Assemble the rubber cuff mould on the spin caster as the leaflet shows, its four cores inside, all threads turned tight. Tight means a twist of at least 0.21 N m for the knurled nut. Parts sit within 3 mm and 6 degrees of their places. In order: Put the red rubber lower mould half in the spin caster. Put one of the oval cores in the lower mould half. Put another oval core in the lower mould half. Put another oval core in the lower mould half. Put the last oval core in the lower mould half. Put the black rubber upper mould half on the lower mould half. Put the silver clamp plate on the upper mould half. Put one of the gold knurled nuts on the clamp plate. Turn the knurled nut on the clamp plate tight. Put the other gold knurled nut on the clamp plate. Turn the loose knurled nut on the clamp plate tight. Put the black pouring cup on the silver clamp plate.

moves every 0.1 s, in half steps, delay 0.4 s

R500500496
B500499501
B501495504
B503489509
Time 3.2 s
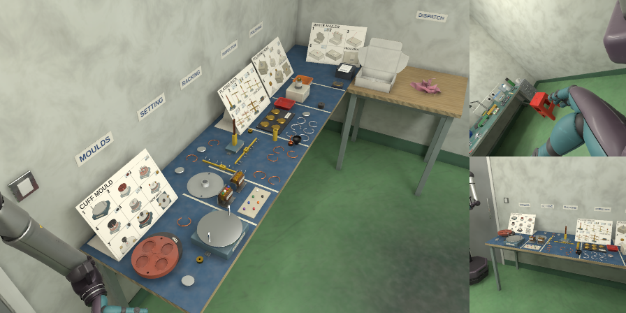C540 R429730355593530480476511404096t515488623i521606624m504606625r487607622l472604602e361632379

B504483514
B506478519
B507473523
B509468528
B510463532
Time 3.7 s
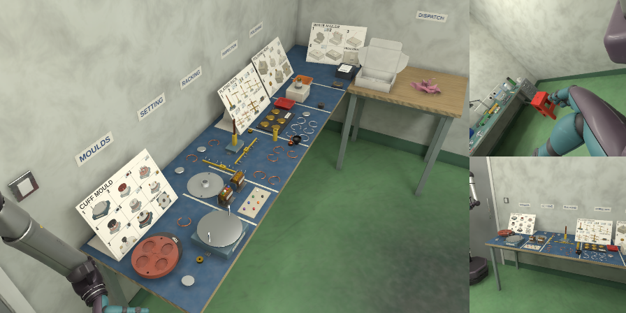C540 R431730355594530482478511403096t515488623i521606624m504606625r487607622l472604602e363632378

B511458536
B512454540
B514450543
B516446547
B517442550
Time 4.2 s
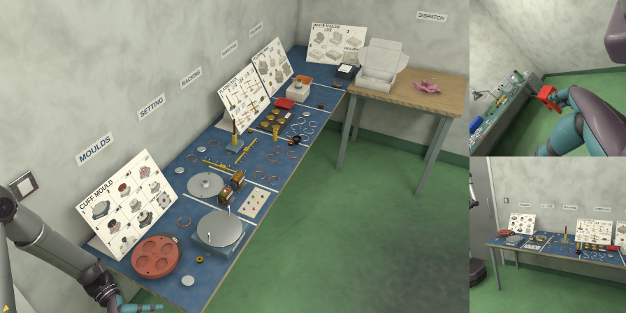C540 R443730358595530492488511401096t515488623i521606624m504606625r487607622l472604602e373632374

B518439553
B518437555
B519434557
B520431560
B522429562
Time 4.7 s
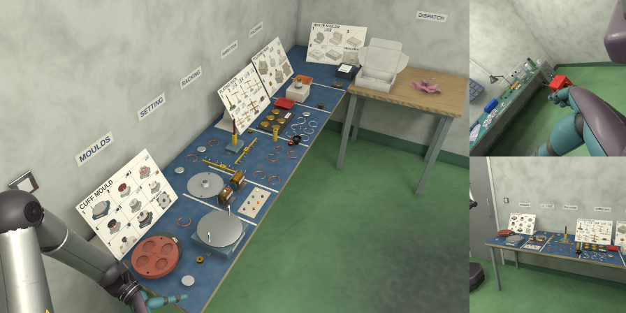C540 R462730366595530509506511401096t515488623i521606624m504606625r487607622l472604602e390632370

B522428563
B522427563
B522427564
B523426564
B522426564
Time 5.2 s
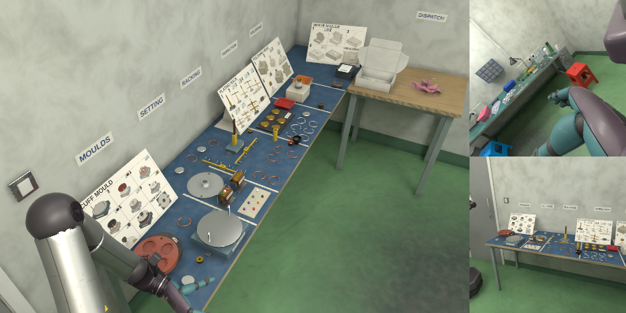C540 R484730381591530529527511404096t515488623i521606624m504606625r487607622l472604602e412632368

B522427564
B522428564
B522429562
B521430560
B520432559
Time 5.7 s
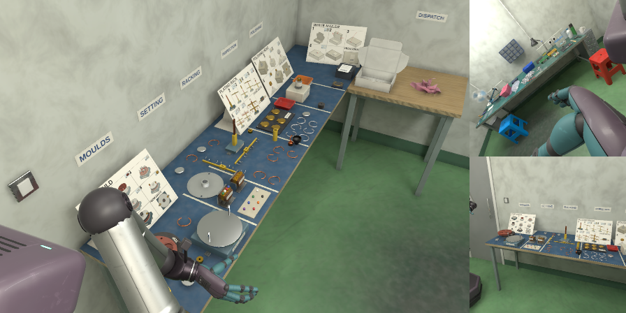C540 R503730401581530550549511413096t515488623i521606624m504606625r487607622l472604602e436632372

B519435557
B518438554
B517441551
B516444548
B515448545
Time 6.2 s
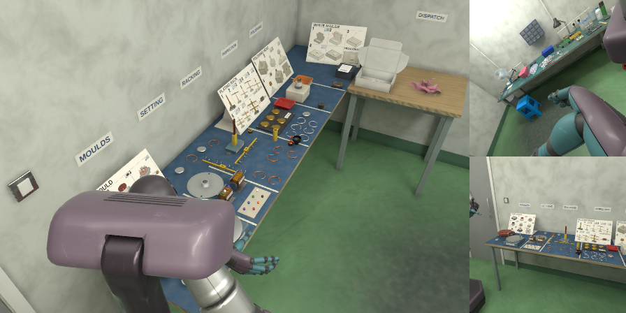C540 R515730424569530566566511426096t515488623i521606624m504606625r487607622l472604602e457632381

B513452542
B512457538
R500498498 B510461534
B509466529
B508471525
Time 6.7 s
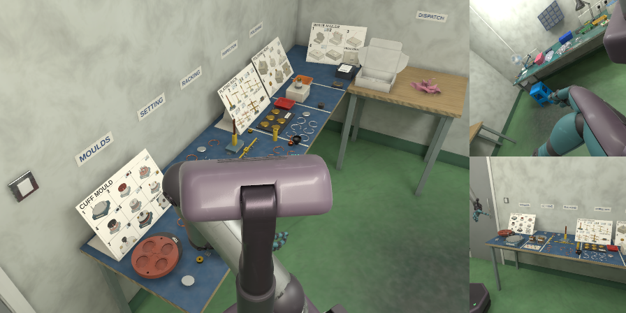C540 R522730443556530577578511439096t515488623i521606624m504606625r487607622l472604602e472632391

B507476521
B505481517
B503486512
B502492507
hold
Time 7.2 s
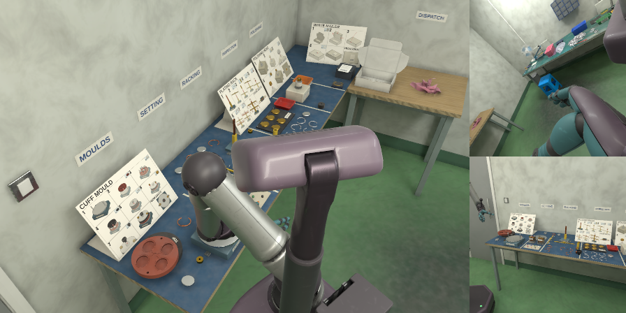C540 R524730455548530582584511447096t515488623i521606624m504606625r487607622l472604602e479632398

hold
hold
hold
hold
hold
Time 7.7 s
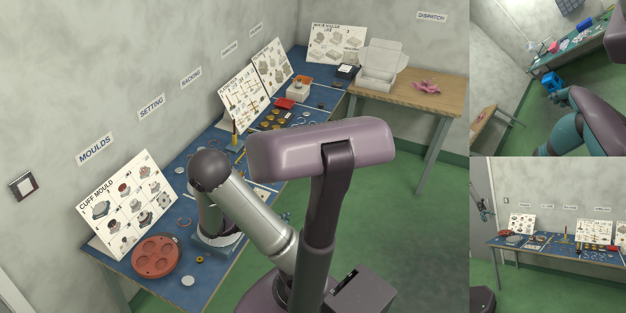C540 R524730458546530583585511449096t515488623i521606624m504606625r487607622l472604602e481632400

B501497501
B503491504
B506482508
B510474512
B513466516
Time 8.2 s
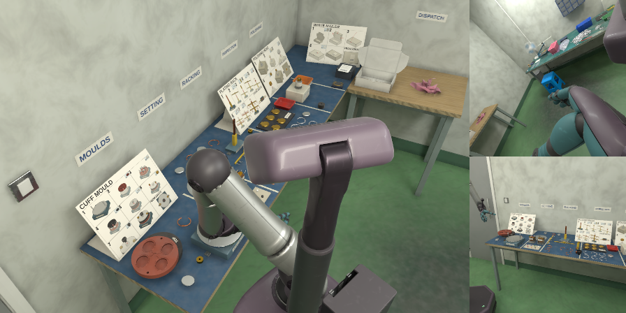C540 R524730458546530584585511449096t515488623i521606624m504606625r487607622l472604602e481632400

B516458520
B518451523
B520446525
B522442527
B524438529
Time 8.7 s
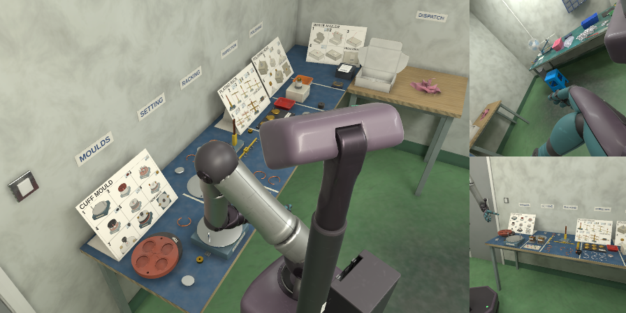C540 R527730470542530586588511453096t515488623i521606624m504606625r487607622l472604602e487632411

B525435531
B526433531
B526432532
B526432532
B526433531
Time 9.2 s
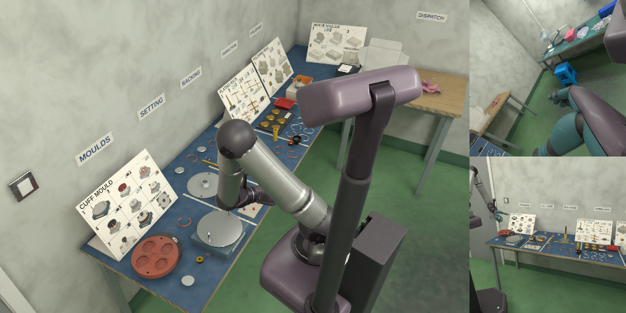C540 R532730497533530589592511462096t515488623i521606624m504606625r487607622l472604602e499632434

B525436529
B523440528
B521445526
B519450524
B516456521
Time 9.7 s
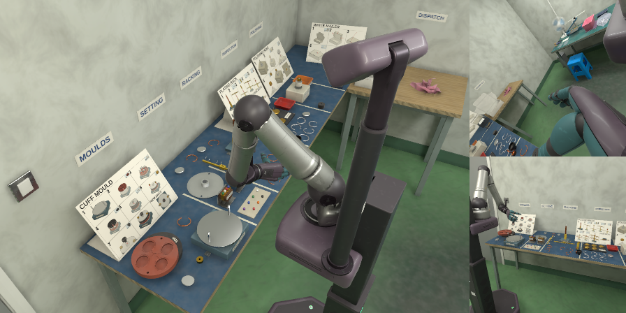C540 R535730529523530593596511473096t515488623i521606624m504606625r487607622l472604602e509632462

B513463517
B511471513
B508479510
B505488506
hold
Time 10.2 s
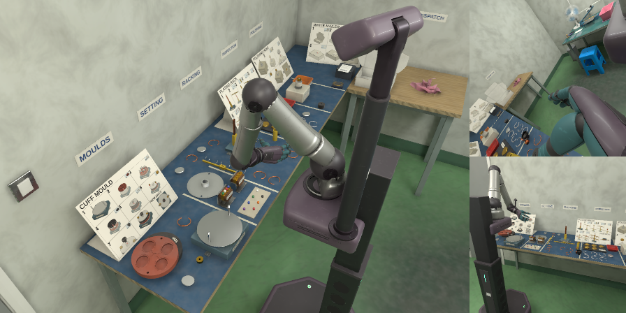C540 R535730552515531594598511481096t515488623i521606624m504606625r487607622l472604602e514632482

hold
hold
hold
hold
hold
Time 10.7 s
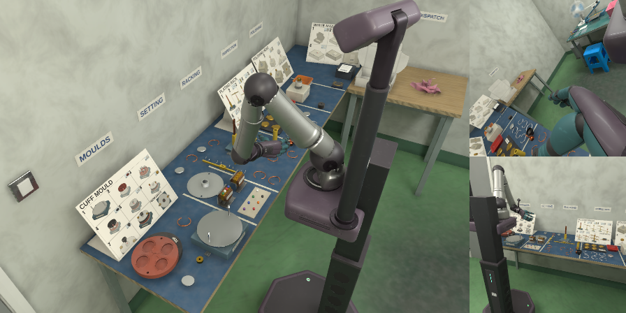C540 R534730556513530594598511483096t515488623i521606624m504606625r487607622l472604602e515632487

E512508
E538523
E567541
E585552
E580549
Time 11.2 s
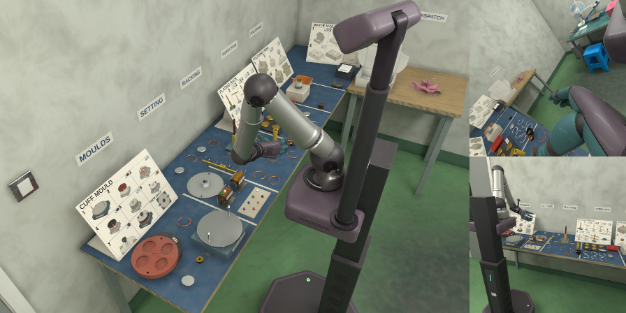C540 R534730556513530594598511483096t515488623i521606624m504606625r487607622l472604602e515632487

E555534
hold
hold
hold
hold
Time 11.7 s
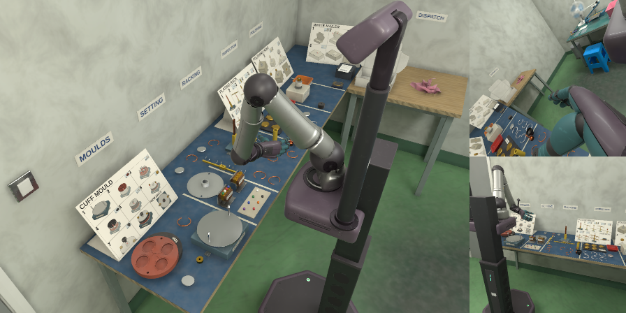C540 R534730556513530594598511483096t515488623i521606624m504606625r487607622l472604602e515632487

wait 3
R504504499499502503500
R504514495498504508500
R504530488495510518500
R503550479493516529500
R502570467490524538500
R496590455487532549500
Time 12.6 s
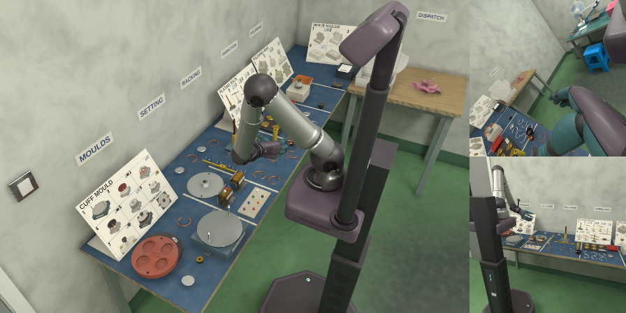C540 R534730556513531594598511482096t515488623i521606624m504606625r487607622l472604602e515632487

R486606440485542560500
R474616426485554570500e497508545
R458624412486566579500e498508554
R438626400486578587500e500508560
R413622392486592591500e500510565
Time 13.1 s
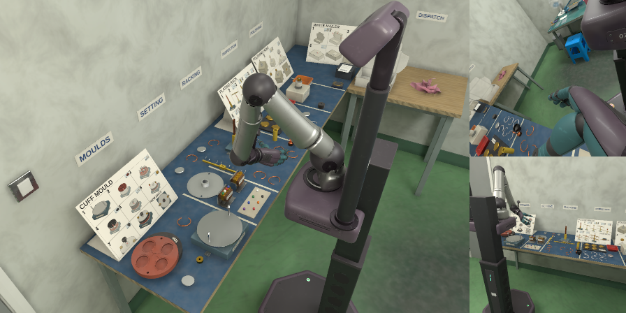C540 R534743550518539590589532468096t515488623i521606624m504606625r487607622l472604602e513634491

R387610388486606594500e502512568
R358594393487620595500e506514573
R331572406487632595500
R311548426486644594500
R300522453481652590500
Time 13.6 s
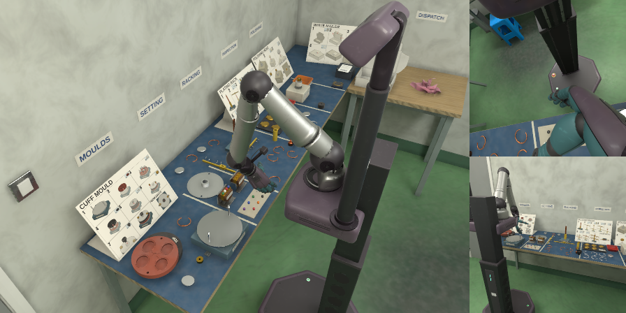C540 R523769531531561573535564432096t515488623i521606624m504606625r488607622l472604602e512636501

R304504470479648584500
R324492471478634575500
R352486462481616565500e498540566
R379482456485602556500e493546562
R407480461485596546500e491550559
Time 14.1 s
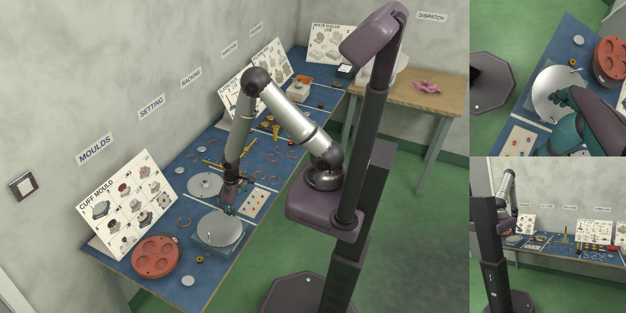C540 R488782512534588532430547446096t515488623i521606624m504606625r487607622l472604602e514640516

R433476472488592537500e490552553
R458474485490590528500e491550547
R478474493493588522500e493548543
R498476501493584514500e495544539
R514476503496578508500e495544535
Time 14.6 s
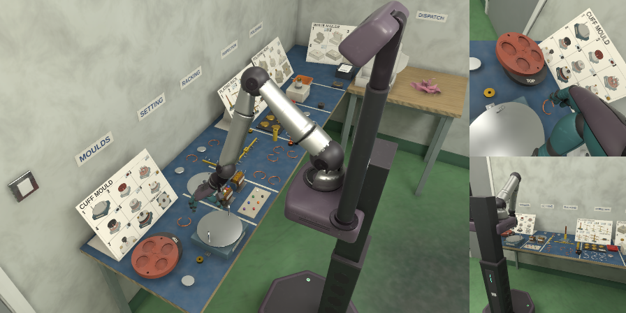C540 R460780504508600503401507513096t515488623i521606624m504606625r487607622l472604602e513648527

R528476506498570504500e497538531
R536478503499562498500e497536528
R541478504501556494500e498536526
R542480501502548492500e498532523
R540480502502540492500e500530522
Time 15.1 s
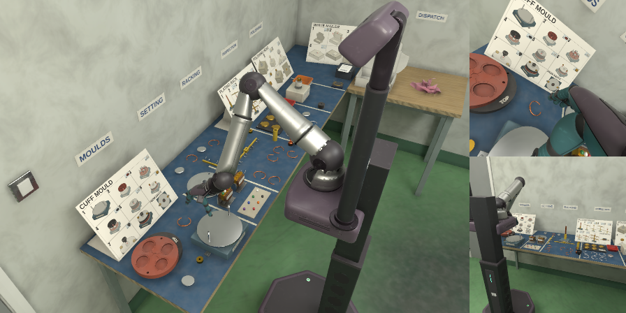C540 R456775502495600497425498566096t515488623i521606624m504606625r487607622l472604602e512656534

R536484500502532492500e499520513
R529486500501524494500e501516512
R522490500502516496500e499510506
R514492500501510497500e501506504
Re499504503
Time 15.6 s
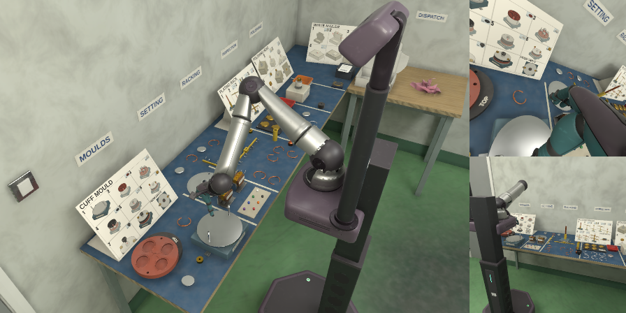C540 R463771503497600499453499588096t515488623i521606624m504606625r487607622l472604602e512662539

hold
hold
hold
hold
hold
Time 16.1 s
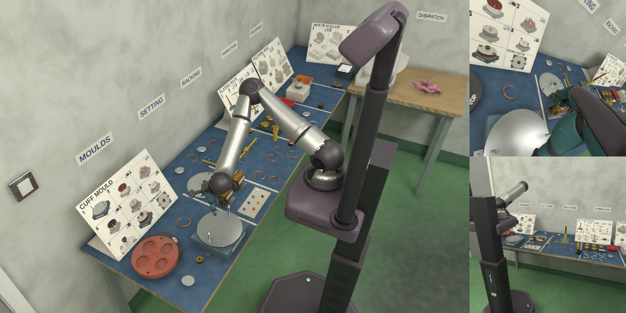C540 R466770503500600500462500592096t515488623i521606624m504606625r487607622l472604602e511664540

hold
R506498501
hold
hold
R503498501
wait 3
Ri501500500r500492501l500499501
Ri502500500m501500500r500462496l502480507
Ri502500500m502500500r502437471l505448499
Rr502446450l507437471
Rr502473451l505458452
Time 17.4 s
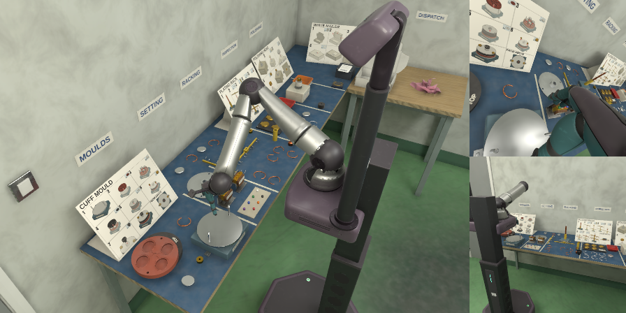C540 R467770503500600500462500592096t515488623i521606624m504606625r488605622l472604602e512663540

Rr501495473
Rl500500484
Rr500501497l501500498
R492502496500498500500t500511501i501485501m500488500l501501497
R476510485500496500500t500512501
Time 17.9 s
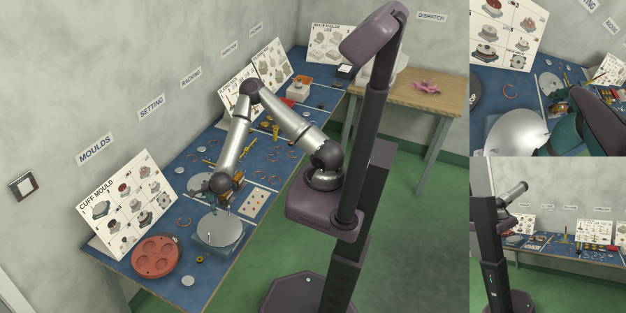C540 R467770503500600500462500592096t515488623i523606624m506606625r490540569l478538565e512663540

R448520470500492500500t500513501i500487500m500488500r500500499
R421530454500486500500t500505500
R400536444501484502500t500506500i500498500m500495500
R390540436501482502500i500497500m500498500e439562445
R387542436501482502500t500516500i500491500m500493499r500500498l500500498
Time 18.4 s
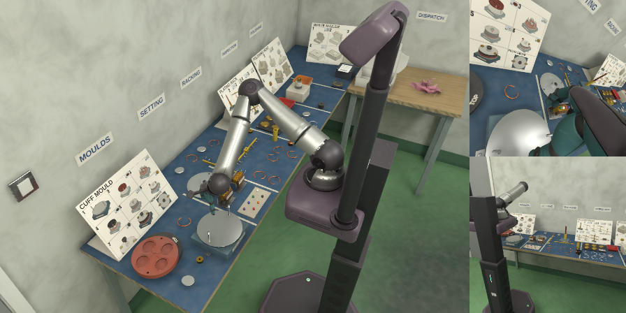C540 R463771501500600500460500592078t515500624i524590625m506595625r490541566l479539560e509665538

R386542434498480501500t500506500i500497500m500497500r500499500l500499500
R385542435498480501500t500498500i500503500m500499500r500500501l500500501
R385542435499480503500l500500501
R387542436499482503500i500503500
R392542440499482503500
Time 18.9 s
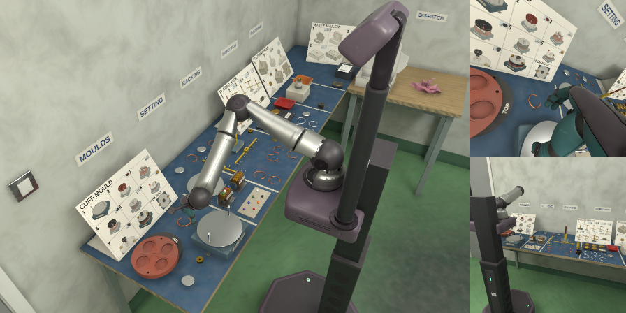C540 R442779489501600500449500586057t515513625i524583625m506587625r490540565l479539558e497677527

R403542445501484502500
R416540453501488502500
R435538464
R457534476499496503500
R477526487
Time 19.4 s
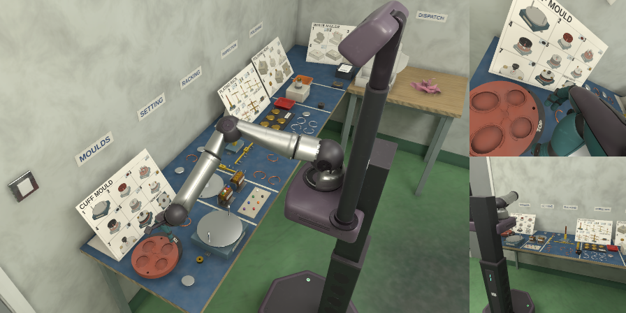C540 R419788476501600500439500579067t515506624i524588625m506588625r490540566l478539560e489689512

hold
R497506499
R500500500
hold
hold
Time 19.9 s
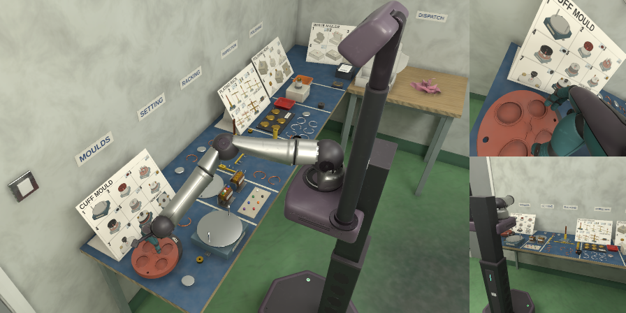C540 R410795471500600500436500577067t515506624i524588625m506588625r490540566l478539560e487698502

R502514499500502500500
R501530497
R502546496500504500500
R502550496
R502546499
R502542499
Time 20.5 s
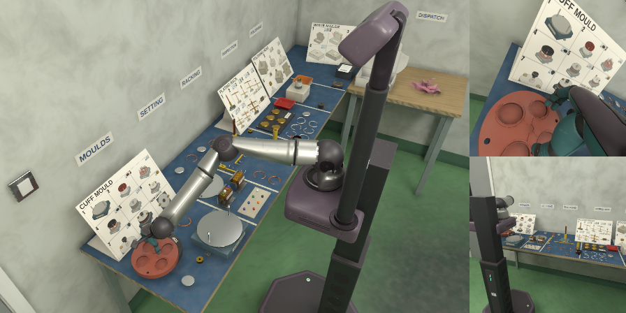C540 R409796471500600500436500577067t515506624i524588625m506588625r490540566l478539560e486699501

R503534501
R503528501
hold
R503508501
hold
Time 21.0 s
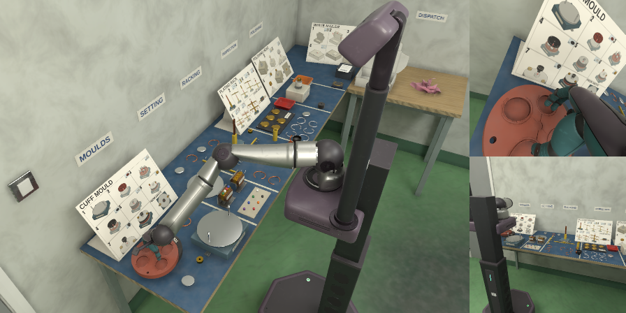C540 R409806470500600500438500578067t515506624i524588625m506588625r490540566l478539560e486706498

hold
hold
Rt500506500i500494500m500494500
Rt500512500i500488500m500488500
Rt500512500i500488500m500488500
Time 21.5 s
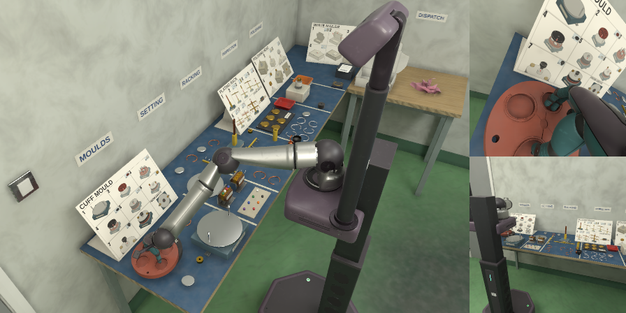C540 R409809470500600500438500578067t515506624i524588625m506588625r490540566l478539560e486708497

Rt500511500i500501500m500501500
Rt501506499i500498500m500498499r500500499
Rt501507499i500496500m500495499r500500498l501500498
Rt501507499i500493499m500492499r500500497
Rt501507499l500500497
Rt501508499i499495499m500493499r500501498
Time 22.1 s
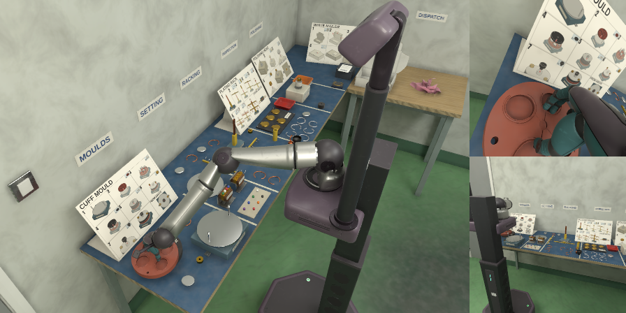C540 R409808470500600500438499578050t515516625i524580625m506582625r490540566l478539560e486708497

Rt501509499m500493499r500501498l500501498
Rt501510499i499494500m500492499
Rt501511498
Rt501513498i500493499m500491498r500500499
hold
Rt501515497i499492499m500490498r500500499l500500499
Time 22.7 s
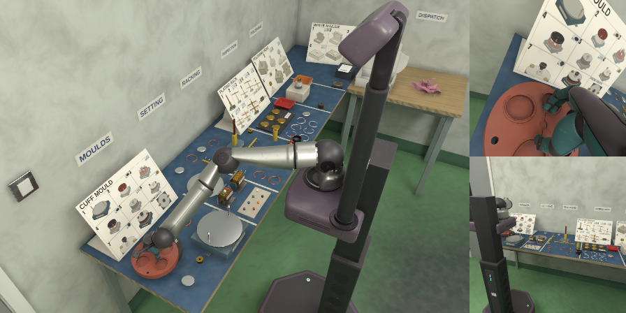C540 R409808470500600500438499578045t515519624i523577625m506580626r490541562l478540556e486708497

hold
Rt501517496i499491498m499489497r500500499
Rt501518496r500500499
Rt502520496i499490498m500488497l501500499
hold
Rt502522495i499489499m500487497r500501499
hold
Rt502524494i499488498m499486496r500501498l500501499
R506492498t502525493i499487497m499485496
R507476500499502498500t502526493e499492510
R512454504500504500500t502527493i499486498m500484496
R521434510498506501500t503529492i499485498
R535422520499510503500t502530491i499485497m500484495l500500499
R552418528499512503500t503531491m499483495r500500499
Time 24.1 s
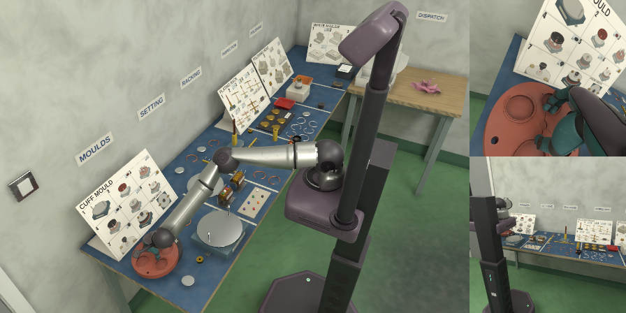C540 R409808470500600500438500578045t515519624i523577625m506580625r490542558l478541553e486708497

R569416535501514502500t503532490i499484497
R584418543501514502500t503533489i499484496
R598422550501516502500t502535489i499483496m499482494r499501499
R610426556501518502500
R620432561501520502500t502536488i499482496l500501499e541430579
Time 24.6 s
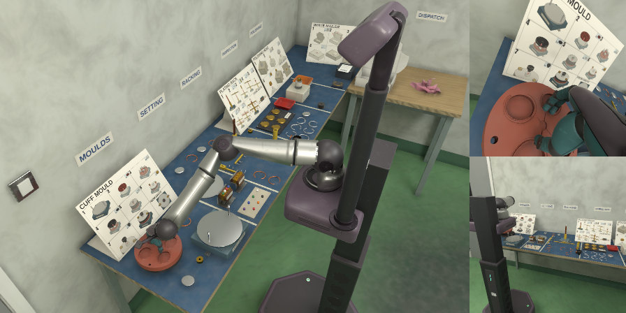C540 R416795474498600500443499582044t516518625i523576625m506578626r490542557l478541552e487696506

R629442563501520502500e545436578
R634456567501520502500
R637470567501520502500
R637484567501520502500
R634498567501518502500
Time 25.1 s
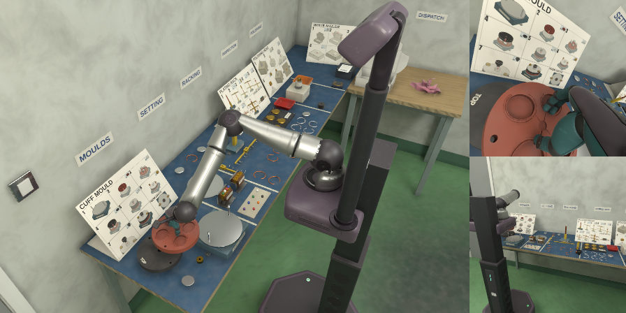C540 R437781484496600501453497588044t516518625i523576625m506578626r489543557l478542551e494680522

R625508561501516502500e539486551
R612514555501512502500
R588520542
R560522529500504500500
R538520518
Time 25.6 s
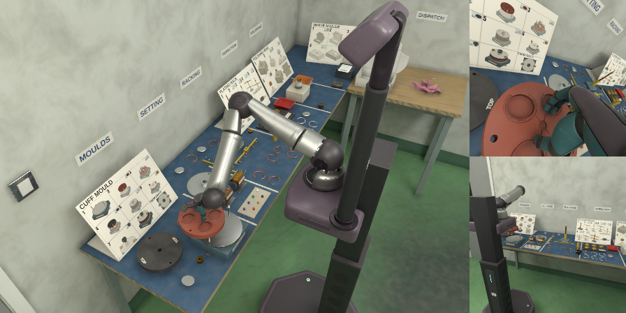C540 R463779498494600502465496594044t516518625i523576625m506578626r489543557l478542551e503672534

hold
hold
hold
hold
R503496501502500499500
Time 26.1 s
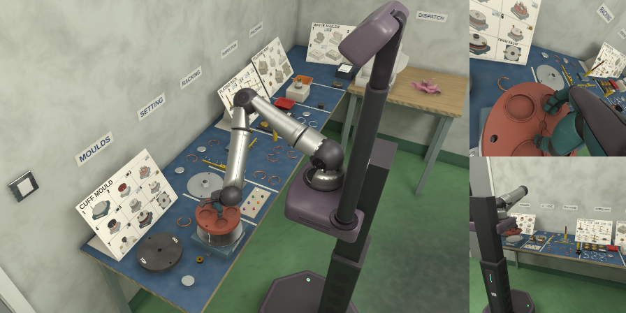C540 R475783504494600503468496595044t516518625i523576625m506578626r489543557l478542551e506674539

R501500502503498498500
R499504503504494495500
R498506504504492495500
R499506503
R501506502
R503508501
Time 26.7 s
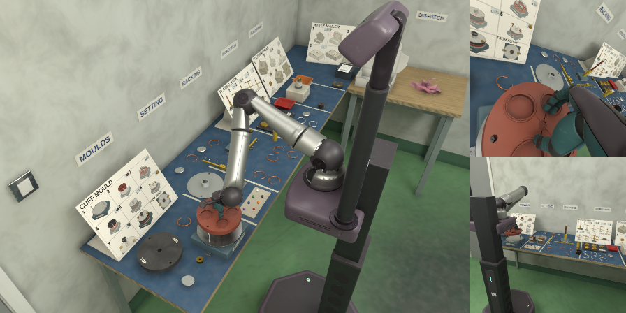C540 R475784504495600504467495594044t516518625i523576625m506578626r489543557l478542551e506674538

R503510501
R503510501
R504510499
R504510499
R504508499
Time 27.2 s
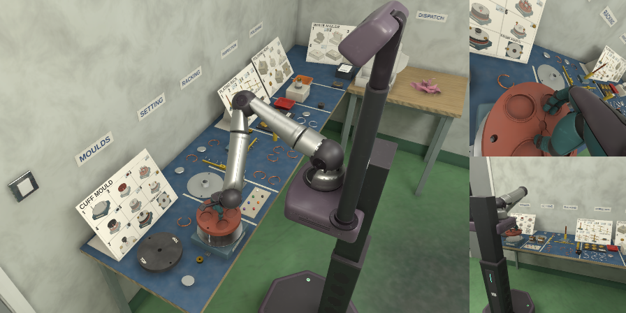C540 R474787504497600505465494593044t516518625i523576625m506578626r489543557l478542551e505676538

R503508501
R503508501
R503508501
R501508502498500497500
R499508503497500495500
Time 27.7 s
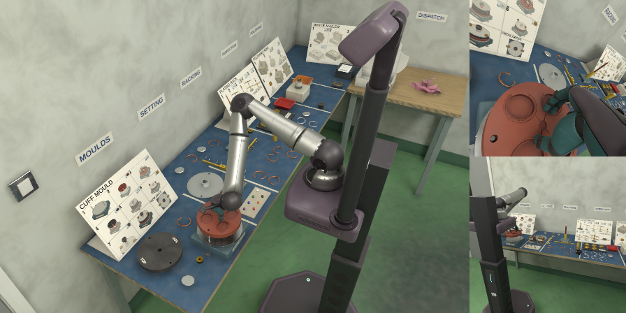C540 R474790504497600505464494593044t516518625i523576625m506578626r489543557l478542551e503678537

R499510503496500493500e506512513
R499510503496500493500e506514513
R499510503496500493500e505512511
R499510503497500495500e501510502
R501510502
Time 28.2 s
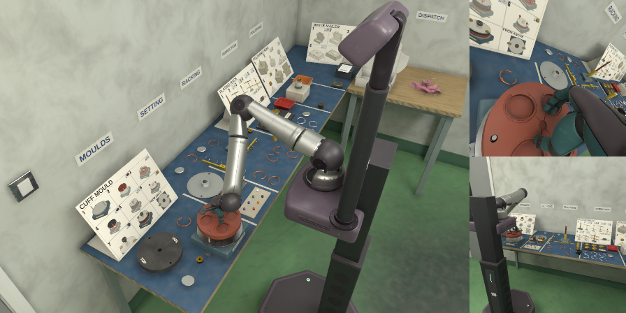C540 R474792504499600504464496593044t516518625i523576625m506578626r489543557l478542551e503680537

R501510502
R503510501
R503510501
R503510501
R503510501
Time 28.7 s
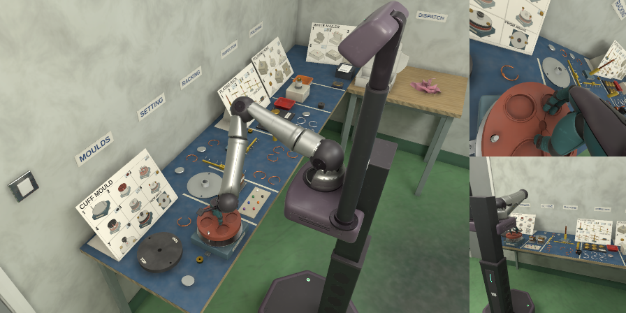C540 R474796505503600502464499593044t516518625i523576625m506578626r489543557l478542551e503682539

R503510501
R503510501
R503510501
R503510501
R503510501
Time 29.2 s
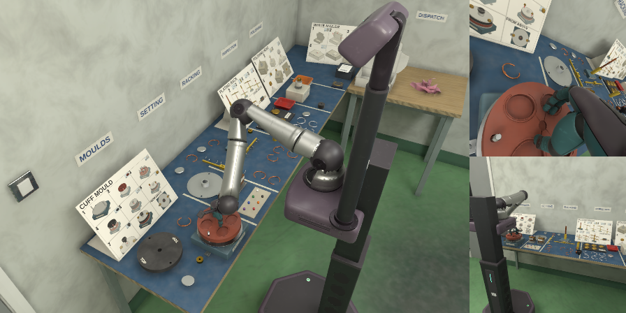C540 R474799505503600502464499593044t516518625i523576625m506578626r489543557l478542551e503685538

R503510501
R503510501
R503510501
R503506501
hold
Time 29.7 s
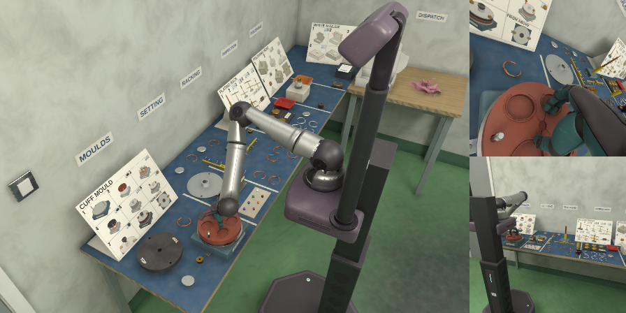C540 R474802505503600502464499593044t516518625i523576625m506578626r489543557l478542551e502687537

R503494501
hold
hold
hold
hold
hold
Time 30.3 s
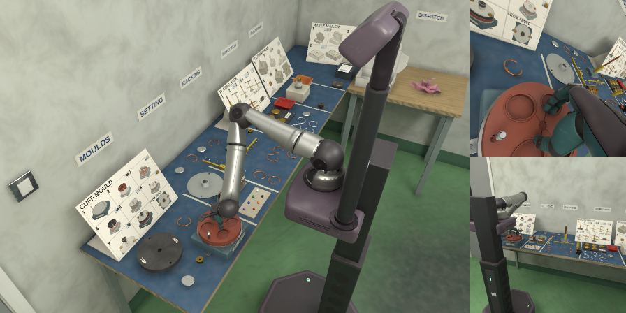C540 R474803505502600502464499593044t516518625i523576625m506578626r489543557l478542551e501688537

R503498501t502533490i499484497m500483495
Rt500517496i500494499m500493497r501498502l500499501
Rt499496500i501506500m500505499r500499504l501499504
Rt499487500i501512500m500510500r500499506l501498505
R501498502t498485500i501513500m500511500r500499504l501498507
Ri501508500m500507501r500500502
Rt500496500i500502500m500502500r500500502
Rr500500502
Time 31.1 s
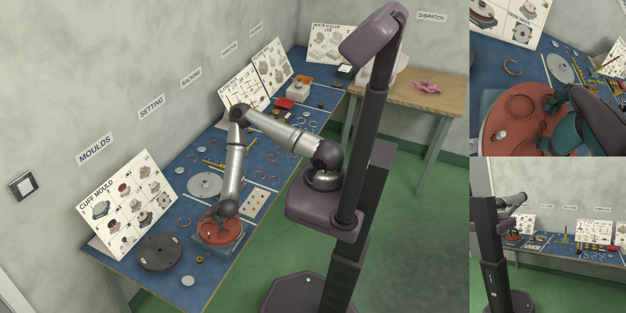C540 R474803504502600502464499593051t516516625i523581626m506582625r490542560l478541554e501688537

R503490501t500501500i500499500r500500502
R503474501t500501500r500500502
R503450501
R503428501r500499501
R503416501
R503416501e527436511
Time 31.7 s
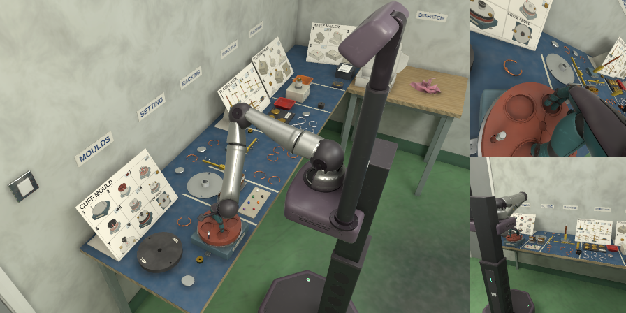C540 R474802505503600502464499593069t515505625i524589625m506589625r490541565l479539559e502687537

R503424501e527446511
R504440499
R503458501
hold
hold
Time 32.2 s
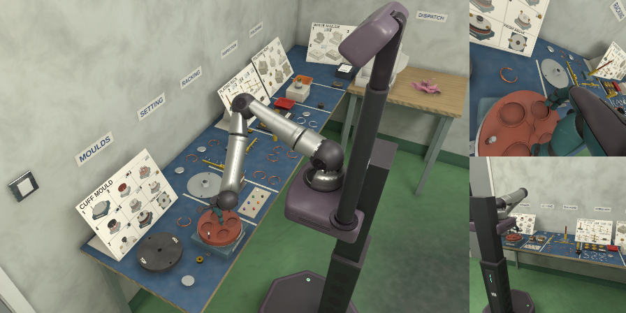C540 R474788505502600502464499593068t515505625i524588625m506589625r490540566l479539559e506675539

hold
hold
hold
Rt500499500i499502500m500496499
Rt500494500i497508500m499481492
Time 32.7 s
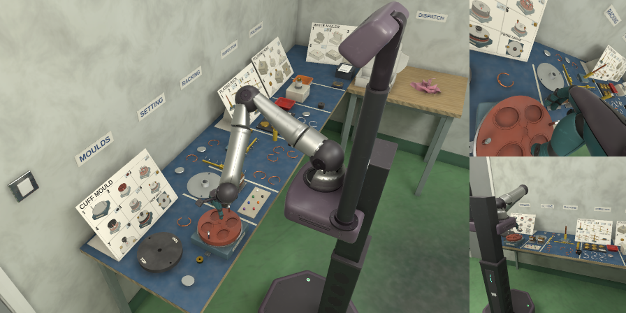C540 R474782504503600502464499593068t515505625i524588625m506589625r490540566l479539559e508671539

Rt500488500i494513500m499461473
R503498501t500485498i493514498m500461457
Rt500489498i494509498m502476463
hold
Ri499503499m500498493
Rm500500495
hold
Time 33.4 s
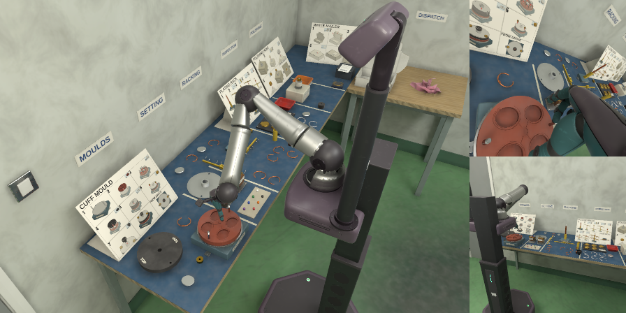C540 R474782504502600502464499593068t515492624i517603625m506546590r490540566l479539559e508671539

hold
Rm500500499
hold
hold
R494498480497506507500t500516502i500490502
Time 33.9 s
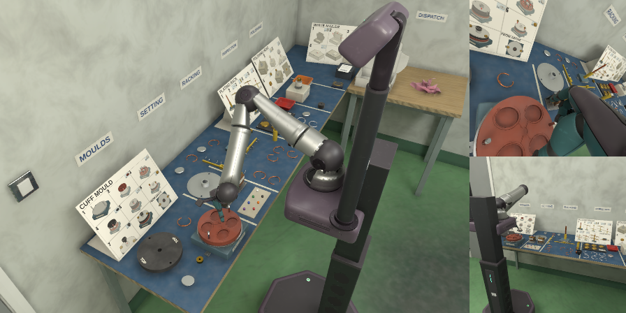C540 R474782504502600502464499593071t515488623i515605624m506543575r490540566l479539559e508671539

R487498456494514513500t500517502i500489502
R475496420492522524500t500515501i500487501
R469498396491530533500t500504500i500489500e445544443
R464506377491534540500t500507500i500491501m500500499r500500499l500500499e433560422
R462516371491538544500t500502500i500498500r500500501l501500500e429572405
R462532371494538545500t500510500i500492500r500500499e429582386
R463546373497538545500t501523497i501478497m500500497r500501498l500500498e435594375
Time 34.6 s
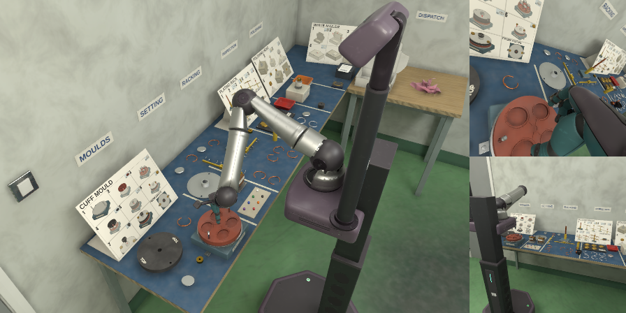C540 R470782494492600498474499597046t515505625i515590626m506543575r490540566l479539559e502674534

R464560377498538544500t500502500i500499500m500500501r500501500l500500501
R467572382500538546500t500491500i500508500m500500501r500500501l500500501
R470580390501536545500i499514500
R474582400503534541500
R478578413505526533500
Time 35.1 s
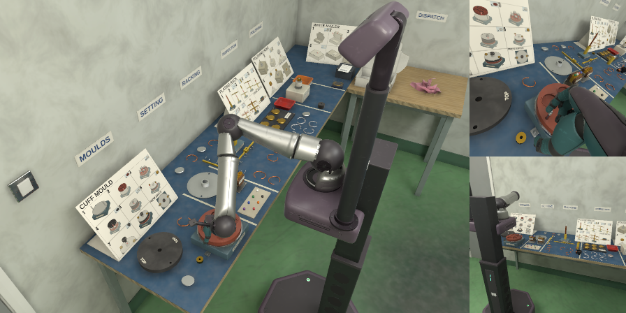C540 R461788469462593501500499600020t515522624i516572625m506543572r490541564l479539558e489691512

R481570428504520524500
R487558451503510515500
R493544471
R498526487
R501512494
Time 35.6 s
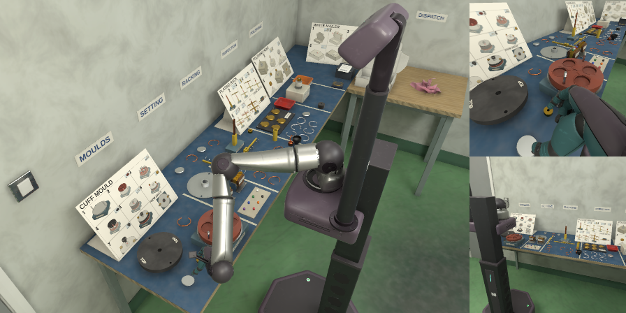C540 R454803450442580514522500597043t515507625i515586625m506543574r490540566l479539560e486711484

hold
hold
hold
R489512505500502500500
R477526508
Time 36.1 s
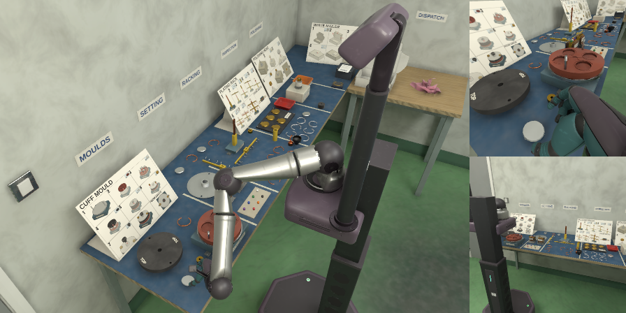C540 R452809446439578515524500597043t515507625i515586625m506543574r490540566l479539560e488717478

R465542512500504500500
R463546510
R470548508
R480544506500502500500
R489540505
R498532504
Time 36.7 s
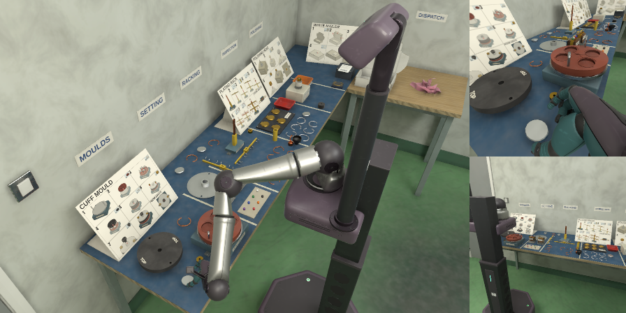C540 R448814447440578516525500597043t515507625i515586625m506543574r490540566l479539560e489720476

R501520502
hold
hold
hold
hold
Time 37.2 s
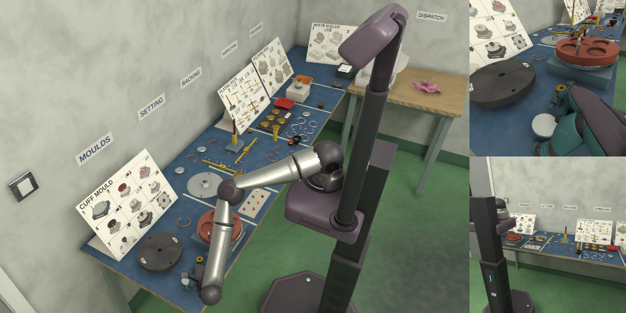C540 R445823448440578517527500596043t515507625i515586625m506543574r490540566l479539560e491726474

Rt500511500i500487500
hold
Rt500510500i500488500
Ri500499500
Rt500501499i501496499l500500499
Rt501507499i502490499m500500497r500500497l500500497
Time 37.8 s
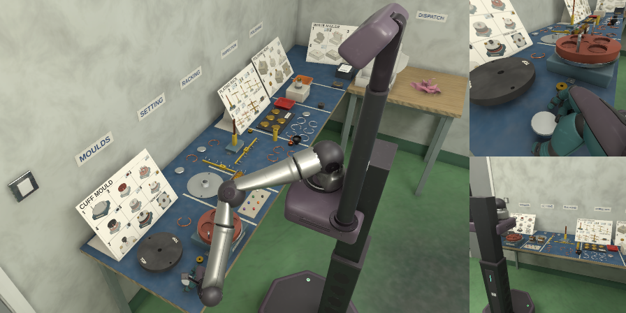C540 R445823448440578517527500596035t515512625i515580625m506543574r490540566l479539560e491726474

Rt501511498i502485497l501500497
Rt501512498i501488498m500500497r500500497
R502488503498498501500t501516497i501486497m500500497r500500497l501501497
R503466505500496500500m500500497
R504440514500484500500t501515498m500500497r500500497
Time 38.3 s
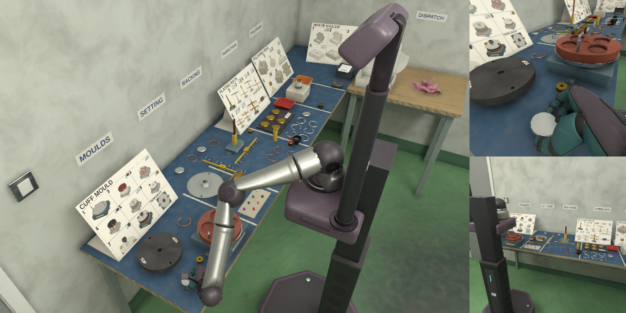C540 R445823448440578517527500596026t515516624i516572625m506543572r490540564l479539557e491726474

R508418526501470497500m500500497r500500497l500500498
R514406546499454496500e474402602
R519400564500444493500m500500497r500501497l500500498e481386619
R523400578499438491500e492370628
R527402588501436490500e507364630
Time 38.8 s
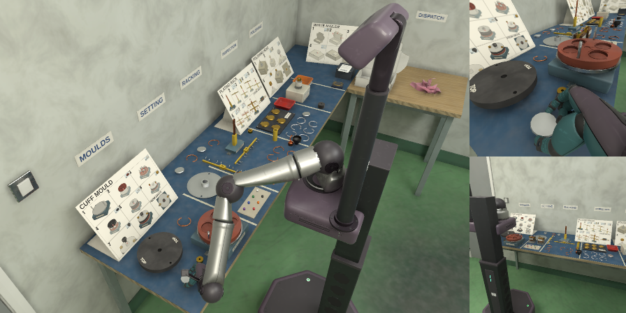C540 R445816449439578512520500598026t515517624i515572625m506544567r490540560l479540554e488719479

R531406597502434492500m500501498r499501499l500501499
R535412606503432491500
R538420614504432492500
R540432620504432492500m500501499r500502499l500501499
R540448625504432492500
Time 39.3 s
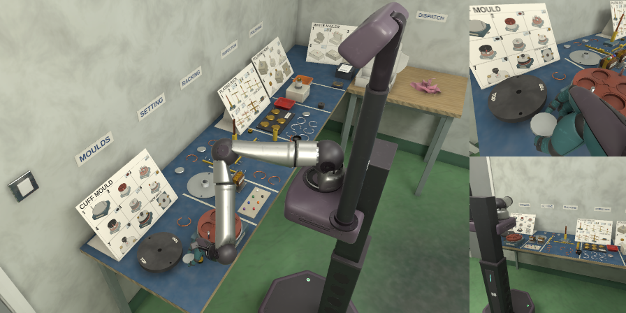C540 R448797463444582487478500598026t515517624i515572625m506544564r490541557l479540552e487694504

R541466626506432491500
R540492620507434493500
R535520606506440494500
R528544582506450494500
R521560556505464497500
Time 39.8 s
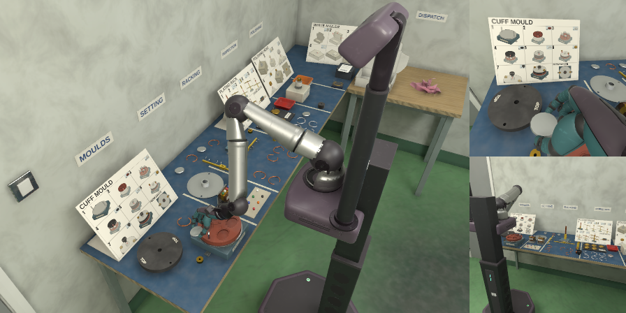C540 R455784486459585466436500577026t515517624i515572625m506545562r490543556l478542551e502668530

R514562532503478498500
R507554514
R503538505
Rt502515497
hold
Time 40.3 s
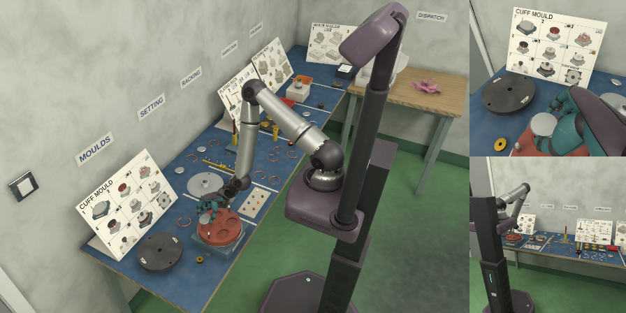C540 R461792501475588459415500552026t515517624i515572625m506545562r490543556l478542551e514669546

hold
hold
R501510502
R502520503501502502500
R502526503e497534509
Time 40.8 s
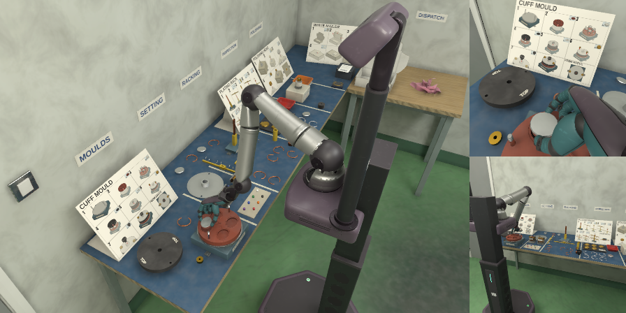C540 R461797502476588458414500551026t516517624i515572625m506545562r490543556l478542551e513674547

R501526502
R500520500
R499514496
hold
hold
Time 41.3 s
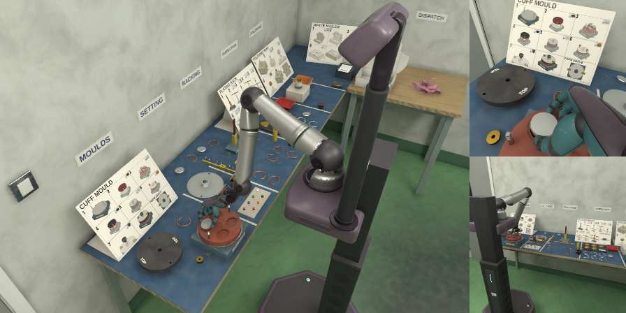C540 R461801502475588459414499551026t516517624i515572625m506545562r490543556l478542551e513678548

hold
Rt501511499i501489498
R502500499t500504500i500496500
Rt500499500i500501500
Rt500497500i500503500
Rt500495500i500505500
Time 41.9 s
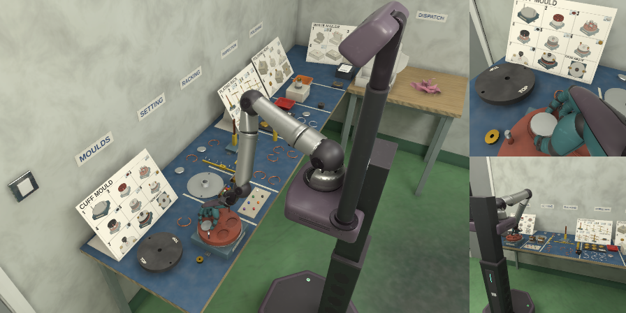C540 R461803502475588459414499552026t516517624i515572625m506545562r490543556l478542551e512681548

Rt500488500i501513500m500499505r500498504l500498504
Rt499487500i500511500m500498507r500499503l500499503
Rt499488500i500507500m500499508r500498507l501498506
Rt499493499m500500506r500499504
Rm500500505r500500504l500500503
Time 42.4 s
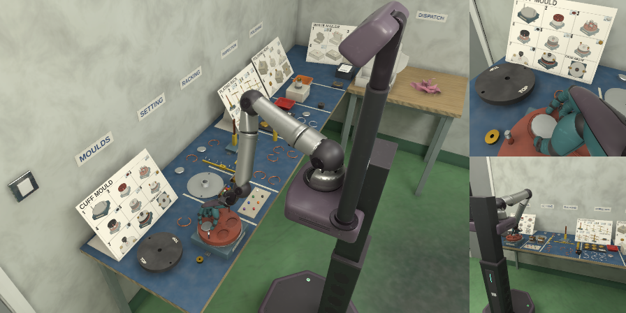C540 R461803502475588459414499551032t516514624i515577625m506545562r490543556l478542551e512681548

R503496501r500500502l500500502
R496478505500502500500t499502500r500500502
R487462513498504501500t500505501r500499503l501499502
R469454533497518502500t500507501i500495500r500499501
R451458552495534503500t500504501i500499500r500499501
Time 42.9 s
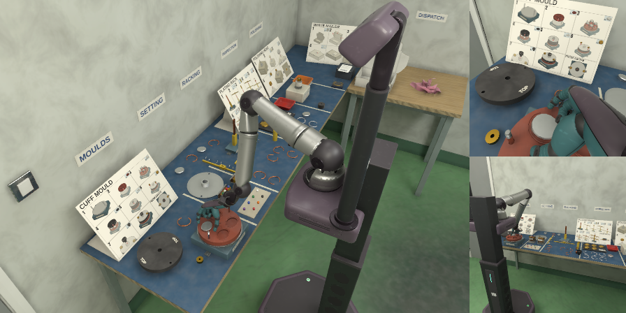C540 R461803502475588459414500551049t515501624i515587625m506544573r490541563l478540557e512681548

R431470570493550504500t500506500i500495500
R419482581494558506500t500501500i500503500
R412494588494562506500
R408500593496566508500t500498500
R408504593494566509500i500501500
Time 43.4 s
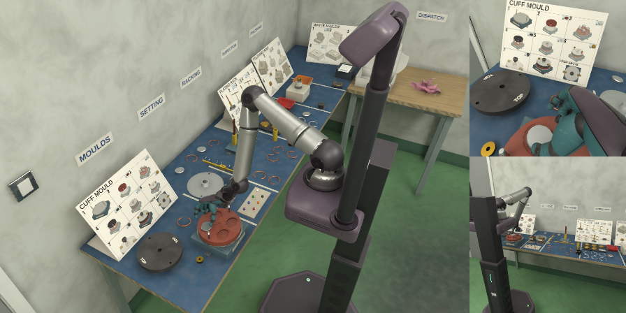C540 R455796507469587460421500561042t515507625i515584626m506544574r490540566l479539559e513674547

R409508590497566509500
R419514581497558509500e464544471
R430518568497548507500e470546477
R453524548499534506500
R471526529499520503500
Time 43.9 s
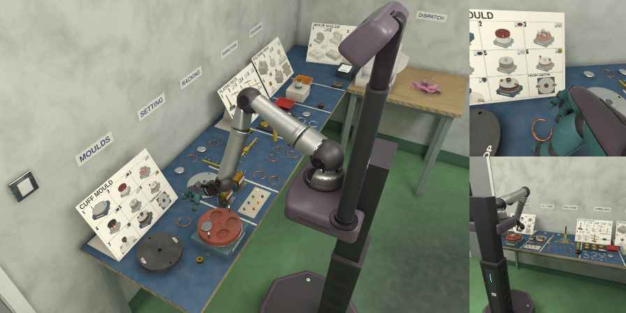C540 R436796526451583474453500589042t515508625i515586626m506544574r490540566l479539559e507677541

R487520513
hold
hold
hold
hold
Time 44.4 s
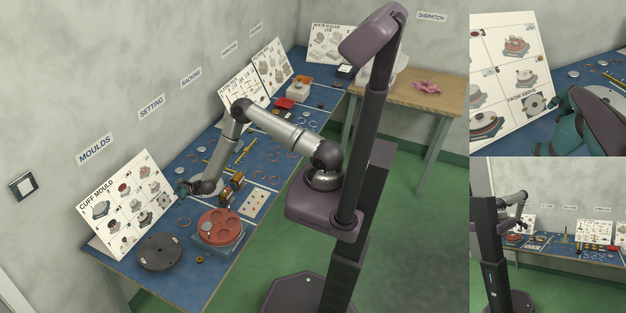C540 R424800537443581487479501598042t515507625i515586626m506544574r490540566l479539559e503685538

B501498500
B506491500
B512481499
B519470499
B524461498
B529454498
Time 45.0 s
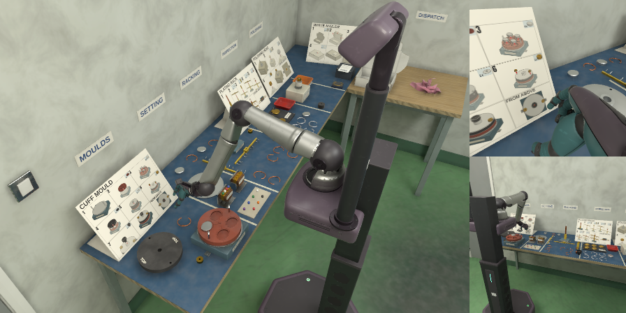C540 R423801538442581488480500598042t515507625i515586626m506544574r490540566l479539559e502686539

B532448498
B535444498
B536443498
B535443498
B534445498
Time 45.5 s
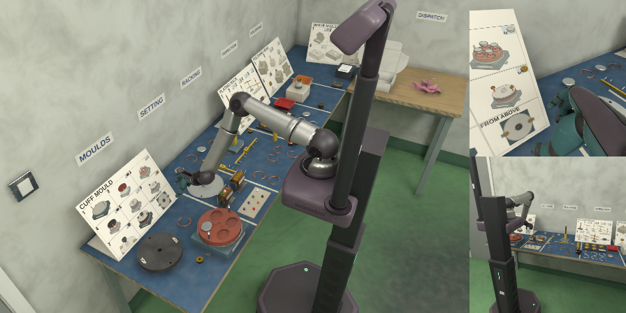C540 R423801561442581488480500598042t515507625i515586626m506544574r490540566l479539559e501686565

B531449498
B528456498
B523463498
B518472499
B511481499
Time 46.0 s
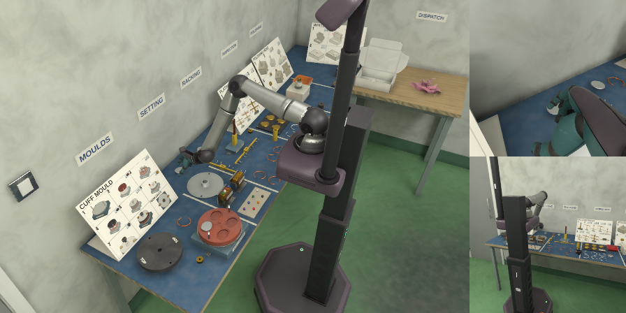C540 R422801597442581489481500598042t515507625i515586626m506544574r490540566l479539559e500686599

B505492500
hold
hold
hold
hold
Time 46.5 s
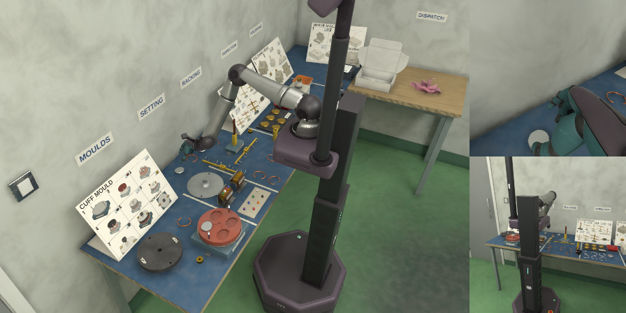C540 R421801617442581489481500598042t515507625i515586626m506544574r490540566l479539559e500686615

hold
hold
hold
R499518498500492500500
R492536496500482500500
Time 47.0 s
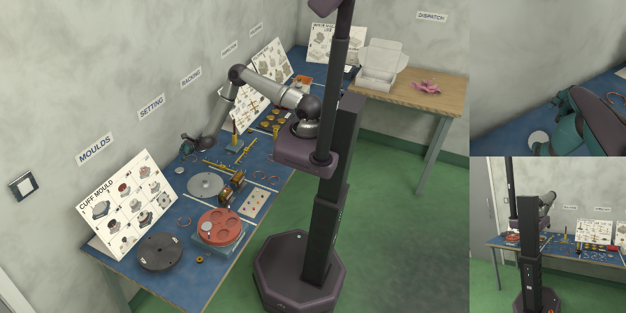C540 R421801616442581489481500598042t515507625i515586626m506544574r490540566l479539559e500686615

R488556494500474500500
R485564493500470500500
R488568494500470500500
R490568492500472500500
R494560495500480500500
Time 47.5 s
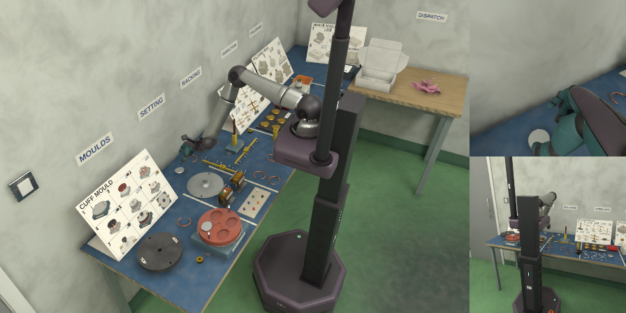C540 R420805615443581485474500597042t515507625i515586626m506544574r490540566l479539559e500690615

R497552495500486500500
R499542498
R500534500501496502500
R502522499
hold
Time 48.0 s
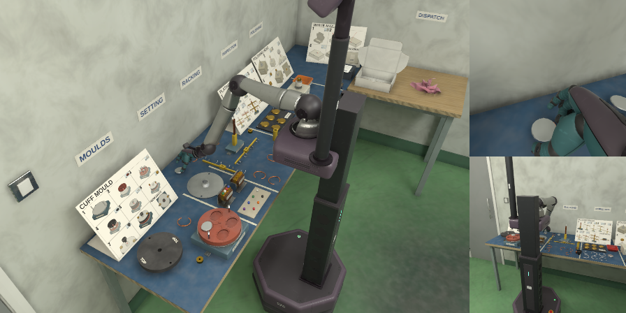C540 R418819614447581475458500591042t515507625i515586626m506544574r490540566l479539559e500702617

hold
hold
Rt500505500i500495500
Rt500511500i500489500
Ri500489500
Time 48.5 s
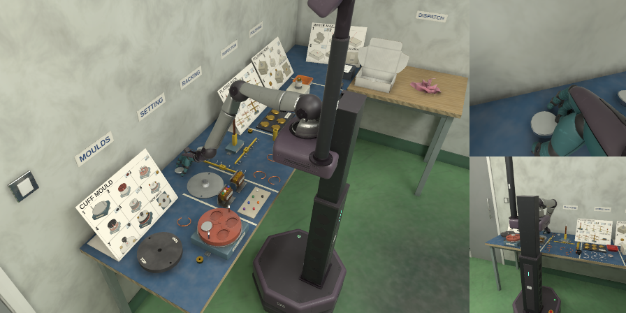C540 R417823613447581475457500590042t515507625i515586626m506544574r490540566l479539559e501707616

Rt500510500i500489500
Rt500507500i500498500
Rt500500499i500496499
Rt501506499i501490498m500500497r500501498l500501498
Rt501510498i502485497r500500497l501500497
R502494499t501512498i501488498m500500497r500500497l501500497
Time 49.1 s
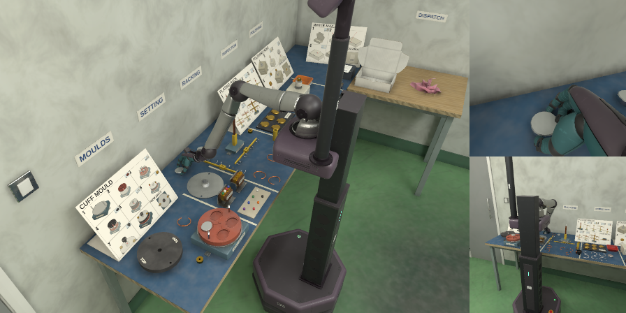C540 R417823613447581475457500590026t515518625i515576626m506543574r490540566l479539559e501707616

R508478490500498500500t501516497i501486497m500500497r500500497l501500497
R516460477500496500500m500500497r500500497
R529446451501492497500m500500497r500500497l500500498
R542444427502488496500m500500497r500500497l500500498
R553448405502484496500
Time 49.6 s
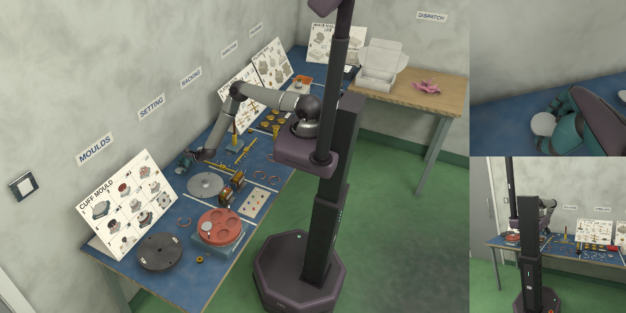C540 R418823613447581475457500590026t515518624i515573625m506544570r490540562l479539556e501706616

R561454392504484495500t501514498m500500497r500501497l500501498
R567458383504482495500
R569458379503482493500
R570460376503480493500t501515497m500501498r499501499l500501499e485460471
R570460376503480493500
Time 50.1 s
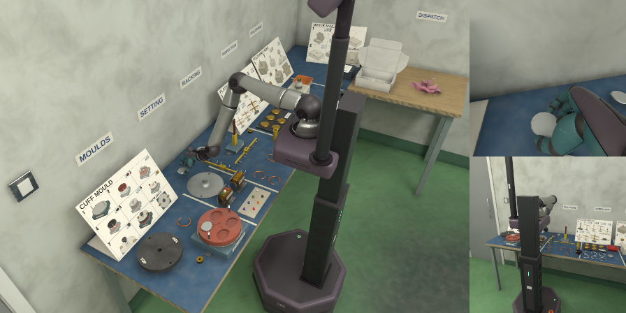C540 R425813599451582472450500586025t515518624i514573625m506544566r490540558l479540553e500694616

R570462376504480495500
R570460376504480495500r500502499l500501499
R570460376504480495500
R570460376504480495500
R570460376504480495500
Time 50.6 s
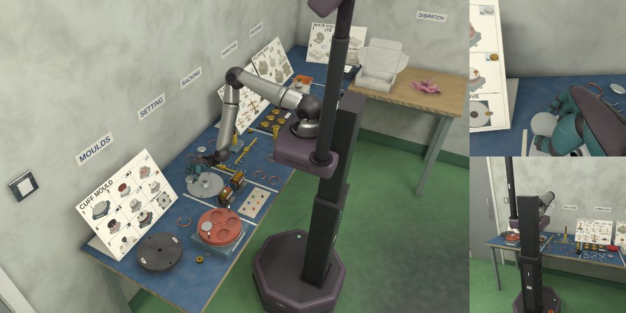C540 R439805574459585468439500579026t515518624i514573625m506545563r490541557l478541551e496686609

R570462376504480495500
R570460376505480497500e475486432
R571464378505480497500
R569468382505482497500
R565476387505484497500
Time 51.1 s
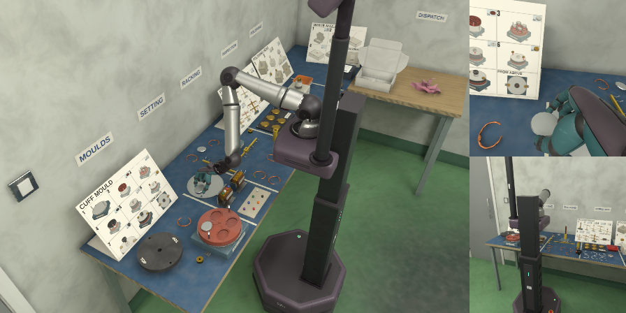C540 R453797549466588465429500570026t515518624i514573625m506545563r490543556l478542551e491680597

R559492399503488498500t500515498i503485498
R550510414501492497500
R535524442
R520530469500498500500
R511524488500498500500
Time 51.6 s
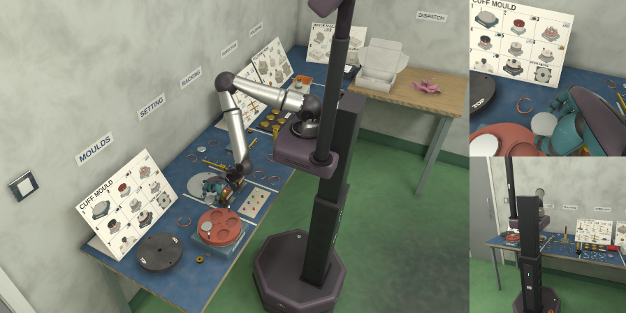C540 R466792525472590465421500561026t515518624i515573625m506545563r490543556l478542551e486680581

hold
hold
hold
hold
R504508502500502500500
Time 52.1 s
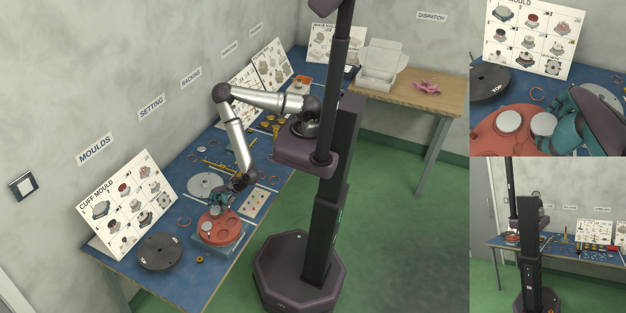C540 R470797518474590465420500559026t514518624i516573626m506545563r490543556l478542551e484686574

R504520502500504500500
R504526502
R501526502t502515497
R500520500500502500500
R499514498
R501506497
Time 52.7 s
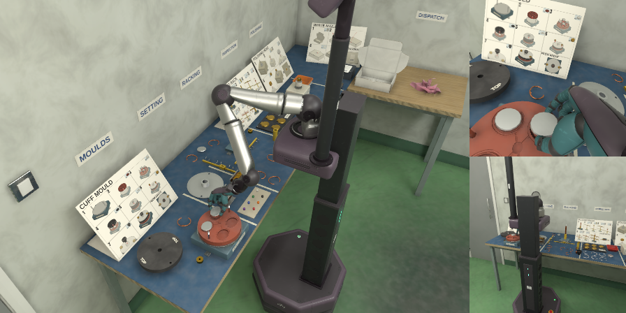C540 R471799518474590465420500560026t514518624i516573626m506545563r490543556l478542551e483689573

hold
hold
R502500499t502511499i501489498
Rt501504500i500496500
Rt500499500i500501500
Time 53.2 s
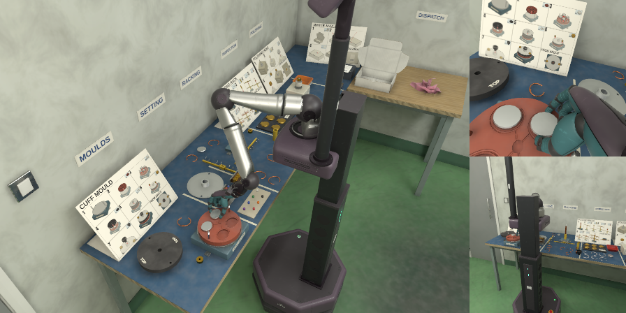C540 R470802518473590465421500561026t515518624i516573626m506545563r490543556l478542551e483692572

Rt500497500i500503500
Rt500495500i500505500
Rt500487500i500514499m500499505r500498504l500498504
Rt501486500i500511500m500498507r500499503l500499503
Rt501487499i500507499m500499509r500498507l501498506
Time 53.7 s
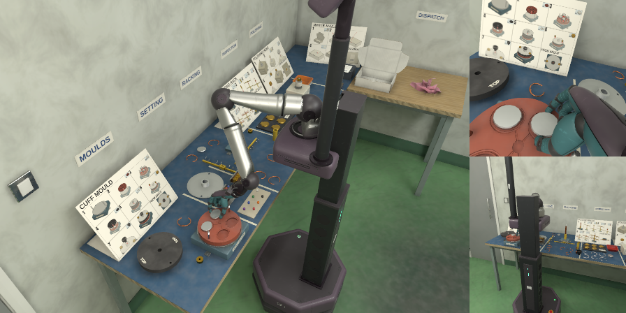C540 R470802517473590465421500561028t514517624i516575626m506545563r490543556l478542551e483692572

Rt501492499m500500506r500500504
Rt500502500i500499500m500501504r500500504l500500503
Rt499506500r500500502l500500502
Rr500500502l500500502
R501494502m500500501l501499502
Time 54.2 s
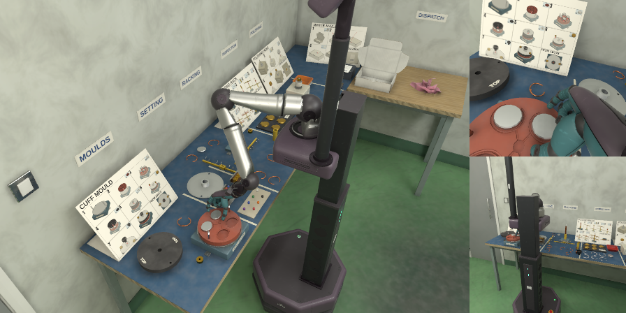C540 R470803517473590465421500561049t516501624i516587625m506543572r490541562l479540556e483692572

R502476503r500500501
R501456509500502500500r500499501
R501442529498508501500
R499438554497516502500r500499501e515450550
R494452582496522505500e518458568
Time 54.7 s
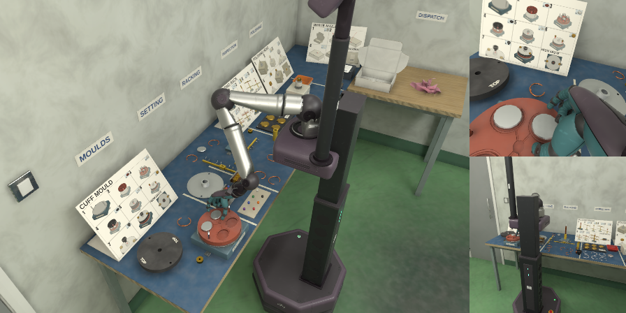C540 R470802517473590465421500561043t515507624i516586626m506544574r490541565l479539559e483691573

R491468606496526505500e523472582
R488488623495528506500e526482587
R489502632495530506500e528490590
R488510637495532506500e533500589
R488516640496534508500e533504586
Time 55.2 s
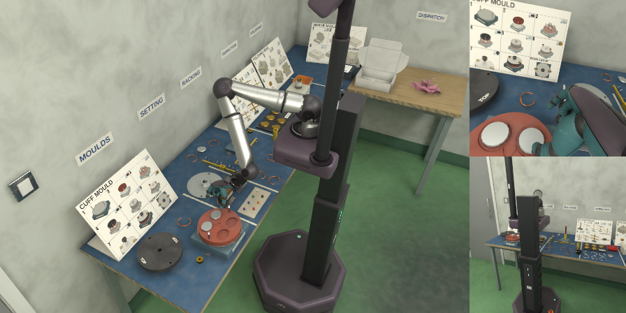C540 R469792529468589467428500569043t515507624i516586626m506544574r490540566l479539559e486682582

R489516642496534508500
R487518643496534508500
R487516643496534508500
R487516643496534508500
R487516643497534509500
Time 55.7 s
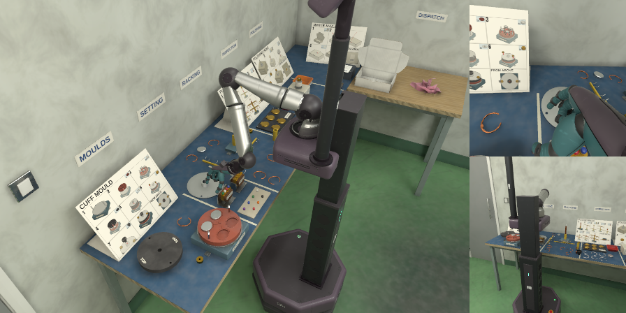C540 R465793556457586471444500583043t515507624i516586626m506544574r490540566l479539559e492681600

R489516642497534509500
R487516643498534508500
R486516641498534508500
R486516641498534508500
R486518641498532508500
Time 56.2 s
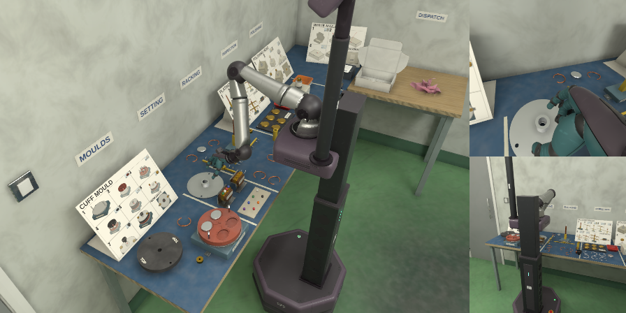C540 R461797585447582480465500594043t515507624i516586626m506544574r490540566l479539559e501682615

R486518641498532508500e546514549
R486516641500534510500e538518541
R488516640500534510500e535520537
R486516638501534509500e532522532
R486518634500530507500e524526525
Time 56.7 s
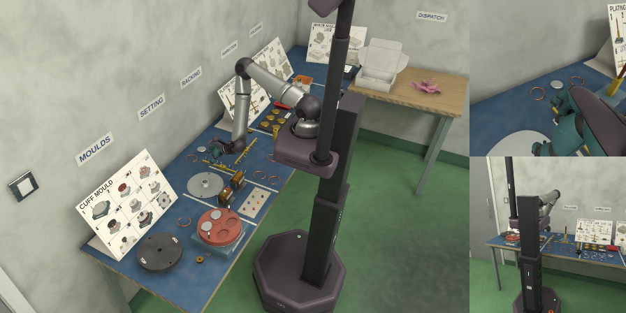C540 R458801613439579492487500599043t515507624i516586626m506544574r490540566l479539559e509683625

R487518628502526506500e523526523
R489520614501520504500
R491522599
R494524572501508502500
R497524548
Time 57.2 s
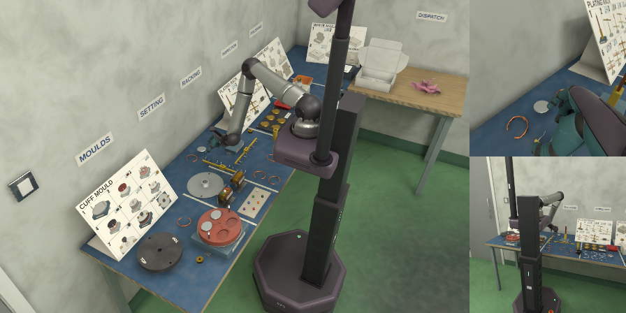C540 R454804641434575506509500600043t515507624i516586626m506544574r490540566l479539559e516687631

hold
R501510509
hold
hold
hold
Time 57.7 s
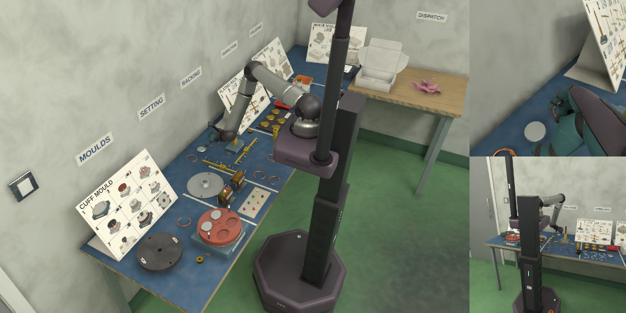C540 R453809656434574510515500599043t515507624i516586626m506544574r490540566l479539559e518692634

hold
hold
R501498497
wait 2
R487510502500488500500
R473524504500476500500
R464540508500466500500
R464548508500464500500
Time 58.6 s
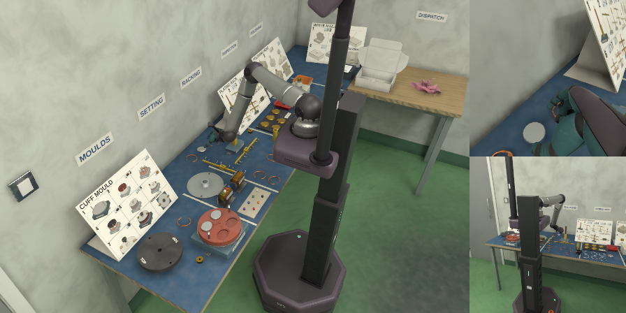C540 R452810656434574510515500599043t515507624i516586626m506544574r490540566l479539559e518693633

R471548508500470500500
R481546504500478500500
R490540502
R496532501
R500520500
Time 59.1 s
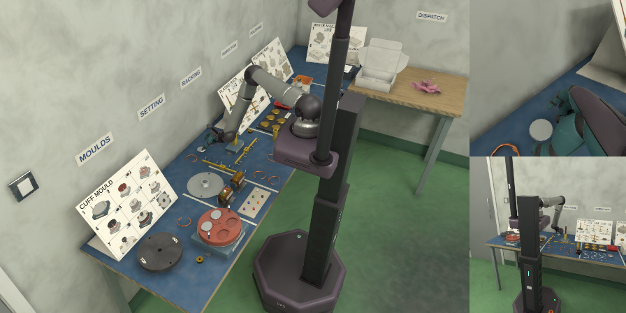C540 R446816657433574499498500600043t515507624i516586626m506544574r490540566l479539559e519700634

hold
hold
hold
Rt500507501i499495500
Rt500513501i499489500
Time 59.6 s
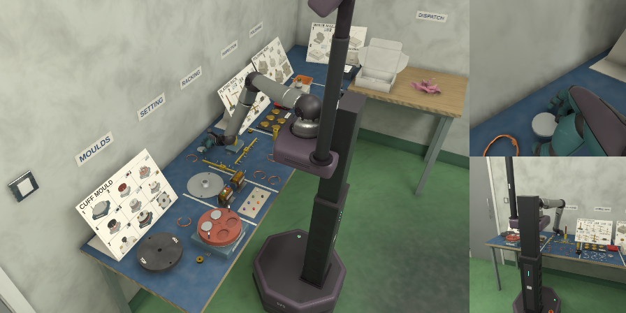C540 R444823657434574494491500600043t515507624i516586626m506544574r490540566l479539559e519706634

Ri500489500
Rt500509500i500489500
Rt500498500i500498500
Rt501501499i501494499m500500499r500500499
Rt501508498i501489498m500500497r500500497l500500498
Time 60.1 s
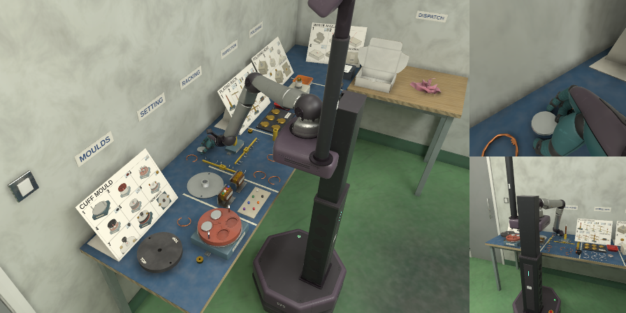C540 R444823657433574494491500600028t515517625i515577626m506544574r490540566l479539559e519707634

Rt501514497i502486497l501500497
R502494499i501488498m500500497r500500497
R501474494500498500500t501515497i502485497m500500497r500500497l501501497
R501452484500496500500i501485497m500500497r500500497
R501434460500490500500m500500497r500500497l500500498
R504430429501484497500m500500497r500500497l500500498
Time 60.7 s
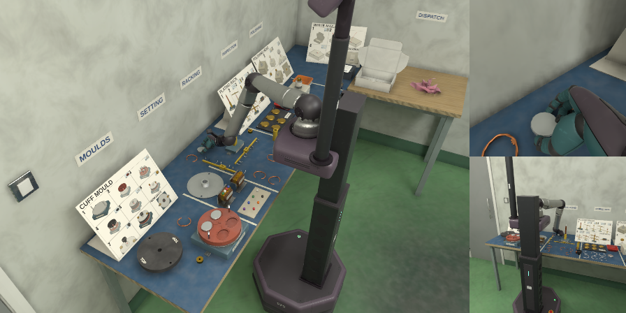C540 R444823657434574494491500600025t515518624i515574625m506544572r490540563l479539557e519707634

R507438401501480497500
R508450378499478496500m500500497r500501498l500501498
R509462365499476496500
R509470358499476496500
R509474355502474496500m500501498r500501499l500501499
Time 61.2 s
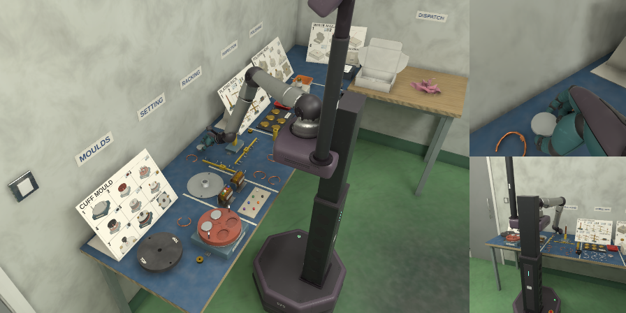C540 R445814650434575490485500599025t515518624i514574625m506544567r490540559l479540554e518695634

R508474353502474496500
R510474352502474496500
R510474352502476496500r499501499l500501499
R512476353501476497500
R514476352501474497500
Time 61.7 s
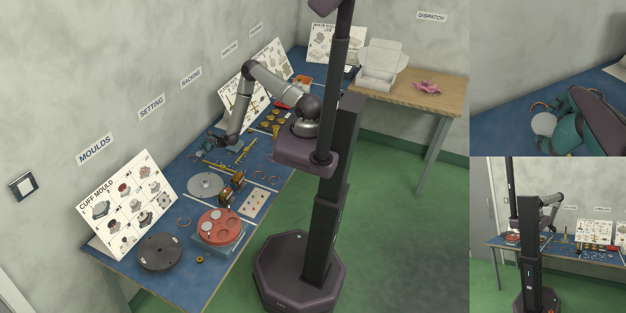C540 R446807623439577481469500595025t515518624i514574625m506544564r490541557l478541552e512687628

R519476353501474497500
R525476354502474496500
R531478355502476496500e459498448
R536478356502476496500
R539480356502474496500
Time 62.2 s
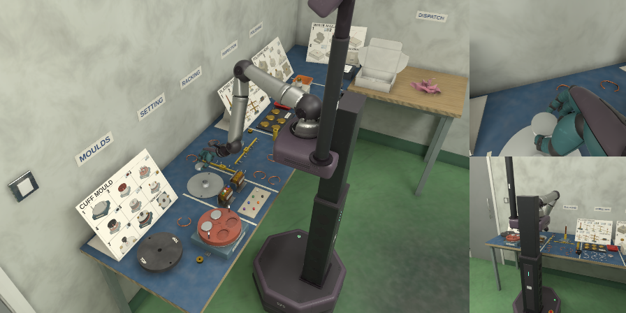C540 R448802593445579472454500589026t515518624i514574625m506545563r490542556l478542551e503684619

R545480357502474496500
R546480359502474496500t500514498r500501499
R548478359503476498500
R548478359503476498500
R548478359503474498500
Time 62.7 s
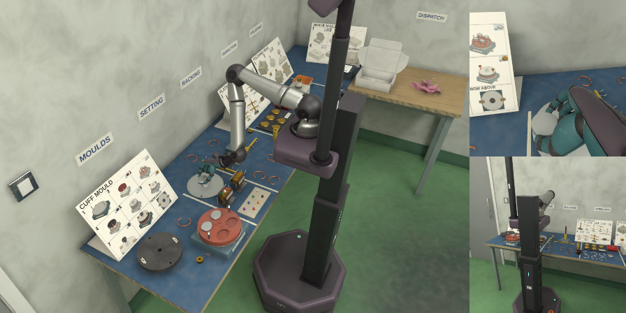C540 R455798564453581464439500579026t515518624i514574625m506545563r490542556l478542551e495684607

R548480359502474496500
R548480359502474496500
R548480359503476498500
R550482361503476498500
R547486365503478498500e483518402
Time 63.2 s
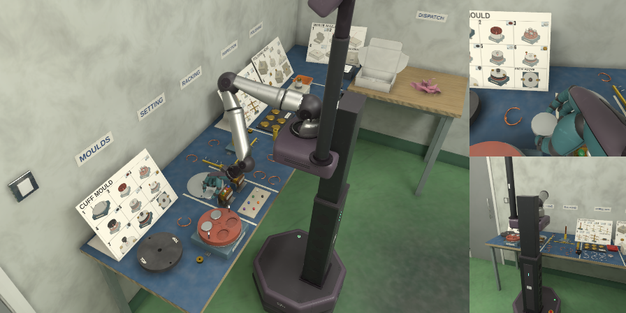C540 R464794535462583459426500568026t514518624i514573625m506545563r490543556l478542551e487686590

R546494373502482499500e487524407
R539508388502488499500e492538408
R534522406500492500500e494546421
R523530435e498546438
R517534464
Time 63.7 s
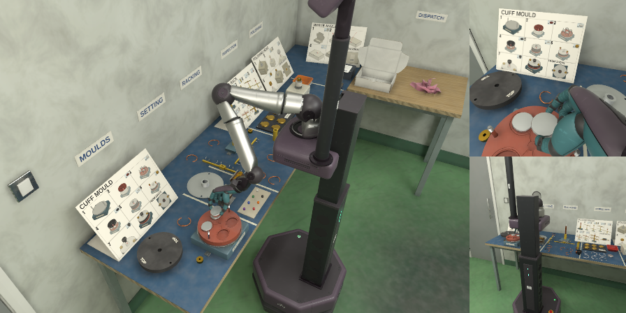C540 R473791507471585455416500555026t514518624i514573625m506545563r490543556l478542551e483689570

R508526487
hold
hold
hold
R503498501
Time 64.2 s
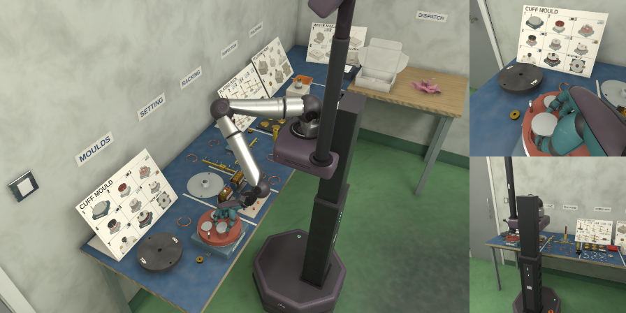C540 R478796491473585454414500551026t514518624i514573625m506545563r490543556l478542551e482697558

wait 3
R504498502
hold
hold
R504508502500502500500
R505518504502504499500
R505526504
R504524502
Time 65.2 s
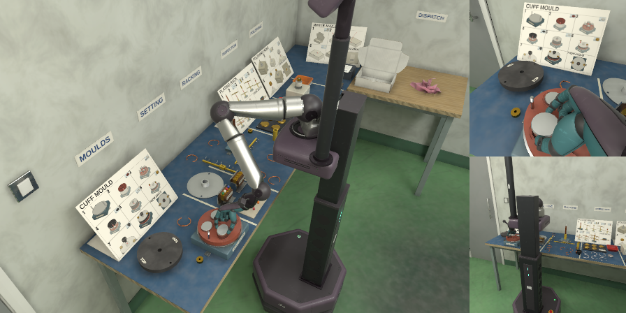C540 R479797491473585454414500551026t514518624i514573625m506545563r490543556l478542551e482697558

R503520498
R501512494
R499506496
hold
hold
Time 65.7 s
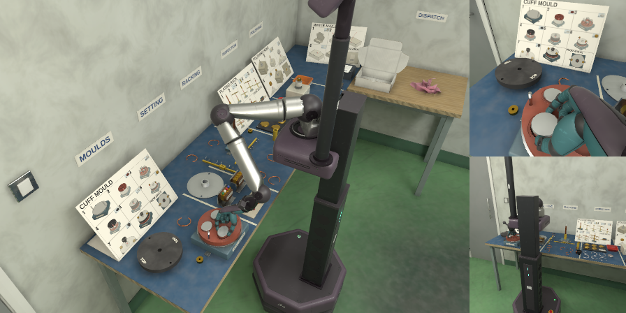C540 R479802492473585455415500552026t514518624i514573625m506545563r490543556l478542551e482701557

R503500501
hold
hold
Rt501507499i501492499
Rt499500500i500499500
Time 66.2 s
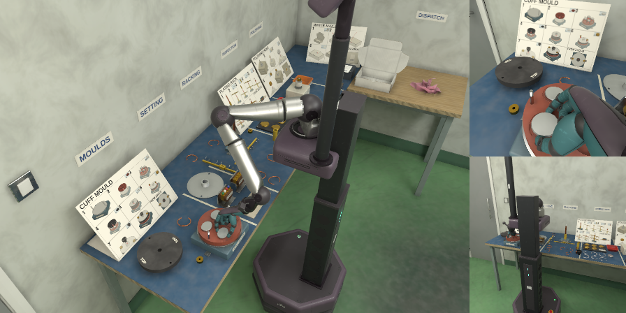C540 R479802491473585455415500552026t514518624i514573625m506545563r490543556l478542551e482702556

Rt500498500i500502500
Rt500495500i500504500
Rt500489500i500511500m500499503r500499502l500499501
Rt500487500i500512500m500500506r500498506l501497503
Rt501488500i501510500m500500506r500499504l500498504
Rt501492500i501504500m500500506r500498504l501498506
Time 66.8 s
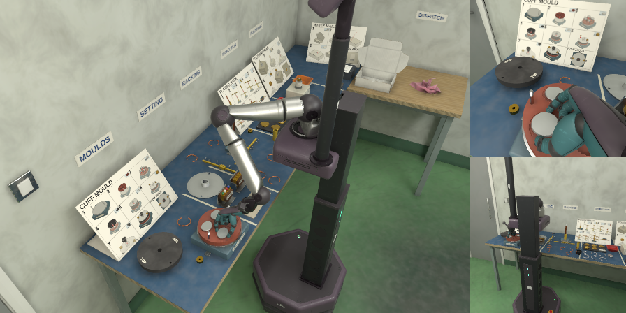C540 R479803491473585455415500552029t514517624i514576625m506545563r490543556l478542551e482702556

Rt501500500i501500500m500499505r500499505
Rt500504500i500498500m500499504l501500504
Rm500500503r500501503l500500502
Rt500503500r500500502l500500502
R503486501
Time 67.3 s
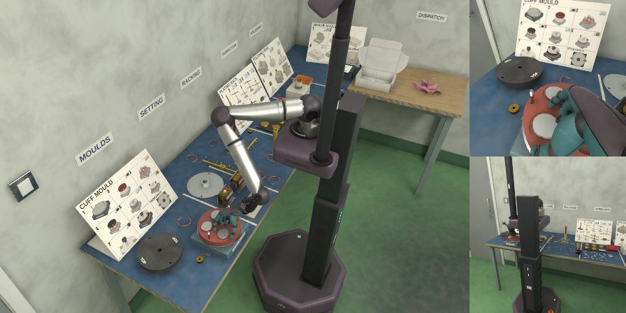C540 R479803491473585455415500552049t515502624i515588626m506544571r490540562l479539557e482702556

R503466501t500501500r500500501
R501442509498502501500
R498424518498504501500
R493424539498508501500
R484432565499508503500
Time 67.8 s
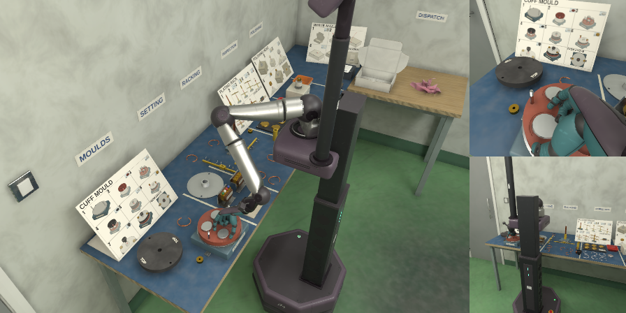C540 R479801491473585455415500552043t515507624i515586626m506544574r490540566l478539560e482700556

R478452591500510500500e508446582
R473476611500510500500e511458597
R469498624498512501500e514472605
R467512632498512501500e520482603
R468522637498512501500e525486602
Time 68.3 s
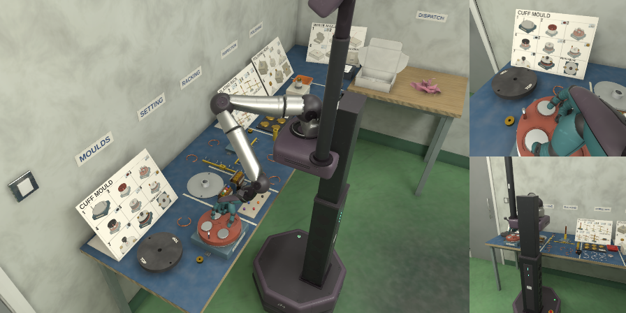C540 R476788500470585456417500556043t515507624i515586626m506544574r490540566l479539560e483689566

R468526639500512500500e529486602
R472526641501512502500
R480524643499512503500
R494522645498512501500
R507520646498512501500
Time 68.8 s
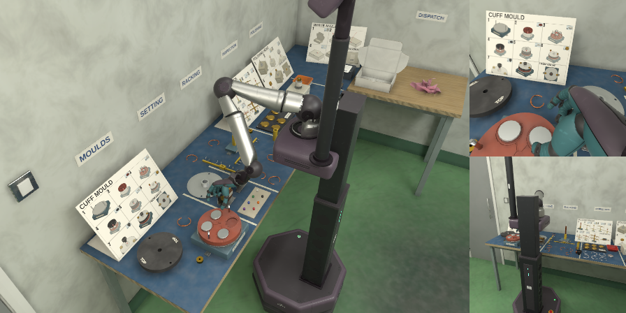C540 R469790526467584458422500562043t515507624i515586626m506544574r490540566l479539560e486684587

R520518644500512500500
R535516641500514500500
R547514638500512500500
R557512635498514501500
R563510634498512501500
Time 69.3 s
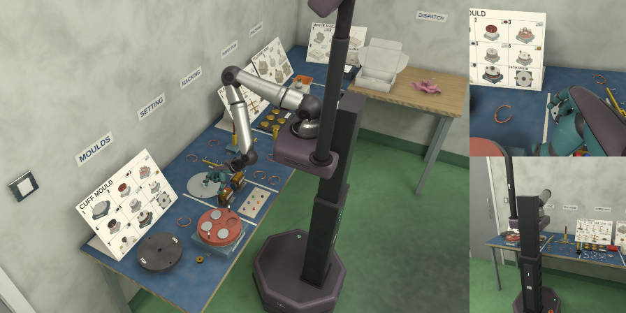C540 R467794555462584460427500569043t515507624i515586626m506544574r490540566l479539560e495681606

R567510631498512501500
R567508631498512501500
R567508631501512502500
R568508633501512502500
R567508631500512500500
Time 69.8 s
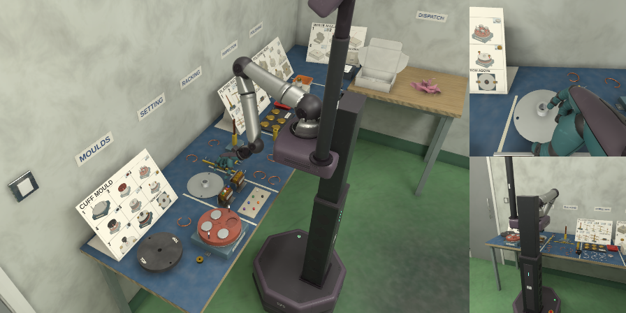C540 R477797582459583463433500575043t515507624i515586626m506544574r490540566l479539560e508679623

R567510631498512501500
R567510631498514501500
R568510630498514501500
R567508631500512500500
R567508631500512500500
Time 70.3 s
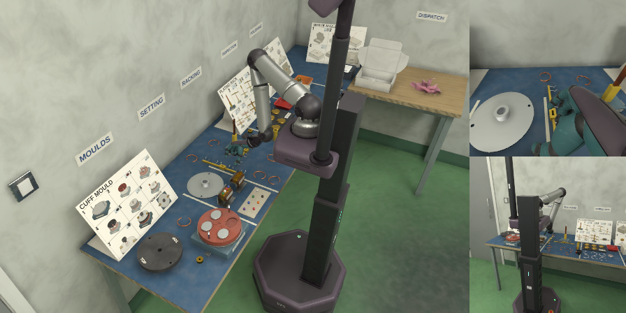C540 R490799608455583466440500580043t515507624i515586626m506544574r490540566l479539560e525676635

R567508631500512500500
R568508630501512502500
R568508630501512502500
R567508631500512500500
R566508630500514500500
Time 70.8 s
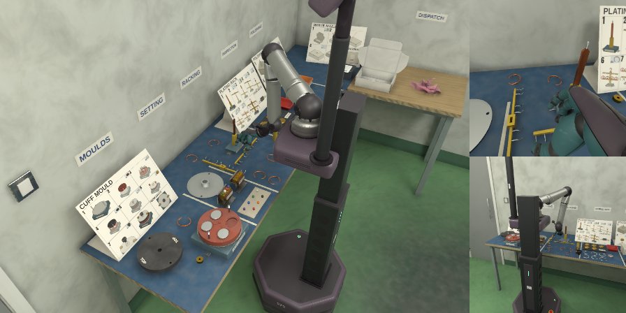C540 R502801635452582470447500585043t515507624i515586626m506544574r490540566l479539560e542674643

R566508630500514500500
R567508629500512500500
R566508630499512503500
R566508630501512502500
R566508630501512502500
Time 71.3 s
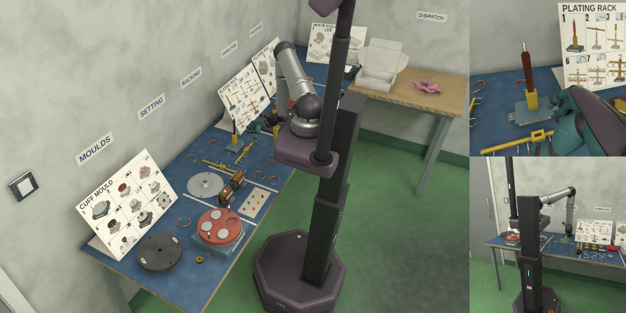C540 R515803662449582474454500589043t515507624i515586626m506544574r490540566l479539560e555675646

R567508629500512500500
R564506628500512500500
R565508625500510500500
R559506617500508500500
R554506606
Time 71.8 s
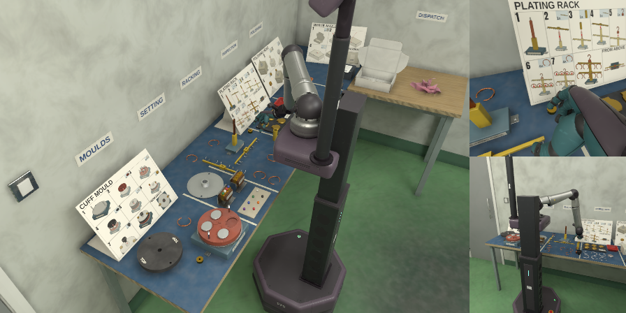C540 R528805688446581477462500592043t515507624i515586626m506544574r490540566l479539560e563682649

R540502579
R523500547
R511498519503502501500
hold
hold
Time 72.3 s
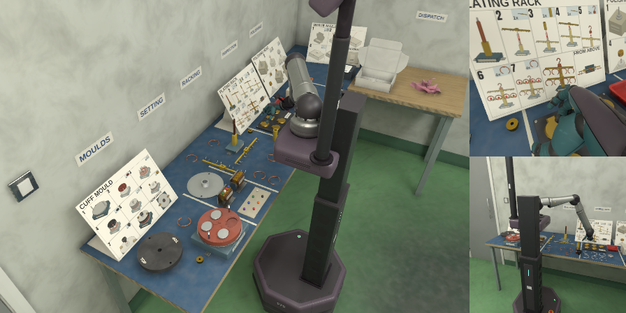C540 R539807712445581479466501594043t515507624i515586626m506544574r490540566l479539560e567693650

R501498497
R502498499
R506500508
R510500518
R510500518
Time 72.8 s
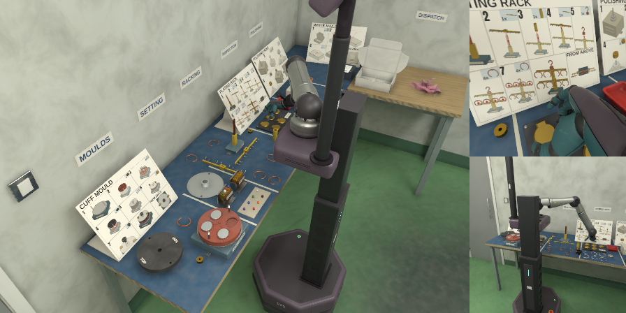C540 R541807714444581480467500594043t515507624i515586626m506544574r490540566l479539560e568695651

hold
hold
hold
hold
hold
hold
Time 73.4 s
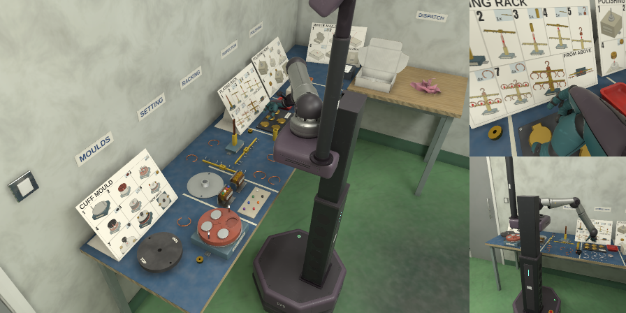C540 R542807717444581480467500594043t515507624i515586626m506544574r490540566l479539560e568697651

R499498496
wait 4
B496496500
B490488500
R503498498 B482477500
B475468500
B469461500
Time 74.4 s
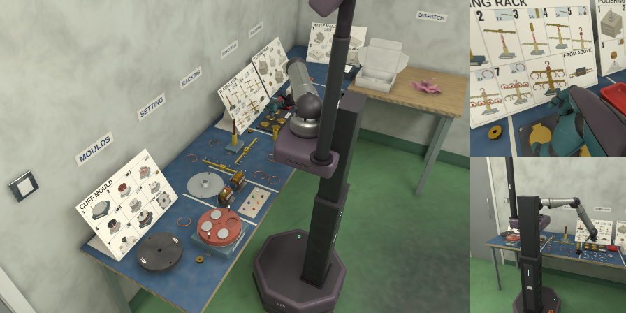C540 R542807717444581481467500594043t515507624i515586626m506544574r490540566l479539560e569697651

B464455500
B461451500
B459448500
B458447500
B458447500
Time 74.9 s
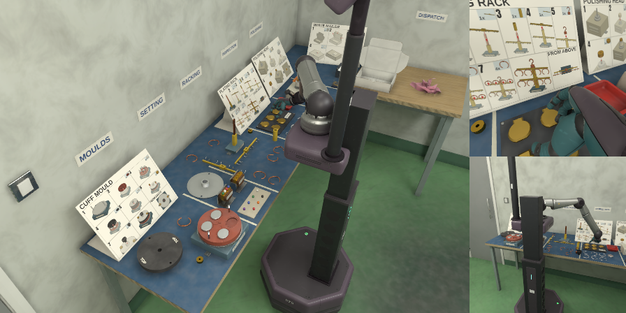C540 R559807724444581481467500594043t515507624i515586626m506544574r490540566l479539560e589697659

B459449500
B462453500
B467459500
B473466500
B479474500
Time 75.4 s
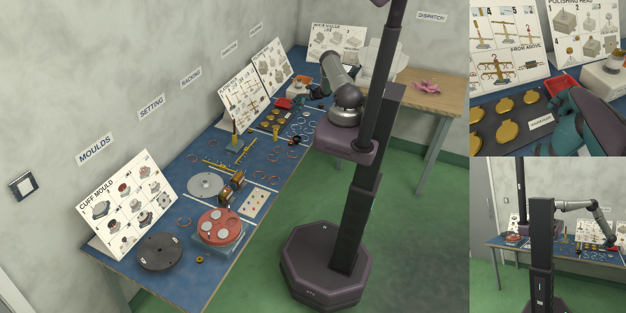C540 R592807737444581480467500594043t515507624i515586626m506544574r490540566l479539560e621697672

B486482500
B494491500
hold
hold
hold
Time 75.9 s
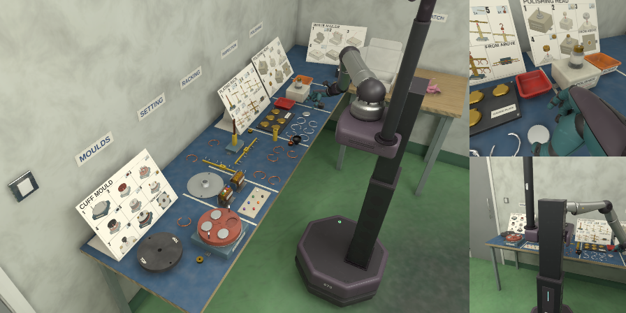C540 R614807745444581480467500594043t515507624i515586626m506544574r490540566l479539560e641697679

hold
hold
hold
hold
R489514491
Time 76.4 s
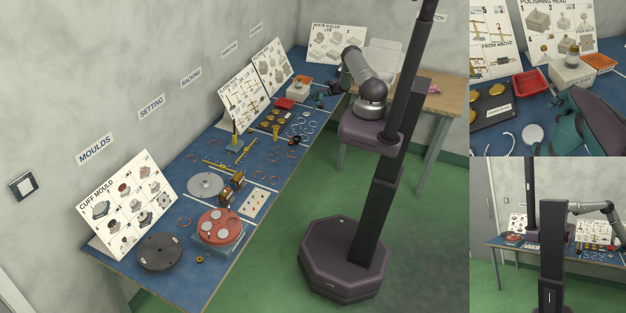C540 R615807746444581481467500594043t515507624i515586626m506544574r490540566l479539560e642697680

R478532486500502500500
R466550480
R464556479
R470558482
R478552486
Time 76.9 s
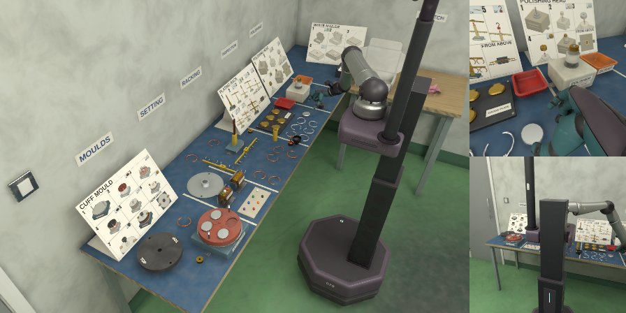C540 R614809745444581480467500594043t515507624i515586626m506544574r490540566l479539560e641698680

R489546491
R494536495
R498522497500502500500
hold
R501502497
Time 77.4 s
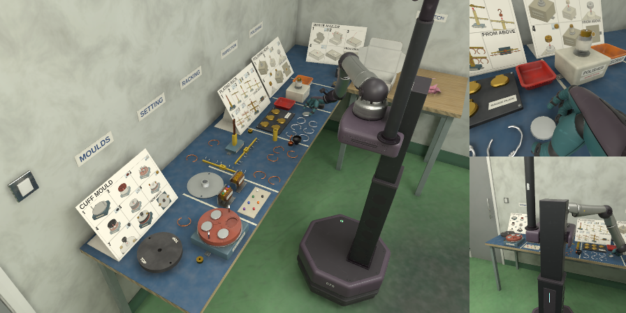C540 R608820742444581481467500595043t515507624i515586626m506544574r490540566l479539560e639707679

hold
hold
Rt500512500i500489500
hold
Rt500511500i500489500
Rt500508500i500494500
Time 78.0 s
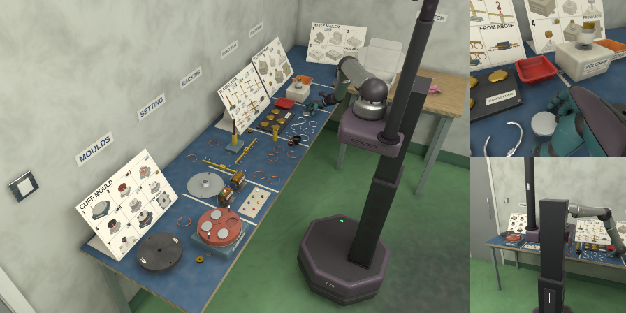C540 R608823742444581481468500595043t515507624i515586626m506544574r490540566l479539560e639710679

Rt500499500i500496499
Rt501504499i501491498m500500498r500500498l500500498
Rt501510498i502486497m500500497r500500497l501500497
Rt501513498m500500497
R499486496t500516498i501487498m500500497r500500497l501501497
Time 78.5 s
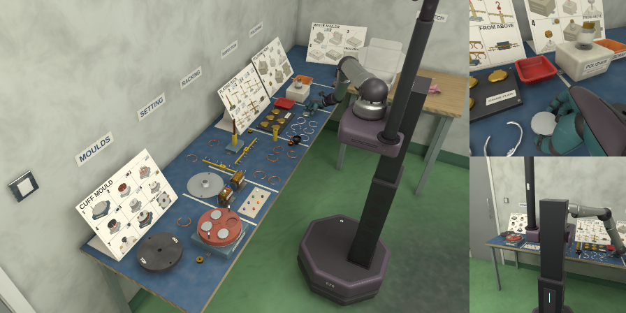C540 R608823742444581481468500595027t515518625i515576626m506544574r490540566l479539560e639710679

R497464492i501487498m500500497r500500497
R488440476502498499500i501486498m500500497l501500498
R477428453502494499500t502514497m500500497r500500497l500500498
R462428424501492497500
R452438402501490497500i502485497m500500497r500501497l500500498e477398494
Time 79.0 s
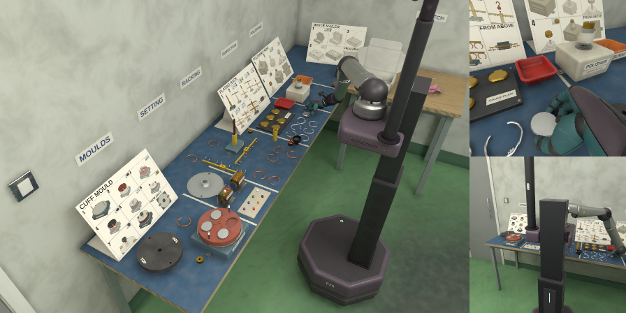C540 R608822742444581481468500595025t515518624i515574625m506544570r490540562l479540556e639708679

R443448389501490497500e482408491
R440458378501490497500t501514498m500500497r500501498l500501498e476418487
R437464374501490497500
R433466369502488499500
R433468369502488499500m500501499r499501499l500501499
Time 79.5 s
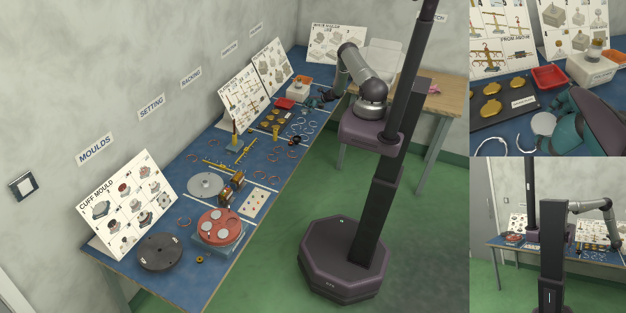C540 R601809728446582480464500593025t516518624i515574626m506544566r490541558l479540553e635688679

R435468367501488497500
R435468367501490497500
R433468369499490498500r500501499
R433470369499490498500
R433468369501488497500
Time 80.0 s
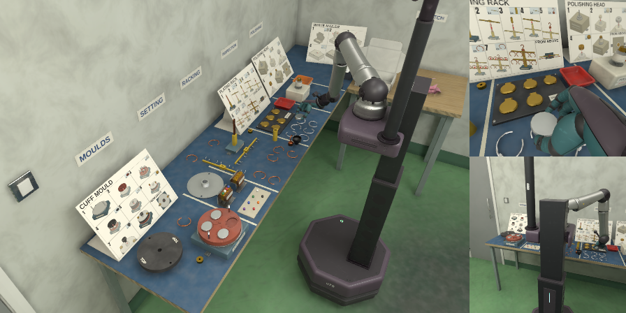C540 R588803703449583477458499591026t516518624i515574626m506545563r490542556l478541551e628676675

R436468369501488497500
R435468367502488499500
R434468370502490499500
R436470369502490499500
R434470370501490497500e414476443
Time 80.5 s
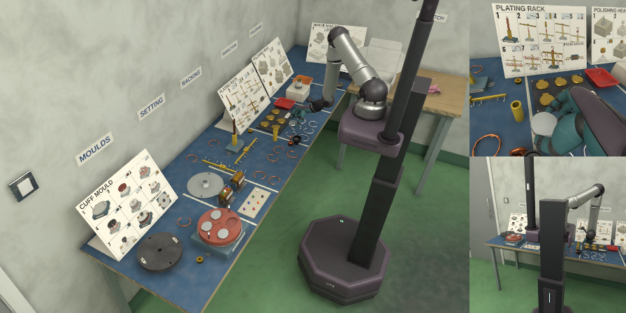C540 R575797677453584474451500587026t516518624i515574626m506545563r490543556l478541551e616668670

R436470369501490497500
R435470367501490497500
R435470367502490499500
R435474367502488499500
R435476367502488499500
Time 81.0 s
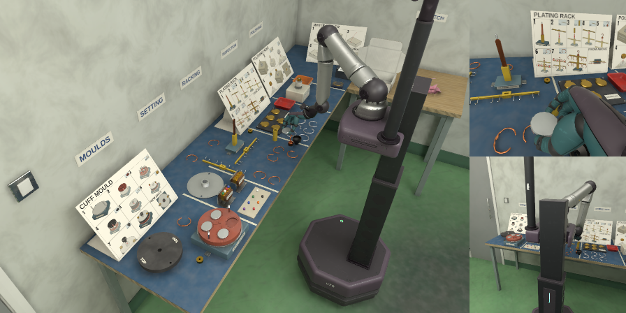C540 R561791651456585471446500584026t516518624i515574626m506545563r490543556l478541551e600663660

R434480370502490499500
R435484367501490497500
R435488367502490496500
R435490367502490496500
R435494367503490498500
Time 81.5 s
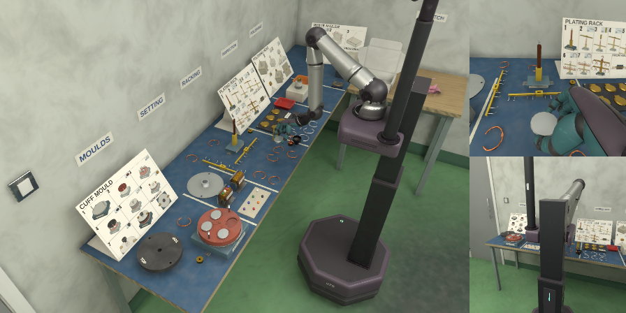C540 R548786625459586469439500580026t516518624i515574626m506545563r490543556l478541551e585659645

R435494367502490499500
R435496367502490499500
R435494367502490499500
R436494369502490499500
R435494367502490499500
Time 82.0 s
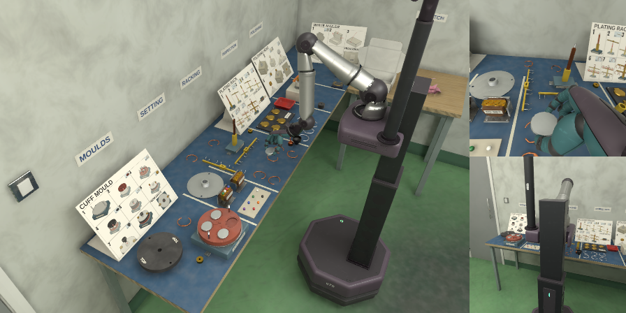C540 R534784598463587468434500575026t516518624i515574626m506545563r490543556l478541551e572659625

R435494367502490499500
R435494367502490499500
R436494369502490499500
R436494369501490497500
R436494369502490499500
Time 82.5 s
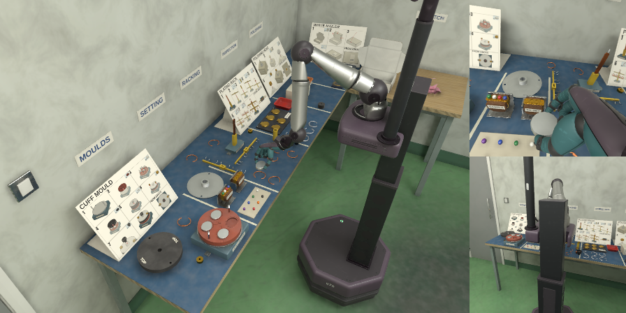C540 R521784572466588467429500571026t516518624i515574626m506545563r490543556l478541551e566659605

R435494367502490499500
R435494367503490498500
R435494367502490499500
R437496371502490499500
R439502374502490499500
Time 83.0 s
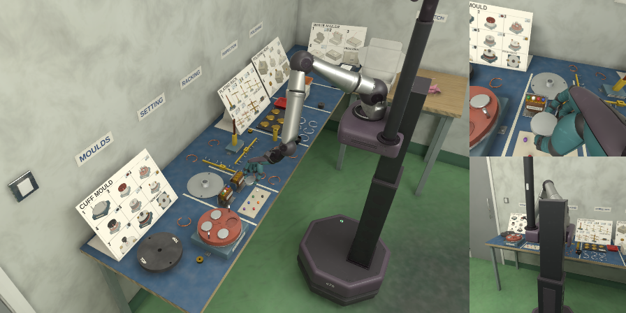C540 R507783545470589466425500566026t516518624i515574626m506545563r490543556l478541551e563663588

R452504399
R470502436
hold
R498498494
hold
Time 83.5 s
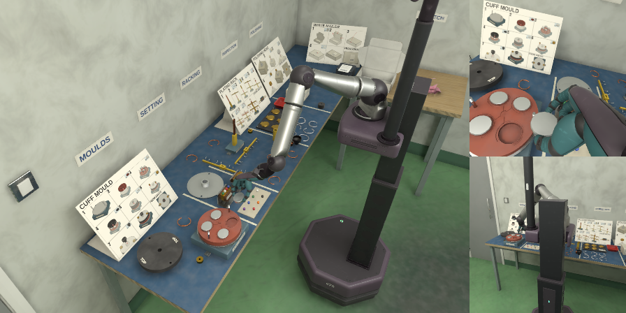C540 R494784520474590465420500560026t516518624i515574626m506545563r490543556l478541551e562672572

R503498501
hold
hold
R504498502
R505496504
hold
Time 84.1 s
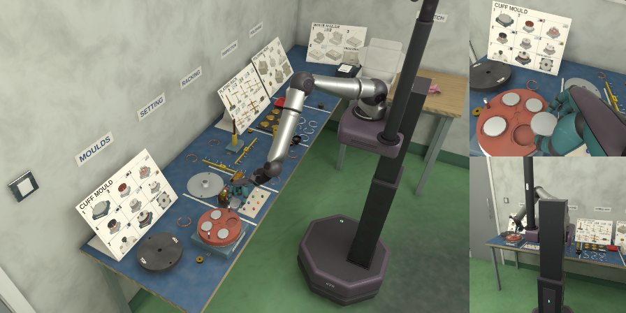C540 R493784516474590465420500560026t516518624i515574626m506545563r490543556l478541551e562674570

hold
R502498503
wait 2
R489514474
R477530450500498500500
R473550441
R480562453
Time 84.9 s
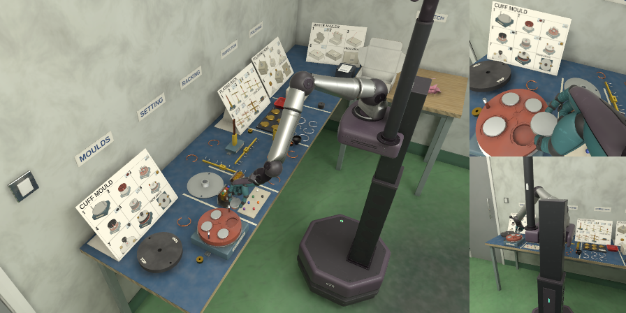C540 R493784517474590465420500560026t516518624i515574626m506545563r490543556l478541551e562674571

R489558474
R498548490
R501530497
hold
hold
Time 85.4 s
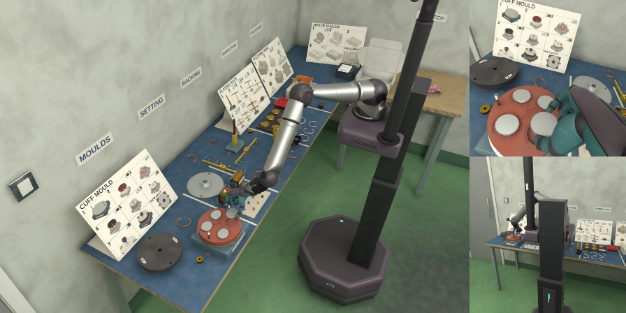C540 R488794508474590465420500559026t516518624i515574626m506545563r490543556l478541551e561686564

hold
hold
R505506504500498500500
R508514504500496500500
R508520504
R504522502
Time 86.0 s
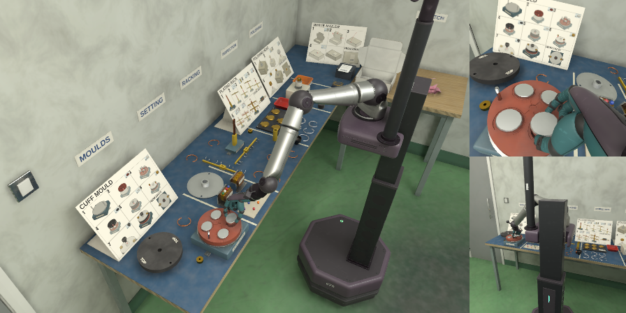C540 R488798507474590465420500559026t516518624i515574626m506545563r490543556l478541551e561690563

R502518499
R499512496
hold
hold
hold
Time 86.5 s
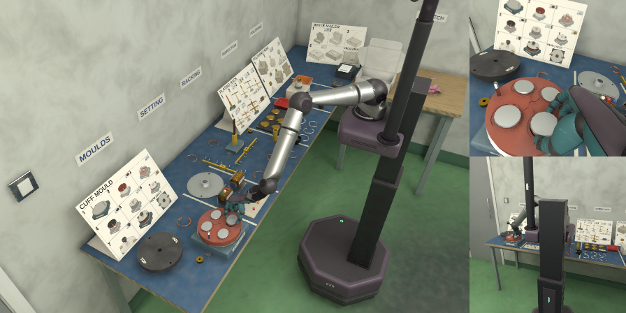C540 R488802508475590465419500558026t516518624i515574626m506545563r490543556l478541551e561693562

hold
hold
R503500501t501511498i501489498
Rt500504500i500496500
Rt500499500i500501500
Rt500497500i500503500
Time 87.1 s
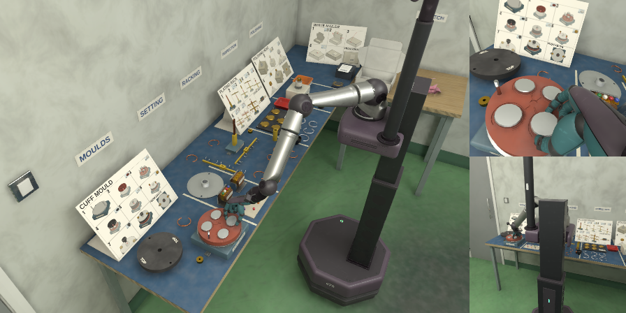C540 R488802507475590464419500558026t515518624i515574626m506545563r490543556l478541551e561694562

Rt500495500i500505500
Rt500487500i500512500m500499505r500500503l500500503
Rt500486500i500510500m500498507r500499503l500499503
Rt500488499m500498508r500498507l501498506
Rt500495499m500500506r500499504l500499504
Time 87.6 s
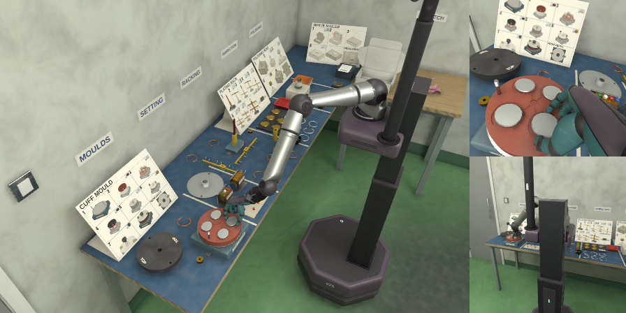C540 R488803507475590464418500558030t515516624i515577626m506545563r490543556l478541551e561694562

Rt500500499m500501505r500499506l501499505
Rt500508501i500495500m500501502
Rt500514501i500490500m500500497r500500499l501500499
R503494501t501517500i501486499m500500497
R504478499502500499500i501490499m500500497
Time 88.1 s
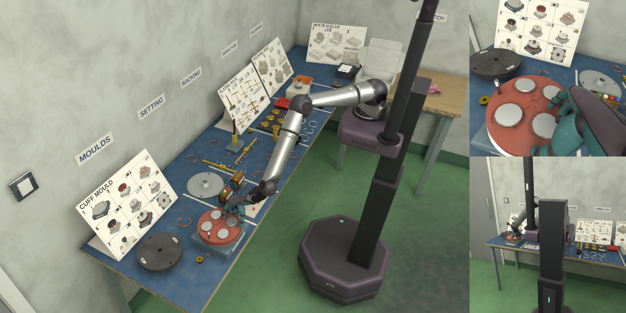C540 R488803507475590464419500558047t515503624i515587626m506543573r490541563l478540557e561694562

R503458498508500494500t499493500i499509500m500500503r500500502l500500502
R503440493526500485500i499513500r500500502l500500502
R504434488542500473500r500500502
R510440483549500466500i500503500r500500502l500500501
R515450483548500464500
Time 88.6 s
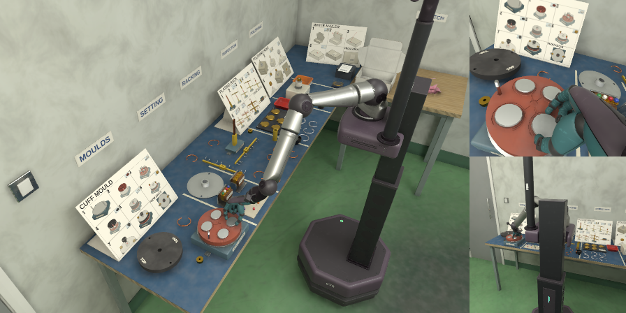C540 R488800507476591466419500558026t516518624i516576625m506544571r490541563l479540557e561692562

R517462486537500469500
R515470490526500477500
R511480495515500487500
hold
hold
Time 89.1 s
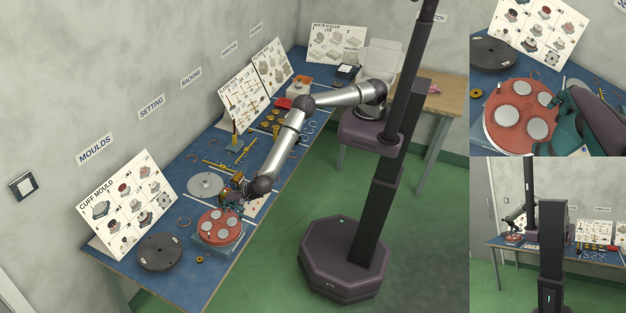C540 R490790505494600493419499558043t515507625i515586626m506544574r490541566l478540559e564693555

hold
hold
hold
Rt500498500i501503500m500500504
Rt500492500i504507500m499502520
Rt501488500i505515500m498523542
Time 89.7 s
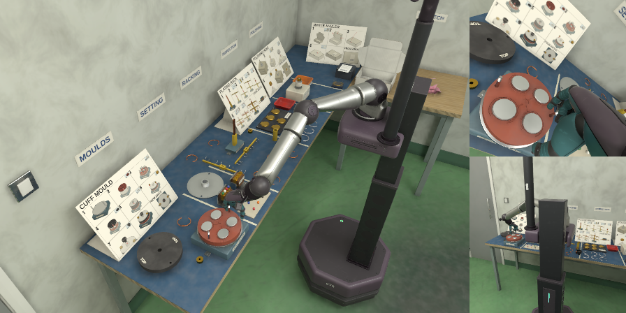C540 R491788505500600500419500558043t515507625i515586626m506544574r490541566l478540559e565695553

Rt500485499i506514499m500555545
Ri505508499m501553529
Rt500493499i504505499m502536509
Rm501517500
Rm500509499
hold
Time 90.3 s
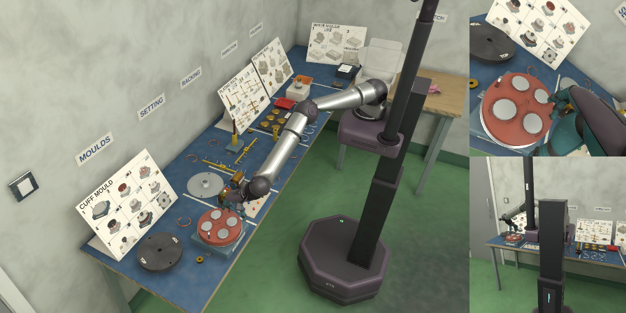C540 R491788505500600500419500558088t515491624i522600626m505589625r490541566l478540559e565695552

Rm500502500
hold
hold
hold
R508484519500508500500t500507502i500495501m500495500
R513472540500516500500i500495501
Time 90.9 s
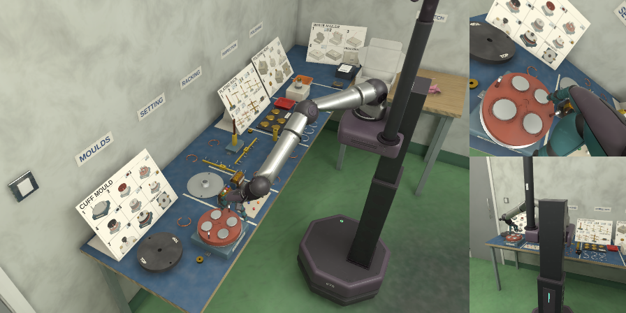C540 R491788505500600500419500558096t515488623i524604625m506606625r490541566l478540559e565695552

R519468577500530500500i500497500m500495500
R526478608500540500500i500502499m500496500
R532488631499546498500i500504498
R535496641499548498500
R537500645499550498500t500502500i500507498m500499500
R538504646500550500500t500507501i500504499m500497500r500500498l501500499
R538504646500552500500t500499499i501503498m500501500r500499500l500499500
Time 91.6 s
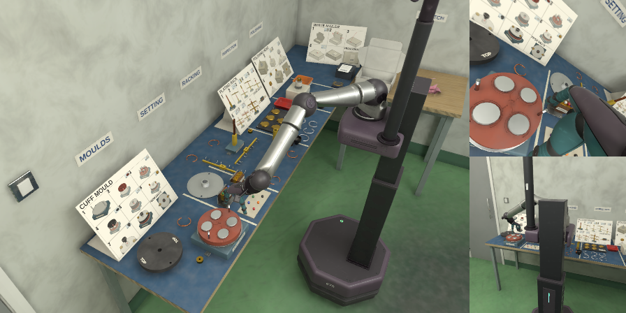C540 R493784516500600500429500571087t515495625i523595627m506600625r490541566l478540559e562686562

R536506647499552498500m500501500r500500501
R536504647499552498500i501502498
R536504647501550497500i500504498
R535504646499550498500i500504498
R535504646499550498500t500501500i500506498
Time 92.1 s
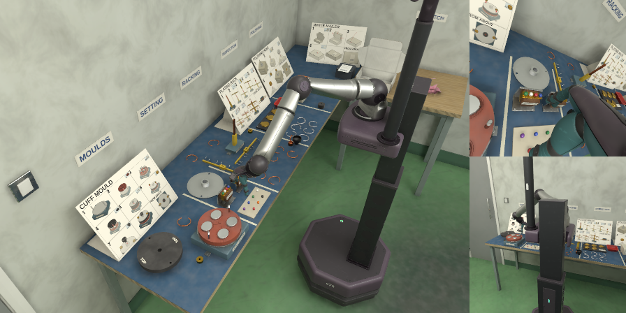C540 R500784545500600499457501590084t515498625i523596627m506598625r490540565l479539559e559678578

R535506646500550500500t500500501i500501499
R537506645500550500500i500501499e509486576
R537506645500550500500i500501499
R537504645500550500500t500501500i501506498
R537504645499550498500i501507498
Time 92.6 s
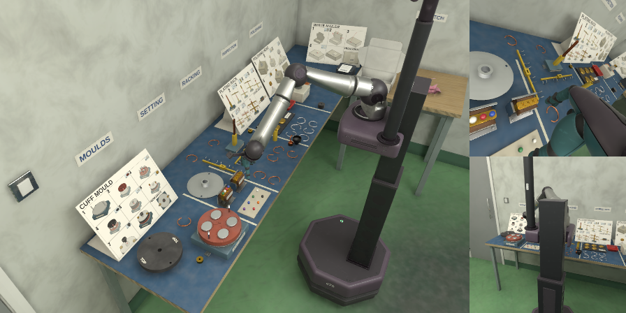C540 R507786574500600498491502600087t515495624i523595627m506599625r490540566l478539559e559674596

R536504647499550498500i501507498
R535504646499552498500i500505498
R535506646498550501500i500505498
R537506645498550501500i500501499
R538506646498550501500i500501499
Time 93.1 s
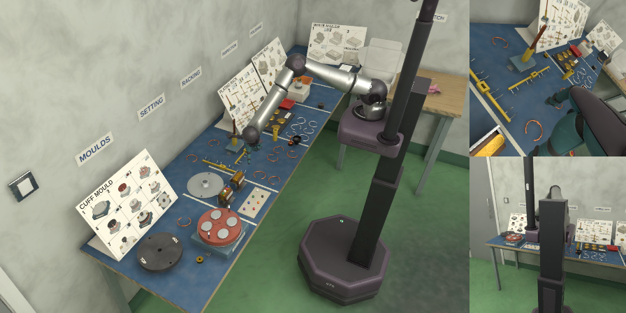C540 R513787603499600498526503597086t515495625i523594628m506599625r490540566l478539559e562672612

R538504646500550500500i500502499
R537504645500550500500i501507498
R536504643500548500500
R534504640500542500500e528524558
R533506628500532500500i500505498
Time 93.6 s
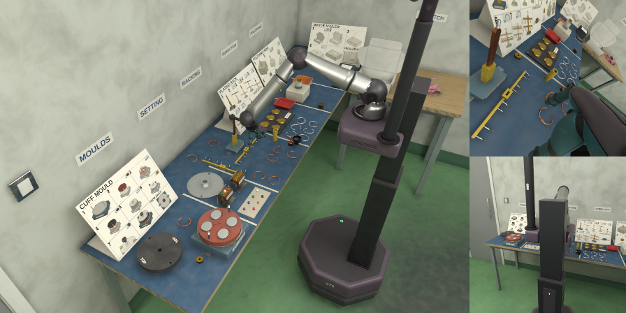C540 R520788632498600497557504582085t515495625i523592628m506599625r490540566l478539559e568673629

R527504610501522502500i500501499
R524502583i500501499
R518502561i501505498
R511500536500502500500i501507498
hold
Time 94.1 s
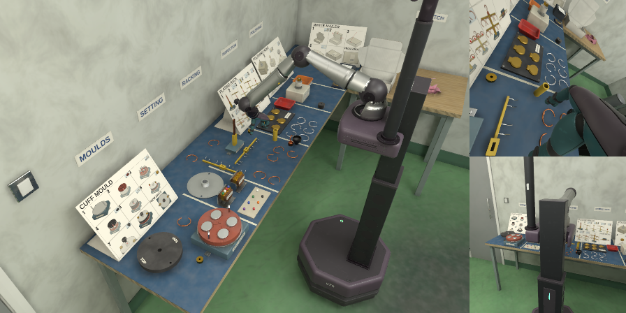C540 R526790660497600497579504562086t515495625i523594627m506599625r490540566l478539559e573678641

Ri500505498
Ri500502499
hold
Ri500502499
Ri500506498 B500501500
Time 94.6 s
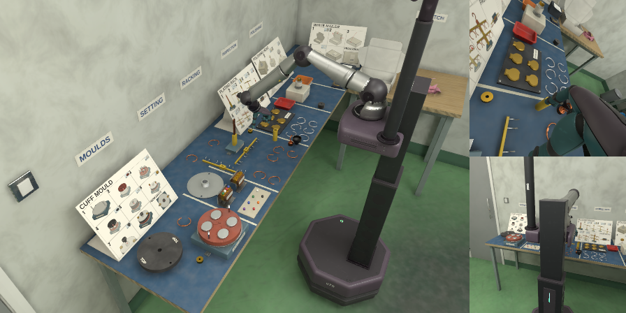C540 R528790670497600497581504559086t515495625i524594628m506599625r490540566l478539559e575679644

Ri501507498 B500505500
Ri501507498 B500510500
Ri501505498 B500516500
Ri500502499 B500521500
B500527500
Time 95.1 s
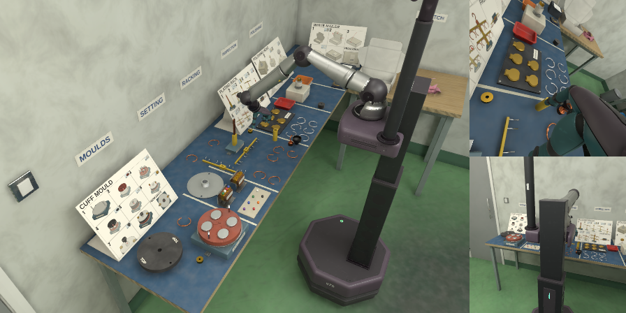C540 R528790670497600497581504559086t515495625i523593628m506599625r490540566l478539559e575679643

Ri500502499 B501532500
Ri500506498 B501537500
Ri501507498 B500541500
Ri501507498 B500546500
Ri500502499 B500550500
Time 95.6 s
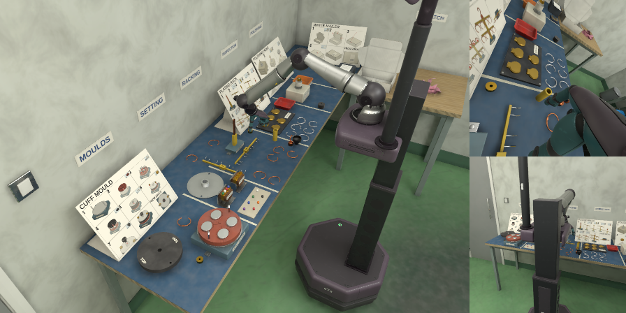C540 R522790660497600497581504559085t515495625i523592628m506599625r490540566l478539559e569679633

Ri500505498 B501554500
Ri500505498 B500558500
Ri501506498 B500561500
Ri500502499 B500564500
Ri500505498 B501567500
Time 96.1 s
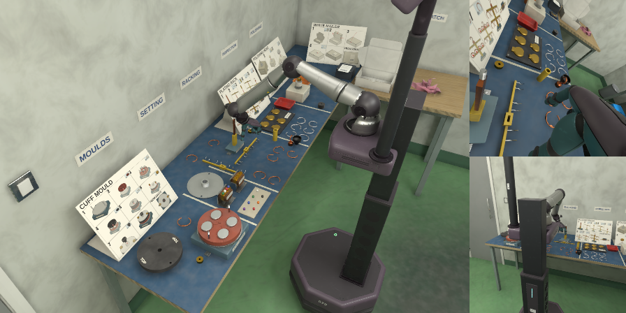C540 R510790638497600498581504559085t515495625i523593628m506599625r490540566l478539559e556679612

Ri500505498 B501570500
Ri500502499 B501572501
Ri501505498 B500573501
Ri500502499 B500574500
Ri501507498 B500575500
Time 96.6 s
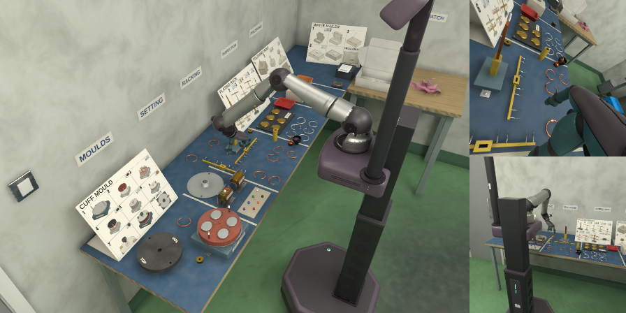C540 R492790609497600498581504559086t515495625i523594628m506599625r490540566l478539559e539679582

B501576500
Ri500502499 B501576500
Ri500505498 B501576500
Ri500505498 B500575500
Ri501507498 B500574500
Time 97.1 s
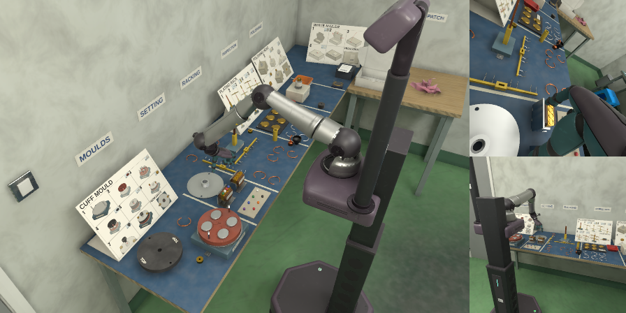C540 R473790575497600498581504559086t515495625i523594628m506599625r490540566l478539559e519679548

Ri501505498 B500572500
Ri500502499 B501570500
B501568500
Ri500502499 B501565500
Ri501506498 B500562500
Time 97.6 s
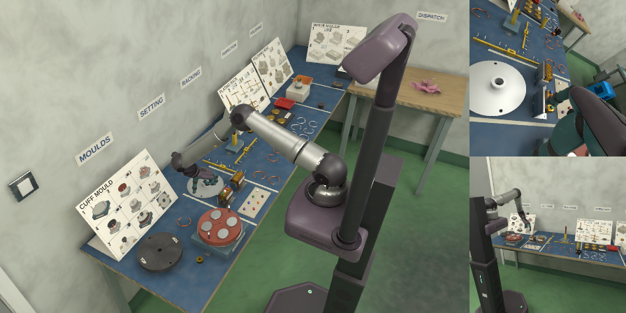C540 R453790541497600498581504559086t515495625i523594628m506599625r490540566l478539559e500679515

Ri501507498 B500559500
Ri501507498 B500555500
Ri500502499 B500551500
Ri500505498 B500547500
Ri500505498 B501543500
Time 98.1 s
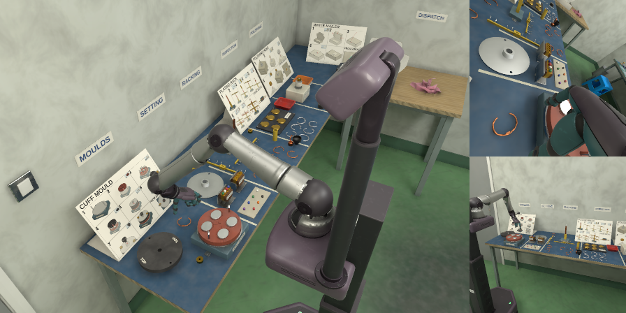C540 R436790512497600498581504559086t515495625i523593628m506599625r490540566l478539559e482679486

Ri501506498 B501538500
Ri500502499 B500533500
Ri501505498 B500528500
Ri500502499 B500523500
Ri501506498 B500517500
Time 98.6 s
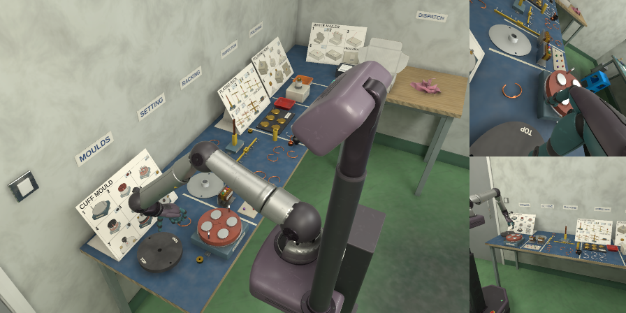C540 R423790491497600498581504559086t515495625i523594628m506599625r490540566l478539559e470679465

Ri500502499 B500511500
Ri500502499 B500506500
Ri500506498
hold
hold
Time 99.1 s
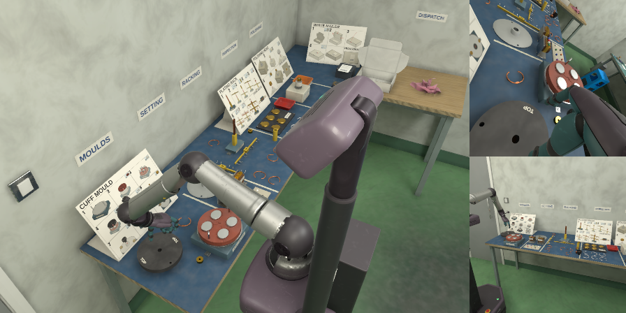C540 R418790481497600498581504559086t515495625i523593628m506599625r490540566l478539559e465679455

hold
R511516512i500502499
R521536527
R532556539i501505498
R533566541i501506498
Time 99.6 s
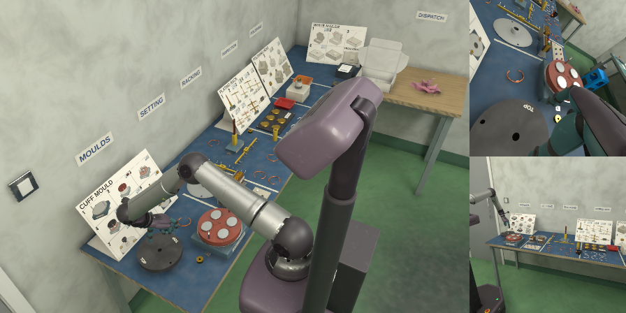C540 R418790481497600498581504559086t515495625i523594628m506599625r490540566l478539559e465679455

R527560532i501507498
R516550520i500502499
R508530509i500505498
Ri500505498
R503504501i500502499
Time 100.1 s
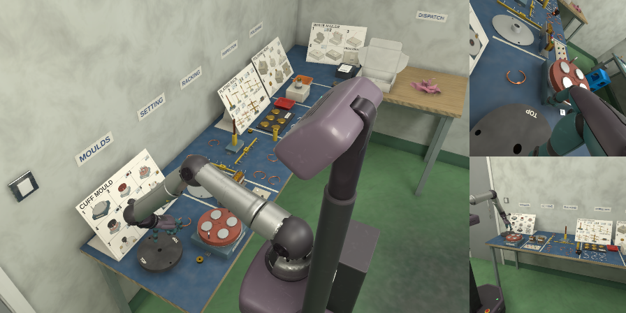C540 R422800487497600497581504559086t515495625i523594628m506599625r490540566l478539559e466686458

Ri501505498
R503498501500502500500i501505498
Ri501507498
Ri500505498
Ri500502499
R502508499
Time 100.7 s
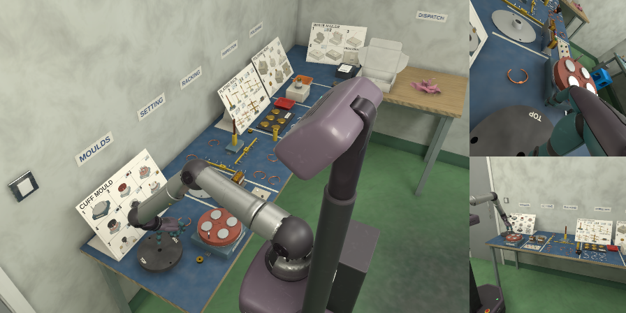C540 R423804488497600498581504559086t515495625i523593628m506599625r490540566l478539559e465689459

R502524499i500505498
R502540499i501506498
R502550499i501507498
R502550499i500502499
R502546499i500505498
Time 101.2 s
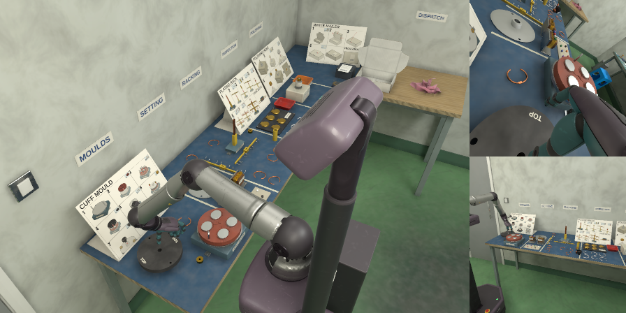C540 R423805488497600498581504558085t515495625i523592628m506599625r490540566l478539559e465690458

R503538501i500505498
R503532501i500502499
R503522501i501505498
Rt500501500i501508498
Rt500507501m500497500r500500499
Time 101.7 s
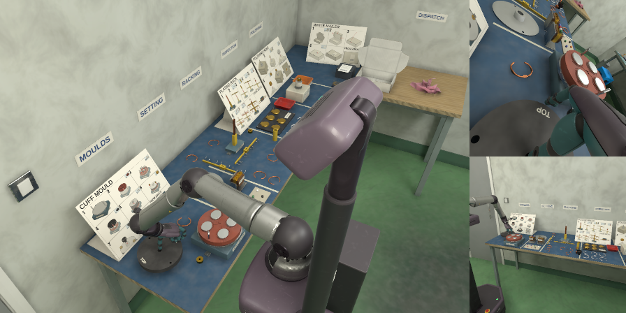C540 R423815488497600497581504558086t515495625i523594628m506599625r490540566l478539559e464699457

R503504501t501513502i500502499m500494500r500500497l501501498
Rt501517502i500497500m500492500l501501497
Rt501500500i500500499m500503500r500500501l501500501
R506500501t501500500i500507498m501500500
Rt501513502i500501500m500493500r500500501l500500501
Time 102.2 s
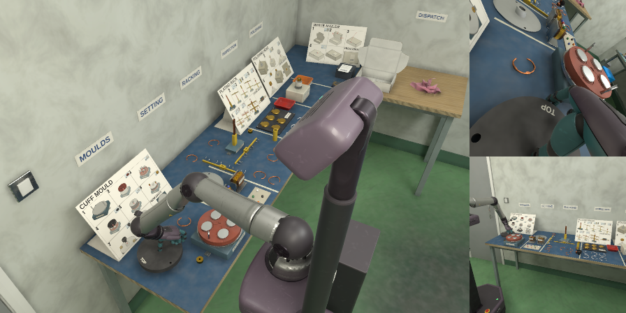C540 R423818488497600497581504558088t514495624i524599626m506596625r490540565l478539559e464702457

Rt501529502i499493502m500484499r500500497l500500498
Rt502540499i499484503m499482498
Rr500500497l501500497
Rm500481497r500500497
R506498501t501535498l501501498
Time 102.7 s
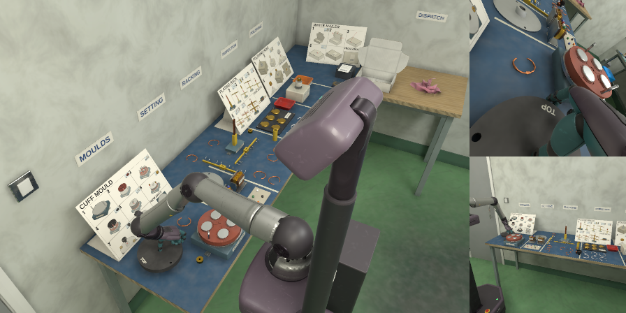C540 R423818488497600497581504558083t515496625i523598627m506592625r490540565l479539558e464702457

R506484498500498500500r500500497l500500498
R507468493500492500500l500500498
R506456488500478500500r500501497l500500498
R505452482501466502500
R504454478501456502500e499424491
R506454474500452500500t499532498r499501498l500501499
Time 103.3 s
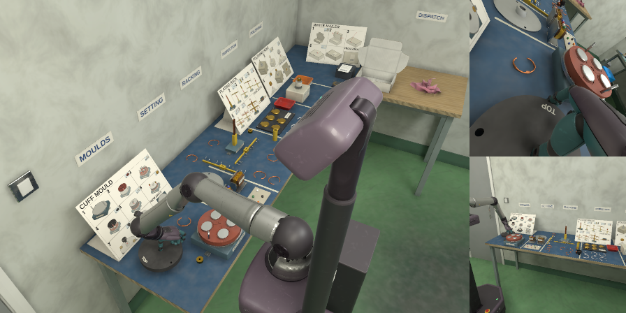C540 R423817488497600497581504559077t516501625i523594628m507592625r490540560l479539554e464700457

R505456472500450500500
R506458469500448500500
R506462469498448501500r500501499l500501499
R507464468498448501500
R508464470498450501500
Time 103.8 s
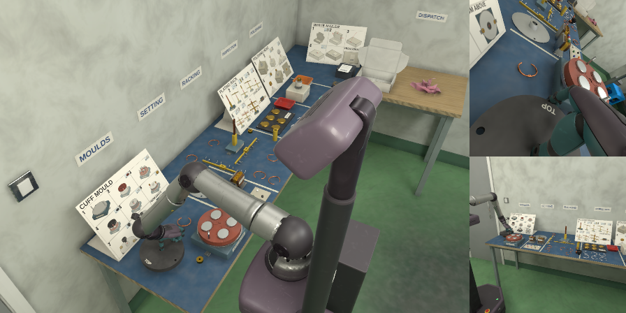C540 R424809484498600498564503577076t515502625i523594628m507592625r490542557l479540552e464686456

R507464468498450501500
R507464468501450502500
R506466467500448500500
R509466467500448500500
R509466467498450501500
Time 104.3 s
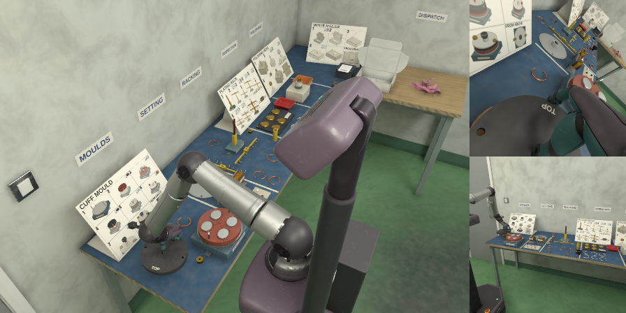C540 R425803478499600498533502594076t515502625i523594628m507592625r490542556l478541551e465674452

R509466467498450501500
R509466467498450501500
R509466467500450500500
R509466467498450501500
R509466467498448501500
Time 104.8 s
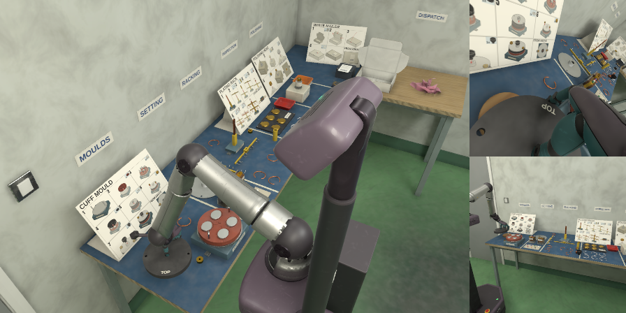C540 R426797472500600500498500600076t514502625i523594628m507592625r490542556l478541551e466664448

R509468467498448501500
R509468467500448500500
R509468467498450501500
R509466467498450501500
R509466467498450501500
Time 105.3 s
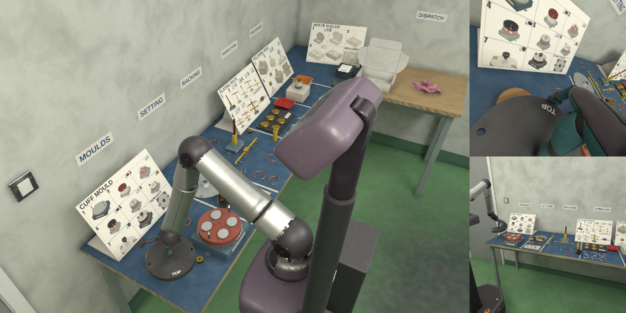C540 R427791465499600500463499593076t514502625i523594628m507592625r490542556l478541551e470656447

R511466466498450501500
R511464466500452500500
R511466466498462501500
R508468470498474501500
R507476478498486501500
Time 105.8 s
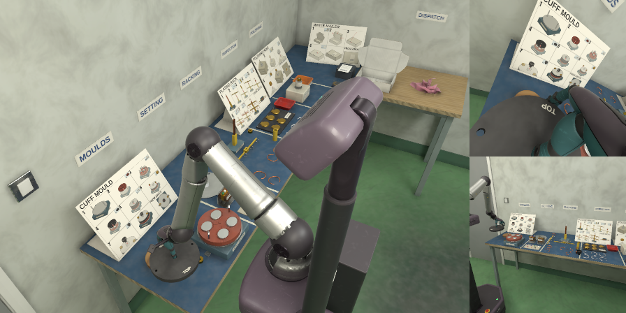C540 R428785459498600501433498574076t514502625i523594628m507592625r490542556l478541551e476650449

R504484488499492498500
hold
hold
Rt502531498m499480498
hold
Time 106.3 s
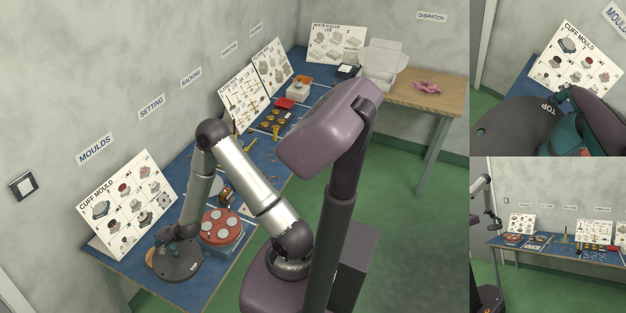C540 R429780453497600501419497558076t514502625i523594628m507592625r490542556l478541551e481646451

hold
R504496499
hold
R504498499
hold
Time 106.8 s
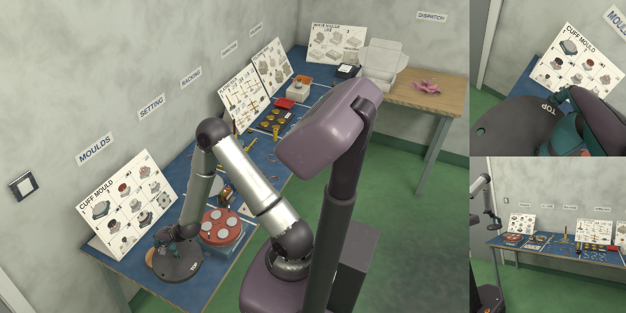C540 R429780453497600501418497557076t515502625i523594628m506592625r490542556l478541551e481645451

R504496499501500497500
Rt500531498i500490501m500481498
hold
hold
B500497500
B500489500
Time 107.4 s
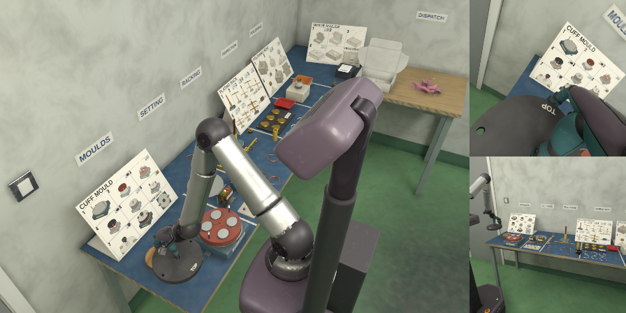C540 R429780452497600501418497557076t515502625i523594628m506592625r490542556l478541551e481646450

B500476500
B500463500
B500451500
R505496504t499531498i500492501 B500443500
B500437500
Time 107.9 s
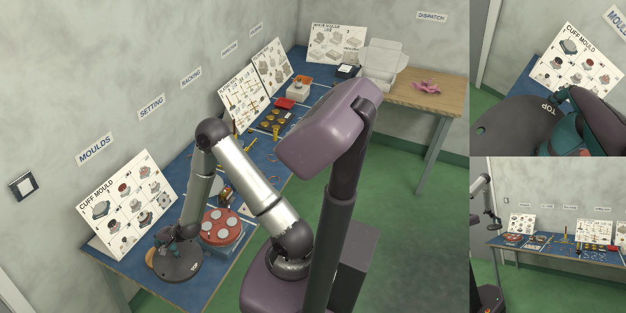C540 R430780454498600502418497557075t515502625i523593628m506592625r490542556l478541551e483645454

B500435500
B501434500
B501437500
B500442500
B500449500
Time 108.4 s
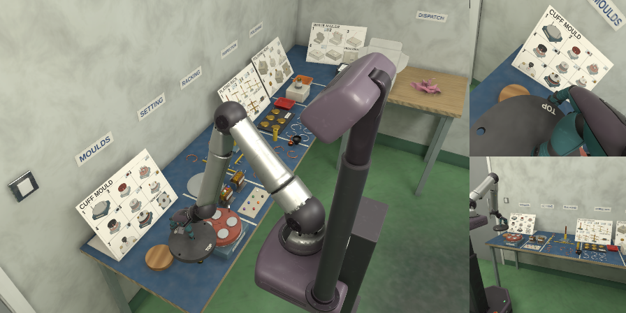C540 R445780479498600501418497557075t514502625i523593628m506592625r490542556l478541551e498646480

B500459500
B500470501
B500483500
hold
hold
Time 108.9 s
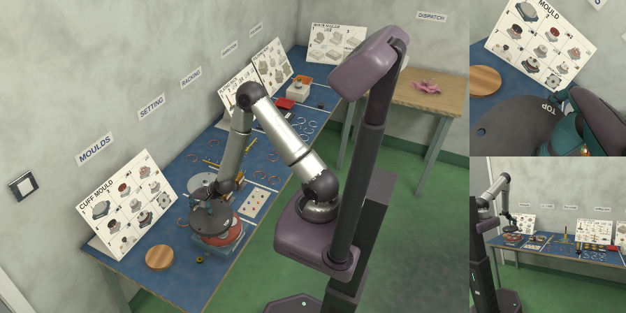C540 R460780506497600501418497557075t514502625i523593628m506592625r490542556l478541551e512646505

hold
hold
hold
R509512503
R513526505
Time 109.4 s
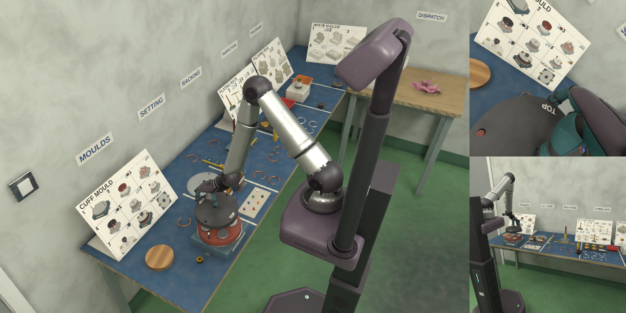C540 R462780511498600501418497557075t514502625i523593628m506592625r490542556l478541551e514646508

R515536504
R511534505
R507522503
R504510499497502499500t502530498m499480498
hold
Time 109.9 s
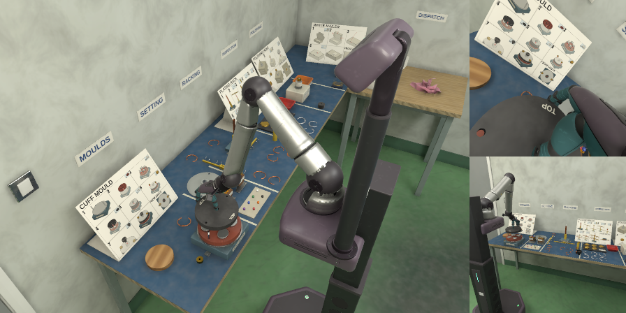C540 R463783511498600501418497557075t514502625i523593628m506592625r490542556l478541551e513649511

hold
R503496501
hold
R503498501499498496500
R506502498501498494500
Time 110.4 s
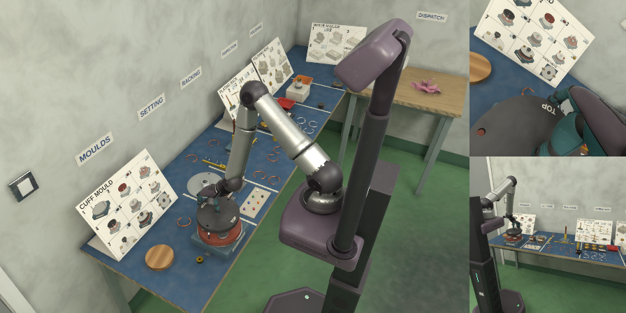C540 R464787512497600501418497558075t515502625i523593628m506592625r490542556l478541551e512652513

R507504495502496492500
R507506495
R503506498
R503508501
R503508501
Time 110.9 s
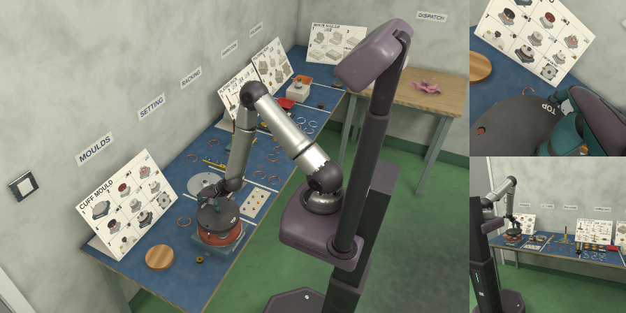C540 R464788512498600501418498557075t515502625i523593627m506592625r490542556l478541551e511652512

R503510501t499530498m500480498
R504510499
R504510499
R504510499
R504508499
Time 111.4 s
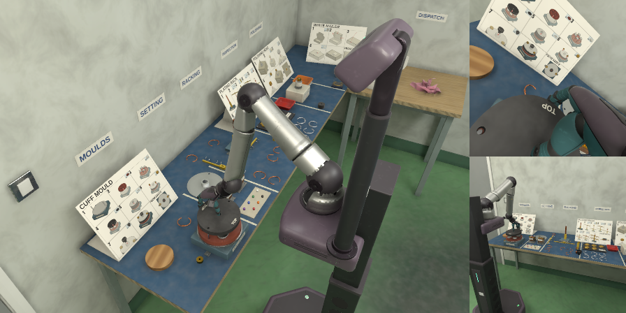C540 R465790511500600502417499556075t515502625i523593627m506592625r490542556l478541551e510654512

R503508501
R501508502
R500510500
R498510501497500495500
R498510501
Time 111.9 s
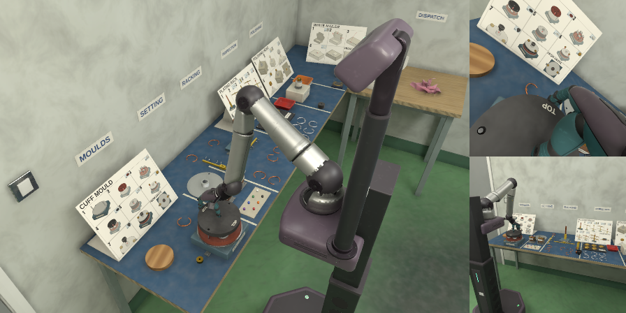C540 R465793511500600502417499556075t515502625i523594627m506593626r490542556l478541551e508657513

R497510502497498492500
R498510501497498492500
R498510501497498492500
R498510501495500493500
R501510502
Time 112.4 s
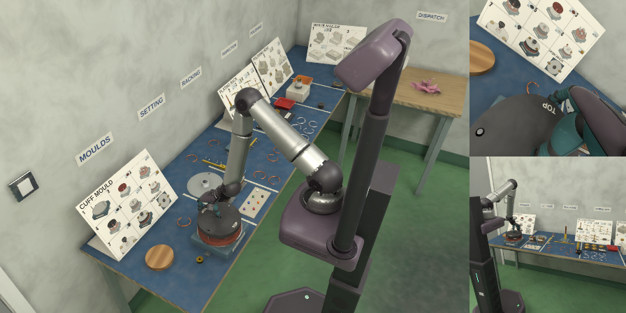C540 R464796512502600501418501557078t515501625i523595627m506594626r490542556l478541551e507659514

R501510502
R503512501
R503512501
R503512501
R503510501
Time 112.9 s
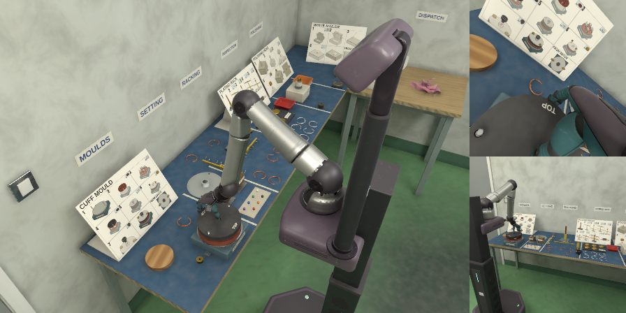C540 R464799512506600499417505556079t515500625i523595627m506594626r490542556l478541551e505661513

R503506501t498532499
hold
hold
hold
R503496501
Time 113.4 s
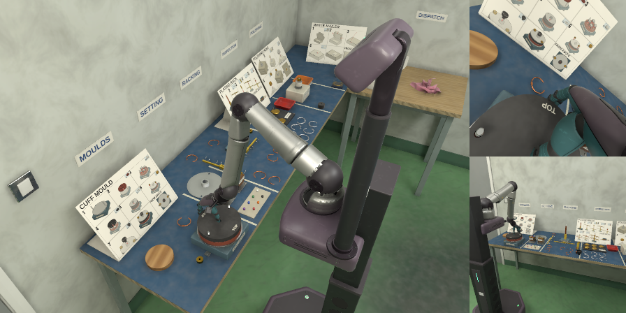C540 R464802512505600499418505556080t515500625i523595627m506594626r490542556l478541551e504664514

hold
hold
hold
R503496501
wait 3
R503498501500500500500t498524500i500492502m500483499
Rt499508501i500497501m500494500
Rt500499500i500501500m500501500
Rt500498500i500501500m500502500
Rm500502500
R503488501
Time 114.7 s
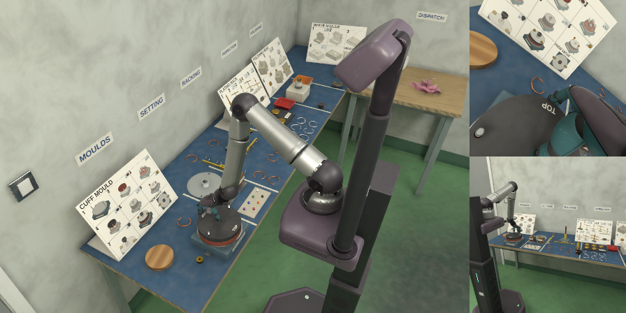C540 R464801512505600500418504557081t515499625i524597627m506594626r490542556l478541551e505664514

R502476506499500498500
R500462522496504501500
R500454539493512505500t500501501
R500452563490520510500t499502501i500497500
R499456583486528515500t500499500i500499500m500503500r500500503l500500502
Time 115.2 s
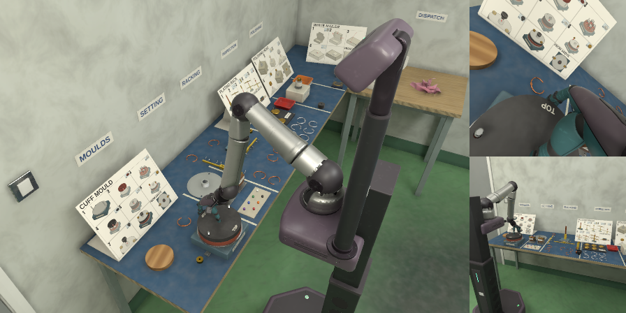C540 R464800512505600499418505556086t515496625i524598627m506596626r490542556l478541551e505662513

R499462608484534519500t500498499i500503498m500504499r500499504l500499503
R500468624482540522500t500497499r500497504l501498506
R501478638481544525500r500498505
R502488644480546528500i500506498r500499505l500500503
R502504647483546529500t500499500r500500504l500500502e592558584
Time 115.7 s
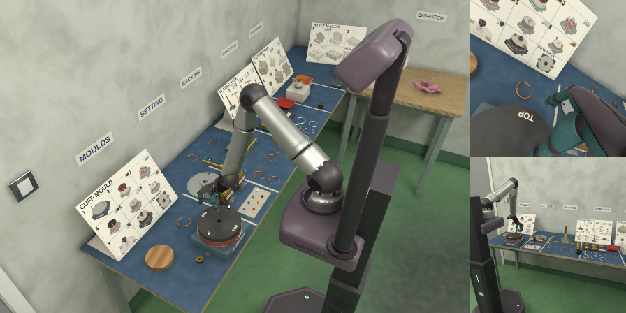C540 R463792524498600492426504567084t515496625i523592628m506599626r490542558l478541553e515656519

R502516647484546530500l500500502e587576581
R502532644487548531500r500500502e584592576
R502542640488548532500i501505498e575606567
R502552630493548532500
R502558623494544531500
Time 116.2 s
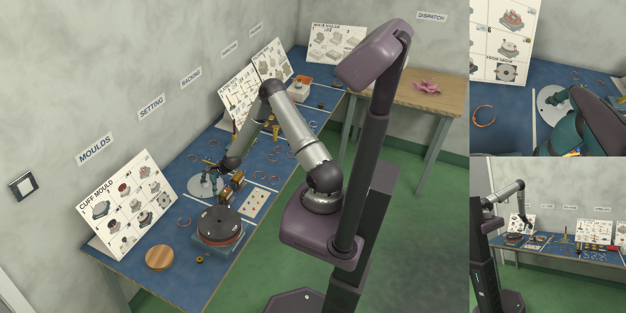C540 R462790552476596483449503586089t515493625i523595627m506600625r490540565l478540558e532663535

R501558607498536526500
R501556589499528520500
R500548563
R500540539
R500524517
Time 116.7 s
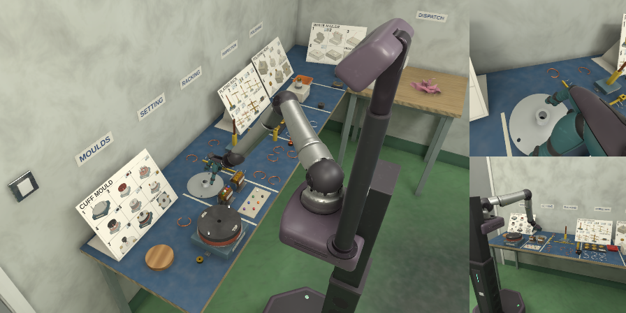C540 R461800579453587488477501597089t515493625i524596627m506600625r490540566l478540559e545685546

hold
hold
hold
hold
hold
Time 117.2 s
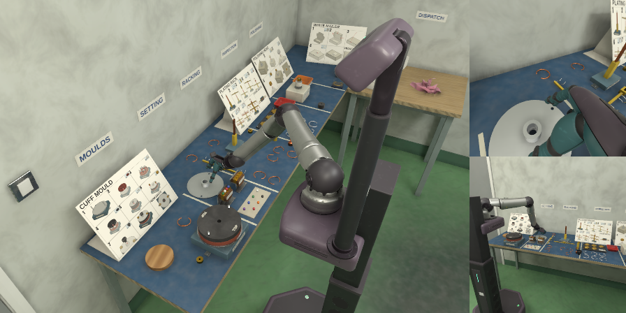C540 R460807588448585492484500599089t515493625i524596627m506600625r490540566l478540559e547696547

hold
R498498497
hold
R498498497
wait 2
R489512495500502500500t500503500i500504498m500495500
R480526492t500511500i500496498m500488500
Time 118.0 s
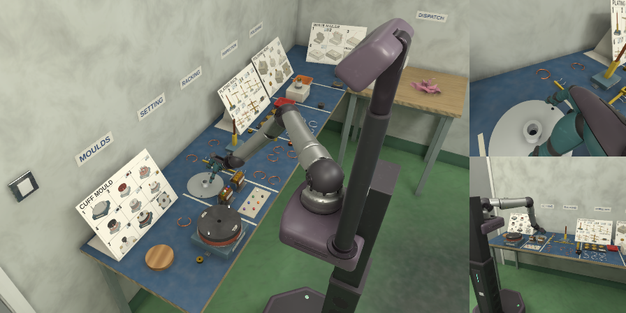C540 R460807587448585492484500599089t515493625i524596627m506600625r490540566l478540559e546697547

R470542489500504500500m500488500
R470548492500504500500t500509499m500488500
R475548493t500508499i500493499m500495500
R484544494t500503500i500495500m500496500
R492538496t500503500i500495500
R498530497t500503500i500499500m500498500
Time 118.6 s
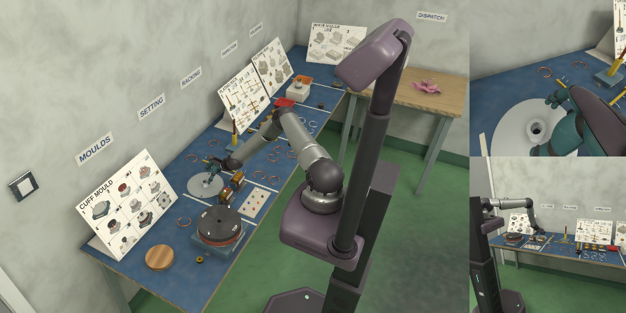C540 R457812587448585492486500599071t515504625i523591626m506589625r490540566l478540559e541702546

R499518498t501513499i500495500m500494499r500501498l501500499
Rt500505500i500497500m500497500r500501500l501500500
Rt500498500m500501500
Rr500500501
Rm500504500
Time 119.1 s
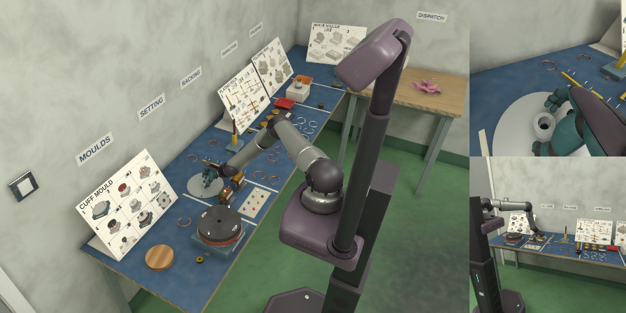C540 R454820586448585493486500599059t515510624i523586625m506583625r490540566l478540559e539709544

hold
Rt500513500i500488500m500488500
Rt500513500m500488500
Rt500512500i500488500m500488500
Rt500502500i500498500m500499500
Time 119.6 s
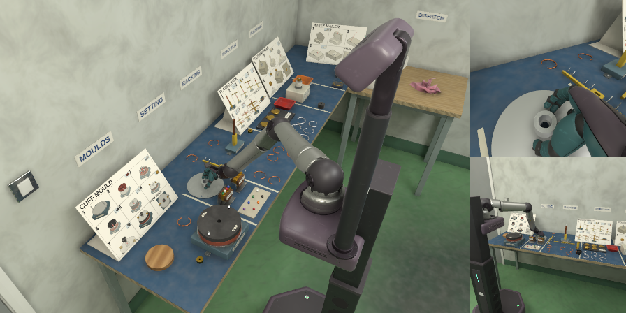C540 R454821586448585493486500599057t515511624i523583625m506583625r490541566l479540559e538710544

Rt501514497i499494498m500494498r500500498l500500499
Rt503529491i499487496m500487495r500500497l500500497
Rt504537485i498481494m499482493
Rt504535486r500500497
R502488499t504537485i498479494m499479493r500500497l501500498
R502472499500502500500l501501498
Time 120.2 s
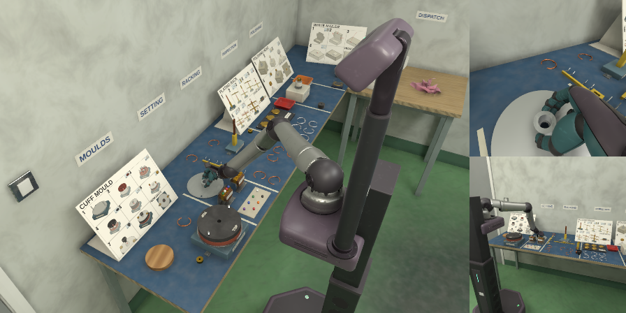C540 R454821586448585493486500599034t515523624i523572625m506573625r490541565l479540559e538710544

R502454499r500500497l500501498
R502438499501504502500l500500498e502448506
R503430493500506500500t505537485m499480492r500501497l500500498e501436504
R503424491500508500500t505536486i498481495m499481493l500501498
R503418483500508500500t505535487i498482495m499482493r500501498l500501498
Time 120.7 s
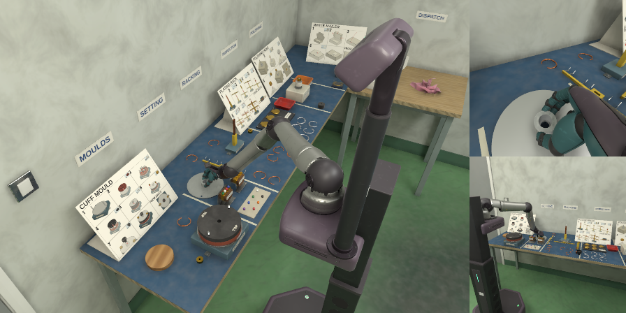C540 R454820586448585493487500599032t514524624i524571625m506572625r490540561l479540555e538707544

R506414474500508500500t505534487
R509412457500508500500t505532488m500483494r499501499l500501499
R513412438500510500500i498483496r499501499
R517420413500512500500t504531489
R522432388500512500500r500501499
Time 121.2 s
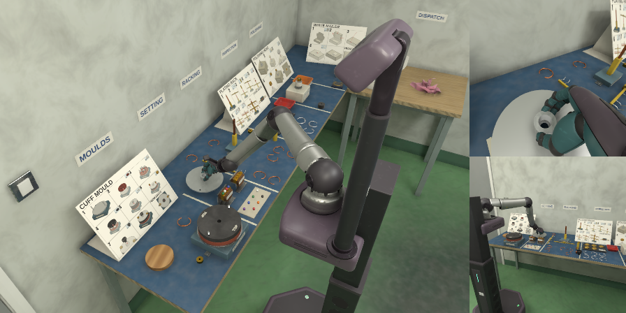C540 R454806584447585495491500600032t514524624i524571625m506572625r490541557l479541552e539693545

R528444369500514500500t504530489i498484495m499484494
R533452361500514500500t504529490e491454484
R538460357500514500500t504528491i498485496m499485495
R539466356500514500500t504529490
R541470355500514500500t504531489i498484495m500484494
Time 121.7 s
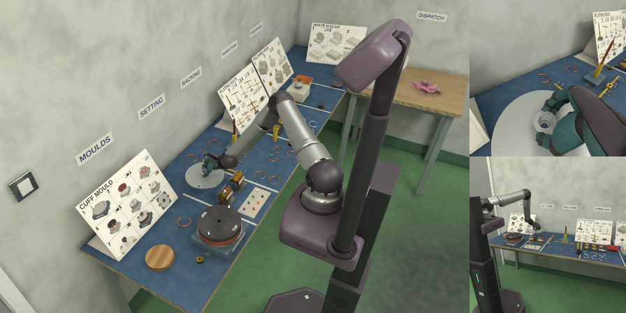C540 R457790570447585500499500600033t515524624i524571626m506572625r490542556l478542551e538676542

R540472353500514500500
R541472355500514500500t504533488i498483495m500483494e456504482
R542474357498514501500t505534487i498482495
R541480362498514501500t505535487
R539488371500512500500m499482493
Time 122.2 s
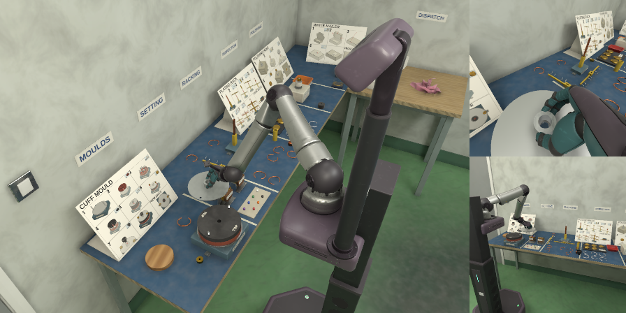C540 R464783542447585505509500600033t515523624i524571625m506572625r490543556l478542551e534670538

R535500386500510500500t505534487
R531514404
R522526429500504500500
R514532457
R510530479
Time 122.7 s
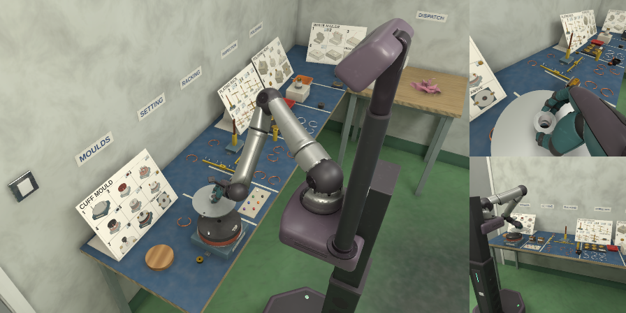C540 R472780515448585510519500598032t515524624i524571625m506572625r490543556l478542551e522674534

R504518492
hold
hold
hold
hold
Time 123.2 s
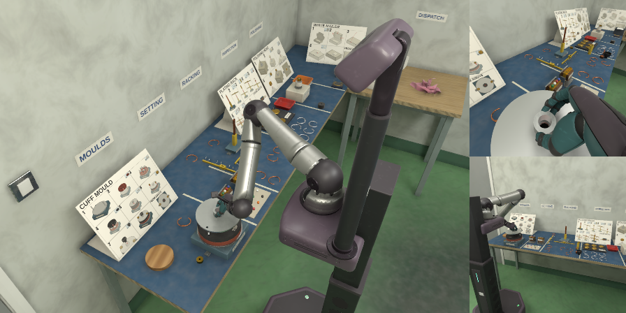C540 R475785504448585511521500598032t515523624i524571625m506572625r490543556l478542551e514683531

hold
hold
R504496502
hold
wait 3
R504498499
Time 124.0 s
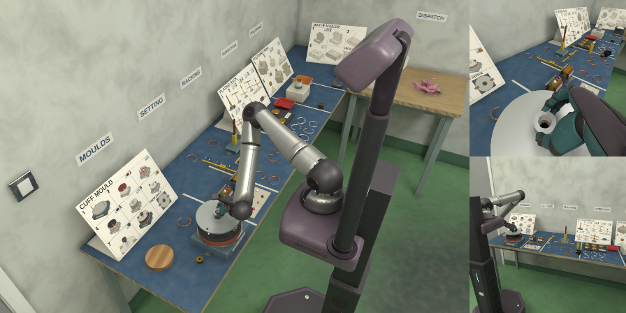C540 R475786504448585511521500598032t515523624i524571625m506572625r490543556l478542551e514683531

R503504501499498498500
R504508502
R504510502499496498500
R503508501e502508503
R503508501e502510503
R502508499e503516505
R503510501e500516500
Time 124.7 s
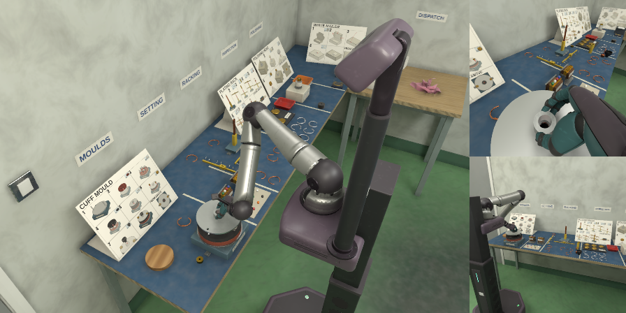C540 R475787504449585510520500598032t515523624i524571625m506572625r490543556l478542551e514684531

R503510501t503534488m500483494e496510498
R503512501e496512498
R502512499e496514498
R503512498e496516498
R502510499t504533488i498483495m499484494e496512498
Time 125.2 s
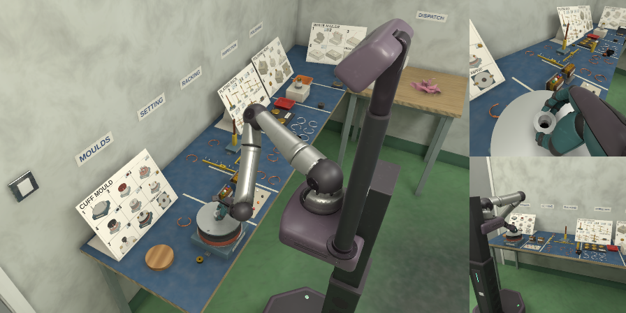C540 R475790504449585510519500598033t515523624i524571625m506572625r490543556l478542551e514686531

R500506500e496504498
R499504503t504532489i498484496
R503500501
R508500497
R509498499m499485495
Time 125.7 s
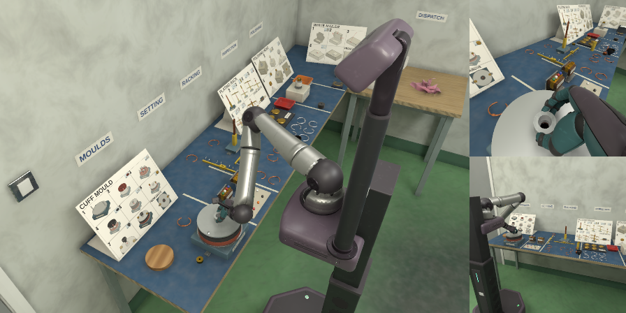C540 R475793504449585510519500598033t515523624i524570625m507572625r490543556l478542551e513689531

R507498503t504531489
R501498502
R498498497
R499502496
R502506499
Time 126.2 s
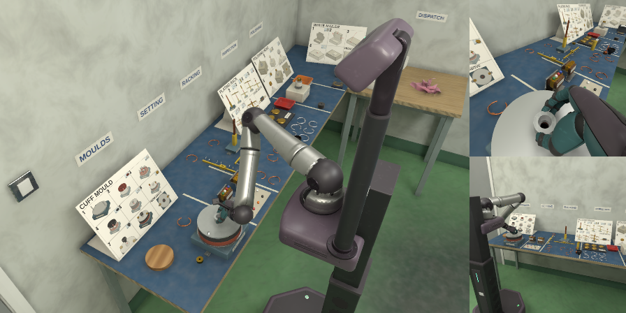C540 R475793504449585510519500598033t515523624i523571625m507572625r490543556l478542551e513689531

R504508502
hold
hold
hold
R503496501
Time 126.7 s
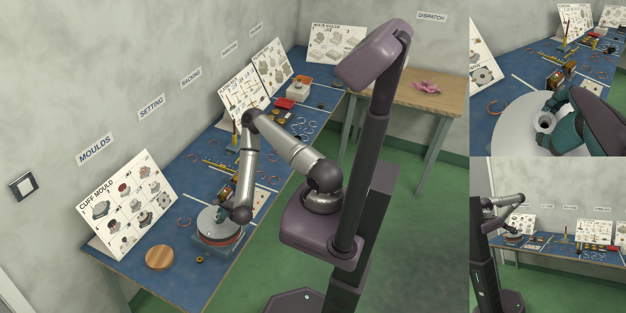C540 R475794504449585510519500598033t515523624i523571625m507572625r490543556l478542551e513690531

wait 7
R503498501t502525492i499487497m499488496
Rt501510498i499495499m500495499
Rt500499500i500501500m500501500
Rt500497500i500503500m500503500
Rt500496500i500505500m500505500
R502500499t500487500i500513500m500514500r500498503l500500502
Rt500489500i500510500m500509500r500498506l501498505
Rt500493500r500499504l501497505
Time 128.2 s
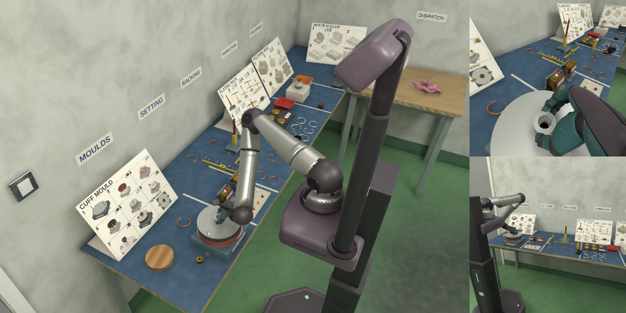C540 R475794504449585510519500598036t515521625i523572626m507573625r490543556l478542551e513690531

Rr500500503l501498505
Rt500501500r500500502l500500503
R502496499l500500502
R502482499r500500502l500500502
R503464501r500500502
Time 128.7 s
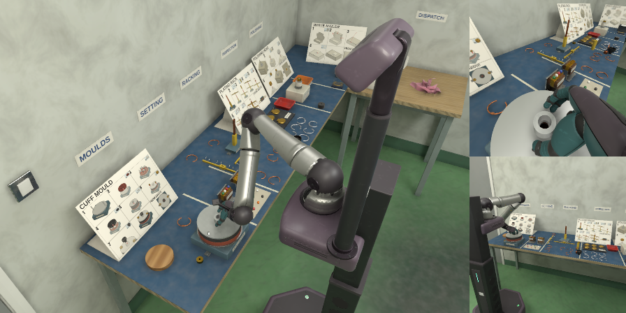C540 R475794504449585510519500598059t515509624i524583626m507584625r490541561l479540556e513690531

R503442501r500500502
R503430501r500500502
R502432499
R502446499r500499501
R502466499
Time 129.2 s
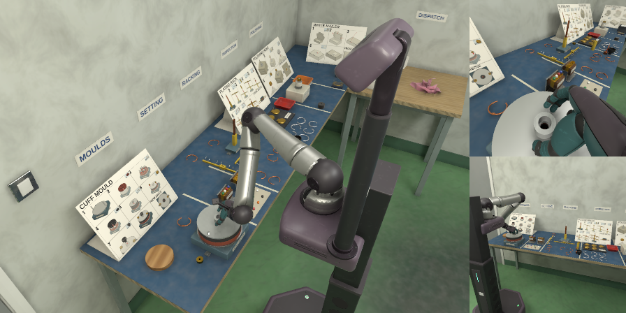C540 R475791504449585510519500598058t515510624i524583626m506584625r490541564l478539559e514686531

hold
hold
hold
R503498501
hold
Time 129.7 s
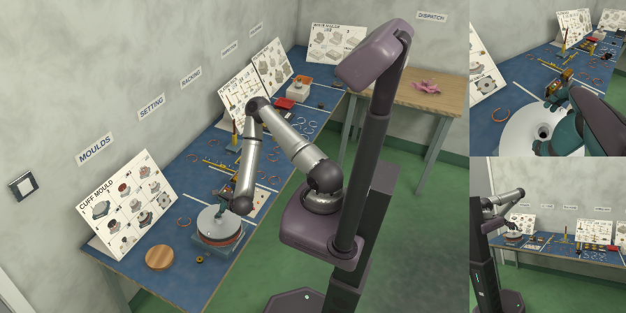C540 R475781504449585510519500598058t515510624i524583626m506584625r490540566l479540559e517677531

Rt500499500i500501500m500499500
Rt500495501i499506501m499490498
Rt500488501i496514501m498474483
Rt500482499i494518499m499463461
Rt500483498i494515497m501472455
Ri495508497m501487468
Rm501499488
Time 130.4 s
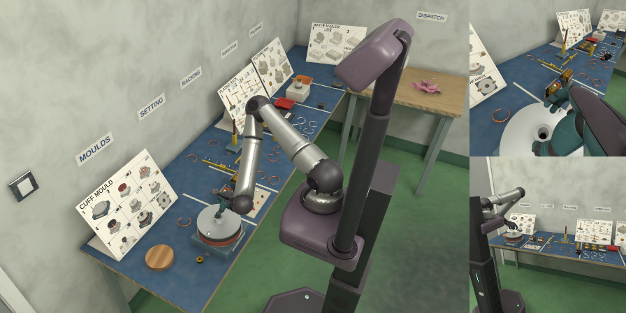C540 R475780504449585510519500598061t515505625i522591627m505571621r490540566l479540559e517677531

Rm500500496
Rm500500498
hold
hold
hold
hold
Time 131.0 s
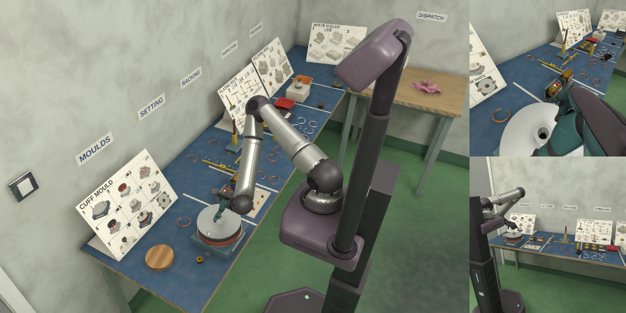C540 R475780504449585510519500598070t515488623i515603625m506544574r490540566l479540559e517677531

hold
R492502481500508500500t500511502i500493501
R482504459501518502500t500516502i500488501e456538479
R464508427499530503500t500515501e428570455
R453512401501540504500t500510500e403578431
R446516384501548504500t500508499i500494499e382564389
R445518375503550505500t500511499i500491499e375534358
R447522371503552505500t500510500i500490500e381512332
R452530375503552505500t500504500i500495500e399506326
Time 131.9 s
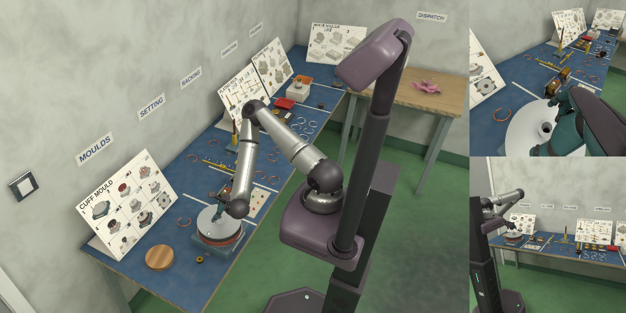C540 R472781498449585515529500596048t515504625i515590626m506544574r490540566l479540559e508685526

R463550397503550505500t500502500i500495500e427530356
R476570427503546505500t500498500i500499500
R489584456502540503500t501509499i501489499m500500499r500501499l500500499
R496586476502534503500t500502500i500498500m501500500r500501500l500499500
R499580488501526502500t501514498i501486498m500500499r500500499l500500499
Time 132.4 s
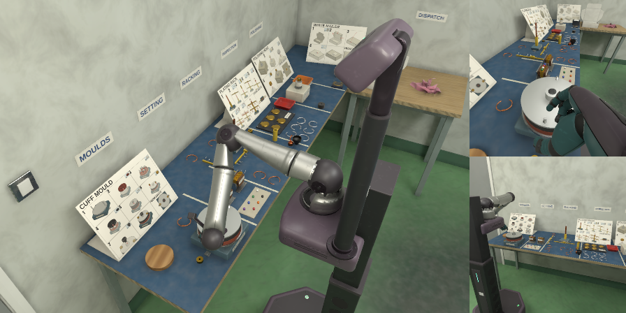C540 R461786474455583534560500580032t515515624i515580626m506544574r490540566l479540559e485690495

R501574494501520502500t499498500i499503500m500500501r500500501l501500501
R502560499
R503546501t499493501
R503528501
hold
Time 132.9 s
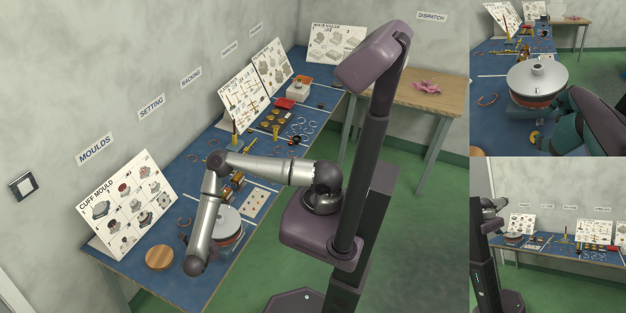C540 R459802467464581546579500562018t516523624i516569625m506544574r490540565l478539559e482706484

hold
hold
hold
R495512511
R488526521
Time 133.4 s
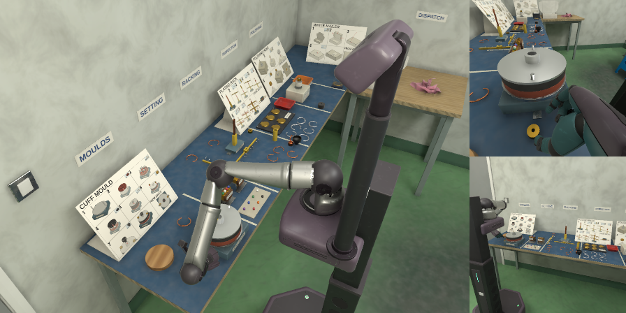C540 R459810466466581548581500559027t515517624i515576625m506544575r490541566l479539560e482710482

R482542530
R480548531
R484548526
R491544518
R495538511
R501532504
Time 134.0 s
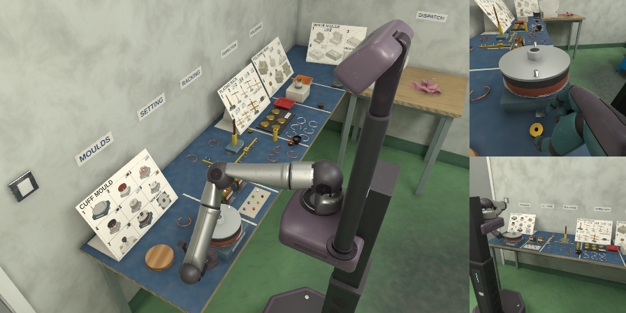C540 R456814469466581548581500559027t515517624i515576625m506544575r490541566l479539560e482714482

R501520502
hold
hold
hold
hold
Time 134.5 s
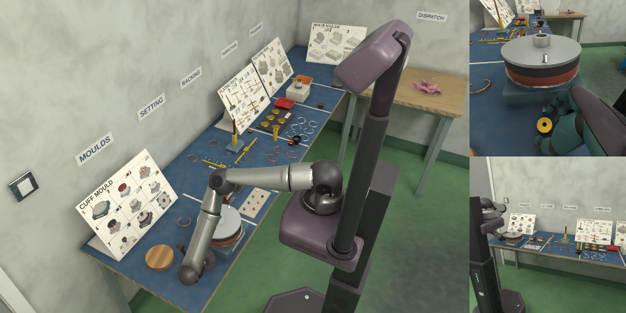C540 R454822472466581548581500559027t515517624i515576625m506544575r490541566l479539560e483719480

Rt500513500i500489500
hold
Rt500512500i500488500
Rt501503499i501497499m500500499r500500499
Rt501507498i501493498m500500497r500500497l500500498
Rt501512496i502489496
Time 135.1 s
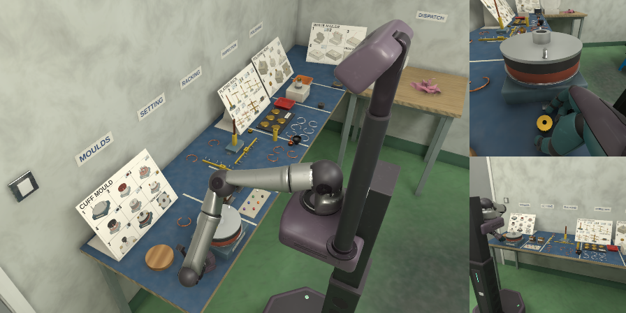C540 R454823472465581547581500559019t515523625i515571625m506544575r490541566l479539560e483720480

R502488499500498500500i501489497m500500497r500500497l500500497
R499468496500494500500i501489497m500500497r500500497
R494446485500480500500m500500497r500500497l501500498
R487428467500458500500m500500497r500500497l501501498
R481418452500438500500m500500497r500500497l501501498
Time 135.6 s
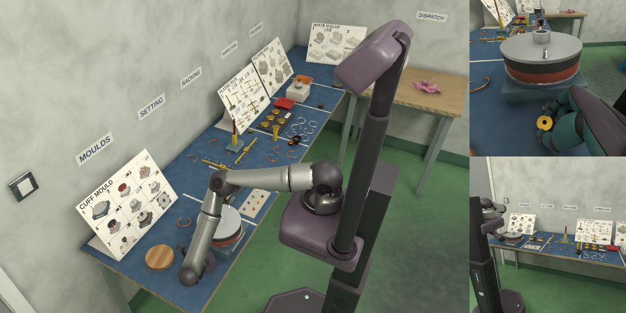C540 R454823472465581547581500559011t515529624i516566625m506544572r490540564l479539558e483720480

R479412444500426500500e489412495
R488410462501420502500m500500497r500501497l500500498
R508408497501418502500
R528414537501418502500m500500497l500500498
R545424569500418500500
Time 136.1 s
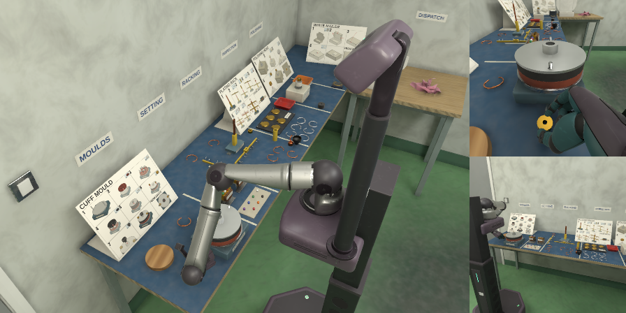C540 R451812467455581538565500576011t515529624i515566625m506544567r490540560l479540554e481707479

R555438586500420500500m500501498r499501499l500501499
R559448593500420500500
R559458588499430498500
R556466581499442498500
R548480566499460498500
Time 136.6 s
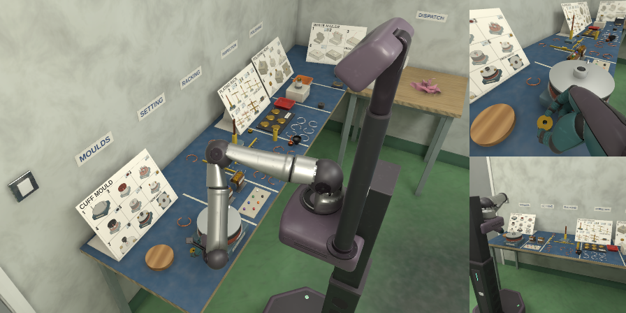C540 R453795469441580508513500599011t515529624i515566625m507544564r490541557l479540552e485683491

R536494548
R522504528
hold
hold
hold
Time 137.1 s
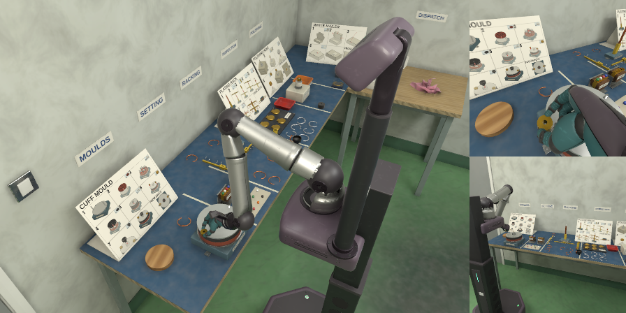C540 R463788484444581483471500596011t515529624i515566625m507545563r490542556l478541552e495670504

R503498501
hold
R503500501
R503506501
R503514501
R503518501
R503520501
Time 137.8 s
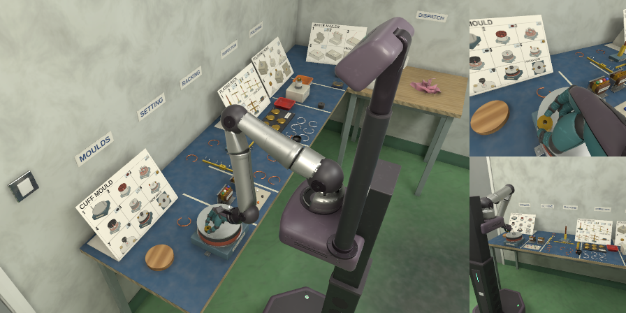C540 R465789486444581482469501595011t515529624i515566625m507545563r490542556l478541552e495670506

R503518501e497524502
R503516501e498522504
R503512501e500514507
hold
hold
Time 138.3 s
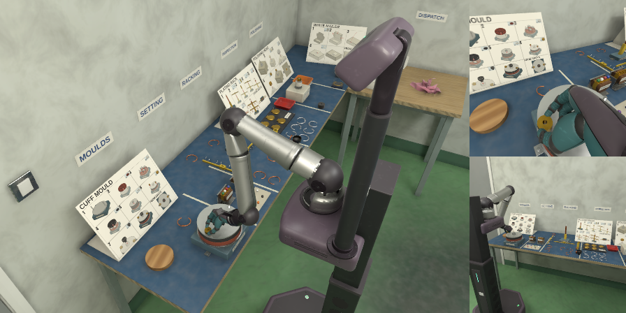C540 R465793486444581482469501595011t515529624i515566625m507545563r490542556l478541552e494674506

hold
Rt501508498i502491498r500501499
Rt500503499i500497499r500501500
Rt500499500i500501500r500499500
Rt500497500i500503500r500499500
Rt500495500i500505500
Rt500492500i500507500m500499505r500500503l500499502
Ri500505500m500499506r500499504l500498506
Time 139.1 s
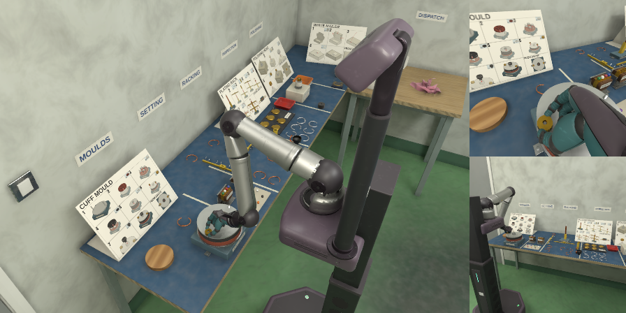C540 R465794486444581482469501595013t514528624i515567625m507545563r490542556l478541552e494676507

Rm500500506r500499508
R503498501502498499500m500500506l500499503
R501498502504492492500t501500501m500500505l501500502
R500496500507484483500r500500502l501500502
R498496501510476476500m500500502
R497496499514472471500r500500501
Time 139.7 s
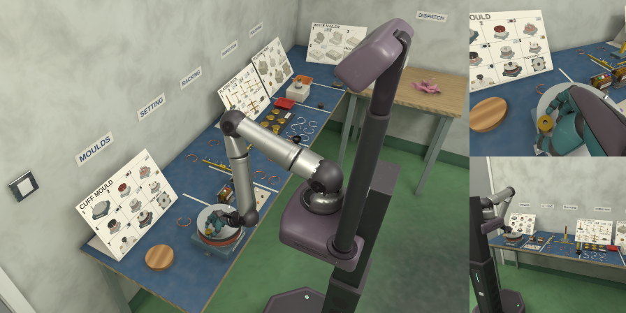C540 R465794486444581482469501595024t514520624i515574625m507544569r490540563l478539557e494676507

R496496501514468468500l500500501
R494496499517468469500
R496496501517468469500
R496496498520468469500
R497496499521468471500
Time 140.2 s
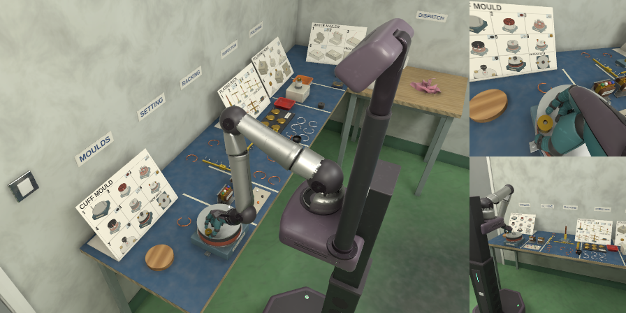C540 R465794486458589481457500590024t515520625i515574625m507544574r490540566l479539559e495667502

R496496498524468471500
R496496498523468474500
R497496495523470474500
R498496497520474479500
R499498498516480484500
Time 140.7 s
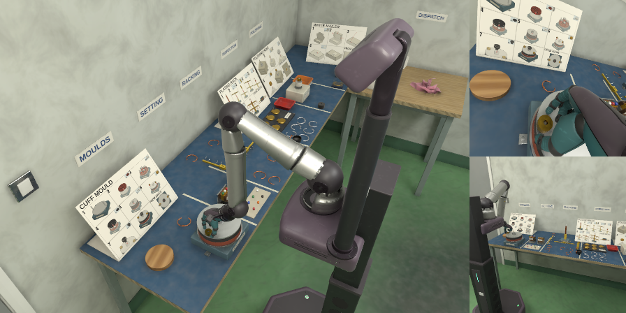C540 R464794486482597486438500578024t515520625i515574625m507544574r490540566l478539560e494659491

R502498499510488490500
hold
hold
hold
hold
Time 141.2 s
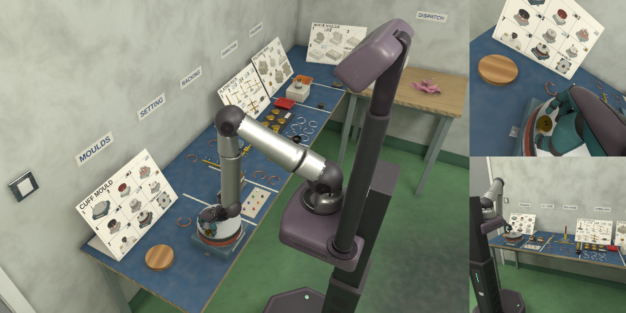C540 R464794486498600498425500566024t515520625i515574625m507544574r490540566l478539560e492655480

hold
R527500503
R551500504
R566500493
R560500478i500500501
R538500457
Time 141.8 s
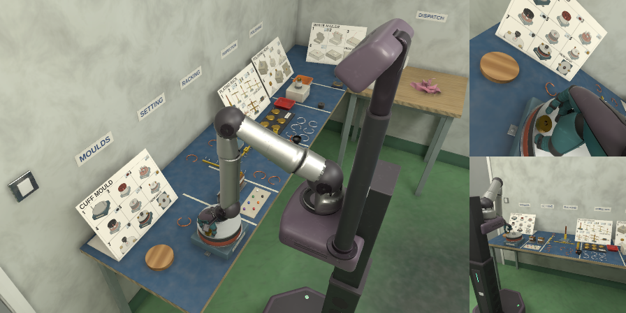C540 R465794486500600500424500564024t515520625i515574625m507544574r490540566l478539560e492655479

R513500445500498500500i501497500
R482500446i501495500
R459500458i502496500
R446500489
R448500516
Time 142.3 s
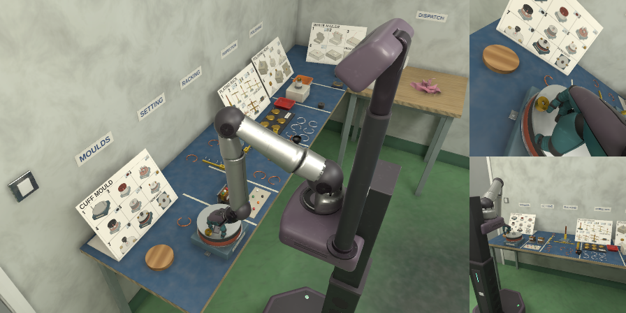C540 R474794482500600500424500565025t515520625i513577626m507544574r490540566l478539560e491656479

R468498542i500503500
R493496556
R521498551i499504500
R544498540i498504500
R557500512
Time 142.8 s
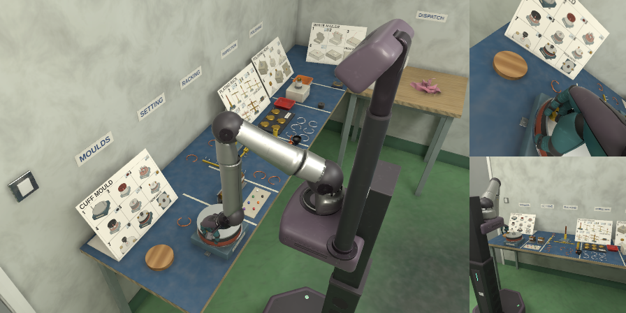C540 R466794479500600500423500564023t515520625i516571625m507544574r490540566l478539560e491656475

R556500486i499497500
R536500461i500496500
R512500448i501495500
R484500448
R459498458i502495500
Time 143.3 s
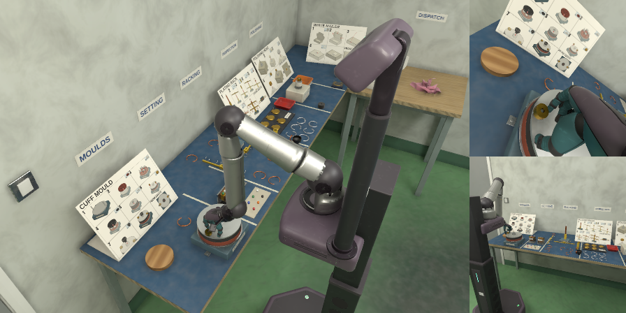C540 R472794486500600500423500564026t515520625i514578626m507544574r490540566l478539560e492656481

R445500487
R448500516e503496505
R468500542i500503500e507498527
R493498556i499505500e510498542
R521496551e511498544
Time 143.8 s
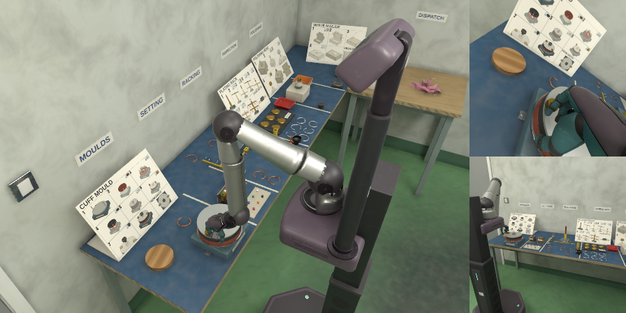C540 R470794477500600500423500564022t515520625i515571625m507544574r490540566l478539560e490656475

R546498541i498504500
R557498512
R555500484
R535500459i500497500
R512500448i501496500
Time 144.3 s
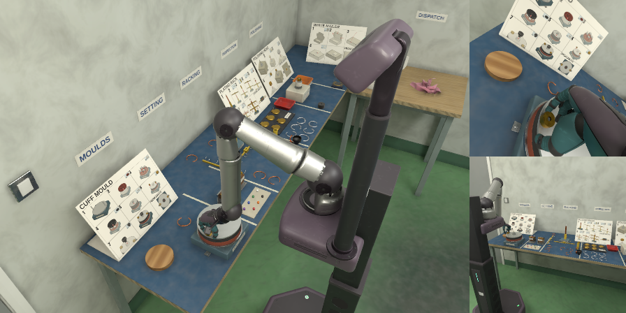C540 R467794486500600500423500564026t515520625i515578626m507544574r490540566l478539560e492656481

R484500448
R459500458i502495500
R445500487
R448500516
R468498542i500503500
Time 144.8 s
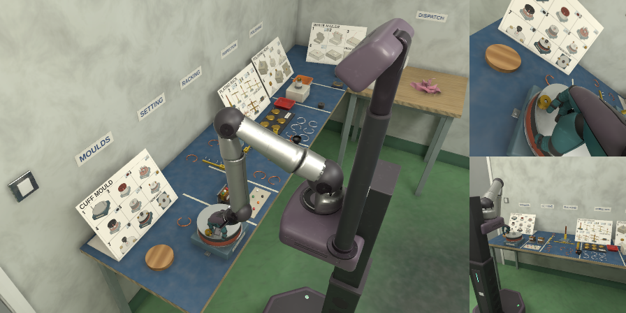C540 R474794480500600500424500565023t515520625i514573625m507544574r490540566l478539560e491657479

R491498555
R520498554i499506500
R546498541i498505500
R558498513i498501500
R556498483
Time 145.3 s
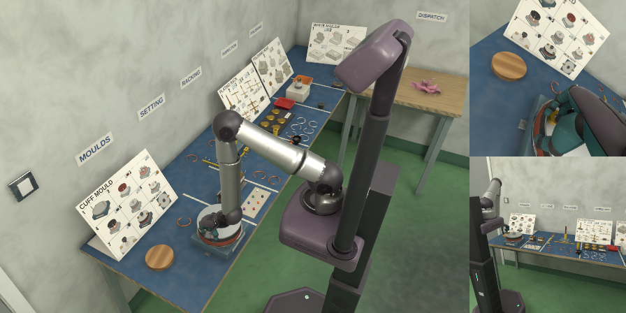C540 R465795481500600500423500564022t515520625i517571625m507544574r490540566l478539560e491656478

R535500459i500497500
R512500448i501496500
R485500450i502494500
R459500458i502494500
R445500487
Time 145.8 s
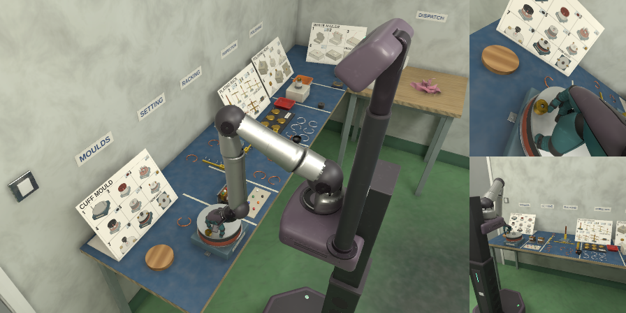C540 R474794484500600500423500564027t515520625i513579625m507544574r490540566l478539560e492656482

R446500518i501502501
R464500547i500502500
R480498562i499505501
R492498552i499504500
Ri499504500
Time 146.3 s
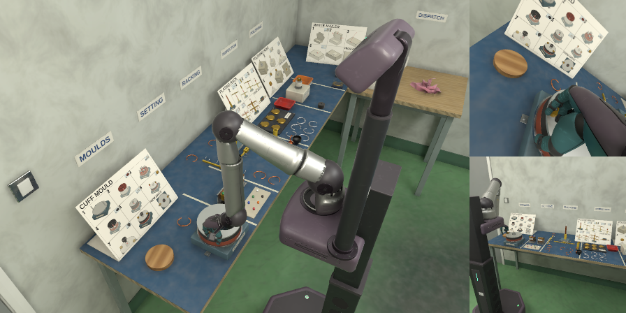C540 R467795478500600500423500564022t515520625i516569625m507544574r490540566l478539560e490656476

R502498513
Ri499500500
R501498502i500499500
hold
R514498503
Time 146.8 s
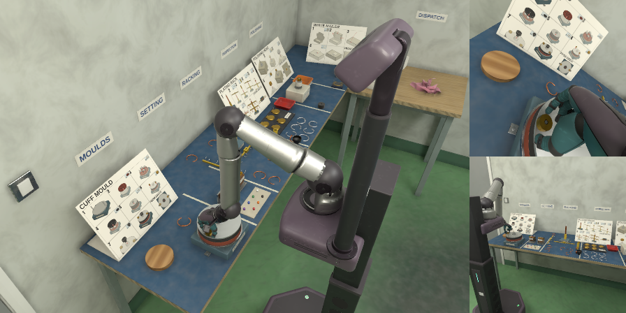C540 R464795486500600500423500564025t515520625i515575625m507544574r490540566l478539560e492656481

R539498504
R557498497e503504522
R563498486
R548500467
R528500449
R499500445i501496500
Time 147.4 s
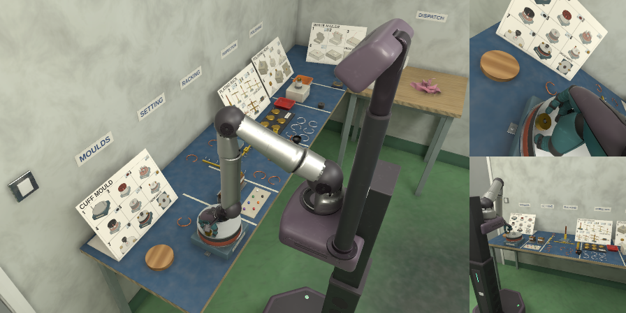C540 R467795487500600500423500564024t515520625i515575625m507544574r490540566l478539560e492656483

R472500449i502495500
R451500471i502497500
R443500503i501501500
R457500530i500502500
R479498551i499504500
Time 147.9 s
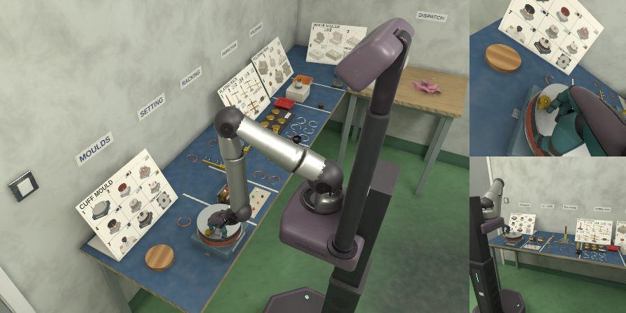C540 R474794480500600500424500565023t515520625i514572625m507544574r490540566l478539560e491657479

R508498553
R535498547i499505501
R554500526i498502500
R559500498
R547500470i499497500
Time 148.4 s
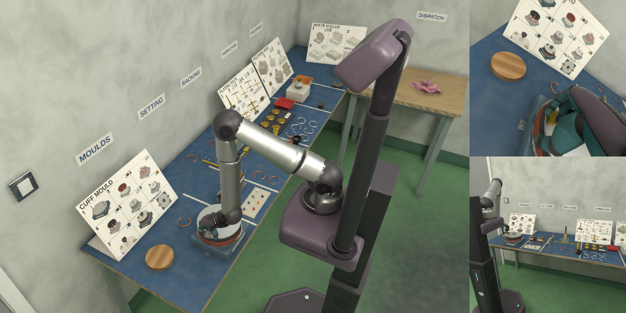C540 R465795481500600500423500564023t515520625i516572625m507544574r490540566l478539560e491656480

R525500451i500496500
R497500446i501495500
R471500452
R449500472i502497500
R443500503
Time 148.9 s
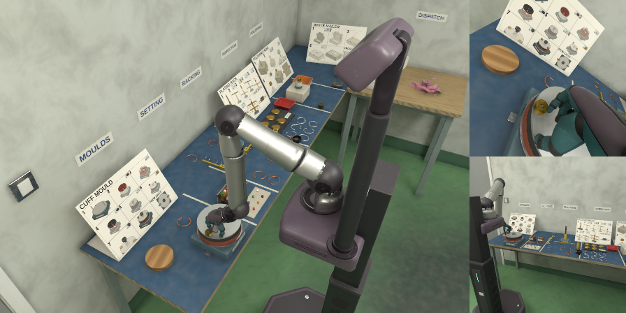C540 R474795484500600500423500564026t515520625i513579626m507544574r490540566l478539560e491657483

R456498531i501503500
R478498549i500503500
R508498553i499505500
R535498547
R554500526i498502500e509504538
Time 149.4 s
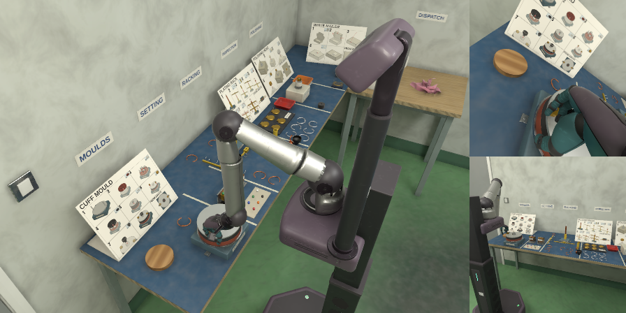C540 R467795478500600500423500564022t515520625i516570625m507544574r490540566l478539560e490657478

R560500500
R547500470i499497500
R526500450i500495500
R497498446i501496500
R470500453i502495500
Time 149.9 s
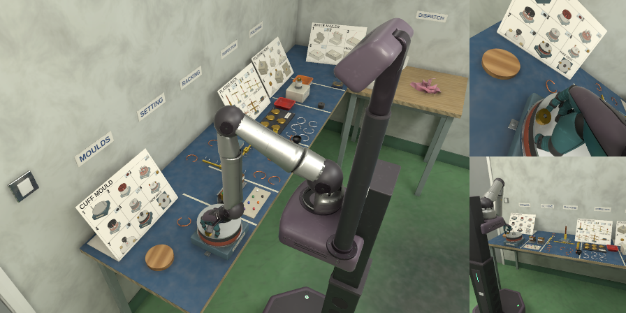C540 R470795486500600500423500564026t515520625i515578625m507544574r490540566l478539560e492657485

R450500474i502498500
R443500503
R456498531i500503500
R479498551
R506498554i499504500
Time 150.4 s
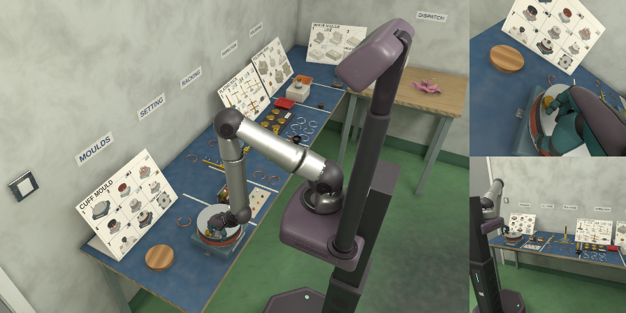C540 R472795478500600500423500564022t515520625i515571625m507544574r490540566l478539560e490658479

R535498547
R553498527i498502500
R559498498
R547500470i500497500
R526500450i500496500
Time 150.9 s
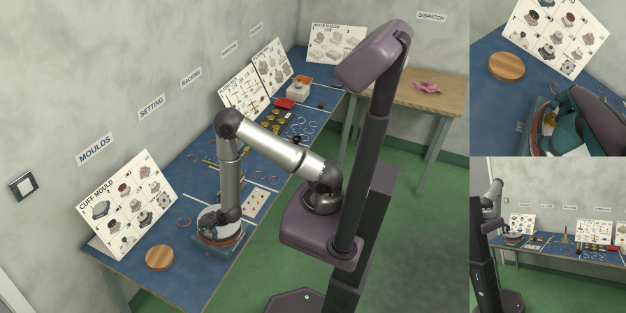C540 R465795484500600500423500564025t515520625i516576625m507544574r490540566l478539560e492657483

R497500446
R471500452i502494500
R449500472i502497500
R443500503
R455500533i500502501
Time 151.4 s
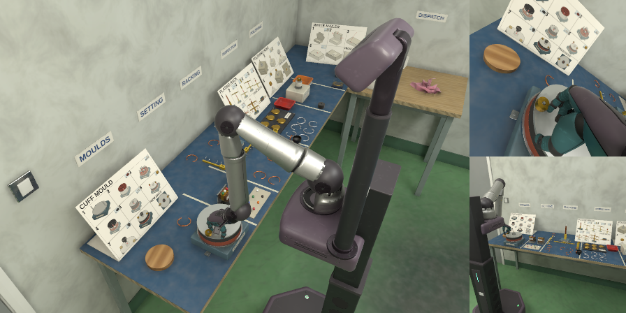C540 R475795482500600500424500565026t515520625i513577625m507544574r490540566l478539560e491658482

R471498556i500504501
R487498558i499503500e511498541
R497498546i499504500
hold
hold
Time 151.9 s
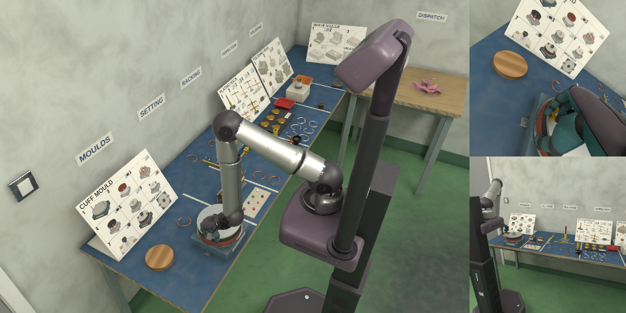C540 R466795480500600500423500564022t515520625i516571625m507544574r490540566l479539560e491657480

hold
hold
R503500501503500505500t500513500i500487500
R503500501507500507500
Rt500509500i500490500
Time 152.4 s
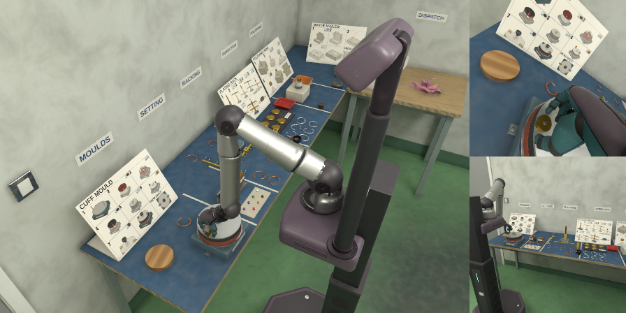C540 R464795486500600500423500564024t515520625i515575626m507544574r490540566l478539560e492657484

Rt501512496i502489496m500500499r500500499l500500499
Rt503525490i504476490m500500497r500500497l501500497
Rt504535484i506467484
Rt504536484i506466484m500500497r500500497l501501497
Rt505537484i507465484m500500497r500500497l501500498
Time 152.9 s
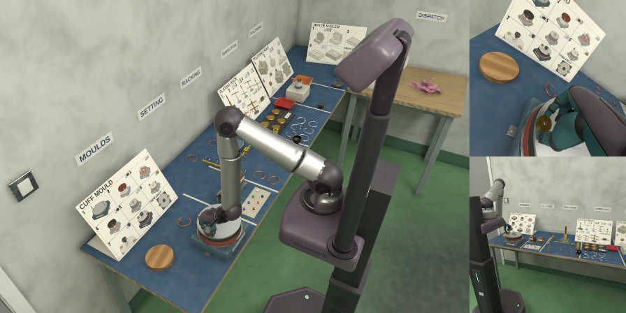C540 R464795486497600503423496564013t515527626i515567627m507544574r490540566l478539560e491658484

Ri506465483m500500497l500500498
R501498502501504502500m500500497r500500497l500500498
R501498502501524502500m500500497l500500498
R501498502501546502500
R500498500501564502500t505537483m500500497r500501497l500501498
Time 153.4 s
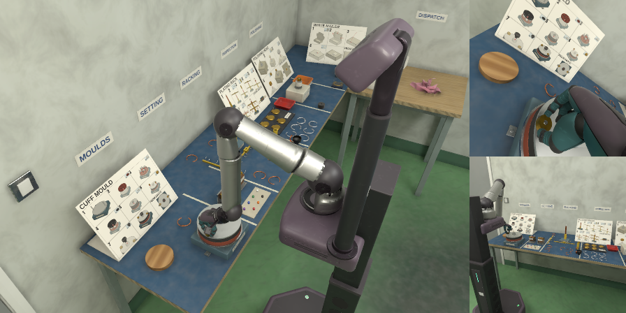C540 R464795486497600503423496564010t515529624i515565625m507544569r490540562l479540556e491658483

R501498502501572502500
R501498502500578500500
R503498501500580500500m500501498r500501499l500501499e492514488
R503498501500582500500
R503498501500582500500
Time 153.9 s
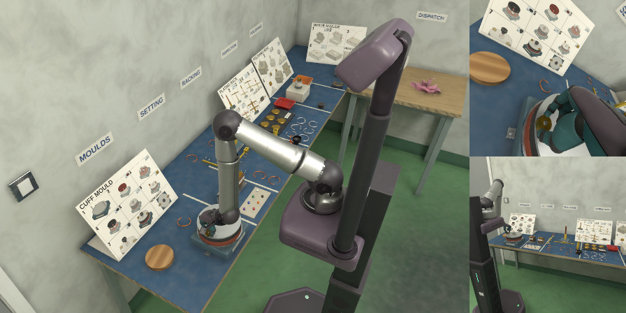C540 R464795486497600504441495580010t514529624i516564625m507544565r490541558l479540553e489659478

R503498501500582500500r499501499
R503498501500582500500
R503498501500582500500
R504498502500578500500
R503498501500558500500
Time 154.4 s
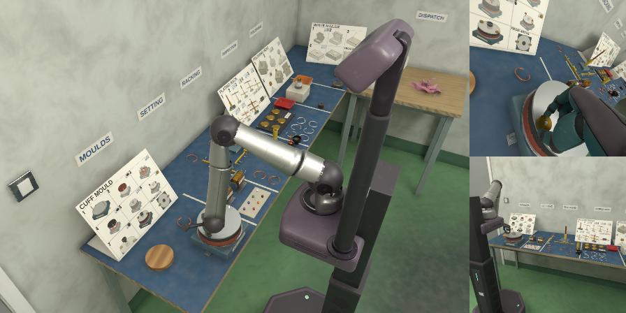C540 R464795486499600504491495599011t514529624i516565625m507545563r490542557l478541551e488662477

Rt508537483r500501500
hold
Rt509537483i505467483
hold
hold
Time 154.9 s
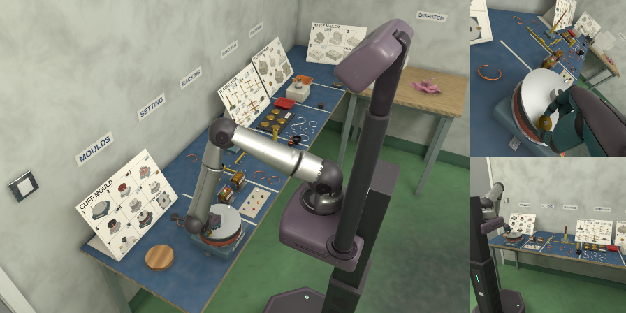C540 R464795486501600504540495592008t513531624i517563625m507545563r489542556l478541551e487667481

R503498501500520500500
R504498502500540500500
R502500503500556500500
R502500503500558500500
R503498501500544500500
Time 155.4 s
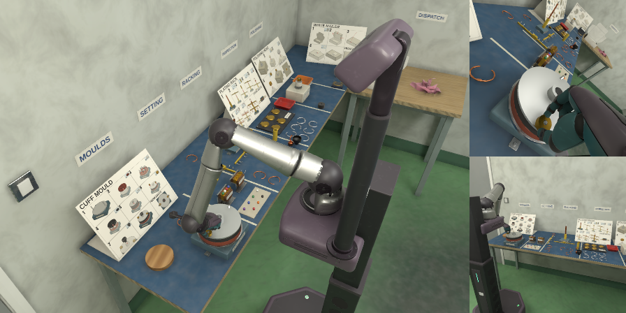C540 R464795486502600504543495590009t515530624i516564625m507545563r490543556l478541551e487667482

hold
hold
hold
hold
hold
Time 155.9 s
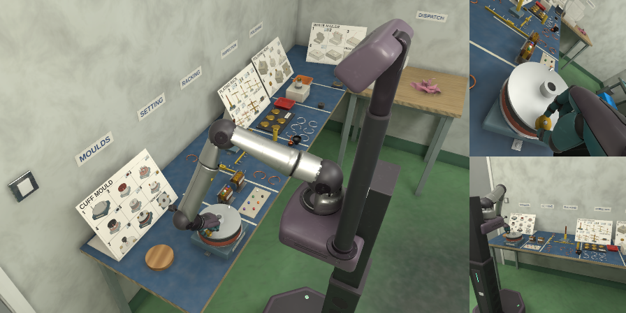C540 R464795486503600503569496572010t516529624i516564625m507545563r490543556l478541551e486671486

hold
R504500502
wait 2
R504498502500522500500
R504498502500542500500
R504498502500560500500
R504500502500566500500
R504500502499570498500
R504498502499566498500
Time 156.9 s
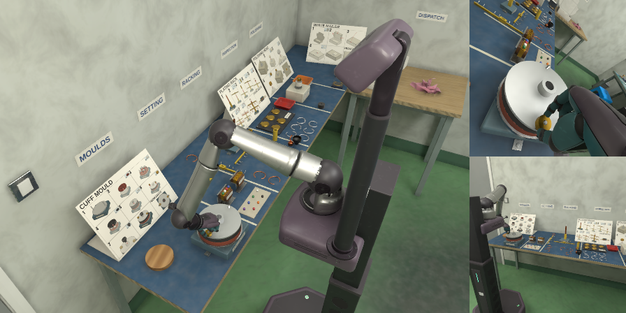C540 R464795486503600503574496567010t516529624i516564625m507545563r490543556l478541551e487672487

R506498501499550498500t509539482
hold
R506498501500512500500
hold
hold
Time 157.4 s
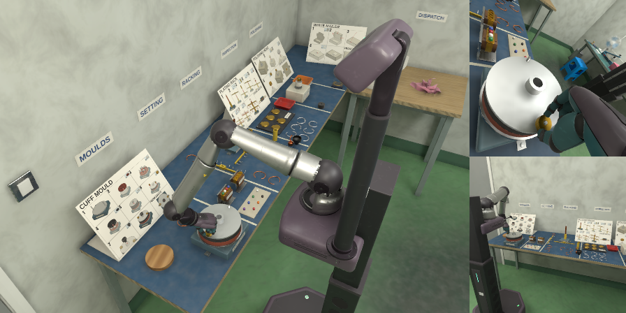C540 R464795486504600501596496529010t513529624i517564625m507545563r490543556l478541551e488676494

R506500501500524500500
R506500501500546500500e514520541
R506500501500564500500e526534569
R506498501500566500500t511539481i505466483e530542579
R506498501499550498500
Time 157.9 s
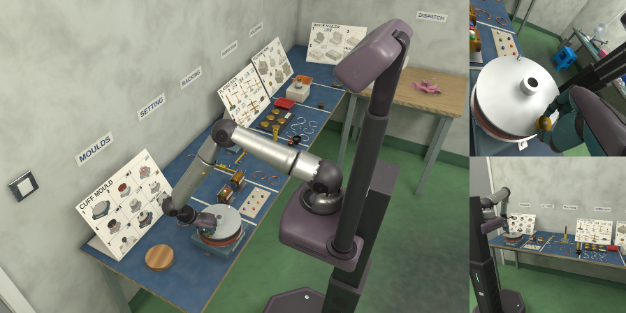C540 R464795486504600501598496521010t514529624i517564625m507545563r490543556l478541551e488677495

R504498499499530498500
Rt514539482i505468485
R504498499500506500500
hold
Rt515538483i505470486
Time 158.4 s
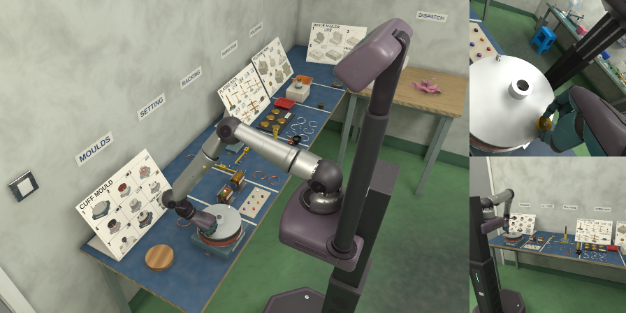C540 R464795487504600499599496485009t512530624i517562625m507545563r490543556l478541551e492682507

Rt509520494i502484494
Rt500501500i500499500
Rt500499500i500502500
Rt500498500i500504500
R502500499t502491499i500510500m500499503r500499502l500499502
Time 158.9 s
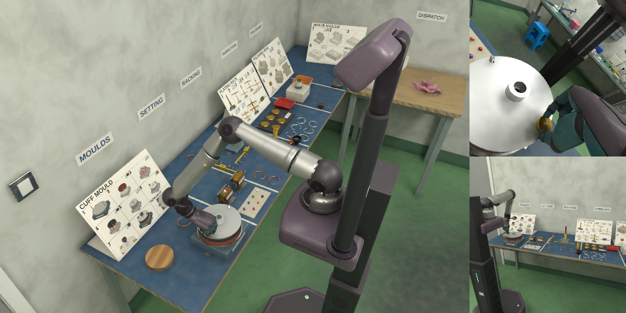C540 R464795487505600499598495482010t512528624i516563625m507545563r490543556l478541551e493682507

Rt503492499i499507500m500499507r500498506l500499504
Rt503496500m500498507r500498506l500498505
Rt502500500i499501500m499499507r500498506l500499505
Rm499500505r500499504l501499504
Rt502502500
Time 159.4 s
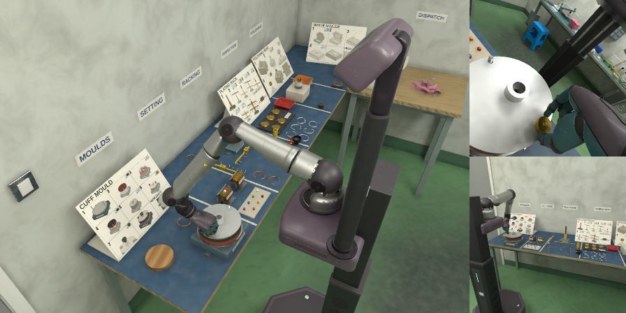C540 R465795486505600499598495481019t512522624i516570625m507544564r490543557l478541552e493682507

Rr500500502
Rt502502500l500500501
Rm500500501
Rt502502500
R504496502t501497500i500504500
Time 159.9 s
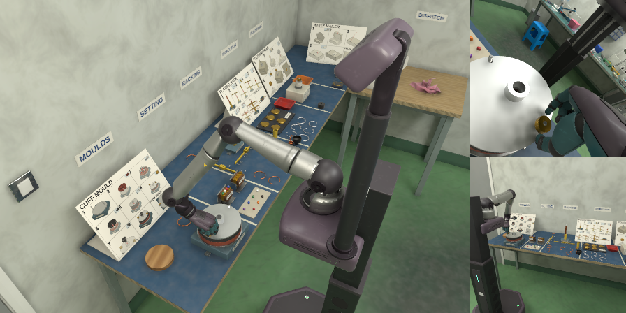C540 R464795486505600499598495481023t514520624i515572625m506543573r490540566l479539559e493682507

R503478505500498500500
R506456513503496501500t500496500
R512440538507490500500
R518438565510484500500t499499500
R526450594514478500500
R531464612514476500500
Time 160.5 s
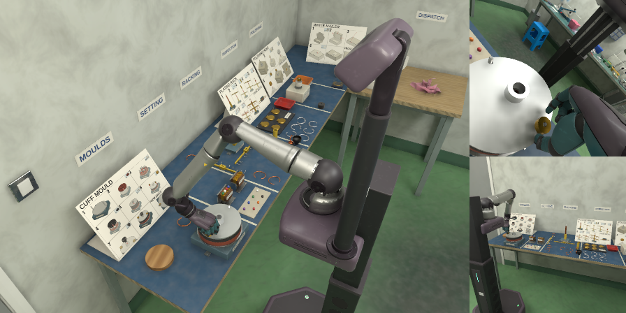C540 R465793487505600500598495482026t516518624i515576625m506543574r490540566l478539559e493680507

R533478625516474499500
R535486631517472500500
R537490635518472502500
R538492636518472502500
R539492638518472502500
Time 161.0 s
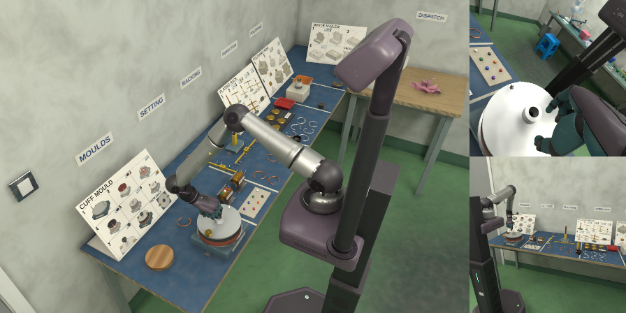C540 R469784505504600508600497495027t515517624i515576625m506543574r490540566l478539559e499671511

R538492636518470502500
R538492636518470505500
R538492636518470505500
R538492636516472506500
R538492636516472506500
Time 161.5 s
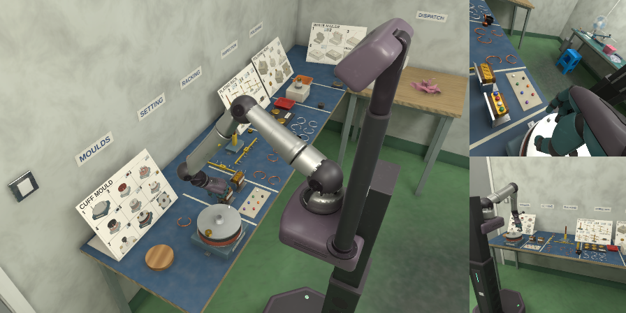C540 R476782533500598521599497515027t515517624i515576625m506543574r490540566l478539559e505666516

R539492638517472507500
R539492638517470507500
R539492638517470507500
R538494636516470509500
R538494636517472510500
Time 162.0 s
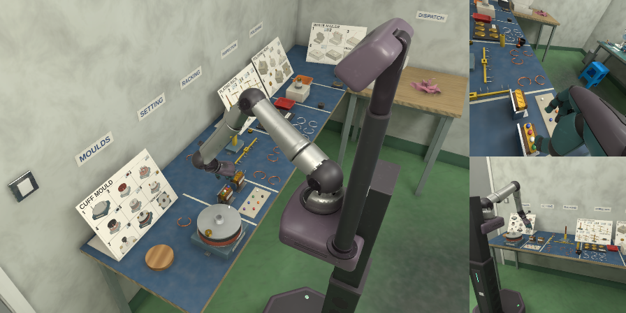C540 R482781561491595531594498534027t515517624i515576625m506543574r490540566l478539559e512662521

R538494636515472511500
R541494637515472511500
R541492637515470511500
R541494637514470513500
R539492638514470513500
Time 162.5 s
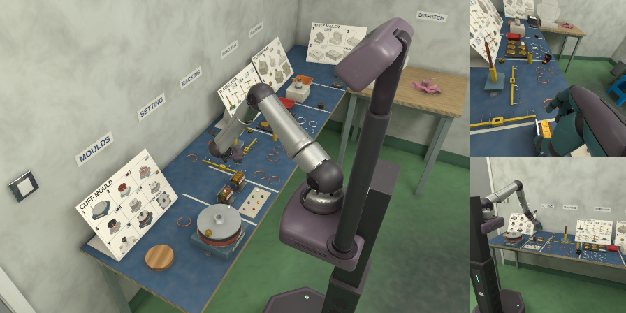C540 R489780589478590538586499552027t515517624i515576625m506543574r490540566l478539559e520662527

R538496636512472514500
R538500632511476512500
R533504618508482509500
R528510600507488507500
R519518570
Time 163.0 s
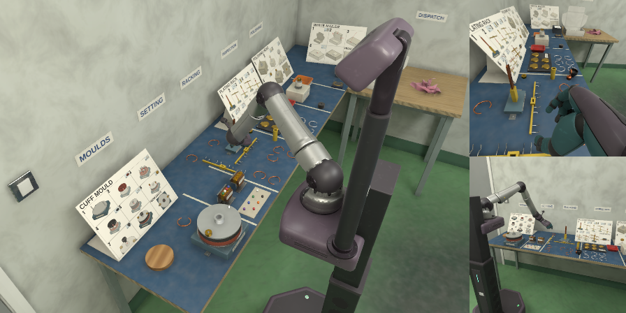C540 R496779617464584539573500568027t515517624i515576625m506543574r490540566l478539559e529666534

R512522543502496503500
R505518518
hold
R501502502
hold
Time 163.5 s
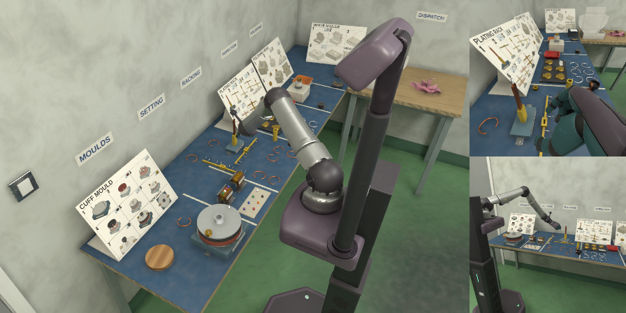C540 R501781636457581539567500574027t515517624i515576625m506543574r490540566l478539559e535676541

hold
R501498497
hold
hold
R498496494
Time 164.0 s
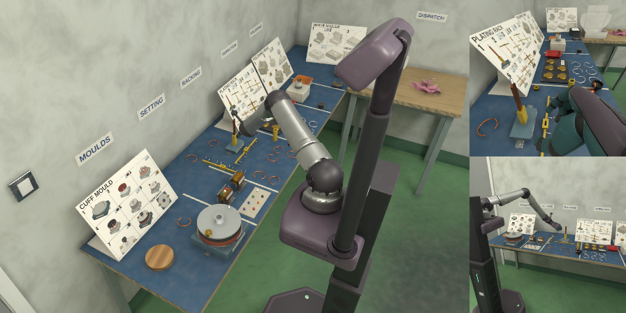C540 R501783637456581539567500575027t515517624i515576625m506543574r490540566l478539559e535678541

hold
hold
R499498496
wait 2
B500498500
B502491500
B505479500
B507465499
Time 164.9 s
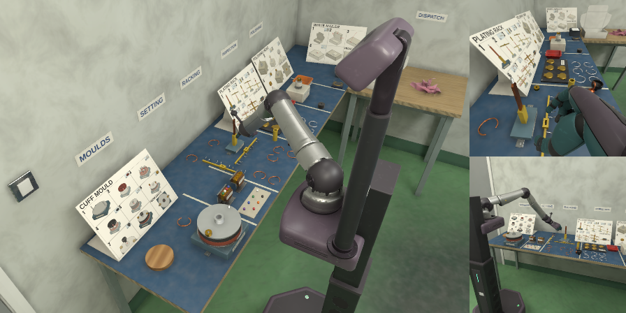C540 R501783636456581539567500575027t515517624i515576625m506543574r490540566l478539559e535677541

B509454499
B511445499
B513440499
B513437499
B513438499
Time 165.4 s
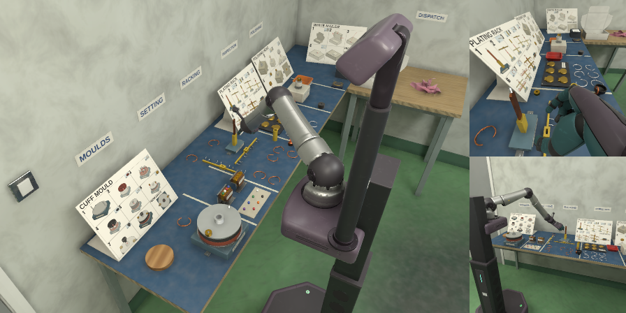C540 R505782649456581539567500574027t515517624i515576625m506543574r490540566l478539559e539678554

B512440499
B511446499
B509454499
B507465499
B505477500
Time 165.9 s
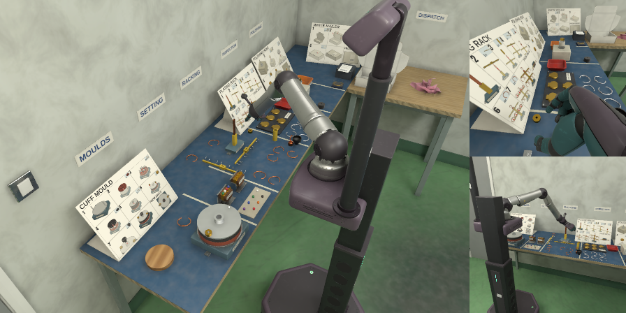C540 R516783681456581539567500574027t515517624i515576625m506543574r490540566l478539559e550677585

B502490500
hold
hold
hold
hold
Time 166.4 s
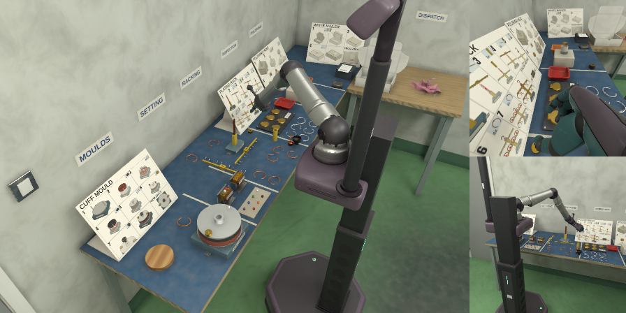C540 R522783697456581539567500574027t515517624i515576625m506543574r490540566l478539559e555677601

hold
hold
hold
hold
R500506497e500510500
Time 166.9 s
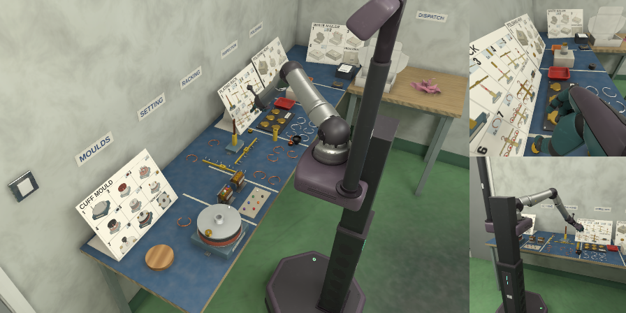C540 R522783696456581539567500574027t515517624i515576625m506543574r490540566l478539559e555678601

R500520497e500524500
R500538497e500542500
R500556497e498558501
R502566499e500568503
R502566499e497568502
R502558499e498560501
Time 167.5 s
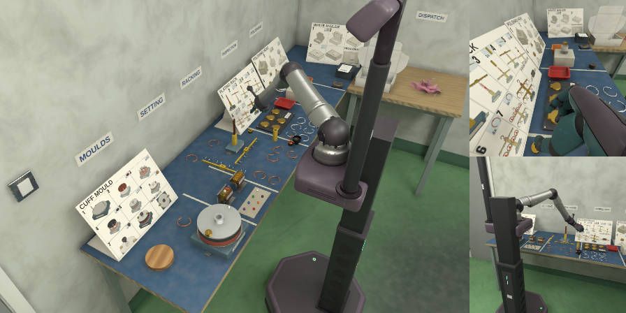C540 R522785696456581539567500574027t515517624i515576625m506543574r490540566l478539559e556680601

R500548497e499552498
R500548497e500552500
R500548497e500552500
R500546497e500550500
R500536497e500542497
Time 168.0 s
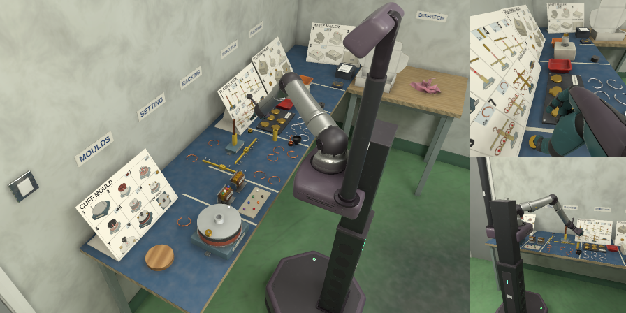C540 R522798696456581539567500574027t515517624i515576625m506543574r490540566l478539559e555693601

hold
hold
hold
hold
R500504497
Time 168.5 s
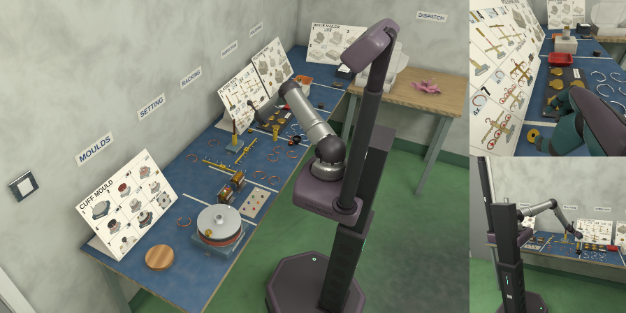C540 R522807696456581539567500574027t515517624i515576625m506543574r490540566l478539559e555702601

R492518503
R484536509
R475552513
R472560515
R475558513
R481554508
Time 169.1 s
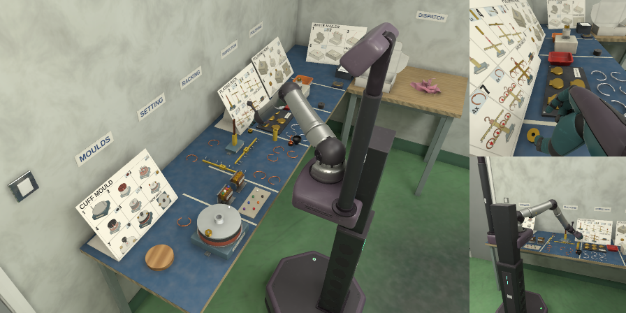C540 R521808696456581539567500574027t515517624i515576625m506543574r490540566l478539559e555705601

R491544504
R496536501
R499524498
hold
hold
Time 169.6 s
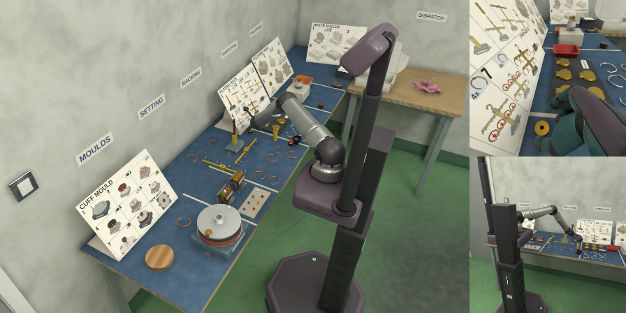C540 R517820699456581539567500574027t515517624i515576625m506543574r490540566l478539559e553718602

hold
hold
hold
Rt500512500i500488500
hold
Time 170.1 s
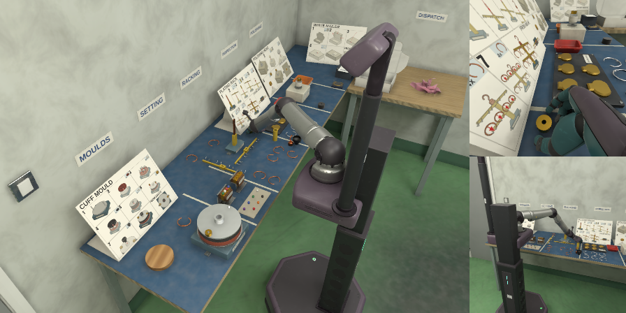C540 R516824700456581539567500574027t515517624i515576625m506543574r490540566l478539559e553722602

Rt499512500i500488500
Rt499502499i500496499
Rt500506498i501492498m500500498r500500498l500500498
Rt501511497i502488496m500500497r500500497l501500497
R499486496500498500500m500500497
R500464490500496500500t500513497i501488497m500500497r500500497l501501497
R497442475500492500500t500511498i501490498m500500497r500500497
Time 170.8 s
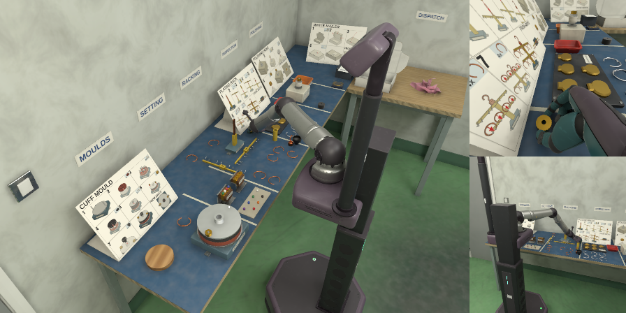C540 R516824700456581539567500574014t516526624i515567626m506543574r490540566l478539559e553722602

R495430447500486500500t500507499i500494499m500500497l500500498
R489432418500478500500t501505499i501494499m500500497r500500497l500500498
R485444391500474500500t501507498i501493498m500500497l500501498
R483458375500472500500t501508498i501491498m500500497r500501497l500501498
R479468366500470500500t501510497i501490497m500500497l500501498e539418490
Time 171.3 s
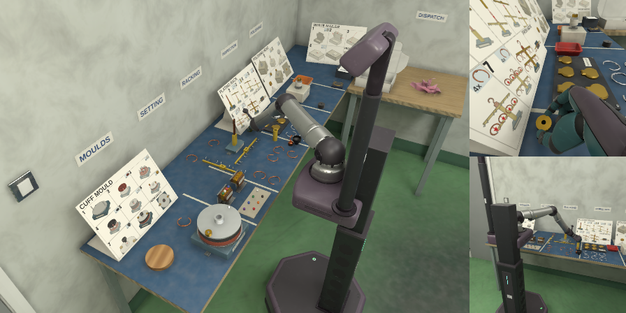C540 R516817697455581538564500577013t515527624i515566626m506544569r490540561l479540555e552713601

R476472361500470500500t501511497i501489497r500501498
R476474358500468503500t502512497i502488496m500501498r500501499l500501499
R475474356500468503500r500501499
R477476355500468503500t501512497i502488497m500501499r500501499
R475476356500468500500r500501499
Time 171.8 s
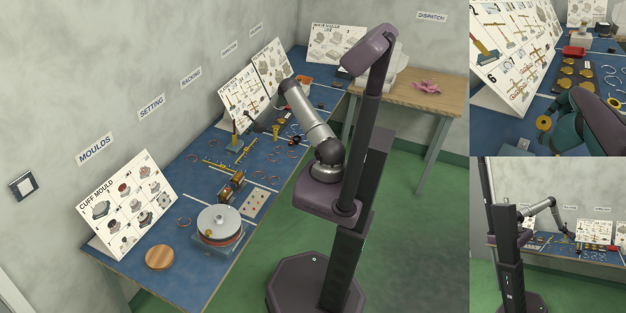C540 R512809673450581529549500587012t515527624i515566625m506544564r490541557l478541552e556693598

R475476356500468500500
R476478358500468500500
R476478358498468501500
R476478358498468501500
R478476357500468500500e497480485
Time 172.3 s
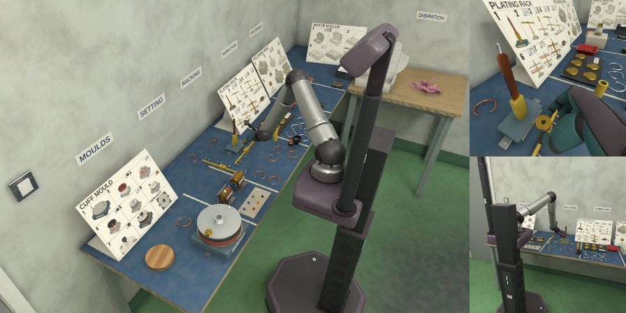C540 R507804644444581517529500596013t515527624i515566625m506545563r490542556l478542551e561683595

R478476357501468502500
R478476357501468502500
R476478358498468501500
R476478358498468501500
R476478358500470500500
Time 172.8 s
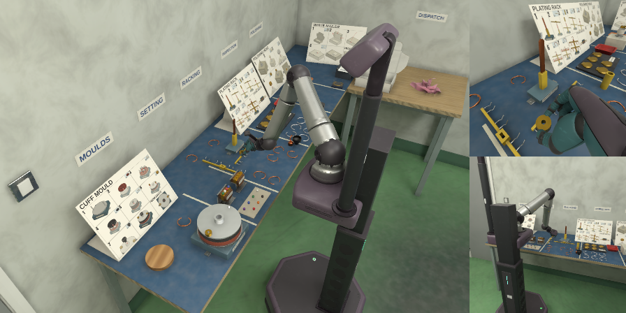C540 R502800615442581505508500600013t515527624i515566625m506545563r490542556l478542551e561677592

R476476358500470500500
R476478358500468500500
R476478358500468500500
R479478358500468500500e450500471
R479476358498470501500
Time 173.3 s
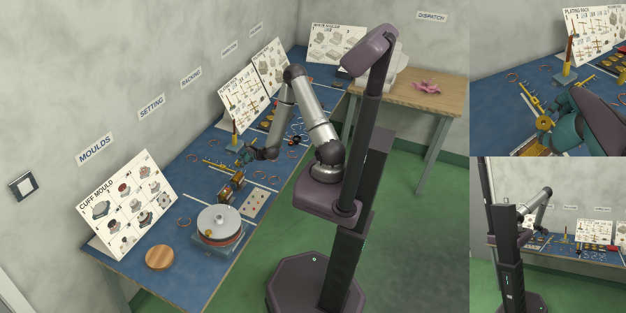C540 R497795586442581492487500599013t515527624i515566625m506545563r490542556l478542551e555674588

R477476360498470501500
R477478360498470501500
R477480360500470500500
R478480364500474500500
R481484372500480500500
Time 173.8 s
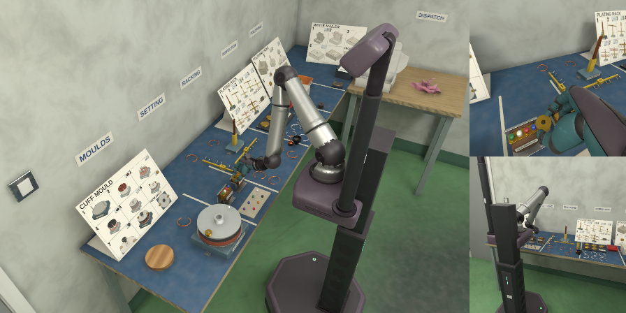C540 R492791558445581480466500594013t515527624i515566625m506545563r490542556l478542551e545674581

R483490385
R487500409498492501500e442528455
R491510435e452534470
R498512462e467530484
R499508481e481520491
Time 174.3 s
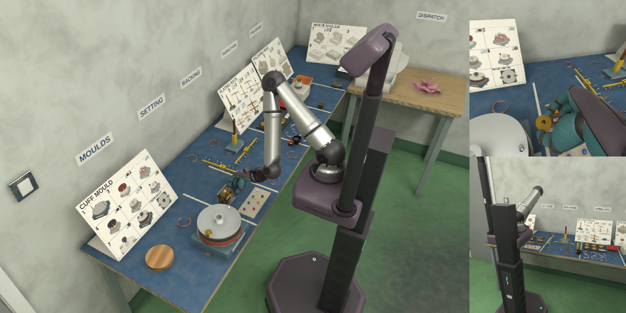C540 R487788531449581472451500587013t515527624i515566625m506545563r490542556l478542551e531674570

Re493510497
R502500499
Rt502512497
hold
hold
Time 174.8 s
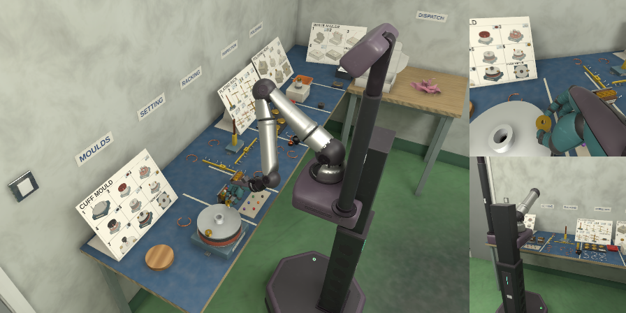C540 R486789522449581470450500586013t515527624i515566625m506545563r490542556l478542551e524679566

hold
R504500502
R505500504
hold
hold
hold
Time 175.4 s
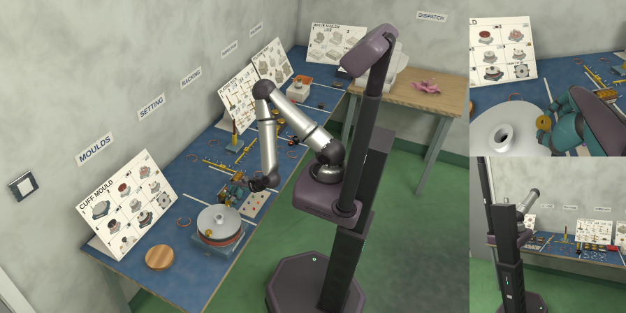C540 R486789522449581470449500586013t516527624i515566625m506545563r490542556l478542551e524679566

hold
R502506503
R501512504503500500500
R501518504
R501518502
R503518500
R504516502
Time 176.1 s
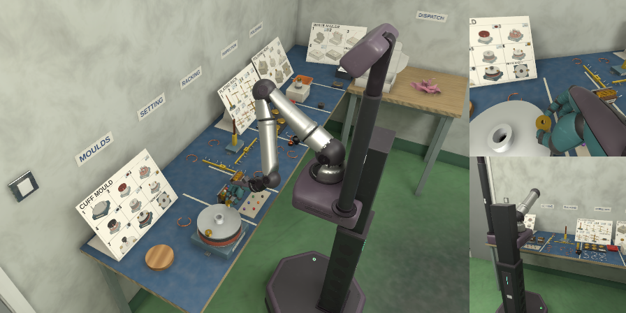C540 R486790523449581470449500586013t516527624i515566625m506545563r490542556l478542551e524680566

R504512502
R503506500
hold
hold
Rt501509498i501491498
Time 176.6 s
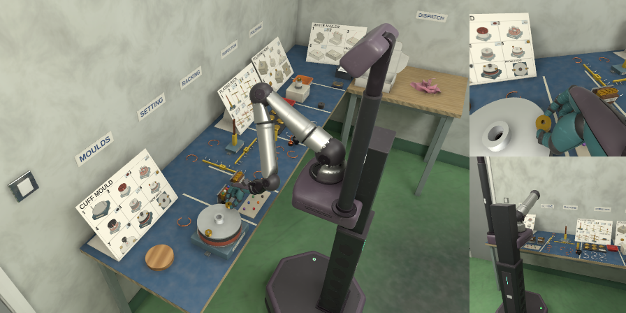C540 R486794523449581471449499586013t516527624i515566625m506545563r490542556l478542551e522684566

Rt500503499i500497499
Rt500499500i500501500
Rt500497500i500503500
Rt500495500i500505500
Rt500492500i500508500m500499505r500500503l501498502
Rt500495500i500506500m500498507r500499504l500499503
Ri500503500m500498508r500500505l500498506
Rm500500506r500500504
R500498500504494492500m500501504r500500504l500500503
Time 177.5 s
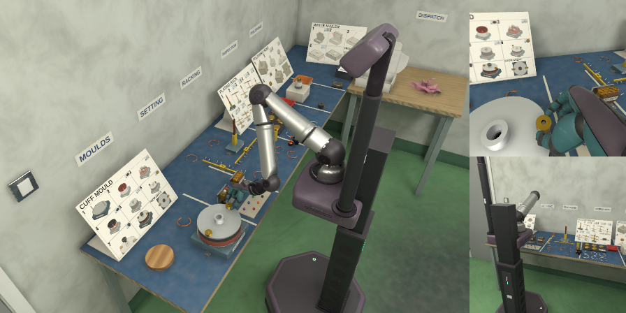C540 R486795523449581471449499586019t516523624i515570625m506545563r490542556l478542551e521685566

R499496498512488482500r500500502l501500502
R496494498518484473500r500500502
R496494498521480468500m500500501
R495494496525478466500r500499501l500500501
R495494496525476466500
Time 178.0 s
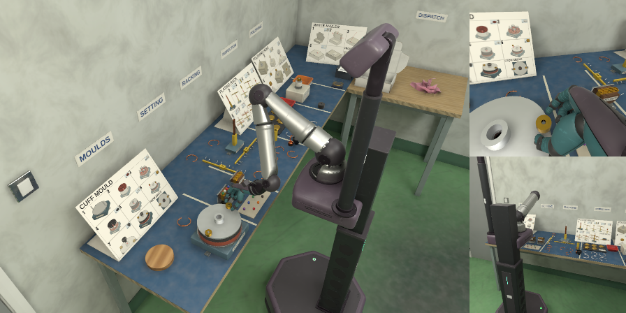C540 R486795523451582471448499586025t515519624i515575625m506543573r490542563l478540557e522682565

R494494495527476466500r500499501
R494496495527478466500
R495496493529478468500r500499501e501468446
R495496493528478470500
R498496494524482476500
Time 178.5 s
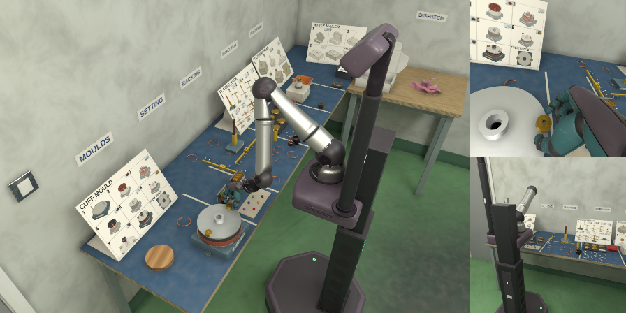C540 R486794523474594480436499577025t516519624i515575625m506543574r490541565l479539559e525670556

R499496496519486482500
R500496497512490489500
R502498499
R503498500503498498500
hold
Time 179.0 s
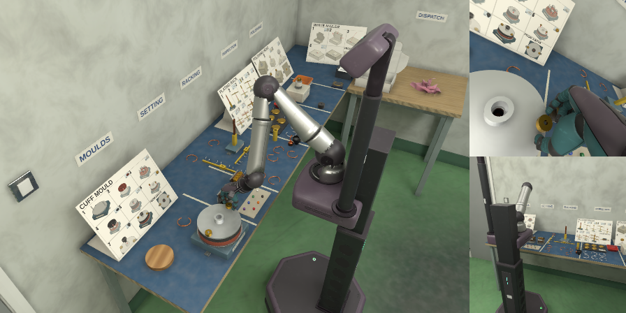C540 R485794522496600496426500567025t516519624i515575625m506543574r490540566l478539559e525665546

hold
hold
R525500504
R548500503
R561500494
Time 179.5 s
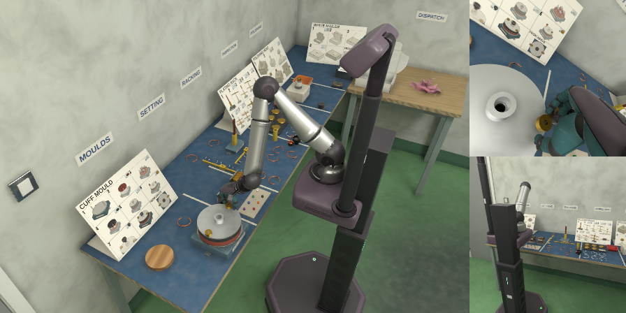C540 R485794522500600500424500565025t516519624i515575625m506543574r490540566l478539559e524665545

R557498477
R536498458i500498500
R514500446i501495500
R483500448
R458500458i502495499
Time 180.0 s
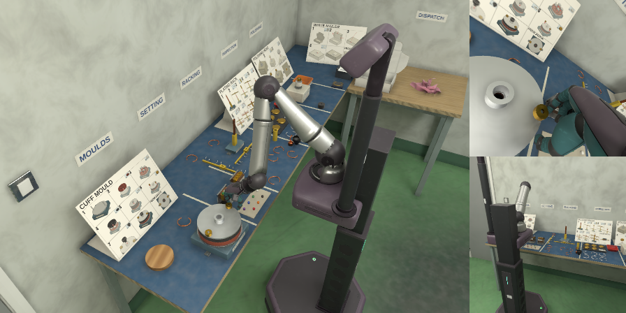C540 R492794522500600500424500565027t516519624i514578626m506543574r490540566l478539559e525664544

R444500486i502500500
R448500517i501503500
R470500541i500503501
R493498553i499505501e515496536
R521498551i499504500
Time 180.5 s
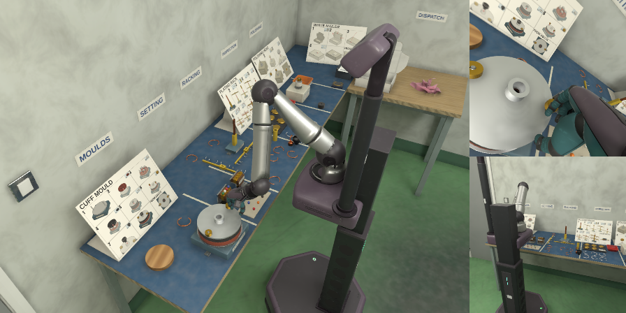C540 R490794513500600500424500565023t516519624i516570625m506543574r490540566l479539559e522666539

R545500539i498504500
R557500511
R555500484i499498500
R534498459i500496500
R512500448
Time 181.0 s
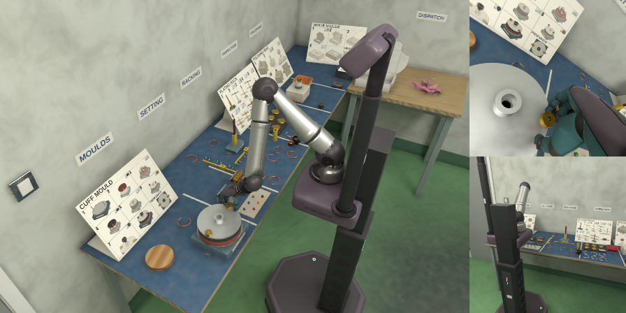C540 R488794522500600500424500565026t516519624i515577625m506543574r490540566l479539559e524665545

R483500448i501494500
R458500458i502494500
R444500486
R448500517
R468500542i500503500
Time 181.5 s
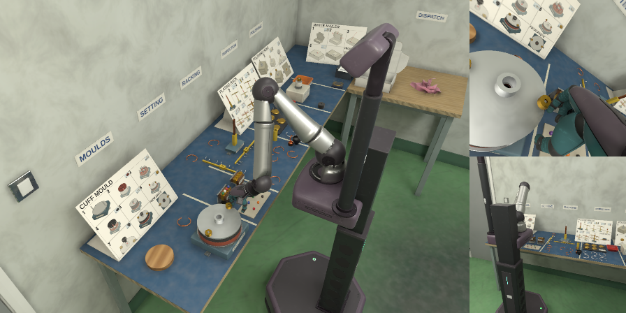C540 R495794516500600500424500566024t516519624i514573625m506543574r490540566l479539559e523665541

R492498555i500505500
R520498552i499507500
R544498542i498506500
R558498513i498501500e508496511
R555498484
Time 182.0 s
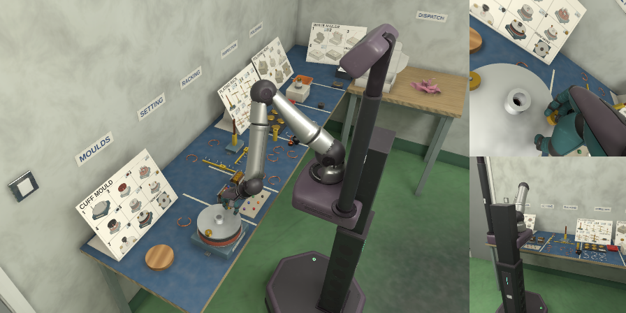C540 R486794517500600500423500564023t516519624i517570625m506543574r490540566l479539559e522666542

R534500459i500497500
R512500448i500496500
R484500450i501493500
R458500458i502493500
R442500484
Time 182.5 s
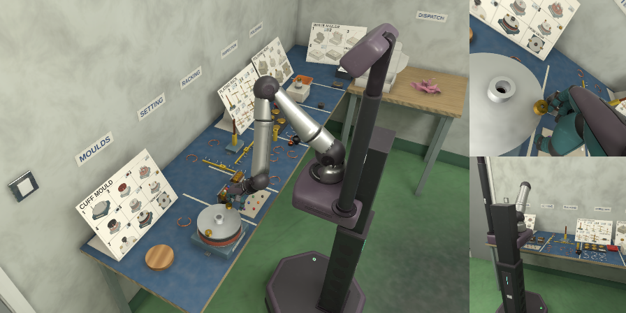C540 R494794520500600500424500565028t516519624i513580625m506543574r490540566l479539559e524665544

R447502515
R468500542i500504500
R492498555
R520498552i499506501
R544498542i498506501
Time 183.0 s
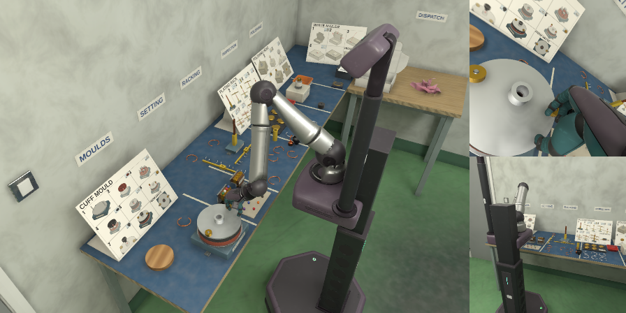C540 R488795514500600500424500565022t516519624i516570625m506543574r490540566l479539559e521667540

R556498514
R555498484
R534500459i500497499e486508483
R512500448i500496499
R484500450i501493499
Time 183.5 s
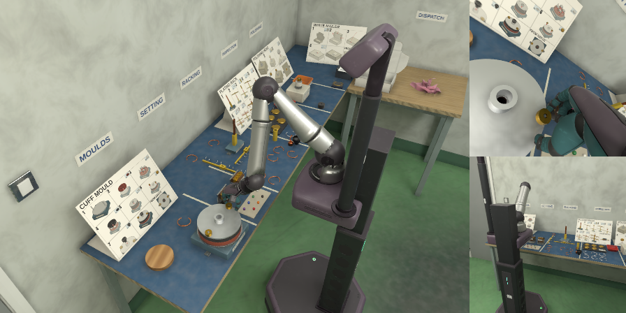C540 R491795522500600500424500565027t516519624i515578626m506543574r490540566l479539559e524665545

R458500458i502493500
R442500484
R445502516i501502501
R462500546i500503501
R480498563i500504501
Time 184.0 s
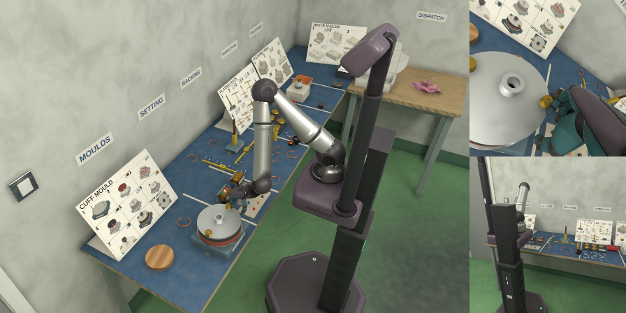C540 R493794514500600500424500565023t516519624i515570624m506543574r490540566l479539559e522666541

R493498553i500504500
R501498533i499504500
Ri499501500
hold
hold
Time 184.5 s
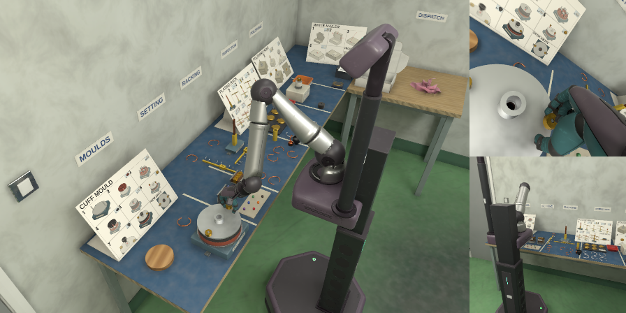C540 R485795521500600500424500565024t516519624i516573626m506543574r490540566l479539559e523666544

R527498503
R548498503
R563498492
R559498476
R538500456e485508482
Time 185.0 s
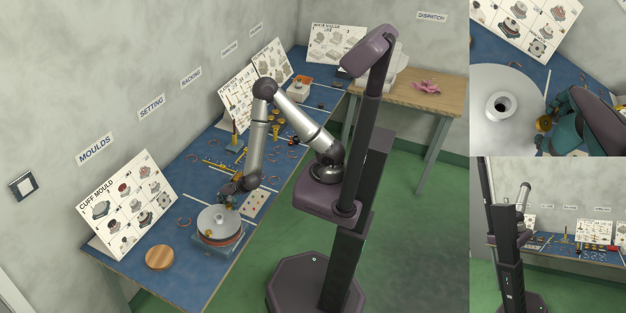C540 R485795522500600500424500565025t516519624i515575626m506543574r490540566l479539559e524666545

R514500446i501496499
R483500448
R458500458i502495499
R445500487
R448500517i501503501
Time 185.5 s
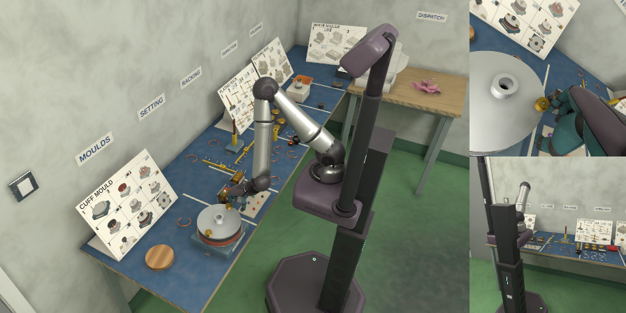C540 R495795518500600501425500566026t516519624i513577626m506543574r490540566l479539559e523666543

R468500542i500503501
R493498556i500504501
R521498551i499504501
R545498539
R556500510i498500500
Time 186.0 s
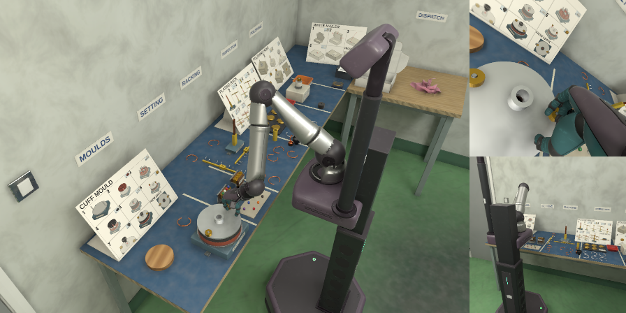C540 R486795516500600500424500565023t516519624i516571625m506543574r490540566l479539559e521667542

R553500482
R535500459i499497499
R512500448i500495499
R484500450i502493499e481514479
R458498458i502493500
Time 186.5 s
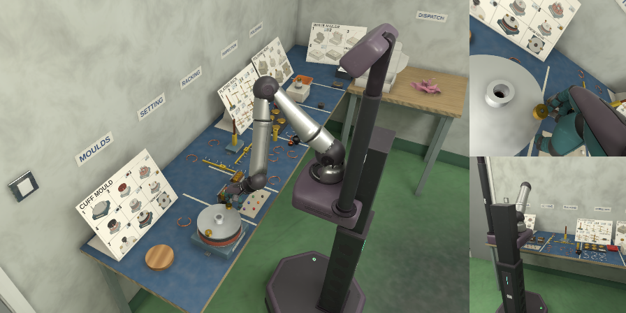C540 R493795521500600500424500565027t516519624i514579626m506543574r490540566l479539559e524665545

R444500486
R447500515i501502501
R468500542i500503500
R492498555i500505500
R521498551i499505500
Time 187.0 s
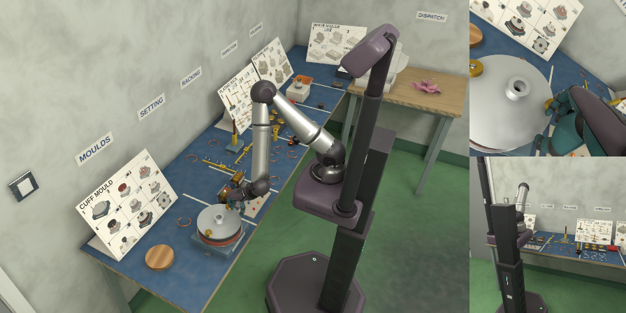C540 R490795513500600500424500565022t516519624i515570625m506543574r490540566l479539559e521667541

R545498539i498505501
R557498511
R555498484i499497500
R536500460
R512500448i500496500
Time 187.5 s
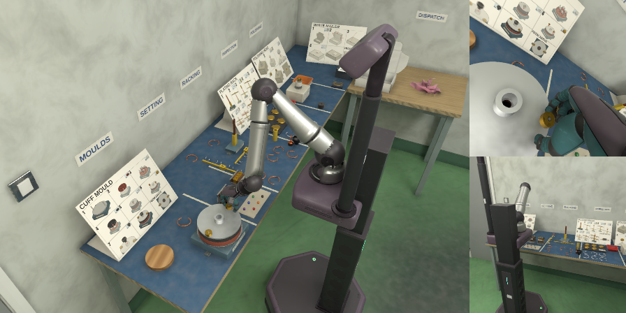C540 R488795521500600500424500565027t516519624i516578625m506543574r490540566l479539559e524666545

R483500448i501494500
R458500458i502494500e482514485
R444500486e490510502
R447500518e501506519
R462500546i500504500
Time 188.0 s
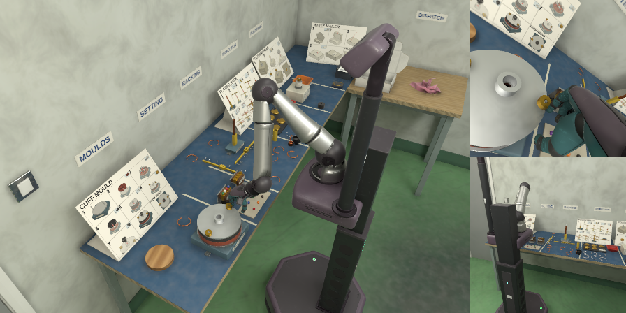C540 R495795516500600500425500566024t516519624i514573625m506543574r490540566l479539559e522666542

R479498561
R491498553i499507500
R501498536
Ri499502500
R502498503i500499500
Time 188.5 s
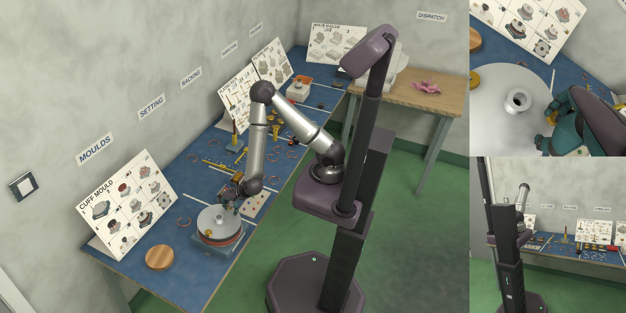C540 R485795518500600500424500565023t516519624i516571625m506543574r490540566l479539559e522667544

hold
Rt499500500
R503498500501500502500t499511500i500489500
R503500500505500507500i500489500
R503500500506500508500t500511500i500488500
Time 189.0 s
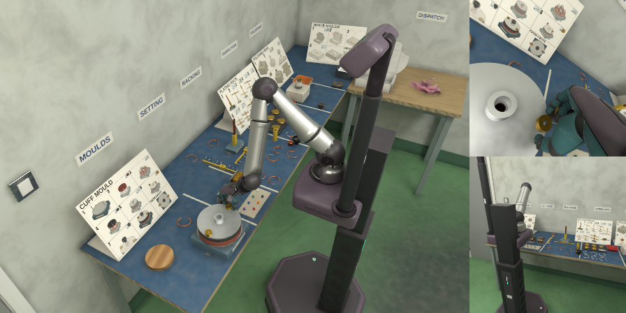C540 R485795522500600500424500565025t516519624i515575625m506543574r490540566l479539559e523667546

Rt501501499i501497499
Rt502515495i502484494m500500498r500500498l500500499
Rt504528489i505472488m500500497r500500497l501500497
Rt505535485i506467484m500500497
Rt504534486i506468485m500500497r500500497
Rt504535485i506467484m500500497r500500497l500500498
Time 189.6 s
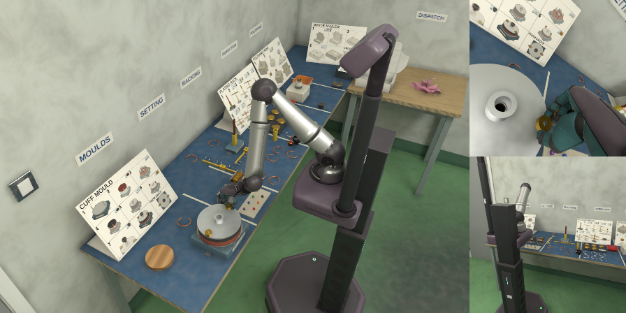C540 R485795522497600503424496565013t514526624i515566626m506543574r490540566l478539559e522667545

Ri506467484m500500497l500500498
R500498500500522500500m500500497r500500497l500501498
R500498500500562500500
R500498500500600500500m500500497r500501497l500501498e462534470
R501498502500624500500
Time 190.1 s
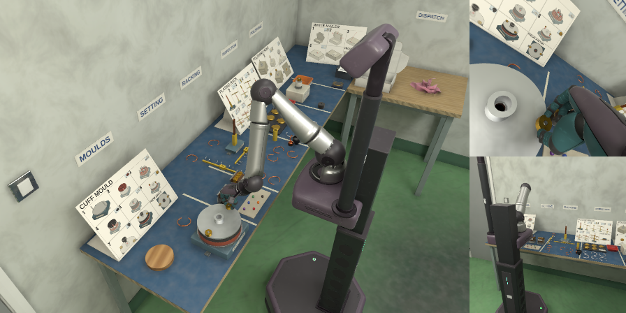C540 R485795522496600503424496565010t515529623i516564625m506544569r490540561l479539555e522668545

R503498500500634500500t507535485m500500497l500501498
R504498502502638499500m500501498r499501499l500501498
R503498500502638499500
R503498500502638499500
R503498500500638500500m500501499r500501499
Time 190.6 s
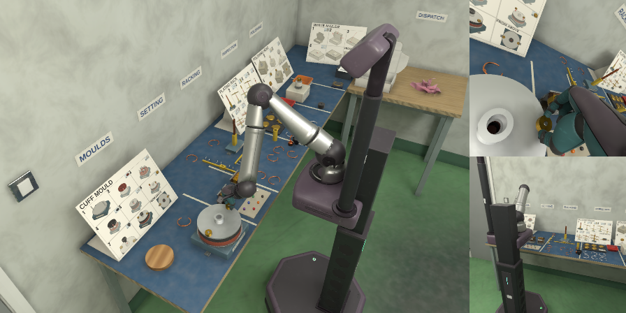C540 R485795522498600504466496594010t512528623i516564625m506544565r491541558l479541553e516673541

R503498500500638500500
R503498500499638498500
R503498500499638498500
R503498500499638498500
R503500500500638500500t507535485i505468485r500501499e523544599
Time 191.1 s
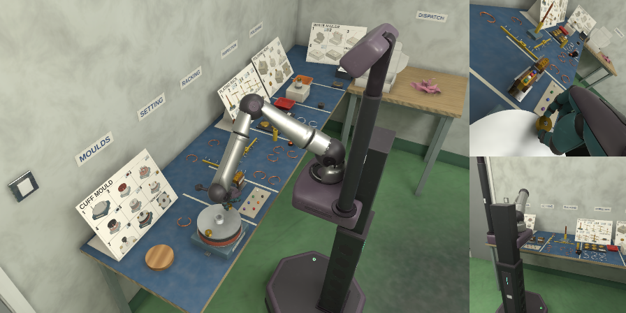C540 R485795522502600504556496583011t513528624i516564625m506545563r490542556l478542551e511683543

R503500500500638500500e542564637
R503500500498638501500e564582665
R504498502497628500500t506535484i506468484e581588663
R504498502497612500500e581576636
R503498500497598500500e577558607
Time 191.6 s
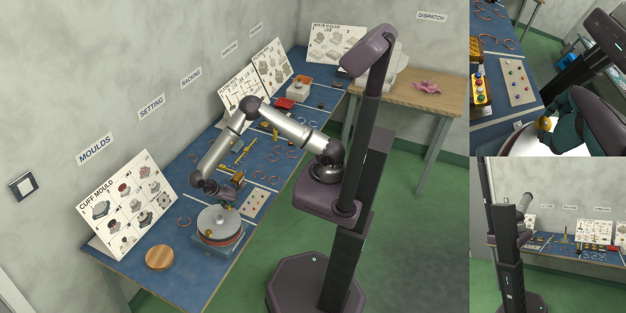C540 R485796522504600501600496503008t515530623i516562624m506546563r490543556l478542551e513691558

R503498500498588501500e574540585
R503498500498584501500e574534575
R503498500498582501500e577526568
R503498500498582501500
R503498500500582500500e568496545
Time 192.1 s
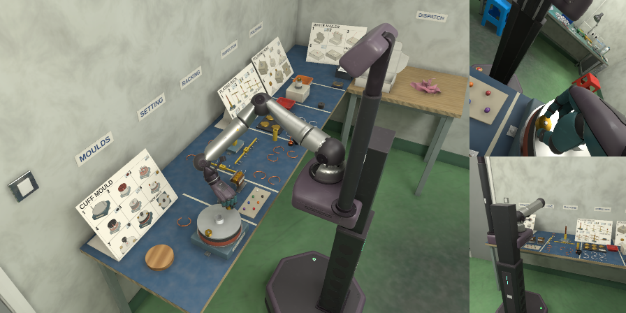C540 R485795522503600497571496430010t515529624i515563625m507545563r490543555l478542551e528704584

R502498499498568501500
R502498499498544501500e538500522
R500498500498522501500
hold
hold
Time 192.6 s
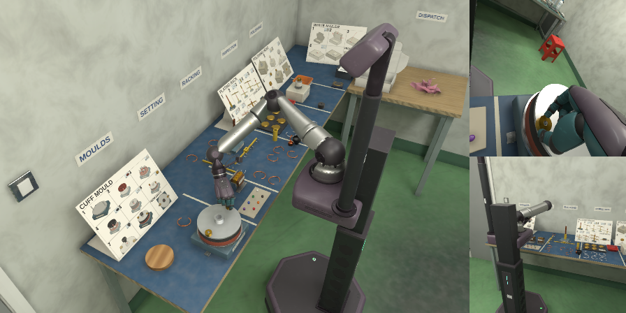C540 R485795522501600496522496403011t513529624i515564625m507545563r490543555l478542551e541706595

Rt511537484
R500498500500504500500
R500498500500526500500
R502498499501546502500
R502498499501544502500
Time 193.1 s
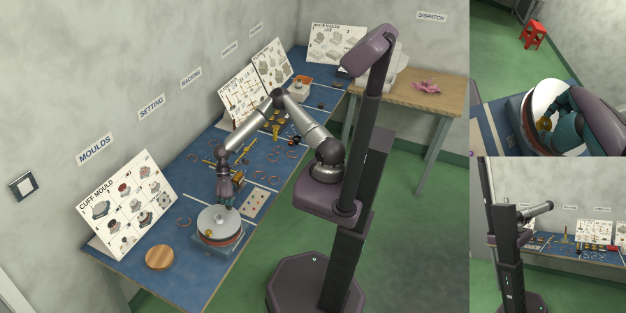C540 R485795522501600495509495400011t512529624i516563625m507545563r490543555l478542551e544706596

hold
Rt512538483i506467484
hold
hold
R500498500500502500500t514538483
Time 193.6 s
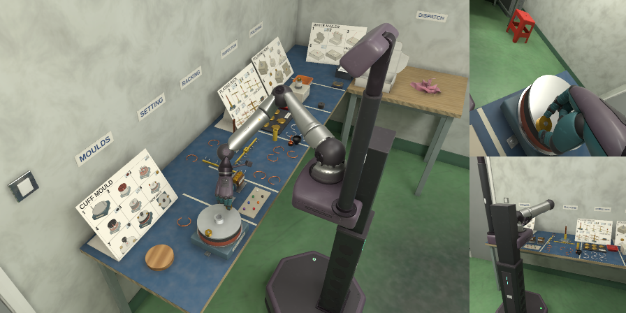C540 R485795522500600496490496401011t511528624i516563625m507545563r490543555l478542551e547702597

hold
R500500500500512500500
R501500502500532500500
R503498500498540501500e522478504
hold
Rt515538482i505467484
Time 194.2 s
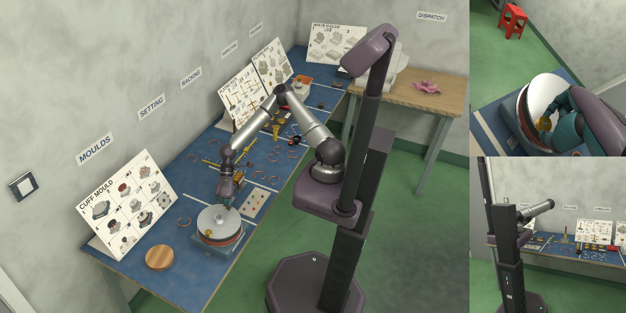C540 R485795522500600496486496401011t512528624i517563625m506545563r490543555l478542551e548701597

R500498500500508500500
hold
hold
hold
Rt513530489i503474490
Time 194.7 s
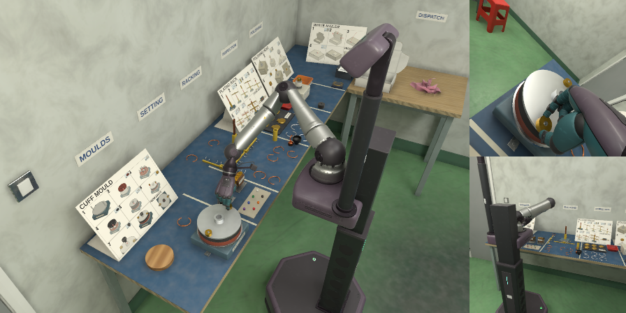C540 R485795522499600495470495405011t511528624i517563625m506545563r490543555l478542551e550699598

Rt505511498i501491498
Rt499499500i499501500
R508500497500500500500t497496500i495503500
Rt499495499i498505499
Rt502492500i498508500m500499505r500498504l500498504
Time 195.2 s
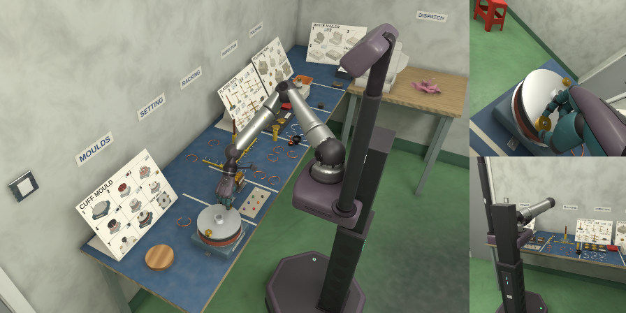C540 R484795523498600496468495405011t514529624i523564626m506545563r490543555l478542551e550698597

Rt503495500i497508499m500498507r500499503l500499503
Rt503498500i498503500m500498507r500498507l500498506
Rt502501500m500500506r500499504
Rm500500505l500500503
Rr500500502l501500502
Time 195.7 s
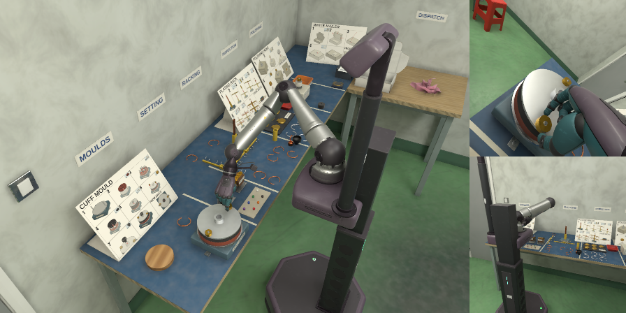C540 R485795522498600496468495405023t512520624i516573625m507544567r490542558l478540554e550698597

Rr500500502
Rr500500502
Rt501500500r500500502l500500501
Rr500500502
hold
hold
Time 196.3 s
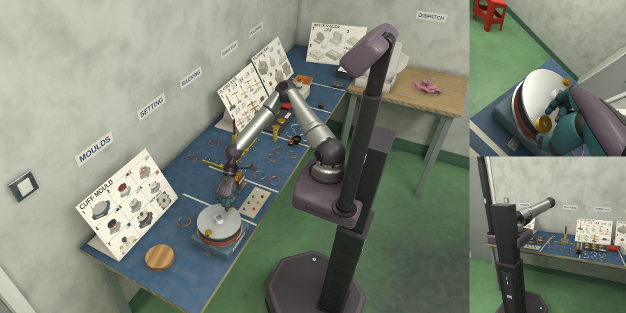C540 R485795522499600496468495405022t515521624i515573625m507543574r490540565l479539559e550698597

hold
R502500499
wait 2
R504476502500496500500t500487500i500513500
R510456510500488497500t500484500i500516500
R527444535501472494500
R544448559499454491500
R561464584498440487500
R571480597499432484500
R577494607502428482500
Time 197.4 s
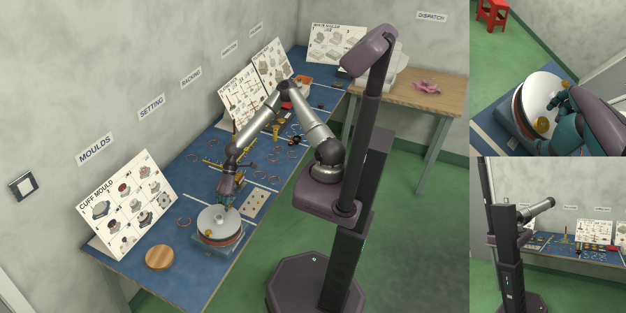C540 R486791524500600496474496404043t515507624i515587625m506543574r490540566l479539559e553697598

R581502609503424483500
R584508612505422482500
R586510613507422483500
R586512613510422483500
R586512613513422484500e500490497
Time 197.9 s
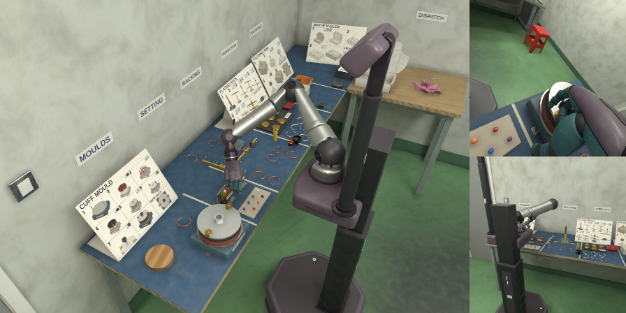C540 R500786543510599499517497402046t515505624i515588625m506543574r490540566l479539559e560701602

R586510613513420484500
R586510613514420485500
R589510613515420487500
R589512613518420490500
R591512612517420493500e540466498
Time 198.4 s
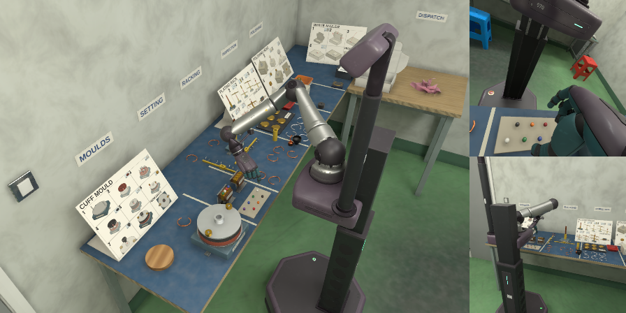C540 R517789565518598512565498424046t515505624i515588625m506543574r490540566l479539559e561699602

R591512612517420493500e552464500
R591512612518422495500e560460499
R592510614518422497500e569454493
R592510614519422499500e581450490
R592510614518420502500e592450484
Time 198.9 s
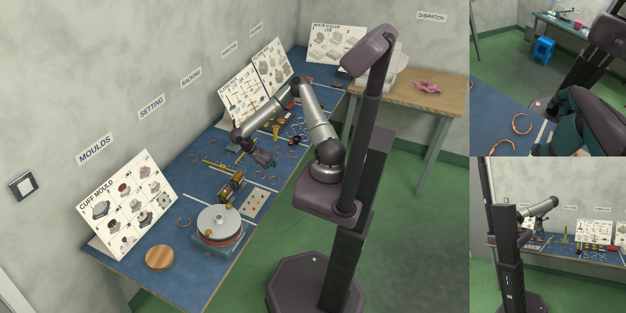C540 R534791589511594531595499469046t515505624i515588625m506543574r490540566l479539559e568693602

R594512613518420505500e601452480
R594512613516420506500e612452475
R594512613516420506500e623456470
R594510613516420508500e632466461
R594512613514420510500e644476455
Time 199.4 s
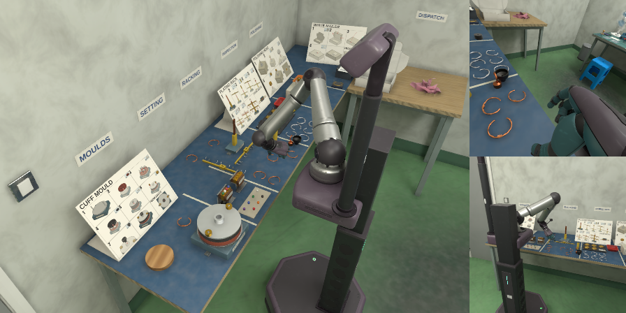C540 R551794613491590544598499521046t515505624i515588625m506543574r490540566l479539559e584684600

R595512611512420511500e654492448
R595512611511420512500
R597512610509422513500
R595514607508430511500
R592518599506442508500
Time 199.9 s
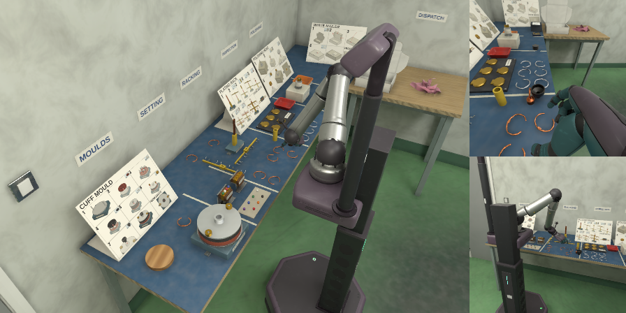C540 R567796637462583540573500568046t515505624i515588625m506543574r490540566l479539559e610678593

R585520590503460505500
R573522576501476502500
R553524555
R534526535
R517520517
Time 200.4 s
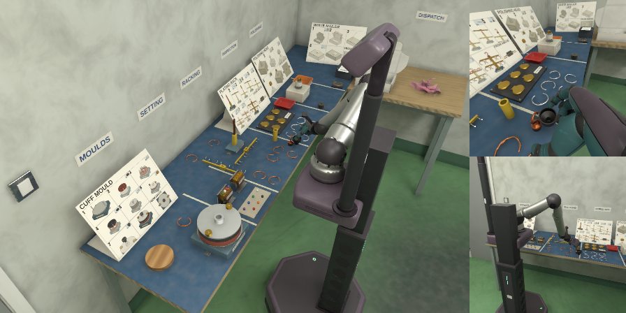C540 R583798658441578522536500593046t515505624i515588625m506543574r490540566l479539559e640689581

hold
R501504502
hold
hold
hold
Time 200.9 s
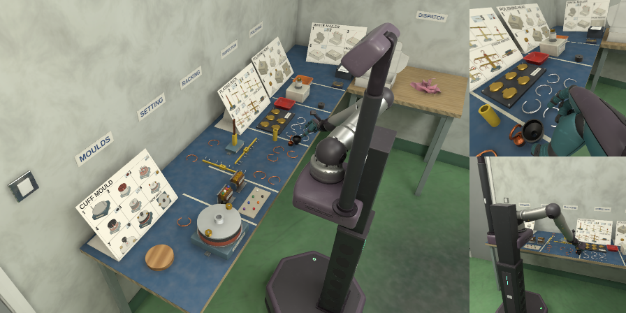C540 R591803666440578519531500595046t515505624i515588625m506543574r490540566l479539559e647699579

hold
hold
R496498498
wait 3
R499498498
hold
hold
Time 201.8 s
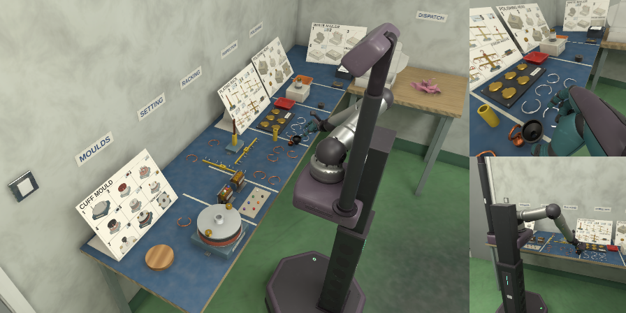C540 R591803666440578520531500595046t515505624i515588625m506543574r490540566l479539559e647699579

R488510504500486500500
R476522507500472500500
R466536514500460500500
R464542515501456502500
R470546513501462502500
R480548509501472502500
R486544505502482499500
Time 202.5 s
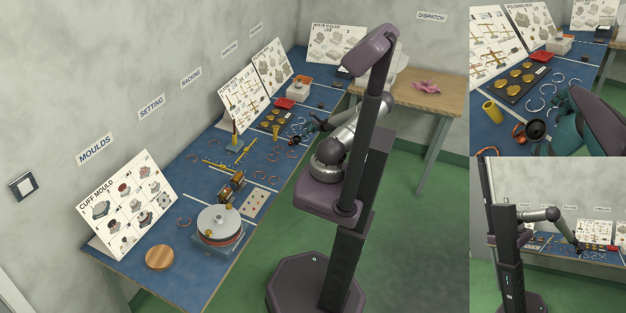C540 R587806667438578512520500598046t515505624i515588625m506543574r490540566l479539559e651708578

R491538501
R494524499
R497512500
hold
hold
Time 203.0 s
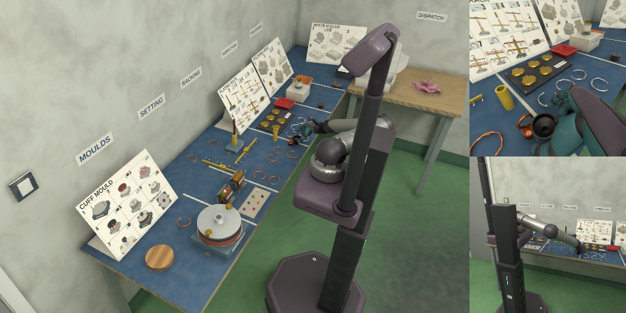C540 R583815669437578500500500600046t515505624i515588625m506543574r490540566l479539559e655732574

hold
Rt500508500i500493500
Rt500514500i500487500
Rt500514500i500487500
Rt500501500i500499500
Rt500504500i500495500m500500499r500500499l500500499
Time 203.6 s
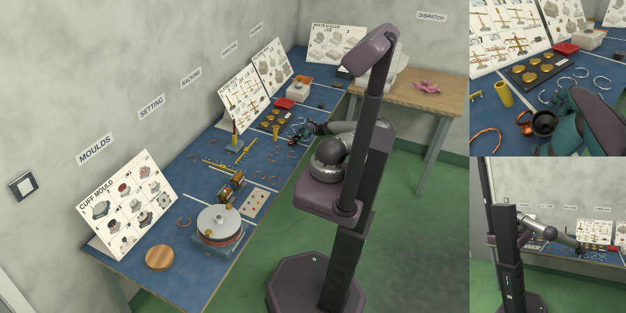C540 R583817669437578500500500600044t515506624i515587625m506543574r490540566l479539559e655734574

Rt501511499i501488499m500500497r500500497l500500497
R502498499t501516498i501484498l501500497
R513488501m500500497r500500497e503492498
R524476503t502518497i502482497m500500497r500500497l501501498e504474499
R524456503m500500497l500500498e506452501
R513438501i502482496m500500497r500500497l500500498e506434501
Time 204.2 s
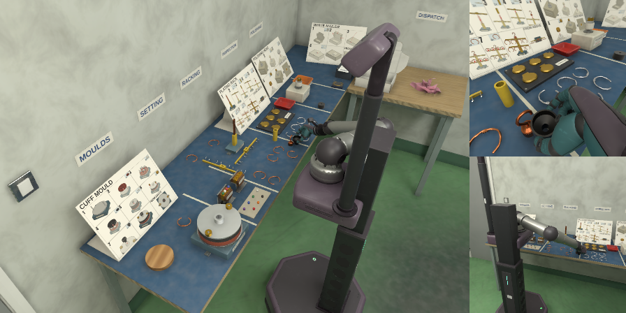C540 R583816669437578500500500600028t515517624i515577626m507544572r490540563l479539557e655734574

R499416491500498500500t502519496m500500497r500500497l500500498
R486402480e497390502
R471398462500496500500m500500497r500501497l500501498e492376499
R454406445500496500500e487374495
R436426423498496501500e483392493
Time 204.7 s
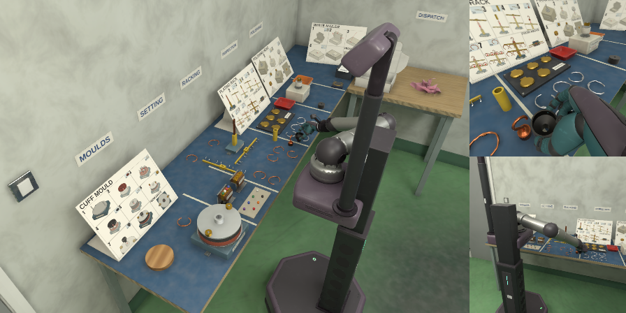C540 R586808669437578500500500600028t515517624i515576625m507544567r490540559l479540554e656725574

R423444408498496501500t501518497m500501498r499501499l500501499e483410490
R414466394498494501500
R407478389500494500500
R404486384500494500500e489468498
R403488382e485474503
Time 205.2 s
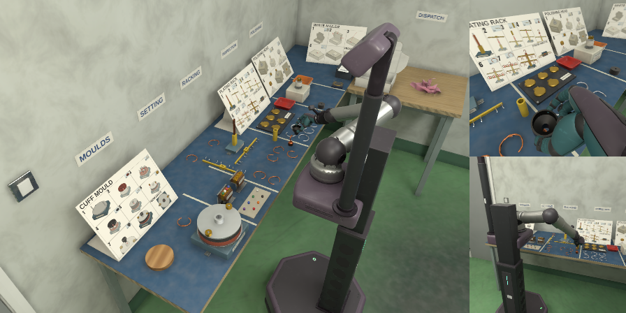C540 R577791658437578499498500600028t515517624i515577625m507544564r490541557l478541552e654701573

R402490381500496500500e481480511
R404492381500494500500
R402490381
R403490382500494500500
R402490381
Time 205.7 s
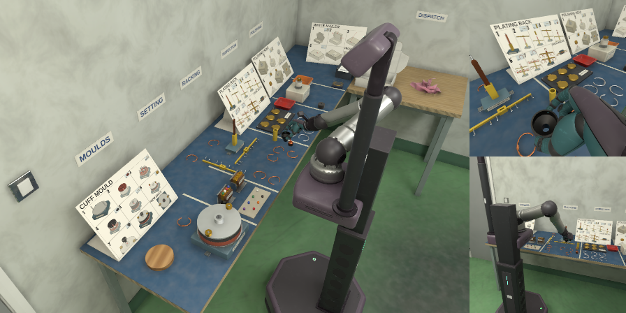C540 R558788636437578497494500600028t514517624i515577625m507545563r490542556l478542551e651693572

R402490381500494500500e445508558
R402490381e435518568
R403490382500494500500e424528576
R404492381e405536584
R404492381500494500500e387544587
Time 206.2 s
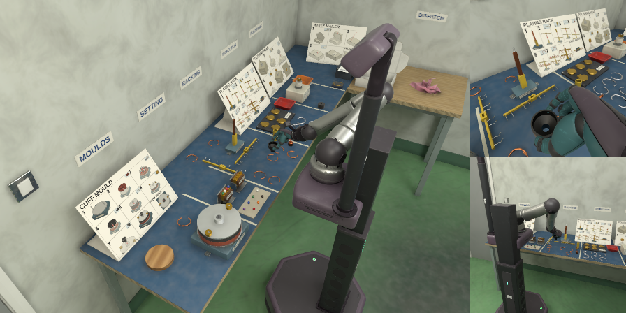C540 R538786612437578495491500600028t514517624i515577625m507545563r490542556l478542551e642692581

R403490380e368554588
R405490379500494500500e349560581
R410490375e332566574
R416488373500494500500e319572556
R421488370t503519497r500501499e305572542
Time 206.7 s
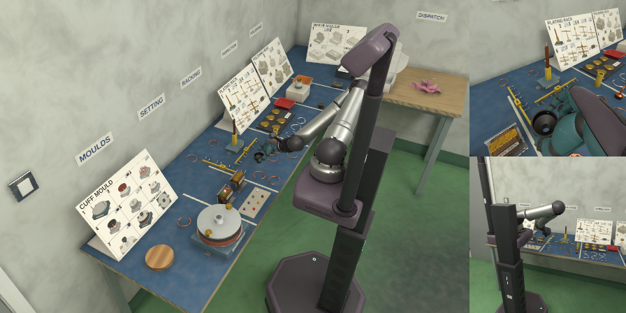C540 R519784589437578493488499599028t514517624i515577625m507545563r490542556l478542551e623699597

R426486366500496500500e295574522
R431486363500496500500e289578499
R435486362500496500500
R438484360500494500500
R443484359e294538429
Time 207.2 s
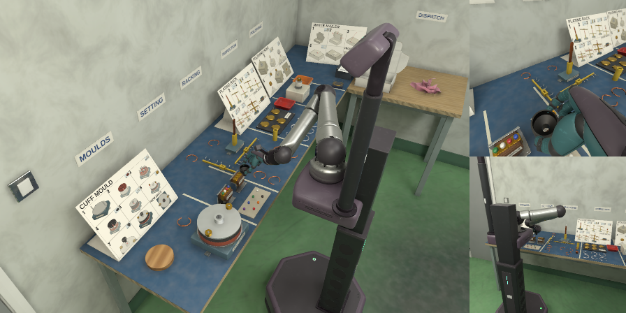C540 R501782564438578491485500599028t515517624i515577625m507545563r490542556l478542551e587713608

R444484358500494500500e297500406
R443484359e305456383
R445486363500496500500e324426364
R446486367e350416356
R452490380e382416360
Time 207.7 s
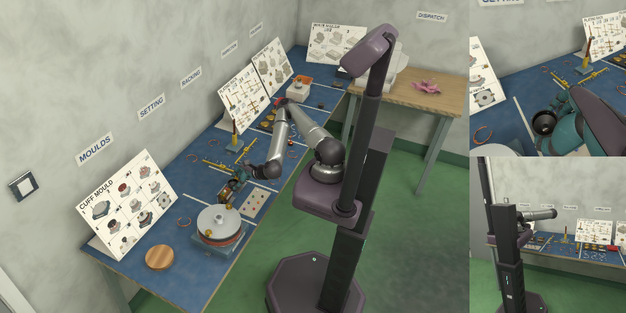C540 R489780536438578488482500598028t515517624i515577625m507545563r490543556l478542551e545723599

R458496395498498501500e412426371
R470506423e441446402
R482512449e463468426
R492512474
hold
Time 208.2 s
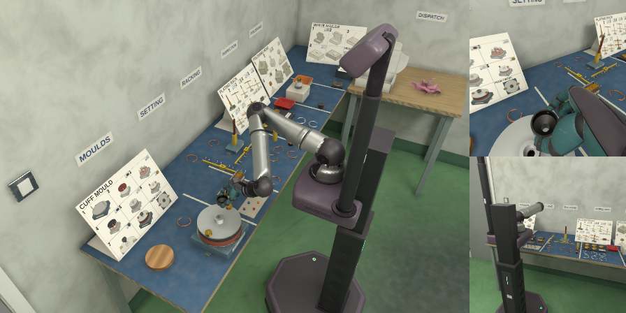C540 R478778511438578488480500598028t515517624i515577625m507545563r490543556l478542551e516709572

hold
hold
hold
hold
hold
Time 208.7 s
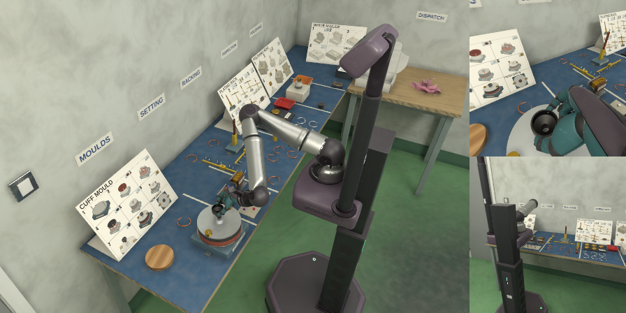C540 R475780504438578487479500598028t515517624i515577625m507545563r490543556l478542551e511705563

R507496503
hold
hold
R504498502
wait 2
R503506500t501519496i502482497e498496497
R504512502e496492488
R503516500e494486485
R503516500e494486477
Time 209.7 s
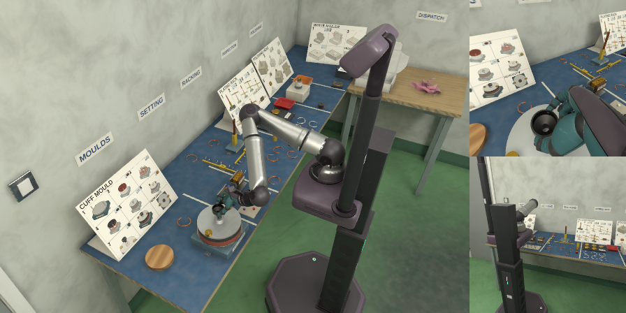C540 R475780504438578487479500598028t515517624i515577625m507545563r490543556l478542551e511705563

R503516500
R504516502
R503516500
R503516500
R503516500
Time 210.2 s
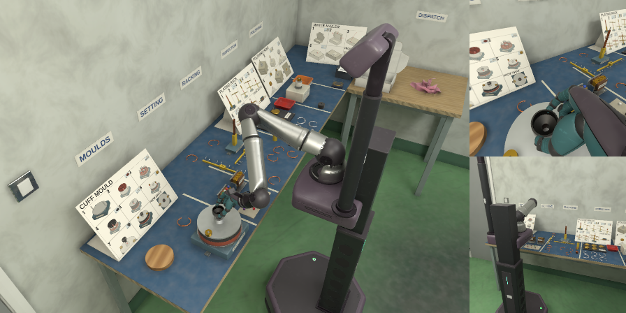C540 R475783504438578487479500598028t514518624i515577625m507545563r490543556l478542551e510703560

R503514500
hold
hold
R504500502
Ri502482497
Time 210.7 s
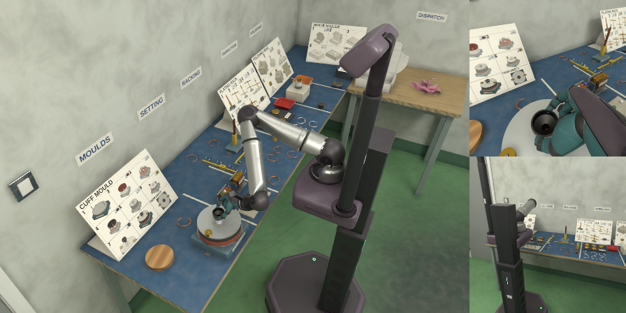C540 R475787504438578487479500598028t514518624i515577625m507545563r490543556l478542551e509705559

hold
hold
R503500500t501509499i500490499
Rt500501500i500499500
Rt500499500i500501500
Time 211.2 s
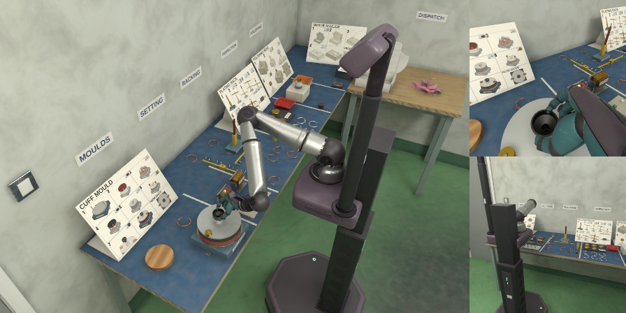C540 R475787504438578487479500598027t514518624i516577626m507545563r490543555l478542551e509705559

Rt500497500i500503500
Rt500490500i500509500m500499503r500499502l500499501
Rt501487500i500512499m500499506r500498506l500499504
Rt501491500i500508499r500499504l500499503
Rt500497500i499502500m500500506r500497504l501499505
R503486500i500499500m500500506r500499505
R504466502t500501500i500499500l501499504
R508440501
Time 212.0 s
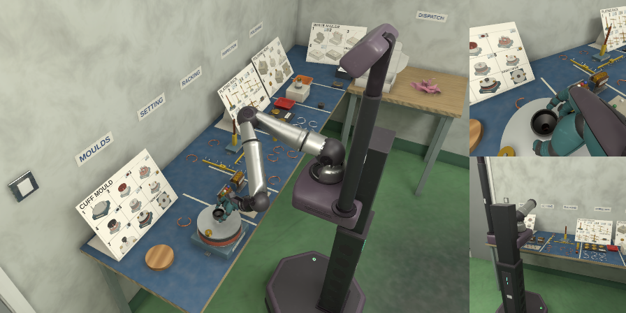C540 R475788504438578487479500598045t515506624i515588626m507543567r490541559l478541554e509705559

R517418503r500500502e526426506
R524410503l500500501e533408501
R532410504m500500501e538402498
R535424505e538410495
R531440505e534424493
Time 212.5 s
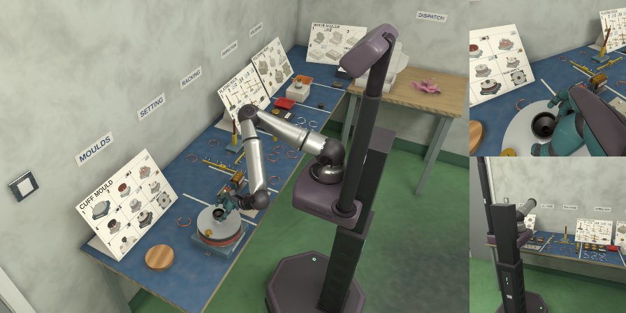C540 R476782504438578487480500598046t515505624i515588625m507543574r490540565l479539559e511699560

R522462504e526446492
R514478502
hold
hold
hold
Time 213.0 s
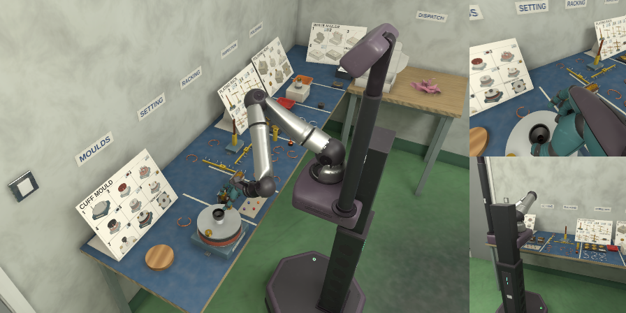C540 R481767505438578487479500598046t515505624i515588625m507543574r490540566l479539559e518682559

hold
hold
hold
hold
hold
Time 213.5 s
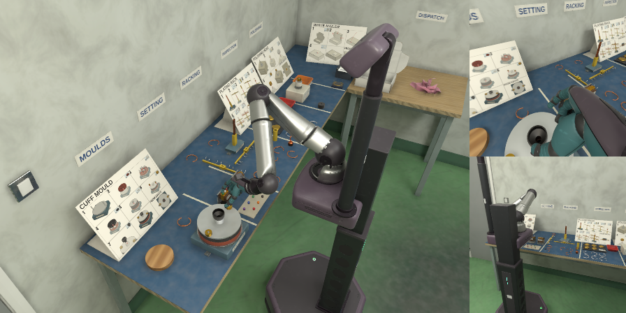C540 R482765505438578487479500598046t515505624i515588625m507543574r490540566l479539559e519681559

hold
hold
hold
hold
hold
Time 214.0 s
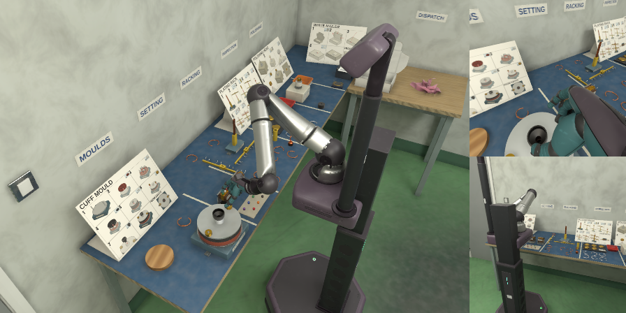C540 R482765505438578487479500598046t515505624i515588625m507543574r490540566l479539559e519681559

done
